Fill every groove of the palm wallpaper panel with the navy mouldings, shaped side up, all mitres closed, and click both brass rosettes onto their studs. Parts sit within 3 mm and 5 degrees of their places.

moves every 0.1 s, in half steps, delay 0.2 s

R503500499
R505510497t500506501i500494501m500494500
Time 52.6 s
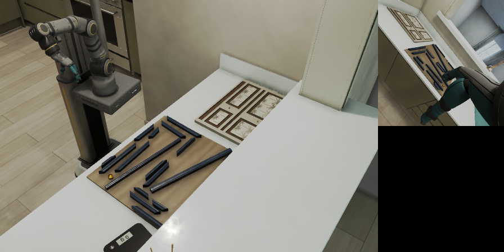C542 R368720578500600500586500448081t513490603i518589604m503590605e372701656

R511524493t500511501i500489501m500488500
R521548488t500511501i500488501m500488500
R532572481t500512500i500489500m500488500
R540594475t500511500i500489500m500488500
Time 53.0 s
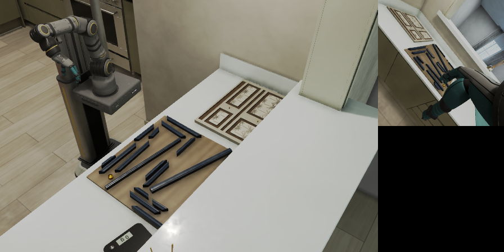C542 R369723577500600500586500448068t513499605i518579606m503580605e373701657

R545610473t500512500i500489500m500488500
R549618472t500513500i500489500m500488500
R550622470t500511500i500489500m500489500
R552622471t500509500i500495500m500495500
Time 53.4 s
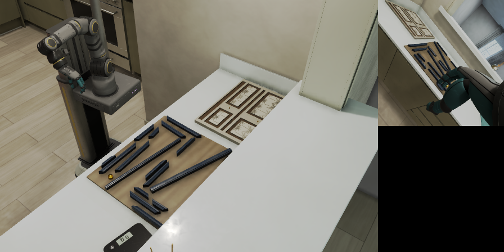C542 R376739573500600500586500448042t513512605i518566606m503566605e374701658

R550622470t500503500i500495500m500495500
R550624470t500499500i500498500m500499500
R550624470t500505499i500493499m500496499
R549620472t500502500i500499500m500499500
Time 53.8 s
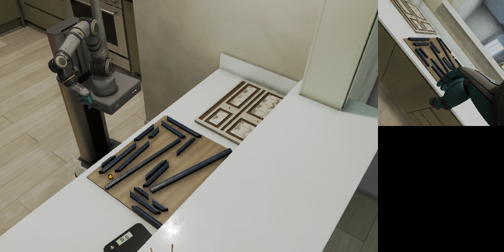C542 R383758569500600500586500448028t513519605i518559606m503559605e375701655

R547614473t500506499i500496499m500498499
R541598478t500499500i500502500m500501500
R533578482t500499500i500502500
R523552489
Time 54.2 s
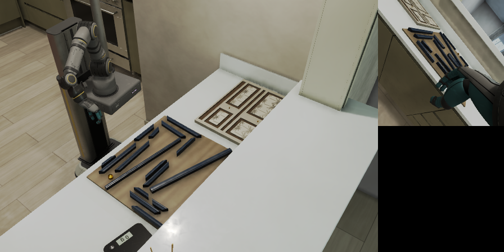C542 R391776564500600500586500448021t513523604i518555605m503557605e375703648

hold
hold
hold
R501500498
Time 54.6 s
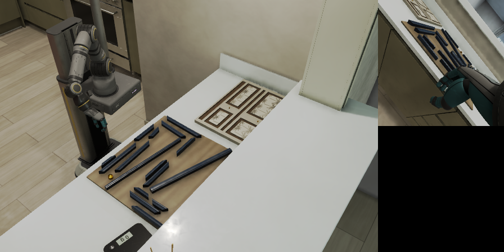C542 R393783563500600500586500448025t513521604i518558605m503558605e375704645

R501500498
B501500500
B508499497
B521497493
B536496489
B548494485
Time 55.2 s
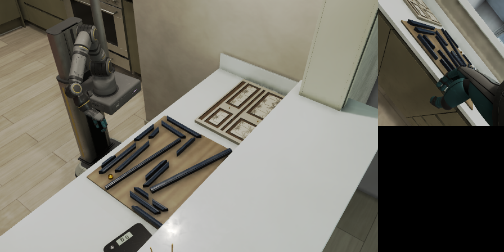C542 R394783562500600500585500448025t513521604i518558605m503558605e378704642

B557493482
B563492480
B565492479
B562492480
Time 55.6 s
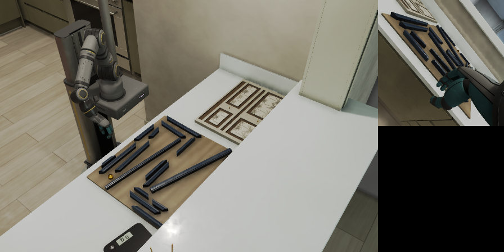C542 R405783547500600500583500444025t513521604i518558605m503558605e393704628

B556493482
B547494485
B535495489
B520497494
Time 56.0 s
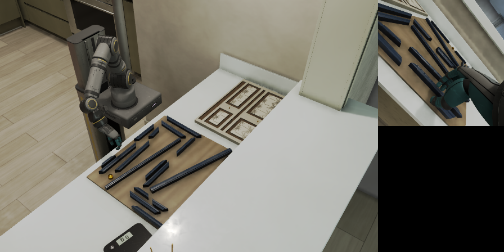C542 R417783530500600500580500440025t513521604i518558605m503558605e409704612

hold
hold
hold
hold
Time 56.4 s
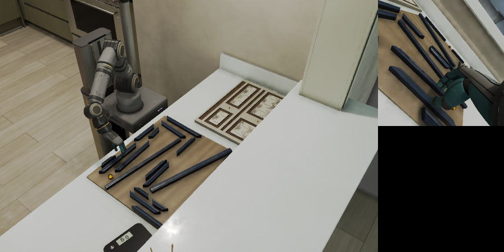C542 R421783524500600500579500439025t513521604i518558605m503558605e412704608

hold
R498510499
R496520499
R495534496
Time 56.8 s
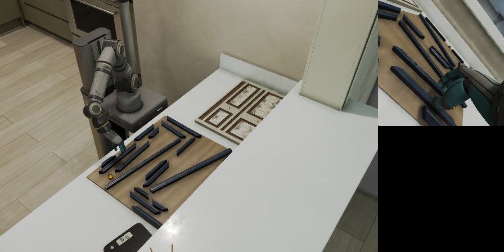C542 R420783525500600500579500439025t513521604i518558605m503558605e412704608

R495540496500502500500
R497542497
R498540499
R500530500
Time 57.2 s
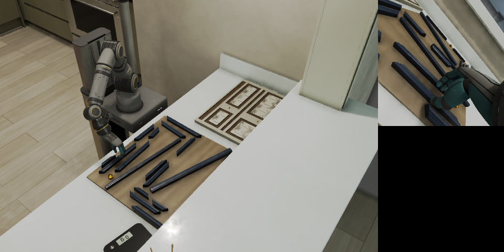C542 R420788524500600500579500438025t513521604i518558605m503558605e411705605

R500522500
hold
R503504499
hold
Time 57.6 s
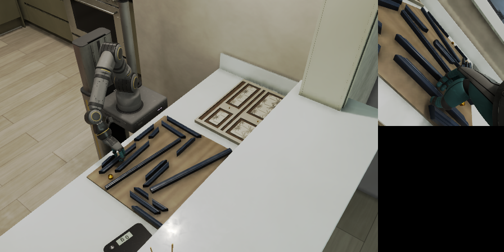C542 R419793524500600500578500438025t513521604i518558605m503558605e411706604

Rt500502500i500498500m500498500
Rt500505500i500495500m500496500
R500502500
Rt500504500i500495500m500496500
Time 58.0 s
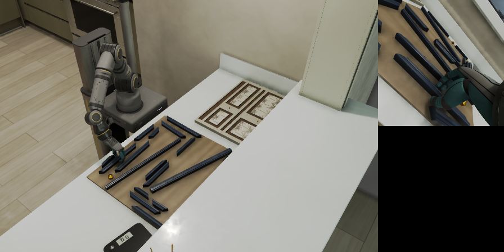C542 R419793524500600500578500438022t513522604i518556605m503557605e411706604

Rt500503500i500495500m500496500
Rt500504500i500495500m500496500
Rt500499500i500500499m500496500
Rt500501500i500498499m500501500
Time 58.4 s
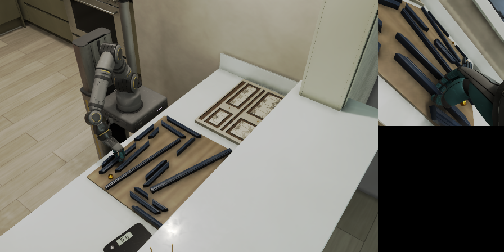C542 R419794524500600500578500438014t513526605i518551606m503552605e411706604

Rt500505499i500496499m500500499
Rt501510497i500493499m500499499
Rt501512496i499492498m500497499
hold
Ri499492497m500496499
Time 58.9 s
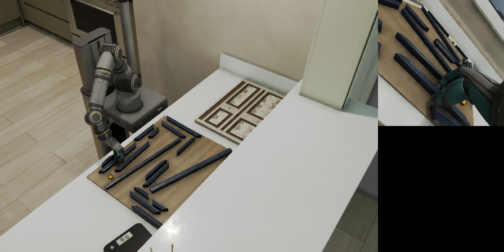C542 R419794524500600500578500438012t513527604i518551606m503552605e411706604

Rt501510497
hold
Rm500497499
hold
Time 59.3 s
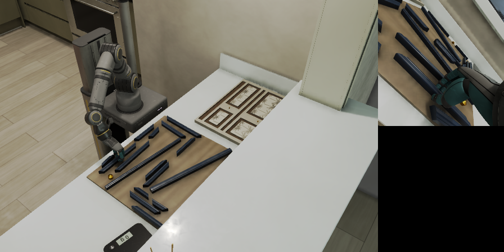C542 R419794524500600500578500438012t513527604i517551605m503551605e411706604

R503492499
R503480499
R504466499
R509454499
R523450499
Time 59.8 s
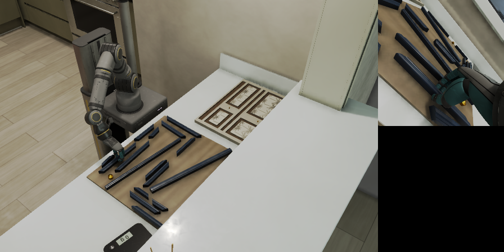C542 R420792524500600500578500438012t513527604i517551605m503551605e411706605

R543450497
R569460502
R596476508
R618490518
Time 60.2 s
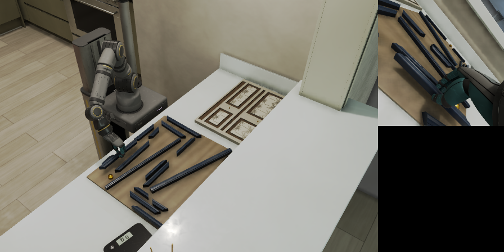C542 R423785524500600500578500438012t513527604i517551605m503551605e413704608

R634496529
R639498537
R643498547
R640500554
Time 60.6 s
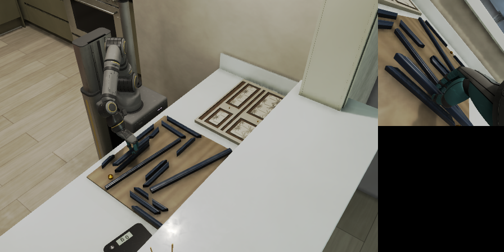C542 R441783527500600500578500438012t513527604i517551605m503551605e417703612

R638500560
R634500565499500497500
R633500571
R629500576
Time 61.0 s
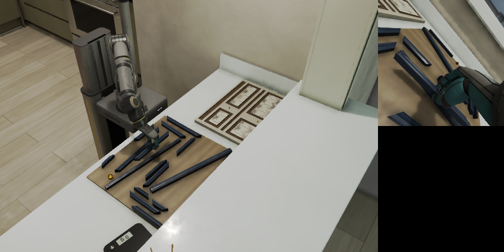C542 R466783537500600500578500438012t513527604i517551605m503551605e421701617

R627498582
R624498585
R620498590
R617500593
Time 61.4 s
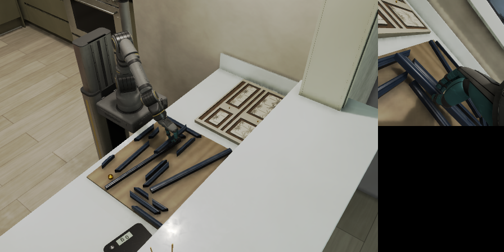C542 R484783547500600499578499438012t513527604i517551605m503551605e423701620

R614500596
R612500602
R609498605
R606498606501502498500
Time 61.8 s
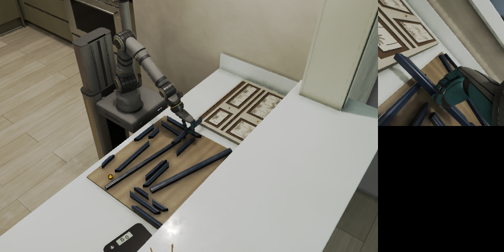C542 R502783562500600499578499438012t513527604i517551605m503551605e427701622

R603498610
R599500610
R598498612499502497500
R595500615
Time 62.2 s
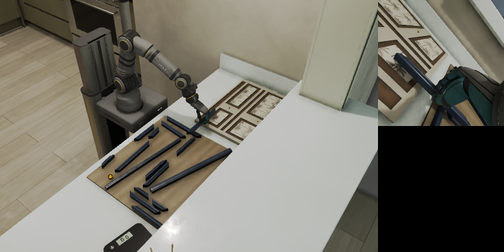C542 R519783579501600499578499438012t513527604i517551605m503551605e433702622

R592500617
R590500618
R587498619
R587498619
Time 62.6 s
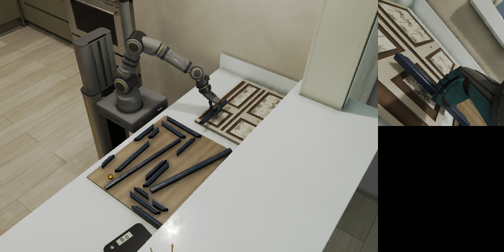C542 R534783597501600499578499437012t513527604i517551605m503551605e442705623

R587498621
R587500621e577546523
R584500622e577554527
R581500619501500498500
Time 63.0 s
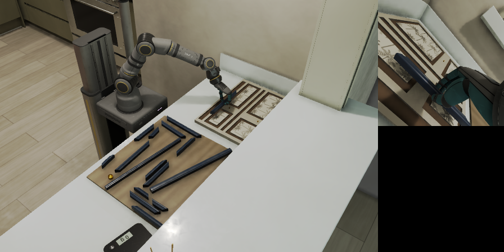C542 R548783616501600499578498437012t513527604i517551605m503551605e453711627

R576500613
R566500600
R554500579499500497500t500510497m500496498
R537500554
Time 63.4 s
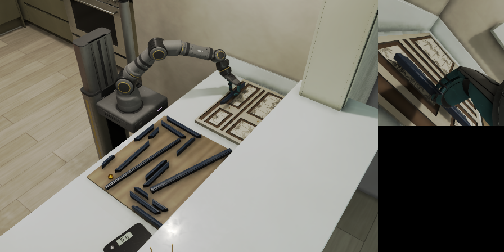C542 R563783637501600499577498437012t513527604i517551605m503551605e465721633

hold
hold
hold
hold
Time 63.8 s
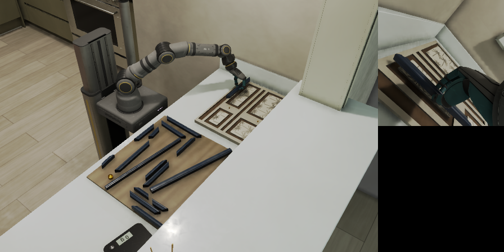C542 R567783644502600498577497437012t512527604i517550605m503551605e469727637

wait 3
R499496497
hold
R499496496
hold
hold
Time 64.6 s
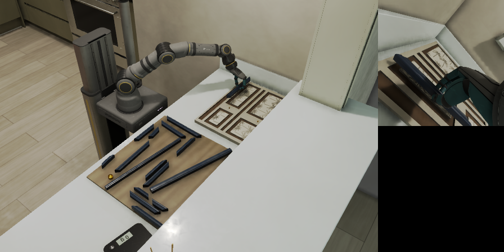C542 R567783644502600498578497437012t512527604i517550605m503551604e469726637

hold
R496506501
R493514502
R493524502
R493530502
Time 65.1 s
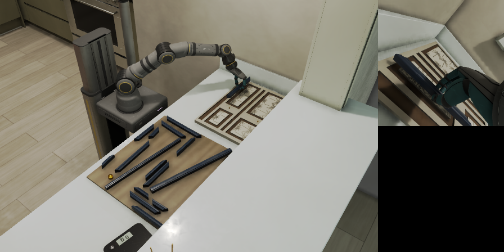C542 R567783644502600498577497437012t512527604i517550605m503551604e469726636

R496530501
R498528499
R498522499
R500518500
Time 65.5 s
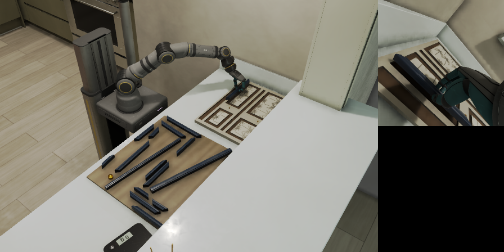C542 R566788644502600498578497437012t512527604i517550605m503551604e469726637

R501512503
R501508503
R502504501501500498500
R500504500
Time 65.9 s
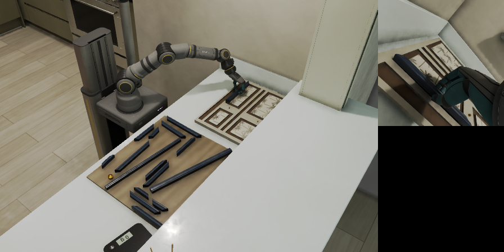C542 R567791645502600498578497437012t512527604i517550605m503551604e470727637

R499504497503500497500
R497502495
R497500495
hold
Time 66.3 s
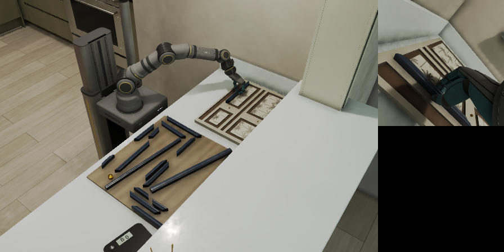C542 R567792645503600499577497437012t512527604i517550605m503551604e470727637

hold
Rt501508498i500495499m501497499
Rt500503500i500498500m500499500
Rt500499500i500501500m500501500
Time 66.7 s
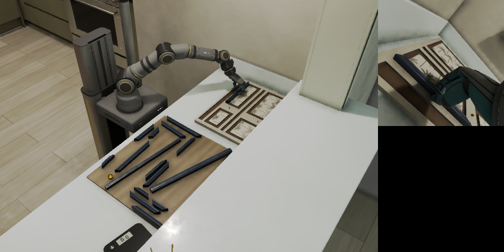C542 R567792645504600499577497437012t512527604i517550605m503551605e470727637

Rt500499500
Rt500498500i500502500m500502500
Rt500498500i500503500m500503500
Rt500496500i500504500m500504500
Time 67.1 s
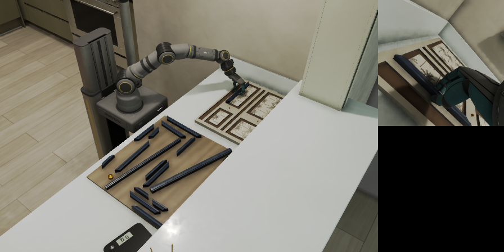C542 R567792645504600499577497437015t512524605i517552606m503552605e470727637

Rt500497500i500505500
Rm500503500
hold
Rt501500500
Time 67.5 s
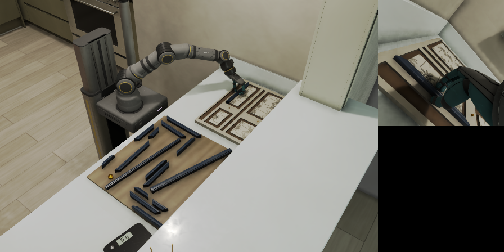C542 R567792645504600499577497437023t512521605i518557606m503556605e470727637

R499496497
R499494497
R499480497
R499468497
R496458494
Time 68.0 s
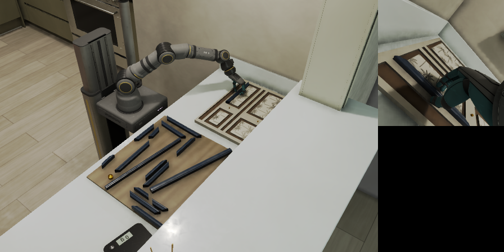C542 R567791644504600499578497437024t513521605i518558606m503557605e469727637

R491456489t500499500
R480462472
R469470454
R451482431
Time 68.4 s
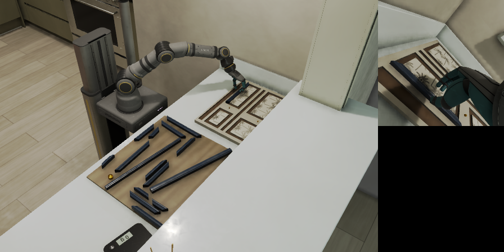C542 R566784643504600499578497437024t513521604i518558606m503557605e467724636

R438490412
R425496395501500503500
R418498385
R413500379
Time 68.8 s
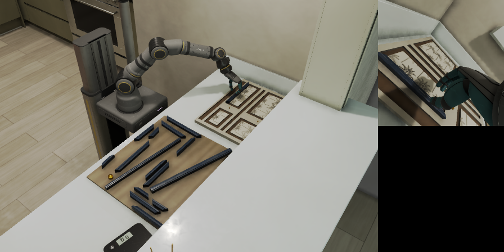C542 R557782631504600500578497437025t513520604i518558606m503557605e459715630

R413500379
R412500378499500502500
R413500379
R413500379
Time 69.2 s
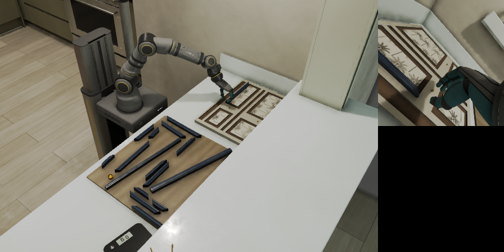C542 R544782613503600500578497437025t513520604i518558606m503557605e447707626

R413500379501500504500
R413500379
R413500379
R413500379
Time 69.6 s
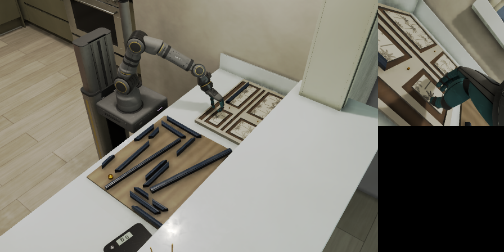C542 R530783594502600500578499437025t513520604i518558606m503557605e437704623

R413500379
R412500378499500502500
R414500377
R414500377499498502500
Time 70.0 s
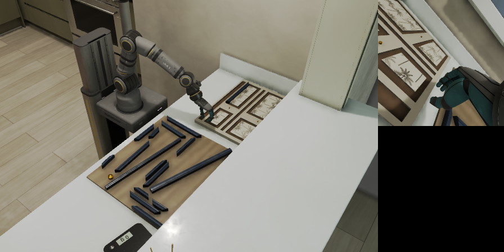C542 R516783575501600500578499437025t513520604i518558606m503557605e431702622

R413500379
R416500384
R424500393
R437500410499500502500
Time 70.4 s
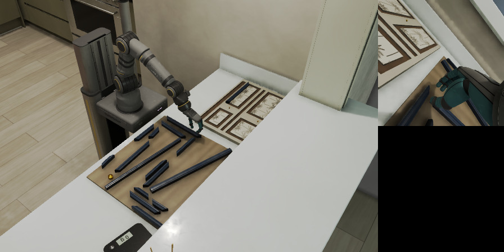C542 R503783556501600500578500438025t513520604i518558606m503557605e428702617

R451500431
R469500458
R484500478
hold
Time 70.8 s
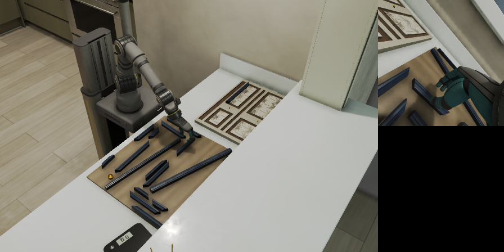C542 R494783543500600500578500438025t513520604i518558606m503557605e427703613

hold
hold
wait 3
R502500501
hold
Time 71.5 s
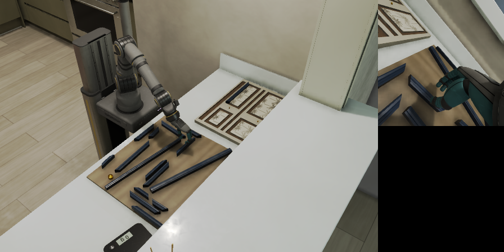C542 R493783543500600500578500438025t513520604i518558606m503557605e427703612

hold
R500500500
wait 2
R500510500e495502490
R501522498500498500500
R501534498
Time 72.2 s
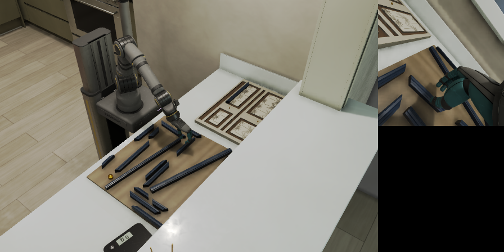C542 R493783543500600500578500438025t513520604i518558606m503557605e426703612

R501540498
R501542498
R500540500
R500530500
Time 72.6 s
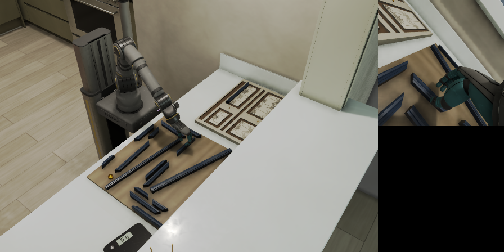C542 R493788543500600500579500438025t513520604i518558606m503557605e426705609

R500522500
hold
hold
hold
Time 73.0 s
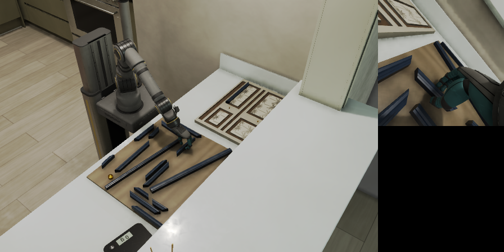C542 R493793543500600500579500438025t513520604i518558606m503557605e427705607

Rt500503500i500496500m500498501
Rt500505500i500494500m500496501
R501500498t500505500i500494500m500495500
Rt500505500i500493500m500494500
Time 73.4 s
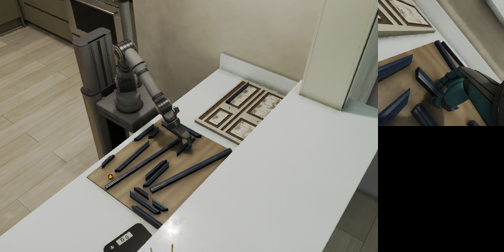C542 R493793543500600500579500438023t513521605i518556606m503557605e427705607

Rt500504500i500493500m500494500
Rt500499500i500498499m500495500
R500502500t500503499i500496498m500499499
Rt501508498i500495498m501499499
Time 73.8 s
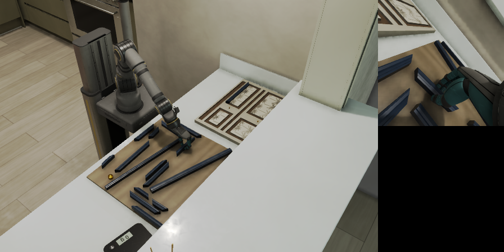C542 R494793543500600500579500438013t513525605i518550606m503551606e427705607

Rt501513496i500493498m501499498
Rt501513496i499492498m500498499
Rm500497498
hold
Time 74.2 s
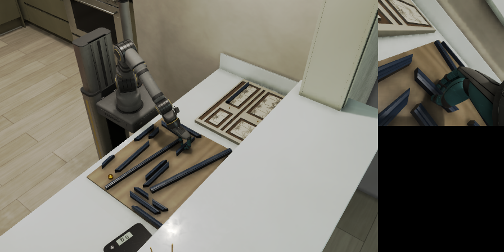C542 R493793543500600500579500438012t513526604i518550606m504551605e427705607

Rt501511497i500491497
Rm500497499
hold
hold
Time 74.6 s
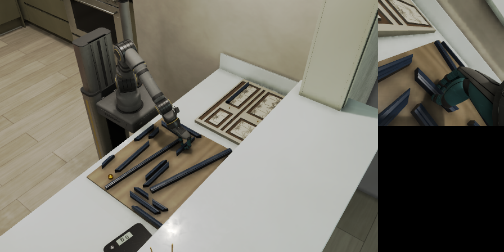C542 R494793543500600500579500438012t513526604i518550606m503551605e427705607

R500488500
R500474500
R503458503
R510450508
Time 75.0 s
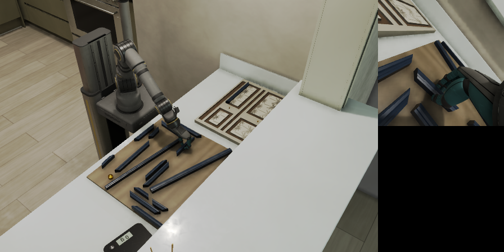C542 R494792543500600500579500438012t513526604i518549606m503551605e427705607

R525448521
R541454536
R560468555
R577482572500502500500
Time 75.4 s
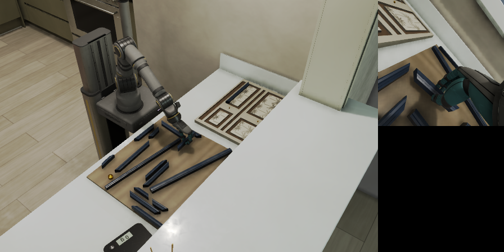C542 R497785546500600500579500438012t513526604i518549606m503551605e427704612

R594492586
R602496592
R607498598
R609498599501502498500
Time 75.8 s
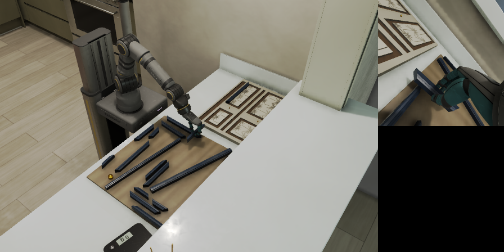C542 R510782558500600500578500438012t513526604i518549606m503551605e431703615

R608498601
R608498601
R604498595499502497500
R595498588
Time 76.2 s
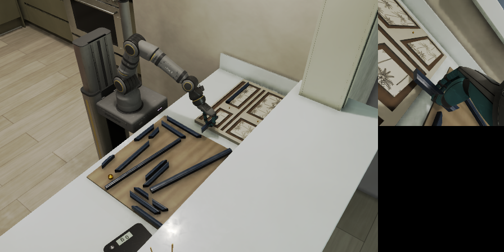C542 R527782574500600500578500437012t513526604i518549606m503551605e439705618

R579498574
R560500555t502512497
R537500535
hold
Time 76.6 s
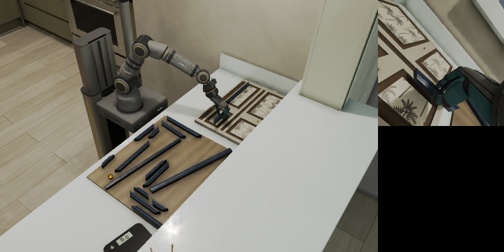C542 R541782586500600499577499437012t513526604i518549606m503551605e447708620

hold
hold
hold
hold
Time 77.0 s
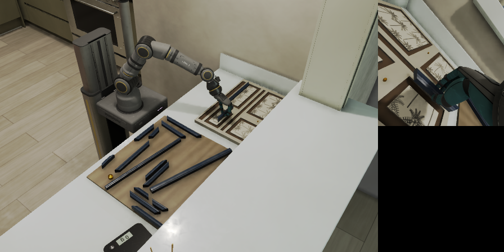C542 R543782589501600499577499437012t513526605i518549606m503551605e449709620

R499498497
hold
R497496495
hold
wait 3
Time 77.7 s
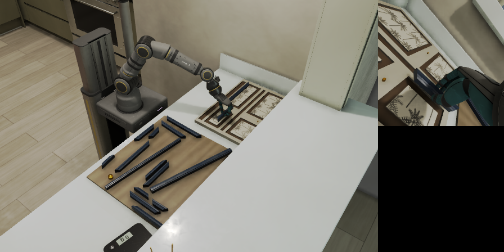C542 R543782588501600499577499437012t513526605i518549606m503551605e448709620

R501508498500502500500
R501518498497504501500
R501528496
R501534496497504501500
R501534498
R501532498498502499500
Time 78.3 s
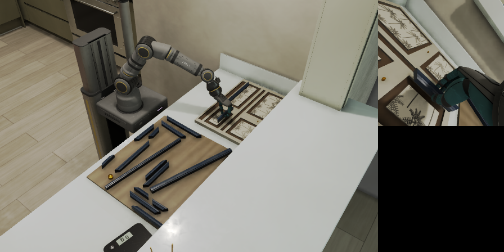C542 R543785588500600498576499435012t513526605i518549606m503551605e450710620

R499524497
R498520499
R499514502
R503508503
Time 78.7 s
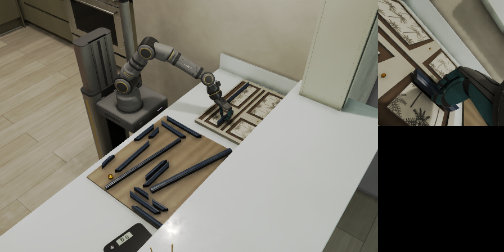C542 R543789588500600498576498435012t513526605i518549606m503551605e452711621

R502506501503500497500
R501504498506500496500
R497504497
R497502495505500497500t503512496
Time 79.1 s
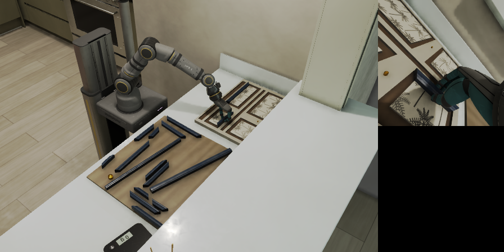C542 R543791588501600498576498435012t513526605i518549606m503551605e452711621

hold
hold
hold
hold
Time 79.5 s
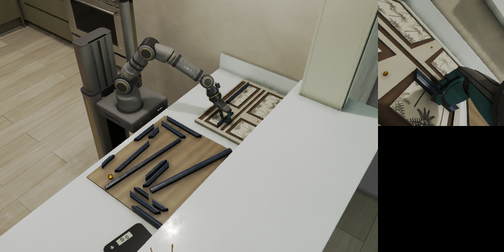C542 R543792588502600501576498435012t513526604i518550606m503551605e452711620

hold
R498500499
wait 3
Rt501506499i499495499m500499500
Rt501500500i500499500m500499500
Rt500499500i500501500m500501500
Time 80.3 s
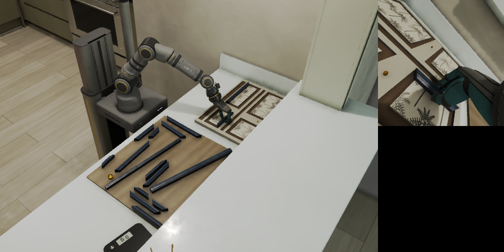C542 R543792588503600501576499435012t513526604i518550606m503551605e452711620

Rt500499500i500502500m500502500
Rt500498500i500502500m500503500
Rt500497500i500503500m500503500
Rt500495500i500508499m500505500
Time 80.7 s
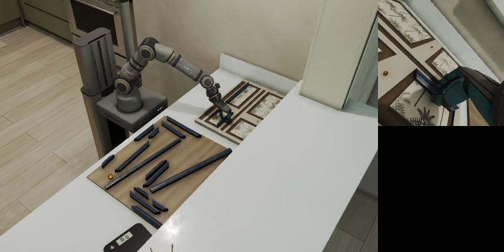C542 R543792588503600501576499435016t513524605i518552606m503553605e452711620

hold
Ri500505499
Ri500501500
hold
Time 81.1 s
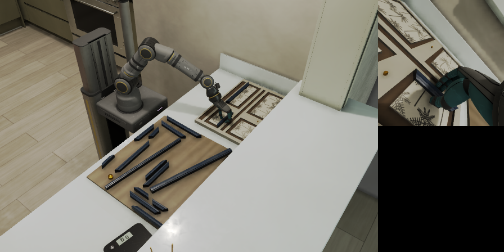C542 R543792588502600501576499435026t513520605i518559605m503557605e452711620

R500498500
R500488500
R500474500
R499462496t500501500
R499456491t500502500
R499460477t500501500
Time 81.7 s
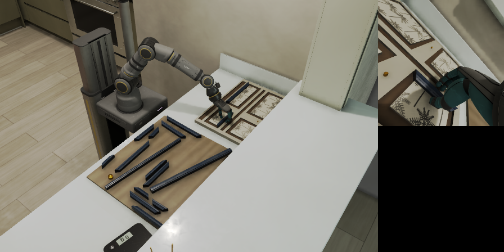C542 R543790588502600501576499435026t513519605i518558605m503558605e451710620

R499466460499500497500
R498478436497500497500
R500486411
R498494390495500496500
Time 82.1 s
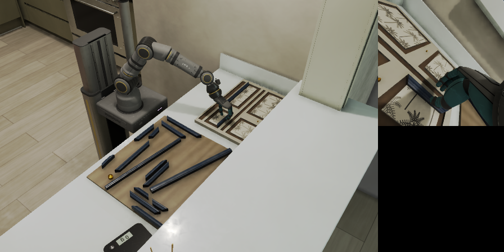C542 R543784584503600500576498435025t513520605i518558605m503558605e449710618

R499498375495500496500
R497502368495498496500
R498502365496498494500
R497502362496498494500
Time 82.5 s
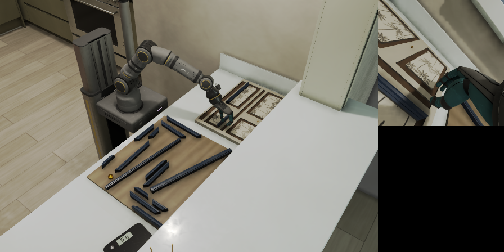C542 R543783568505600498576495435025t513520605i518558605m503558605e451713611

R497502362494500494500
R497502362493500496500
R497502362493500496500
R499500367493500496500
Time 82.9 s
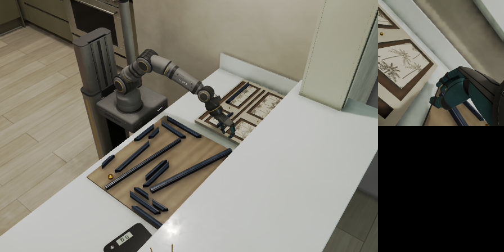C542 R543783546507600496576492436025t513520605i518558605m503558605e452720600

R499500374496500494500
R498500390496500494500
R498502411
R497500438497500497500
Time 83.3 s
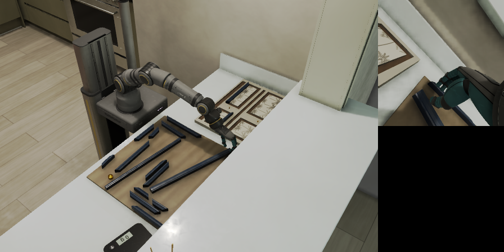C542 R543783526509599493576489436025t513520605i518558605m503558605e455733589

R497500463
hold
R499500496498500499500
hold
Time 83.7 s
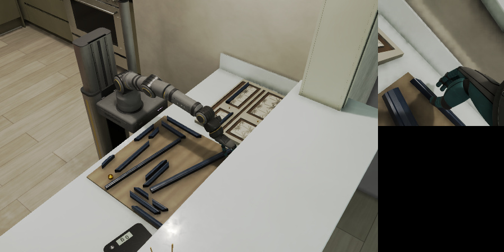C542 R543784516510599492576487436025t513520605i518558605m503558605e457741586

hold
hold
hold
hold
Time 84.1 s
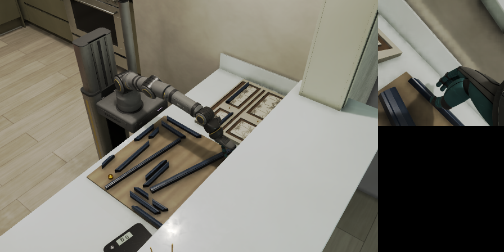C542 R543784516510599491576486437025t513520605i518558605m503558605e457741586

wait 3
B501496499
B504485498
B507473497
R496500494 B508469497
B506476497
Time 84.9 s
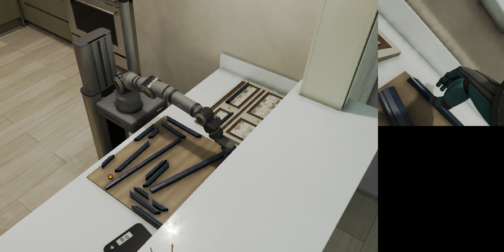C542 R541783512510599491576486436025t513520605i518558605m503558605e455741580

hold
hold
hold
hold
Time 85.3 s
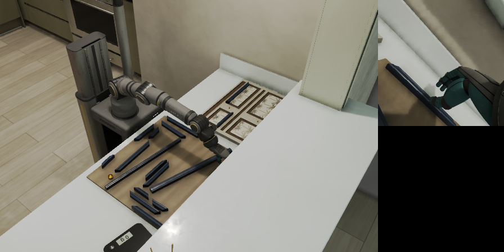C542 R536784503510599491575486436025t513520605i518558605m503558605e452740574

hold
R500508500
R500520500
R500532500
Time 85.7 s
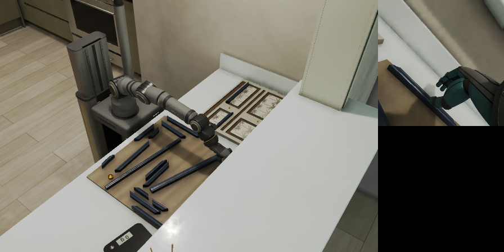C542 R537784504510599491575486436025t513520605i518558605m503558605e452740575

R498540499
R498542499
R498538499
R500530500
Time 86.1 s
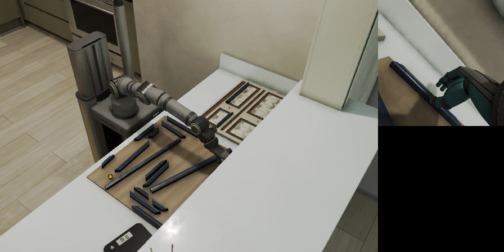C542 R537788504510599491575486436025t513520605i518558605m503558605e451741574

R500520500
hold
hold
hold
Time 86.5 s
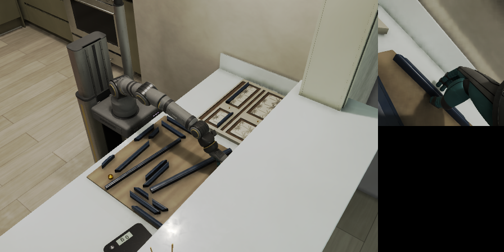C542 R537793504510599491575486436025t513520605i518558605m503558605e452742574

Rt500503500i500497500m500497500
Rt500505500i500494500m500495500
R498500499m500495500
Rt499505500i500494500m500494500
Rt499505500i500494500m500494500
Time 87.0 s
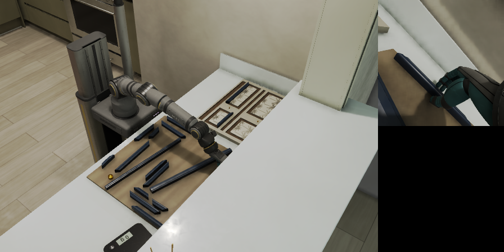C542 R537794504510599491575486436019t513523605i518555606m503555606e452742574

R500500500t500503500i500494500m500494500
Rt500504499i499497499m500499499
Rt501508497i499496498m501499498
Rt501513496i499494497m501498498
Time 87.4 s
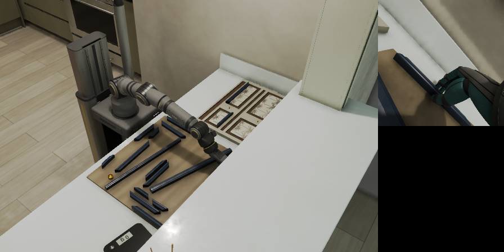C542 R537794504510599491575486436013t513525605i518550606m503550606e452742574

Rt501512496
Ri500492497m500495498
hold
hold
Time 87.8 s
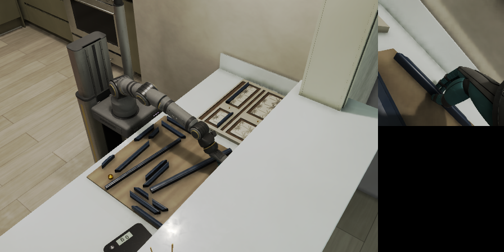C542 R537794504510599491575486436012t513527604i518551605m504551605e452742574

R498486499
R500474500
R501458504
R504450512
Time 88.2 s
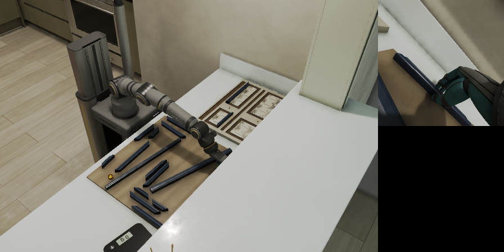C542 R537793504510599491575486436012t513526604i518550605m503551605e452742574

R509448530
R517452550
R528466576500498500500
R535480598
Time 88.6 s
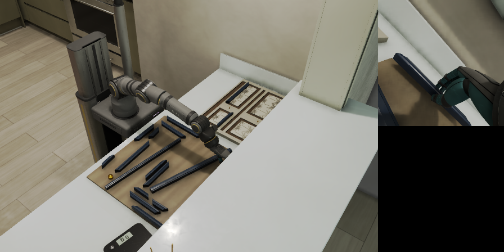C542 R538785507510599491575486436012t513526604i518550605m503551605e451737576

R540492616
R544496628
R547498633502500501500
R546498635
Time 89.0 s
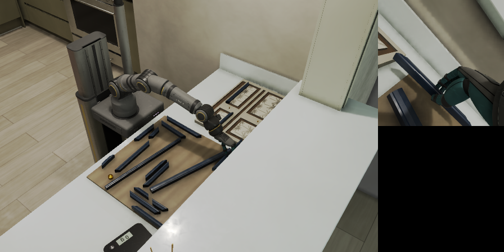C542 R544783524511599491576486436012t513526604i518550605m503551605e453728585

R546498635502498501500
R548498636
R548498636
R548498636
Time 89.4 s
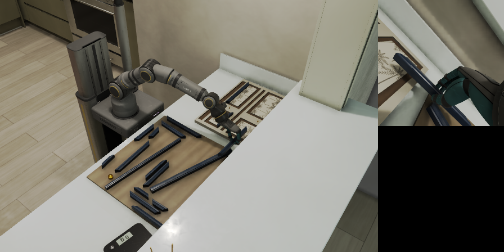C542 R552783545511599491576486437012t513526604i518550605m503551605e456723596

R548498636
R548498636
R548498636501498503500t502512497i499493498m500496499
R547498633
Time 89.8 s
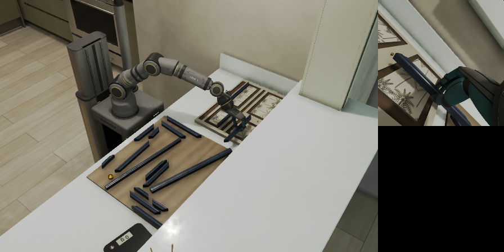C542 R560783567510599492576487437012t513526604i518550605m503551605e460722607

R544498628
R541498619
R535498600
R526498576
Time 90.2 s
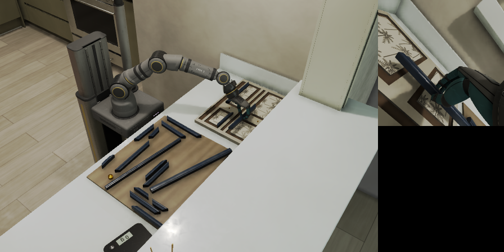C542 R567782588509599492577488437012t514526605i518551606m503551605e464726616

R515500545
R508500521501500498500
R502498507
hold
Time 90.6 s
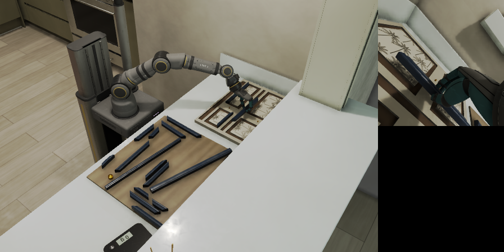C542 R571783597509599492577488437012t514526605i518551606m503551606e467729620

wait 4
R497498495
hold
hold
hold
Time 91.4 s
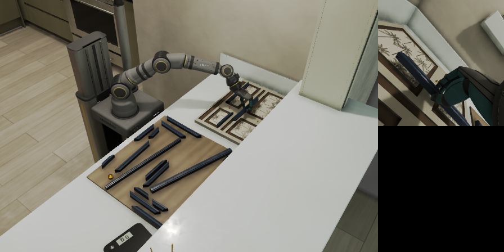C542 R571782598510599492577487437012t514526605i518551606m503551606e466729620

hold
B500504500
B500516500
B500532500
B500546500
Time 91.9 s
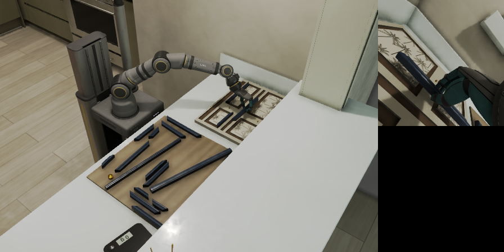C542 R571782598510599492577487437012t514526605i518551606m503551606e468729621

B500555499
Rt500512496 B500556499
B500550499
B500538500
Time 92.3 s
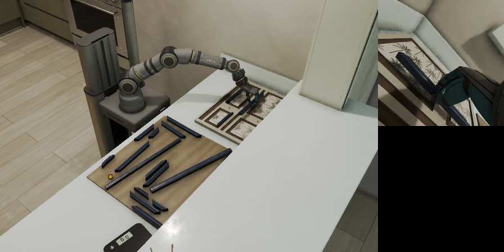C542 R583782613510599492577487437012t514526605i518551606m503551606e480729637

B500522500
hold
hold
hold
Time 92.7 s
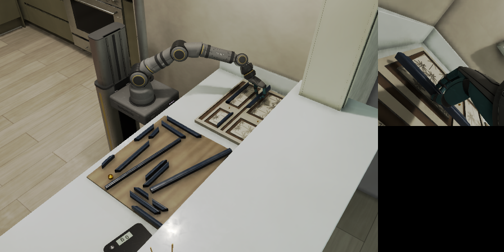C542 R592783624510599492577487437012t513527604i518551606m503551606e487728646

hold
hold
hold
R498500499
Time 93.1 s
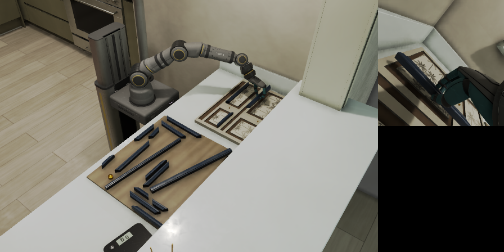C542 R591782623510599492577487437012t513527604i518551606m503551606e487729646

R499506502497498501500
R501516504497496503500
R501526504496496505500
R501530504
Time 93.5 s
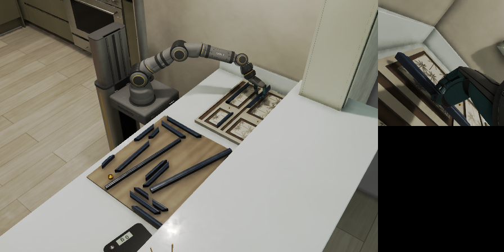C542 R591783624509599491577487438012t513527604i518551606m503551606e487729646

R499532502497498503500
R500528500
R498524499
R500518500
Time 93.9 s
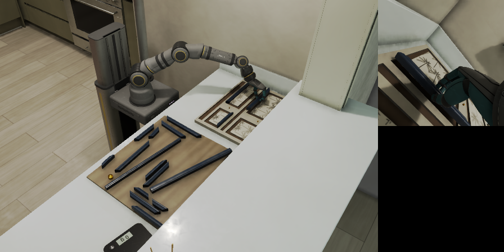C542 R592788624507599490579488439012t513527604i518551606m503551606e488731646

R499514502
R501508503501500498500
R502502501503500499500
R500500500503500497500
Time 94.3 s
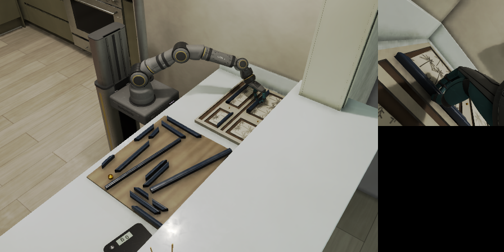C542 R592791624507599490579488439012t513527604i518551606m503551606e489732647

R499498497
R497500497503500497500
R497498495
hold
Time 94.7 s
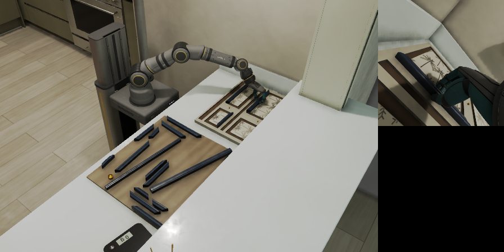C542 R592791625509599491578487439012t513527604i518551606m503551606e489731647

hold
hold
Rt500508498i500494498m500497499
Rt500503499i500498499m500499499
Rt500499500i500501500m500501500
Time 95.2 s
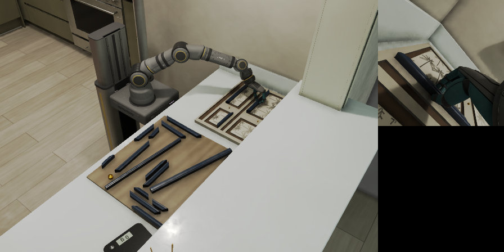C542 R592791624509599491578487439012t513527604i518551606m503551606e489731646

Rt500499500i500502500m500502500
Rt500498500i500502500m500502500
Rt500498500i500502500m500503500
Rt500495500i500506500m500506500
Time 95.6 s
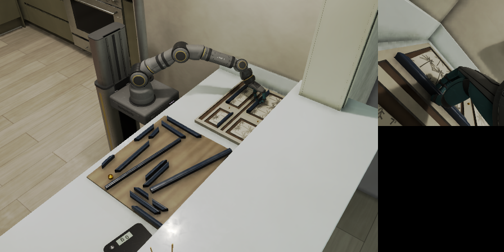C542 R592791624509599491578487439016t513524605i518553606m503553606e489731646

Ri500505500m500505500
hold
Rt500497500
hold
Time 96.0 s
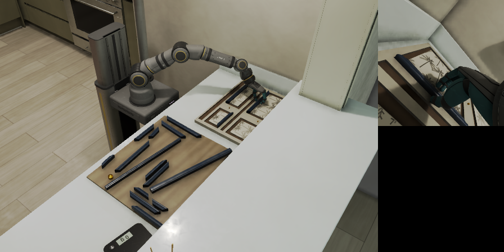C542 R592791624509599491578487439025t513521604i518558606m503558606e489731646

R498498499
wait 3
R499482497t500501500
R499468497
R493458496500498500500
R485460493499496502500
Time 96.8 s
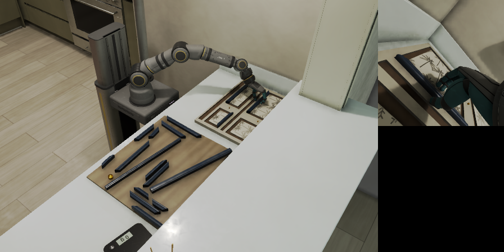C542 R592790624509599491578487439026t513519604i518558606m503558606e488730646

R467466485499488502500
R447472476499482504500
R421480464496472505500
R399488454494464506500
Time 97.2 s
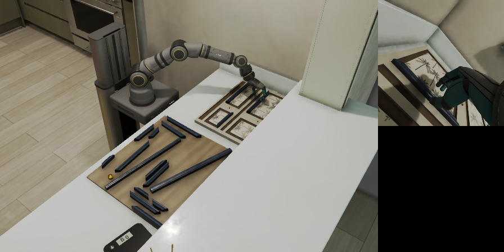C542 R589785623509599491580488442025t513520604i518558606m503558606e484725645

R379496446493456508500
R368498440492452510500
R363500436491450510500
R364498434491450510500
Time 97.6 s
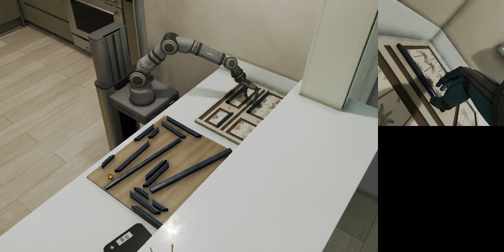C542 R574783616508599490591489459025t513520604i518558606m503558606e470712639

R370498434489452507500
R376498434489454507500
R383500434490456505500
R385500433490456505500
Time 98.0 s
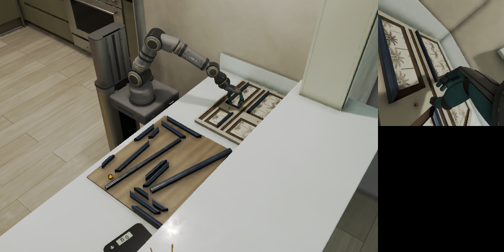C542 R553783606506599486599492485025t513520604i518558606m503558606e453705632

R384500430490456505500
R378498428491454503500
R373496427491450501500
R369496425489448501500e427502486
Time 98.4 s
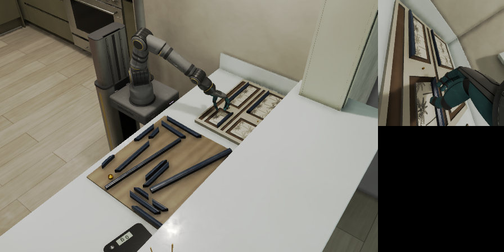C542 R534783596507598481599495509025t513520604i518558606m503558606e440703627

R366496429490448499500
R362496434490450499500
R357496441490450499500
R352496449488452498500
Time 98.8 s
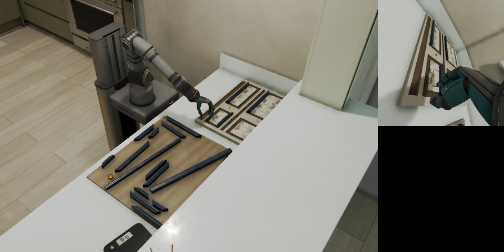C542 R514783584512597478593497536025t513520604i518558606m503558606e428703625

R353496460489452496500
R358496472490456497500
R370496480492460498500
R392496488494470498500
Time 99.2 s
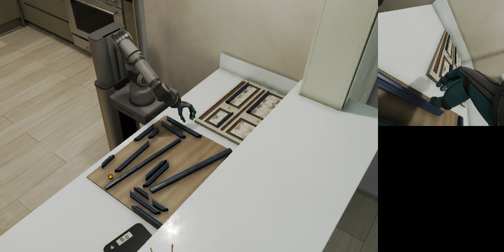C542 R488783577520595476579499561025t513520604i518558606m503558606e417705626

R422496493496478499500
R455498496
R480498498
hold
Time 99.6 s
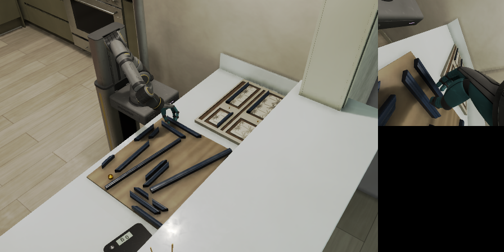C542 R475783575524594476570500571025t513520604i518558606m503558606e411707628

hold
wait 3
R503500499
hold
hold
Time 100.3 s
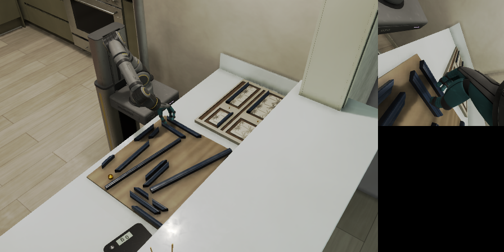C542 R473783575525594476569500572025t513520604i518558606m503558606e411707628

R502500501
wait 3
R501510498
R502522501
R502534501500498500500
R502542501
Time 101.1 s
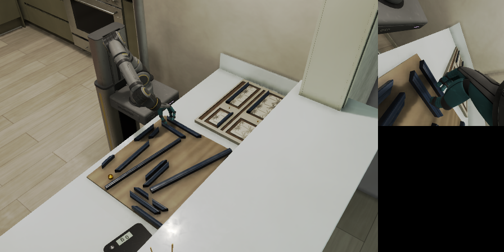C542 R473784575525594476569500572025t513520604i518558606m503558606e410707627

R501542498
R500540500
R501530498
R500520500
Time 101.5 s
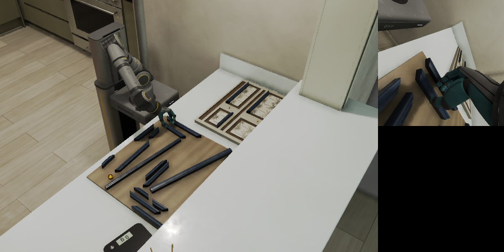C542 R473791575525594477568500573025t513520604i518558606m503558606e409709623

R501512498
hold
hold
Rt500503500i500496500m500496500
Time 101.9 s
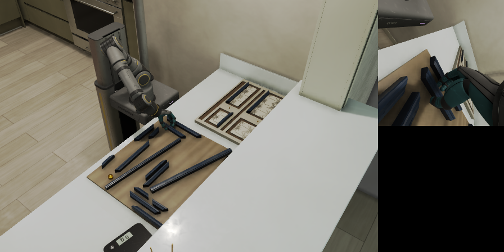C542 R473793575525594476568500573025t513520604i518558606m503558606e408710622

Rt500505500i500494500m500494500
hold
Rt500504500i500494500m500494500
Rt500504500i500494500m500494500
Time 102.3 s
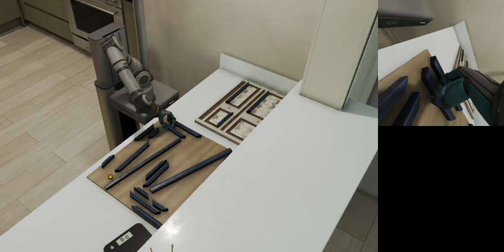C542 R473793575525594476568500573017t513524604i518553606m503553606e408710622

Rt500502500i500494500m500494500
Rt500503499i499498499m500499499
Rt500508498i499496498m501499498
Rt501513496i499494497m501498498
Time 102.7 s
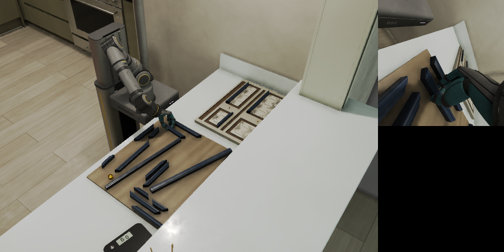C542 R473793575525594476568500573013t513524605i518550606m503550606e408710622

hold
Ri500492497m500495498
hold
hold
R500488500
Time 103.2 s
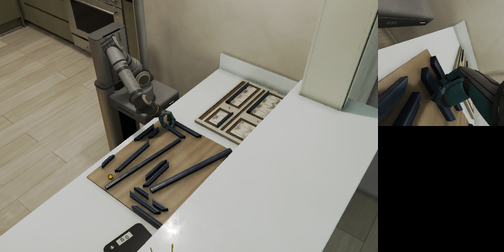C542 R473793575525594476568500573012t513526604i518550605m504550605e408710622

R502474501
R506460500
R515452501e520482523
R534450500e524484516
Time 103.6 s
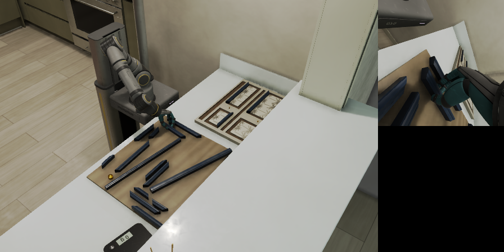C542 R474791576525594477568500573012t513526604i518549605m503550605e409709623

R554454503501498498500e530488506
R582468506e532496485
R607482508e537502466
R628492508501498498500
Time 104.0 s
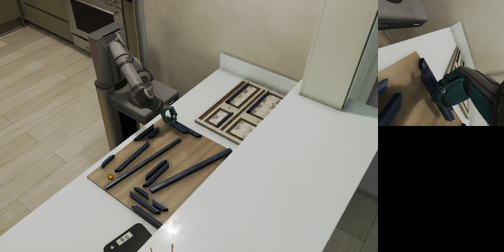C542 R479784576525594477568500573012t513526604i518549605m503550605e413707625

R640496510498496499500
R644498509
R648498511499496497500
R648500511
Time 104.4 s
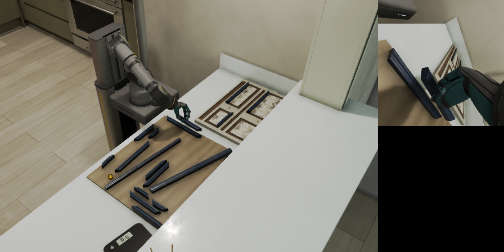C542 R498782577526594477567500574012t513526604i518549605m503550605e421709616

R648500511499496497500
R648500511
R648500511
R648500511499498497500
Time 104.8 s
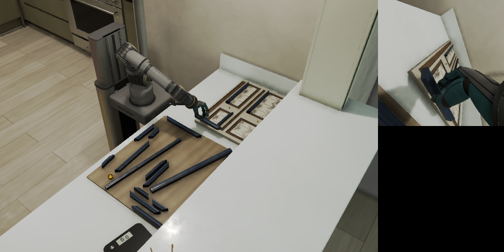C542 R521782579527594478565500576012t513526604i518549605m503550605e433714606

R647500513499496497500
R648498511
R648498511
R642500511498498499500
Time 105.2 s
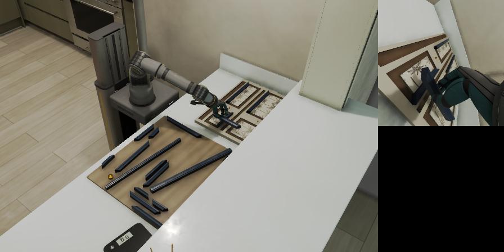C542 R544782581527594478564499577012t513526604i518549605m503550605e450722601

R632500510498498499500
R609502508
R582502506499498497500
R549502504
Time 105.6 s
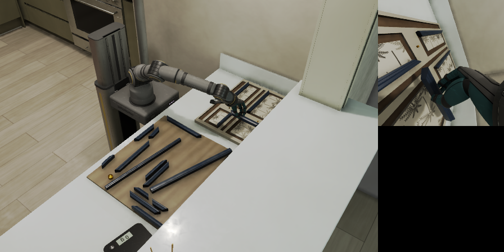C542 R567781582528594479562499578012t513526604i518549605m503550605e470735603

hold
hold
hold
hold
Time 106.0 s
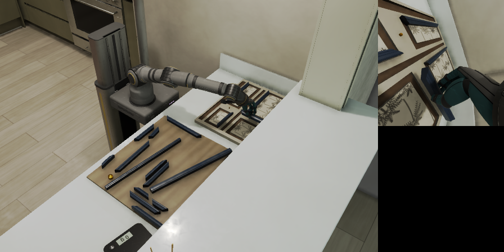C542 R575782583529593479562499579012t513526604i518549605m503550605e478741605

hold
hold
hold
R498498499
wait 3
R499506497501502503500t502512497i499493498m500496499
R499516497503502503500
R499526497503502505500
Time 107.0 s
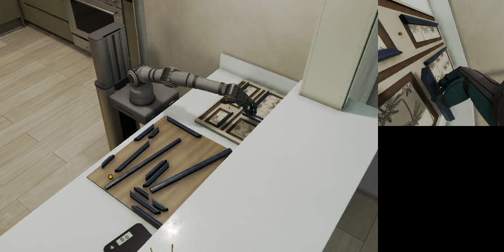C542 R575782583529593478562499579012t513526604i518549605m503550605e477741605

R498532499503502503500
R498532499
R498528499
R498524499
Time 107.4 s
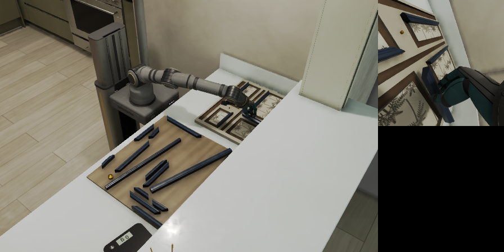C542 R575786583527594479563499578011t514526604i518550606m503550606e478743605

R499518497
R501514496
R503508497
R503506497498500499500
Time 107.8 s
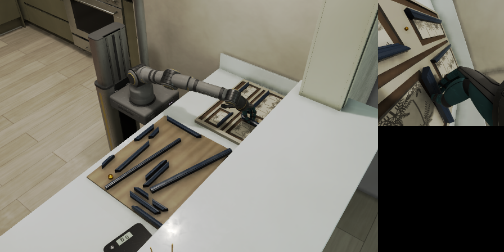C542 R575790583526594480563499578011t514526604i518550606m503550606e478744604

R500504500497500497500
R497504501
R496504501497500497500
R496504501
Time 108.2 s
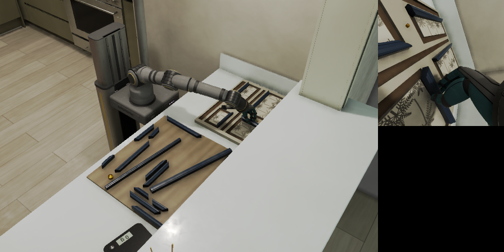C542 R575791583527594479563499578011t514526604i518550606m503550606e477743604

hold
hold
hold
hold
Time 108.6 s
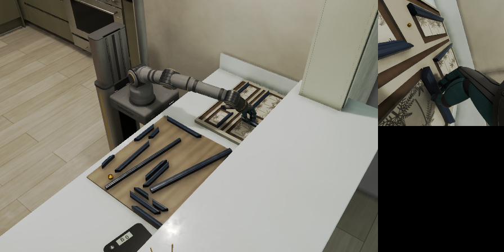C542 R575791583528593478563500578011t513526604i517550606m503550606e476742603

R502504501
R504504501
R504504499t500511496
hold
R501502496
R499502496
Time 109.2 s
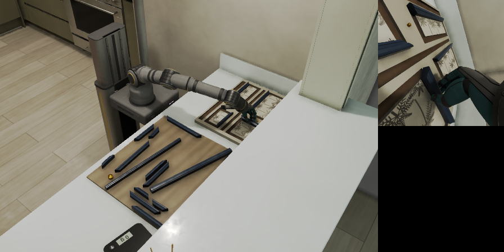C542 R575791583528593478563500578011t513526604i517550606m503550606e477743604

R497502495
R495502496
R494502498
R495502503
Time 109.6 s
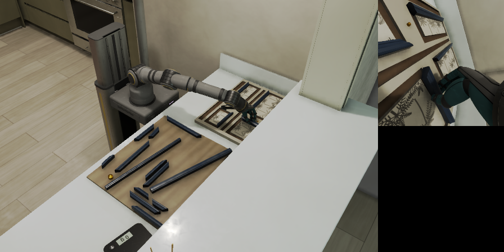C542 R575791582528593478563499578011t513526604i517550606m503550606e477743604

R499502504
R503502505
R504502501
R504500499
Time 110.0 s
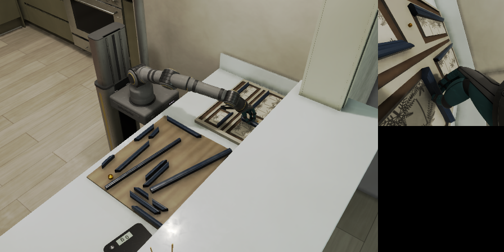C542 R575791583528593477563500578011t512526604i517550606m503550606e476742603

R501500496
hold
hold
Rt501508498i500494498m500496498
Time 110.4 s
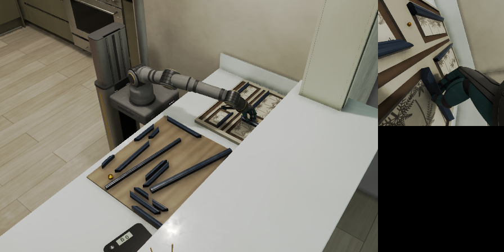C542 R575791583528593478563500578012t512526604i517550606m503551606e477743604

Rt500503499i500498499m500499499
Rt500499500i500501500m500501500
Rt500499500i500501500
Rt500498500i500502500m500502500
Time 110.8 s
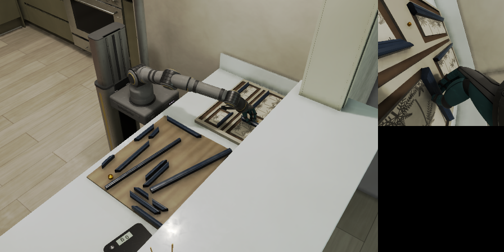C542 R575791583528593478563500578013t512526604i518550606m503551606e477743604

Rt500498500i500503500m500503500
Rt500495500i500507500m500506500
R498498499
Rt501498500m500504499
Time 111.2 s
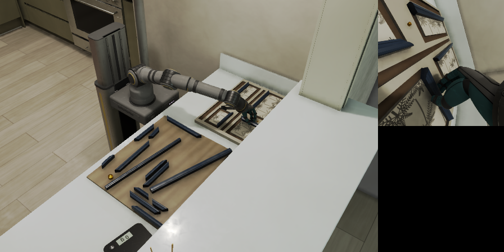C542 R575791583528593478563500578017t512523604i518553606m503554606e477743604

Ri500501499m500501499
hold
hold
R500498500
hold
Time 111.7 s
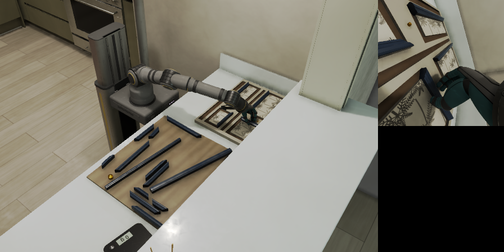C542 R575791583528593478563500578025t513521604i518558605m503558605e477743604

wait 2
R498484499
R498468499
R498458499
R498460499
R500468500
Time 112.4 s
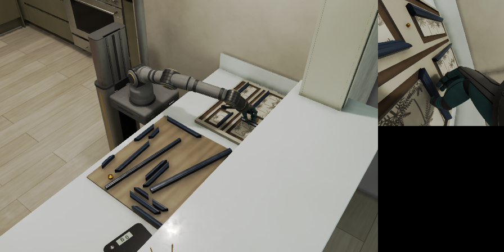C542 R575788583528593478563500578025t513521604i518558605m503558605e477742604

R501474498
R501482498
hold
hold
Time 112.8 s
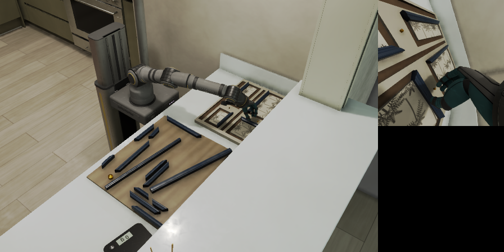C542 R575783583528593478563500578025t513521604i518558605m503558605e478742605

hold
hold
R496498499
R491496495
R480492489499502502500
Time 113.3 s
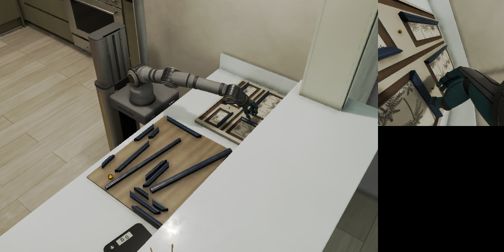C542 R575783583528593478563500578025t513521604i518558605m503558605e478741605

R464488480498506506500
R441486468496512511500e459448495
R416486455497520516500e446430499
R387490440498528520500e433418505
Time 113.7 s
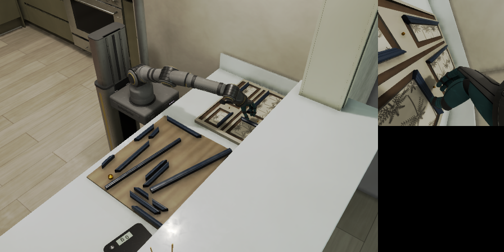C542 R571781580525594476565502576025t513521604i518558605m503558605e474737604

R357494424501538523500e420410514
R324500413504550527500e410406525
R292502409508562528500e403404540
R262504411511574525500e400406555
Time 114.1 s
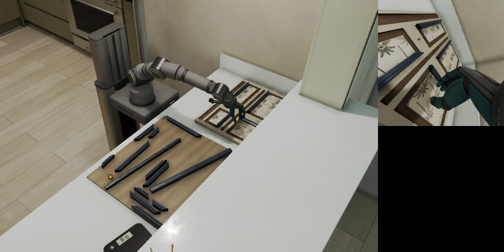C542 R551780569510596472577510563025t513521604i518558605m503558605e462724606

R241504423514584521500e402412573
R230502443517592514500e408422588
R231500466518596508500
R246500492519598500500
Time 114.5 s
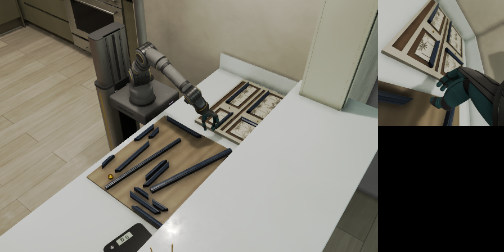C542 R511781557488597479595517527025t513521604i518558605m503558605e446709616

R270502513516594495500
R303504530516586490500
R340504538512576489500
R378504538510562489500
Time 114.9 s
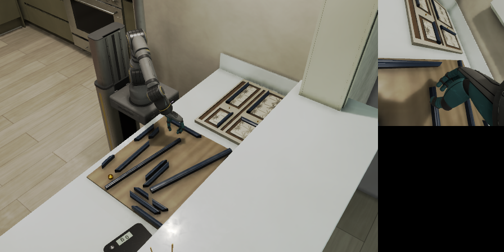C542 R473781558484599496596515478025t513521604i518558605m503558605e436701632

R414504533508546490500
R447504520506528494500
hold
R491502503503506499500
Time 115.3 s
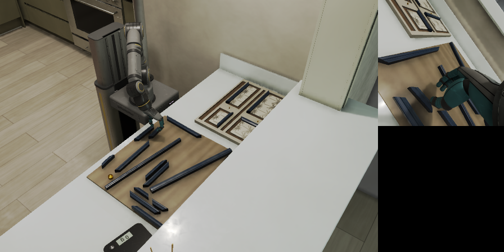C542 R457782564490599504587510451025t513521604i518558605m503558605e433700642

hold
R500500500
hold
hold
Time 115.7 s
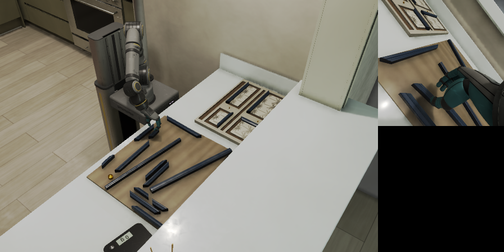C542 R455782564491599505585510449025t513521604i518558605m503558605e433700643

hold
hold
R503500499
hold
hold
R503500499
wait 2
R501510498
R501522498
R501536498
R501542498
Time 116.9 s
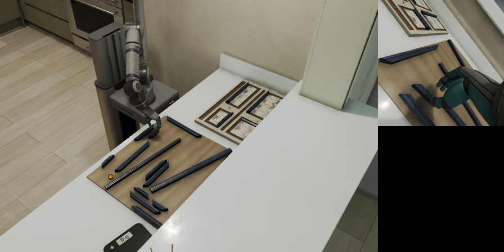C542 R456783564491599505585510449025t513521604i518558605m503558605e433700642

R501544498
R501540498
R501530498
R501520498
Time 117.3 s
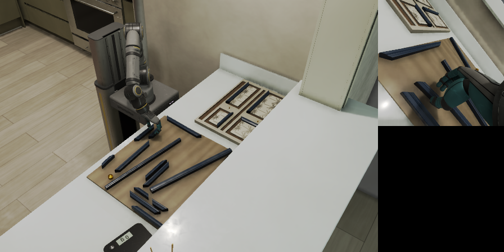C542 R456789564491599505585510449025t513521604i518558605m503558605e433700639

R501510498
hold
hold
Rt500502500i500499500m500497500
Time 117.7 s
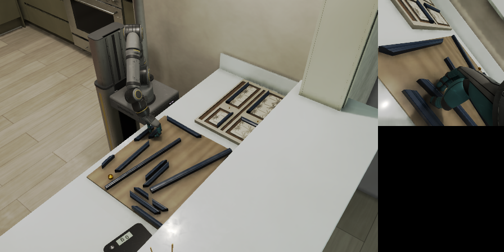C542 R456793564491599505585510449025t513521604i518558605m503558605e433700637

R502502501t500504500i500497500m500495500
hold
Rt500504500i500497500m500495500
R501500498i500497500m500495500
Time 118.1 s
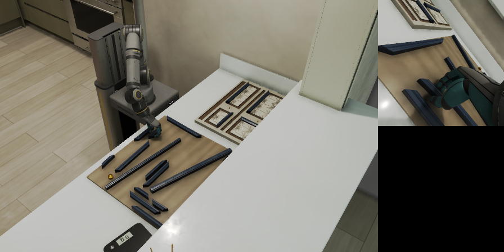C542 R456793564491599505585510449019t513523604i518556605m503554605e433700637

Rt500503501i500497501m500495500
Rt500498501i500497501m501500500
Rt500498500i500496500
Ri500494500
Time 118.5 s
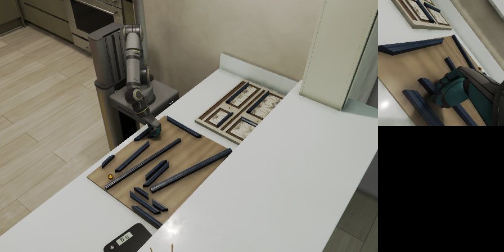C542 R456793564491599505585510449015t513524605i518553606m503551606e433700637

Ri500494500
Rt500503500i500499500m499499500
Rt500508498i500498498m499498499
Rt501513497i500496497m500496498
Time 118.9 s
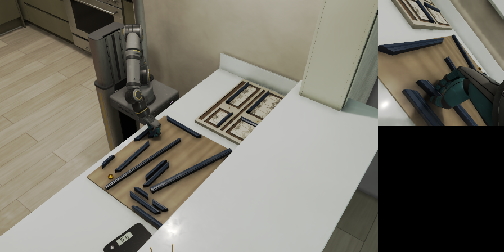C542 R456793564491599505585510449016t513522605i518548606m504552605e433700637

Rt501513496i499493497
Rt501511497
hold
hold
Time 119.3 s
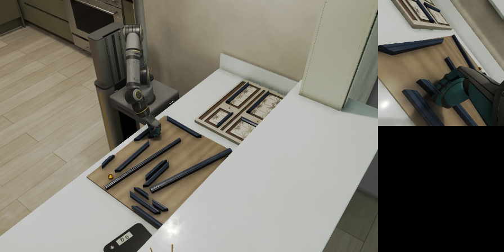C542 R456793564491599505585510449012t513526604i518550605m504551605e433700637

R500488500
R502474501
R506458500
R515450501500496500500
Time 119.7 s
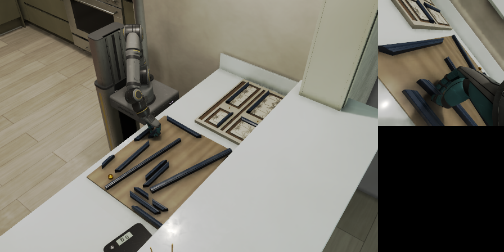C542 R456792564491599505585510449012t512526604i517550605m504550605e433700638

R532450506500488500500
R552456515500480500500
R577470529500470500500
R597484544501462498500
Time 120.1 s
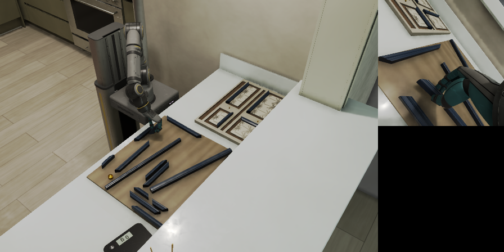C542 R460784565491599505588510453012t512526604i517550605m504550605e433700642

R616492557501456498500
R626496565501450498500
R631498568501448498500
R633500571501446498500
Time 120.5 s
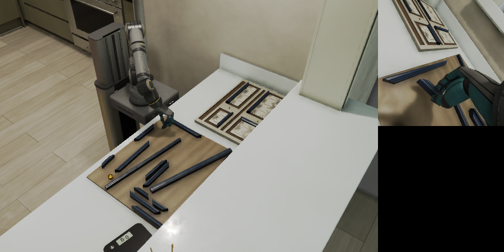C542 R476782573490600503596510474012t512526604i517550605m504550605e434700643

R632500573501448498500
R631500575501448496500
R631500575501448496500
R631500575501446496500
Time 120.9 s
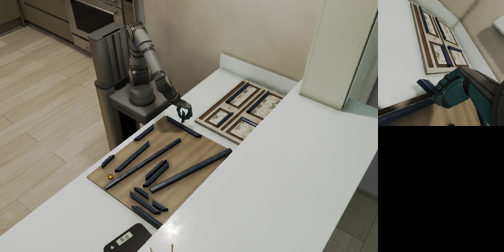C542 R497782584490600500600510502012t512526604i517550605m504550605e437700640

R632500573501446498500
R632500573501446498500
R632498573501448496500
R631500575501448496500t502510497
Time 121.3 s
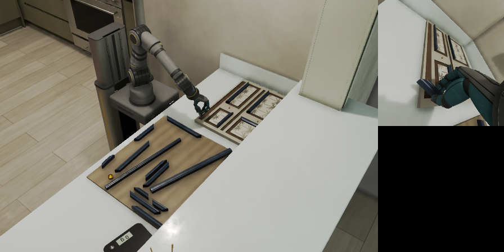C542 R518782595491600498595509531012t512526604i517550605m504550605e444702632

R631498575501448496500
R629500574501448496500
R624500570501450498500
R616500563503454499500
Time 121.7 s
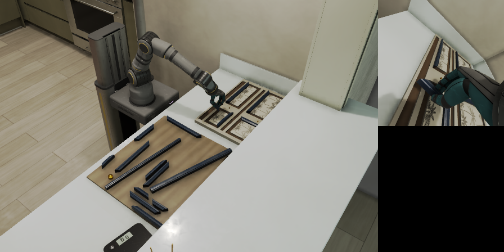C542 R539782607493600496582508557012t513526604i517550605m504550605e455708623

R596500553503462499500
R573500541501470498500
R544500525
hold
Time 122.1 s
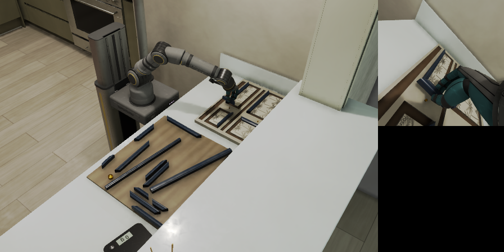C542 R555782616494600496567507574012t513526604i517550605m504550605e469718619

hold
R501498498501500498500
hold
hold
R502508494502496501500
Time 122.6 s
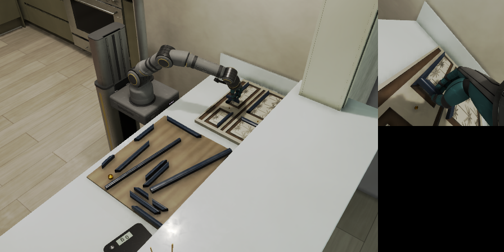C542 R558782618495600495564507577012t513526604i517550605m504550605e472721619

R503518490505492504500
R504532489
R503536490503494503500
R501532496500496500500
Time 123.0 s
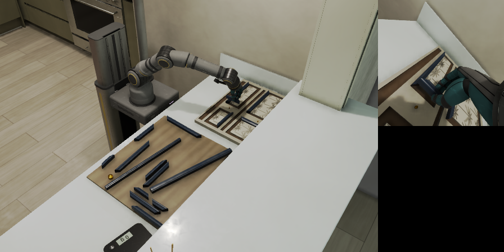C542 R559784617494600497562506579012t513526604i517550605m504550605e474723618

R500522500497498497500
R499512502496498494500
R499508502
R500508500
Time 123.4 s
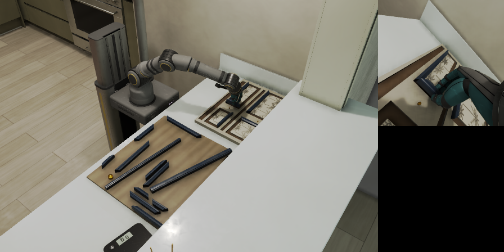C542 R559789617495600497560506579012t513526604i517550605m504550605e474724617

R500508500
R497508501
R495506503
R496504501503500503500
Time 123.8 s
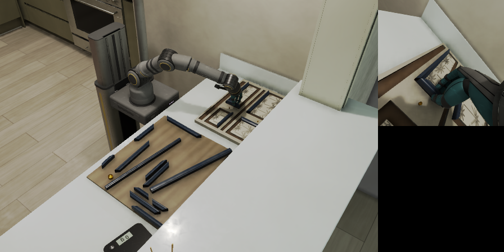C542 R559790617496600495560506580012t513526604i517550605m504550605e474724617

R498504499506500508500
R501504496508500509500
R503504497506500508500
R501504496
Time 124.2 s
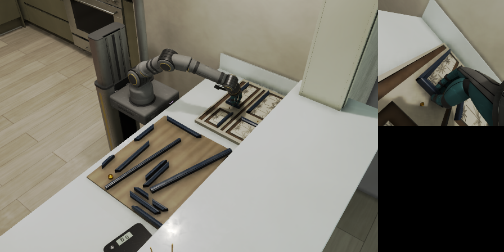C542 R559791617494600497560506580012t513526604i517550605m504550605e475726616

hold
Rt500509498i500491497
hold
hold
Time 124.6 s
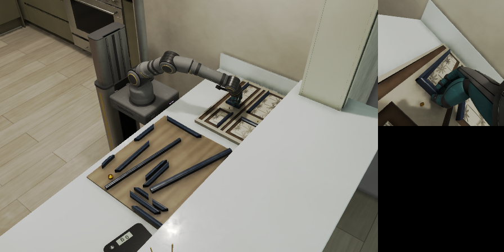C542 R559791617491600499560506580012t513526604i517550605m504550605e476727616

Rt500505499i500496499m500499500
Rt500501500i499500500m500500501
Rt500499500i499501500m500501500
Rt500498500i500502500m500502500
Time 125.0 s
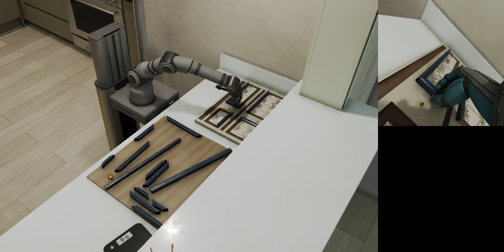C542 R559791617491600499560506580012t513526604i518550606m504551605e476727616

R501500498t500498499i500502499m500502499
Rt500497500i500503500m500503500
Rt500497500i500503500m500503500
Rt500499500i500504500m500504500
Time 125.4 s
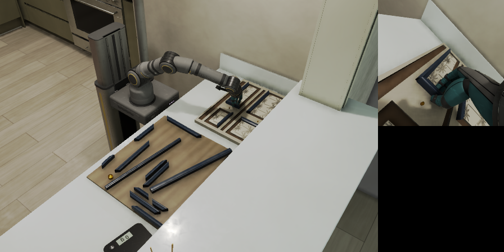C542 R559791617491600499560506580016t513524604i517552605m504553605e476727616

Ri500502500
Ri500503500
hold
R498498499t500499500
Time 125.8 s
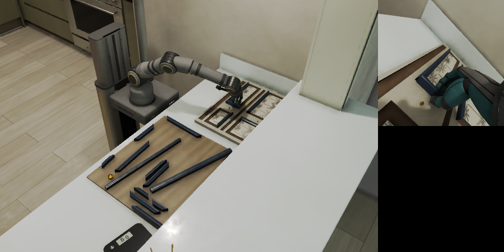C542 R559791617491600499560506580022t513522604i517557605m504557605e476727616

hold
Rm500501501
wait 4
R498496499
hold
hold
hold
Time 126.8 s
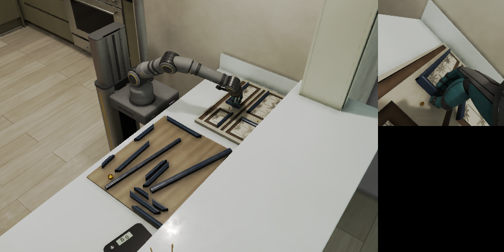C542 R559791617491600499560506580024t513521604i517558605m504558606e476727616

hold
R499484497
R499468497
R499454497
R498450499
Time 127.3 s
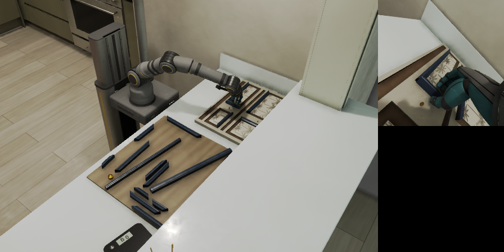C542 R559789617491600499560506580024t513521604i517558605m504558606e476726616

R498454499
R498464499
R498478499
hold
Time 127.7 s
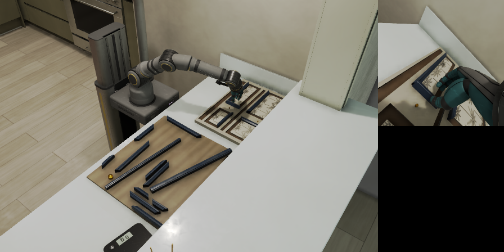C542 R559782617492600499560506580024t513521604i517558605m504558606e475725617

hold
hold
hold
R496500501502502494500
R492502504501504490500
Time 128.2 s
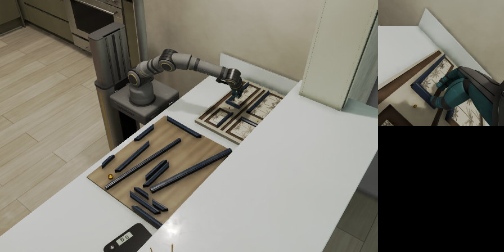C542 R559781617491600499560506580024t513521604i517558605m504558606e475725617

R490502505502506486500
R488504504502506486500
R491502503502504488500
hold
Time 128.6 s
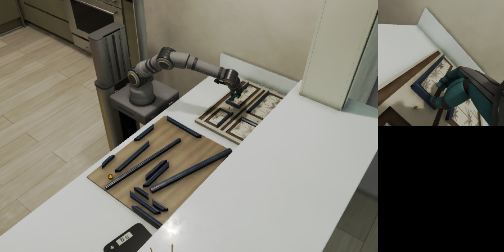C542 R558781618497600500562502578024t513521604i517558605m504558606e471721617

hold
hold
hold
hold
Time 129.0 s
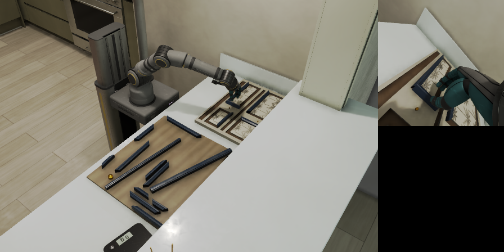C542 R557782618501600500563499578024t513521604i517558605m504558606e469720617

Rt500496501i500504501m500497498
Rt500487502i499515502m500486488
Rt500476501i497524500m501478472
Rt500473499i496526498m501483467
Rt500479497i496518496m501492470
Rm501498484
hold
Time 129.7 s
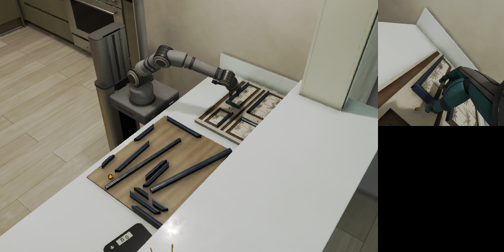C542 R557782618501600500563499578050t513497605i514583606m505537576e469720617

Ri500501500m500500496
Rt500499500
hold
Rt500502501
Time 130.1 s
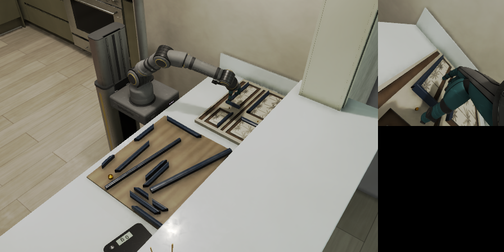C542 R557782618501600500563499578060t513490603i513589604m505536564e469720617

Rt500510500i500494502
Rt500512497i500489498
Rt500511493i500489495
Rt500511488i500488489
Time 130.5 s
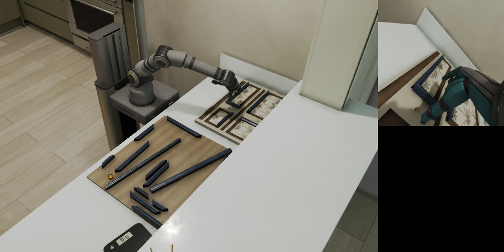C542 R557782618501600500563499578054t513495604i513586605m505536562e469720617

Rt500510489i500490488
Rt500512492i500490491
Rt500505498i500499499
Rt500503499i500499499m500500499
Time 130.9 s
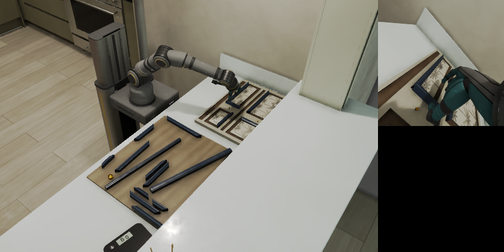C542 R557782618501600500563499578031t513509593i513569594m505536562e469720617

Rt500502499i500497499m501500500
Rt500501499i500500499
Rt500505499i500497499m500500498
Rt501505499m500500497
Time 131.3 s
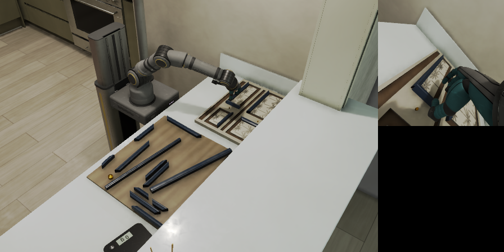C542 R557782618501600500563499578025t513514591i513566592m505536562e469720617

hold
Ri500498499m500500497
Rt500496501i500499500m500500503
Rt500498500i501497499m500500502
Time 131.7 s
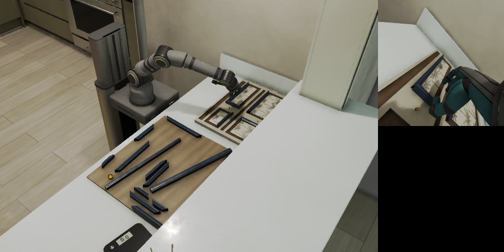C542 R557782618501600500563499578019t514519590i513564591m505537559e469720617

R500508500t500496501i500500501m500500503
R499520502499500502500t500501500i500498500
R499536502t500500501i500500501m500500501
R498548499
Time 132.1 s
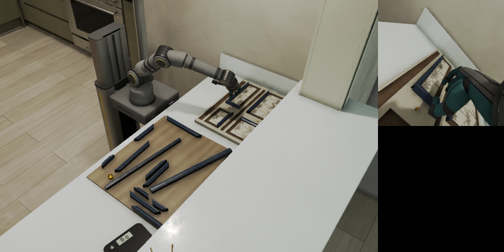C542 R557783618500600500563499578021t514516590i514563591m505536562e470720617

R498552499t500499500
R499550497
R500542500
R500530500
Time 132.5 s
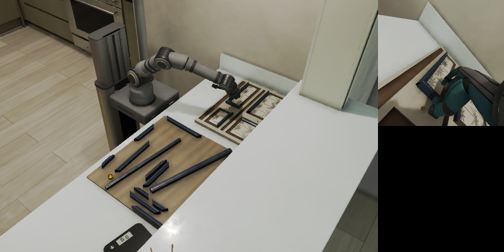C542 R557790618500600500563500578021t514516591i514562592m505536562e471722616

R498522499
R498514499
hold
hold
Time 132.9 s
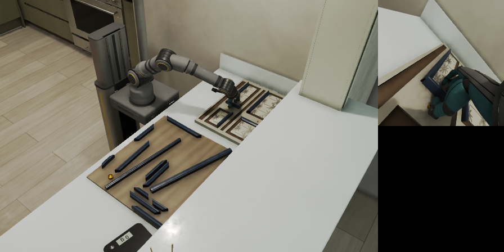C542 R557795618500600500563500578021t514516590i514562592m505536562e472723615

Rt500503501i500496500
Rt500505501i500495500
Ri501495500
Rt501504500i501495500
Ri501495500
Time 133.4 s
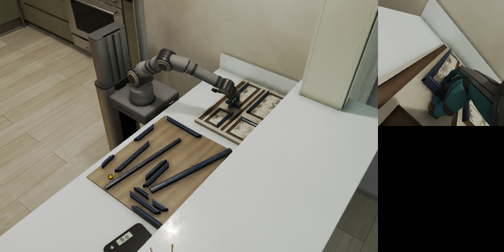C542 R557795618500600500563500578017t513518591i514559592m505536562e472723615

Rt501502500i500495500
Rt501503500i500495500
Rt502503500i501495500
Rt502504500i500500499
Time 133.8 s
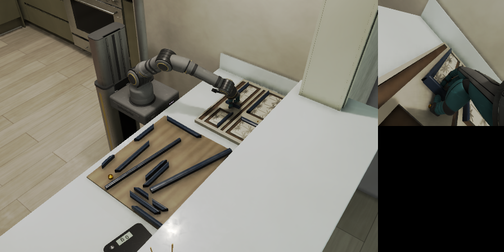C542 R557795618500600500563500578011t513521591i515553592m505536562e472723615

Rt501500499i500499499
Rt501502498i500496498m500500499
Rt501503498i501495498m500500497
hold
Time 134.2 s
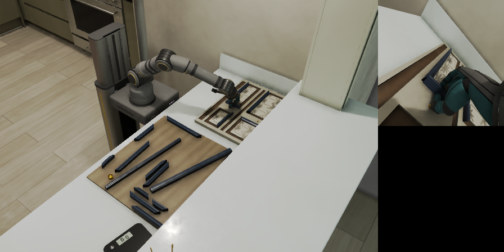C542 R557795618500600500563500578009t514523591i515552592m505536562e472723615

Rm500500497
Rm500500497
hold
Rm500500497
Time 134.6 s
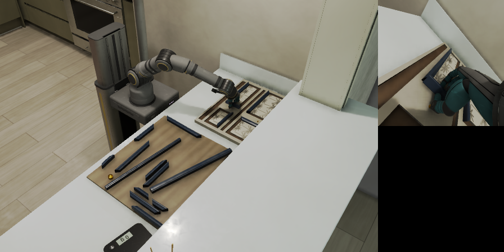C542 R557795618500600500563500578008t514524591i515552592m506537558e472723615

Rt500501499i500497499
hold
R501496498m500500501
R501488498
R497480501
R492476504501500498500
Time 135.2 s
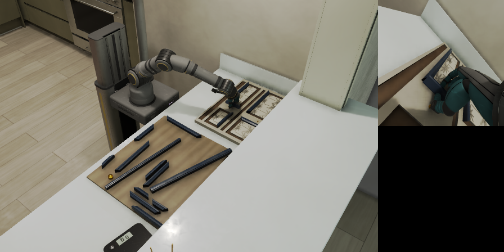C542 R557795618500600500563500578008t514523591i515552592m506537556e472723615

R484472511503500497500
R470466520506500494500
R453458535511500491500
R434454548516500489500
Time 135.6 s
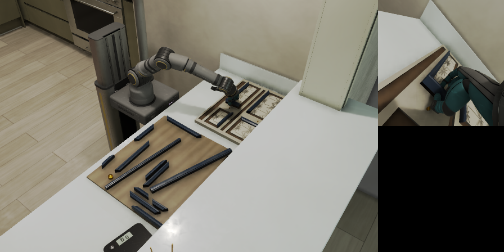C542 R556791620501600501563498578008t514523591i515552592m506537557e469720616

R421464560519500487500
R411482567520500485500
R405502572522500484500
R402512573522500484500
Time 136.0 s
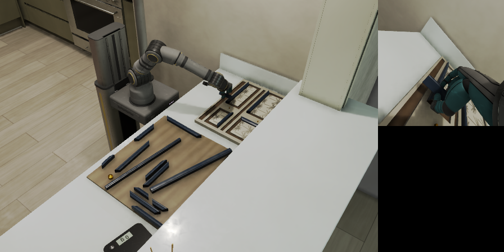C542 R545785629508599510562487577008t514523591i515552592m506537557e457711619

R405516572522500484500t500502499i501496499m500500499
R411516567520500485500t500503498
R422514559519500487500m500501498
R439512545516500490500
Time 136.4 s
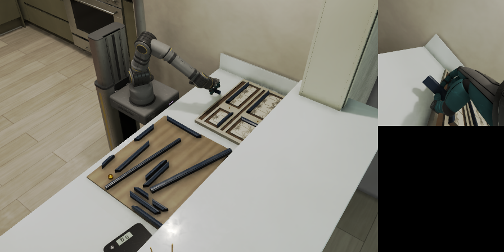C542 R530786641518596521561473575008t514524591i515551592m506537556e446704626

R458508531511500493500t499502498
Rm500500499
hold
Rt500500499i500497499m500500501
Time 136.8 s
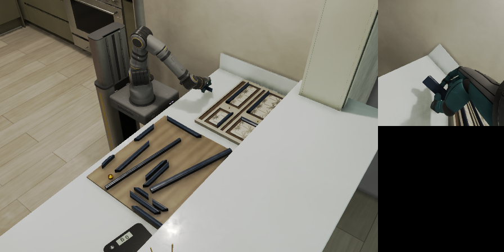C542 R522788647522594527559465572008t514524591i515552592m506538555e443702632

hold
Rm500500502
R501502498t500501499
R498510499
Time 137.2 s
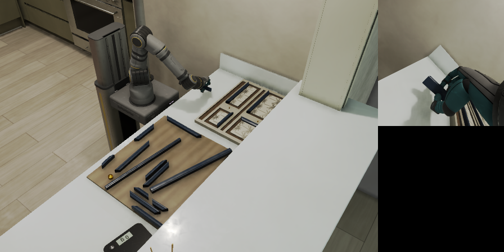C542 R522788648522593528559465572009t514523591i515551592m506537556e443702632

R498520499
R498532499
R501540498
R501542498
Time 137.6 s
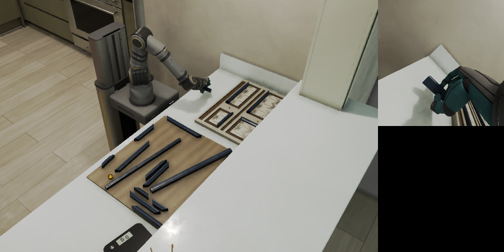C542 R522791648522593528559464572009t514523591i515551592m506537556e443703630

R501538498
R501530498
R501520498
R499512497t500501500i500499500
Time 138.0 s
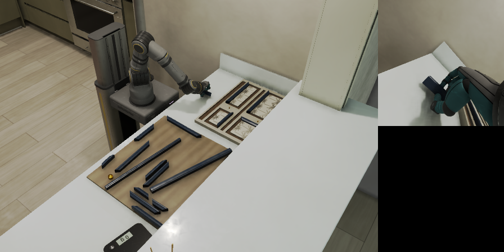C542 R522797648522593528559464572009t514523591i515551592m506537556e446706623

Rt500499500i500501500
Rt500498500i500502500
Rt500497500i500502500
Rt500496500i500503500
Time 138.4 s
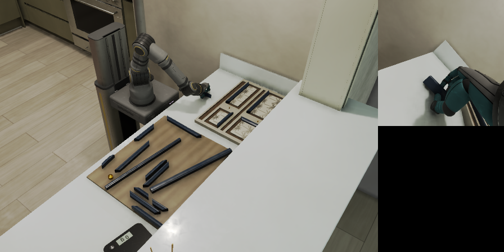C542 R522798647522593528559465572010t514523591i515552592m506537556e446706621

Rt499492500i499508499m500500501
Rt499489501i499510499m500499503
Rt499487501m500499504
R501502498t500489500m500500504
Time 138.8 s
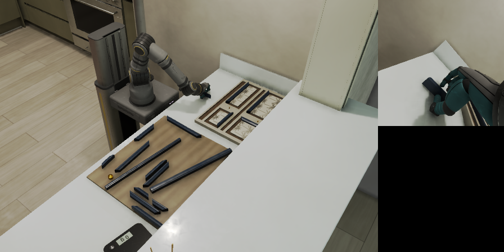C542 R522798648522594527559465573018t513518590i514559592m506537557e446706622

R501500498m500500503
R501488498t501493499
R499474497t502494499
R501458498m500500501
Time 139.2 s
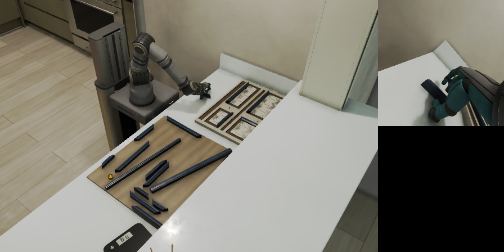C542 R522798648522594527559465573027t513510591i514564591m506537561e446706622

R500450500t501504499
R500452500t501507499
R500462500
R501476498
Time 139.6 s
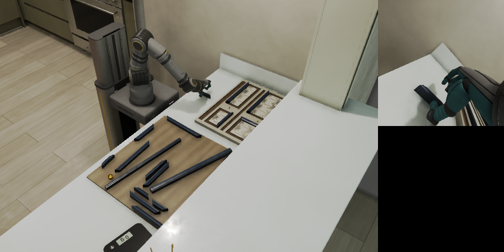C542 R522791648522594527559465572027t514511591i514564591m505537562e443703629

R501488498t500502500
hold
Rt499501500
hold
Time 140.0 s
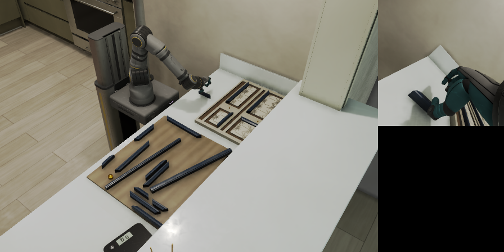C542 R522788648522594528559465572022t514515590i514564591m505537562e443702632

hold
Rt500499501i500501502m500500501
Rt500495508i500507509m499501512
Rt502486513i501517513m498511529
Rt502479512i502522510m498536540
Rt500479506i504517504m499546531
Rm500542516
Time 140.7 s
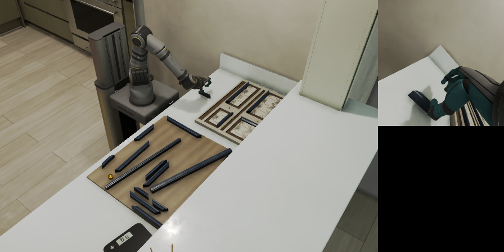C542 R522788648522594528559465572038t515507600i514576603m504540582e443702632

Rt498494499i502503500m500525502
Ri501501500m500512499
Rt499499500m500505499
hold
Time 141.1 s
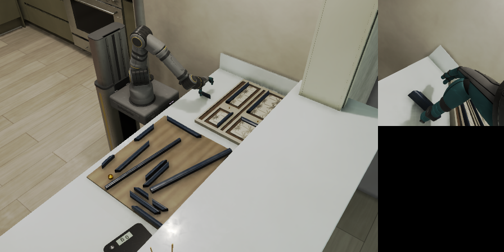C542 R522788648522594528559465572081t514490603i517589604m503586606e443702632

hold
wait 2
R501486498
R501474498
R501468498
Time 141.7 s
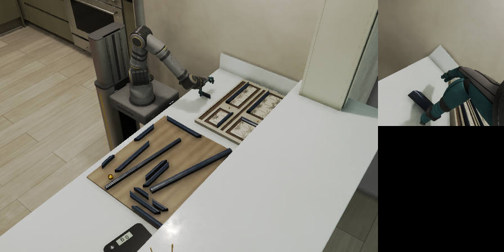C542 R522788648522594528559465572081t513489603i518589604m503589605e443702633

R498470499497500503500t500502501i500494501m500496500
R501482498492500506500t500508501i500488501m500491500
R501492496486500510500t500511501i500485501m500487500
R504500495480498517500t500512501i500488500m500487500
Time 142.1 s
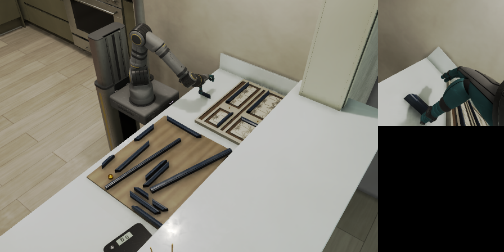C542 R522784648522594527559466573081t513490603i518586605m503588605e441701638

R504504493474498521500i500488500m500488500
R505506491470498526500t500507499i500488500m500488500
R505508491468500525500t499504498i500488500m500488500
R505506491472500520500t499507499i500495500m500488500
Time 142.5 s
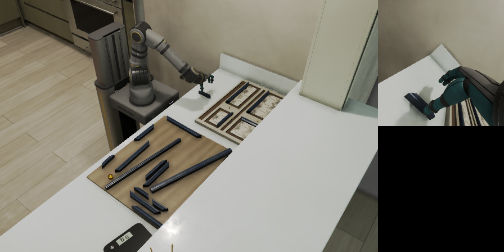C542 R522784647513598516561479576055t513503606i518569605m504572605e441701640

R504504495478500516500t500511500i500494500m500495500
R502502494t500512500m500495500
Rt500508500i500499500m500500501
Rt500502500i500496500m500496500
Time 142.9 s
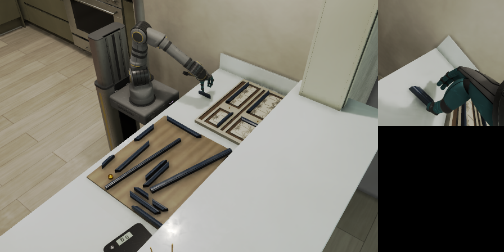C542 R522785645501600502562498578036t513512605i517560605m504561605e442701640

Rt500501500i500499500m500498500
Rm500499500
Rt500506499i500497499m500498499
R501504498t500501500i500501500m499500500
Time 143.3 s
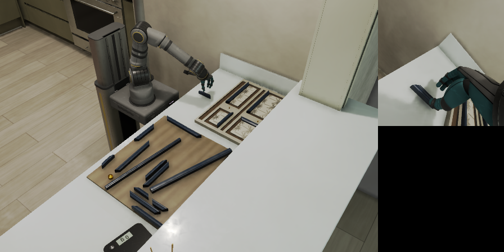C542 R522785645500600500562500578028t513517605i517557606m504558605e442701640

R501514498t500503500m500501500
R501526498m500501500
R501538498
R501542498
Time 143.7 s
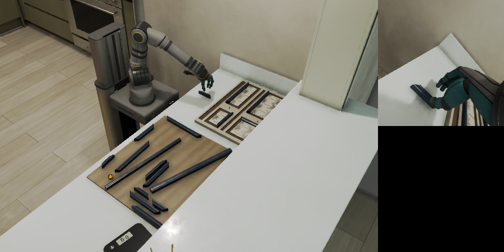C542 R522786645500600500562500578026t513520604i518557605m503558605e443701639

R500542500
R500534500
R500524500
R501514498
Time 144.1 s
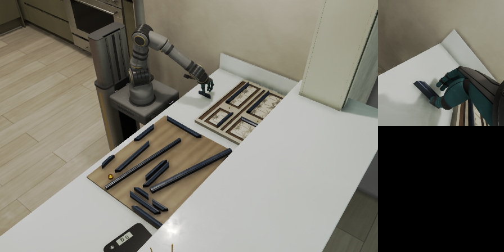C542 R522793645500600500562500578025t513521604i518558605m503558605e445702633

hold
hold
hold
Rt500505500i500494500m500496500
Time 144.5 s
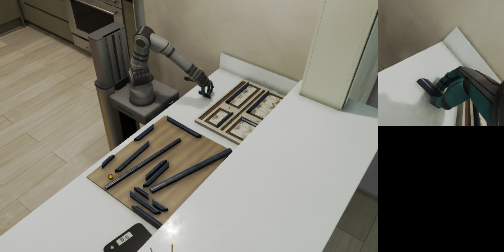C542 R523795645500600500562499578025t513521604i518558605m503558605e446703632

R501500498
Rt500505500i500494500m500496500
Rt500505500i500494500m500495500
Rt500504500i500494500
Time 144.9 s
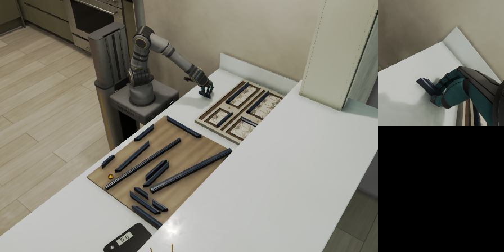C542 R523795645500600500562500578016t513525605i518553606m503555605e446703632

Rt500499500i500499500m500495501
Rt500502499i500496499m500499500
Rt500507498i500494498
Rt501512497i500492498m500499499
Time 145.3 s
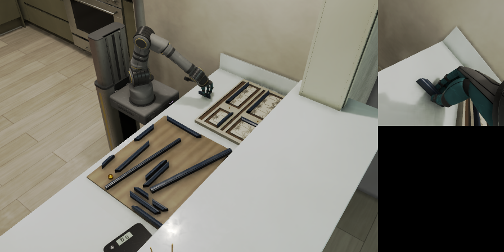C542 R523795645500600500562499578014t513524605i518551606m503551606e446703632

Rt501514496i500492497m500498498
Ri499492497m500497498
Ri499491496m500496498
Ri499491497
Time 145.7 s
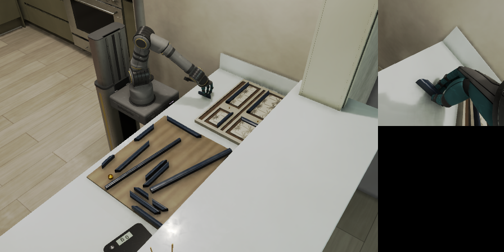C542 R523795645500600500562500578012t512527604i518550606m503552605e446703632

hold
hold
R498488499
R501474498
R504458495
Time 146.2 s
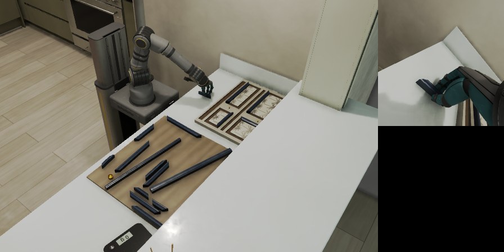C542 R523795645500600500562500578012t512527604i518550606m503551605e446703632

R511450491499500502500
R526448479499502502500
R543452466
R568462447
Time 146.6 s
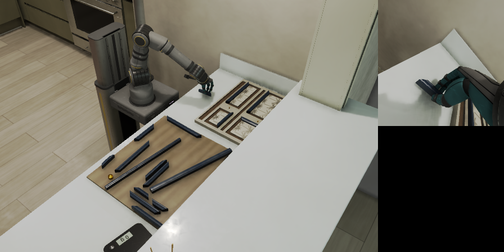C542 R523789644500600500562500578012t512527604i518550606m503551605e444702635

R588474432500502500500
R605484419500504500500
R613490413
R613494413500504500500t503512497
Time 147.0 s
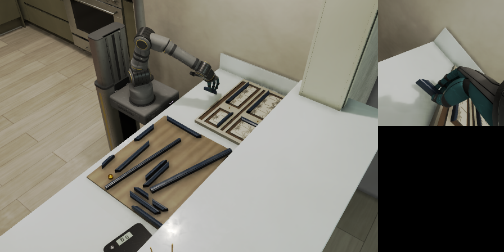C542 R534783636499600500563500578012t512527604i518550606m503551605e451706625

R605494417500504500500
R586496429
R566496446498504499500
R540498467
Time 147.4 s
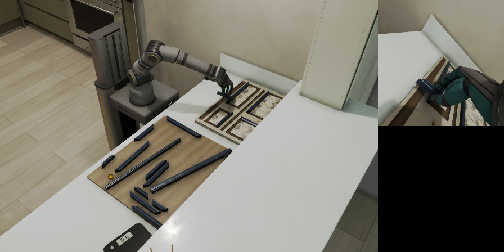C542 R551782623499600501564500576012t513526605i518550606m503551605e464717615

hold
hold
hold
R501498498
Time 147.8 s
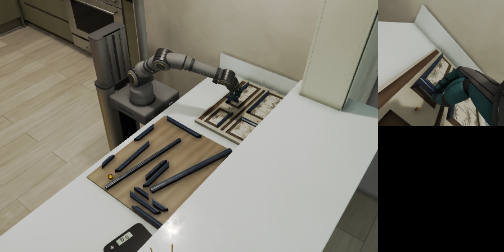C542 R558782618499600500565501576012t513526605i518550606m503551605e469721614

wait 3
R499508497501500496500
R497520495499500496500
R498532493500500494500
R499538496499500496500
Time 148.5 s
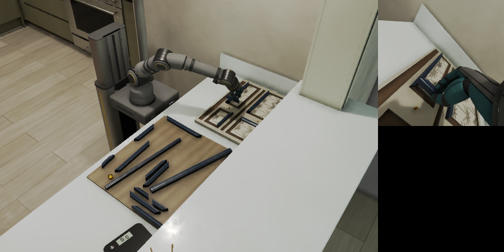C542 R558782617500600500566500575012t513526605i518550606m503551605e468722613

R500532500497500495500
R501522504496500494500
R499512504496500494500
R499508502
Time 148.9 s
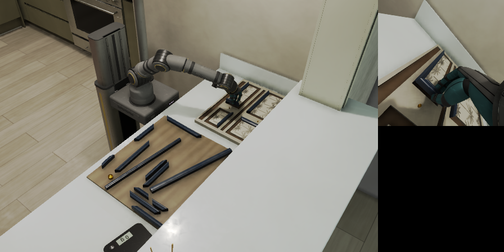C542 R558788617502600499566499576012t513526605i518550606m503551605e468722612

R500508500t501512496m500497499
R500508500
R497508501
R495506503
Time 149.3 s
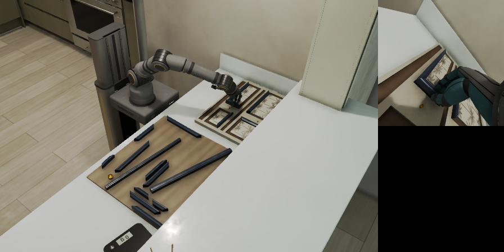C542 R559789617505600497566499576012t513526605i518550606m503551605e468722612

R496506501503500503500
R498508499504500506500
R501508496506500508500
R504506495506500508500
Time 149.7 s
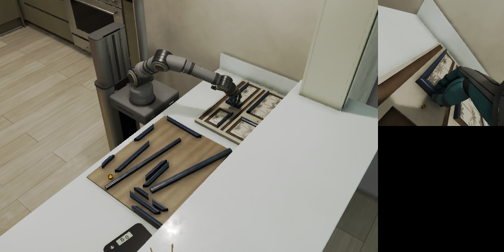C542 R558791618504600498566499576012t513526605i518550606m503551605e468722612

hold
hold
hold
hold
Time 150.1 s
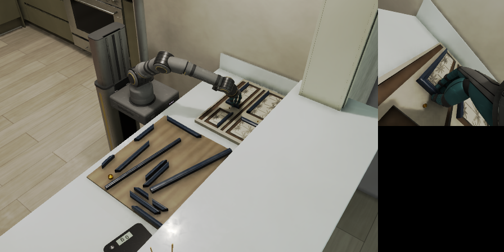C542 R558792617500600501566499576012t513526605i518550606m503551605e470724611

Rt501509498i499493498m500498499
Rt500503499i500498499m500499499
R500498500t500499500i500501500m500501500
Rt500499500i500501500
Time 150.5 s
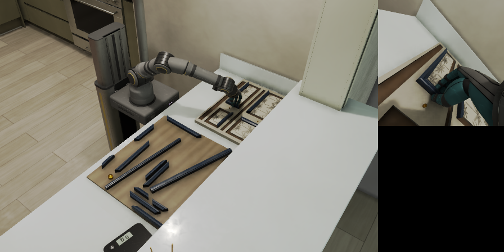C542 R558792617500600501566499575012t513526605i518550606m503551605e470724611

Rt500498500i500502500m500502500
Rt500498500i500502500m500503500
Rt500495500i500507500m500506500
Rm500504500
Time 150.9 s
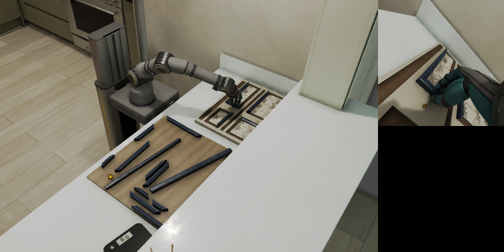C542 R559792618500600501566499575017t513524605i518552606m503553605e470724612

Rt500498499i500504499
hold
Rt500501500
R499498497
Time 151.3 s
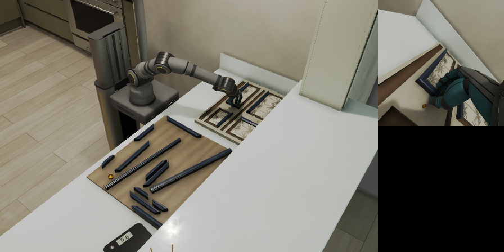C542 R559792618500600501566499575024t513521604i518558605m503557605e470724612

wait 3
R498482499
R498468499
R495458496
R488458492503500499500t500499500m500501500
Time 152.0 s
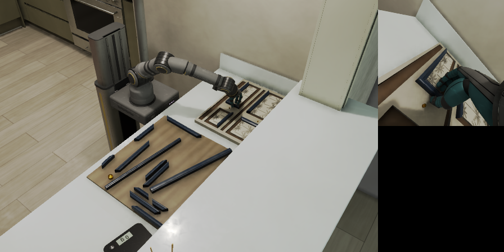C542 R558790617500600501566499575024t513521605i518558605m503557605e470724612

R472464482506500500500
R453470470509500499500
R427482453513500498500
R406492440515500499500
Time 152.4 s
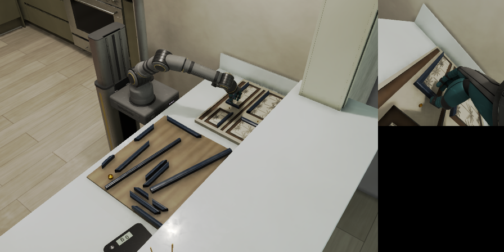C542 R555784615500600503566498575025t513520605i518558605m503558605e466721612

R389498428520500498500
R380500423521500499500
R374500421524502497500
R373502420523502499500
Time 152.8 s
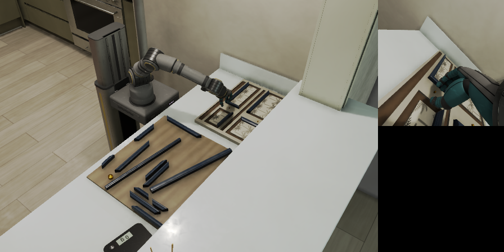C542 R540783606502599512566490575025t513520605i518558605m503558605e455717608

R371502420523502499500
R371502418523500499500
R371502418523500499500
R371502418523502499500
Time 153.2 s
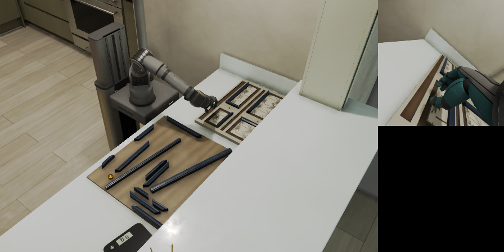C542 R520783593503597524566480572025t513520605i518558605m503558605e444716604

R376504422521502499500
R385504427521502499500
R406502440517502499500
R427502453513502500500
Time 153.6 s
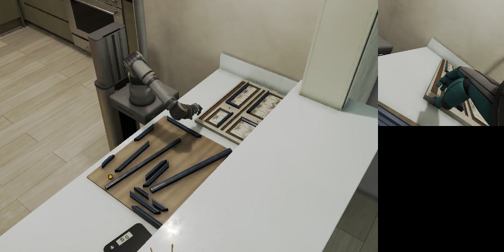C542 R500783582505593536567470568025t513520605i518558605m503558605e435719600

R454500472508500501500
hold
hold
hold
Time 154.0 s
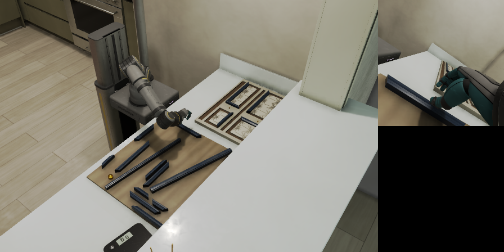C542 R491783576505591541567466566025t513520605i518558605m503558605e432722597

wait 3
R503500499
hold
hold
R502500501
hold
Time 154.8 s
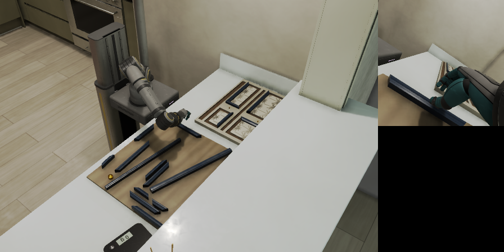C542 R491783576505591541567466566025t513520605i518558605m503558605e432722597

hold
R500510500
R499520502
R499534502500502500500
R499540502
R500542500
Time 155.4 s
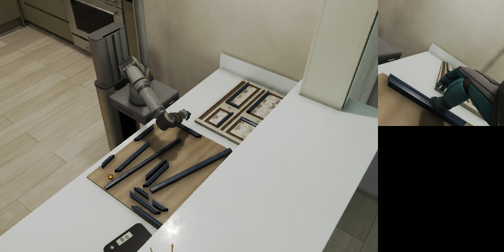C542 R491785576505591541567466566025t513520605i518558605m503558605e432723597

R500538500
R500528500
R500520500498500499500
hold
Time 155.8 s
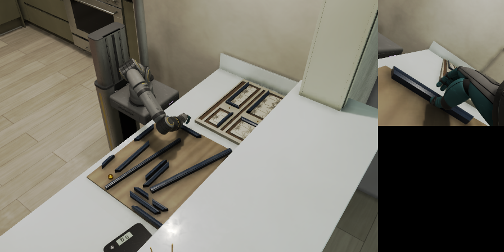C542 R491792576505591541568466565025t513520605i518558605m503558605e432725595

hold
hold
Rt500503500i500498500m500498500
Rt500505500i500496500m500495500
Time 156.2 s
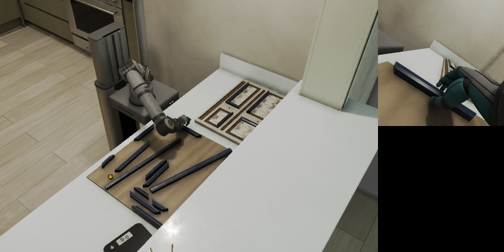C542 R491793576506591540568467566024t513521604i518558605m503558605e432725595

R500504500
Rt500504500i500496500m500495500
Rt499504500i500496500m500495500
Rt499499500i500496500m501500500
Rt500501500i500499500m501499500
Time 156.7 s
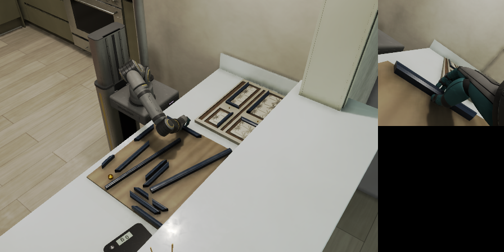C542 R490794576506591541568467566015t513526604i518554605m503554605e432725595

Rt500505498i500498499m500498499
Rt501510497i499496498m500496498
Rt501510497i499494498
Rt501510497m500496498
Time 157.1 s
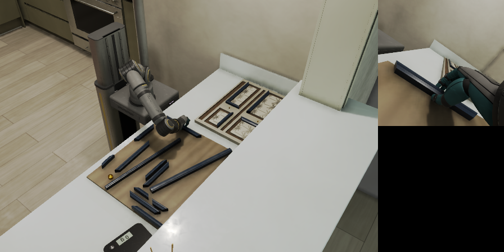C542 R490794576506591541568467566013t513527604i518553605m503553605e432725594

hold
Rt500506498i500497499m500497499
hold
hold
R500488500
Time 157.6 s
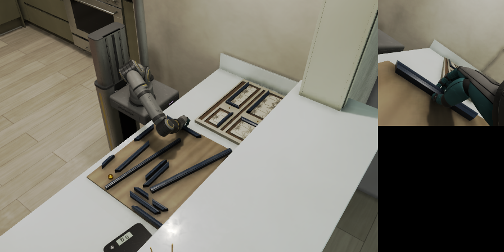C542 R490794576506591541568467566013t513527604i517552605m503553605e432725594

R500474500
R497458503
R491450510499500502500
R474450521497500503500
R457456534497498503500
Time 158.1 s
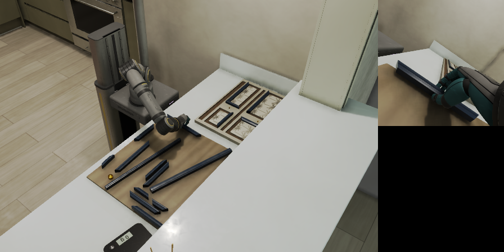C542 R490790576506591541568467566013t513527604i517552605m503553605e432723597

R436470553494498504500
R422484565494498506500t501507498i500496499
R423494563494498506500t501509498i500495499
R436500553496498507500t501510498i500494499m500496499
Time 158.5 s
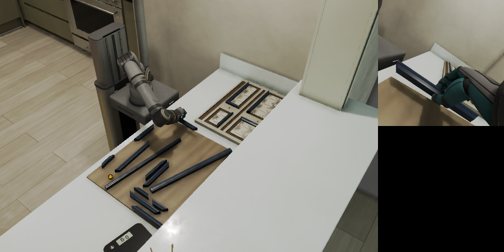C542 R482783583503593538568470567013t513527604i517552605m503553605e428714606

R460500533
R479500518i500494498
Rt501510497
R497500501500500500500t500507498i500496499m500497499
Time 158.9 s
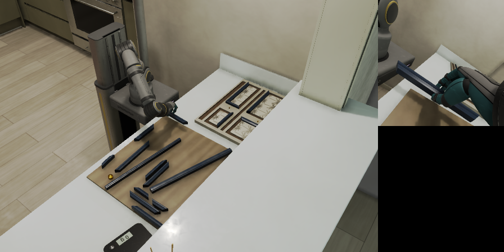C542 R474783590501593535568474568012t513527604i518552605m503552605e427709614

hold
hold
hold
R501510498
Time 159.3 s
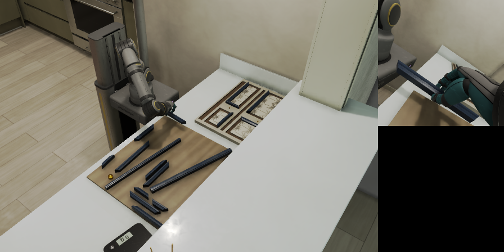C542 R473783590501594535568474568013t513527605i518552605m503552605e427708614

R500520500
R500534500
R503540499
R503542499
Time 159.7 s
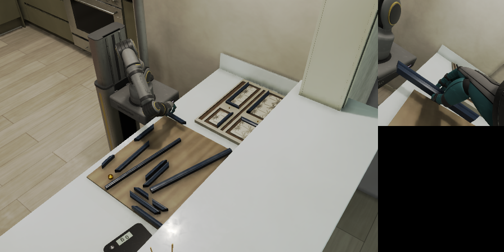C542 R473785590501593536568474568013t513527605i518552605m503552605e427709613

R501538498
R500530500
R500522500t500505499i500497499m500498500
Rt500502500i500499500m500499500
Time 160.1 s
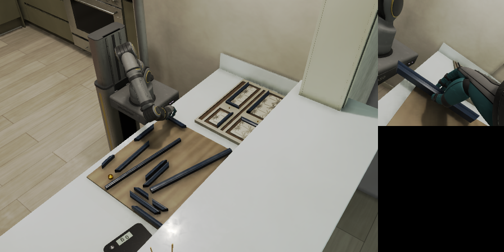C542 R473792590501593536568474568013t513527605i518552605m503552605e426712610

Rt500499500i500501500m500501500
Rt500499500i500502500
Rt500498500i500502500m500502500
Rt500498500i500503500m500503500
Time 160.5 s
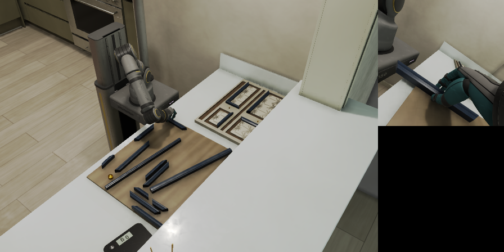C542 R473793590501593536568474568015t513526605i518553606m503553606e426712609

Rt500494500i500505500m500506500
Rt500488500i500509500m500509500
Rt500487499
Rt500487499
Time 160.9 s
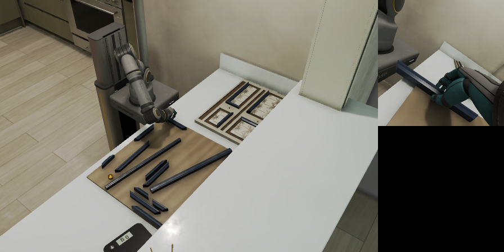C542 R473794590501594535568474568021t513523605i518557605m503557605e426712609

R501502498t499489499m501502500
Rt499491500
R501500498
R501490498t498494501
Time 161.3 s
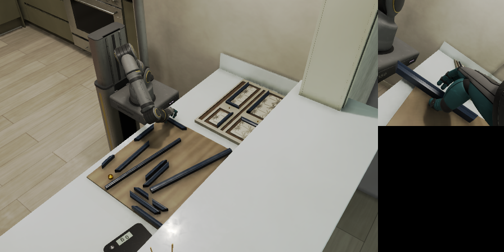C542 R473793590501594535568474568036t514515603i518563606m503563606e426712609

R501476498
R500460500
R500450500t500503501
R500452500t501506501
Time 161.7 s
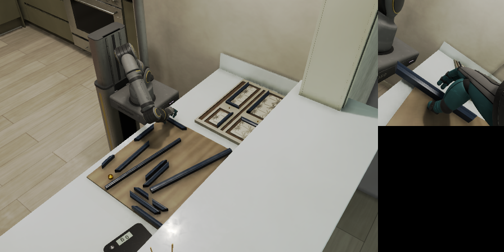C542 R473791590501594535568474568042t512509604i518563606m504564606e426711611

R500460500t501506500
R500474500
hold
hold
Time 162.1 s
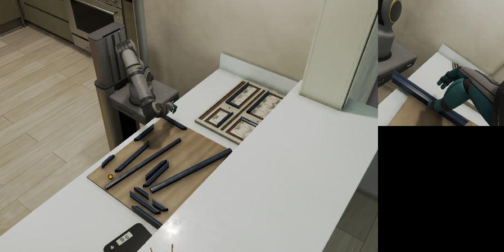C542 R473784590501594535568474568037t513514605i518563606m504564606e427709614

hold
hold
R501500498503500497500t500504500i500495500m500495500
R501500498506500496500
R499500497509502492500t500504500
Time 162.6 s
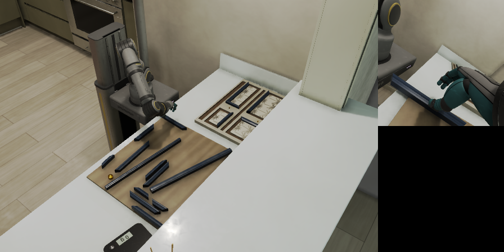C542 R473783590501593536568473568035t513515604i518563606m504563606e427708614

R499500497511502493500t500501500
R499500497508502494500t500505499i499496499m500498499
Rt500499500i500499500m500499500
Rt500504499i500497499m500498499
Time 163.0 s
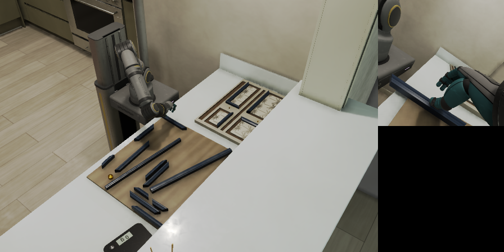C542 R473783590505591540568468566027t513519604i518558605m504559605e426710612

Rt500500501i500501500m499500500
Ri500501500
Rm500501500
R501502498
Re496496494
Re496488488
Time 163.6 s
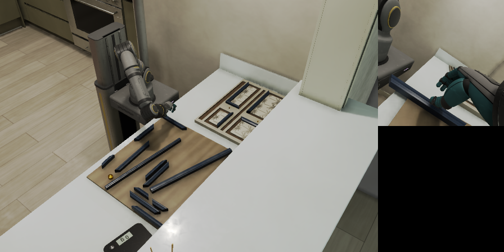C542 R473783590505591541568467566025t513521605i518558605m503558605e426710612

Re495480484
Re494474479
Re495472477
Re495470475
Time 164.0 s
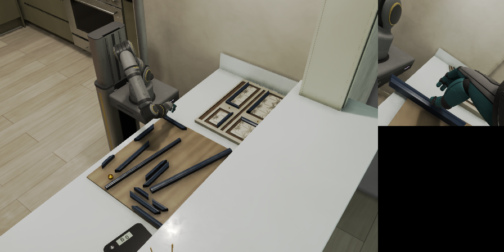C542 R473783590505591541568467566025t513521605i518558605m504558605e425708610

R502500501e497472478
R502498501e498474480
Re498480487
hold
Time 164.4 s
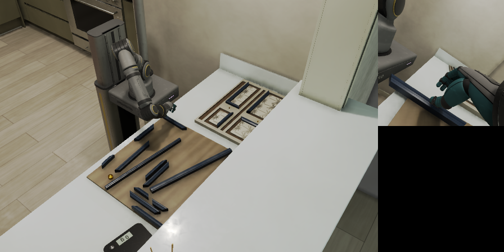C542 R473783590505591541567466566025t513521605i518558605m504558605e424704606

hold
hold
hold
R500498500494500498500
R499498502491500495500
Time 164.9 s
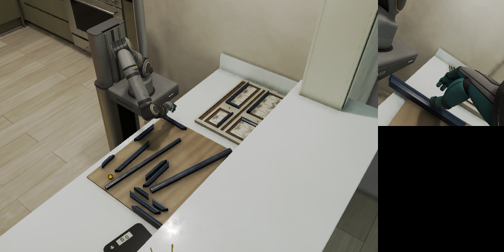C542 R473783590505591541568467566025t513521605i518558605m504558605e424702605

R499498504484500492500
R499496504478502489500
R498496506473502487500
R497496503471502486500
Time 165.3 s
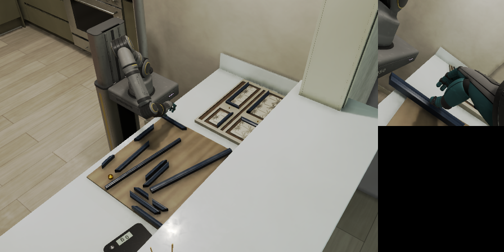C542 R473783590508594534567469568025t513521605i518558605m504558605e424700608

R499498504474502489500
R499498502480502491500
R499498502
hold
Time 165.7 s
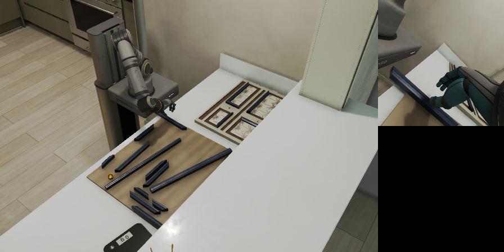C542 R473783591515597520566475571025t513521605i518558605m504558605e424695615

hold
hold
R501510498500498500500
R503520499
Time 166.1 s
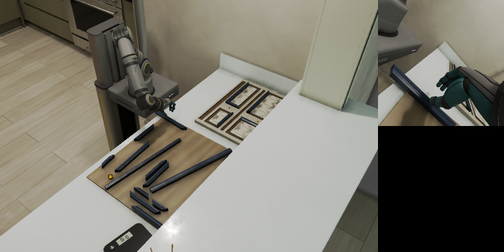C542 R473783591516597518566476572025t513521605i518558605m504558605e424694616

R503534499
R501540498
R500542500
R500540500
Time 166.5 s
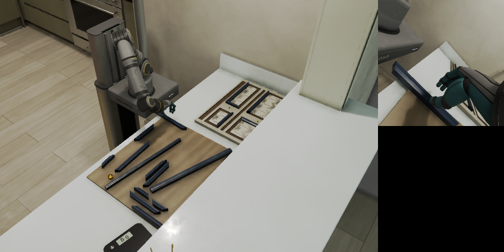C542 R473787591516597518565476572025t513521605i518558605m504558605e423696613

R500530500
R501520498
R501510498
hold
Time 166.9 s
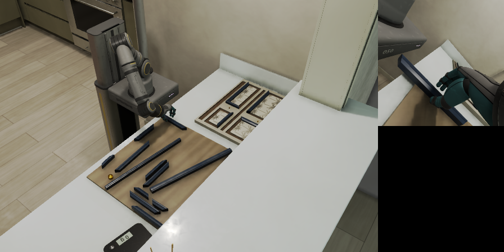C542 R473792591516597518565476572025t513521605i518558605m504558605e422699609

hold
Rt500504499i500498500m500498500
R502500501t500507499i500496500m500496500
Ri500496500m500496500
Rt500504500i500496500m500496500
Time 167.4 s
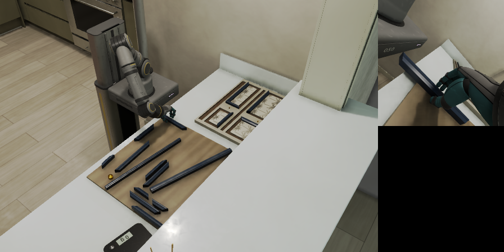C542 R473793590516597518565476572023t513522605i518557605m504557605e422699609

Rt500503500i500496500m500496500
R501500498t500498500i500495500m500496500
Rt500501500i500499500m499500500
Rt500505499i500498499m500500499
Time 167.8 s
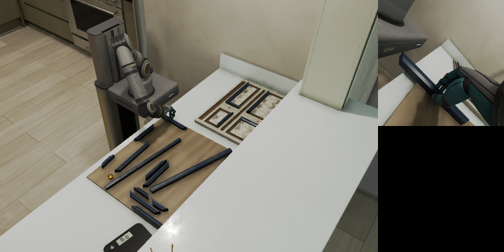C542 R473793591516597518565476572014t513526604i518553605m504553605e422699609

Rt501511497i500496498m500499499
Rt501511497i499494498m500497499
Ri499493498m500496499
hold
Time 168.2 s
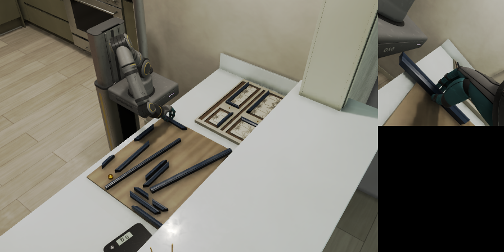C542 R473793590516597518565476572013t513527604i518552605m503553605e422699609

R500500500
hold
hold
R500486500
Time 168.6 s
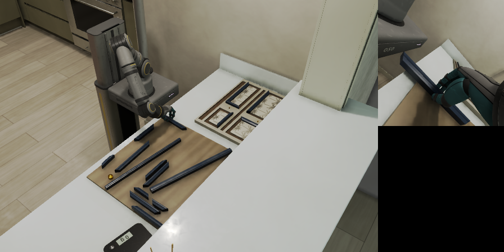C542 R473793590516597518565476572012t513527604i517552605m503552605e422699609

R502474501
R505458497500502500500
R512452496500504500500
R528450490500510500500
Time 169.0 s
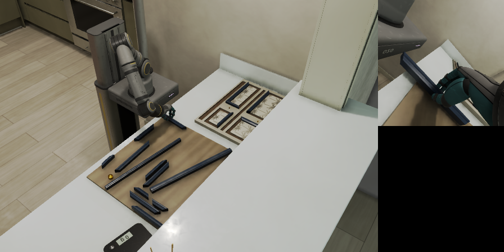C542 R473790591516597518565476572012t513527604i517552605m503552605e423698611

R547454484500518500500
R573468478499528502500
R594482470499538502500
R612492465499544502500
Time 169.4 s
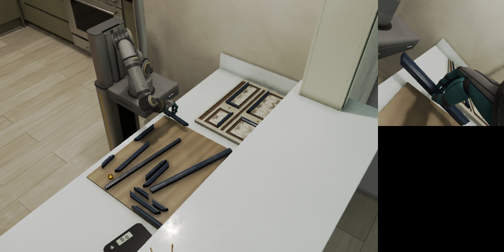C542 R481783588517597516572477565012t513527604i517552605m503552605e425695615

R622496462497548501500
R627498460497550501500
R629498460497552501500
R631498459497552501500
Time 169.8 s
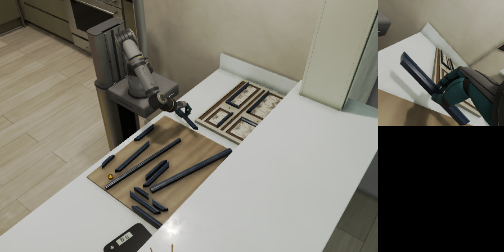C542 R497782583519598511585478548012t513527604i517552605m503552605e429696612

R631498459499552502500
R631498459499552502500
R631498459499552502500
R631498459497552501500
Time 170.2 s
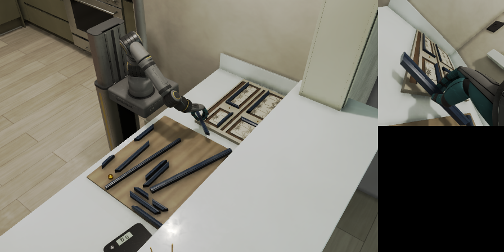C542 R517782576519598506595480523012t513527604i517552605m503552605e436698609

R631498459497552503500
R631498459497554503500
R632498457499554502500
R634498458499554502500t500510497i500494498
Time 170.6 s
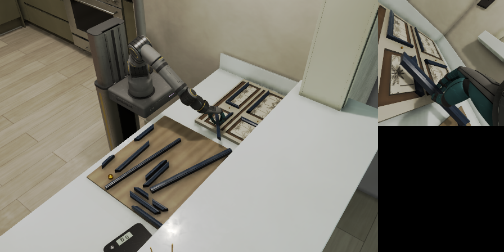C542 R538782569518598500598482496012t513527604i517552605m503552605e448702607

R634498458499552502500
R634498458499552502500
R631496459497552501500
R627494460497550501500
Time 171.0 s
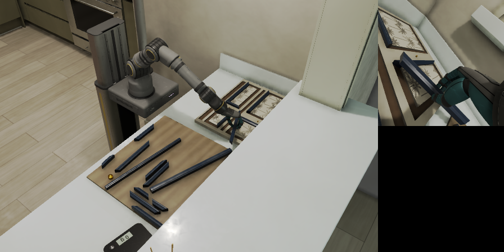C542 R558782562515599497593485468012t513527604i517552605m503552605e468709612

R619492463497546501500
R602492472496538501500
R579496484496528501500
R547500497
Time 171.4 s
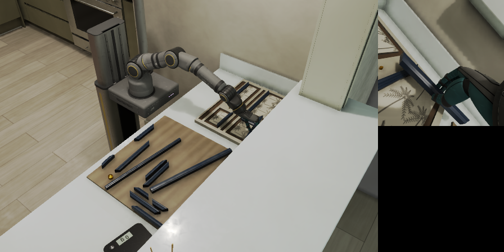C542 R577781555513599494582486445012t513527604i517552605m503552605e486727617

R523502501497508501500
hold
hold
R501500498
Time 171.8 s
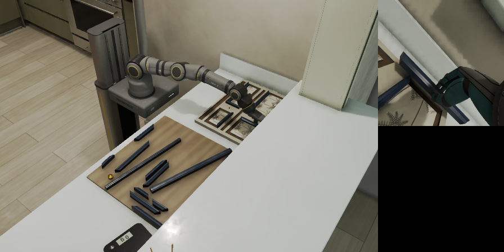C542 R583781555511599492578486439012t513527604i517552605m503552605e489740615

hold
hold
hold
hold
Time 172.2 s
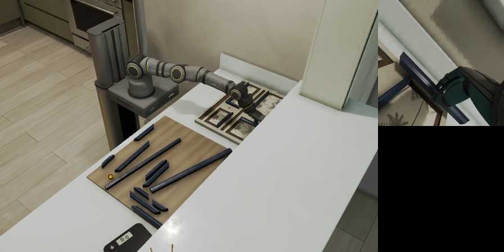C542 R583781555511599491578486439012t513527604i517552605m503552605e489742615

B500503500
B500512500
B501526500
B502540500
B502551501
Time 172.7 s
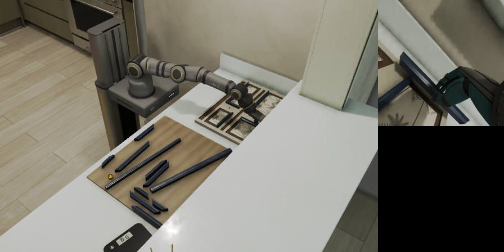C542 R584781557512599492578486439012t513527604i517552605m503552605e492742618

B502559501
B502564501
B503566500
B503565500
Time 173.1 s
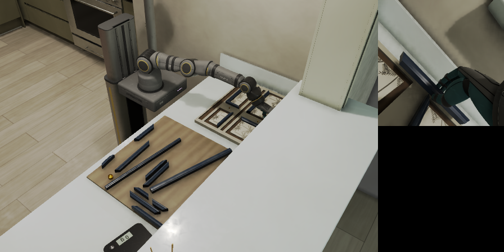C542 R599781574512599491578486439012t513527604i517552605m503552605e507742636

B503561501
B502554501
B501543500
B501530500
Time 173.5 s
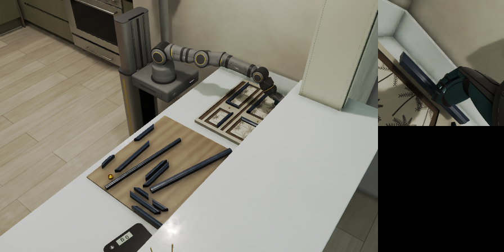C542 R616781594511599491578486440012t513527604i517552605m503552605e524742655

B501516500
hold
hold
hold
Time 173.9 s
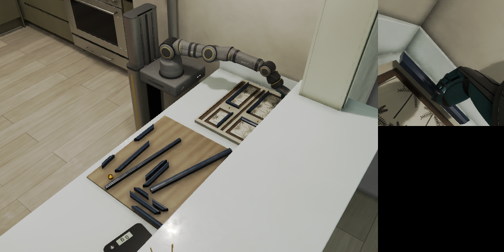C542 R623781602511599491578486439012t513527604i517552605m503552605e529742661

hold
hold
hold
R498500499
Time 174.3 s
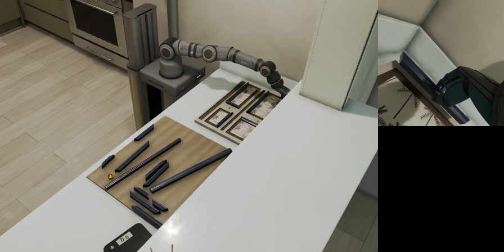C542 R623781602511599491578486439012t513527604i517552605m503552605e529742661

R495508496500502500500
R494516494503504499500
R492526493
R492532493503504499500
R493534496
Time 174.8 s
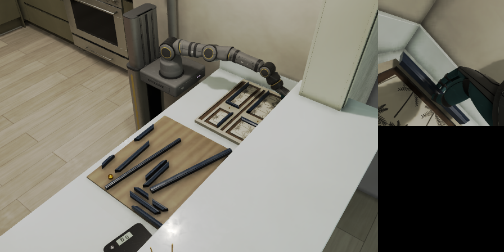C542 R622784601512599492577486438012t513527604i517552605m503552605e529741661

R497532497
R498526499
R499520497
R497512497
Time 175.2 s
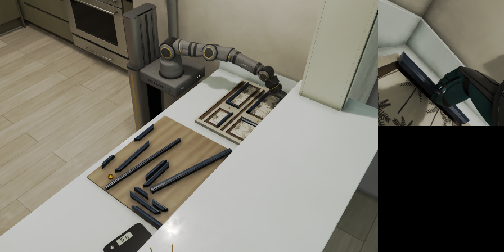C542 R622789601512599492577486437012t513527604i517552605m503552605e529741662

R496508494
R495504496497500501500
R497504497
R500502500
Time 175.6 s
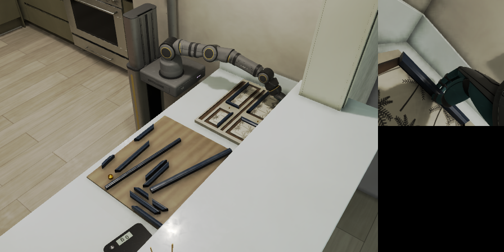C542 R621791600511599492577486437012t513527604i517552605m503552605e529742662

R499502502497500501500
hold
R499500502
hold
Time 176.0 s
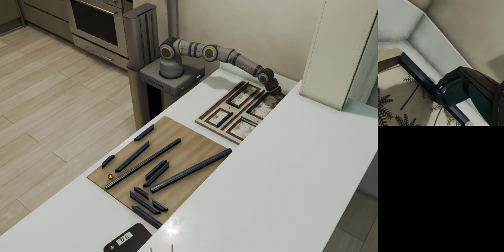C542 R622791600511599491577486438012t513527604i517552605m503552605e530742662

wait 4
R498498499
hold
hold
Rt502510497m500498499
hold
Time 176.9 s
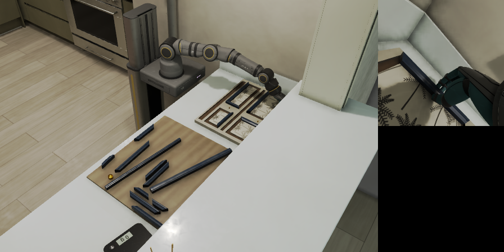C542 R621791600511599490577486438012t513528604i517552605m503552605e530741663

hold
Rt501505499i500497500m500499500
Rt499500500i500499500m500499500
Rt500499500i500501500m500501500
R498498499t500498500i500501500m500502500
Rt500498500i500502500m500503500
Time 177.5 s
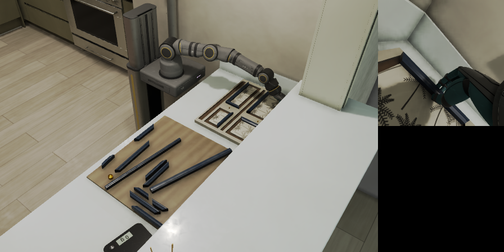C542 R621791600511599490577486438014t513527604i518552606m503553605e530741663

Rt500497500i500503500m500503500
Rt500497500i500503500
hold
Rm500501500
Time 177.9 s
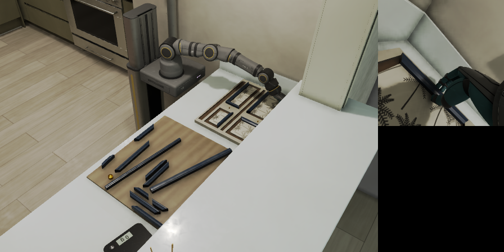C542 R621791600511599490577486438019t513524604i518555606m503556605e530741663

hold
Rt500499500
R498496499
R498488499
R500474500
R496462499t500499500
R490458497i500501500
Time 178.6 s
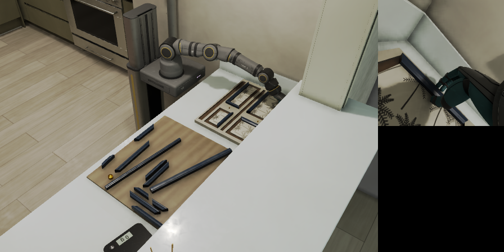C542 R621790600511599490577486438022t513522604i518557606m503557605e530740663

R477460494t500498500m500501500
R459466491502500501500
R433476486501500503500
R408486480
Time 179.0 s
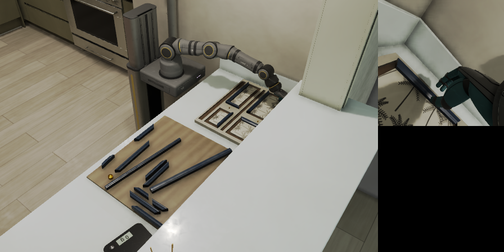C542 R620784600511599490577486438024t513521604i518557606m503558605e528734664

R385494477501500503500
R369498476503500503500
R361500475
R357500474
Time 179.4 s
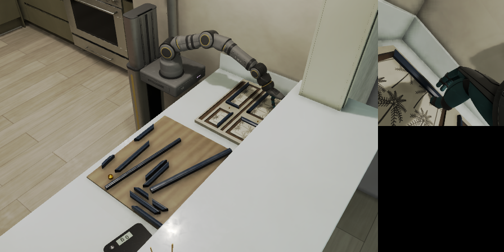C542 R606782597510599491577486438025t512520604i518558606m503558605e521717665

R357500474503498503500
R358500472503498505500
R358500472
R356500472503500505500
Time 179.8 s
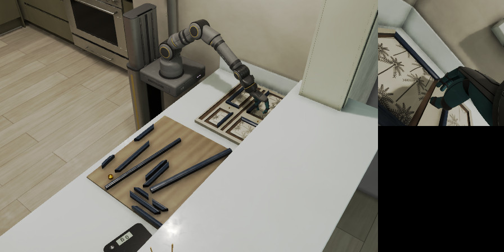C542 R583782593509599492577488438025t513520604i518558606m503558605e506705662

R356500472505500504500
R356500472
R358500470
R358500470503500503500e427480499
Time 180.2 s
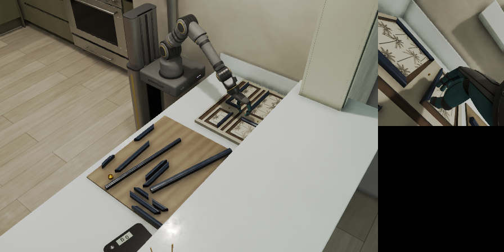C542 R561782589507600493578490438025t513520604i518558606m503558605e492699659

R358500470e436484502
R358500472503500503500
R358500472503500503500
R358500472
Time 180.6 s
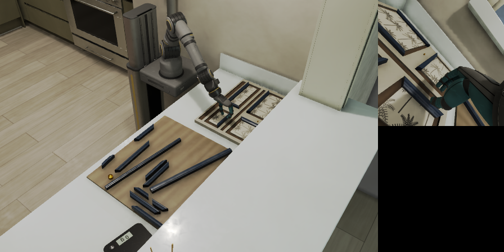C542 R538782584506600495578492438025t513520604i518558606m503558605e480696659

R358500470503500503500
R358500470503500503500
R358500472
R359500473503500503500
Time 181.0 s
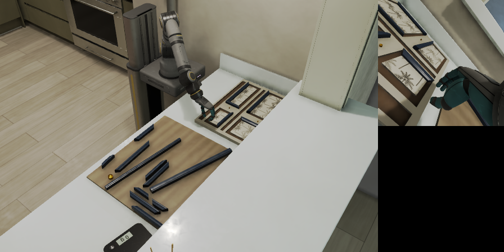C542 R516782580505600496578494438025t513520604i518558606m503558605e472695659

R359500473
R359502473503498503500
R358502470
R358500470503500503500
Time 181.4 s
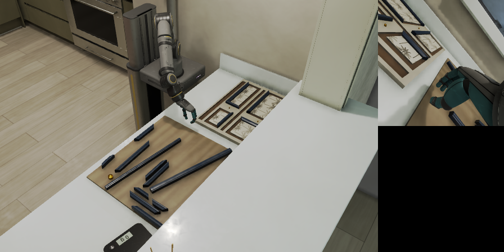C542 R494782575503600497578496438025t513520604i518558606m503558605e466697657

R358500470503500503500
R358500472
R361502473501500504500
R368502473
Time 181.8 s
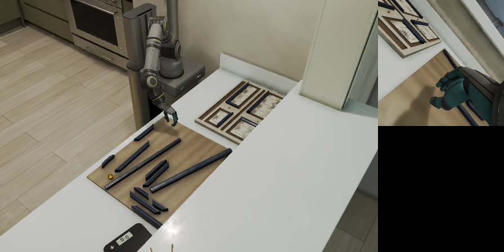C542 R471782571502600499578498438025t513520604i518558606m503558605e459701653

R385500477501500503500
R409500483501500503500
R439500488
R466500493
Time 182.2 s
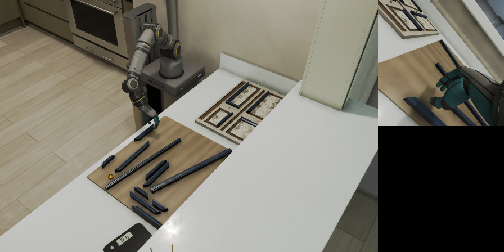C542 R451783567501600499579499438025t513520604i518558606m503558605e452708649

R486500498
hold
hold
hold
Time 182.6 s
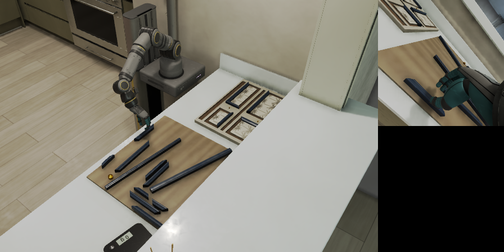C542 R444783566500600500579500438025t513520604i518558606m503558605e450709648

hold
hold
R504498499
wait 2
R505510497
R507522498
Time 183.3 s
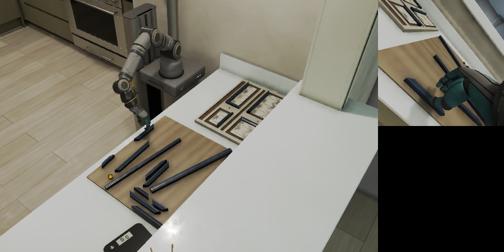C542 R445783566500600500579500438025t513520604i518558606m503558605e450709648

R507534498
R506542500
R504542499
R502540501
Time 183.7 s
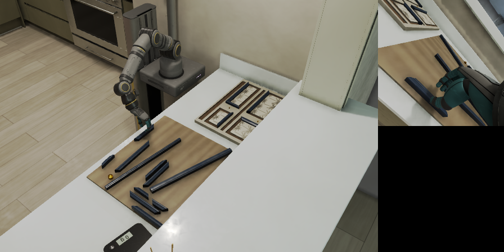C542 R445787566500600500579500438025t513520604i518558606m503558605e450711647

R502530501
R500520500
hold
R502506501502500501500
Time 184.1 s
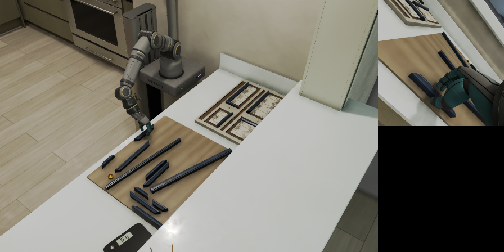C542 R445792566500600500579500438025t513520604i518558606m503558605e449712646

R502502501
Rt500503500i500496500m500497500
Rt500505500i500494500m500495500
R501500498i500494500
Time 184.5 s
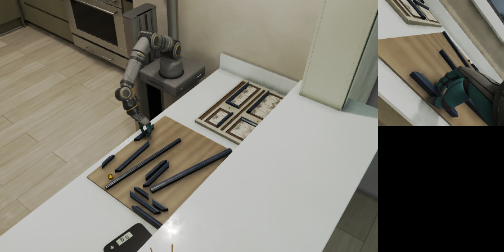C542 R445793566500600500579500438024t513521604i518557606m503558605e449713645

Rt500504500i500493500m500495500
Rt500504500i500493500m500495500
R502500501t500499500i500498499m500495500
Rm500495500
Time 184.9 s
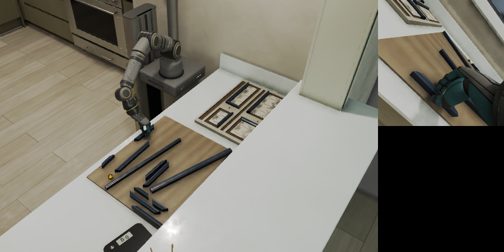C542 R445793566500600500579500438014t513525605i518551606m503552605e449713645

Rt500504499i500495498m501499499
Rt501510498i500493499
Rt501514497i499490498m501499499
Rt501514496m500498499
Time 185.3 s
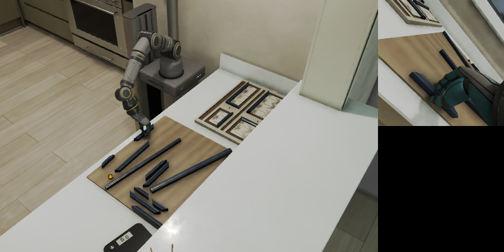C542 R445793566500600500579500438013t513524605i518549606m504550605e449713645

Rm500497499
Ri500490496
Rt502511497
hold
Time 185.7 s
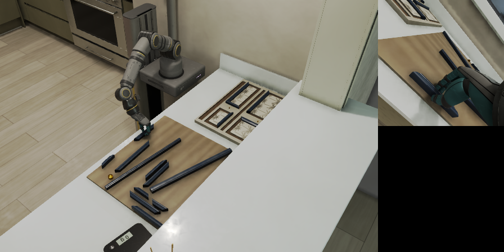C542 R445793566500600500579500438012t512525604i518549606m504550605e449713645

hold
R502488501
R503474499
R506458500
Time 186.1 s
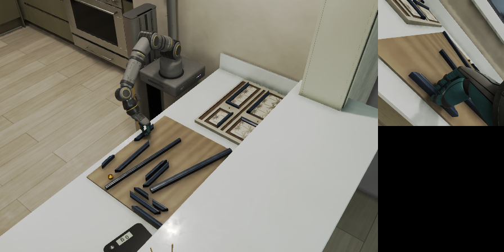C542 R445793566500600500579500438012t513525605i519548606m504550605e449713645

R515450501
R533448502
R555454505
R581468510
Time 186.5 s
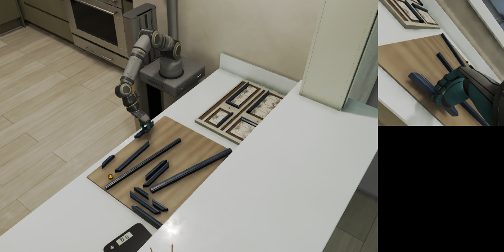C542 R447786566500600500578500438012t513525605i519548606m504550605e451710647

R603482513
R623492515
R636496515499502497500
R642498515
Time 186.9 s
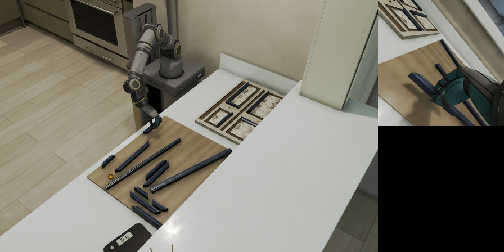C542 R461782568500600500579500438012t513525605i519548606m504550605e457704651

R644498518
R644498518
R646498518
R644498518
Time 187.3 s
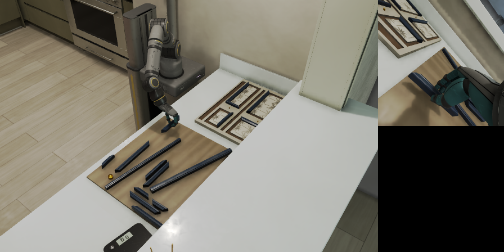C542 R484782570501600500578499437012t513525605i519548606m504550605e465700654

R644498518
R644498518
R644498518
R644498516
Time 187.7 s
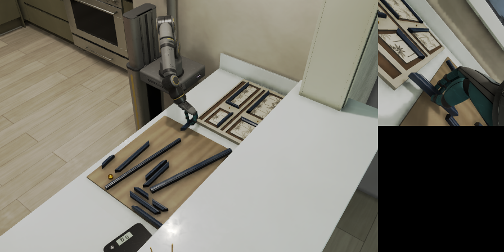C542 R506782573501600500578499437012t513525605i519548606m504550605e472698655

R644498516
R644498516499502497500
R644498518t503512496i498490496m500498499
R637498518
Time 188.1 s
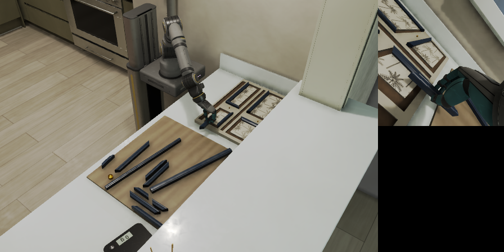C542 R529782575501600500578499437012t513525605i519548606m504550605e481699654

R627498516
R605500513
R581500510
R551500506
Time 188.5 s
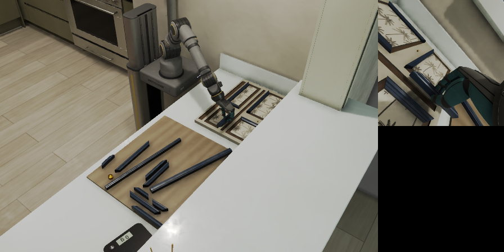C542 R549782578502600500577499437012t513525604i517548606m504550605e491702654

hold
hold
hold
hold
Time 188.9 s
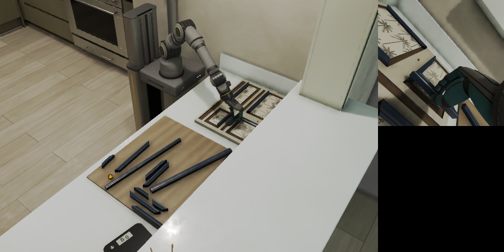C542 R556782579502600499577498437012t514525604i517548606m504550605e495704654

hold
hold
R498498499
Rt501512497i500489496m500499500
hold
R498500499
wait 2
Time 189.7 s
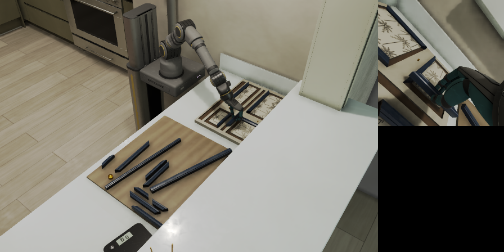C542 R556782579502600499577498437012t513525604i518548606m504550605e495704654

hold
R496510499497504501500
R494520500494508500500
R494534500
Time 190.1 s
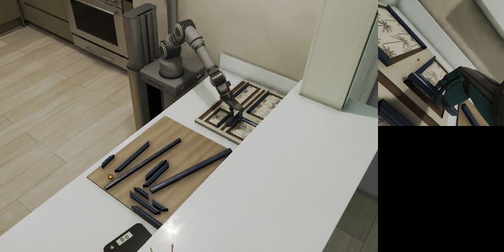C542 R555782578502600499577498437012t513525604i518548606m504550605e495704654

R494538500496506501500
R498534499495504503500
R503522497495502503500
R505514497
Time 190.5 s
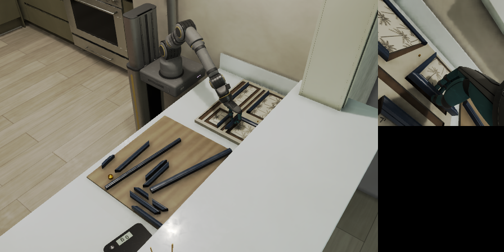C542 R554787578501600496575497434012t512525604i518548606m504550605e495704654

R503510499t503512497
R501510498499500502500
R500510500
R501508503
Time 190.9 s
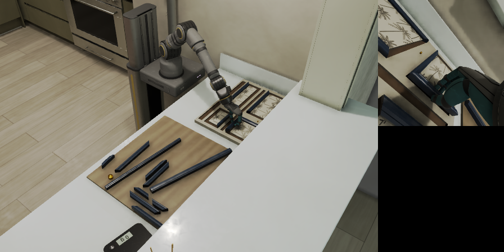C542 R555789578500600494575496434012t513525605i518548606m504550605e496705653

R503506503
R503506503503500499500
R500506500503500497500
R499506497506500496500
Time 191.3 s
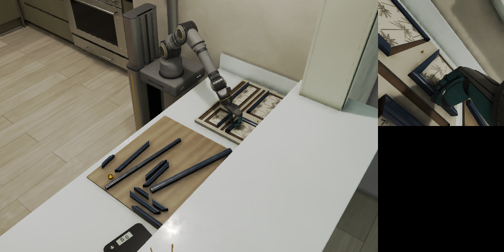C542 R555791578500600495575497434012t513525605i518548606m504550605e497706653

R497504497
R497502497503500497500
hold
hold
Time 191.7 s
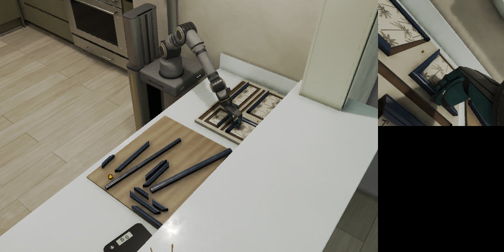C542 R555792578502600497575497434012t513525605i518548606m504550605e496706652

hold
R500500500
hold
Rt502506499i499494498m500499500
Rt501500500i500499500m500499500
Rt500499500i500501500m500501500
Rt500498500i500502500m500502500
Rt500498500i500502500m500503500
Rt500497500i500503500m500503500
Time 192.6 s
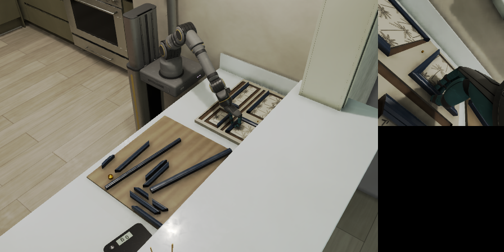C542 R555792578502600497575497434015t513523605i519550606m504552606e495706651

Rt500494500i500508500m500506500
Ri500507499
Rt500495499i499505499
Rt500496500
R500498500
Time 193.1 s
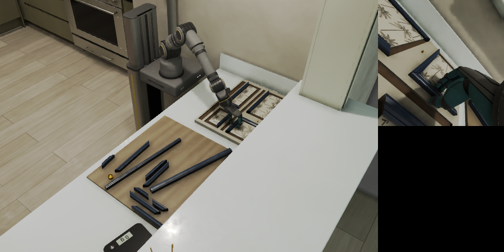C542 R555792578502600497575497433026t513519605i519557606m504557606e495706651

R500496500t500501500
R500488500t500504500
R500474500t500505500
R496462499
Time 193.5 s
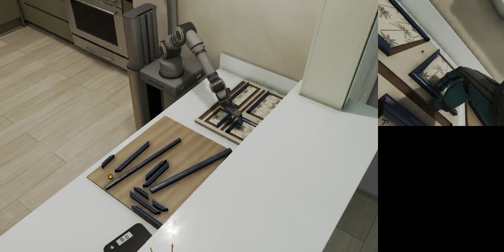C542 R555792578502600497575497434029t513516604i518558605m504558606e495706652

R492456498
R478458495
R461466491
R435476485
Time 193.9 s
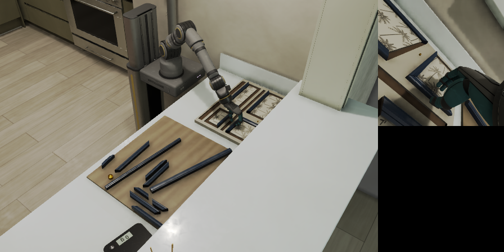C542 R555786578502600497575496434025t513521604i518558605m504558606e494704654

R411486481
R390494476500498500500
R375498476
R368498473499498497500
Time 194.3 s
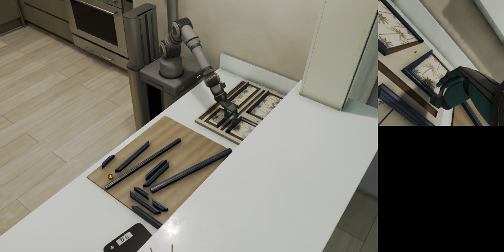C542 R545782576502600497575496434025t513521604i518558605m504558606e487701654

R363500474
R361500473
R361500473
R362500472
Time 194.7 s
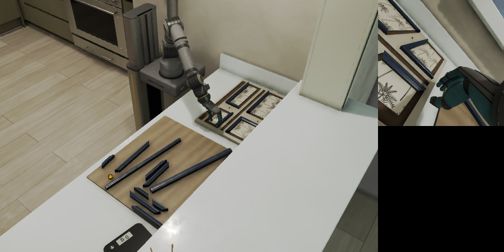C542 R521782571503600496575495434025t513521604i518558605m504558606e476699653

R362500472500498500500
R362500472
R361500473
R362500472
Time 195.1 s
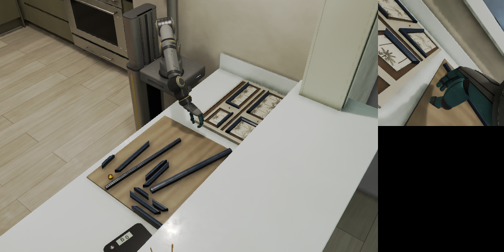C542 R502782568504600496576495435025t513521604i518558605m504558606e467700652

R361500473499500497500
R362500472
R362500472
R364500472500498500500
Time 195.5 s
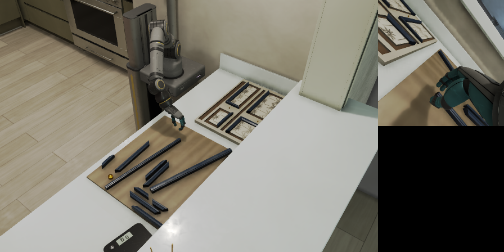C542 R480782563504600496576494435025t513521604i518558605m504558606e459704650

R363502474500498500500
R365500475
R371500477
R389500478498500499500
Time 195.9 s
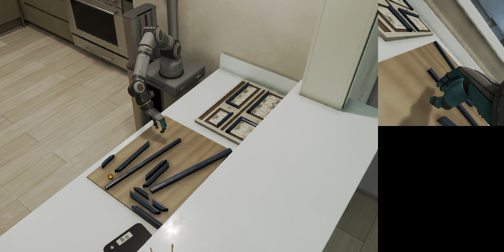C542 R456782558505600496576493436025t513521604i518558605m504558606e451711646

R411502483
R439502488
R466500493
hold
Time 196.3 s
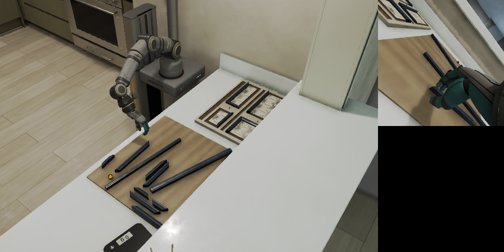C542 R440783556505600495577493436025t513521604i518558605m504558606e445720642

hold
hold
hold
hold
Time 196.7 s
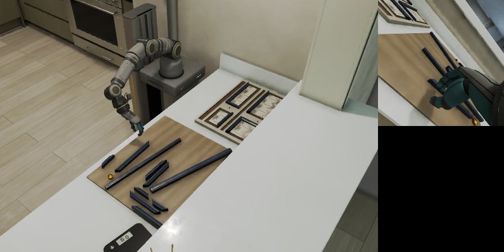C542 R438783555505600495576493436025t513521604i518558605m504558606e444721642

hold
R504498499
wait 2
B500497500
B499487500
B499472500
B498457500
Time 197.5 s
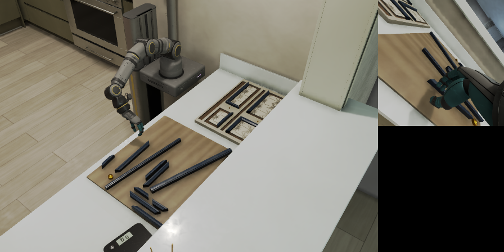C542 R438782555505600495576493436025t513521604i518558605m504558606e443721641

R497504495 B498446501
B497439501
B497437500
B497439500
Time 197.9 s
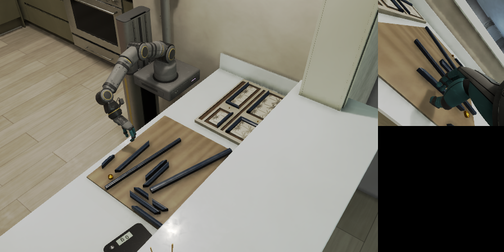C542 R426782541505600495577493436025t513521604i518558605m504558606e430721625

B497445500
B498455501
B498468501
B499483500
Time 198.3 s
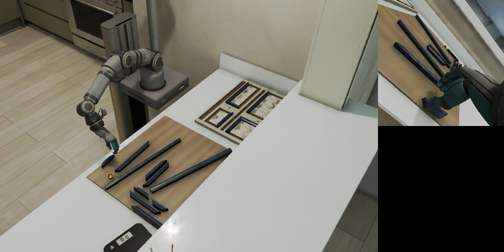C542 R409783521505600495577493436025t513521604i518558605m504558606e415721608

hold
hold
hold
hold
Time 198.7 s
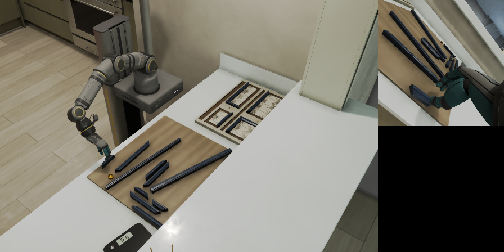C542 R406782518505600495577493436025t513521604i518558605m504558606e412721605

hold
hold
R500504500500492500500
R497510501500486500500
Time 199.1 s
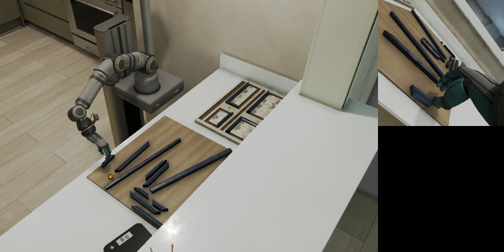C542 R406782518505600495577493436025t513521604i518558605m504558606e412721605

R496514501500478500500
R495518503502478501500
R496526501
R499536502500490500500
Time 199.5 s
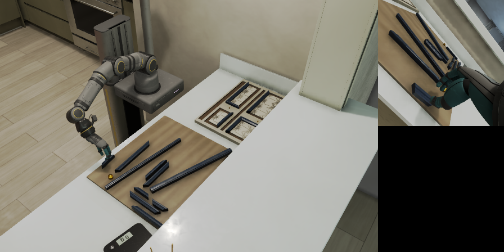C542 R405784518506600495582493443025t513521604i518558605m504558606e411726603

R500540500500496500500
R502538501
R502530501
R502520501
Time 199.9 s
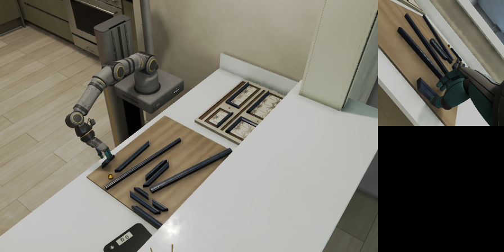C542 R405790519506600496584493447025t513521604i518558605m504558606e410730602

hold
hold
hold
Rt500502500i500498500m500496499
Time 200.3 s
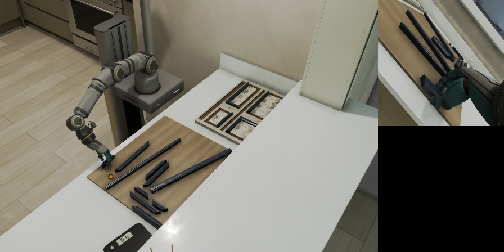C542 R405793519506600496584493447025t513521604i518558605m504558606e410731601

R502502501t500504500i500496500m500494499
Rt500505500i500496500
Ri500496500m500495500
Rt500504500i500496500m500496500
Rt500504500i500496500m500496500
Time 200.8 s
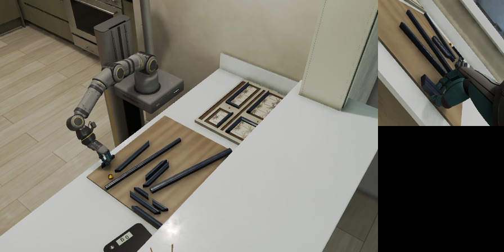C542 R405793519506600496584493447016t513525605i518554605m504552605e410731601

Rt499499500i500495500m500501500
Rt500502500i500499500m500499500
R501500498t500506498i500498499m500498499
Rt501512497i500496498m500496499
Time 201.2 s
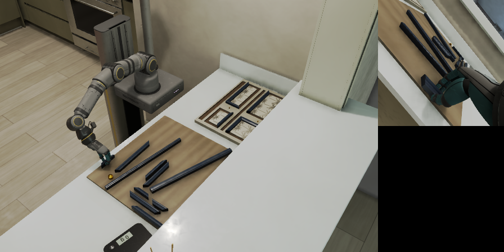C542 R405793519506600496584493447014t513524605i518551606m504552605e410731601

Rt501513496i500494498m500496498
Rt501511497
Ri499493498m500495498
hold
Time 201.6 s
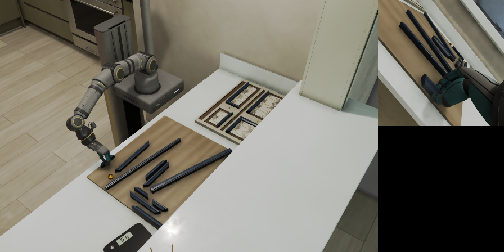C542 R405793518506600496584493447012t513527604i518551605m503551605e410731601

hold
R502486501
R502474501
R507458504
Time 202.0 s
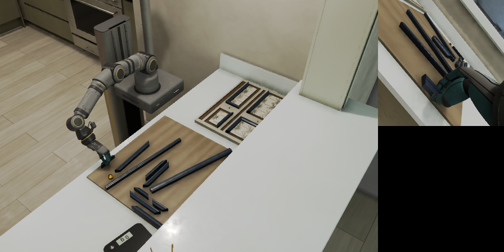C542 R405793518506600496584493447012t513527605i517551605m503550605e410731601

R512450508500498500500
R530448518500494500500
R547454530500490500500
R571468546500484500500
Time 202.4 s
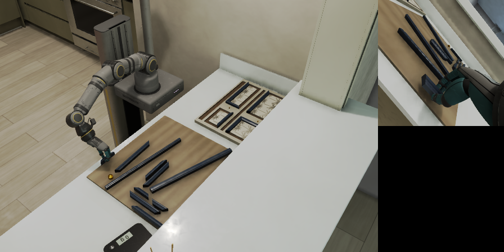C542 R407786519506600496585493448012t513527605i517551605m503550605e411726603

R592482560500480500500
R609492572502476501500
R619498579502474501500
R624498583502472501500
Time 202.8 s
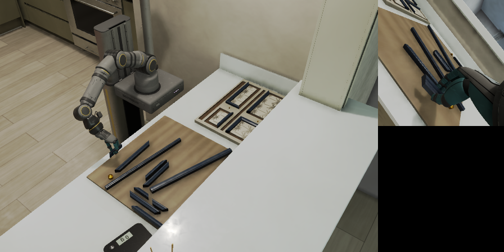C542 R419782527506600496589493456012t513527605i517551605m503550605e415714609

R626500584502472501500t500511497m500496499
R628500584502472501500
R628500584502472501500
R626500584501472498500
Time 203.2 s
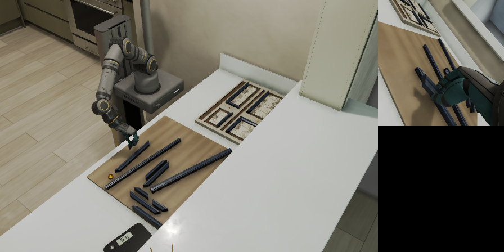C542 R439782540506600497595494469012t513527605i517551605m503550606e421703616

R626498584501472498500
R624500583500472500500
R626500584502472501500
R626500585502470501500
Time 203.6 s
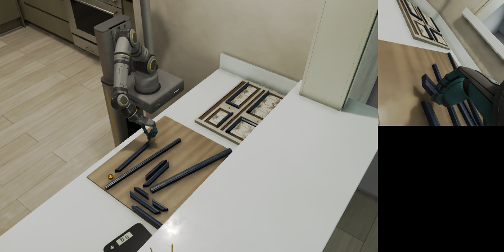C542 R458782554507600498598493484012t513527605i517551605m503550606e428697622

R624500585502472501500
R623500587502472501500
R621500586500472500500
R623498587501472498500
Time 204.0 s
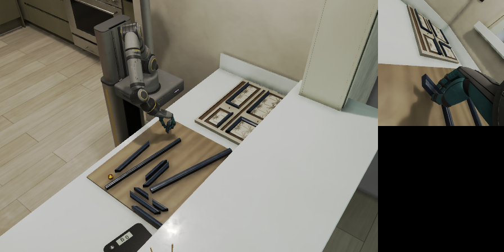C542 R478782567506600500600494499012t513527605i517551605m503550606e434693627

R621498586501472498500
R621498588500472500500
R620500590502472501500
R620500590500474500500
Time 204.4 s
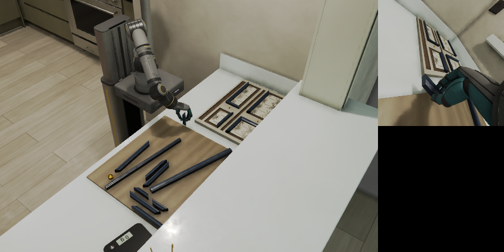C542 R497782581506600501599494515012t513527605i517551605m503550606e440692630

R620500590501474498500
R618500589501474498500
R617498591500472500500
R617498593500472500500
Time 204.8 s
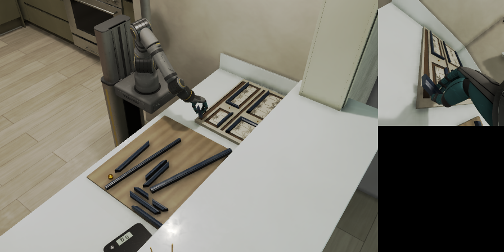C542 R516782595506600502596494529012t513527605i517551605m503550606e445692630

R616498595500472500500
R616500595501474498500
R616500595501474498500
R616500595501474498500
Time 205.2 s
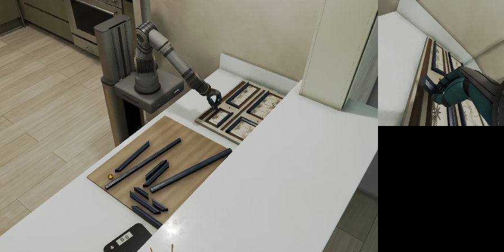C542 R535782610505600503590495543012t513527605i517551605m503550606e452695626

R616498597500474500500t499511497m501496498
R613498598500474500500
R613498598500474500500
R611500598501472498500
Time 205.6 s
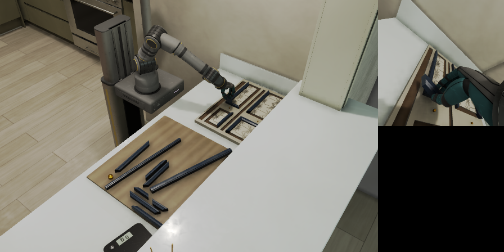C542 R553782625504600503583495556012t512527605i517551605m504551606e464700624

R613500598501472498500
R611500598501474498500
R611500598501474498500
R606500594500476500500
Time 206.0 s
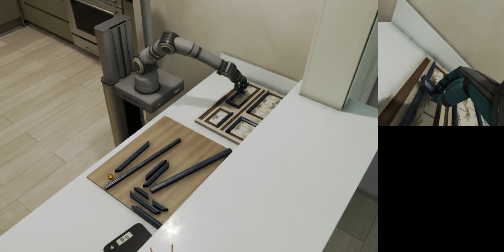C542 R571782641503600504573495568012t512526605i517551605m504551605e479709626

R598500587500476500500
R579500572501480498500
R560500553499486497500
R536498533499492497500
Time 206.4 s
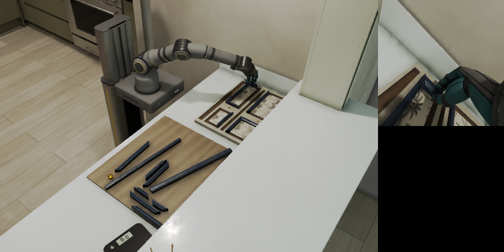C542 R587782655502600505564495577012t512526605i517550605m504551605e495722634

R518498516t501511497
hold
hold
hold
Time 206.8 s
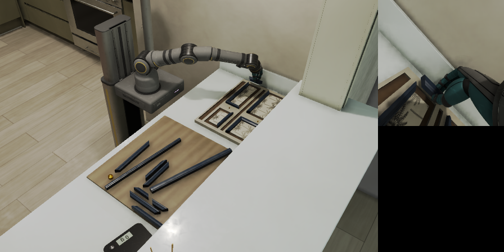C542 R592782659503600504561495579012t512526605i517550605m504551605e499729638

hold
hold
hold
R495498496t502511496
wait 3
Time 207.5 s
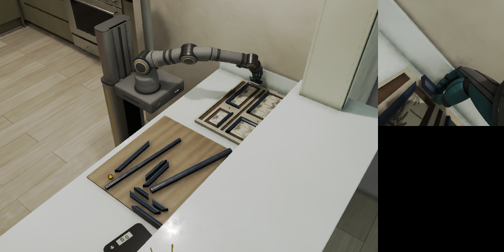C542 R592782659503600504561495579012t513527604i517551605m504551605e499728638

hold
R501508498501500498500
R502518501500498494500
R502528501
R502534501500498494500
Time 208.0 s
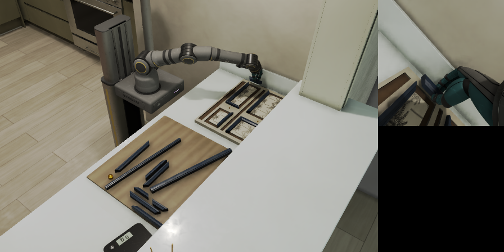C542 R592783659503600504561494579012t513527604i517551605m504551605e499728637

R499528497498500493500
R497520497496500492500
R495510496
R495508496
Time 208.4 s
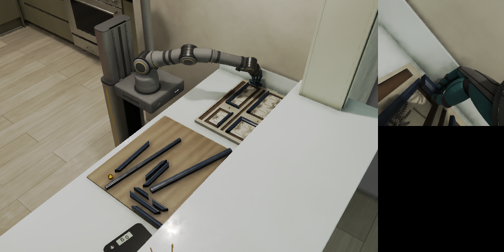C542 R592788659507600504560493580012t513527604i517551605m504551605e498728636

R496508499499500497500
R498508499
R497506501
R496504501499500502500
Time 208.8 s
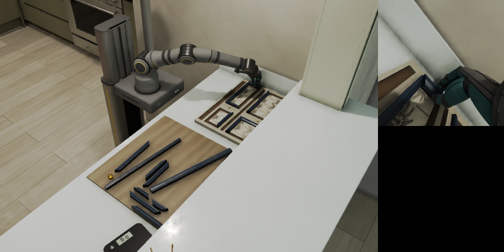C542 R592790659509600502560493580012t513527604i517551605m504551605e497727635

R496506501503500505500
R498506499506500508500
R501506496506500508500
R502504494506500506500
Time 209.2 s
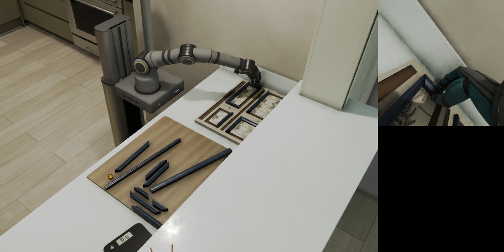C542 R591791659508600503560493580012t513527604i517551605m504551605e498728636

hold
hold
hold
hold
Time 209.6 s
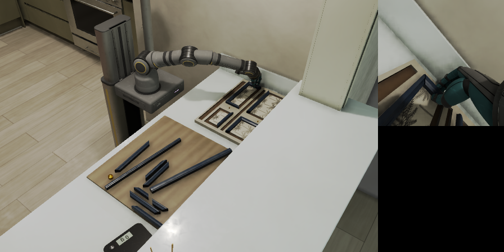C542 R592791659505600506560493579011t513527604i517551605m504551605e499731636

Rt500505499i500497499m500498499
Rt499500500i500499500m500499500
Rt500499500i500501500m500501500
Rt500498500i500502500m500502500
Rt500498500i500502500m500503500
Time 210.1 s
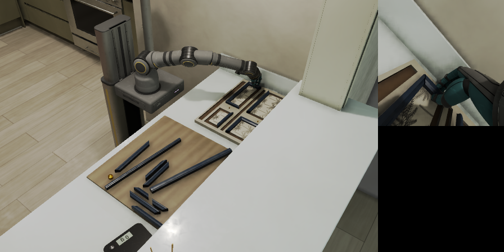C542 R592791659505600506560492579013t513526604i517551605m504551606e499731636

Rt500497500i500503500m500503500
Rt500497500i500504500m500504500
Ri500504500m500504500
R500498500
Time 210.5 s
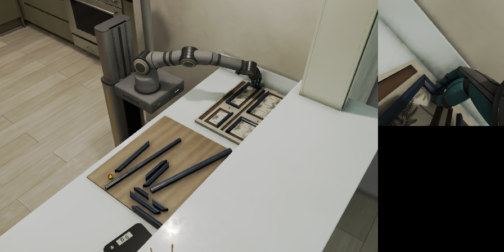C542 R591791659505600506560493579019t513523604i517554605m504554606e499731636

hold
hold
R498496499
hold
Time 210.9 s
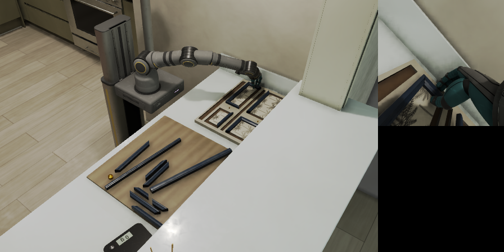C542 R592791659505600506560493579024t513521604i517557605m504558606e499731636

hold
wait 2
R499484497
R499468497
R498458493500502500500
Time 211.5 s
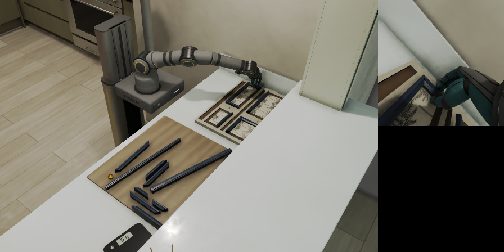C542 R592791659505600506560493579024t513521604i517557605m504558606e499731636

R494458485500504500500t500499500
R489466469500510500500
R483472448500518500500
R477482423502528501500
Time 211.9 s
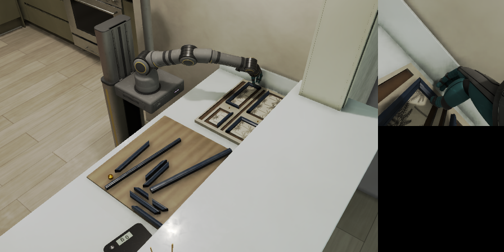C542 R591785658505600506561493579024t513521604i517557605m504558606e498728636

R472490400500536500500
R465496381500542500500
R462498372500546500500
R460500365499548502500
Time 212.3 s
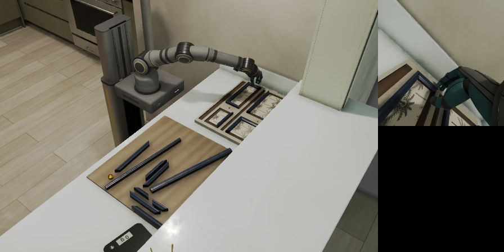C542 R588783646506600505572492569024t513521604i517557605m504558606e491720630

R458500364501548503500
R459500362499548502500
R459500362500548500500
R460500365500550500500
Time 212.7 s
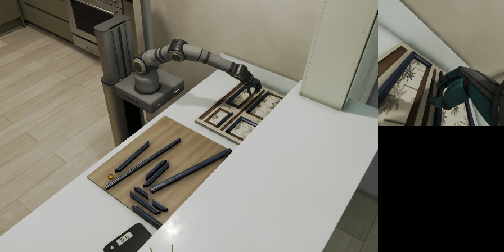C542 R582783625506600504588493548024t513521604i517557605m504558606e484714624

R461500363500550500500
R460500365500550500500
R459500362500548500500
R459500362500548500500
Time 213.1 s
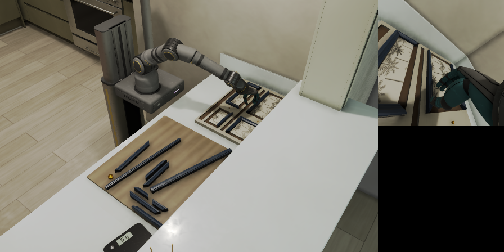C542 R576783604507600502597493522024t513521604i517557605m504558606e478712620

R460500365500548500500
R460500365500550500500
R460500365499550502500
R461500363497550501500
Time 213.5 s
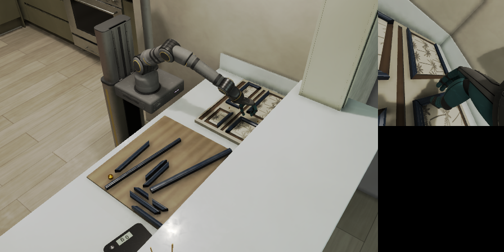C542 R570783582507600501600493496024t513521604i517557605m504558606e476713617

R461500363497550501500
R460500365498550499500
R462500365498548499500
R462500372500546500500
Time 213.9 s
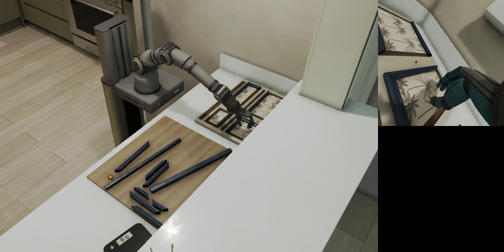C542 R563783561506600499595493469024t513521604i517557605m504558606e477717614

R465500381500544500500
R472500400498536499500
R479500424498528499500
R488500454
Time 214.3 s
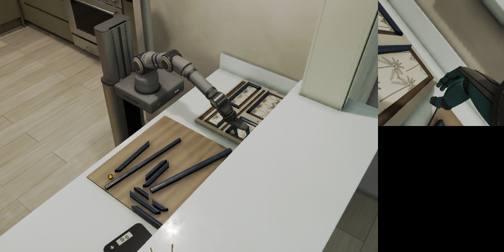C542 R558783541506600498584494447024t513521604i517557605m504558606e480726610

hold
R498500493498504499500
R499498497
hold
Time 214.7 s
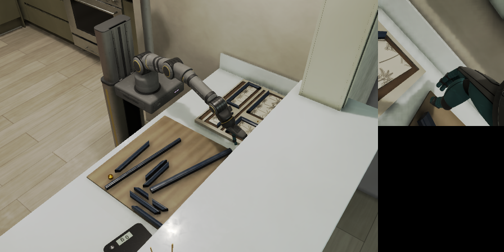C542 R556783533506600497579493439024t513521604i517557605m504558606e480731608

hold
B500498500
B500491500
B500481500
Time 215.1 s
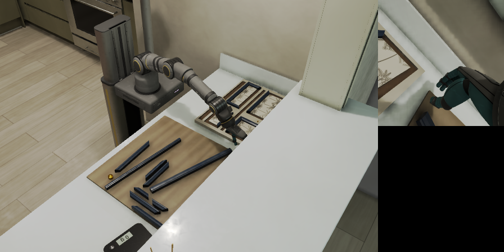C542 R555783533506600496578493438024t513521604i517557605m504558606e480730609

B500470500
B500460499
B500452499
B500444499
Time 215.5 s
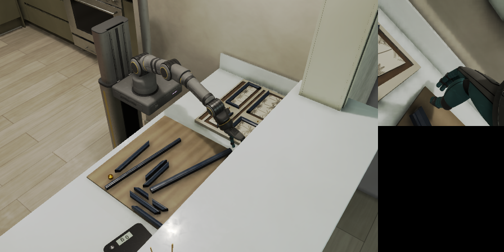C542 R550783526506600496578493438024t513521604i517557605m504558606e473730600

B499438500
B499432499
B500429499
B500427499
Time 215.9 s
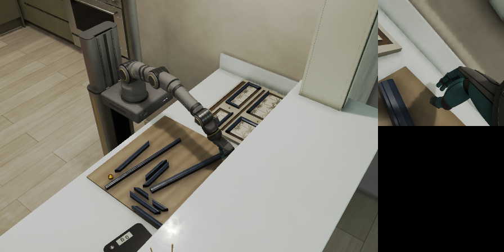C542 R535784508506600496578493438024t513521604i517557605m504558606e458730581

B500427499
B499428499
B499431499
B500436499
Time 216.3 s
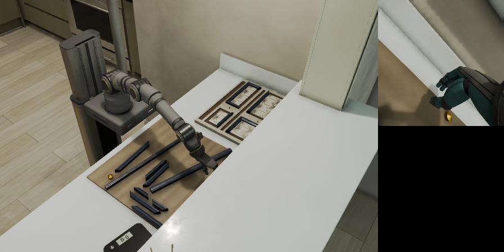C542 R516783484506600496578493438024t513521604i517557605m504558606e439730557

B500442499
B500449500
B500457500
B500466500
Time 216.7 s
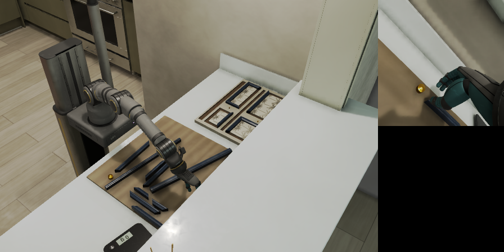C542 R500784464506600496578493438024t513521604i517557605m504558606e424730538

B500476499
B500487500
hold
hold
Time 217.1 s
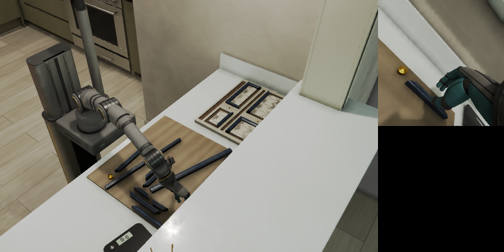C542 R491783453506600496578493438024t513521604i517557605m504558606e417730530

hold
hold
hold
R500508500
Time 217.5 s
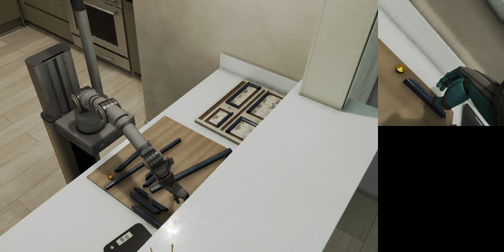C542 R492783454506600496578493438024t513521604i517557605m504558606e417730530

R500520500
R500532500
R500540500499498502500
R500542500
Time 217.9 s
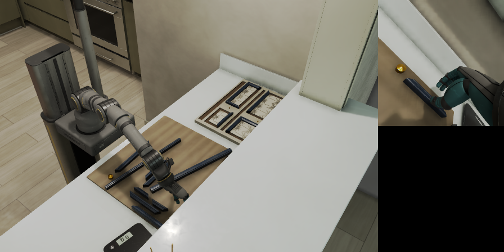C542 R492785454506600496578493438024t513521604i517557605m504558606e417731530

R498538499
R498528499500500500500
R498520499
hold
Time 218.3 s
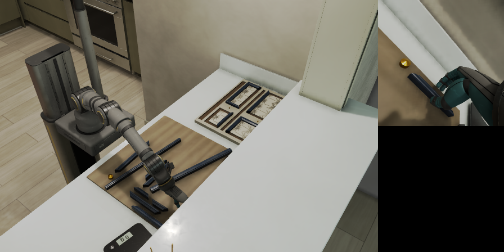C542 R492791454505600496579493439024t513521604i517557605m504558606e418733529

hold
hold
Rt500503500i501497500m500496500
Rt500505500i501494500m500494500
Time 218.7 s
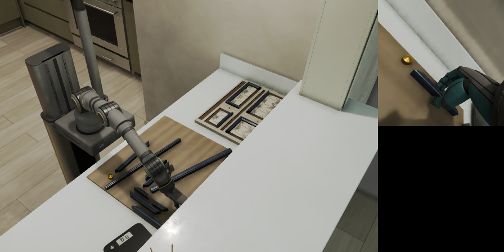C542 R492793454505600496578493438024t513521604i517557605m504558606e418734529

R501500498
Rt500504500i500494500m500494500
Rt500504500i500494500m500494500
Rt500499500i500494500m500494500
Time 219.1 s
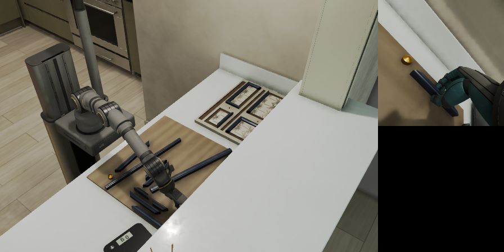C542 R492793454505600496578493438015t513525604i518552606m504552606e418734529

Rt500503499i500497499m500499499
Rt501508498i499496498m500499498
Rt501514496i499495497m500499498
Rm500498498
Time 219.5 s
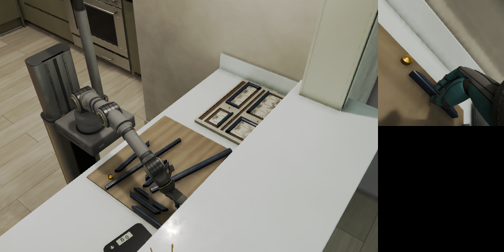C542 R492793453505600496578493438013t513524605i518549606m504550606e418734529

Ri500493498m500496499
Rm500495498
hold
Ri499492497
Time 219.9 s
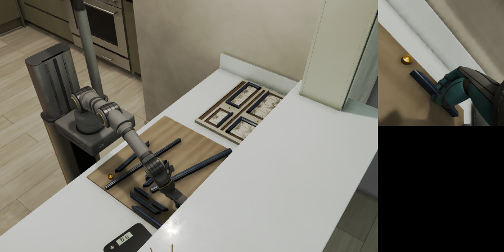C542 R492794453505600496578493438012t513526604i518550606m504550606e418734529

hold
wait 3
R499500502
hold
hold
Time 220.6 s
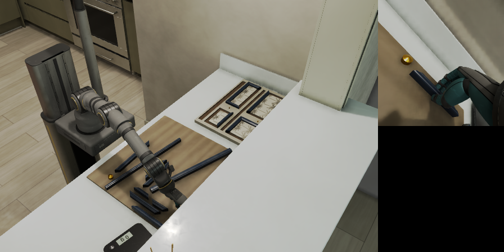C542 R492794454505600496578493438011t513526604i518550605m504550605e418734529

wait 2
R500486500
R499474502
R503458505
R502450513
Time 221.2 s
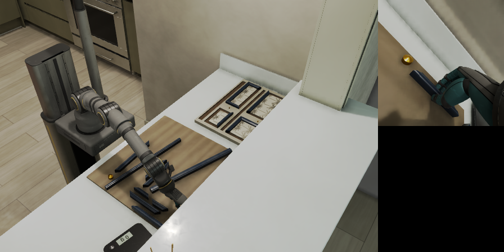C542 R492793454505600496578493438011t513526604i518550605m504550605e418733529

R508448532
R512452552
R520468580
R525482603
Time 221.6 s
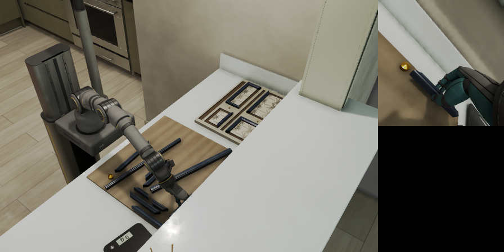C542 R493786457505600496578493438011t513526604i518550605m504550605e418726532

R531492624
R534496635
R535498642
R535498644
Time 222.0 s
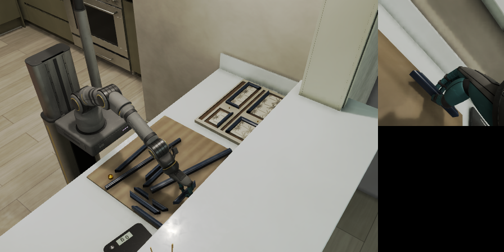C542 R497783473506600495578493438011t513526604i518550605m504550605e419714543

R535498644
R535498644
R537498643
R537498643
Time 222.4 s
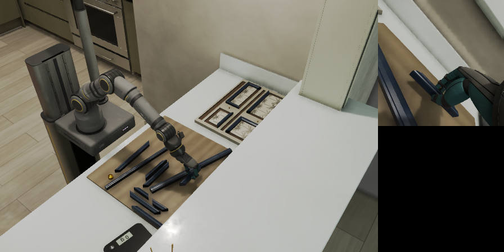C542 R503783495506600495578493438011t513526604i518550605m504550605e421707557

R537500643
R535498644
R535498644
R535498644
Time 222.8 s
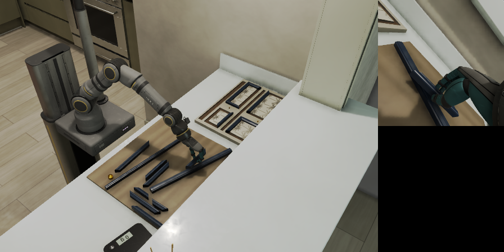C542 R509783518506600495578493438011t513526604i518550605m504550605e423705572

R537500643501502503500
R537500643
R537498643
R537498645
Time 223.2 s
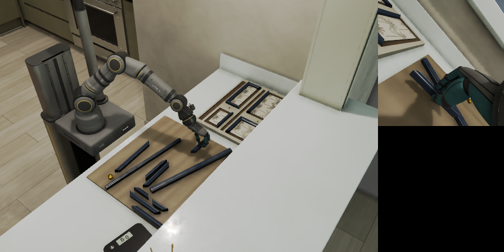C542 R515782541505600496578493438011t513526604i518550605m504550605e424706586

R535498644
R535500642
R535498642
R536498640
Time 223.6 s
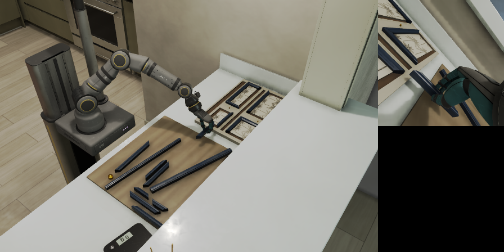C542 R521782564504600496578494437011t513526604i518550605m504550605e425711598

R533498637
R532500628
R526500605
R520500580
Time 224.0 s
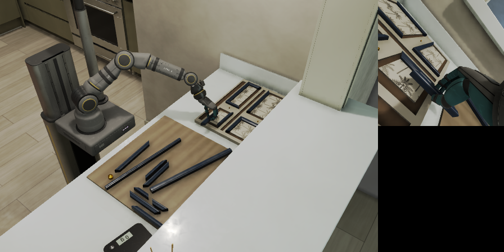C542 R526782586504600496578494437011t513526604i518550605m504550605e426718605

R512500548
hold
hold
hold
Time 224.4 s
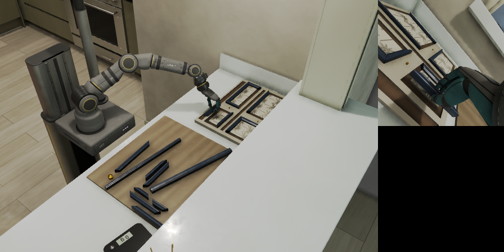C542 R530782599504600496578494437011t513526604i518550605m504550605e428724607

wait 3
R499498496
hold
R499498496
hold
hold
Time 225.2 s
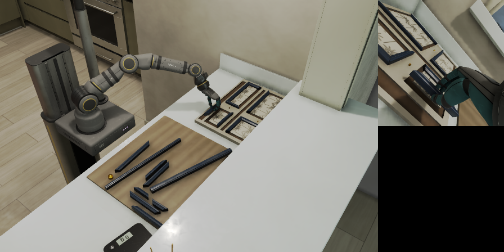C542 R530782599504600496578494438011t513526604i518550605m504550605e428724607

R499506496503500497500
R499514496506500496500
R499524496508500494500m500496499
R499530496508500496500
R501530498
R501528498
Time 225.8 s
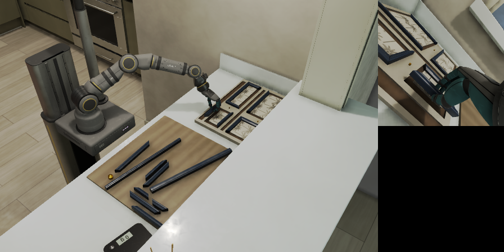C542 R530785599507600499578494437011t513526604i518550605m504550606e428723608

R501524498
R499520497
R497512495
R496508494
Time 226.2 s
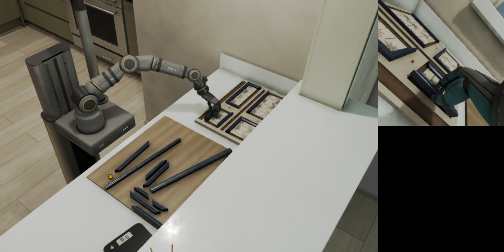C542 R530790599507600500578495437011t513526604i518550605m503550606e429725608

R496504494497500501500
R499502497495500503500
hold
R502502501497500503500
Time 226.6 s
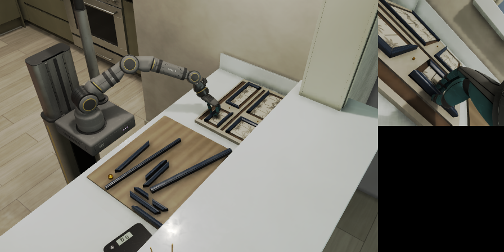C542 R530791598507600500578494437011t513526604i518550605m503550606e429725608

hold
hold
hold
hold
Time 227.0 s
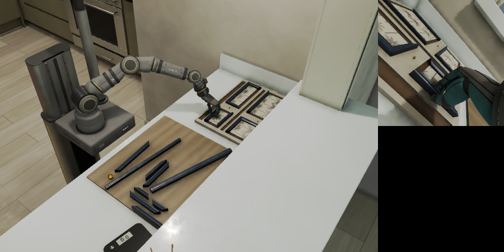C542 R530792599505600498578494437011t513526604i518550605m503550606e429726608

R496498499
R494498498
hold
R497498495
hold
R502498494
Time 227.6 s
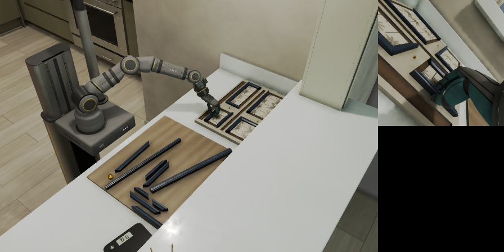C542 R530791599505600498578495437011t513526604i518550605m503550606e429726608

R504498495
hold
R504500499
R502500501
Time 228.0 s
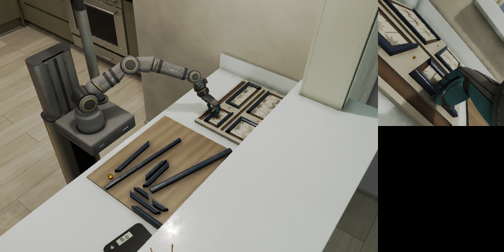C542 R530791598505600498578495437012t513526604i518550605m503550606e429726608

R499500502
R496498501
hold
R495498496
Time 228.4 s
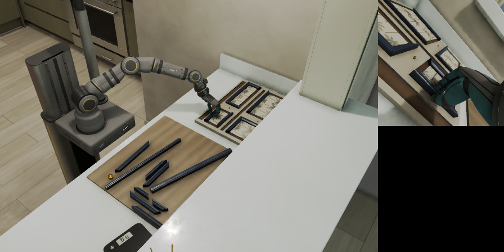C542 R530792599505600498578495437012t512525604i518549605m503550606e429726608

R497498495
R499498496
hold
Rt500512497i500493498
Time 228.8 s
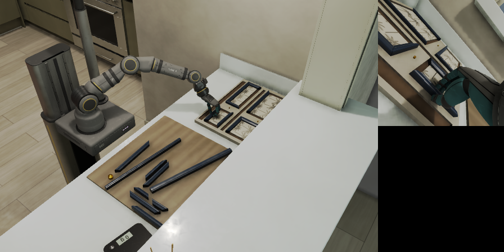C542 R530791599505600498578495437012t513525604i518549605m503550606e429726608

hold
hold
Rt500506499i499496499m500498499
Rt500500499i499500500m500499500
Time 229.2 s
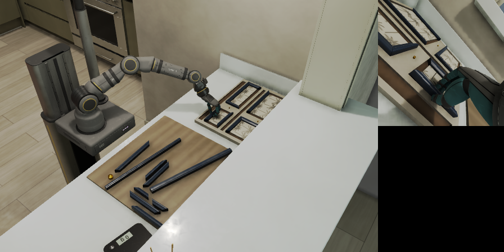C542 R530791598505600498578495437012t512526604i518550606m503550606e429726608

Rt500499500i500501500m500501500
Rt500498500i500502500m500502500
Rt500498500i500502500m500503500
Rt500497500i500503500m500503500
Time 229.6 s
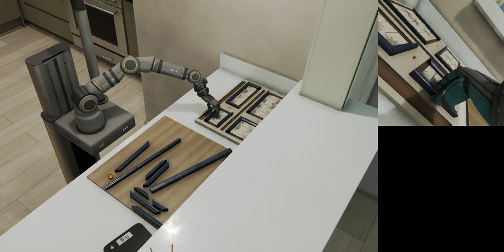C542 R530791598505600498578495437014t512524604i518551606m503551606e429726608

Rt500496500i500506500m500506500
Rt500498500
hold
hold
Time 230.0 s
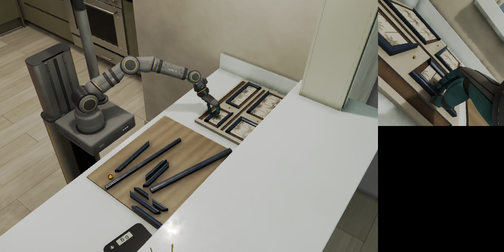C542 R530791598505600498578495437022t512521605i518555606m503555606e429726608

Rm500500499
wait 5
R501482498
R499466497
R499456497
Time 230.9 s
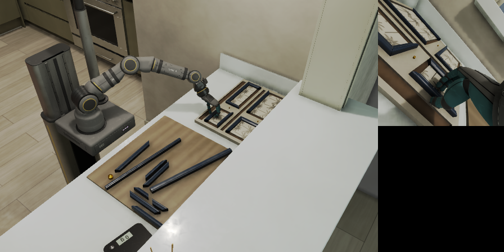C542 R530791598505600498578495437025t512520605i518558606m503557605e429726608

R499458497t500498500i500502499m500503500
R501464498t500497500i500503499m500504500
R501472498i500503500
R499482497
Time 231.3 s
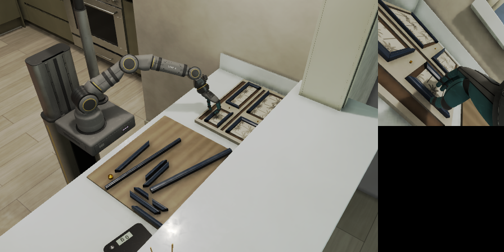C542 R530785598505600498578495438027t512519605i518559605m503559605e428723607

hold
hold
hold
hold
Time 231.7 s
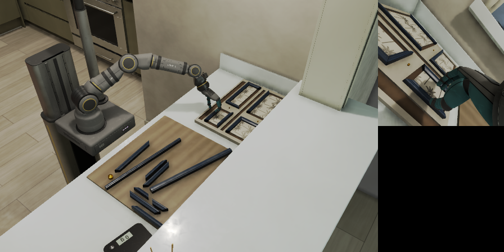C542 R530783598505600498578495437031t512518604i518561606m503561605e428722607

R501498492
R501498465499504502500
R500498410499508502500
R495498343501516504500
R481498275503522505500
R457500227504526506500e510454392
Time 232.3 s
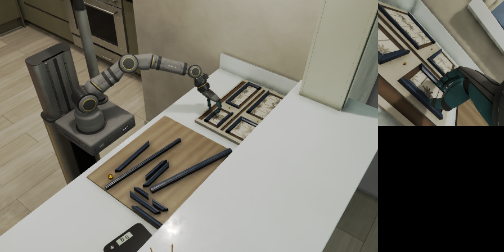C542 R530782591504600497576495436031t512518604i518561606m503561605e429721603

R428500199504528506500e499446375
R397500197505528504500e484442369
R374498217503526503500e470442374
R364498253501522503500e459448388
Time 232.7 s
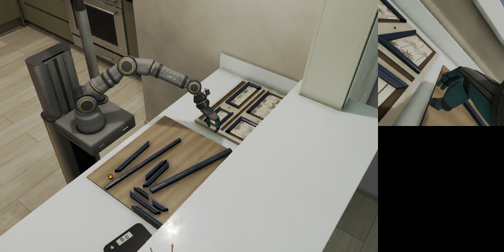C542 R523783550501600499567499426031t512518604i518561606m503561605e430713585

R368498301499518502500e455456407
R387498351500514500500e457466431
R417498401500510500500e466476455
R453498445
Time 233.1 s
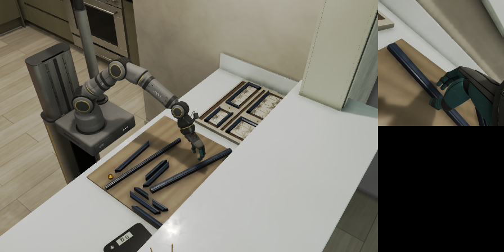C542 R503783511500600500558500418031t512518604i518561606m503561605e423706569

R478498476
hold
hold
hold
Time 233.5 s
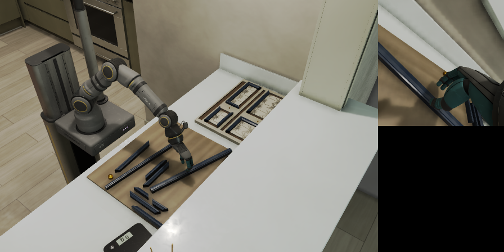C542 R495782502500600500555500416031t512518604i518561606m503561605e421704566

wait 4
R500500500
hold
hold
hold
R498510499
R499520497498500499500
R499534497
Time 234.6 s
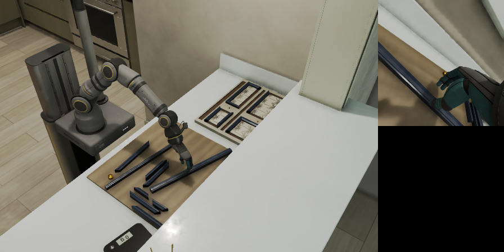C542 R495782502500600500555500416031t512518604i518561606m503561605e421704566

R499540497
R499542497
R499538497
R499530497
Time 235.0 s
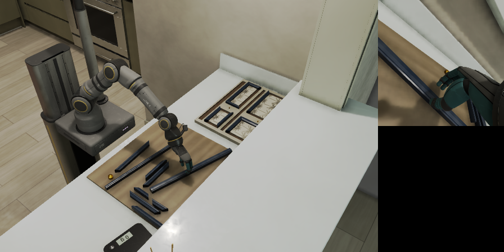C542 R495787502500600499555499416031t512518604i518561606m503561605e423706566

R498520499
hold
hold
hold
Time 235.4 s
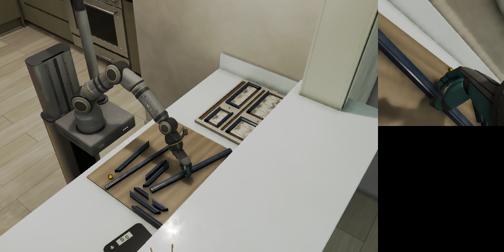C542 R495792502500600499555499416031t512518604i518561606m503561605e424708566

R501500498t501504500i500496500m500498500
Rt501506500i500494500m500495500
Ri500494500
Rt500505500i500494500m500495500
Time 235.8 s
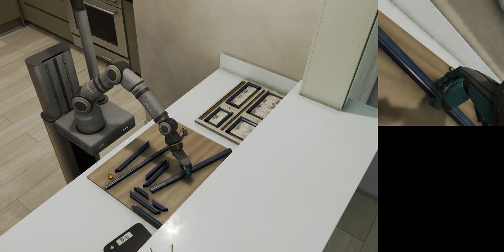C542 R495793502500600499555499416026t513520605i518558606m503560605e425708566

R498500499t500504500i500494500m500495500
Rt500499500i500499499m500495500
Rt500501500i500497499m500499500
Rt500509498i499493498m500499499
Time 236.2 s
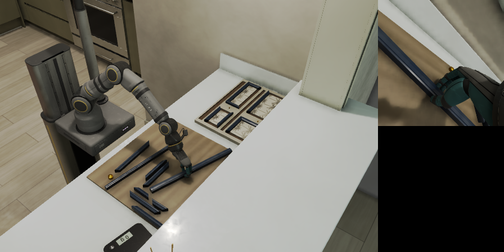C542 R495793502500600499555499416019t513522605i518554606m503554605e425708566

Rt501518495i499488497m500497499
Rt502523492i499485495m500495497
Rm500494498
Ri499485495
hold
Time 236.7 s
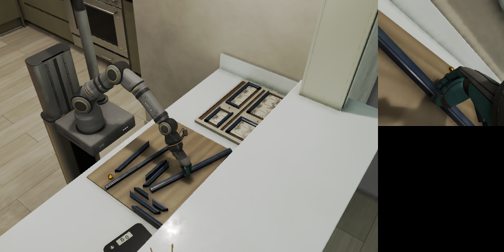C542 R495793502500600499555499416017t513524604i518553606m503554605e425708566

hold
R499496497504500495500
R497488497508500490500
R497476497511500485500
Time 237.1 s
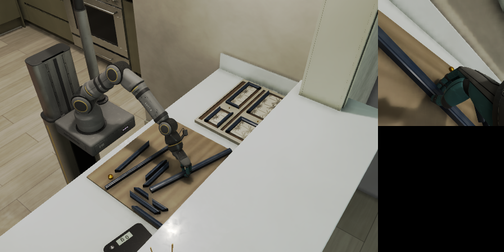C542 R495793502501600500555499416017t512525604i517553606m503554605e424708566

R495464496512500483500
R497456497509500484500
R497452497
R498452499504500493500
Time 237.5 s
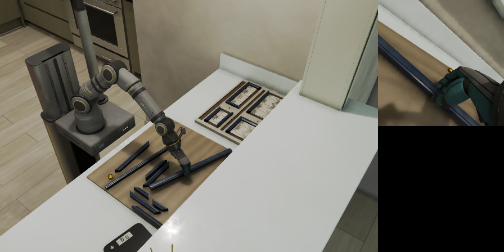C542 R494788502509599505555500416017t512525604i517554606m503554605e420704562

R498458499
R501466504
R503476511
R511486531500498500500
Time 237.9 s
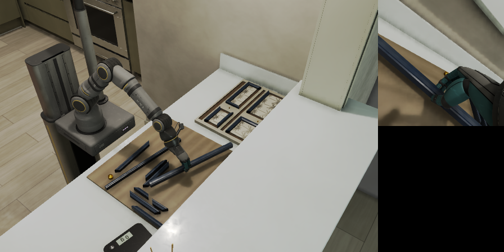C542 R494782502512599507555499416017t512525604i517554606m503554605e416701562

R517492552500496500500
R526498580500492500500
R531500603500492500500
R538498622500490500500
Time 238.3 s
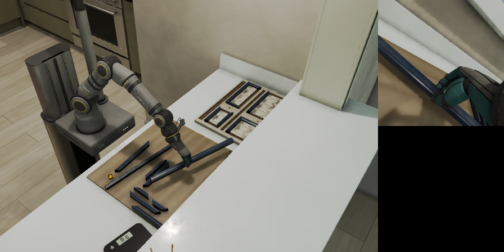C542 R497780509512599507556499417017t512525604i517554606m503554605e416700566

R542498634500490500500
R545498639502488501500
R546500641502488501500
R546500641502488501500
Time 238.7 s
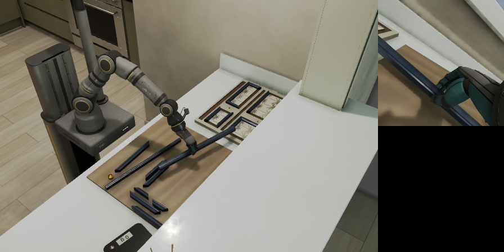C542 R503780529511599508561499420017t512525604i517554606m503554605e417699576

R546500641500488500500
R546500643500488500500
R544500643500488500500
R544498643501488498500
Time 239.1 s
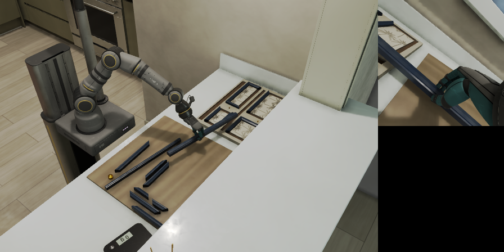C542 R511780551510599508566500425017t512525604i517554606m503554605e418701585

R544500643501488498500
R546498641501488498500
R546500641503488499500
R546500641502488501500
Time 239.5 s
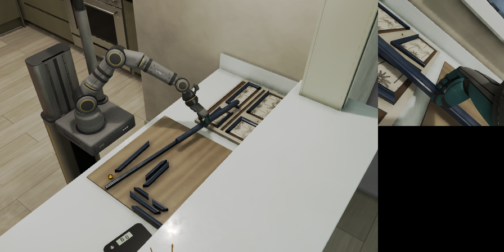C542 R518780574510599509570499429017t512525604i517554606m503554605e420705594

R544500641502488501500t501520493i500484494m501493497
R542498634500488500500
R539498626501488498500
R531498603
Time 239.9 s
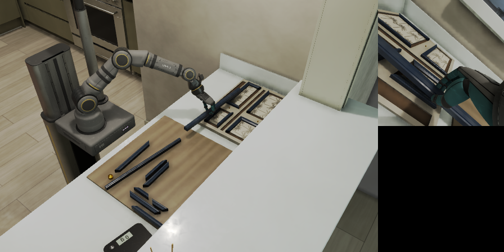C542 R525781597509599510575500434017t512525604i517553606m504554605e425712600

R524500580501494498500
R516498547
R507498523
hold
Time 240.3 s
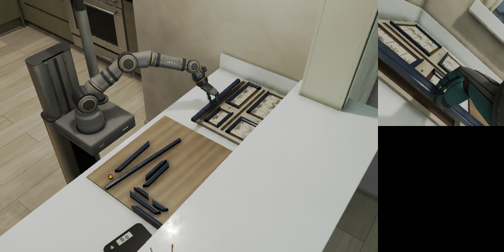C542 R530781611509599510577500437017t512524604i517553606m504554605e428720604

hold
hold
hold
B500504500
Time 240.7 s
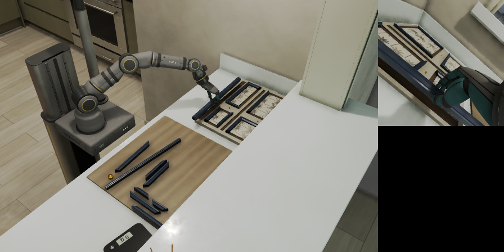C542 R530781612509599510577499437017t512524604i517553606m504554605e428721605

B500516501
B501530501
Rt503520493 B501536501
B501531501
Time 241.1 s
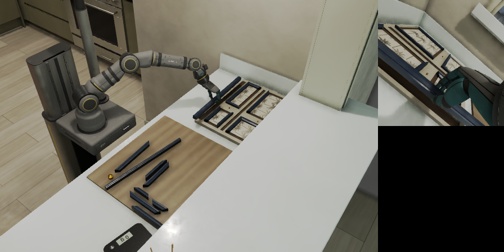C542 R534780617509599510578499437017t512524604i517553606m504554605e432721609

B500516501
hold
hold
hold
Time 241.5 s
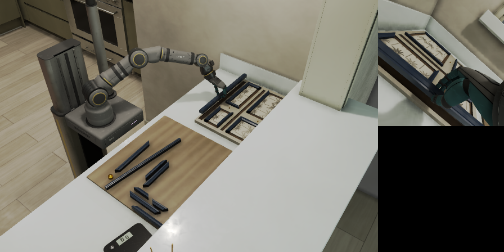C542 R539781624509599510578499437017t512524604i517553606m504554605e437720615

hold
hold
hold
R499506497500500500500
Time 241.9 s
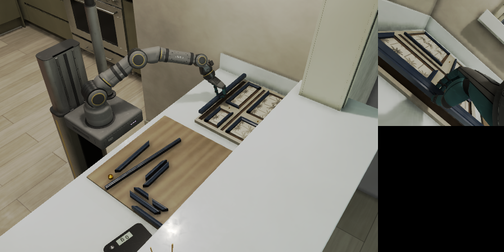C542 R539781624509599510578499437017t512524604i517553606m504554605e437721615

R499514497
R499524497497500501500
R497528497
R499528497
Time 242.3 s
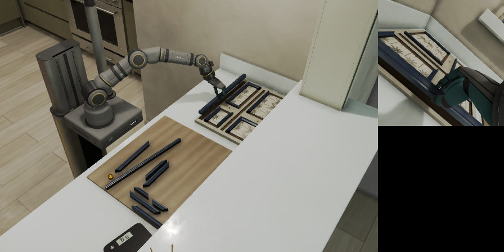C542 R539783623509599510578499437017t512524604i517553606m504554605e437721616

R499526497
R499520497
R499514497
R499508497497502501500
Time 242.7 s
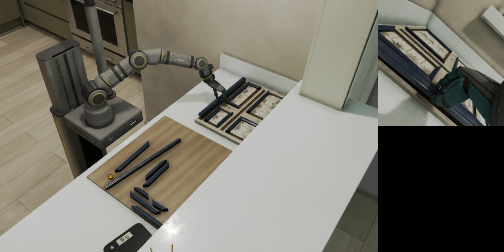C542 R539787623508599509578499437017t512524604i517553606m504554605e438723616

hold
R500502500497502501500
R500500500497502501500
hold
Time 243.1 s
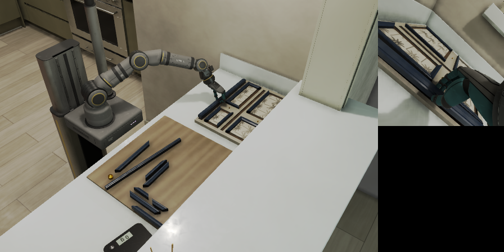C542 R539788623508599508577499436017t512524604i517553606m504554605e438724617

hold
R501498498500502500500t504521493m499494498
hold
hold
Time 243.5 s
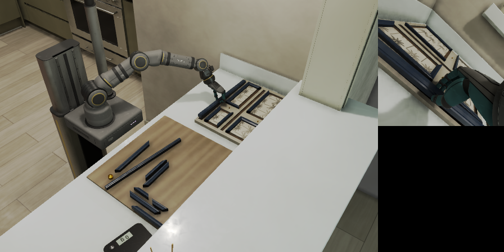C542 R539789624507600507577499436017t512524604i517553606m504554605e439725617

R499498497
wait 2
R500500500
R502502501
R503504503
R503506503501500498500
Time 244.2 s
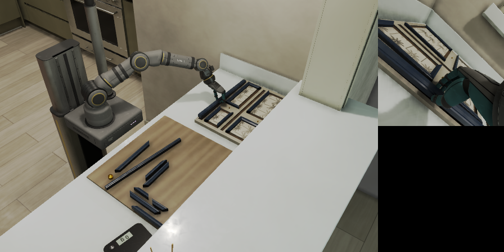C542 R539789624507600507576499436017t512524604i517553606m502554605e439726617

R502506501503500497500
R499508497504500495500
R499508497506500496500
R497508497
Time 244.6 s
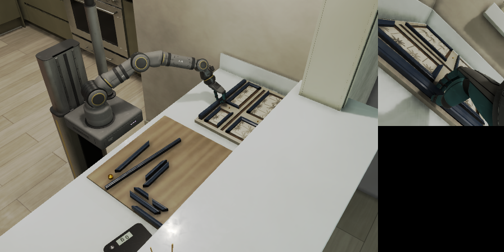C542 R540790624508599507576498435017t512524604i517553606m502554605e439726617

R499506497
hold
R499500497
hold
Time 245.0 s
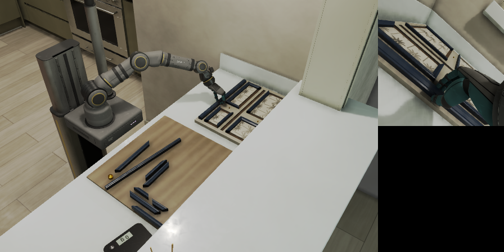C542 R539791624509599509576499436017t512524604i517553606m502554605e439726617

hold
Rt502516495i500488496m501496499
Rt501505499i500496499m500499500
Rt500499500i500501500m500501500
Rt500499500i500501500
Rt500499500i500502500m500502500
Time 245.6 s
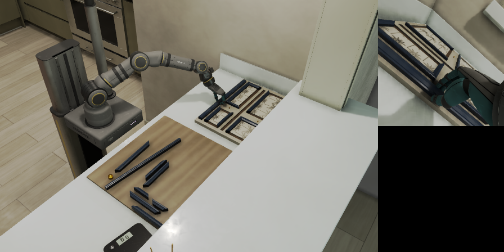C542 R539792624509599509576499436018t512523605i517553606m503554605e439726617

Rt500498500i500502500m500503500
Rt501495500i500507500m500506500
Rm500505500
Rt501497500i500504499m501503500
hold
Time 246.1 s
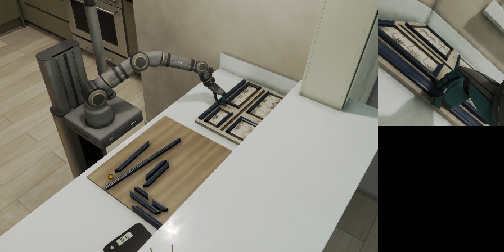C542 R539791624510599509576499435029t512518605i517560606m502560605e439726617

hold
R499496497
R499492497
R499480497
R499468497
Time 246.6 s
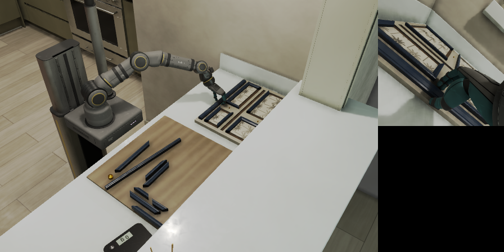C542 R539791624510599509576499435031t513518605i517561605m503561605e439726617

R497458495500498500500
R492458487500496500500t500503500i500498500m500497500
R483464469500490500500t500505499m500499500
R473470449499484502500t501511498i500495499m500497499
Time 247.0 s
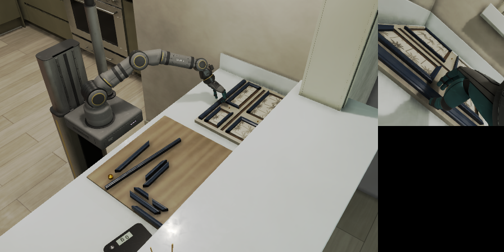C542 R539786624510599509577499436030t513518605i517561605m503561605e438723617

R458480423499476502500t500502500i501500500m500499500
R444488402499470504500t500505499i500497500m500498500
R432494385499464504500t499496501i500501501m500500501
R427498375498460506500
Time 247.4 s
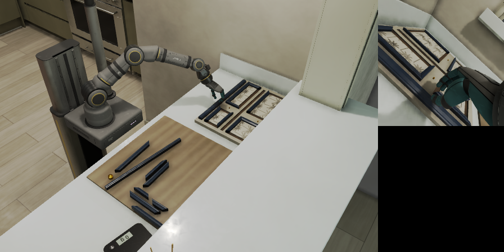C542 R534782614508599510583499445022t513524604i518558605m503558605e432712611

R425498370498458506500
R423500368498458506500
R423498368498458506500
R423498368498458506500t500499500
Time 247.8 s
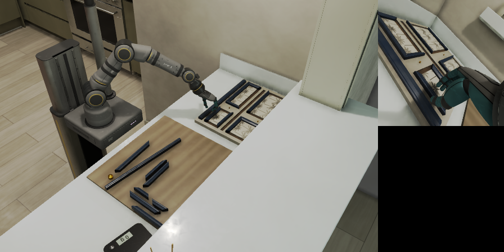C542 R522782594503599510593501465024t512521605i518558606m503558606e425700596

R424496366498458506500
R424496366499458504500
R424496366497458503500
R423496368497456503500
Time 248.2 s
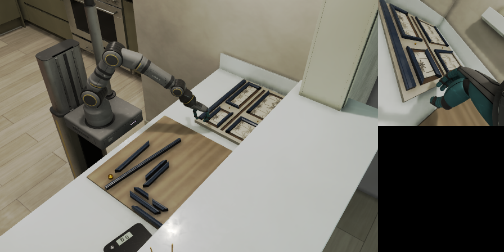C542 R510782573498600509599503486025t512521605i518558606m503558606e417695578

R423496368497456503500
R424498366499456504500
R424498366497456503500
R424498366497458503500
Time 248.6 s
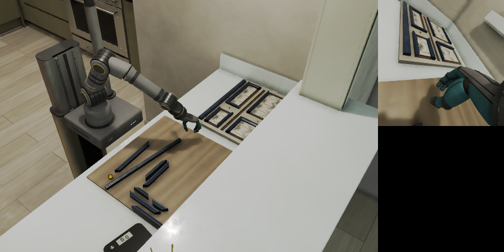C542 R498782553495600506599505510025t512521605i518558606m503558606e409696563

R424498366496458501500
R422498365497458501500
R422500367495458503500
R422500367495458503500
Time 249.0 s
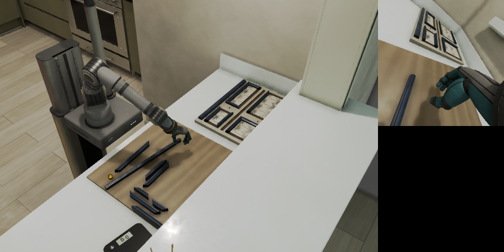C542 R486782532493600502594506532025t512521605i518558606m503558606e403700552

R422500367495458503500
R423500368495458503500
R421500369495458503500
R423500369496458501500
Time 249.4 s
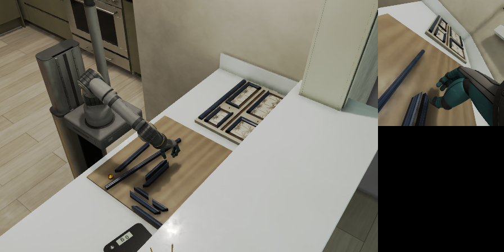C542 R472782508492600497583508556025t512521605i518558606m503558606e400707542

R425500374496460501500
R431500383496462501500
R443500403496470501500
R457500427497476501500
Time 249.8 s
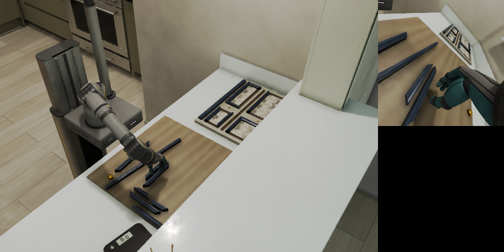C542 R462782490493600494570509570025t512521605i518558606m503558606e401719533

R472502457497486501500
R486500479
hold
hold
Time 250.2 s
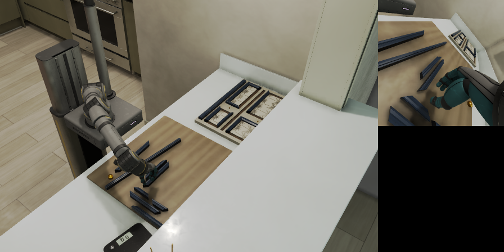C542 R456782481493599492563510577025t512521605i518558606m503558606e405729529

hold
R502500501
hold
hold
R502500501
hold
R501500503
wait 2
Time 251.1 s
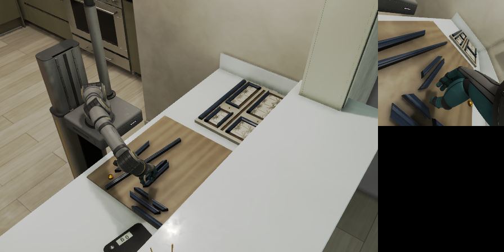C542 R456782481493599492562511577025t512521605i518558606m503558606e405729529

hold
hold
B500496500
B500487500
B500479500
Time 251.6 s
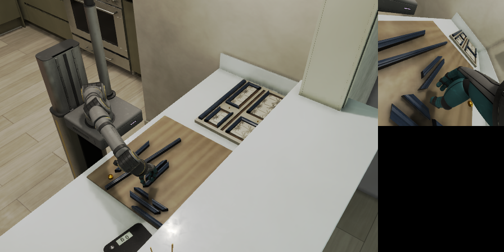C542 R456782481493599492563511577025t512521605i518558606m503558606e405729529

B500480500
hold
R503498503
hold
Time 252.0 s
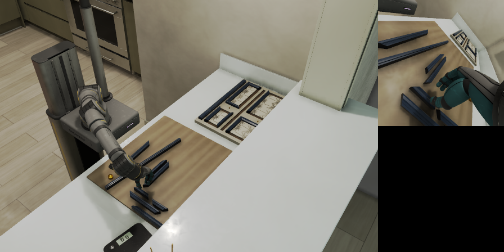C542 R451782475493599492563511577025t512521605i518558606m503558606e400729524

hold
hold
R501510498
R501522498
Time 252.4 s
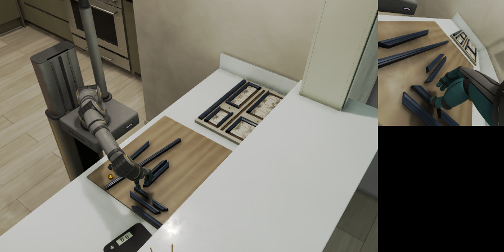C542 R452782476493599492562511577025t512521605i518558606m503558606e401729524

R501536496500498500500
R501544496
R501546498
R501542498
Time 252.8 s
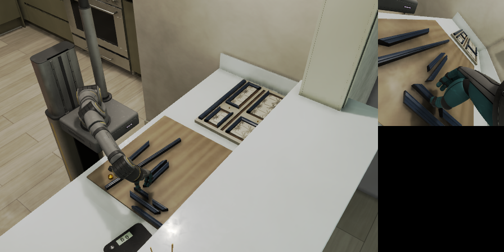C542 R452785475493599492562511578025t512521605i518558606m503558606e401731523

R498532499
R498522499
hold
hold
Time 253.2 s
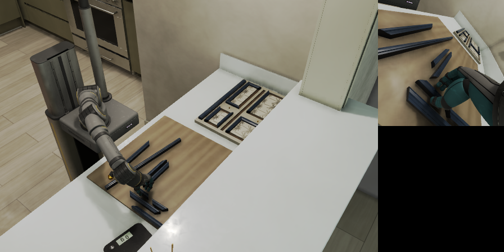C542 R452792475493599492562511578025t512521605i518558606m503558606e401733523

hold
Rt500503500i500496500m500496500
R500500500t500506500i500494500m500494500
hold
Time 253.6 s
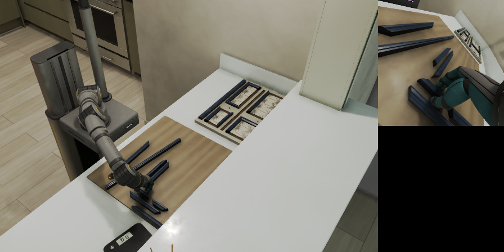C542 R452793475493599492562511578025t512521605i518558606m503558606e401733523

Rt500505500i500494500m500494500
Rt500505500i500494500m500494500
R500500500t500501500i500498500m500498500
Rt501505498i500497498m500499498
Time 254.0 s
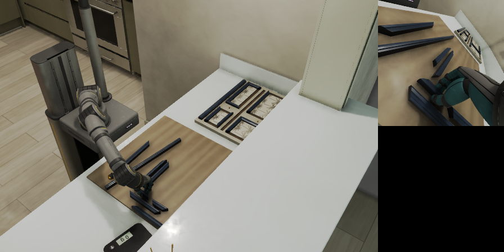C542 R452793475493599491562511578014t512525605i518552606m503552606e401733523

Rt501510497i500495498m500498498
Rt501513496i500493497m500497498
Rt501511497
Rt501511497m500496499
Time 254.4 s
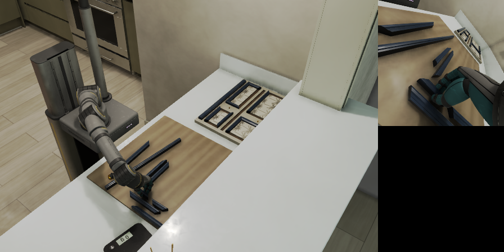C542 R452793475493599492562511578012t513527604i518551605m503552605e401733523

hold
hold
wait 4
R498486499
R500474500
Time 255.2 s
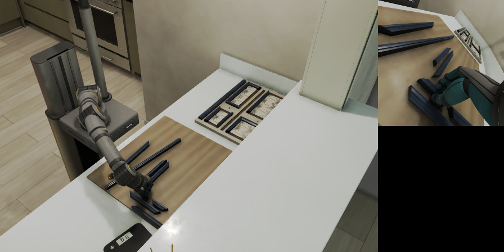C542 R452793475493599491562511578012t513527604i518551605m503551606e401733523

R503458503
R509450511
R518448527
R531454546503500499500
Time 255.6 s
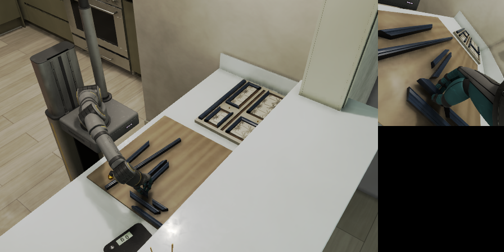C542 R453787476493599491562511578012t513527604i518551605m503551606e401731523

R548468571
R565482591
R576492607
R583496618
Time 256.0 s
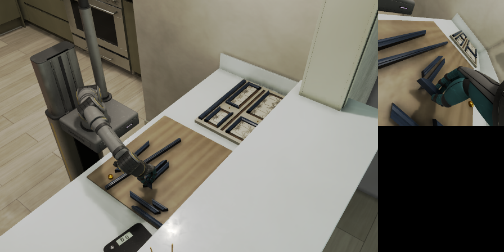C542 R459782484494599492562510578012t513527604i518551605m503551606e400723527

R586496623
R587498625
R589498626
R589498626
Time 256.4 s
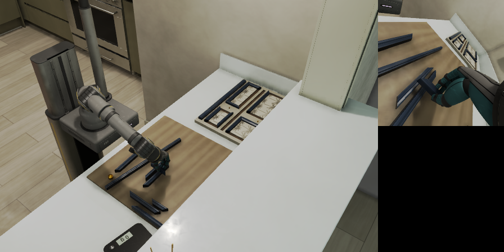C542 R472782503494599492562510578012t513527604i518551605m503551606e403715533

R588498624503502499500
R588498624
R588498624
R590498624
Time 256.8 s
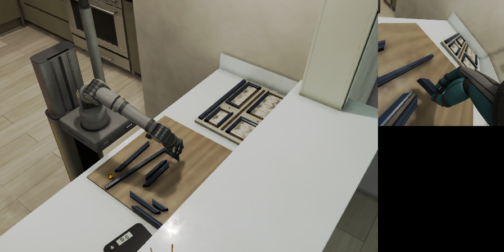C542 R486782523493600493562510578012t513527604i518551605m503551606e409711538

R590498624
R589498626
R587498625
R587498625501500498500
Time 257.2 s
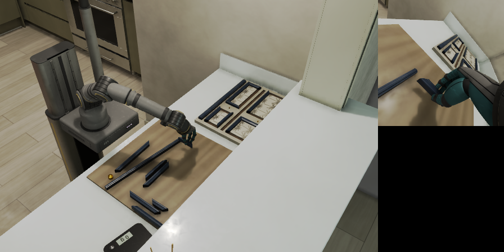C542 R501782542494600493563509577012t513527604i518551605m503551606e417712544

R588498624
R588498624
R583498618
R578498610
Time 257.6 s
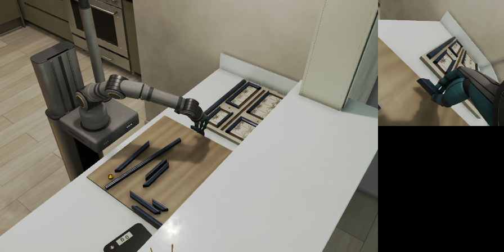C542 R515781562494600493563509578012t513527604i518551605m503551606e428716552

R563498590
R549498569
R528498543
hold
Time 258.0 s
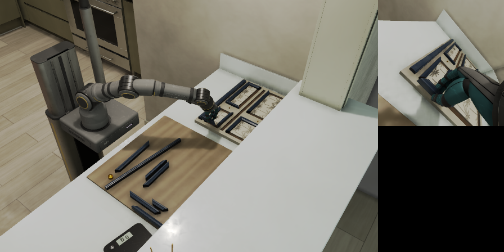C542 R526781578494600493563509577012t513527604i518551605m503551606e437723561

hold
hold
hold
hold
hold
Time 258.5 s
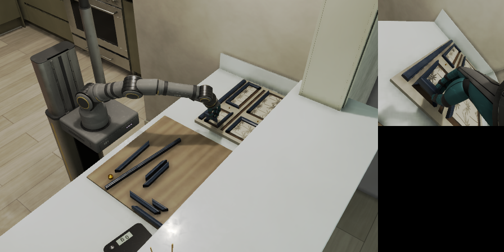C542 R528781581494600493563509577012t513527604i518551605m503551606e438725563

R499496496
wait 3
Ri499493498m501495498
hold
hold
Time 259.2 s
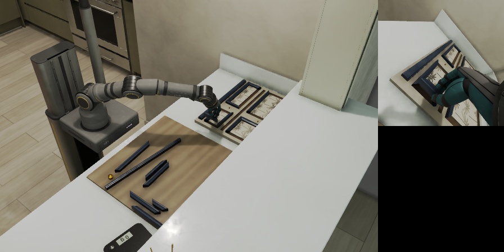C542 R528781580494600493563509577012t513527604i518551605m503551606e438725563

R497510497504498501500
R497522497505494504500
R497536495
R497542497503494503500
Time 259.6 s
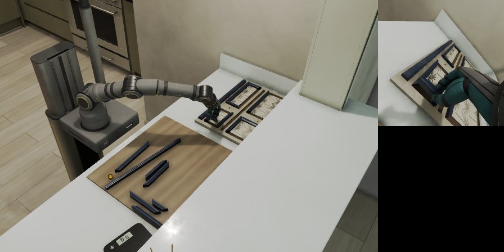C542 R528782580494600494562508578012t513527604i517551605m504551606e439726563

R501534498503498503500
R502524501506498506500
R504514501504500506500
R502512501504502506500
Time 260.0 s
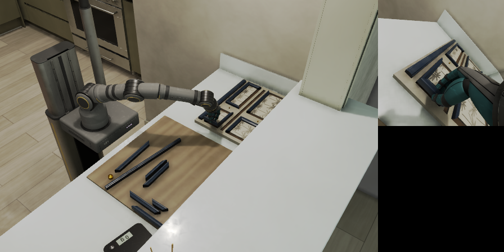C542 R528788580492600496560508580012t513527604i517551605m504551606e441731563

R500510500
R500508500
R501506498500502500500
R503506497499502497500
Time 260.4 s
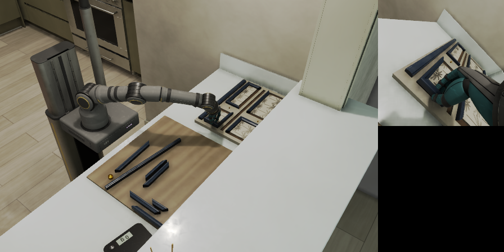C542 R528790581489599498560508579012t513527604i517551605m504551606e442734564

R503504497496504494500
R499504497494502492500
R496504501492502491500
R493502502494500492500
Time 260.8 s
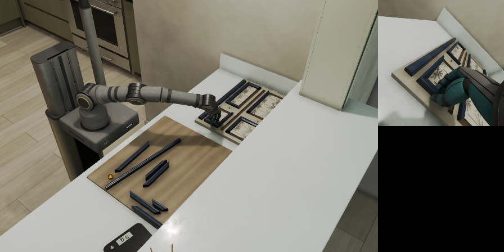C542 R529791580490600497561508579012t513527605i517551605m504551605e441733563

R495502503496500494500
hold
hold
hold
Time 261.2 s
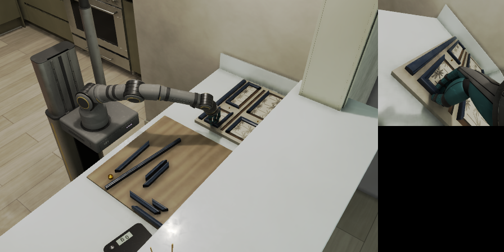C542 R528792581494600494562508578012t513527605i517551605m504551605e440729562

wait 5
Rt500506498i500497499m500498499
Rt501500500i500500501m500499500
R498498499t500499500i500501500m500501500
Rt500499500i500502500m500502500
Rt500498500i500503500m500503500
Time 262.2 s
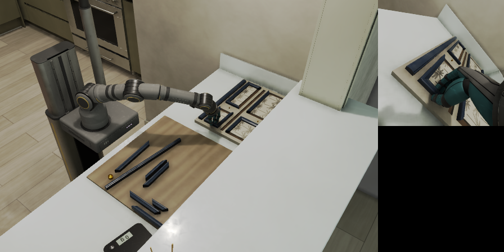C542 R528792581495600494562508578014t513525605i517551606m504551606e440729562

Rt500498500i500504500m500503500
Rt500496500i500506500m500505500
Rt500497500i500507500
hold
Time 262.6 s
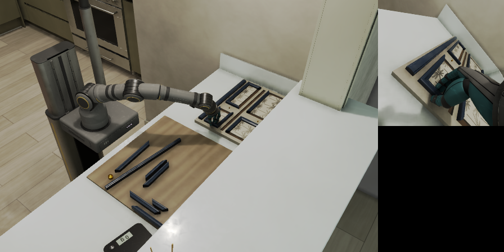C542 R528792581495600494562508578020t513523605i517555605m504555606e440728562

Ri500504500
hold
hold
R500498500
hold
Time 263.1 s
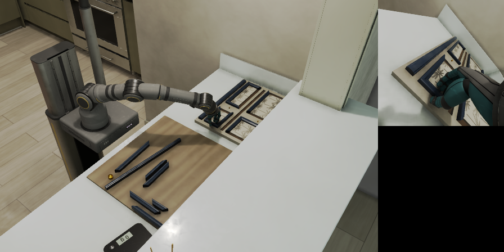C542 R528792581495600494562508578025t513521605i518560605m504558606e440728562

Ri501500500
R499498497i500498500
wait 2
Ri500499500
R498496499
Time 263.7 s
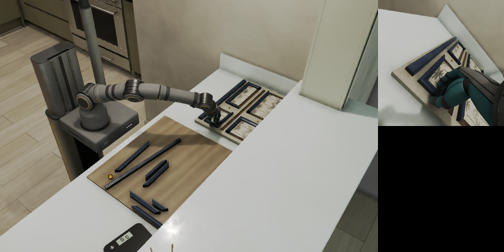C542 R528791581495600494562508578025t513521605i518558605m504558606e440729562

R498482499
R499468497
R496460494
R492460487
R480466472499500497500
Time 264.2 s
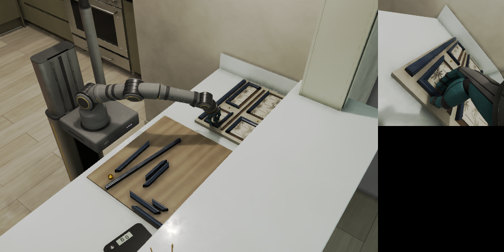C542 R528789581495600494562508578025t513521605i518558605m504558606e439727562

R467472453
R449482431497500495500
R434490411498500493500
R423496395497500491500
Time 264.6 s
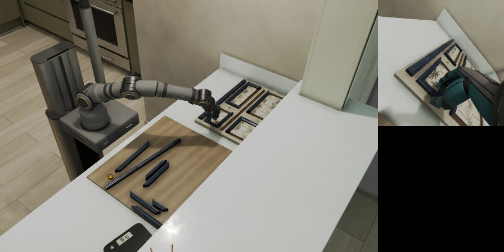C542 R525784576496600493562508578025t513521605i518558605m504558606e435721559

R416500384495500490500
R412500378495500490500
R410500376494500492500
R410500376496500492500
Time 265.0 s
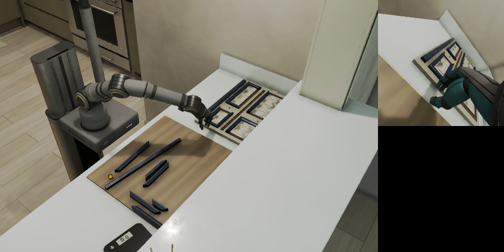C542 R514783560501600491563506578025t513521605i518558605m504558606e422713549

R412500378496500492500
R412500378497500491500
R412500378495500490500
R412500376495500490500
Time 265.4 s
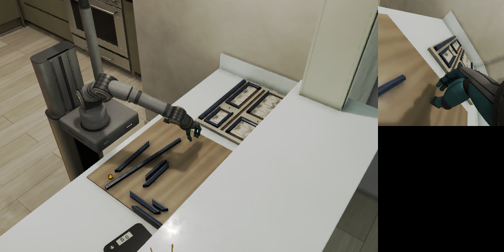C542 R500783541506599489563505578025t513521605i518558605m504558606e410709542

R412502376495498490500
R412502378494498492500
R412502378494500492500
R412500378494500492500
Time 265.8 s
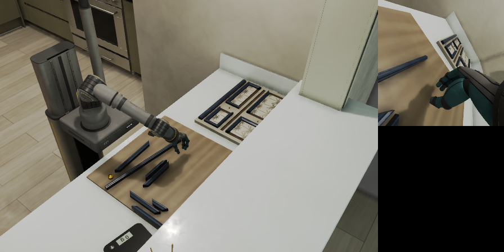C542 R486783522512598486563503578025t513521605i518558605m504558606e400708537

R412500376497500491500
R412500376497500491500
R412502376497500491500
R412502378495500490500
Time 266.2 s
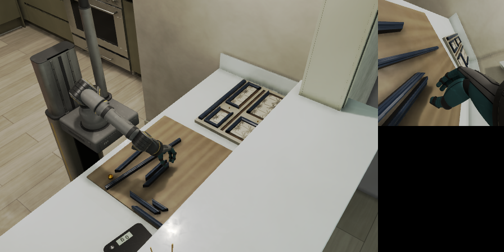C542 R473783502517597484563502578025t513521605i518558605m504558606e391711532

R412502378495498490500
R416502384495498490500
R422502392494498492500
R435502409496500494500
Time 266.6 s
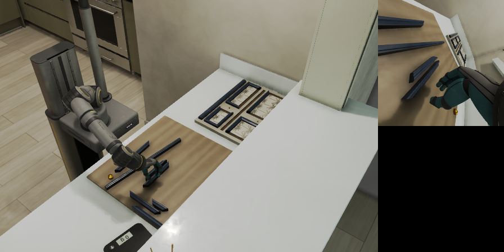C542 R459784483523596482562500578025t513521605i518558605m504558606e386718526

R449502431496500494500
R469500458
R486500479
hold
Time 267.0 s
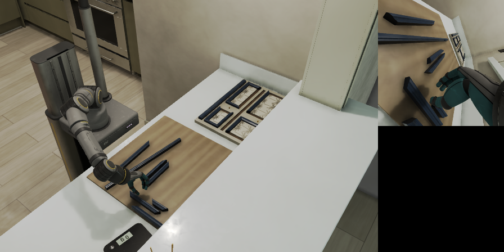C542 R449784469527594480562499579025t513521605i518558605m504558606e385725523

hold
hold
hold
hold
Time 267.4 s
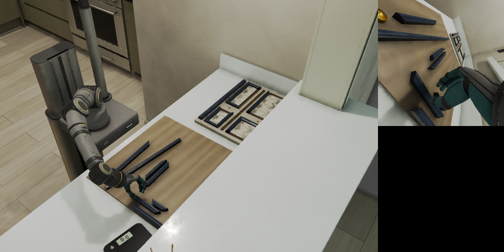C542 R448784467527594479562499579025t513521605i518558605m504558606e385726522

hold
R502500501
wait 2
R502508501
R503518499499500502500
R503530499
R503536499
R500538500
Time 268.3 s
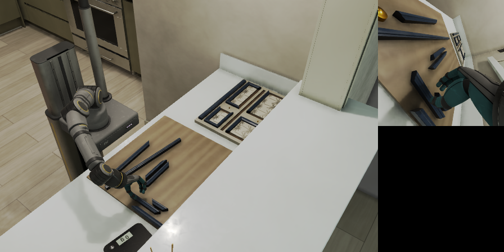C542 R448786467527594479562500579025t513521605i518558605m504558606e385727522

R500536500
R500528500
R500518500
R500510500
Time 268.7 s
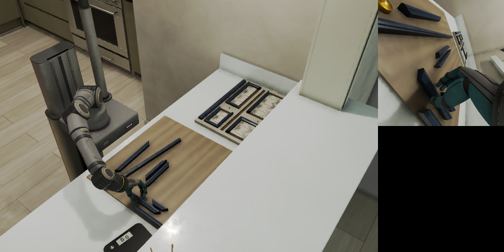C542 R448792467527594479562500579025t513521605i518558605m504558606e385729521

hold
hold
Rt500504500i500497500m499497500
Rt500506500i500495500m499494500
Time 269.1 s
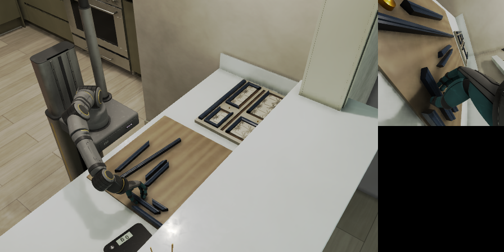C542 R448793467527594479562500579025t513521605i518558605m504558606e385730521

R500500500
Rt500505500i500495500m500494500
Rt500505500i500495500m500494500
Rt500501500i500495500m500499500
Rt500503499i500499500m500498499
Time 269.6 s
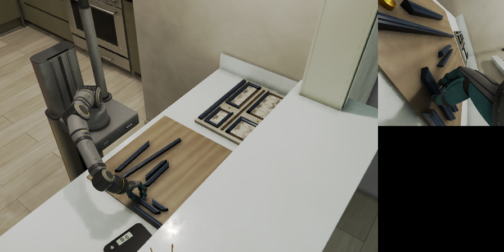C542 R448793467527594479562500579014t513526605i518553605m503552606e385730521

Rt501508497i500497498m501497498
Rt501513496i500495498m501495498
Rt501513496i499493498
Rm500495498
hold
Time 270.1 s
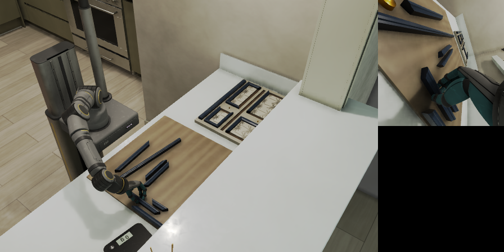C542 R448793467527594479562500579012t513527605i518551605m504551606e385730521

hold
R502488501
R502474501
R505458504
R512450508
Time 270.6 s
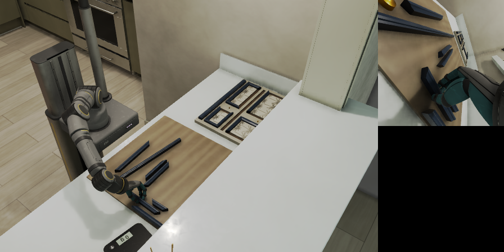C542 R448793467527594479562500579012t513527604i517551606m503551606e385729521

R525450519
R544454531
R567468547
R588482560
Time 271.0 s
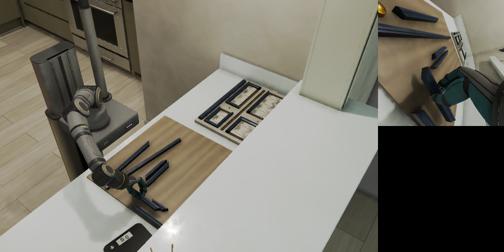C542 R450785468527594479562500578012t513527604i517551606m503551606e386725523

R603492572
R613496579501500498500
R617498585
R619498585
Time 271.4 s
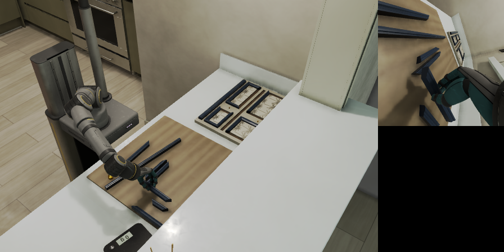C542 R464782478526594479562500578012t513527604i517551606m503551606e391721526

R619498585
R619498585
R617498585
R617498585
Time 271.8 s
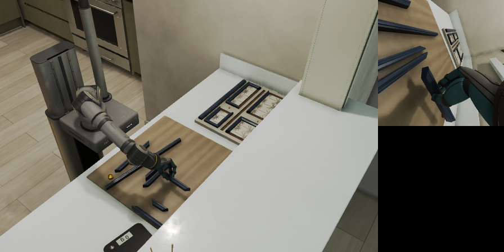C542 R483782491527594479562500578012t513527604i517551606m503551606e400719528

R618498583499502497500
R620498584
R620498584
R617498585
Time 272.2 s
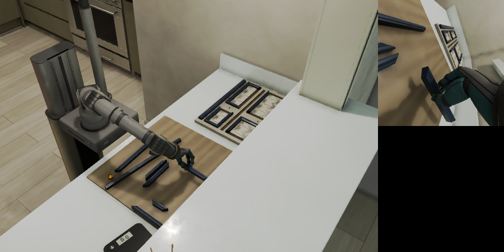C542 R502782504527594479562500578012t513527604i517551606m503551606e411721532

R612498581
R605498577
R587498562
R567498547
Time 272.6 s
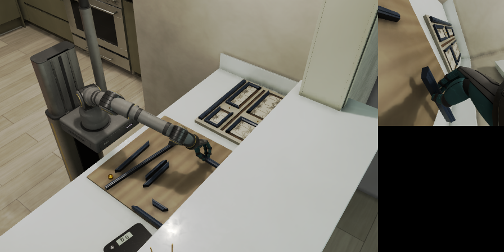C542 R520782517527594479563500578012t513527604i517551606m503551606e425728539

R539498528499500497500
hold
hold
hold
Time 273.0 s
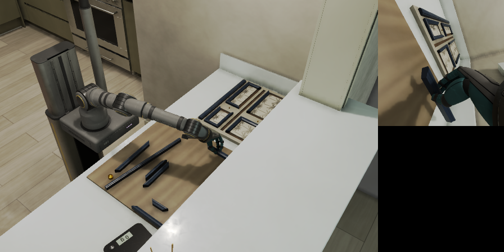C542 R531782525527594478563500578012t513527604i517551606m503551606e432734545

R500498500
hold
B500502500
B500507500
B500515500
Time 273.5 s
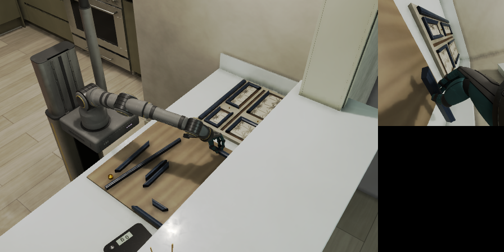C542 R531782525528593478563499578012t513527604i517551606m503551606e432734545

B500523500
B500531500
B500538500
B500545500
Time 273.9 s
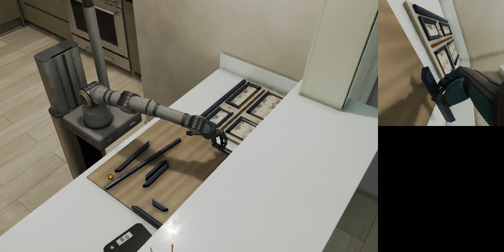C542 R536782532528593478562499578012t513527604i517551606m503551606e438734551

B500552501
B500558501
B500563501
Rt501511497i500493497 B500567500
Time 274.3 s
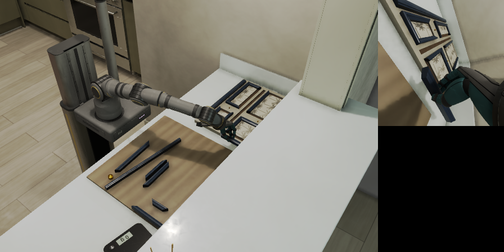C542 R549782548528593478562499578012t513527604i517551606m503551606e451734568

B500571500
B500574500
B500576501
B499576501
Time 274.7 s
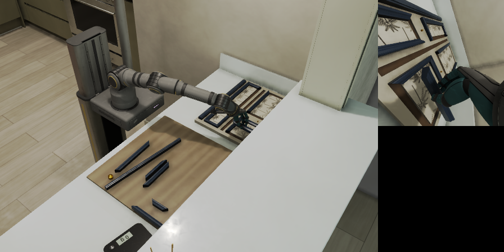C542 R567782570528593478562499578012t513527605i517551605m503551606e468734590

B499576501
B500575500
B500574500
B500571500
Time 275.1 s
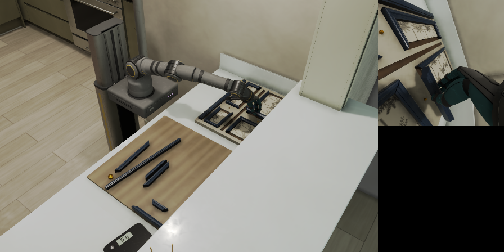C542 R586782595528593478562500578012t513527605i517551605m503551606e487734615

B500567501
B500563501
B500558500
B500552500
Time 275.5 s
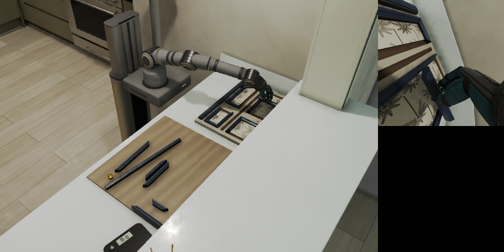C542 R604782618528593478562500578012t513527605i517551605m503551606e505734637

B500545500
B500538501
B500531500
B500523500
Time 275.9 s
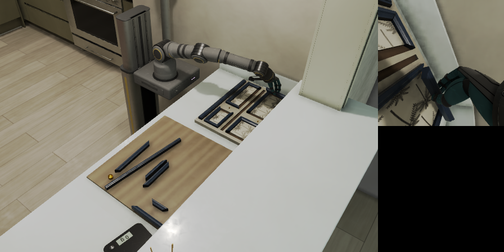C542 R616782633528593478562500578012t513527605i517551605m503551606e516734652

B500515500
hold
hold
hold
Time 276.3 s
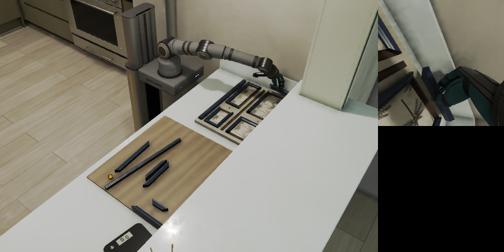C542 R620782638528593478562500578012t513527605i517551605m503551606e521734657

hold
hold
R498508499
R497520501
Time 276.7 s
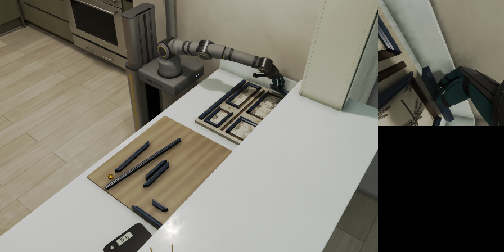C542 R620782638528593478562500578012t513527605i517551605m503551606e521734657

R499532502
R499538502
R499532497
R496522494502500501500
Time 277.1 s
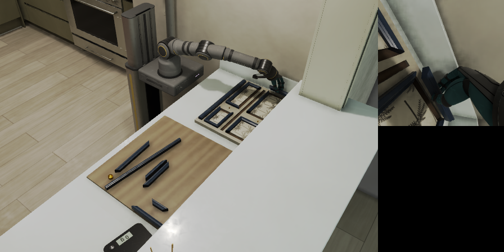C542 R620786638528593478562500578012t513527605i517551605m503551606e520735656

R496514494503500503500
R496508494
R497508497
R499508497
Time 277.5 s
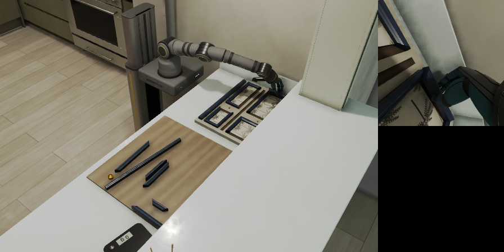C542 R619789638527594479562499578012t513527605i517551605m503551606e521737656

R499508497
R501506496499498497500
R501504496
R501502498497498495500
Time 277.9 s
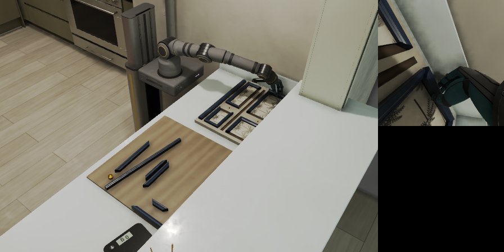C542 R619791637527594479562499579012t513527605i517551605m503551606e521738656

R498502499
R496502501497500497500
R496502501497500497500
hold
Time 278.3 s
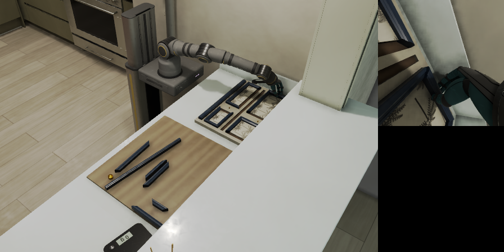C542 R619791637529593479561499579012t513527605i517551605m503551606e520737655

hold
hold
hold
Rt500508498i500495499m500496499
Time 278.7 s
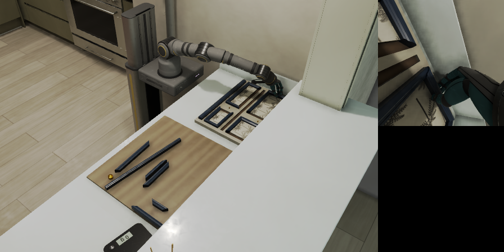C542 R619791637530593477561499579012t513527605i517551605m503551606e519736655

Rt500503499i500498499m500499499
R498498499t500499500i500501500m500501500
Rt500499500i500502500m500502500
Rt500498500i500502500m500502500
Rt500498500i500503500m500503500
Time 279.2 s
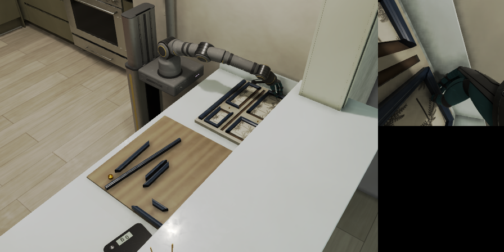C542 R619791637530593477561499579015t513525605i517552605m503552606e519736654

Rt500495500i500505500m500506500
Rt500496500m500505500
hold
Rm500501499
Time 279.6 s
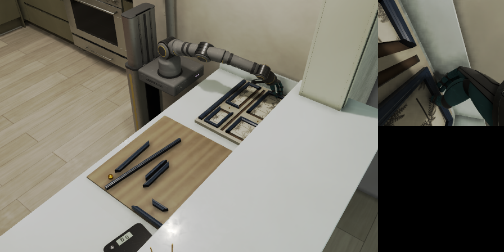C542 R619791637530593477561499579023t512521605i518557605m503557606e519735654

hold
R500498500
R500494500
R500480500t500501500
R498466499
R498458499
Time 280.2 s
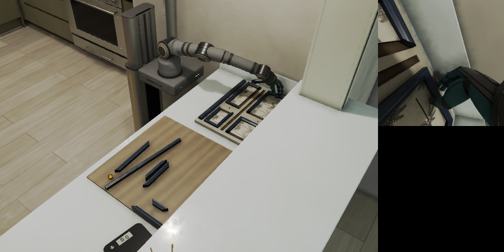C542 R619790637530593477561499579025t512521605i518558605m503558605e519735655

R498458499t500499500
R498464499t500499500
R501472498
R501482498
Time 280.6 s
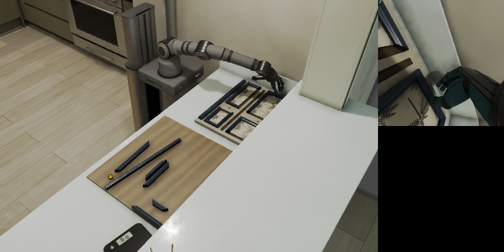C542 R619785637530593477561499579025t512521605i518558605m503558605e519733655

hold
R498496499
hold
hold
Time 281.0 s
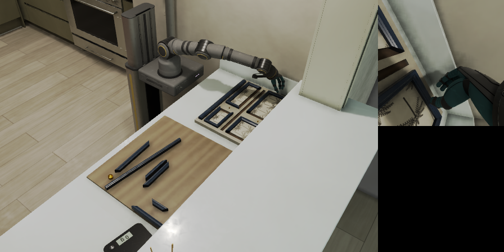C542 R619782637530593477561499579025t512520605i518558605m503558605e519733656

hold
R487498489504500501500
R471498478505498504500
R449500458509496505500
R430500445512494508500
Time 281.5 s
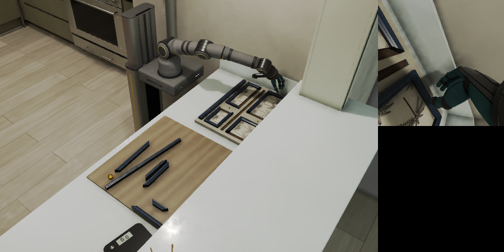C542 R618782637530593478561499579025t512520605i518558605m503558605e518732655

R416500435514492509500
R412500433516492509500
R423500441515494507500
R440500453513496506500
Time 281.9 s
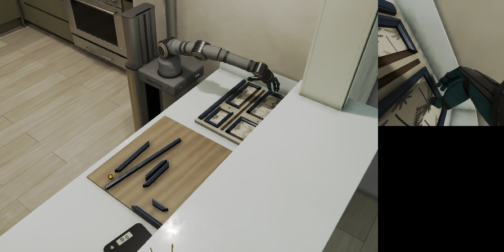C542 R608782629527595485559496581025t512520605i518558605m503558605e513731649

R463500473
R481500487
hold
hold
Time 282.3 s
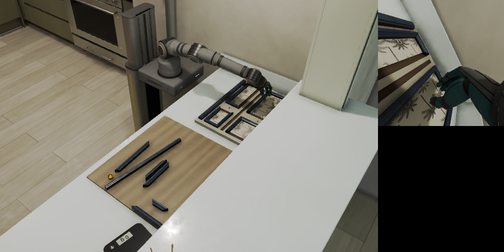C542 R599783622524597491557493582025t512520605i518558605m503558605e510733646

hold
hold
B500499500
B500495500
B500489500
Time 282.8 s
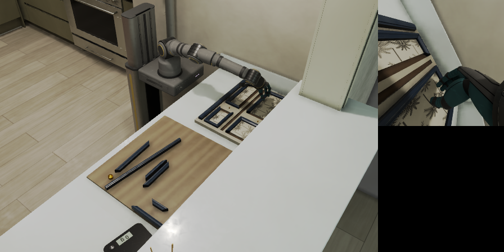C542 R598783622524597492557493582025t512520605i518558605m503558605e510733646

B500483500
B500477501
B500471501
B500465501
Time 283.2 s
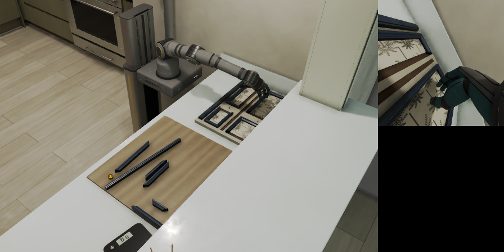C542 R594783617524597492557493582025t512520605i518558605m503558605e506733641

B500459500
B500454500
B500450501
B500445501
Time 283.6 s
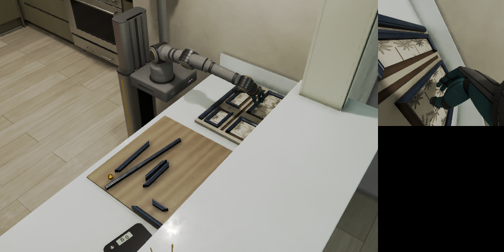C542 R585783604524597492557493582025t512520605i518558605m503558605e496733628

B500441501
B500437501
B500433501
B500430501
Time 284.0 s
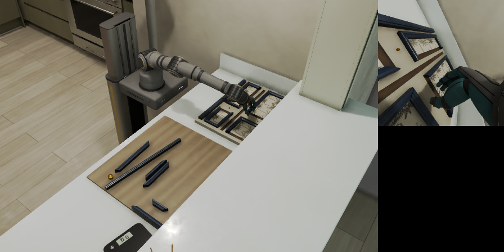C542 R570783586524597492557493582025t512520605i518558605m503558605e482733610

B500427501
B500425501
B500423501
B500422502
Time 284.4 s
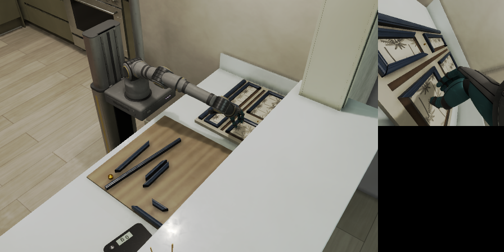C542 R552783563524597492556493582025t512520605i518558605m503558605e464733587

B500421502
B500421501
B500421501
B500422501
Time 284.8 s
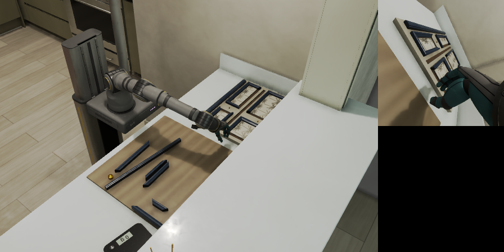C542 R533783538524597492556493582025t512520605i518558605m503558605e445733562

B500423501
B500424501
B500426502
B500429501
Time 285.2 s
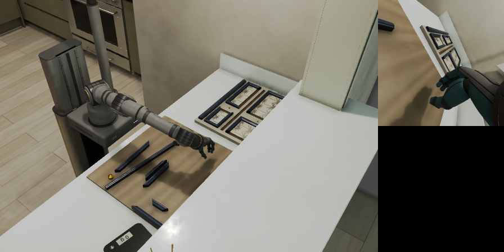C542 R514783514524597492556493583025t512520605i518558605m503558605e426733537

B500432501
B500435501
B500438501
B500443501
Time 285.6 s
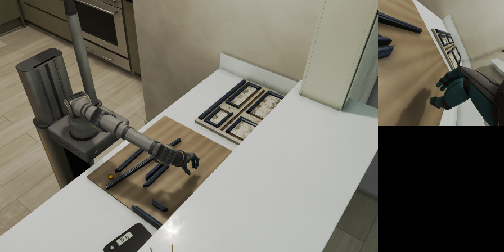C542 R497783492524597492556493583025t512520605i518558605m503558605e409733514

B500447501
B500452501
B500457501
B500463500
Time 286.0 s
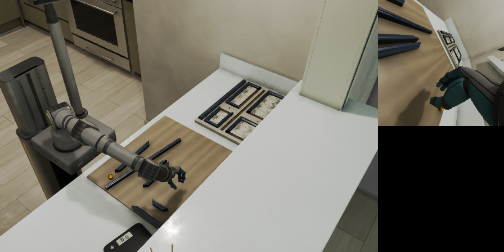C542 R484783474524597492555493583025t512520605i518558605m503558605e396733497

B500468500
B500474500
B500480501
B500486501
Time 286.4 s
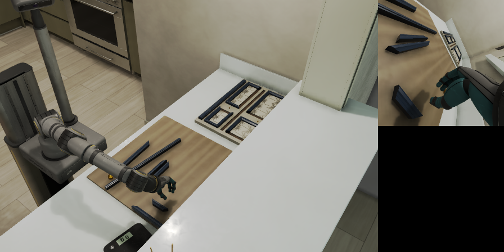C542 R476783463524597492555493583025t512520605i518558605m503558605e387733486

B500492500
hold
hold
hold
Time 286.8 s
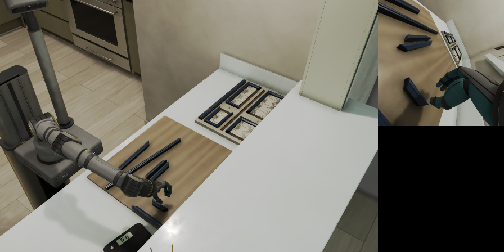C542 R474783460524597492555493583025t512520605i518558605m503558605e385733483

hold
hold
R491504495500502500500
R482510492
R474514489500504500500
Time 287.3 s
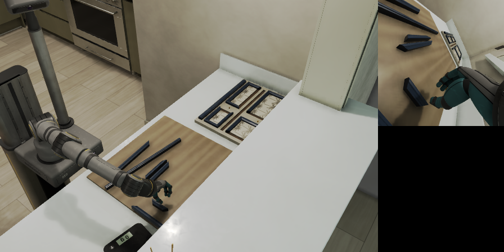C542 R474783461524597492555493583025t512520605i518558605m503558605e385733483

R472516489500504500500
R480524491
R487534496
R494540498
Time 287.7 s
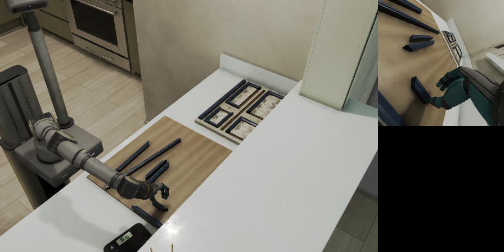C542 R470786459524597492557493582025t512520605i518558605m503558605e381730481

R498538499
R498530499
R500520500
R500512500
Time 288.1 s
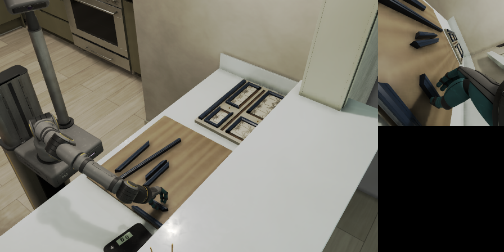C542 R470792459524597492557493582025t512520605i518558605m503558605e381732480

hold
hold
Rt500504500i500498500m500498500
Rt500506500i500496500m500496500
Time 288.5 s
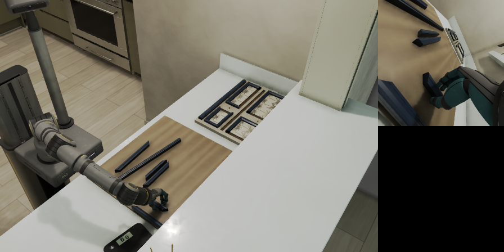C542 R470793459524597492557493582025t512520605i518558605m503558605e381732480

R498500499i500496500m500496500
Rt500506500i500496500m500496500
Rt500505500i500495500m500496500
Rt500505500m500496500
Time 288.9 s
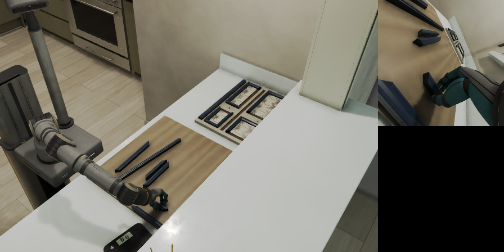C542 R469793459524597492557493582016t512526605i518554605m503554605e381732479

Rt500502499i500499500m501500500
Rt501507498i500497499m500499499
Rt501511496i500495498m500498499
Rt501512496i500493497m500497498
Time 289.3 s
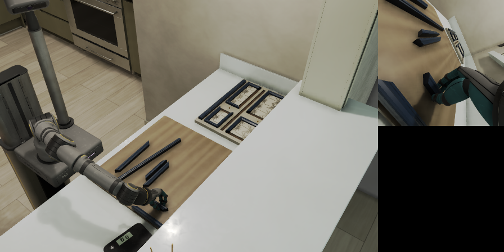C542 R469793459524597492557493582013t512527605i518553606m504553605e381732479

hold
Ri499492498m500495499
hold
hold
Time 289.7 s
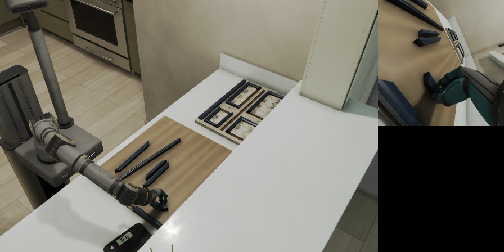C542 R469793459524597492557493582012t513529604i518553605m503553605e381732479

hold
hold
R498498499
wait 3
R498486499
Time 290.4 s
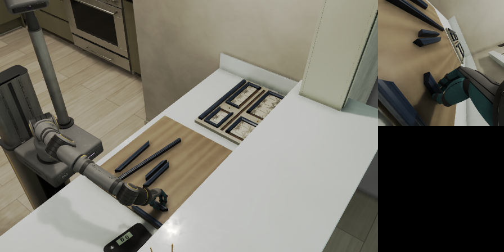C542 R469793459524597492557493582012t512528604i517552605m503552605e380732479

R500474500
R501458504
R504450512
R510450528
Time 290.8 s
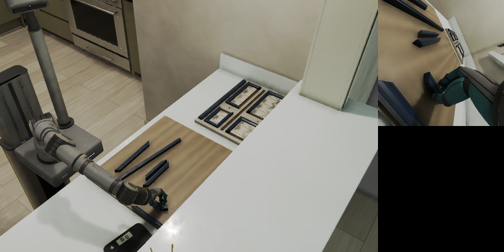C542 R469791459524597491557493582012t512528604i517552605m503552605e380731480

R516454547
R525468571
R533482593
R539492612
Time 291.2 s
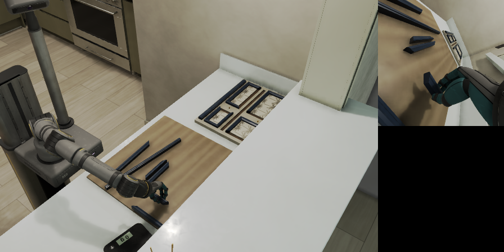C542 R471784463524597491557493582012t512528604i517552605m503552605e380725482

R544496624
R546496629
R546498631
R546498631500502500500
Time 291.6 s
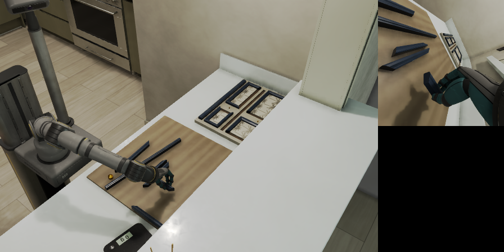C542 R478782483524597491557493582012t512528604i517552605m503552605e382720487

R546498629
R546496629
R546498629
R546498629
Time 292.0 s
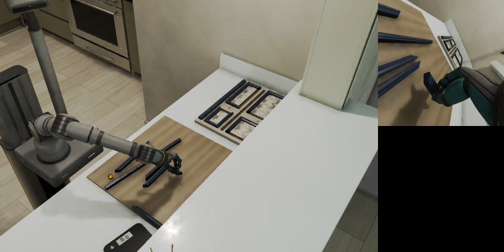C542 R485782501523597491558494581012t512528604i517552605m503552605e387717495

R546498629
R546498631
R546498629
R544498624
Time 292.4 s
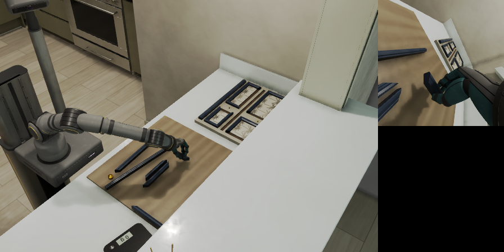C542 R492782522523597491558494581012t512528604i517552606m503552605e394718504

R540498614
R534496595503502499500
R524498573
R515498545
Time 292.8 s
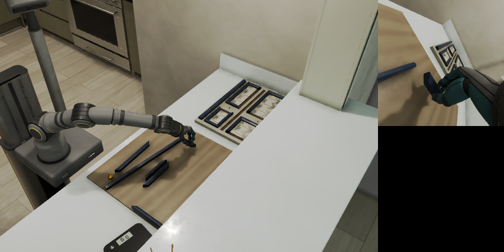C542 R500782541523597491558494581012t512528604i517552606m503552605e400721515

hold
R502498507
hold
Rt500510497m501496497
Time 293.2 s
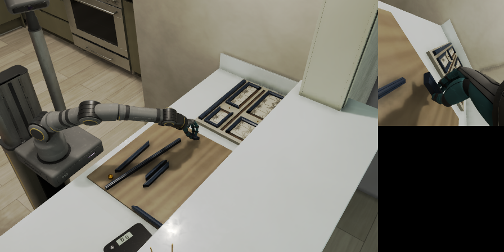C542 R502782549523597492559493581012t512528604i517552606m503552605e402723518

hold
hold
hold
R499496496
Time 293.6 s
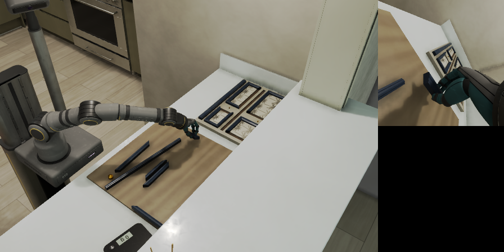C542 R502782549523597492559493581012t512528604i517552605m504552604e402723518

hold
hold
hold
hold
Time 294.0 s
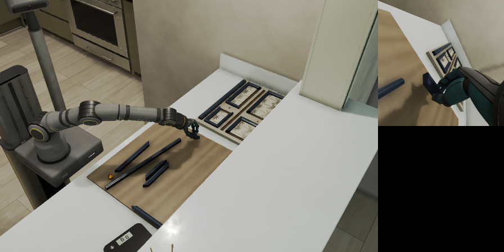C542 R502782549523597492559493581012t512528604i517552605m504552604e402723518

B500506500
B500516499
B499529498
R501502503 B499541497
B499551497
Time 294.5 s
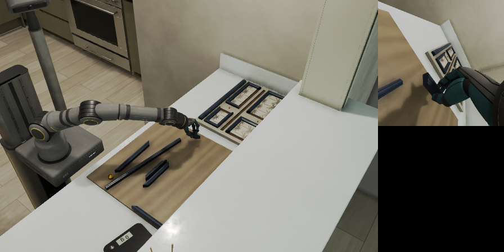C542 R504781551524597492559492580012t512528604i517552605m504552604e405723523

B499559496
B499565496
B498569495
B498570496
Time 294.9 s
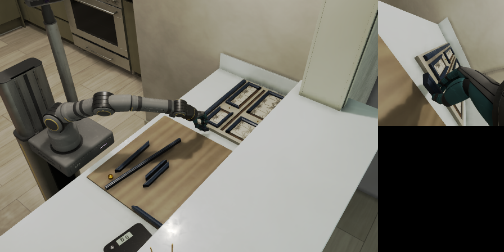C542 R517782567523597492560492580012t512528604i517552605m504552604e419723541

Ri500493497m500496499 B498568496
B499565496
B499559496
B499552496
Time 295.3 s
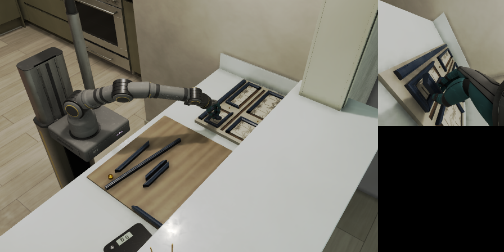C542 R534782588523597491561493579012t512528604i517552605m504553604e435723562

B499542497
B500531498
B500518499
hold
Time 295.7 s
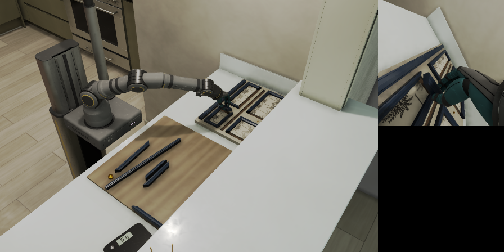C542 R546782602523597491561493579012t512528604i517552605m504553605e445723576

hold
hold
hold
R501510504498498499500
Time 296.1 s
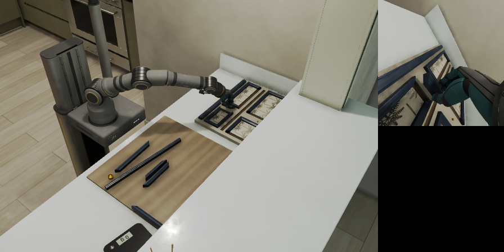C542 R548782604523597491562492578012t512528604i517552605m504553605e446723577

R502520507497496497500
R501532509497494497500t502511497i500493498
R500538506497496497500
R497534501496498494500
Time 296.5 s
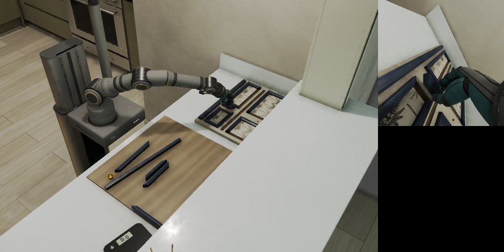C542 R548784605524597490561493579012t512528604i517552605m504553605e447724577

R492524498494500494500
R493514496
R495508496497500495500
R497508497499500497500
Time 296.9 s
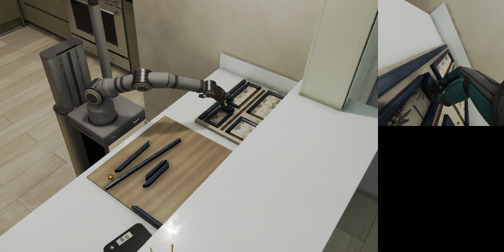C542 R548789605527596488559493580012t513528605i518552605m504552605e447724577

R498508499
R496506499500502500500
R494504500502504501500
R496504499505504504500
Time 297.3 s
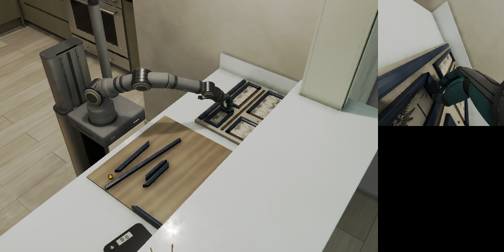C542 R547790605528595487559493580012t513528605i518552605m504552605e447724576

R497504497506502508500
R501504496508502509500
R501502496506500508500
hold
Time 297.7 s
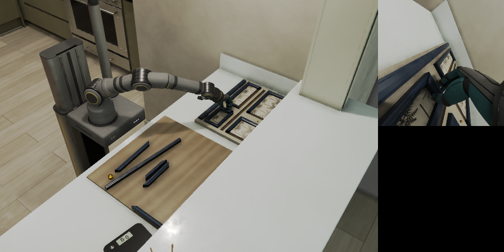C542 R547791605525596489561493579012t513528605i518552605m504552605e447725576

R501500498
hold
hold
hold
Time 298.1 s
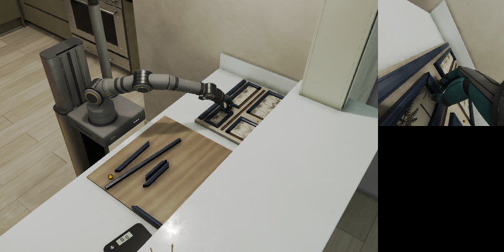C542 R547792605523597491561493579012t513528605i518552605m504552605e448727577

Rt500506499i500496499m500498500
R501498498t501500500i500499500m500499500
Rt500499500i500501500m500501500
Rt500498500i500502500m500502500
Rt500498500i500503500m500503500
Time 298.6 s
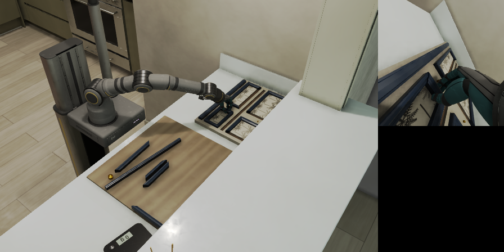C542 R547791605523597491561493579014t513527605i518553605m504553605e448727577

Rt500497500i500503500m500503500
Rt500494500i500504500m500504500
Rt500493499i500502500m500502500
hold
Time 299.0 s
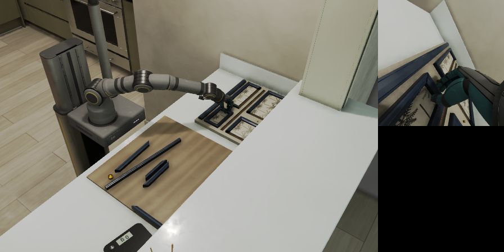C542 R547791605523597491561493579019t513524605i518556605m504556605e448727577

Rt500495499
Rt500499500
R499496497t500501500
R499488497t500502501
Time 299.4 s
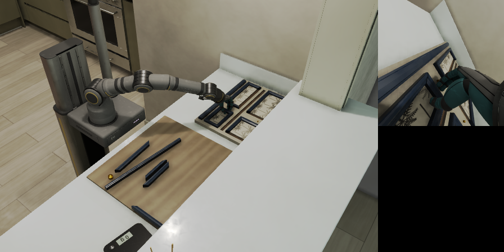C542 R547792605523597491561493579026t513518604i518557605m504557605e448727577

R499472497
R497460497500502500500
R496456494502504501500t500501500
R490462486502508501500i500501500m500501500
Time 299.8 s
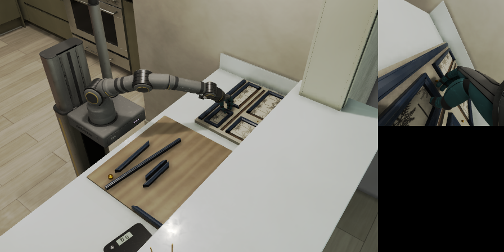C542 R547789605523597491561493579025t513520605i518557605m504557605e447725577

R485468474501514503500
R476476458503522503500
R469484441505532504500
R461492426507540504500
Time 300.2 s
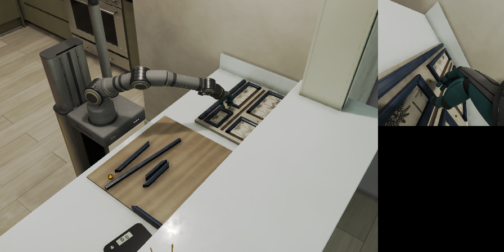C542 R546783602521597490566493575025t513521605i518558605m504558605e445720576

R455496418506546506500
R453498413506548506500
R451498412506550506500
R452500410509550505500
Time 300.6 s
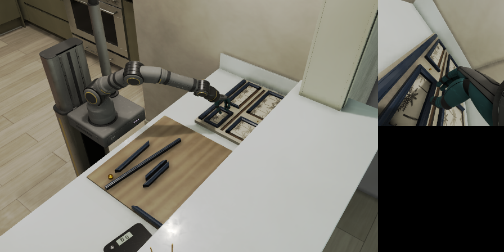C542 R539782590516598489582493557025t513521605i518558605m504558605e438712573

R452500410509550505500
R452498410510550503500
R450498410510550503500
R450498410508550502500
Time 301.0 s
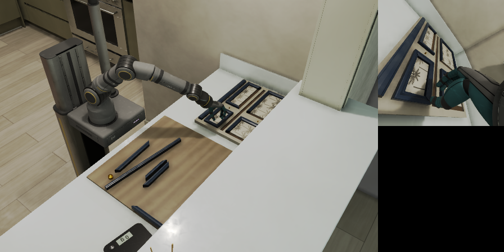C542 R532783576511599490594493533025t513521605i518558605m504558605e431705573

R450500410508550502500
R452500410508550501500
R452500410510550501500
R452498410511550499500
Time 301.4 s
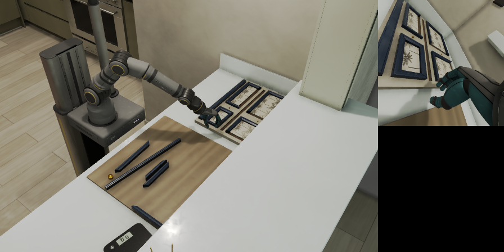C542 R524782562508599492600493505025t513521605i518558605m504558605e426700574

R450498410509550499500
R450498410509550499500
R450500410509550499500
R450500410509550499500
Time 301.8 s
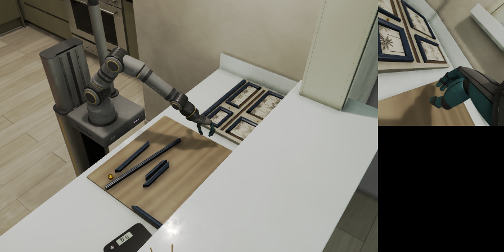C542 R516782548507600496597492478025t513521605i518558605m504558605e423698576

R450500410508550496500
R450500410508550496500
R450500410508550496500
R450500410508550496500
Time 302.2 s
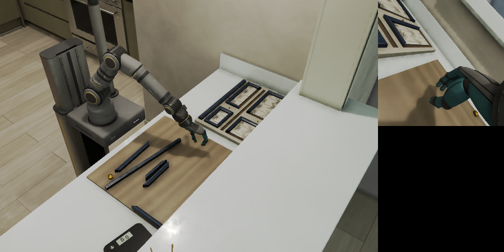C542 R508783534508600499587493452025t513521605i518558605m504558605e422697577

R450500410506550496500
R450500410506550494500
R449500412504550493500
R449500412504550493500
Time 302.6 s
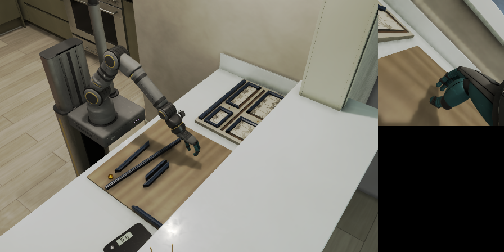C542 R500783521510599501571493430025t513521605i518558605m504558605e423697578

R449500412504550493500
R451498412504550493500
R450500410505550491500
R451498412503550490500
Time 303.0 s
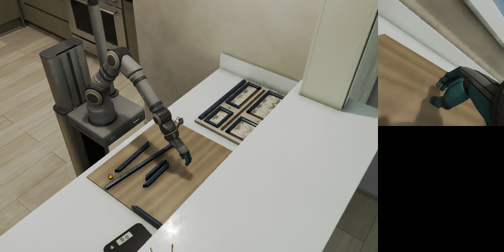C542 R493783507515599500549493413025t513521605i518558605m504558605e426699578

R449500412503550490500
R449500412501550492500
R449500412501550492500
R451500412501550492500
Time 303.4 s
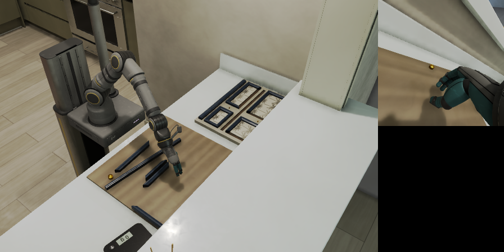C542 R484783491520598497520493402025t513521605i518558605m504558605e430702577

R450500414501550492500
R450500414499550491500
R448500414499550491500
R449500412497550491500
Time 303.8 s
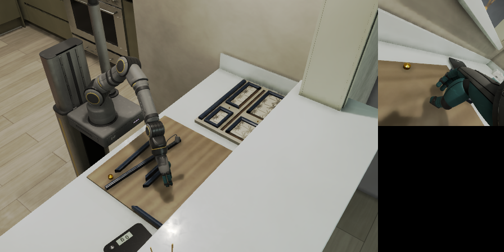C542 R477783479523597493496494400025t513521605i518558605m504558605e435709574

R451500412497550491500
R450500414497550491500
R450500414496550492500
R452502417496550492500
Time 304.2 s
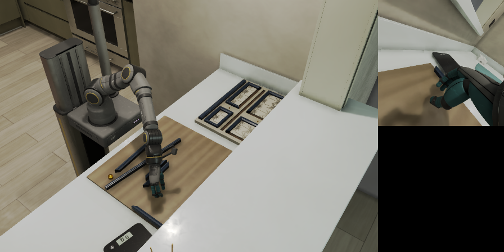C542 R469783465525596485469494405025t513521605i518558605m504558605e440717569

R455502420494548492500
R460502430494542494500
R468500443496532494500
R477500461497522497500
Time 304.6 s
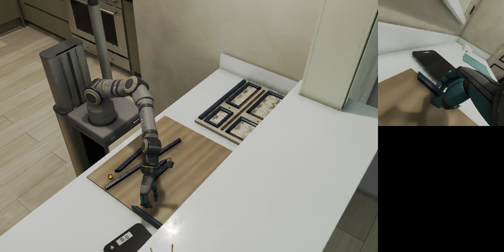C542 R462783452524594477445494417025t513521605i518558605m504558605e442728560

hold
hold
hold
hold
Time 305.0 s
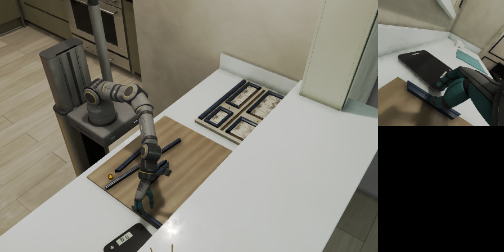C542 R459783447522594474437493423025t513521605i518558605m504558605e441732556

hold
hold
hold
R501500503
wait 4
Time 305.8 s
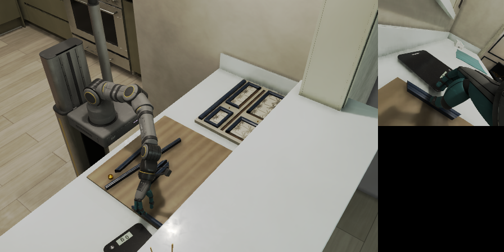C542 R459783447522594473437493423025t513521605i518558605m504558605e441732556

R496508499
R496520499
R494532498500502500500
R496540499
R496542499e507524498
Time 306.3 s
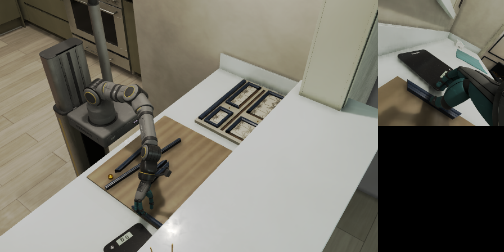C542 R459785447522594473437493423025t513521605i518558605m504558605e441733556

R498538499e508524501
R498530499
R500520500
hold
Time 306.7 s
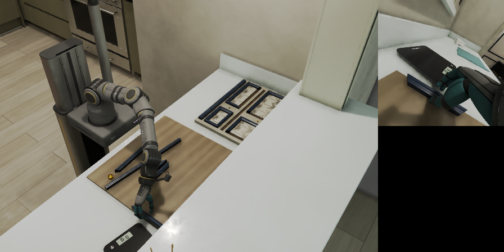C542 R459792447522594473436493423025t513521605i518558605m504558605e442736556

R500504500
hold
Rt500503500i500497500m500497500
Rt500505500i500495500m500495500
R500500500t500505500
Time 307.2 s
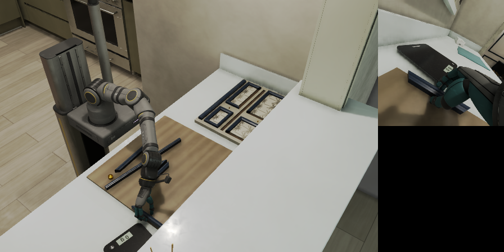C542 R459793447522594473436493423024t513521605i518558605m504558605e442737556

Rt500505500i500495500m500495500
Rt500505500i500495500m500495500
Rt500505500i500495500m500495500
Rt500503499i500498499m500500499
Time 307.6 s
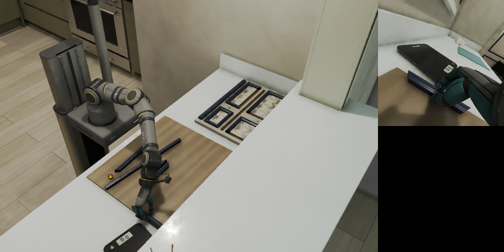C542 R459793447522594473436493423014t513526605i518552606m504553605e442737556

Rt500507498i499497499m500499499
Rt501511496i499494497m500498498
Rt501511496
Rt501511496i500492497m500495498
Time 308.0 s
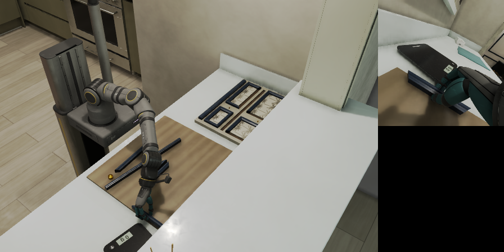C542 R459793447522594473436493423012t513527605i518552605m504553605e442737556

Rt501511497i500492498
hold
Rm500496499
hold
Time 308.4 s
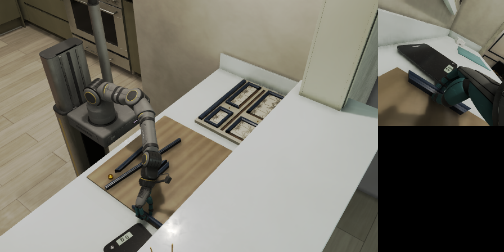C542 R459793447522594473436493423012t513527604i518551605m503552605e442737556

hold
R498488499
R500474500
R501458503
R508450507
R522448518
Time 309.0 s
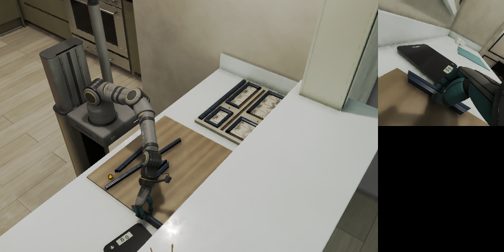C542 R459791447522594473436493423012t513527605i518551605m503552605e442736556

R537454529
R555468545
R570482557
R583492567
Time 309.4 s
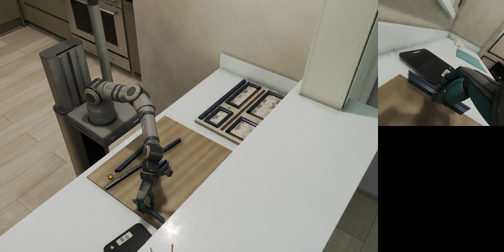C542 R462784450522594473436493423012t513527605i518551605m503552605e443732560

R593496575503502499500
R596498578
R598498580
R598498580
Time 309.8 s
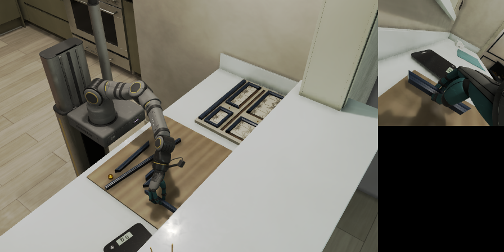C542 R476782461522594473436494424012t513527605i518551605m503552605e447733566

R598498580
R595498577
R586500570
R572500557
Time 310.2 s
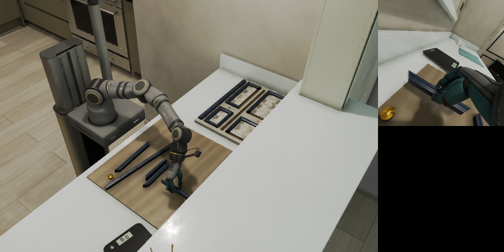C542 R491782473522594474435494424012t513527605i518551605m503552605e450736571

R553498543
R531498527
hold
hold
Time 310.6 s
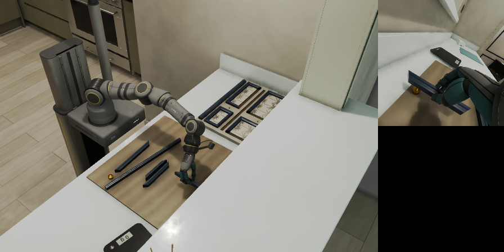C542 R503782483522594474435494424012t513527605i518551605m503552605e450739571

hold
hold
B500501500
B500506500
B500515500
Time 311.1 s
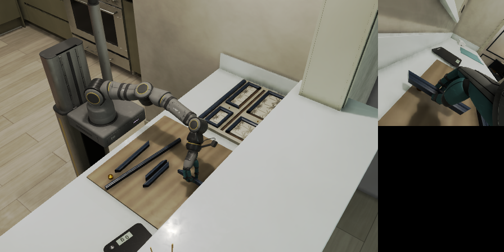C542 R504782484523594474435494424012t513527605i518551605m503552605e450740571

B500526501
B500537501
B500547501
B499556501
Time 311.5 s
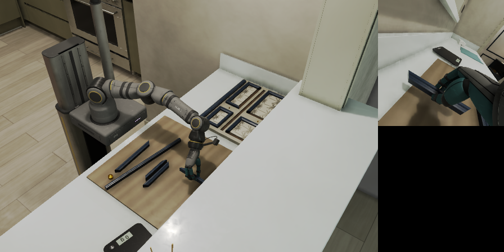C542 R508782489523594474436495424012t513527605i518551605m503552605e456740578

B499563502
B499568502
B500570502
B500572502
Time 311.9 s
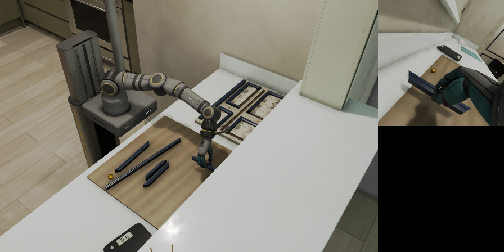C542 R523782508523594474436494423012t513527605i518551605m503552605e472740598

B499571502
B499569502
B499564502
B500558501
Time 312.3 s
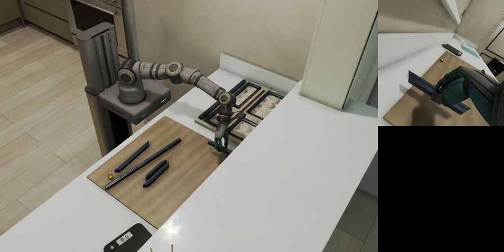C542 R542782532523594474436494423012t513527605i518551605m503552605e490740621

R499500497 B500549501
B500540501
B500530501
B500519500
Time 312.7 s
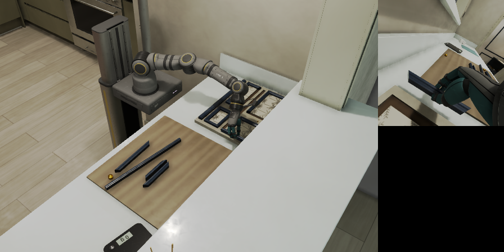C542 R556782551523594474437494423012t513527605i518551605m503552605e502740638

hold
hold
hold
hold
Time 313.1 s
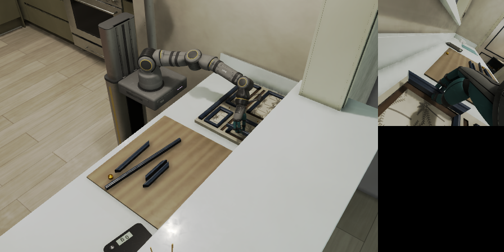C542 R560782556523594474437494423012t513527605i518551605m503552605e505740642

R500500500
R496510494498502499500
R495520490499504497500
R495532490
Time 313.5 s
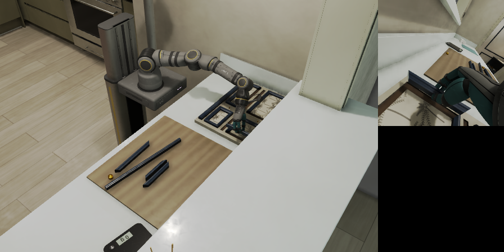C542 R560782556523594474437494423012t513527605i518551605m503552605e505740642

R497538491
R499532497499502497500
R501524503497500497500
R501514504
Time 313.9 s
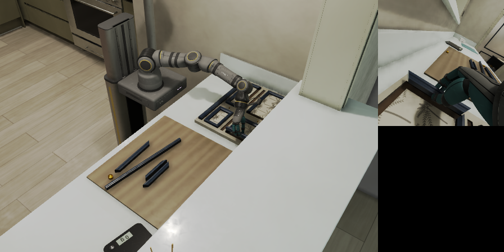C542 R560787554523593473435494424012t513527605i518551605m503552605e506742641

R501510503
R498508499
R498508499
R497506501
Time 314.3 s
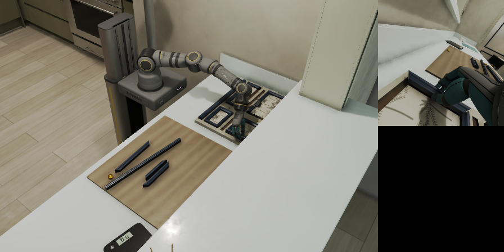C542 R560789555525593472435494424012t513527605i518551605m503552605e506743643

R495506503
R495504503501500503500
R497502501
R501502498503500503500
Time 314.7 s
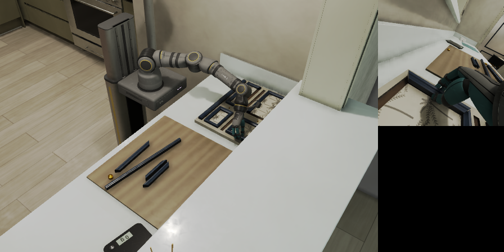C542 R560791555525593472435494424012t513527605i518551605m503552605e506743644

R501502496503500503500
hold
hold
hold
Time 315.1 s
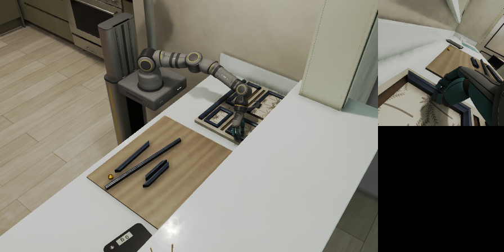C542 R560791555523594473435494424012t513527605i518551605m503552605e506744641

hold
Rt500509497i500494498m500497499
Rt500503499i500498499m500499499
Rt500499500i500501500m500501500
R500498500t500499500i500502500m500502500
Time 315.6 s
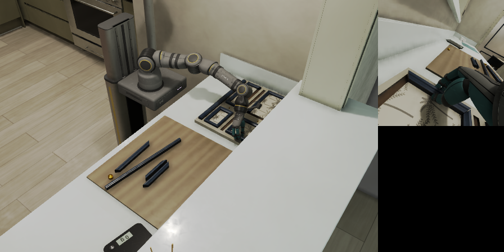C542 R560791555522594474435494424012t513527605i518551605m503552605e506744641

Rt500498500i500502500m500502500
Rt500498500i500503500m500503500
Rt500495500i500505500m500505500
Rt500496500m500504500
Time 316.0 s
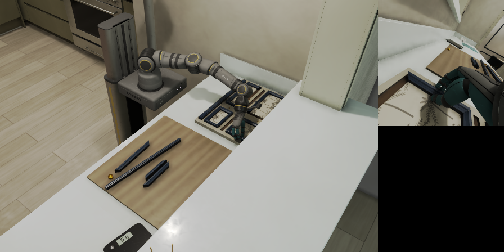C542 R560791555522594474435494424017t513524605i518554605m503554605e506744641

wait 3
R499498497
R499494497
R499482497
R498468499
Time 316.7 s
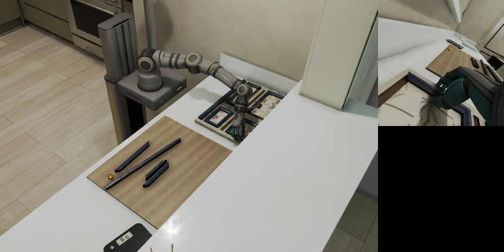C542 R560791555523594474435494424025t512521605i518558605m503558605e506744641

R498460499
R498460499
R500464500
R498472499
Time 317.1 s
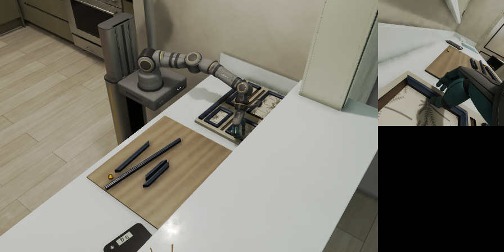C542 R560787555522594474435494424025t512521605i518558605m503558605e505742641

R498482499
hold
hold
hold
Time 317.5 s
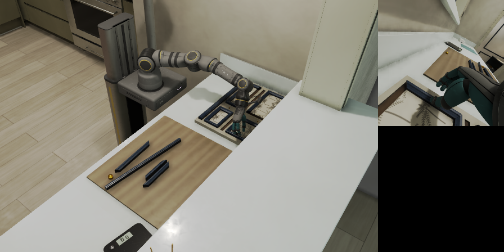C542 R560782555523594474435494424025t512521605i518558605m503558605e505740641

R501498498
hold
hold
hold
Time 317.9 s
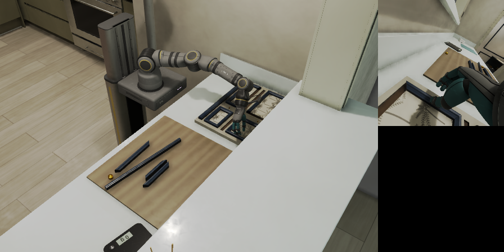C542 R560782555523594474435494424025t512521605i518558605m503558605e505740640

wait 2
R498500499e497488495
Re494482492
Re492476487
R500498500500500500500e489478484
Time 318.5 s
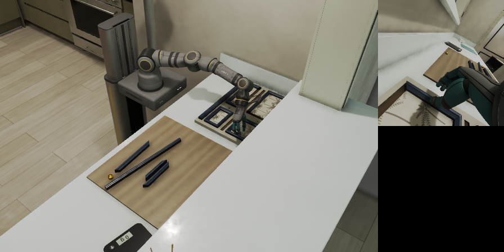C542 R560782555522594474435494424025t512521605i518558605m503558605e505739640

Re487478481
Re487480481
Re487482481
hold
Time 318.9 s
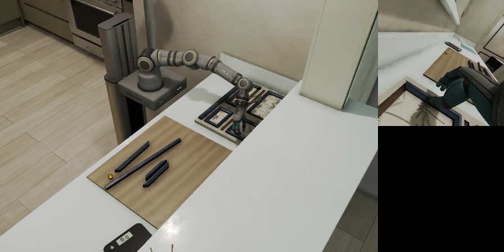C542 R560782555522594474435494424025t512521605i518558605m503558605e503736637

hold
hold
hold
hold
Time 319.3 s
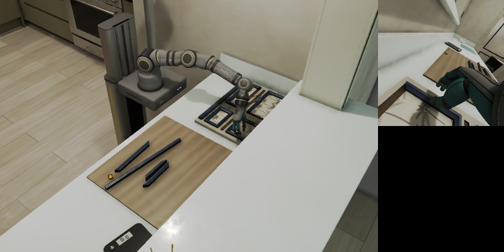C542 R560782555522594474435494424025t512521605i518558605m503558605e502734635

R484498499502506501500
R467498498502512501500
R441498495505524504500
R418500492507532504500
R401500488509540505500
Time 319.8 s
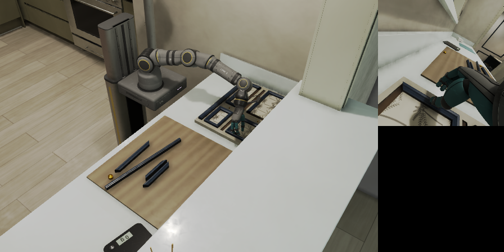C542 R556782555521594473431494427025t512521605i518558605m503558605e501732636

R388500489509544505500
R382500489509546505500
R380500488511548506500
R380500488511548506500
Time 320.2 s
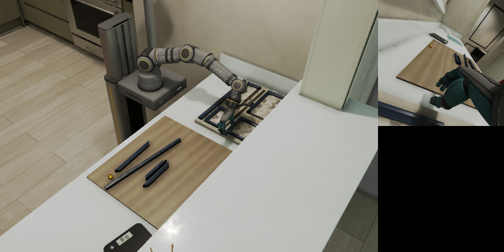C542 R540782553512596474417496444025t512521605i518558605m503558605e499726637

R380500488511548504500
R380500488511548504500
R380500488512548502500
R380498486512548502500e469484465
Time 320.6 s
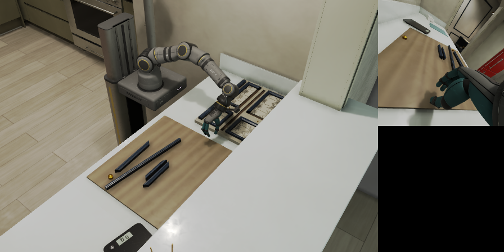C542 R520783551504597477406496467025t512521605i518558605m503558605e496723634

R380498488513548500500
R378500487513548500500
R378500487513546500500
R380500488511546499500
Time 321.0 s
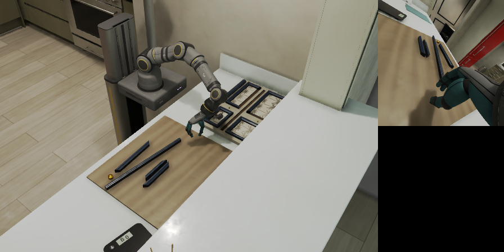C542 R501782549499599484400498493025t512521605i518558605m503558605e491720629

R380500488511546497500
R380500488511548497500
R380500486510548495500
R380500488510548495500
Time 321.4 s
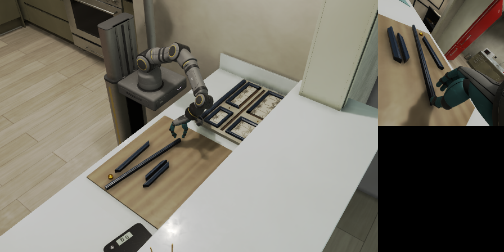C542 R482783548497599490402498518025t512521605i518558605m503558605e485719623

R380500488510546495500
R384500489510544495500
R392500488508542494500
R410500492506536496500
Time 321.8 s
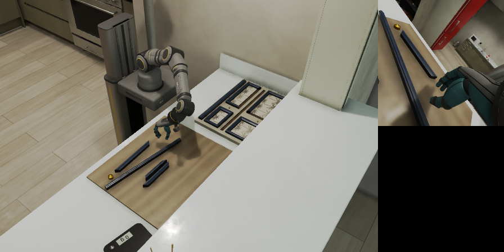C542 R464783546498600497409499542025t512521605i518558605m503558605e478721615

R431500492506528496500
R459500497
R480500498
R494500500500502500500
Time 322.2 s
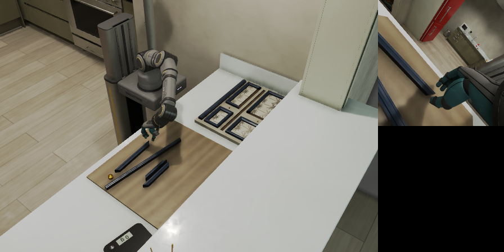C542 R451783545500600500418500557025t512521605i518558605m503558605e471723609

hold
hold
hold
B500496500
B500484499
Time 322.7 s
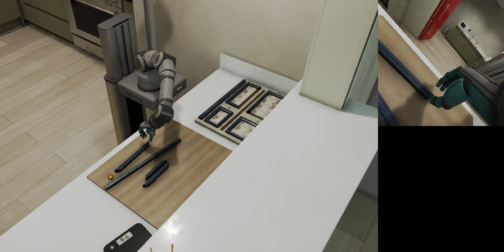C542 R450783545500600500419500558025t512521605i518558605m503558605e471723609

B500468498
B501455497
B501453497
B501460497
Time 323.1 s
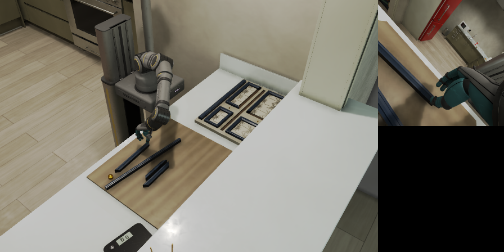C542 R443783536500600500419500559025t512521605i518558605m503558605e464723600

B500476498
hold
R504496506
hold
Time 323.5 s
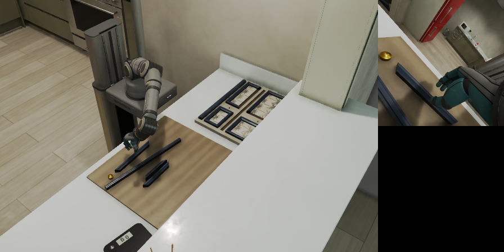C542 R435783527500600500419500559025t512521605i518558605m503558605e457723591

hold
hold
hold
hold
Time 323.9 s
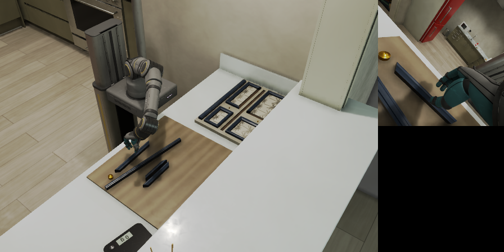C542 R436783527500600500419500559025t512521605i518558605m503558605e457723591

R500510500
R501520498
R503534499
R503540499
R502542501
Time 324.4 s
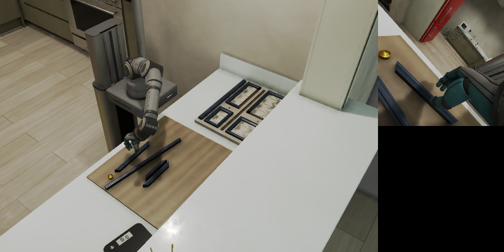C542 R436785527500600500419500559025t512521605i518558605m503558605e457724591

R500538500
R500530500
R500520500
hold
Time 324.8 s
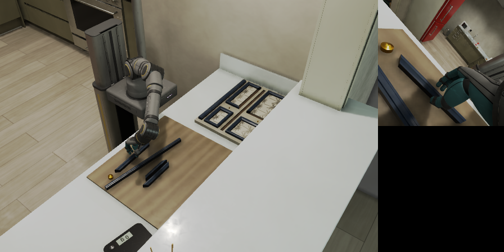C542 R436792527500600500419500559025t512521605i518558605m503558605e458726590

hold
hold
Rt500504500i500497500m500498500
Rt500507500i500495500m500495500
R500500500i500495500
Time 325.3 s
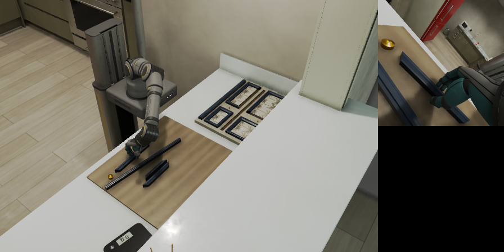C542 R436793527500600500419500559024t513521605i518558605m503558605e458727590

Rt500506500i500494500m500495500
Rt500505500i500494500m500495500
Rt500502500i500499500m500499500
Rt501506498i499497498m500499499
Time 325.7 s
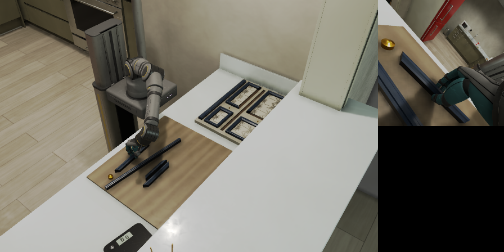C542 R436793527500600500419500559013t513527605i518552606m503553605e458727590

Rt501510496i499495497m500498498
Rt501512495i499493497
Rt501511496
Ri500492498m500496499
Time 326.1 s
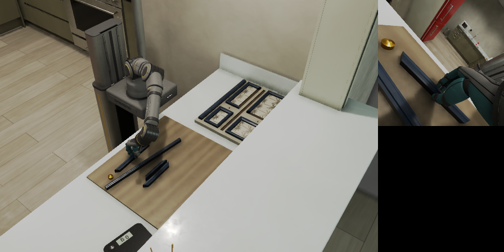C542 R436793527500600500419500559012t513528604i518552605m503553605e458727590

Rt501510497
hold
hold
R500488500
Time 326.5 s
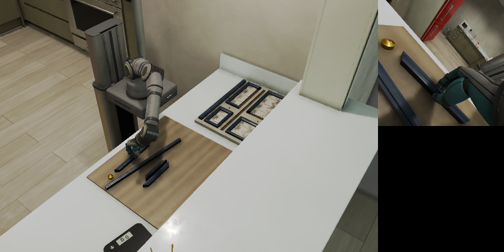C542 R436793527500600500419500559012t513528604i518552605m503553605e458727590

R500474500
R502458501500498500500
R506450506500494500500
R518448514500488500500
R530454523500482500500
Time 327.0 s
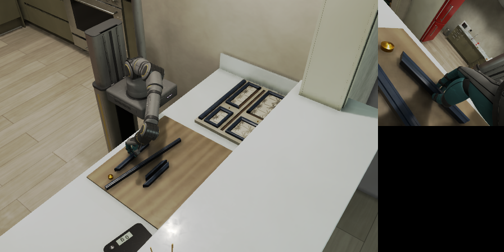C542 R436789527500600500419500559012t513528604i518552605m503552605e458725591

R548468535500472500500
R561482545502464501500
R572492555502456501500
R579498560502452501500
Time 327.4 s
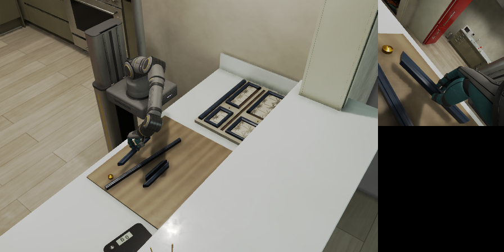C542 R441783531500600500413500550012t513528604i518552605m503552605e462717598

R583498561500448500500
R584500563500448500500
R584498563500448500500
R584500563502448501500
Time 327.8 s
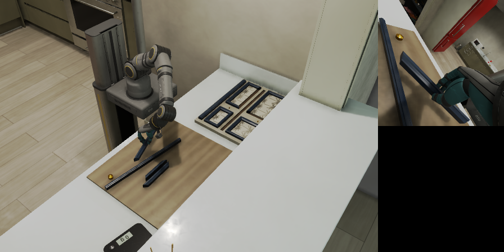C542 R453782540500600500403500525012t513528604i518552605m503552605e467709611

R583498561502448501500
R583500561502448501500
R583498561500448500500
R584500563500448500500
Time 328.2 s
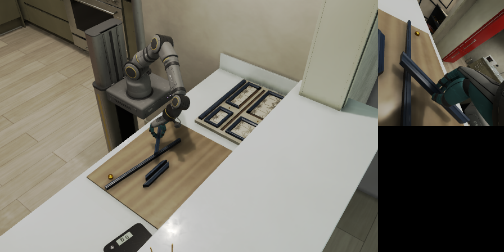C542 R467782550500600500400500497012t513528604i518552605m503552605e468703622

R584498563500450500500
R583498563500450500500
R583498561500450500500
R583500561500448500500
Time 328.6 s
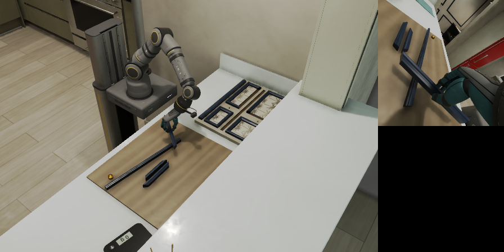C542 R480782560499600500405499469012t513528604i518552605m503552605e467699630

R583500561500448500500
R583500563500448500500
R583498563500448500500
R584498563500448500500
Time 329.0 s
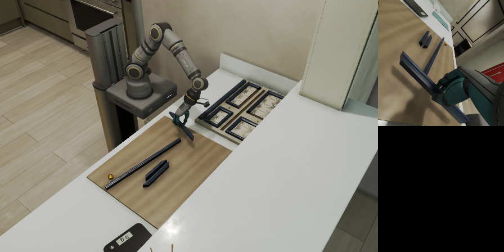C542 R493782570499600500417499444012t513528604i518552605m503552605e465697636

R583500561500448500500
R583500561500448500500
R583500561500448500500
R583498561500448500500
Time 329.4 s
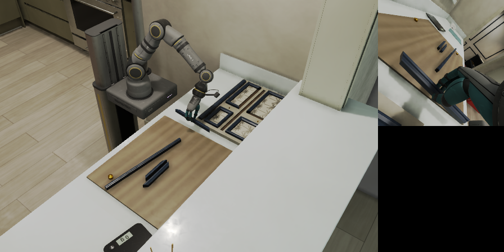C542 R506782580499600499437499423012t513528604i518552605m503552605e465696641

R583498561500448500500
R583498561501448498500
R585498562501448498500t500510497m501496498
R583500561501448498500
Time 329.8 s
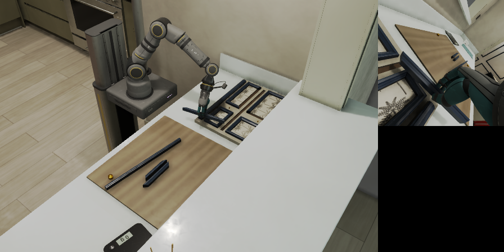C542 R520782589499600499461498408012t513528604i518552605m503552605e466696644

R583500563500448500500
R583500563500448500500
R583498561500448500500
R583498561500448500500
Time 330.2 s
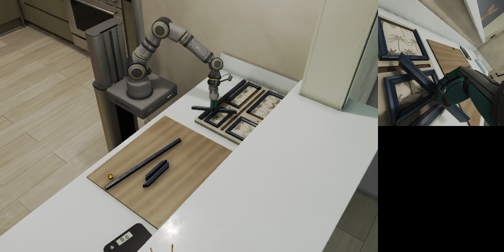C542 R533782599499600499489498401012t512528604i518552605m504552605e468698646

R583498561501448498500
R581498560501448498500
R581500560501448498500
R581498560501448498500
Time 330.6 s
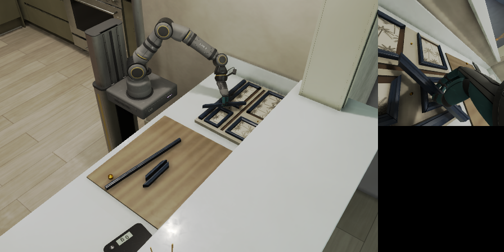C542 R548782610500600498520499402012t512528604i518551605m504552605e471700648

R583498561500448500500
R583498561501448498500
R583498561501448498500
R581498560501450498500
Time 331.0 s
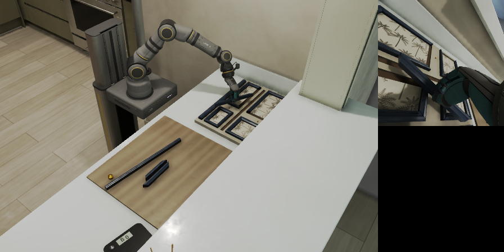C542 R560782619500600498544499410012t512528604i518551605m504552605e475703649

R578498557501452498500
R574498552501454498500
R562498543501462498500
R546498532501470498500
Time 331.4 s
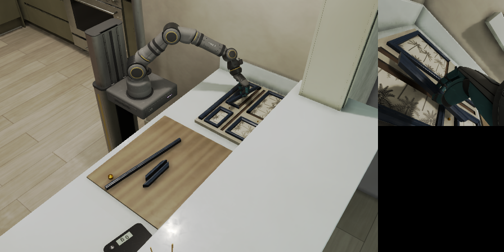C542 R573782629501600499567498425012t512528604i518551605m504552605e480708648

R527498519
hold
R503498503500496500500
Rt502510498
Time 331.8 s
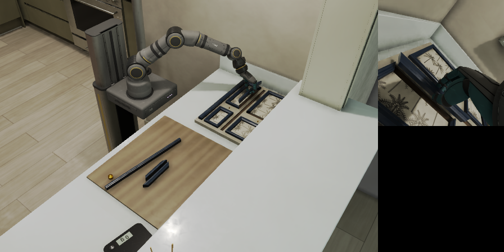C542 R580782634501600499577498437012t512528604i518551605m504552605e482711647

hold
R499500497
R499506496501502498500
R502516492503506499500
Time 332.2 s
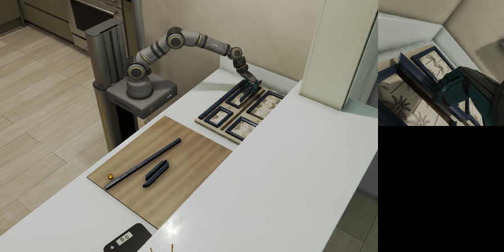C542 R580782634501600499578498438012t513527605i518551605m504552605e482712647

R503528490503510497500
R505538491
R499538496503506499500
R496528499503502499500
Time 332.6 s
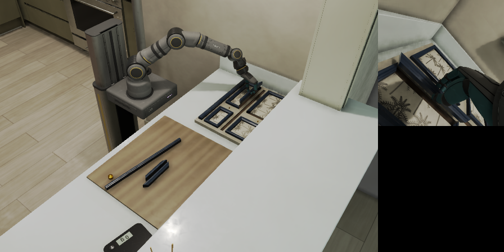C542 R581785634502600500576498435012t513527605i518551605m504552605e484713647

R491518501503502499500
R493510502t501511496i499494498
R496508501
R498508499
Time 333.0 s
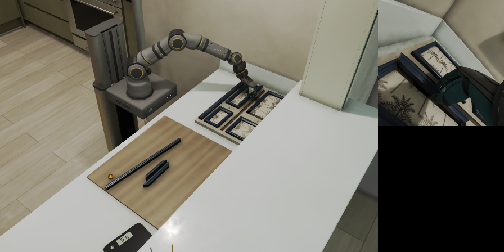C542 R580789634503600501575498434012t513527605i518551605m504552605e484714648

R497508497
R495506496500498500500
R495504496
R495506496499498502500
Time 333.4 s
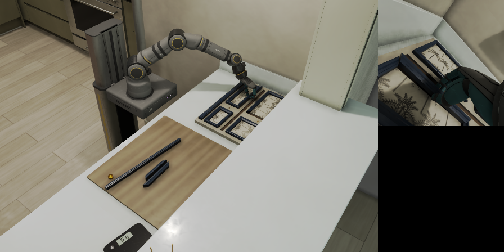C542 R580791634503600501575498434012t513528604i518552605m504552605e484714648

R499508497497500501500
R500508500497500503500
hold
hold
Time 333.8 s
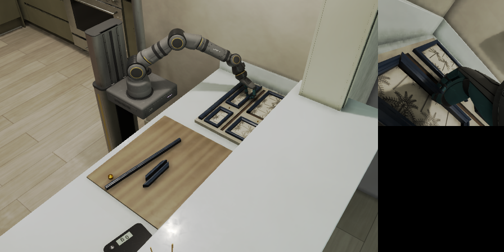C542 R580791634503600500575498434011t513528604i518552605m504552604e484714648

hold
hold
R498494499
R498482499
R498470499
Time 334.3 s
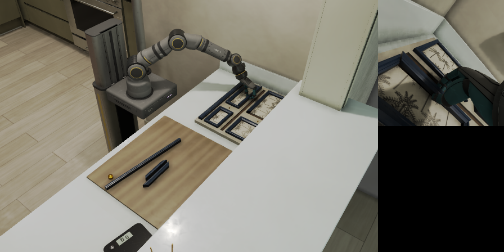C542 R580791634502600499575498434011t513528604i517552605m504552604e485715648

R499462497
R499468497
R499476497
R501486498
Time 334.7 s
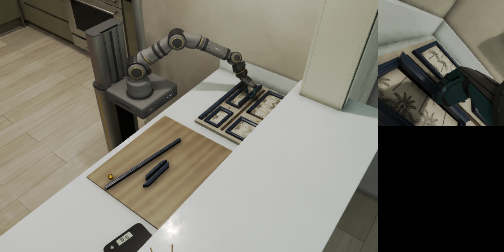C542 R580787634502600499575498434012t513528604i517552605m504552605e483713648

hold
hold
hold
hold
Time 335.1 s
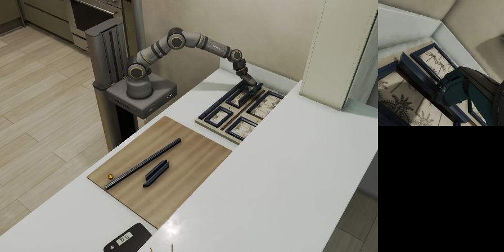C542 R580785634502600499575498434012t513528604i517552605m504552605e483713648

hold
hold
R497498497
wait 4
R502504494500496500500
R505510491499494502500
R505518491499492502500
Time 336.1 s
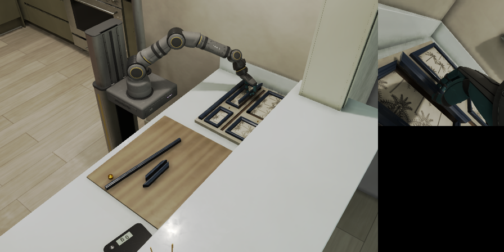C542 R580785634502600499575498434012t513528604i517552605m504552605e483713648

R502522492
R499520497499496502500
R493516502
R492510504499500502500
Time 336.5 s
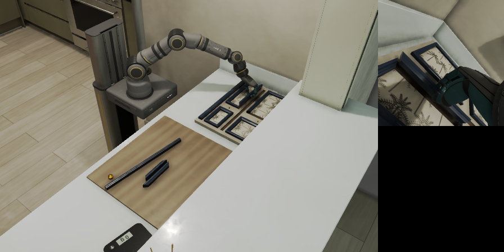C542 R581788633501600499578499437012t513528604i517552605m504552605e484714647

R495508503
R497508501
R498510499
R500508500
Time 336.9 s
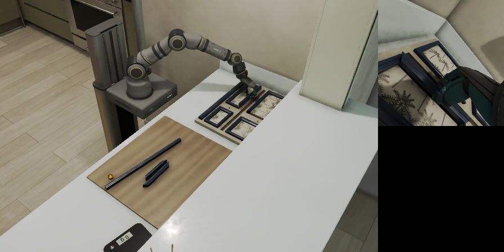C542 R580790633500600499578499437012t513528604i517552605m504552605e484714647

R501504503500502500500
R501502503501502498500
R500502500
R497502497503500497500
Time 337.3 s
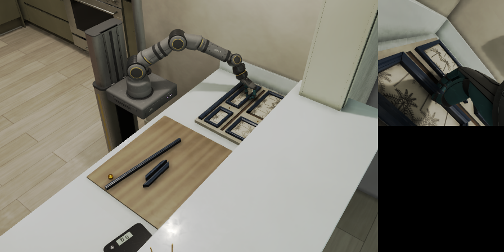C542 R580791634500600499578499437012t513528604i517552605m504552605e485715648

hold
R497500495
R497500497
hold
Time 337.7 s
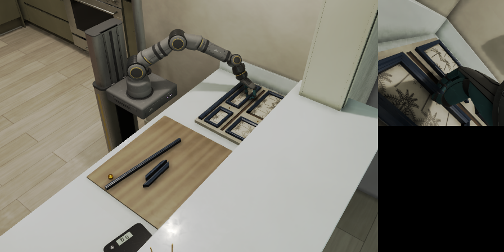C542 R580792634501600500577499437012t513528604i517552605m504552605e485715648

Rt500510497i500493498m499497499
hold
hold
Rt500505499i500496499m500498500
R499498497t501500500i499500500m501500500
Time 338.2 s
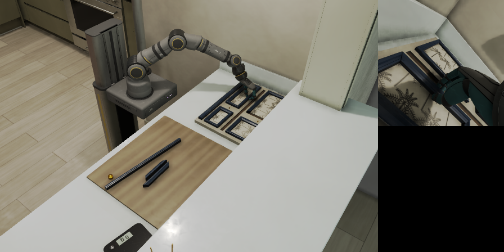C542 R580792634501600500577499437012t512528604i518552605m503553605e485715648

Rt500499500i500501500m501501500
Rt500499500i500502500m501502500
Rt500498500i500502500m500503500
Rt500497500i500503500m500503500
Rt500496500i500503500
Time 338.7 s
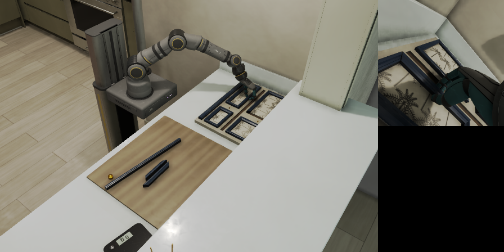C542 R580792634501600500577499437015t512526605i518554605m504554605e485715648

Ri500503500
Rt500497500m500501500
hold
hold
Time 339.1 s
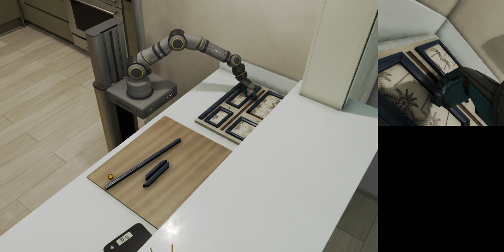C542 R580792634501600500577499437023t512522605i517557605m504557605e485715648

R499496497
R499488497
R499472497
R497460497
R494456494
R483458482t500501500
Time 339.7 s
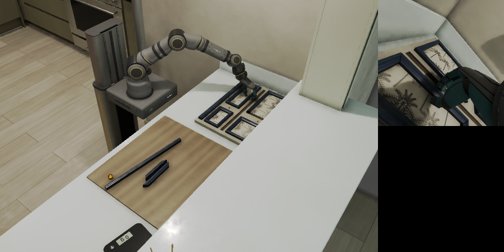C542 R580790634501600500577499437024t512521605i517558606m504557605e484713647

R471466467
R452474448500502500500
R433484429
R417492414502504501500
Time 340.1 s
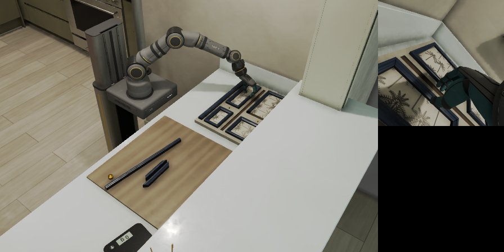C542 R577783631501600500577499437023t512522605i517558606m504557605e480708646

R407496400
R402498394
R399500391499502502500
R396500392499504502500
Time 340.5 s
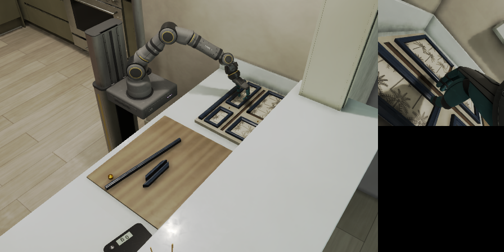C542 R565782618502600500576499435023t512522605i517558606m504557605e471700641

R396500392
R396500392500504500500
R395500392
R394500394499504502500
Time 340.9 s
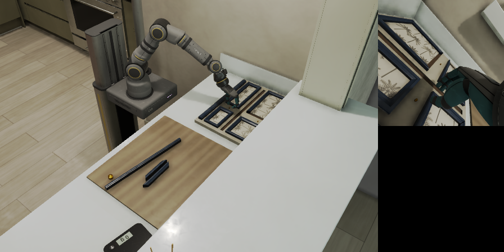C542 R549782601501600500576499434023t512522605i517558606m504557605e461694636

R394498394
R393498396499504502500
R393498396
R393500397500504500500
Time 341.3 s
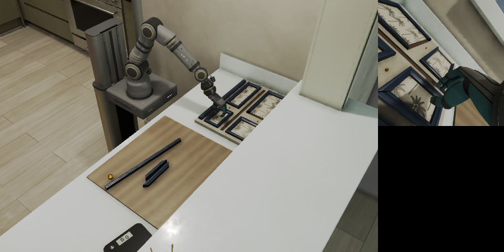C542 R532782584501600500574499433023t512522605i517558606m504557605e453691631

R393500397
R390500399
R388498398499502502500
R386498399499504502500
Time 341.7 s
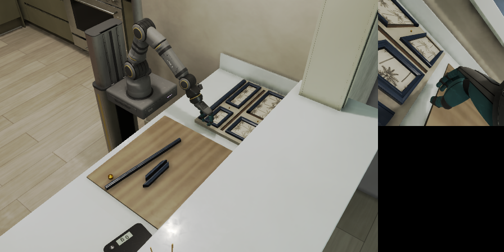C542 R515782568501600500573499432023t512522605i517558606m504557605e444690625

R386498399
R385498401500504500500
R384500403e433518455
R382500404500502500500e430520456
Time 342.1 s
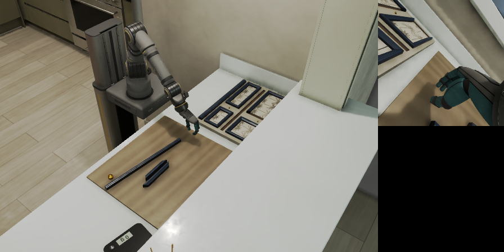C542 R498782553500600500572500431023t512522605i517558606m504557605e435691619

R381500406500504500500e432524457
R381498408
R380500410
R380500410499504502500
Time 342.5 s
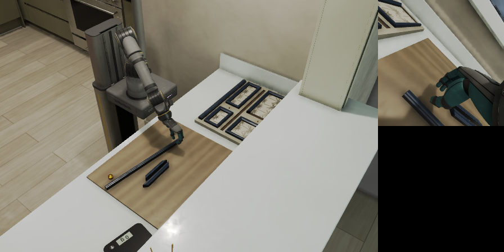C542 R479782538501600500571500430023t512522605i517558606m504557605e424695612

R380500410
R383500413
R388500419500504500500
R403500430
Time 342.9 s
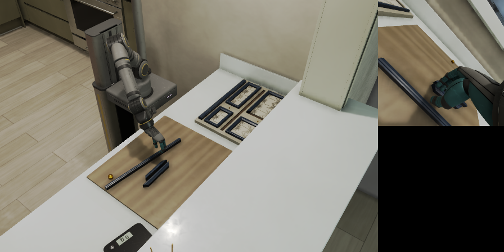C542 R461782524500600500570500429023t512522605i517558606m504557605e416701605

R421500445
R445502461
hold
R489500490
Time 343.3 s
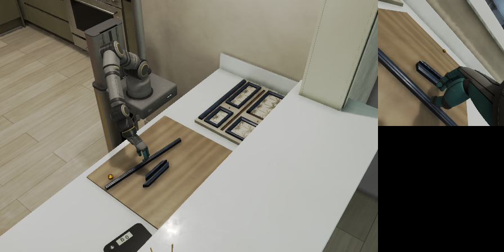C542 R445782513500600500569500428023t512522605i517558606m504557605e411706601

hold
hold
hold
hold
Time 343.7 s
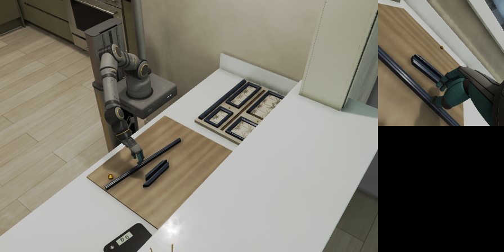C542 R443782511500600500569500427023t512522605i517558606m504557605e410707600

hold
R504500501
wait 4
R499510502
R499520502499500502500
R499534502
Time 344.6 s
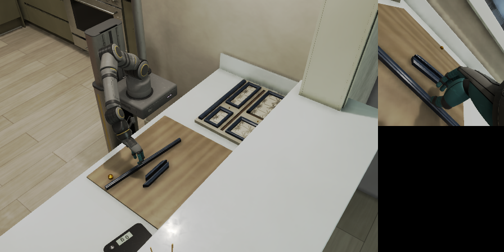C542 R443782511500600500569500427023t512522605i517558606m504557605e410707600

R501542503
R502544501
R500540500
R500530500
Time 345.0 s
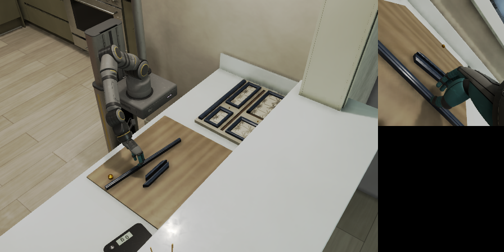C542 R443787512500600500569500427023t512522605i517558606m504557605e410709599

R500520500
R502512501
hold
hold
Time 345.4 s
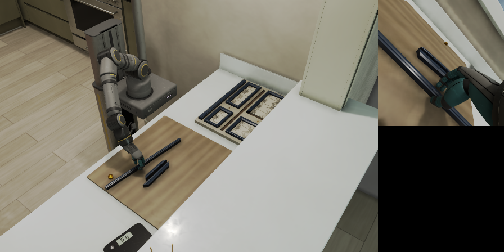C542 R443792512500600500569500427023t512522605i517558606m504557605e409711597

Rt500503500i500496500m500498500
Rt500505500i500494500m500495500
R500500500t500505500
Rt500505500i500494500m500495500
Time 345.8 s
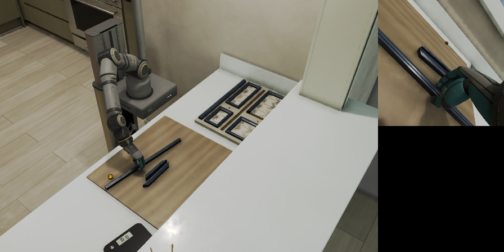C542 R443793512500600500569500427021t512523605i517556606m504556605e409711597

Rt500505500i500494500m500495500
Rt500505500m500495500
Rt500503499i500497499m500499500
Rt501510496i500493497m500498498
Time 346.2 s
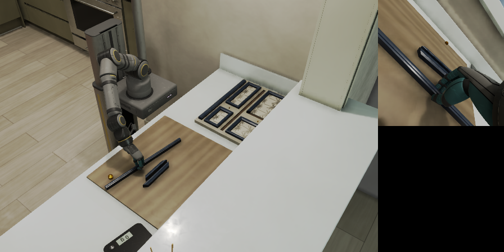C542 R443793512500600500569500427011t512527605i518551606m504551606e409711597

Rt502517493i500489495m500496497
Rt502519493i499488495m500495497
Ri499488495
hold
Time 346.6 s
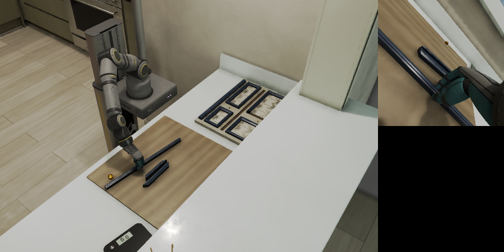C542 R443793512500600500569500427009t513529604i518550605m504551605e409711597

hold
R501494498501502498500
R501488498504502495500
R501476498506500494500
R500466500507500492500
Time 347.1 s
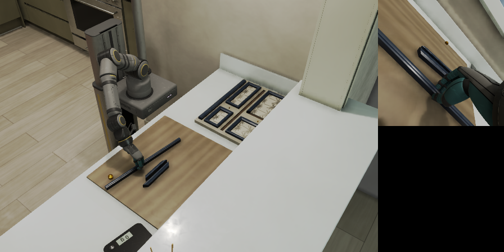C542 R443793512500600500568500427009t512529604i518550605m503551605e409711597

R500458500
R500452500504500495500
R502454501
R502458501
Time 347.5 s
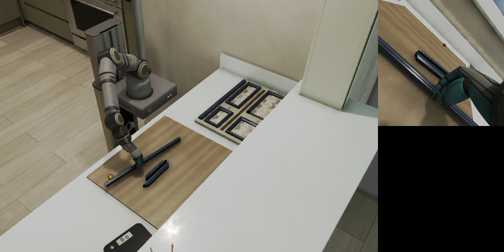C542 R443788512504600503568500427009t512529604i518550605m503550604e409710598

R505468504
R512476508
R527486519
R546494532500498500500
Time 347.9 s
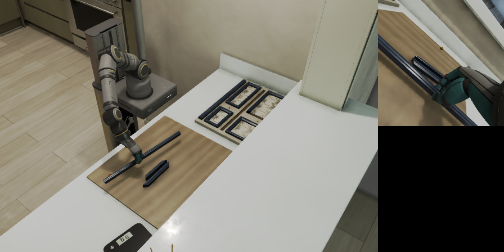C542 R443781512505600504568500427009t512529604i518550605m503550604e410708600

R570496550
R590500565500496500500
R605500579
R615500586502496501500
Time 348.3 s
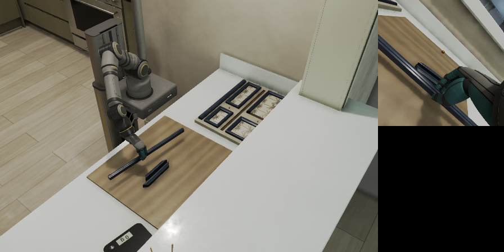C542 R450780517505600504569500428009t512529604i518550605m503550604e413703604

R618500589502496501500
R622500591
R621500592500496500500
R621500592500496500500
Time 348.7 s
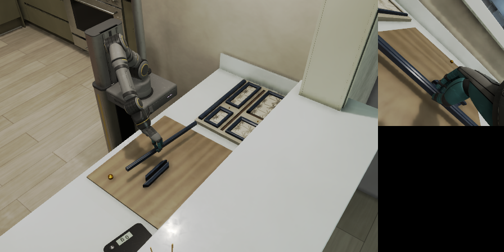C542 R468780530504600504570500429009t512529604i518550605m503550604e420697610

R621500592
R622500591501496498500
R622500591501496498500
R622500591501494498500
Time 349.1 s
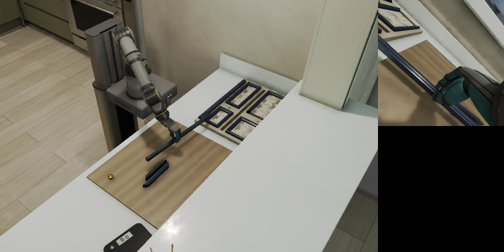C542 R487780545504600504572500430009t512529604i518550605m503550604e429692616

R622500591
R622500591500496500500
R622500591500496500500
R623500593500496500500
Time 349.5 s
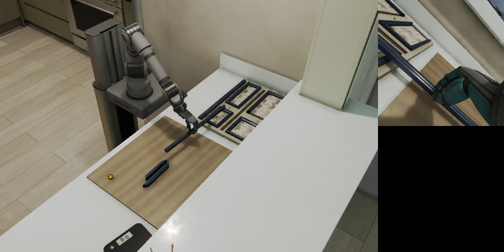C542 R506781559504600504573500432009t512529604i518550605m503550604e439691620

R623500593500496500500
R623500593500496500500
R623498593
R621498592501496498500
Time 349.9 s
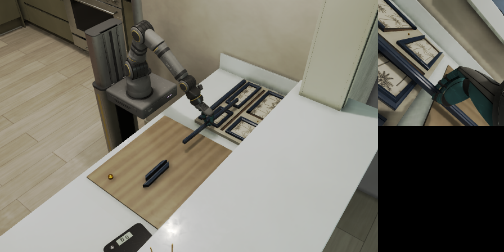C542 R526781573504600504575500433009t512529604i518550605m503550604e450692625

R621498592501496498500
R619500592501496498500
R616500589498496499500e568534522
R608500582498496499500
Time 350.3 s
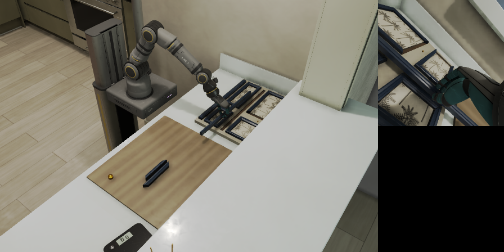C542 R545781588504600505576500435009t512529604i518550605m503550604e461695630

R589500567
R568500550501498498500
R541500530
R520498515
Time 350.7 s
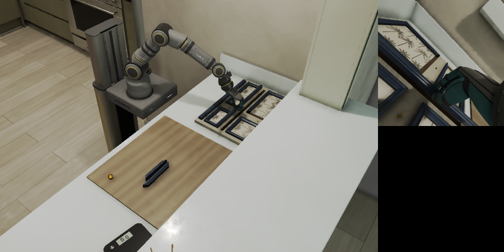C542 R561781600503600504577500436009t512529604i518550605m503550604e471701633

hold
hold
hold
hold
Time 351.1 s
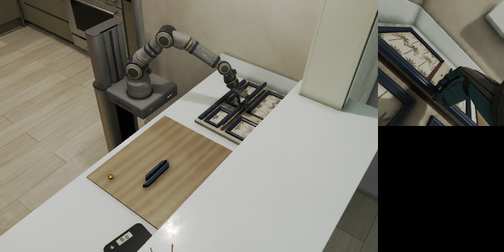C542 R565781603504600504577500437009t512529604i518550605m503550604e472702633

hold
hold
R495498496
hold
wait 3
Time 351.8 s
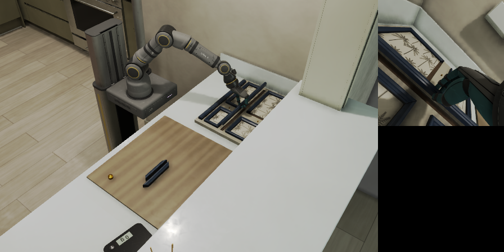C542 R565781603504600504577500437009t512529604i518550605m503550604e472702633

R499506497498500499500
R499514497
R497524497496500501500
R497530497
R496530499
R498528499
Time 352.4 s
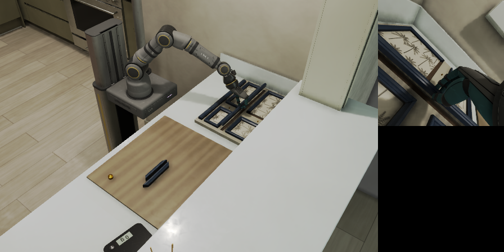C542 R565783603504600503577499437009t512529604i518550605m503550604e473703634

R499522497
R499516497
R501508498498500499500
R500504500497500501500
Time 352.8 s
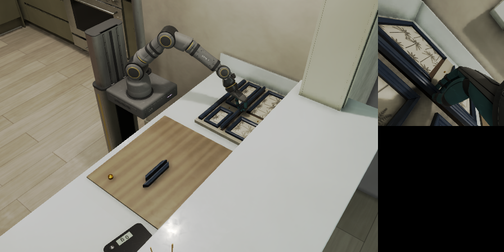C542 R565788603504600502577499437009t512529604i518550605m503550604e475704634

R500502500496502501500
R498500499497502501500
R498500499497502501500
R498498499499502502500
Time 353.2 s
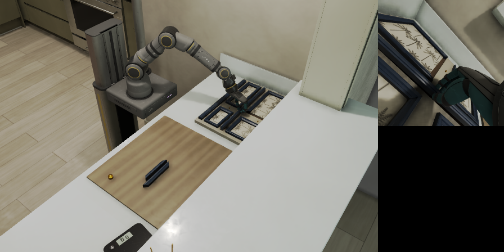C542 R565789603503600501577498436009t512529604i518550605m503550604e475704636

hold
R501498498
hold
hold
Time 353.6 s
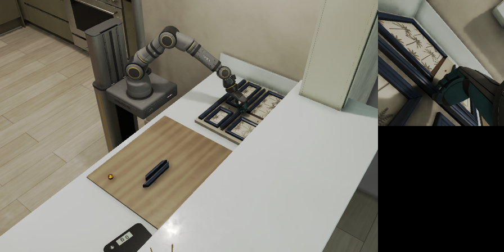C542 R565789603502600500576498436009t512529604i518550605m503550604e475704636

hold
R500502500
R501504503502500501500
R501506503504500499500
R501506503
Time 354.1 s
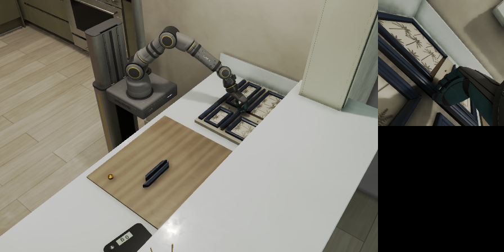C542 R565789603502600500576498436009t512529604i518550605m503551604e476705636

R500506500505500497500
R500508500
R499508497503500497500
R499508497503500497500
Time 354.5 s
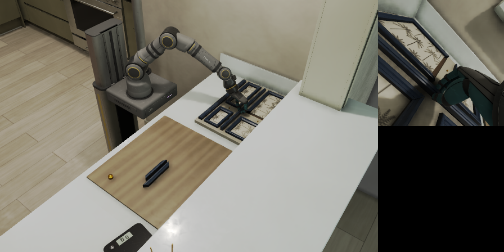C542 R565791603503600502576499435009t512529604i518550605m503550604e476705635

R497506497
hold
R499500497
hold
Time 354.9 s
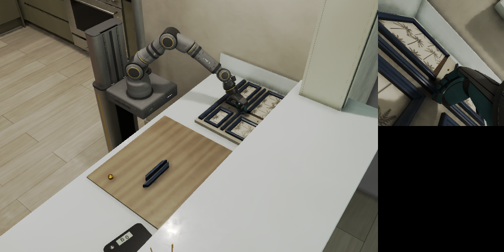C542 R565792603504600504576499435009t512529604i518550605m503550604e476705635

hold
Rt503514495i499490496m500497499
Rt501505499i500497499m500499500
Rt500499500i500501500m500501500
Rt500499500i500501500m500501500
Rt500498500i500502500m500502500
Rt500498500i500502500m500503500
Rt500496500i500505500m500505500
Rt500496500m500503500
Rm500502500
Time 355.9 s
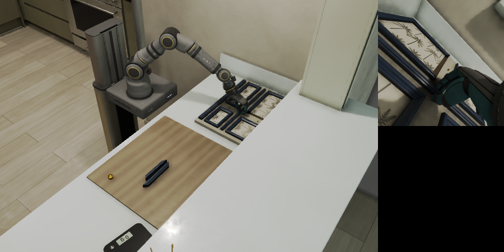C542 R565792603504600504576499435015t512525605i518552605m503554605e476705635

hold
R498498499
R498496499
R498494499
R499480497
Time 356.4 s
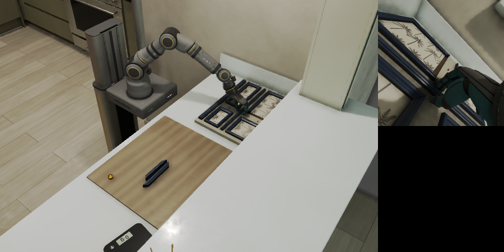C542 R565792603504600504576499435022t512522605i518556606m503556605e476705635

R499468497
R496458494
R489458490t501499500i500502500m500502501
R476462477
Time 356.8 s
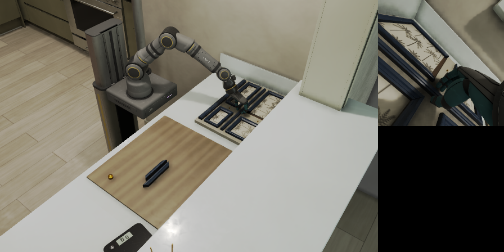C542 R565789603504600504576499435022t512522605i518556606m503556605e475704634

R458470461499500497500m500502500
R438480440t500499500
R420490423497500497500
R405496410496500499500
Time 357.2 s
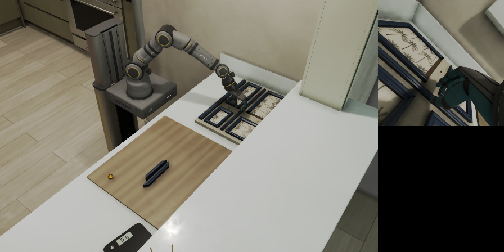C542 R561783600505600503576498435024t513521605i518558606m503558605e469700633

R395500402494500498500
R390500399494500498500
R388500398495500496500
R389500396
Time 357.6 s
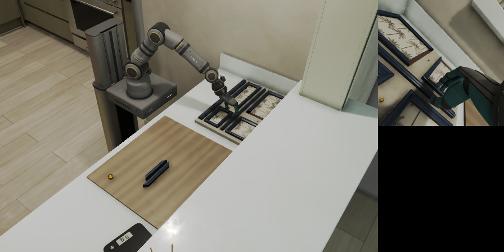C542 R547782586506600501576496436025t513521605i518558606m503558605e460695628

R389500396495500496500
R389498396
R389498396495500496500
R387498396495500496500
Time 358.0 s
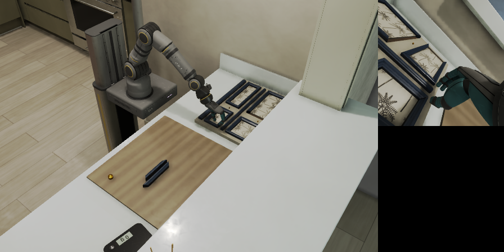C542 R529783570508600498576493436025t513521605i518558606m503558605e449693621

R388500394495500496500
R388500394495500496500
R388498394495500496500
R386498393495500496500
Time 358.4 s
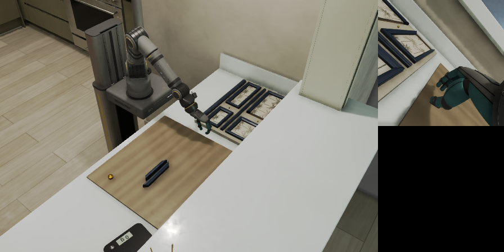C542 R512783554510599496577489436025t513521605i518558606m503558605e434695611

R386498393495500496500
R387498396495500496500
R387500396495500496500
R389500396495500496500
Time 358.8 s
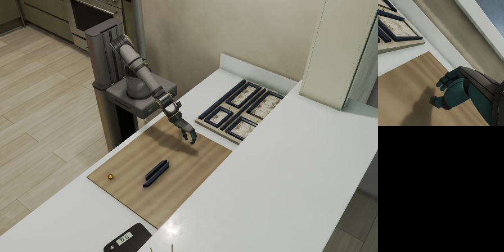C542 R495782537512599493577486437025t513521605i518558606m503558605e418702603

R389500396495498496500
R389500396495498496500
R388502398494500498500
R393502402494500498500e454580472
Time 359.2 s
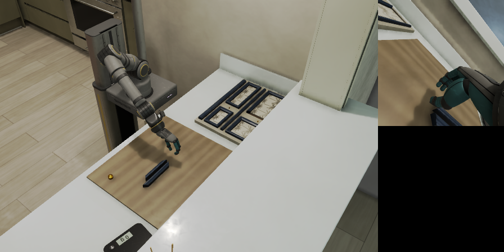C542 R477782521514599491577483438025t513521605i518558606m503558605e405713597

R402502409494500498500
R419500425
R437500441
R463500465498500499500
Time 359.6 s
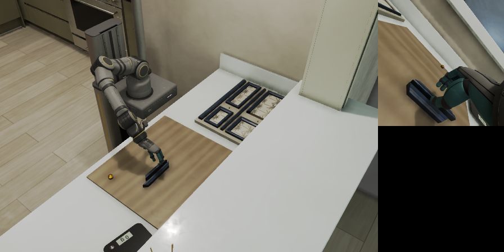C542 R461782505516598488577480439025t513521605i518558606m503558605e399725593

hold
R496500494
hold
hold
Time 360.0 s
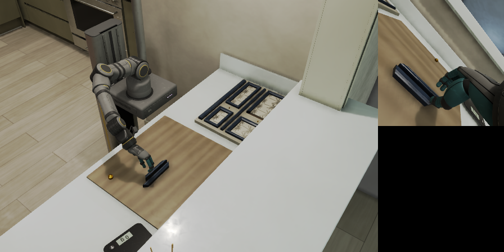C542 R454782499516598487577479439025t513521605i518558606m503558605e399728591

hold
hold
R504500501
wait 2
R504500501
hold
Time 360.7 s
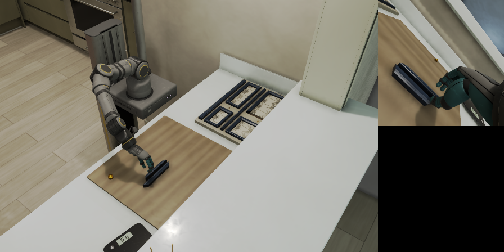C542 R454783499516598487577479439025t513521605i518558606m503558605e399728592

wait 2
R502508501
R503520499
R503534499
R503542497
R503542499
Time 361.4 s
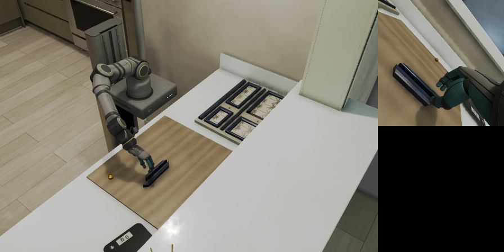C542 R455784500516598487577479439025t513521605i518558606m503558605e399729591

R503540499
R502530501
R500520500
R500514500t500503500i500497500m500498500
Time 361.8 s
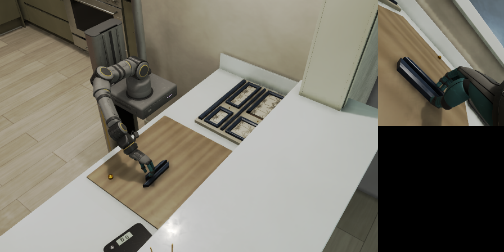C542 R455791499516598487577479439025t513521605i518558605m503558605e399732590

Rt500505500i500494500m500496500
Rt500505500m500496500
Rt500505500i500494500m500496500
R502500501t500504500i500494500m500495500
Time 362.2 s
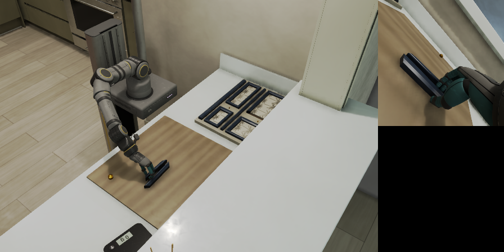C542 R455793499516598487577479439019t513524605i518555606m503556605e399733590

Rt500499500i500499500
Rm500495500
Rt500505499i500496499m500500499
Rt501510497i500493498m500500499
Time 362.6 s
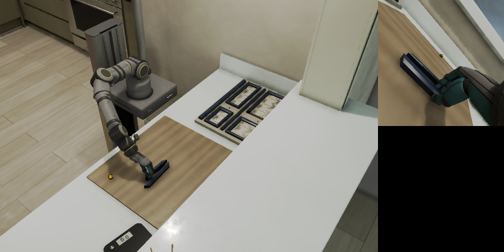C542 R455793499516598487577479439014t513525605i518552606m503552605e399733590

Rt501514496i499491497m500499499
Ri499491497
Rm500497499
hold
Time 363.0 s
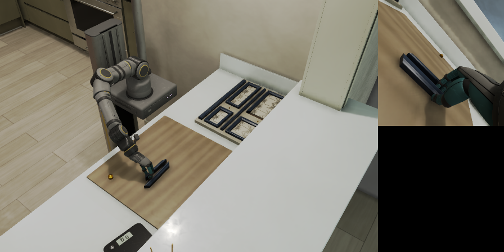C542 R455793499516598487577479439012t513527604i518550606m503552605e399733590

hold
R500486500
R502474501
R506458502
R513452504
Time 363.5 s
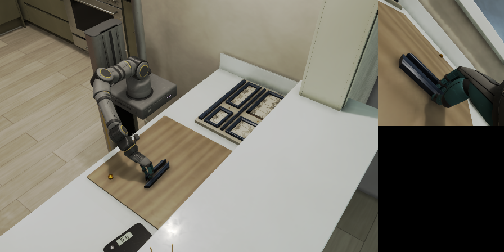C542 R455792499516598487577479439012t512527604i517550606m503552605e399732590

R532450511
R553454519
R580468531502502501500
R603482540
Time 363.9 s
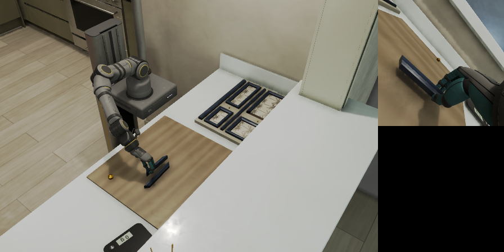C542 R459784501516598487577479439012t512527604i517550606m503552605e400727591

R623492549
R634496552
R640498554502500501500
R640498554
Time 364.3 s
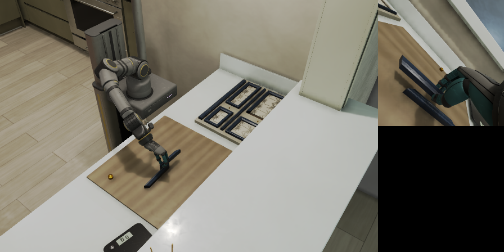C542 R476782507516598488576480438012t512527604i517550606m503552605e408720591

R640498554504502501500
R642498555
R642498555
R642498555502502501500
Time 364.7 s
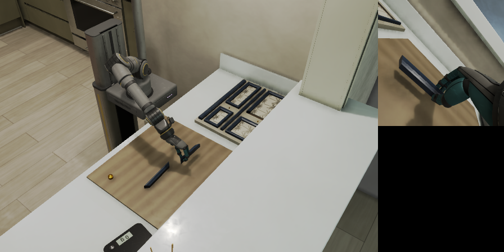C542 R498782516515598489576482438012t512527604i517550606m503552605e423713592

R642496555
R642496555502502501500
R642496555
R640496554502502501500
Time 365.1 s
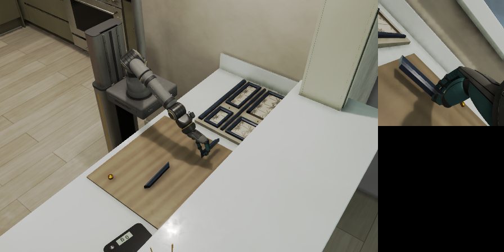C542 R520782524514598490576483437012t512527604i517550606m503552605e440711594

R640496554e602524523
R640498554502502501500
R642498555
R640498554502500501500
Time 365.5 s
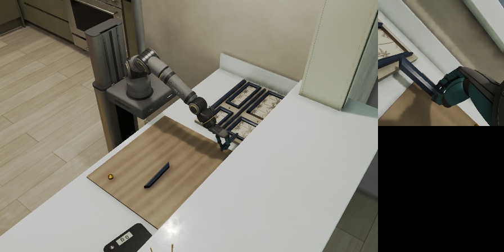C542 R543782533514599492575484436012t512527604i517550606m503552605e457714598

R634498552502500501500t503511497
R625498549
R603498540
R578500532
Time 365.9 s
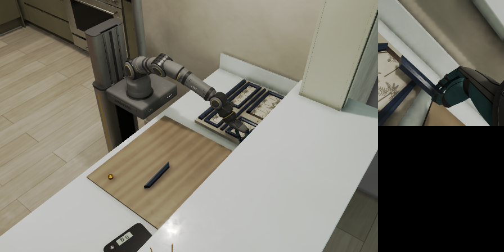C542 R564781541513599493575486435012t513526604i517550606m503552605e472724602

R546500519
hold
R508498502
hold
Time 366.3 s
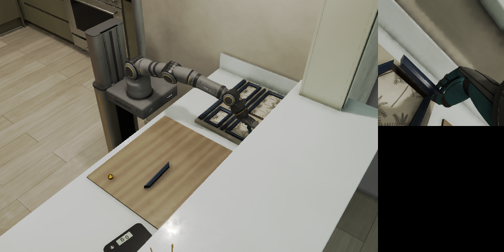C542 R574782545513599493575486435012t513526604i517550606m503551605e480734605

hold
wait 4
R496498499
hold
R496498499502502501500
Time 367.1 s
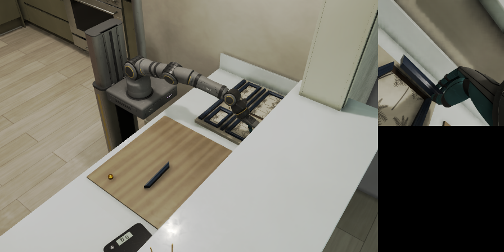C542 R575781545513599493575485436012t513526604i517550606m503551605e480735605

Rt501511497i500491497
hold
R498500499500500500500
hold
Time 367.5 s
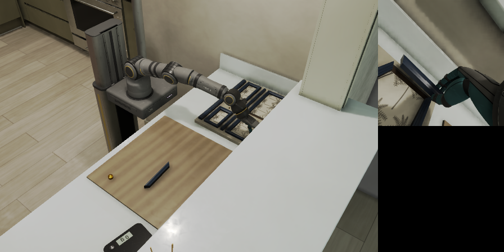C542 R574781545513599493575486435012t513526604i518550606m503551605e480735605

B502502500
B506506500
B508509500
B506507500
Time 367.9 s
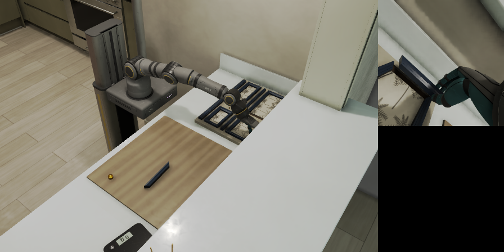C542 R575781545513599493575486435012t513526604i518550606m503551605e481734605

R500498500
hold
hold
hold
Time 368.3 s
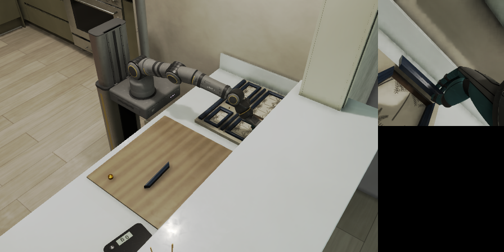C542 R578782546513599493575486435012t513526604i518550606m503551605e484735605

R507510498499498502500
R508520496501496504500
R509534497
R505540497
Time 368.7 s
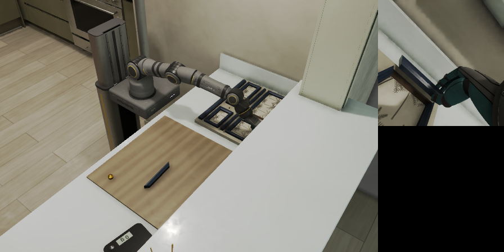C542 R578782546513599493575486435012t513526604i518550606m503551605e485738606

R500534500497498503500
R497522503
R494512504495500503500
R495506503
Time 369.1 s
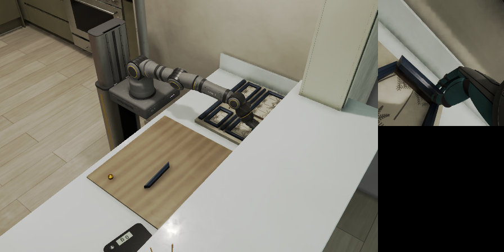C542 R579788546510599493576488437012t513526604i518550606m503551605e486743606

R497508501
R497508501
R499508502502502501500
R501506504
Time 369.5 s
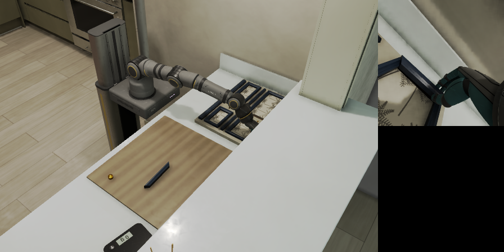C542 R579789546510599491576487437012t513526604i518550606m503551605e486741606

R499506504503502499500
R499506502503502497500
R496504499506502496500
R497504497506500496500
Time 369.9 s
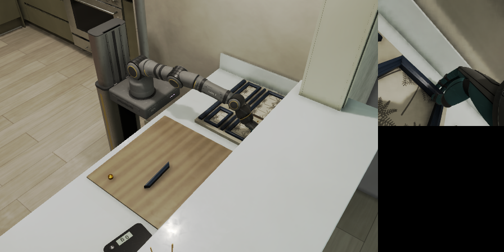C542 R579791547510599492576488436012t513526604i518550606m503551605e486740606

R497502497
hold
hold
hold
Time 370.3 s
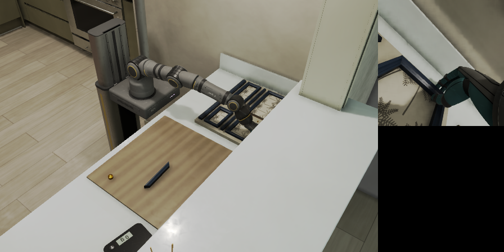C542 R579791546512599495575488435012t513526604i518550606m503551605e485740605

Rt501509498i499493498m500499500
Rt500503499i500498499
Rt500499500i500501500m500501500
Ri500501500m500501500
Rt500498500i500502500m500502500
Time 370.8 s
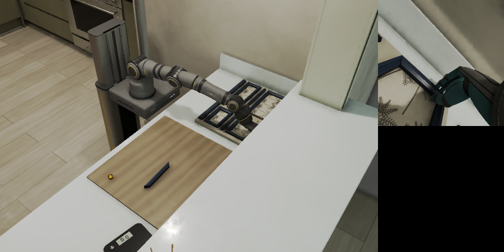C542 R578791546512599495575488435013t513525605i518551606m503552605e485740605

Rt500497500i500502500m500503500
Rt500495500i500506500m500505500
Rt500495500m500504500
Rt500495500
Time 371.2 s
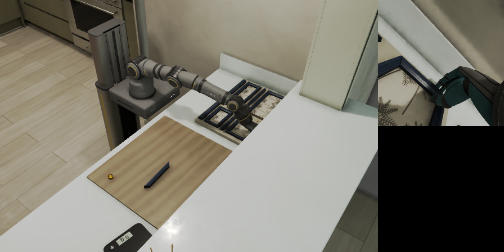C542 R578791546512599495575488435019t512523605i518554606m503555605e485740605

hold
hold
R498498499
R498494499
R498480499t501498500
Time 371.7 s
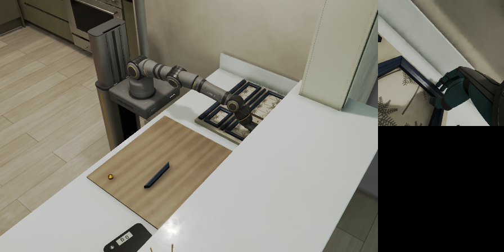C542 R578791546512599495575488435026t512520604i518558606m503558605e485740605

R498466499t501500500
R494458498t500502500
R487458494
R470466488499500502500
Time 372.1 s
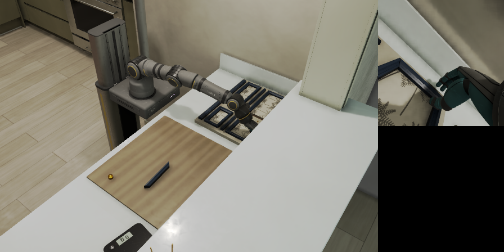C542 R578787546512599495575487435026t513519604i518558606m503558605e485738605

R449470481
R421480472499500504500
R398488464500498506500
R379496458499498508500
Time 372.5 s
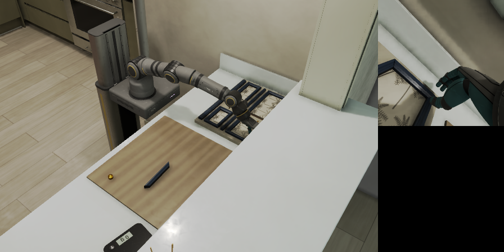C542 R572783544511599494575488435025t513521604i518558606m503558605e480729603

R368500454499498508500
R362500453499498508500
R360500452499498508500
R360500452499498508500
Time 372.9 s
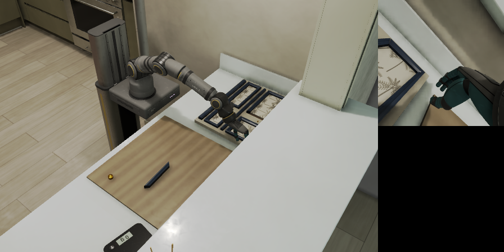C542 R552782537507600493577490436025t513521604i518558606m503558605e467717600

R360500452499498508500
R360500452499498508500
R362500453499498508500
R363500451499498508500
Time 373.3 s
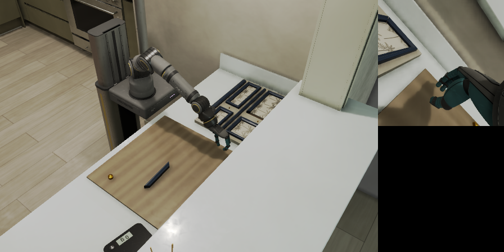C542 R530783529503600493578493437025t513521604i518558606m503558605e453710597

R363500451499498508500
R361502450499498508500e411500488
R360502452498498508500
R360502452498498508500
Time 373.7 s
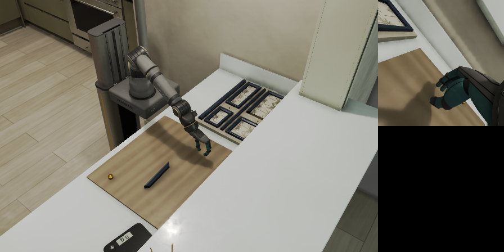C542 R508783522499600492578496438025t513521604i518558606m503558605e440708596

R363500451498498508500
R368500453499498508500
R378500456
R398500464500498506500
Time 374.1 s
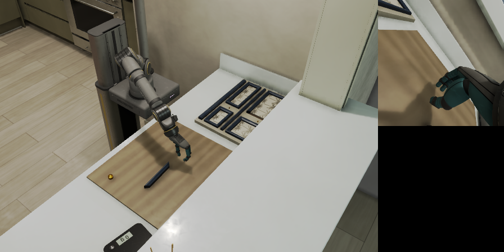C542 R484783513495599491579498439025t513521604i518558606m503558605e427710595

R422500474
R452500484
hold
hold
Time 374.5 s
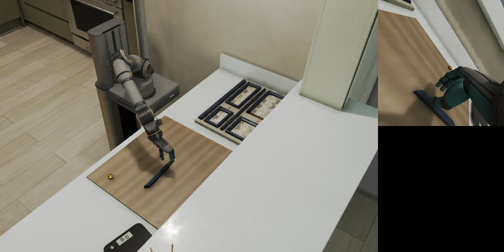C542 R472783509493599490580500440025t513521604i518558606m503558605e420712594

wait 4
R503500499
hold
hold
R502500501
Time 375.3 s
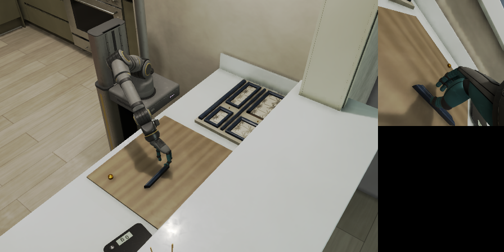C542 R471783509493599490580500440025t513521604i518558606m503558605e420712594

hold
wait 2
R503510499498498499500
R504522499498496499500
R505534497
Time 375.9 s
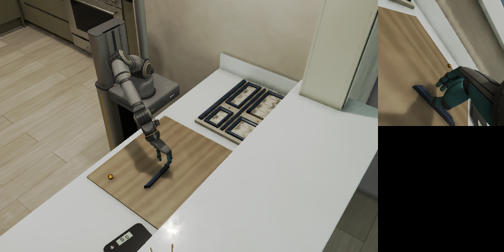C542 R471783509493599490580500440025t513521604i518558606m503558605e420712594

R505540497500496500500
R503542499
R500540500
R500530500
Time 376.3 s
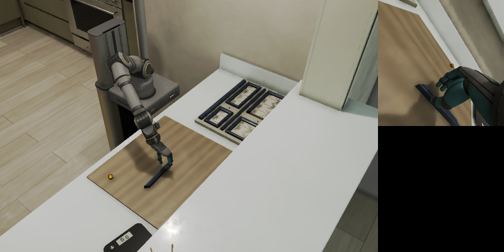C542 R472789509493599490581500442025t513521604i518558606m503558605e420715592

R500522500
hold
hold
hold
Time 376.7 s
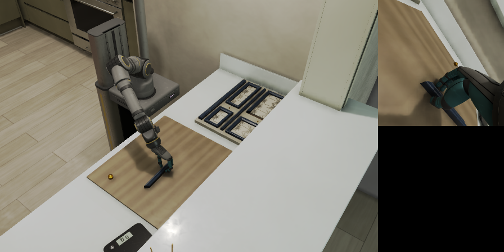C542 R472793509493599490581500442025t513521604i518558606m503558605e419717591

Rt500502500i500495499m500498500
Rt500505500i500493499m500495500
hold
R500500500t500504500i500495500m500495500
Rt500504500i500496500m500495500
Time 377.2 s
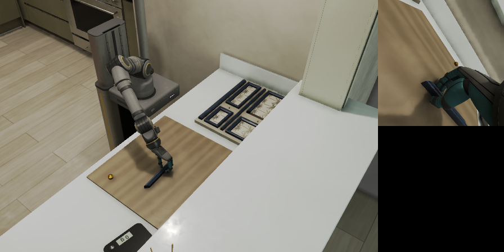C542 R472793509493599490581500442018t513523604i518553605m503555605e419717591

Rt500499500i500501500m500495500
Rt500501500i499499500m500499500
Rt500505498i499497499
Rt501511497i499494498m501499498
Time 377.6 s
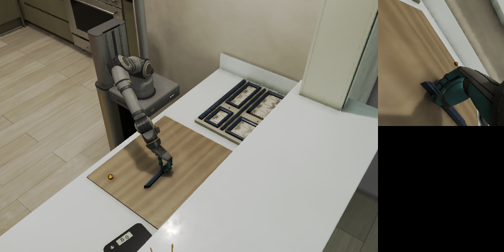C542 R472793509493599490581500442015t513524605i518551605m503550606e419717591

Rt501512496i500493497m501497498
R502500501t501511497i500493498
hold
hold
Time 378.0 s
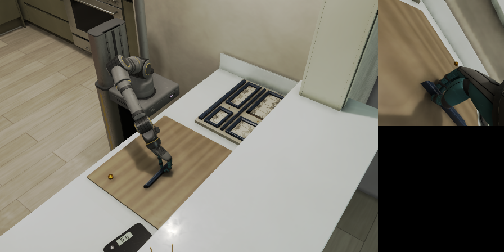C542 R472794509493599490581500442012t513526604i518550605m504551605e419717591

R502488501
R502474501
R505458504500498500500
R510450508499496502500
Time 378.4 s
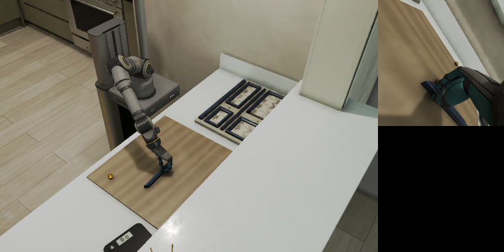C542 R472792509493599490581500442012t513526604i518550605m504551605e420716591

R523450518499488502500
R541454530499482502500
R564468548500472500500
R581482562500464500500
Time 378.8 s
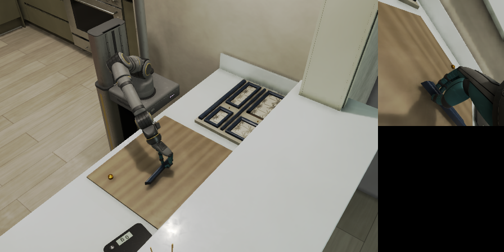C542 R474786510493599489583500445012t513526604i518550605m504551605e420713593

R598494574500456500500e505502497
R606498581498452499500
R609500584498448499500
R611498585498448499500
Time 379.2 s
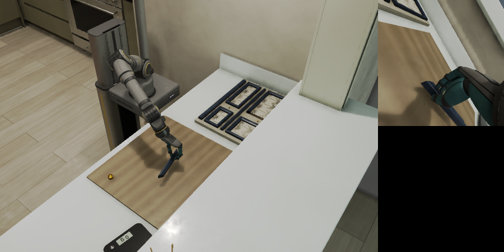C542 R487783520495599488592500462012t513526604i518550605m504551605e421712594

R611500585500448500500
R613498585500448500500
R611500585500450500500
R611498585498450499500
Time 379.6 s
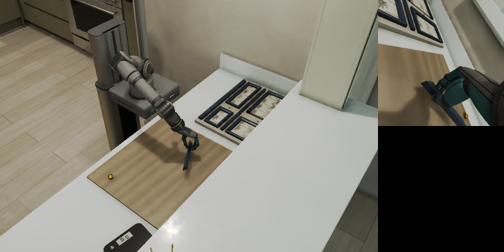C542 R504783533499599486599500489012t513526604i518550605m504551605e426714592

R611500585498450499500
R611498585498448499500
R611500585500448500500
R611500585500448500500
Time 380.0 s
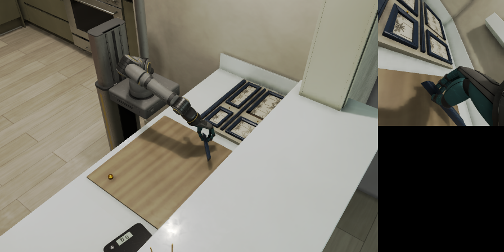C542 R522783546502599485599500517012t513526604i518550605m504551605e434717589

R611500585501448498500
R610500587499450497500
R611500585499450497500
R611500585498450499500
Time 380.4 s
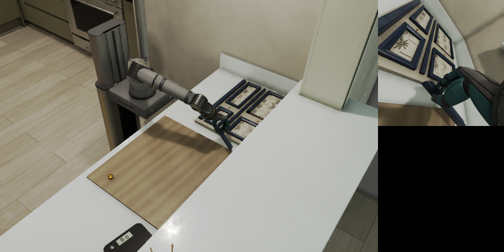C542 R540783560507599486590500544012t513526604i518550605m504551605e448723587

R606500581498452499500
R597500576498454499500
R581498562501462498500
R562498548501472498500t502510498
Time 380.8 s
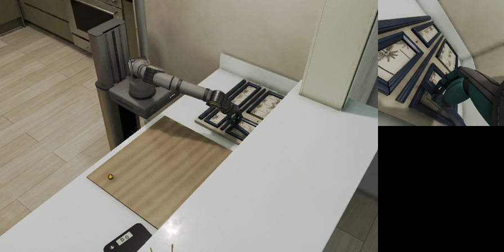C542 R557783573510599488575500566012t513526604i518550605m504551605e466731591

R537500529501484498500
R518500514
hold
R500498500
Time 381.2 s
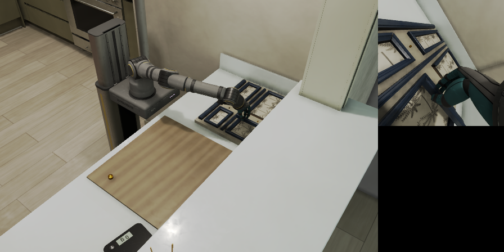C542 R567783580513599490564499577012t513526605i518550605m504551605e476737597

hold
hold
hold
hold
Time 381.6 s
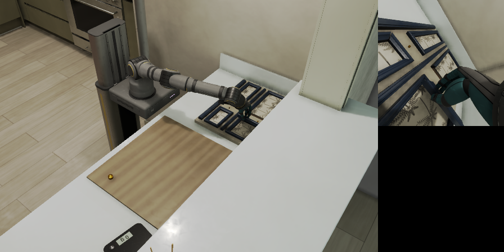C542 R567783581513599490563499577012t514526605i518550605m504551605e476737597

hold
R498498499
R496498499
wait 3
B500501500
B500510500
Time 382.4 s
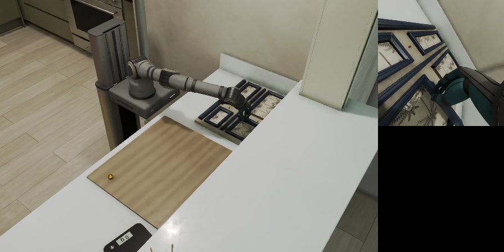C542 R567783581513599490563499577012t514526605i518550605m504551605e476737596

B500525501
B500540501
B500547501
B500544501
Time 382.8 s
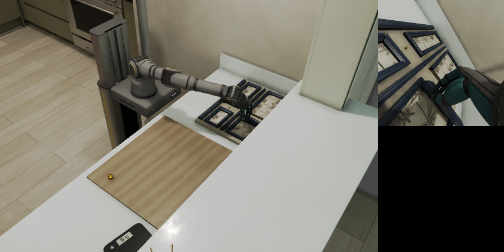C542 R574783590513599490563499578012t514526605i518550605m504551605e481737603

B500533501
hold
R496498494500498500500
hold
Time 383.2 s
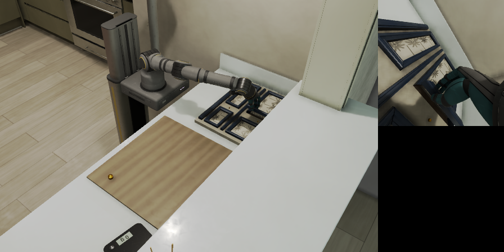C542 R582783599513599490563500578012t514526605i518550605m504551605e490737614

hold
hold
hold
hold
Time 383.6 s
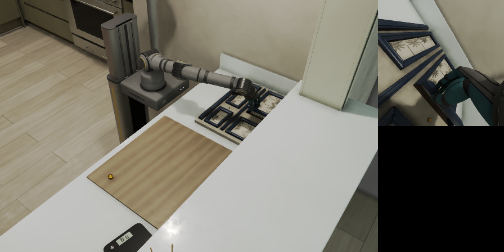C542 R581783599513599490562500578012t514526605i518550605m504551605e490737614

R496508499501498498500
R495518496
R495528496501496498500
R497534497
R500528500
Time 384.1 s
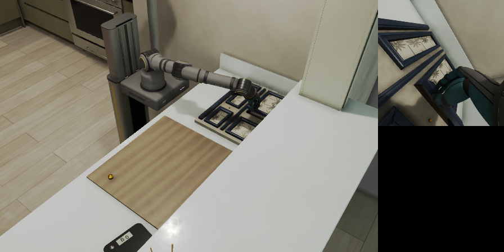C542 R581784598513599490562499579012t514526605i518550605m504551605e490738613

R503520505502500501500
R503510505503500503500
R503508503t500510496i500492497m499497499
R502508501
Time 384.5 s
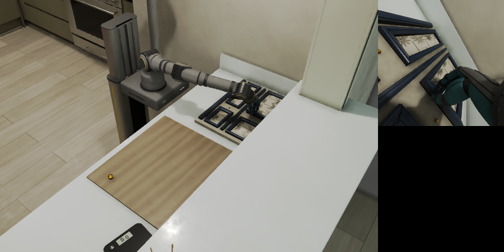C542 R581789598514599491561499579012t514526605i518550605m504551605e490740613

R500508500
R503508499500502500500
R503506499499502497500
R503506499497502497500
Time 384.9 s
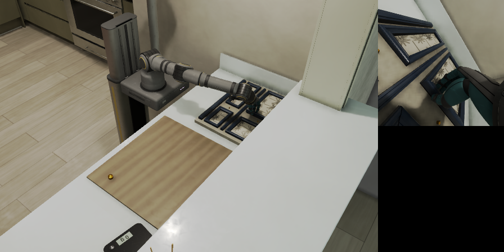C542 R581790599512599492561499579012t513526604i519550605m503551605e491741614

R500504500497502495500
R497504501497500495500
R497504501497500497500
R497502501
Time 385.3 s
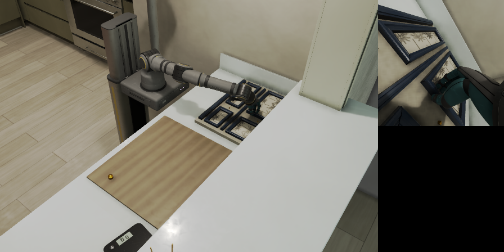C542 R582791599514599491562499579012t513526604i519550605m503551605e490740613

hold
hold
hold
Rt500508498i499495498m500499499
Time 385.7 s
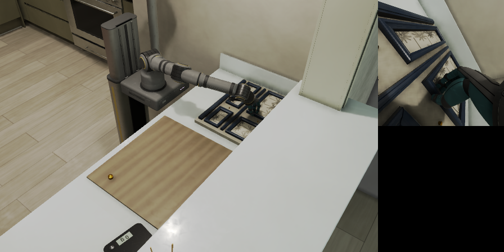C542 R581792599515598489562499579012t513526604i519550605m503551605e489740612

Rt500503500i500498500m500499500
R498498499t500499500i500501500m500501500
Rt500499500i500501500m500501500
Rt500498500i500502500m500502500
Rt500498500i500503500m500503500
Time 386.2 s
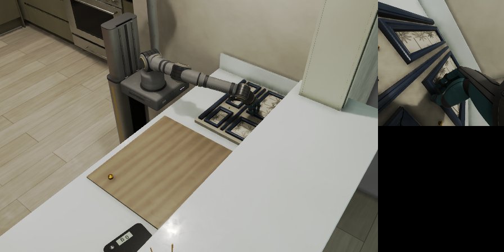C542 R581792599515598489562499579015t513524604i519551605m503552605e489739612

Rt500496500i500504500m500504500
Rt500498500
Ri500504500m500503500
hold
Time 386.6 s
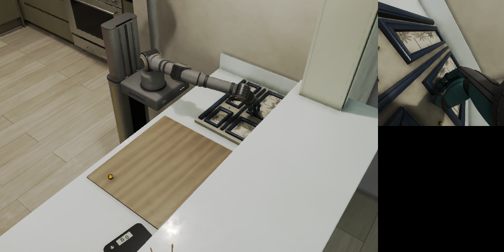C542 R581792599515598489562499579021t513521604i519555605m503555605e489739612

Ri499502500m501502500
Rm501501500
R500494500
R498480499t500499500
R498466499
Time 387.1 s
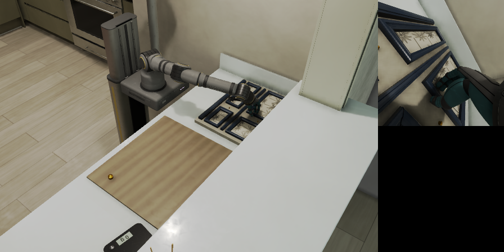C542 R581791599515598489562499579024t513522604i518557605m504558605e489739612

R498458499
R498458499t500497500i500503500m500503500
R500464500t500496500i500504500m500504500
R500470500
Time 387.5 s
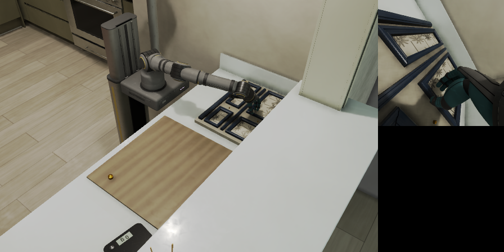C542 R581786599515598489562499579025t513520604i518558605m504558605e489737613

R500480500t500498500
hold
hold
hold
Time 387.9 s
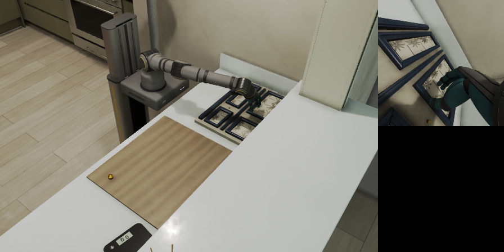C542 R581782599515598489562499579032t513517604i518561605m504562605e489736614

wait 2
Re501486509
Re504478514
Re508470521
Re511472523
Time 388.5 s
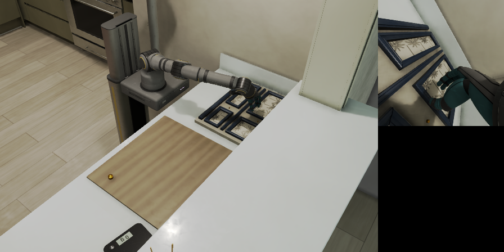C542 R581782599515598489562499579032t513517604i518561605m504562605e490734614

Re513474525
Re515478526
Re516480528
Re516482528
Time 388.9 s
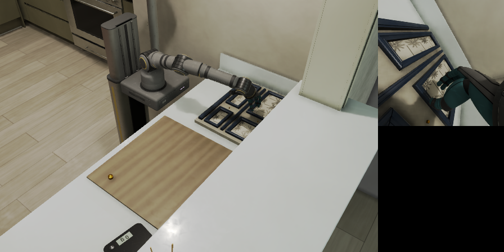C542 R581782599515598489562499579032t513517604i518561605m504562605e492730618

Re518486529
Re518488529
Re517492526
hold
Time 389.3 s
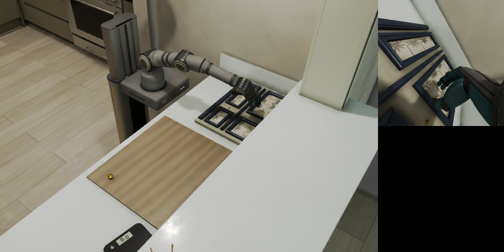C542 R581782599515598490562499579032t513517604i518561605m504562605e495728623

hold
hold
hold
hold
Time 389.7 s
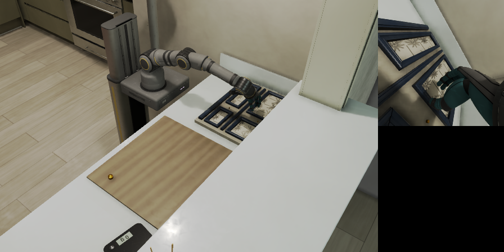C542 R581782599515598489562499579032t513517604i518561605m504562605e496727625

R486500491500506500500
R470500482500514500500
R445500467502526501500
R424498456502534501500
R406500446504542501500
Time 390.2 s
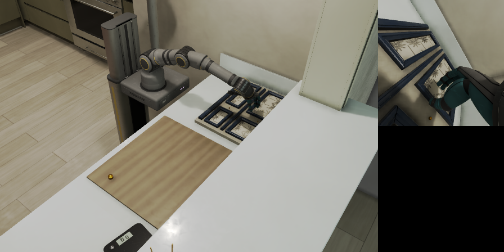C542 R578782597514598489566499575032t513517604i518561605m504562605e493722624

R397500441503548503500
R392500437503550503500
R390500437503550503500
R388500436503550503500
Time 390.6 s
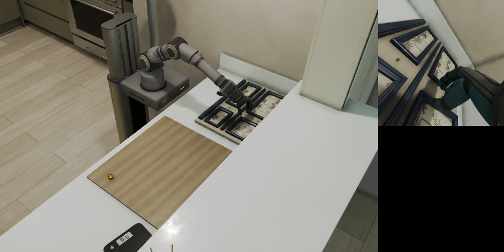C542 R563782588511599487582498557032t513517604i518561605m504562605e482710625

R389500434503552503500e450458517
R389502434503552503500
R389502434504552501500
R389500434504552501500
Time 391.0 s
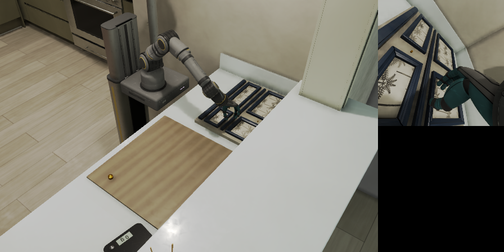C542 R545783578506599487595499531032t513517604i518561605m504562605e473702627

R389500434504552501500
R392500433504552501500
R392502433504550501500
R391502435504550501500
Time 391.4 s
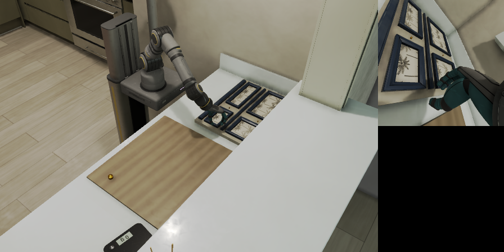C542 R528783568502599488600498503032t513517604i518561605m504562605e467699629

R389502434504550501500
R389500434504552501500
R389500434504552501500
R391502435503552499500
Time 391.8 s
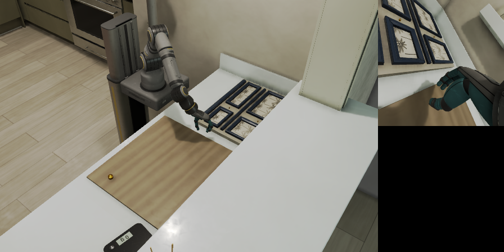C542 R510783557499599490597499476032t513517604i518561605m504562605e462697629

R391502435503552499500
R389502434503552499500
R389500434503552499500
R389502434503552499500
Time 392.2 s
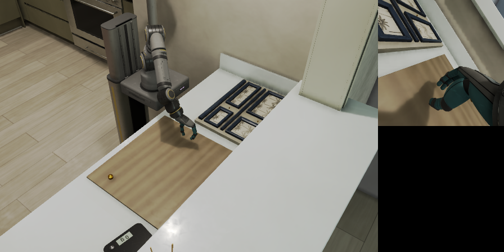C542 R493783547497600492586499449032t513517604i518561605m504562605e459697627

R389502434503552499500
R392500433503550499500
R392500433503550499500
R391500435503552499500
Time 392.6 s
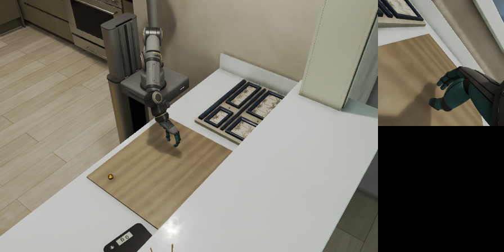C542 R475784537496600495569499427032t513517604i518561605m504562605e456699624

R389502434503552499500
R389502434501552498500e500532462
R389502434501552498500
R391500435501552498500
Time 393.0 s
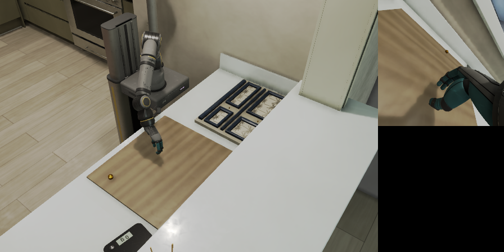C542 R458784526496600498546500411032t513517604i518561605m504562605e455703619

R391500435501552498500
R391500435499550497500
R391502435499550497500
R389502434499552497500
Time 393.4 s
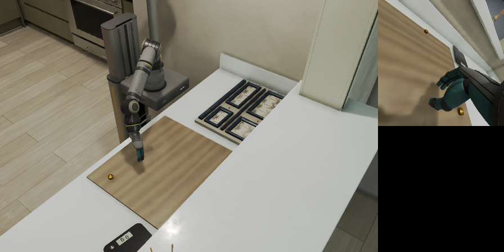C542 R440784516498600500519501402032t513517604i518561605m504562605e455710612

R391502435499552497500
R394500438499550497500
R403500443499546497500
R421500453499538497500
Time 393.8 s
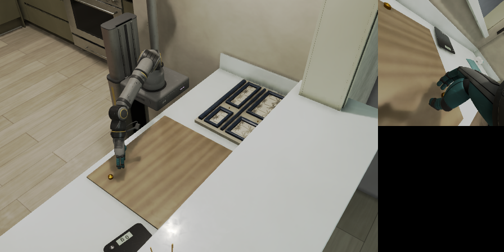C542 R423784506499600501491501400032t513517604i518561605m504562605e450722604

R440502464498528499500
R465502478498518499500
hold
hold
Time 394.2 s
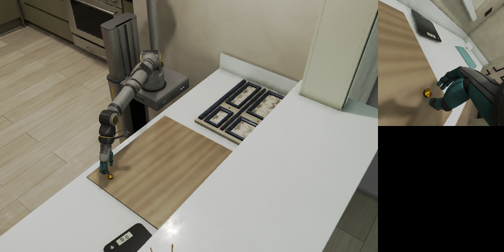C542 R412785499501600500473501404032t513517604i518561605m504562605e442734599

hold
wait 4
R502498501
hold
hold
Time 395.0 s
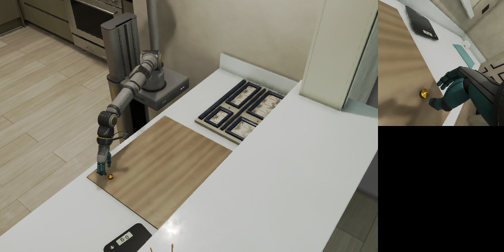C542 R411785499501600500472500404032t513517604i518561605m504562605e442735599

R502500501
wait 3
R509508499
R516518495501500503500
R519530494
R516536495
R511536497
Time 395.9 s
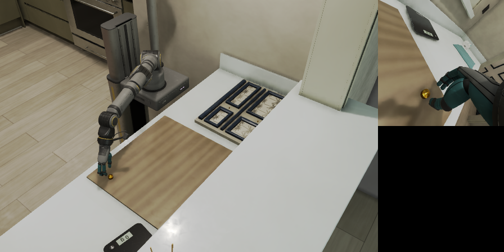C542 R412786499500600500472500404032t513517604i518561605m504562605e443736598

R506534500
R504526499
R500518500
hold
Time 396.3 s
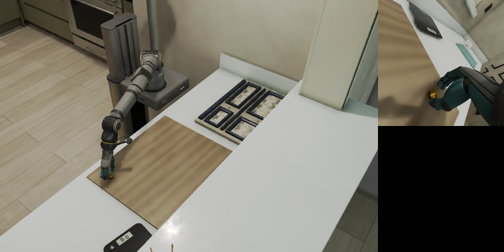C542 R414793498500600501472500404032t513517604i518561605m504562605e444738598

R500504500
hold
Rt500503500i500497500m500498500
Rt500505500i500495500m500495500
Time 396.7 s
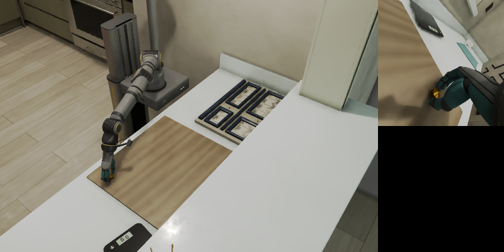C542 R414794498500600500472500404032t513517604i518561605m504562605e444739598

R502500501i500495500
Rt500504500i500495500m500495500
Rt500504500i500495500m500495500
Ri500495500m500495500
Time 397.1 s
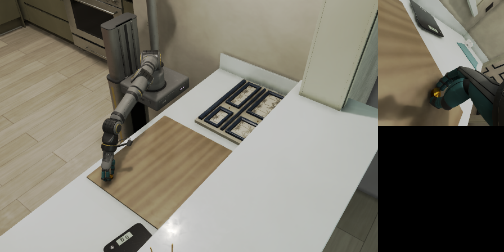C542 R414794498500600500472500404023t513521604i518557605m504557605e444739598

Rt500503500i500495500m500495500
Rt500499500i500500499m500497500
Rt500504499i500497499m500500499
Rt501509498i500495498m500499499
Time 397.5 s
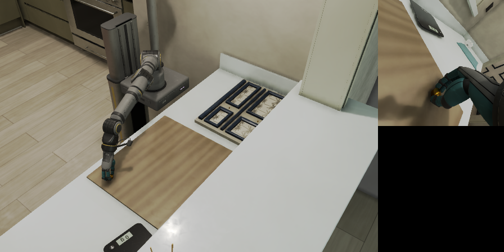C542 R414794498500600500472500404018t513523605i518553606m504553606e444739598

Rt501512497i500493499m500498499
Ri500494498m500497499
Ri499493498m500496499
Rt501510497
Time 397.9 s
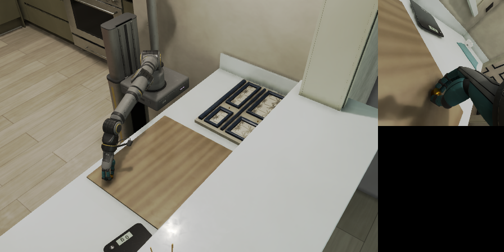C542 R414794498500600500472500404016t513525604i518552605m503553605e444739598

Ri499493498
hold
hold
R500488500
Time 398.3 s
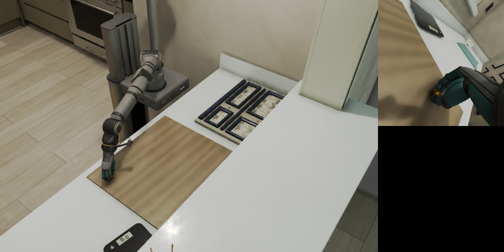C542 R414794498500600500472500404016t513525604i518552605m503553605e444739598

R502474501500498500500
R505458504
R513450506500496500500
R529448514500494500500
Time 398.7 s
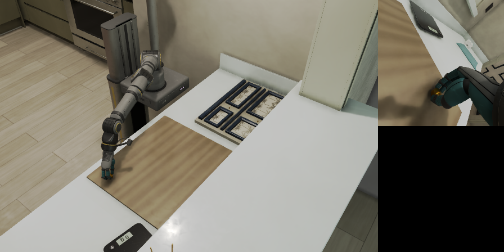C542 R414791498500600501472500404015t513525604i518552605m503553605e444737598

R549454524500488500500
R574466539500482500500e568422531
R595480550500478500500e575416541
R613492560500474500500
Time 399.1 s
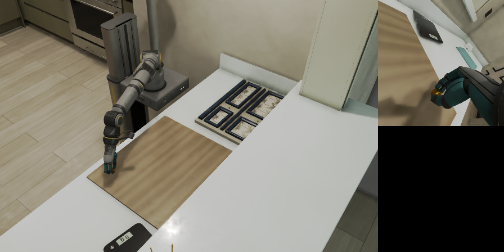C542 R420784501500600500478500403015t513525604i518552605m503553605e449728601

R622498565502472501500
R627500567502470501500
R629500568502468501500
R629500568502468501500
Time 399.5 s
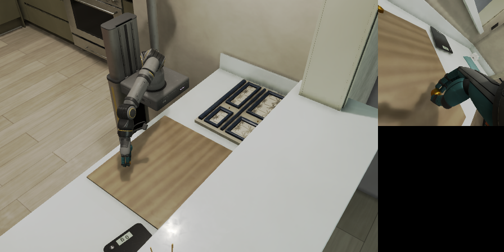C542 R438783510500600500492500400015t513525604i518552605m503553605e460715609

R631500568502468501500t500510497
R631500568502468501500
R629500568503468499500
R629500568501468498500
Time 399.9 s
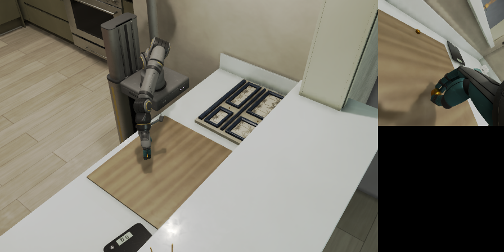C542 R459783521499600500509500400015t513525604i518552605m503553605e466706618

R629500568501468498500
R629500568500468500500
R629500568502468501500e528482543
R629500568502470501500
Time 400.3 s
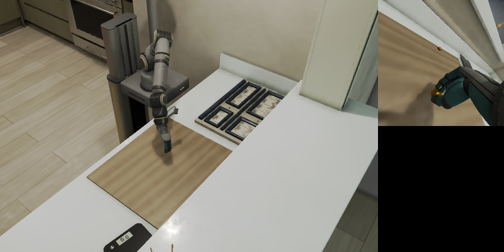C542 R479783532500600500526500404015t513525604i518552605m503553605e468701626

R630500566502470501500
R630498566501470498500
R628498565501468498500
R627500567501468498500
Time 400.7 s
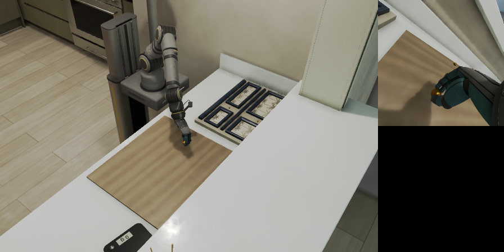C542 R500783542499600500542500409015t513525604i518552605m503553605e473699632

R629500568502468501500
R629500568500468500500m501495498
R629500568500468500500
R629500568501468498500
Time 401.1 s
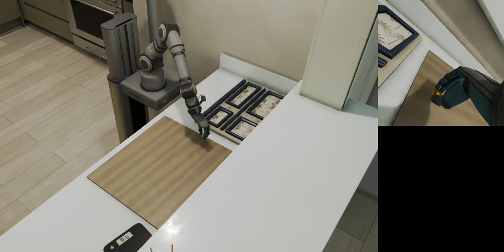C542 R520783553499600500557500418015t513525604i518552605m503553605e477699636

R628498565501470498500
R629500568500470500500
R627500567500470500500
R629500568500468500500
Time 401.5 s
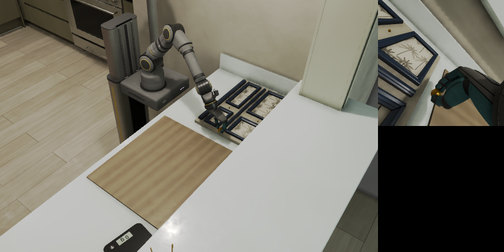C542 R540783563499600500570500429016t513524604i518552605m504553605e482701639

R627500567501468498500e549534512
R629500568501468498500
R628500565501470498500
R622500563500470500500
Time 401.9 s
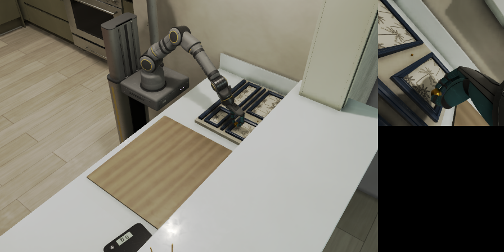C542 R561783574499600500581501442016t513524604i518552605m504553605e490706641

R613500558500472500500
R593498550500476500500
R572498538501482498500
R543498523
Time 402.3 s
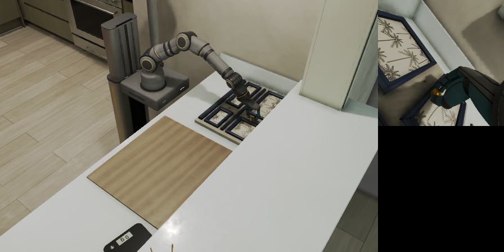C542 R580783583499600500589501455016t513524604i518552605m504553605e498715641

hold
hold
hold
hold
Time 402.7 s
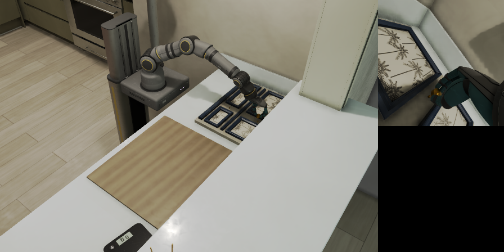C542 R585783586499600500591501459016t513524604i518552605m504553605e500718641

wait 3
R497500497
hold
hold
R496498499
hold
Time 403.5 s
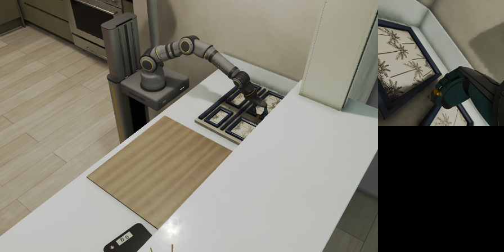C542 R585784586500600500591500459016t513524604i518552605m504553605e500718640

R498498499
hold
R501506496499500502500
R502512494
R504518495
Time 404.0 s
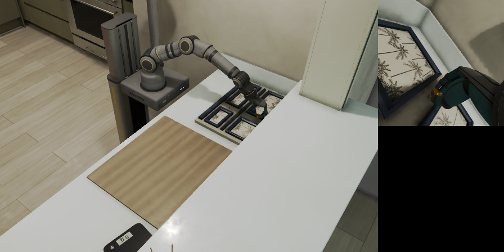C542 R585784586500600500591500459016t513524604i518552605m504553605e500718640

R504520495
R501522496
R499524497
R498522499
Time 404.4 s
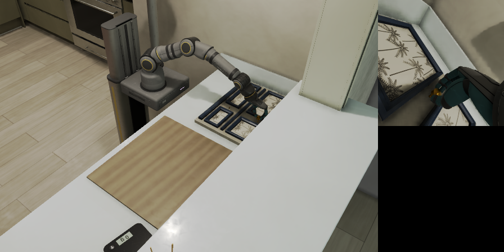C542 R585787585499600500591501459016t513524604i518552605m504553605e501720640

R498518499
R500514500
R500512500
hold
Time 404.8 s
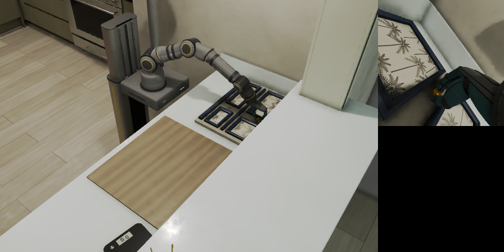C542 R585790585499600500591501459016t513524604i518552605m504553605e501721639

hold
hold
Rt501508499i500495499m500497499
Rt500503500i500498500m500499500
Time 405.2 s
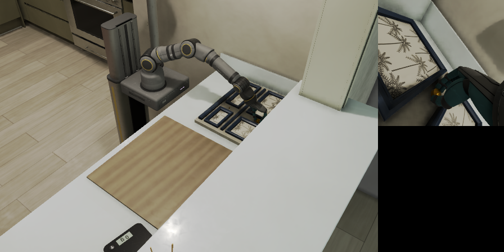C542 R585791585499600500591501459016t513524604i518552605m504552605e501721639

Rt500499500i500501500m500501500
Ri500502500m500502500
Rt500498500i500502500m500502500
Rt500498500i500503500m500503500
R499498497
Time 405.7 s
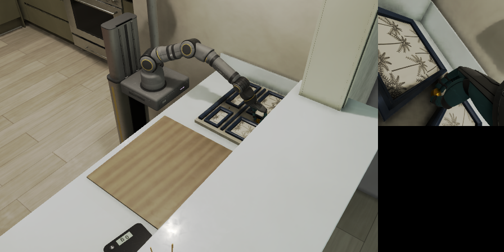C542 R585791585499600500591501459019t513522604i518553605m504554605e501721639

hold
Rt500500499i500502500m500502500
Rt500501500i500502500
Rt501500500
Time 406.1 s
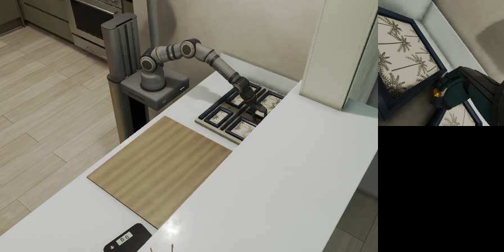C542 R585791585499600500591501459024t513521604i518557605m504557605e501721639

Rt500500501
R500496500
R500490500
R498482499
R496476499
R494474498501500498500
R496480499
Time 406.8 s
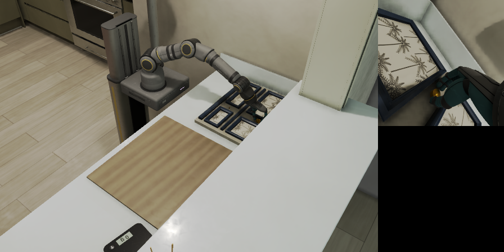C542 R585789585499600500591501459024t513521605i518558605m504558605e501720639

hold
hold
Rt500505500i500497500m500497500
Rt500507500i500494500m500495500
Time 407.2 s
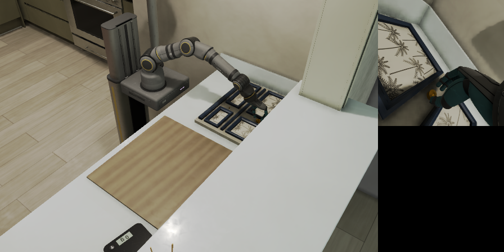C542 R585787585500600500591500459024t513521605i518558605m504558605e500719639

hold
Rt500507500i500494500m500495500
Rt500506500i500494500m499495500
Rt500506500i500494500m499495500
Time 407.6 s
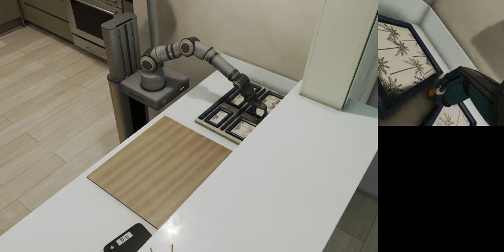C542 R585787585500600500591500459014t513527605i518552606m504553605e500719639

Rt500507500i500494500m500495500
Ri500494500m500494500
Rt500504499i500495499m500494499
R499504497t500504499i500497499m500499500
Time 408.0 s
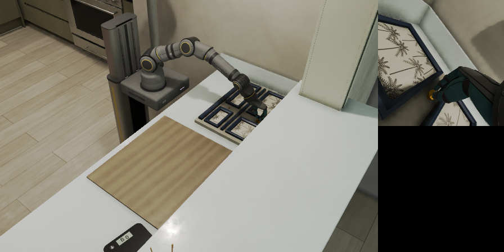C542 R585787585500600500591500459001t513534605i518546606m503548606e500719639

R499510497t500507497i499495498m500499499
R499516497t501506498
R498520499
R498518499
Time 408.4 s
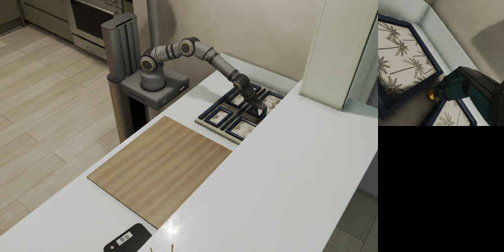C542 R585787585500600500591500459000t512537605i518544606m503544605e500720639

R498522499t501505499
Rt501508498i500494498
R501522498
hold
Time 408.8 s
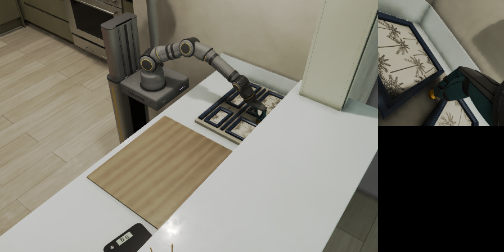C542 R585788585500600500591500459000t512537604i518544606m503544605e500720639

hold
R501512496i499494498
R501502498
R501490496
R501478498
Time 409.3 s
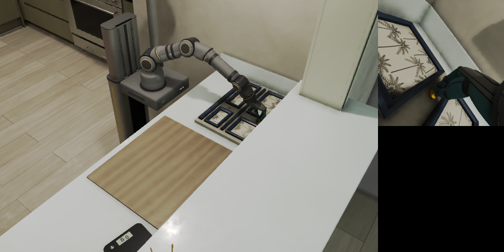C542 R585788585500600500591500459000t511538605i518544606m503545605e500720639

R499476497
R498482499t502506497
Rt502507497m500498499
Rt502508497i499493497
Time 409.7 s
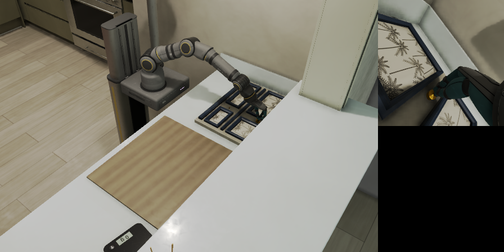C542 R585786585500600500591500459000t511538605i518544606m503545605e500719639

Rt502510496i499491497m501497499
hold
R495498490498502499500t502508497i499494497m500500499
R487498475498506499500t501496500i500504500m500507501
R477496448499510497500t501483501i500515501m500513501
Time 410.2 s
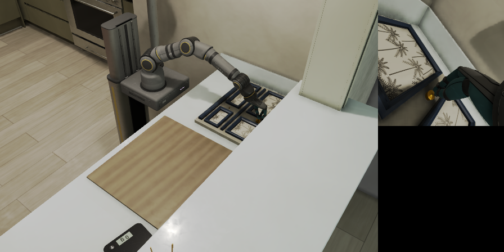C542 R585786585500600500591500459000t512538604i519542606m504544605e500719639

R464496423499518496500t501479500i500517501m500516501
R453496398497522495500i500517500
R444494381496528494500t500491500i499510499
R439494371496530494500
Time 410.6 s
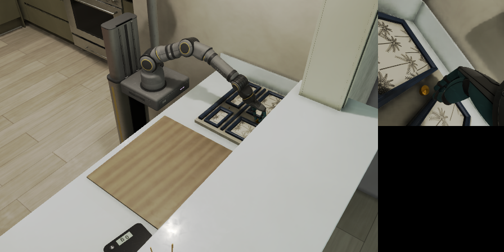C542 R582785577501600499589499454020t512523605i518554607m504557606e498719636

R439492366496532494500
R438494368496530494500
R442494376496528494500
R450494391496526494500
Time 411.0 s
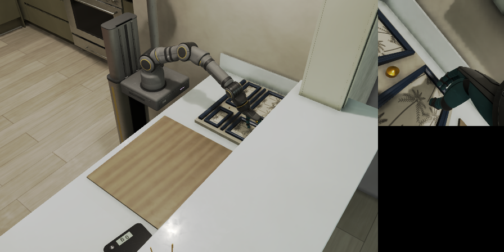C542 R571784555504600497579495439031t512517605i518561606m504561605e496723628

R459496413497520497500
R471498440497514497500
hold
R492500485
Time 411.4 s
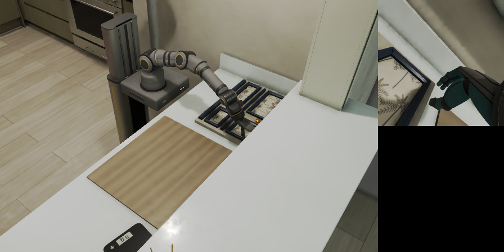C542 R565783541505600495571492430031t512517605i518561606m504561605e494730621

hold
hold
hold
hold
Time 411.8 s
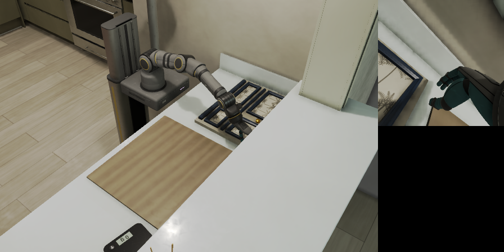C542 R563783537506600493570491429031t512517605i518561606m504561605e494731620

B500495500
B500485500
B499473500
B499462500
B498452500
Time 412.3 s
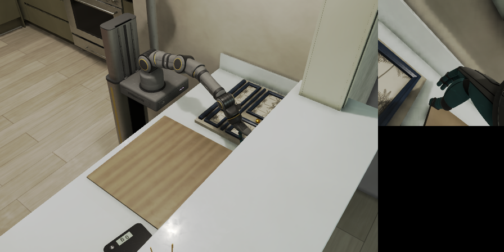C542 R560783534506600493570491429031t512517605i518561606m504561605e490731615

B498444500
B498438499
B498433499
B498430500
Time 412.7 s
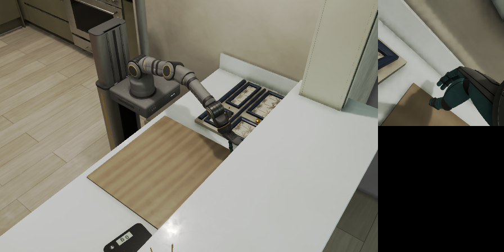C542 R546783517506600493570491429031t512517605i518561606m504561605e476731599

B498428500
B498429500
B498432500
B498438500
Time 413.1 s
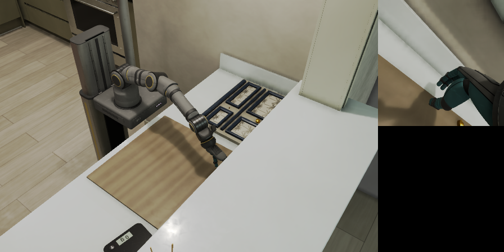C542 R527784494506600493569491429031t512517605i518561606m504561605e458731577

B498444499
B498452499
B499461500
B499472500
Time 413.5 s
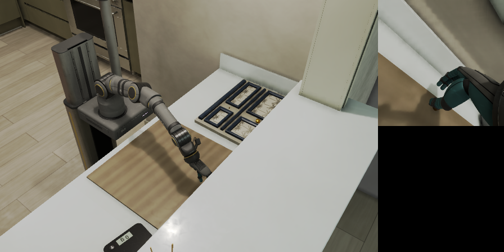C542 R512784476506600493569491429031t512517605i518561606m504561605e442731559

B500484500
hold
hold
hold
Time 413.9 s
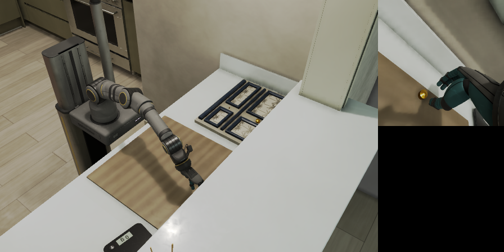C542 R507784470506600493569491429031t512517605i518561606m504561605e437731553

hold
hold
hold
R505510504
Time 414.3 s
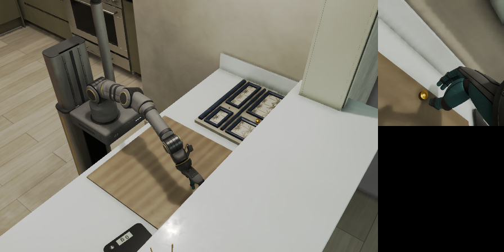C542 R507784470506600493569491429031t512517605i518561606m504561605e437731553

R511520506
R513534506
R511540506500502500500
R507542504
R503538503
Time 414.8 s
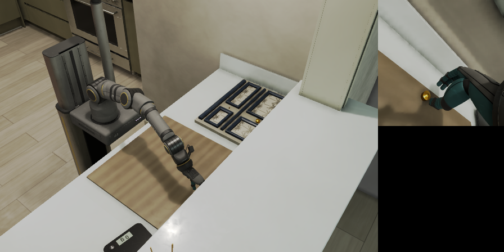C542 R508787471506600493569491428031t512517605i518561606m504561605e438733553

R500530500
R500520500
hold
R500504500
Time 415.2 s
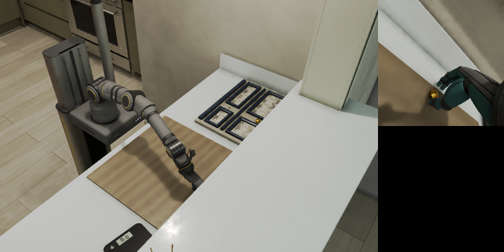C542 R509793472506600493569491428031t512517605i518561606m504561605e439735553

hold
Rt500505500i500495500m500497500
R498500499t500507500i500493500m500494500
Rt500507500
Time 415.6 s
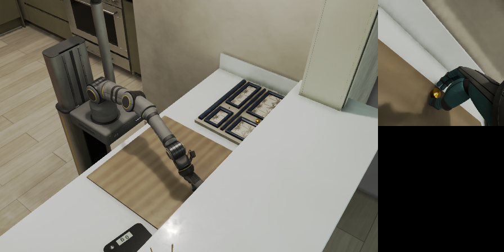C542 R509794472506600493569491428031t512518605i518561606m504561605e439736553

R498500499t500506500i500493500m500494500
Rt500506500i500493500m500494500
Rt500501499i500498499m500494499
Rt500503499i500496499m500499500
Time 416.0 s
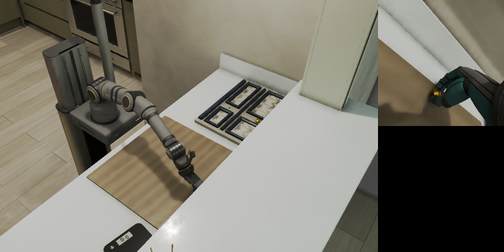C542 R509794472506600493569491428018t512524605i518555606m504555606e439736553

Rt501508498i500494498m500499499
Rt501513497i500491498m500499499
Rt502515496i499490497m500497498
hold
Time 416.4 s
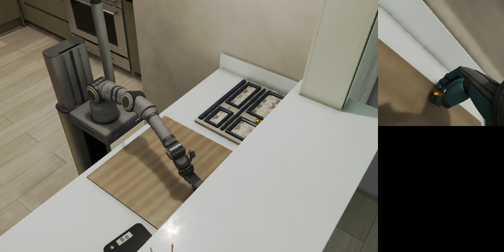C542 R509794472506600493569491428017t512524605i518553606m503553606e439736553

hold
R500486500
R500474500i500490497
R501458504
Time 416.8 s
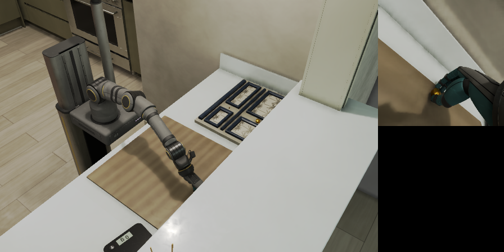C542 R509794472506600493569491428015t512525605i517553606m503553605e439735553

R503450511500498500500
R509448530
R515454551500496500500
R523468579502494501500
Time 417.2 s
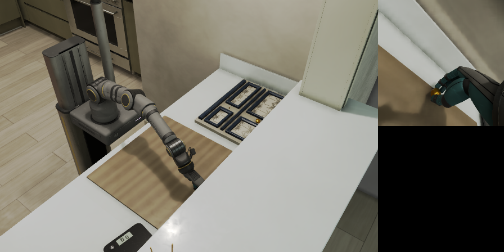C542 R509788473506600493569491428015t512525605i518553606m503553605e439731554

R530482602502492501500
R536492621502490501500
R539496633502490501500
R539498637502488501500
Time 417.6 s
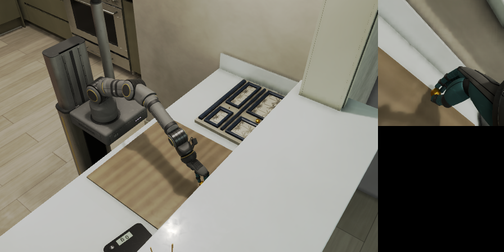C542 R513783485506600494571491430015t512525605i518553606m503553605e440721564

R539498639501488503500
R540500640501488503500
R540500640501490503500
R540500640502490501500
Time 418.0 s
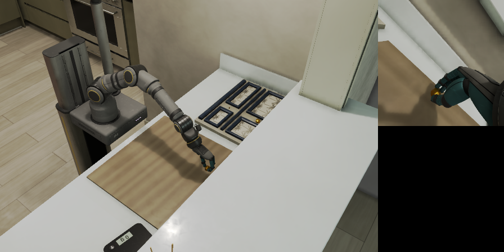C542 R520783506506600494576492435015t512525605i518553606m503553605e441713576

R540498640502490501500
R540498640500488500500e504492583
R540498640500488500500
R540500640500488500500
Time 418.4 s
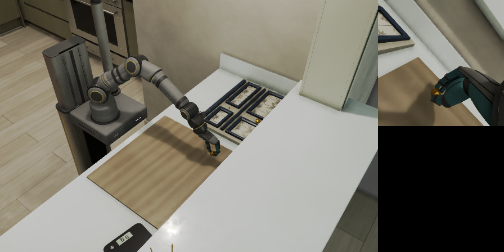C542 R526783528506600495579492439015t512525605i518553606m503553605e442710589

R540498640502490501500
R540500640501490503500
R540498640501488503500
R540498640502488501500
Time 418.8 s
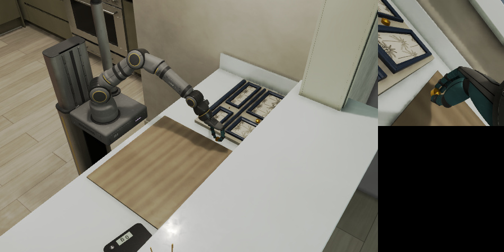C542 R533783551506600496583492444015t512525605i518553606m503553605e442711601

R541498638500488500500
R541498638500490500500
R541498638500490500500
R540500640502490501500
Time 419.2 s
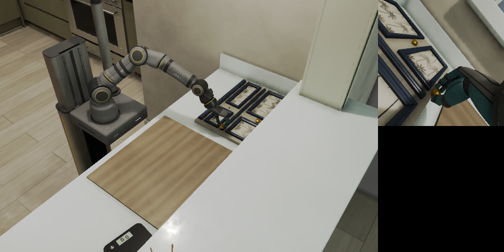C542 R540783573506600496586493450015t512525605i518553606m503553605e443714611

R541498638502488501500
R539500633502488501500
R535500623500490500500
R528500602500492500500
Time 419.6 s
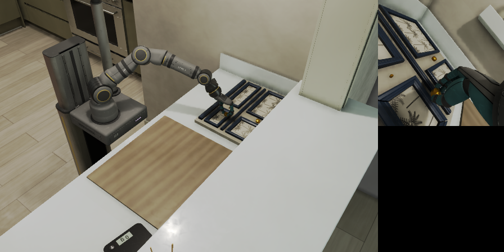C542 R547783595505600497589494454015t512525605i518553606m503553605e444720619

R521498576500494500500
R512498546
hold
R502498507
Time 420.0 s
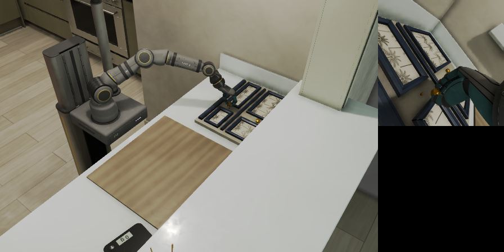C542 R551783611505600497591494458015t512525605i518553606m503553605e446726622

hold
hold
hold
R499506497
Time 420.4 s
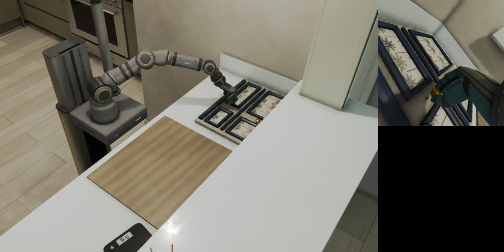C542 R552783613505600497591494459015t512525605i518553606m503553605e446727622

R499512497501500498500
R499520497
R499524497
R499526497
R499524497
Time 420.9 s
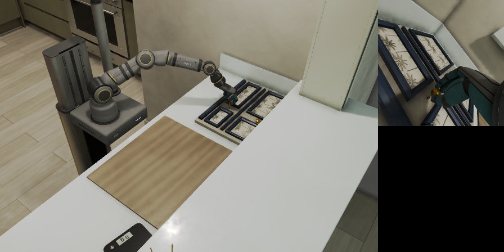C542 R552785613506600497591493459015t512525605i518553606m503553605e446727622

R499522497
R499520497
R498516499
R498512499
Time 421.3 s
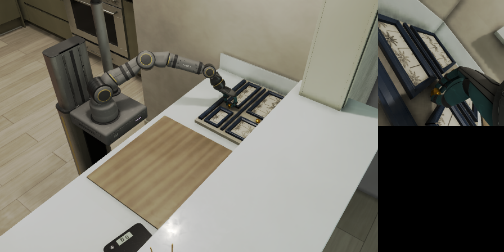C542 R552789613506600497591493459015t512525605i518553606m503553605e447729623

R499510497
R501506498
hold
hold
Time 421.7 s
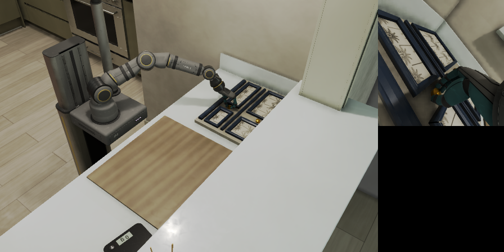C542 R552791613506600497591493459015t512525605i518552606m503553605e447729623

Rt502507498i499495498m500499500
Rt501500500i500500501m500499500
Rt500499500i500501500m500501500
Rt500499500i500502500m500502500
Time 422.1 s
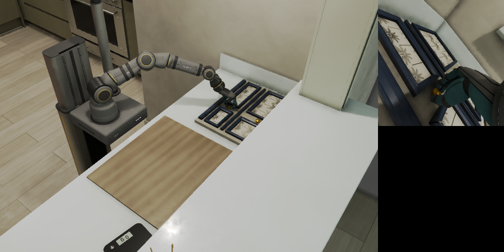C542 R552791613506600497591493459017t512524605i518553606m503553605e447729623

Rt500498500i500502499m500503500
R499498497t500498500i500503500m500503500
Rt501497500i500505500m500504500
Rt501498500i500504500m500502500
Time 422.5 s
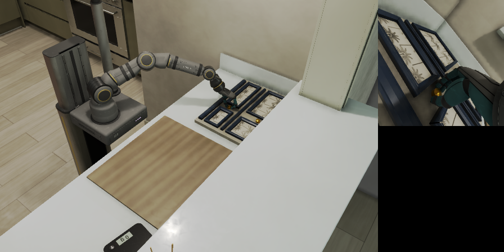C542 R552791613506600497591493459020t512522605i518555606m503555605e447730623

Rt501499499i500502499
hold
hold
Rt500501500
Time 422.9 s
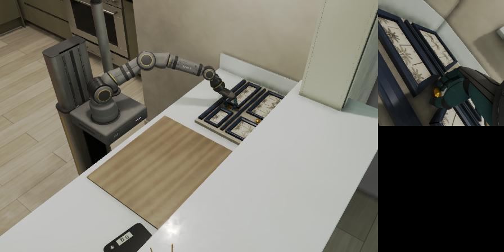C542 R552791613506600497591493459025t513520604i518558605m503558605e447729623

R501492498
R499484497
R499478497503500503500
R499474497505500510500
R499476496506500513500
hold
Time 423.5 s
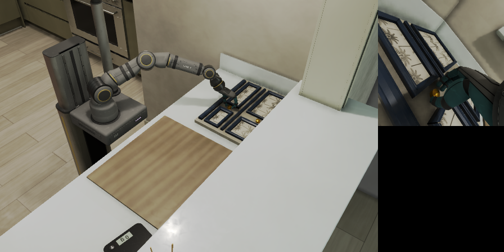C542 R552789613505600498591494459024t513521604i518558605m503558605e447729622

hold
hold
Rt500504500i500496500m500495500
hold
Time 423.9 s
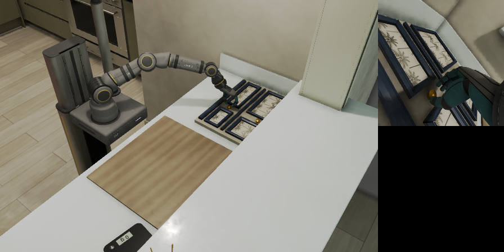C542 R551787612500600500591500459024t513521604i518558605m503558605e448729619

Rt500504500i500496500
Rt500504500i500496500m500495500
Rt500504500i500496500m500495500
Rt500504500i500496500m500495500
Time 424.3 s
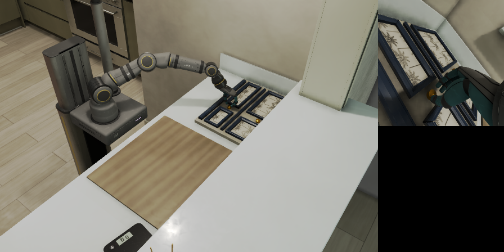C542 R551787612500600500591500459016t513525604i518554605m503553605e448729619

Rt500504500i500496500m500495500
Rt500504500i500495500m500495500
Rt500504500i500495500m500495500
Rt500504500i500495500m500495500
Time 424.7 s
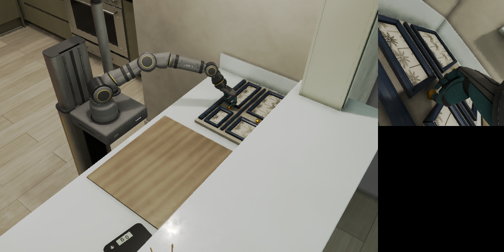C542 R551787612500600500591500459007t513529604i518550605m503547605e448729619

Rt500504500i500495500
Rt500504500i500495500
R498502499t500502499i499498499
R498508499t500506498i499495498m501498499
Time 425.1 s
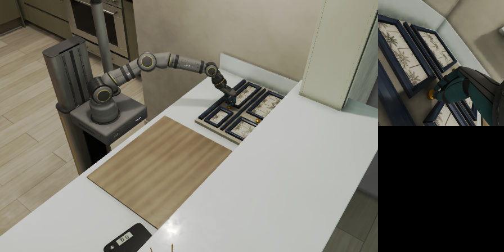C542 R551787612500600500591500459000t513534605i518544606m503542605e448729619

R498514499t501511496i499492497m501497498
R499518497t501509498i500495498m500498499
R499518497t501505499i500499500m500499500
R499518497t501506498i499498499
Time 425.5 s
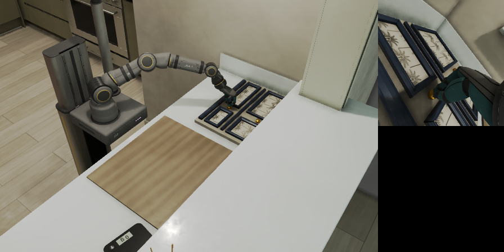C542 R551788613500600500591500459000t512535604i518541605m504540605e448729620

R499520497t501508498i499497499m500497500
R499522497t501508497
Rm500501500
Rt501505498i500498499
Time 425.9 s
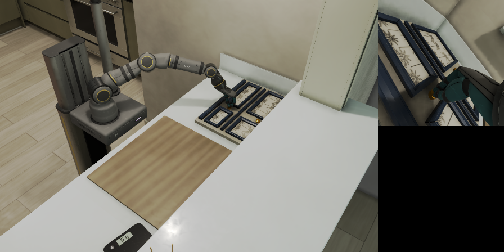C542 R551789613501600500591499459000t512534605i518541605m503539604e449730620

R499516497t501507498i500497499
R499506497t502512496i499494497m500498499
R499494497t501509498i499496499m500498501
R499482497t501508498m500500501
R499476496
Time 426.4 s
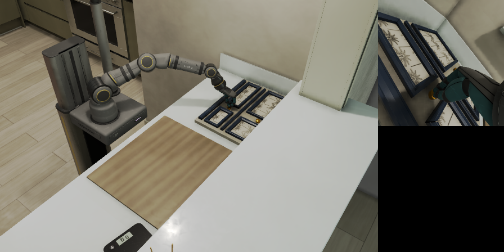C542 R551789613501600500591499459000t512536604i517542605m503539604e448730620

Rt501504499i500496499m500501500
Rt501505498m500500499
Rt501504498
Rt501504499i500497499
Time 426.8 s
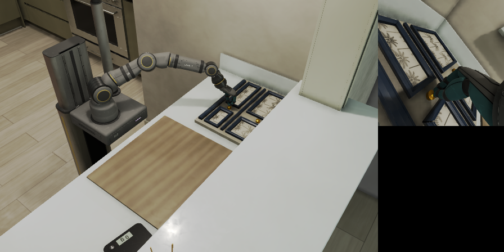C542 R551786612500600500591500459000t512535605i518542606m503541605e448729619

Rt501507498i500495498
Rt501509497i499495498m500498499
Rt501507498i499496499m500499500
Rt501503499i500499500m500501500
Rt501502499i501500500
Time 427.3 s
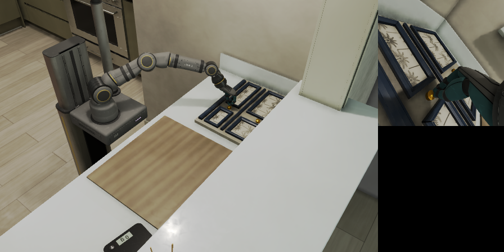C542 R551786612500600500591500459000t511535605i517541605m503541605e448729619

Rm501500500
Ri500498499m500499500
Rt501503499m500499500
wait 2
Rt501503499
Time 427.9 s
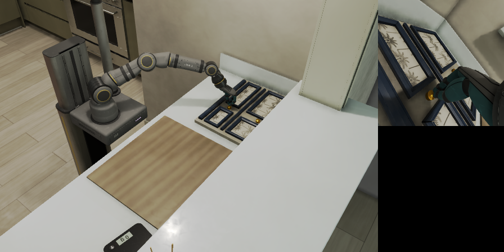C542 R551786612500600500591500459000t511534604i519540605m503541605e448729619

Ri500501500
hold
hold
hold
hold
hold
hold
Rt500503499
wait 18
Ri501501500
hold
hold
hold
hold
hold
hold
hold
hold
hold
hold
hold
hold
hold
Ri500501500
hold
hold
hold
hold
hold
hold
hold
hold
hold
hold
R498484499t500502499i500502500m500501500
R498468499t500492500i501511502m500510501
R494440498t500479501i502524503m499524503e493482502
R489420496t501472500i501530501m500525501
R477420494i500526499m500518499
R462432494i498516497m501512498
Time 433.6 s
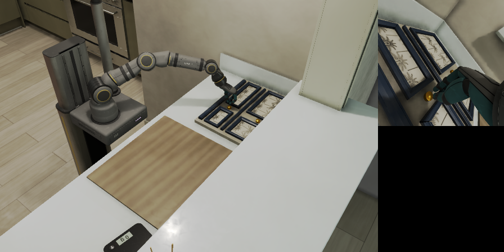C542 R551780612500600500591500459018t511523605i520552608m503555607e447726619

R442438491i499507498
R425438490t500499500
R413432488
R411434488t501501500i499500500
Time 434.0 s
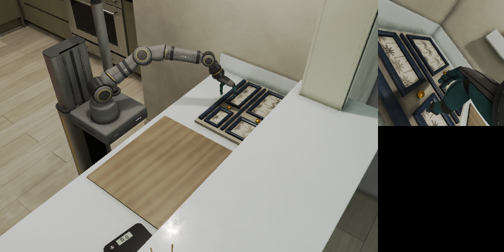C542 R545769612501600500591499459053t512506604i518572606m504571606e440715621

R423444490
R440456491
R465472493
hold
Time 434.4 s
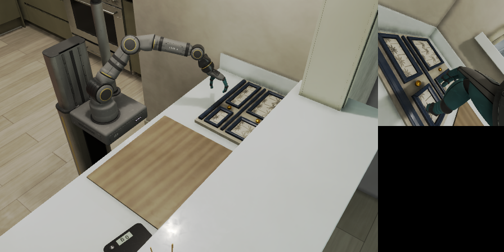C542 R532759610501600500591499459053t513507604i518573606m504572606e428704622

R492494498
hold
hold
hold
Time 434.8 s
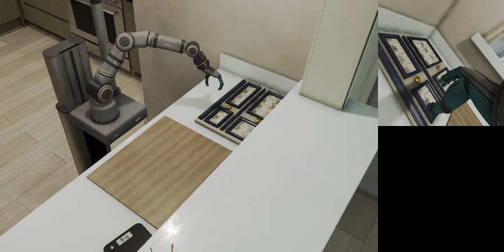C542 R529757610500600500591500459053t513507604i518573606m504572606e426702622

hold
R501500498
hold
hold
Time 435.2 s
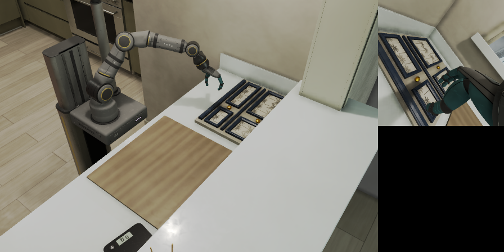C542 R529757610500600500591500459053t513507604i518573606m504572606e425702622

hold
hold
hold
hold
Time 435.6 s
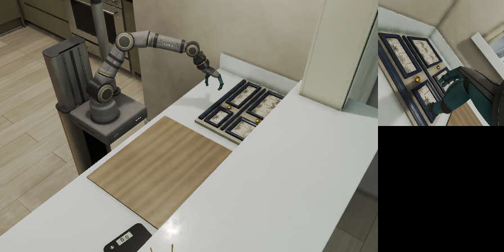C542 R529757610500600500591500459053t513507604i518573606m504572606e426702622

done
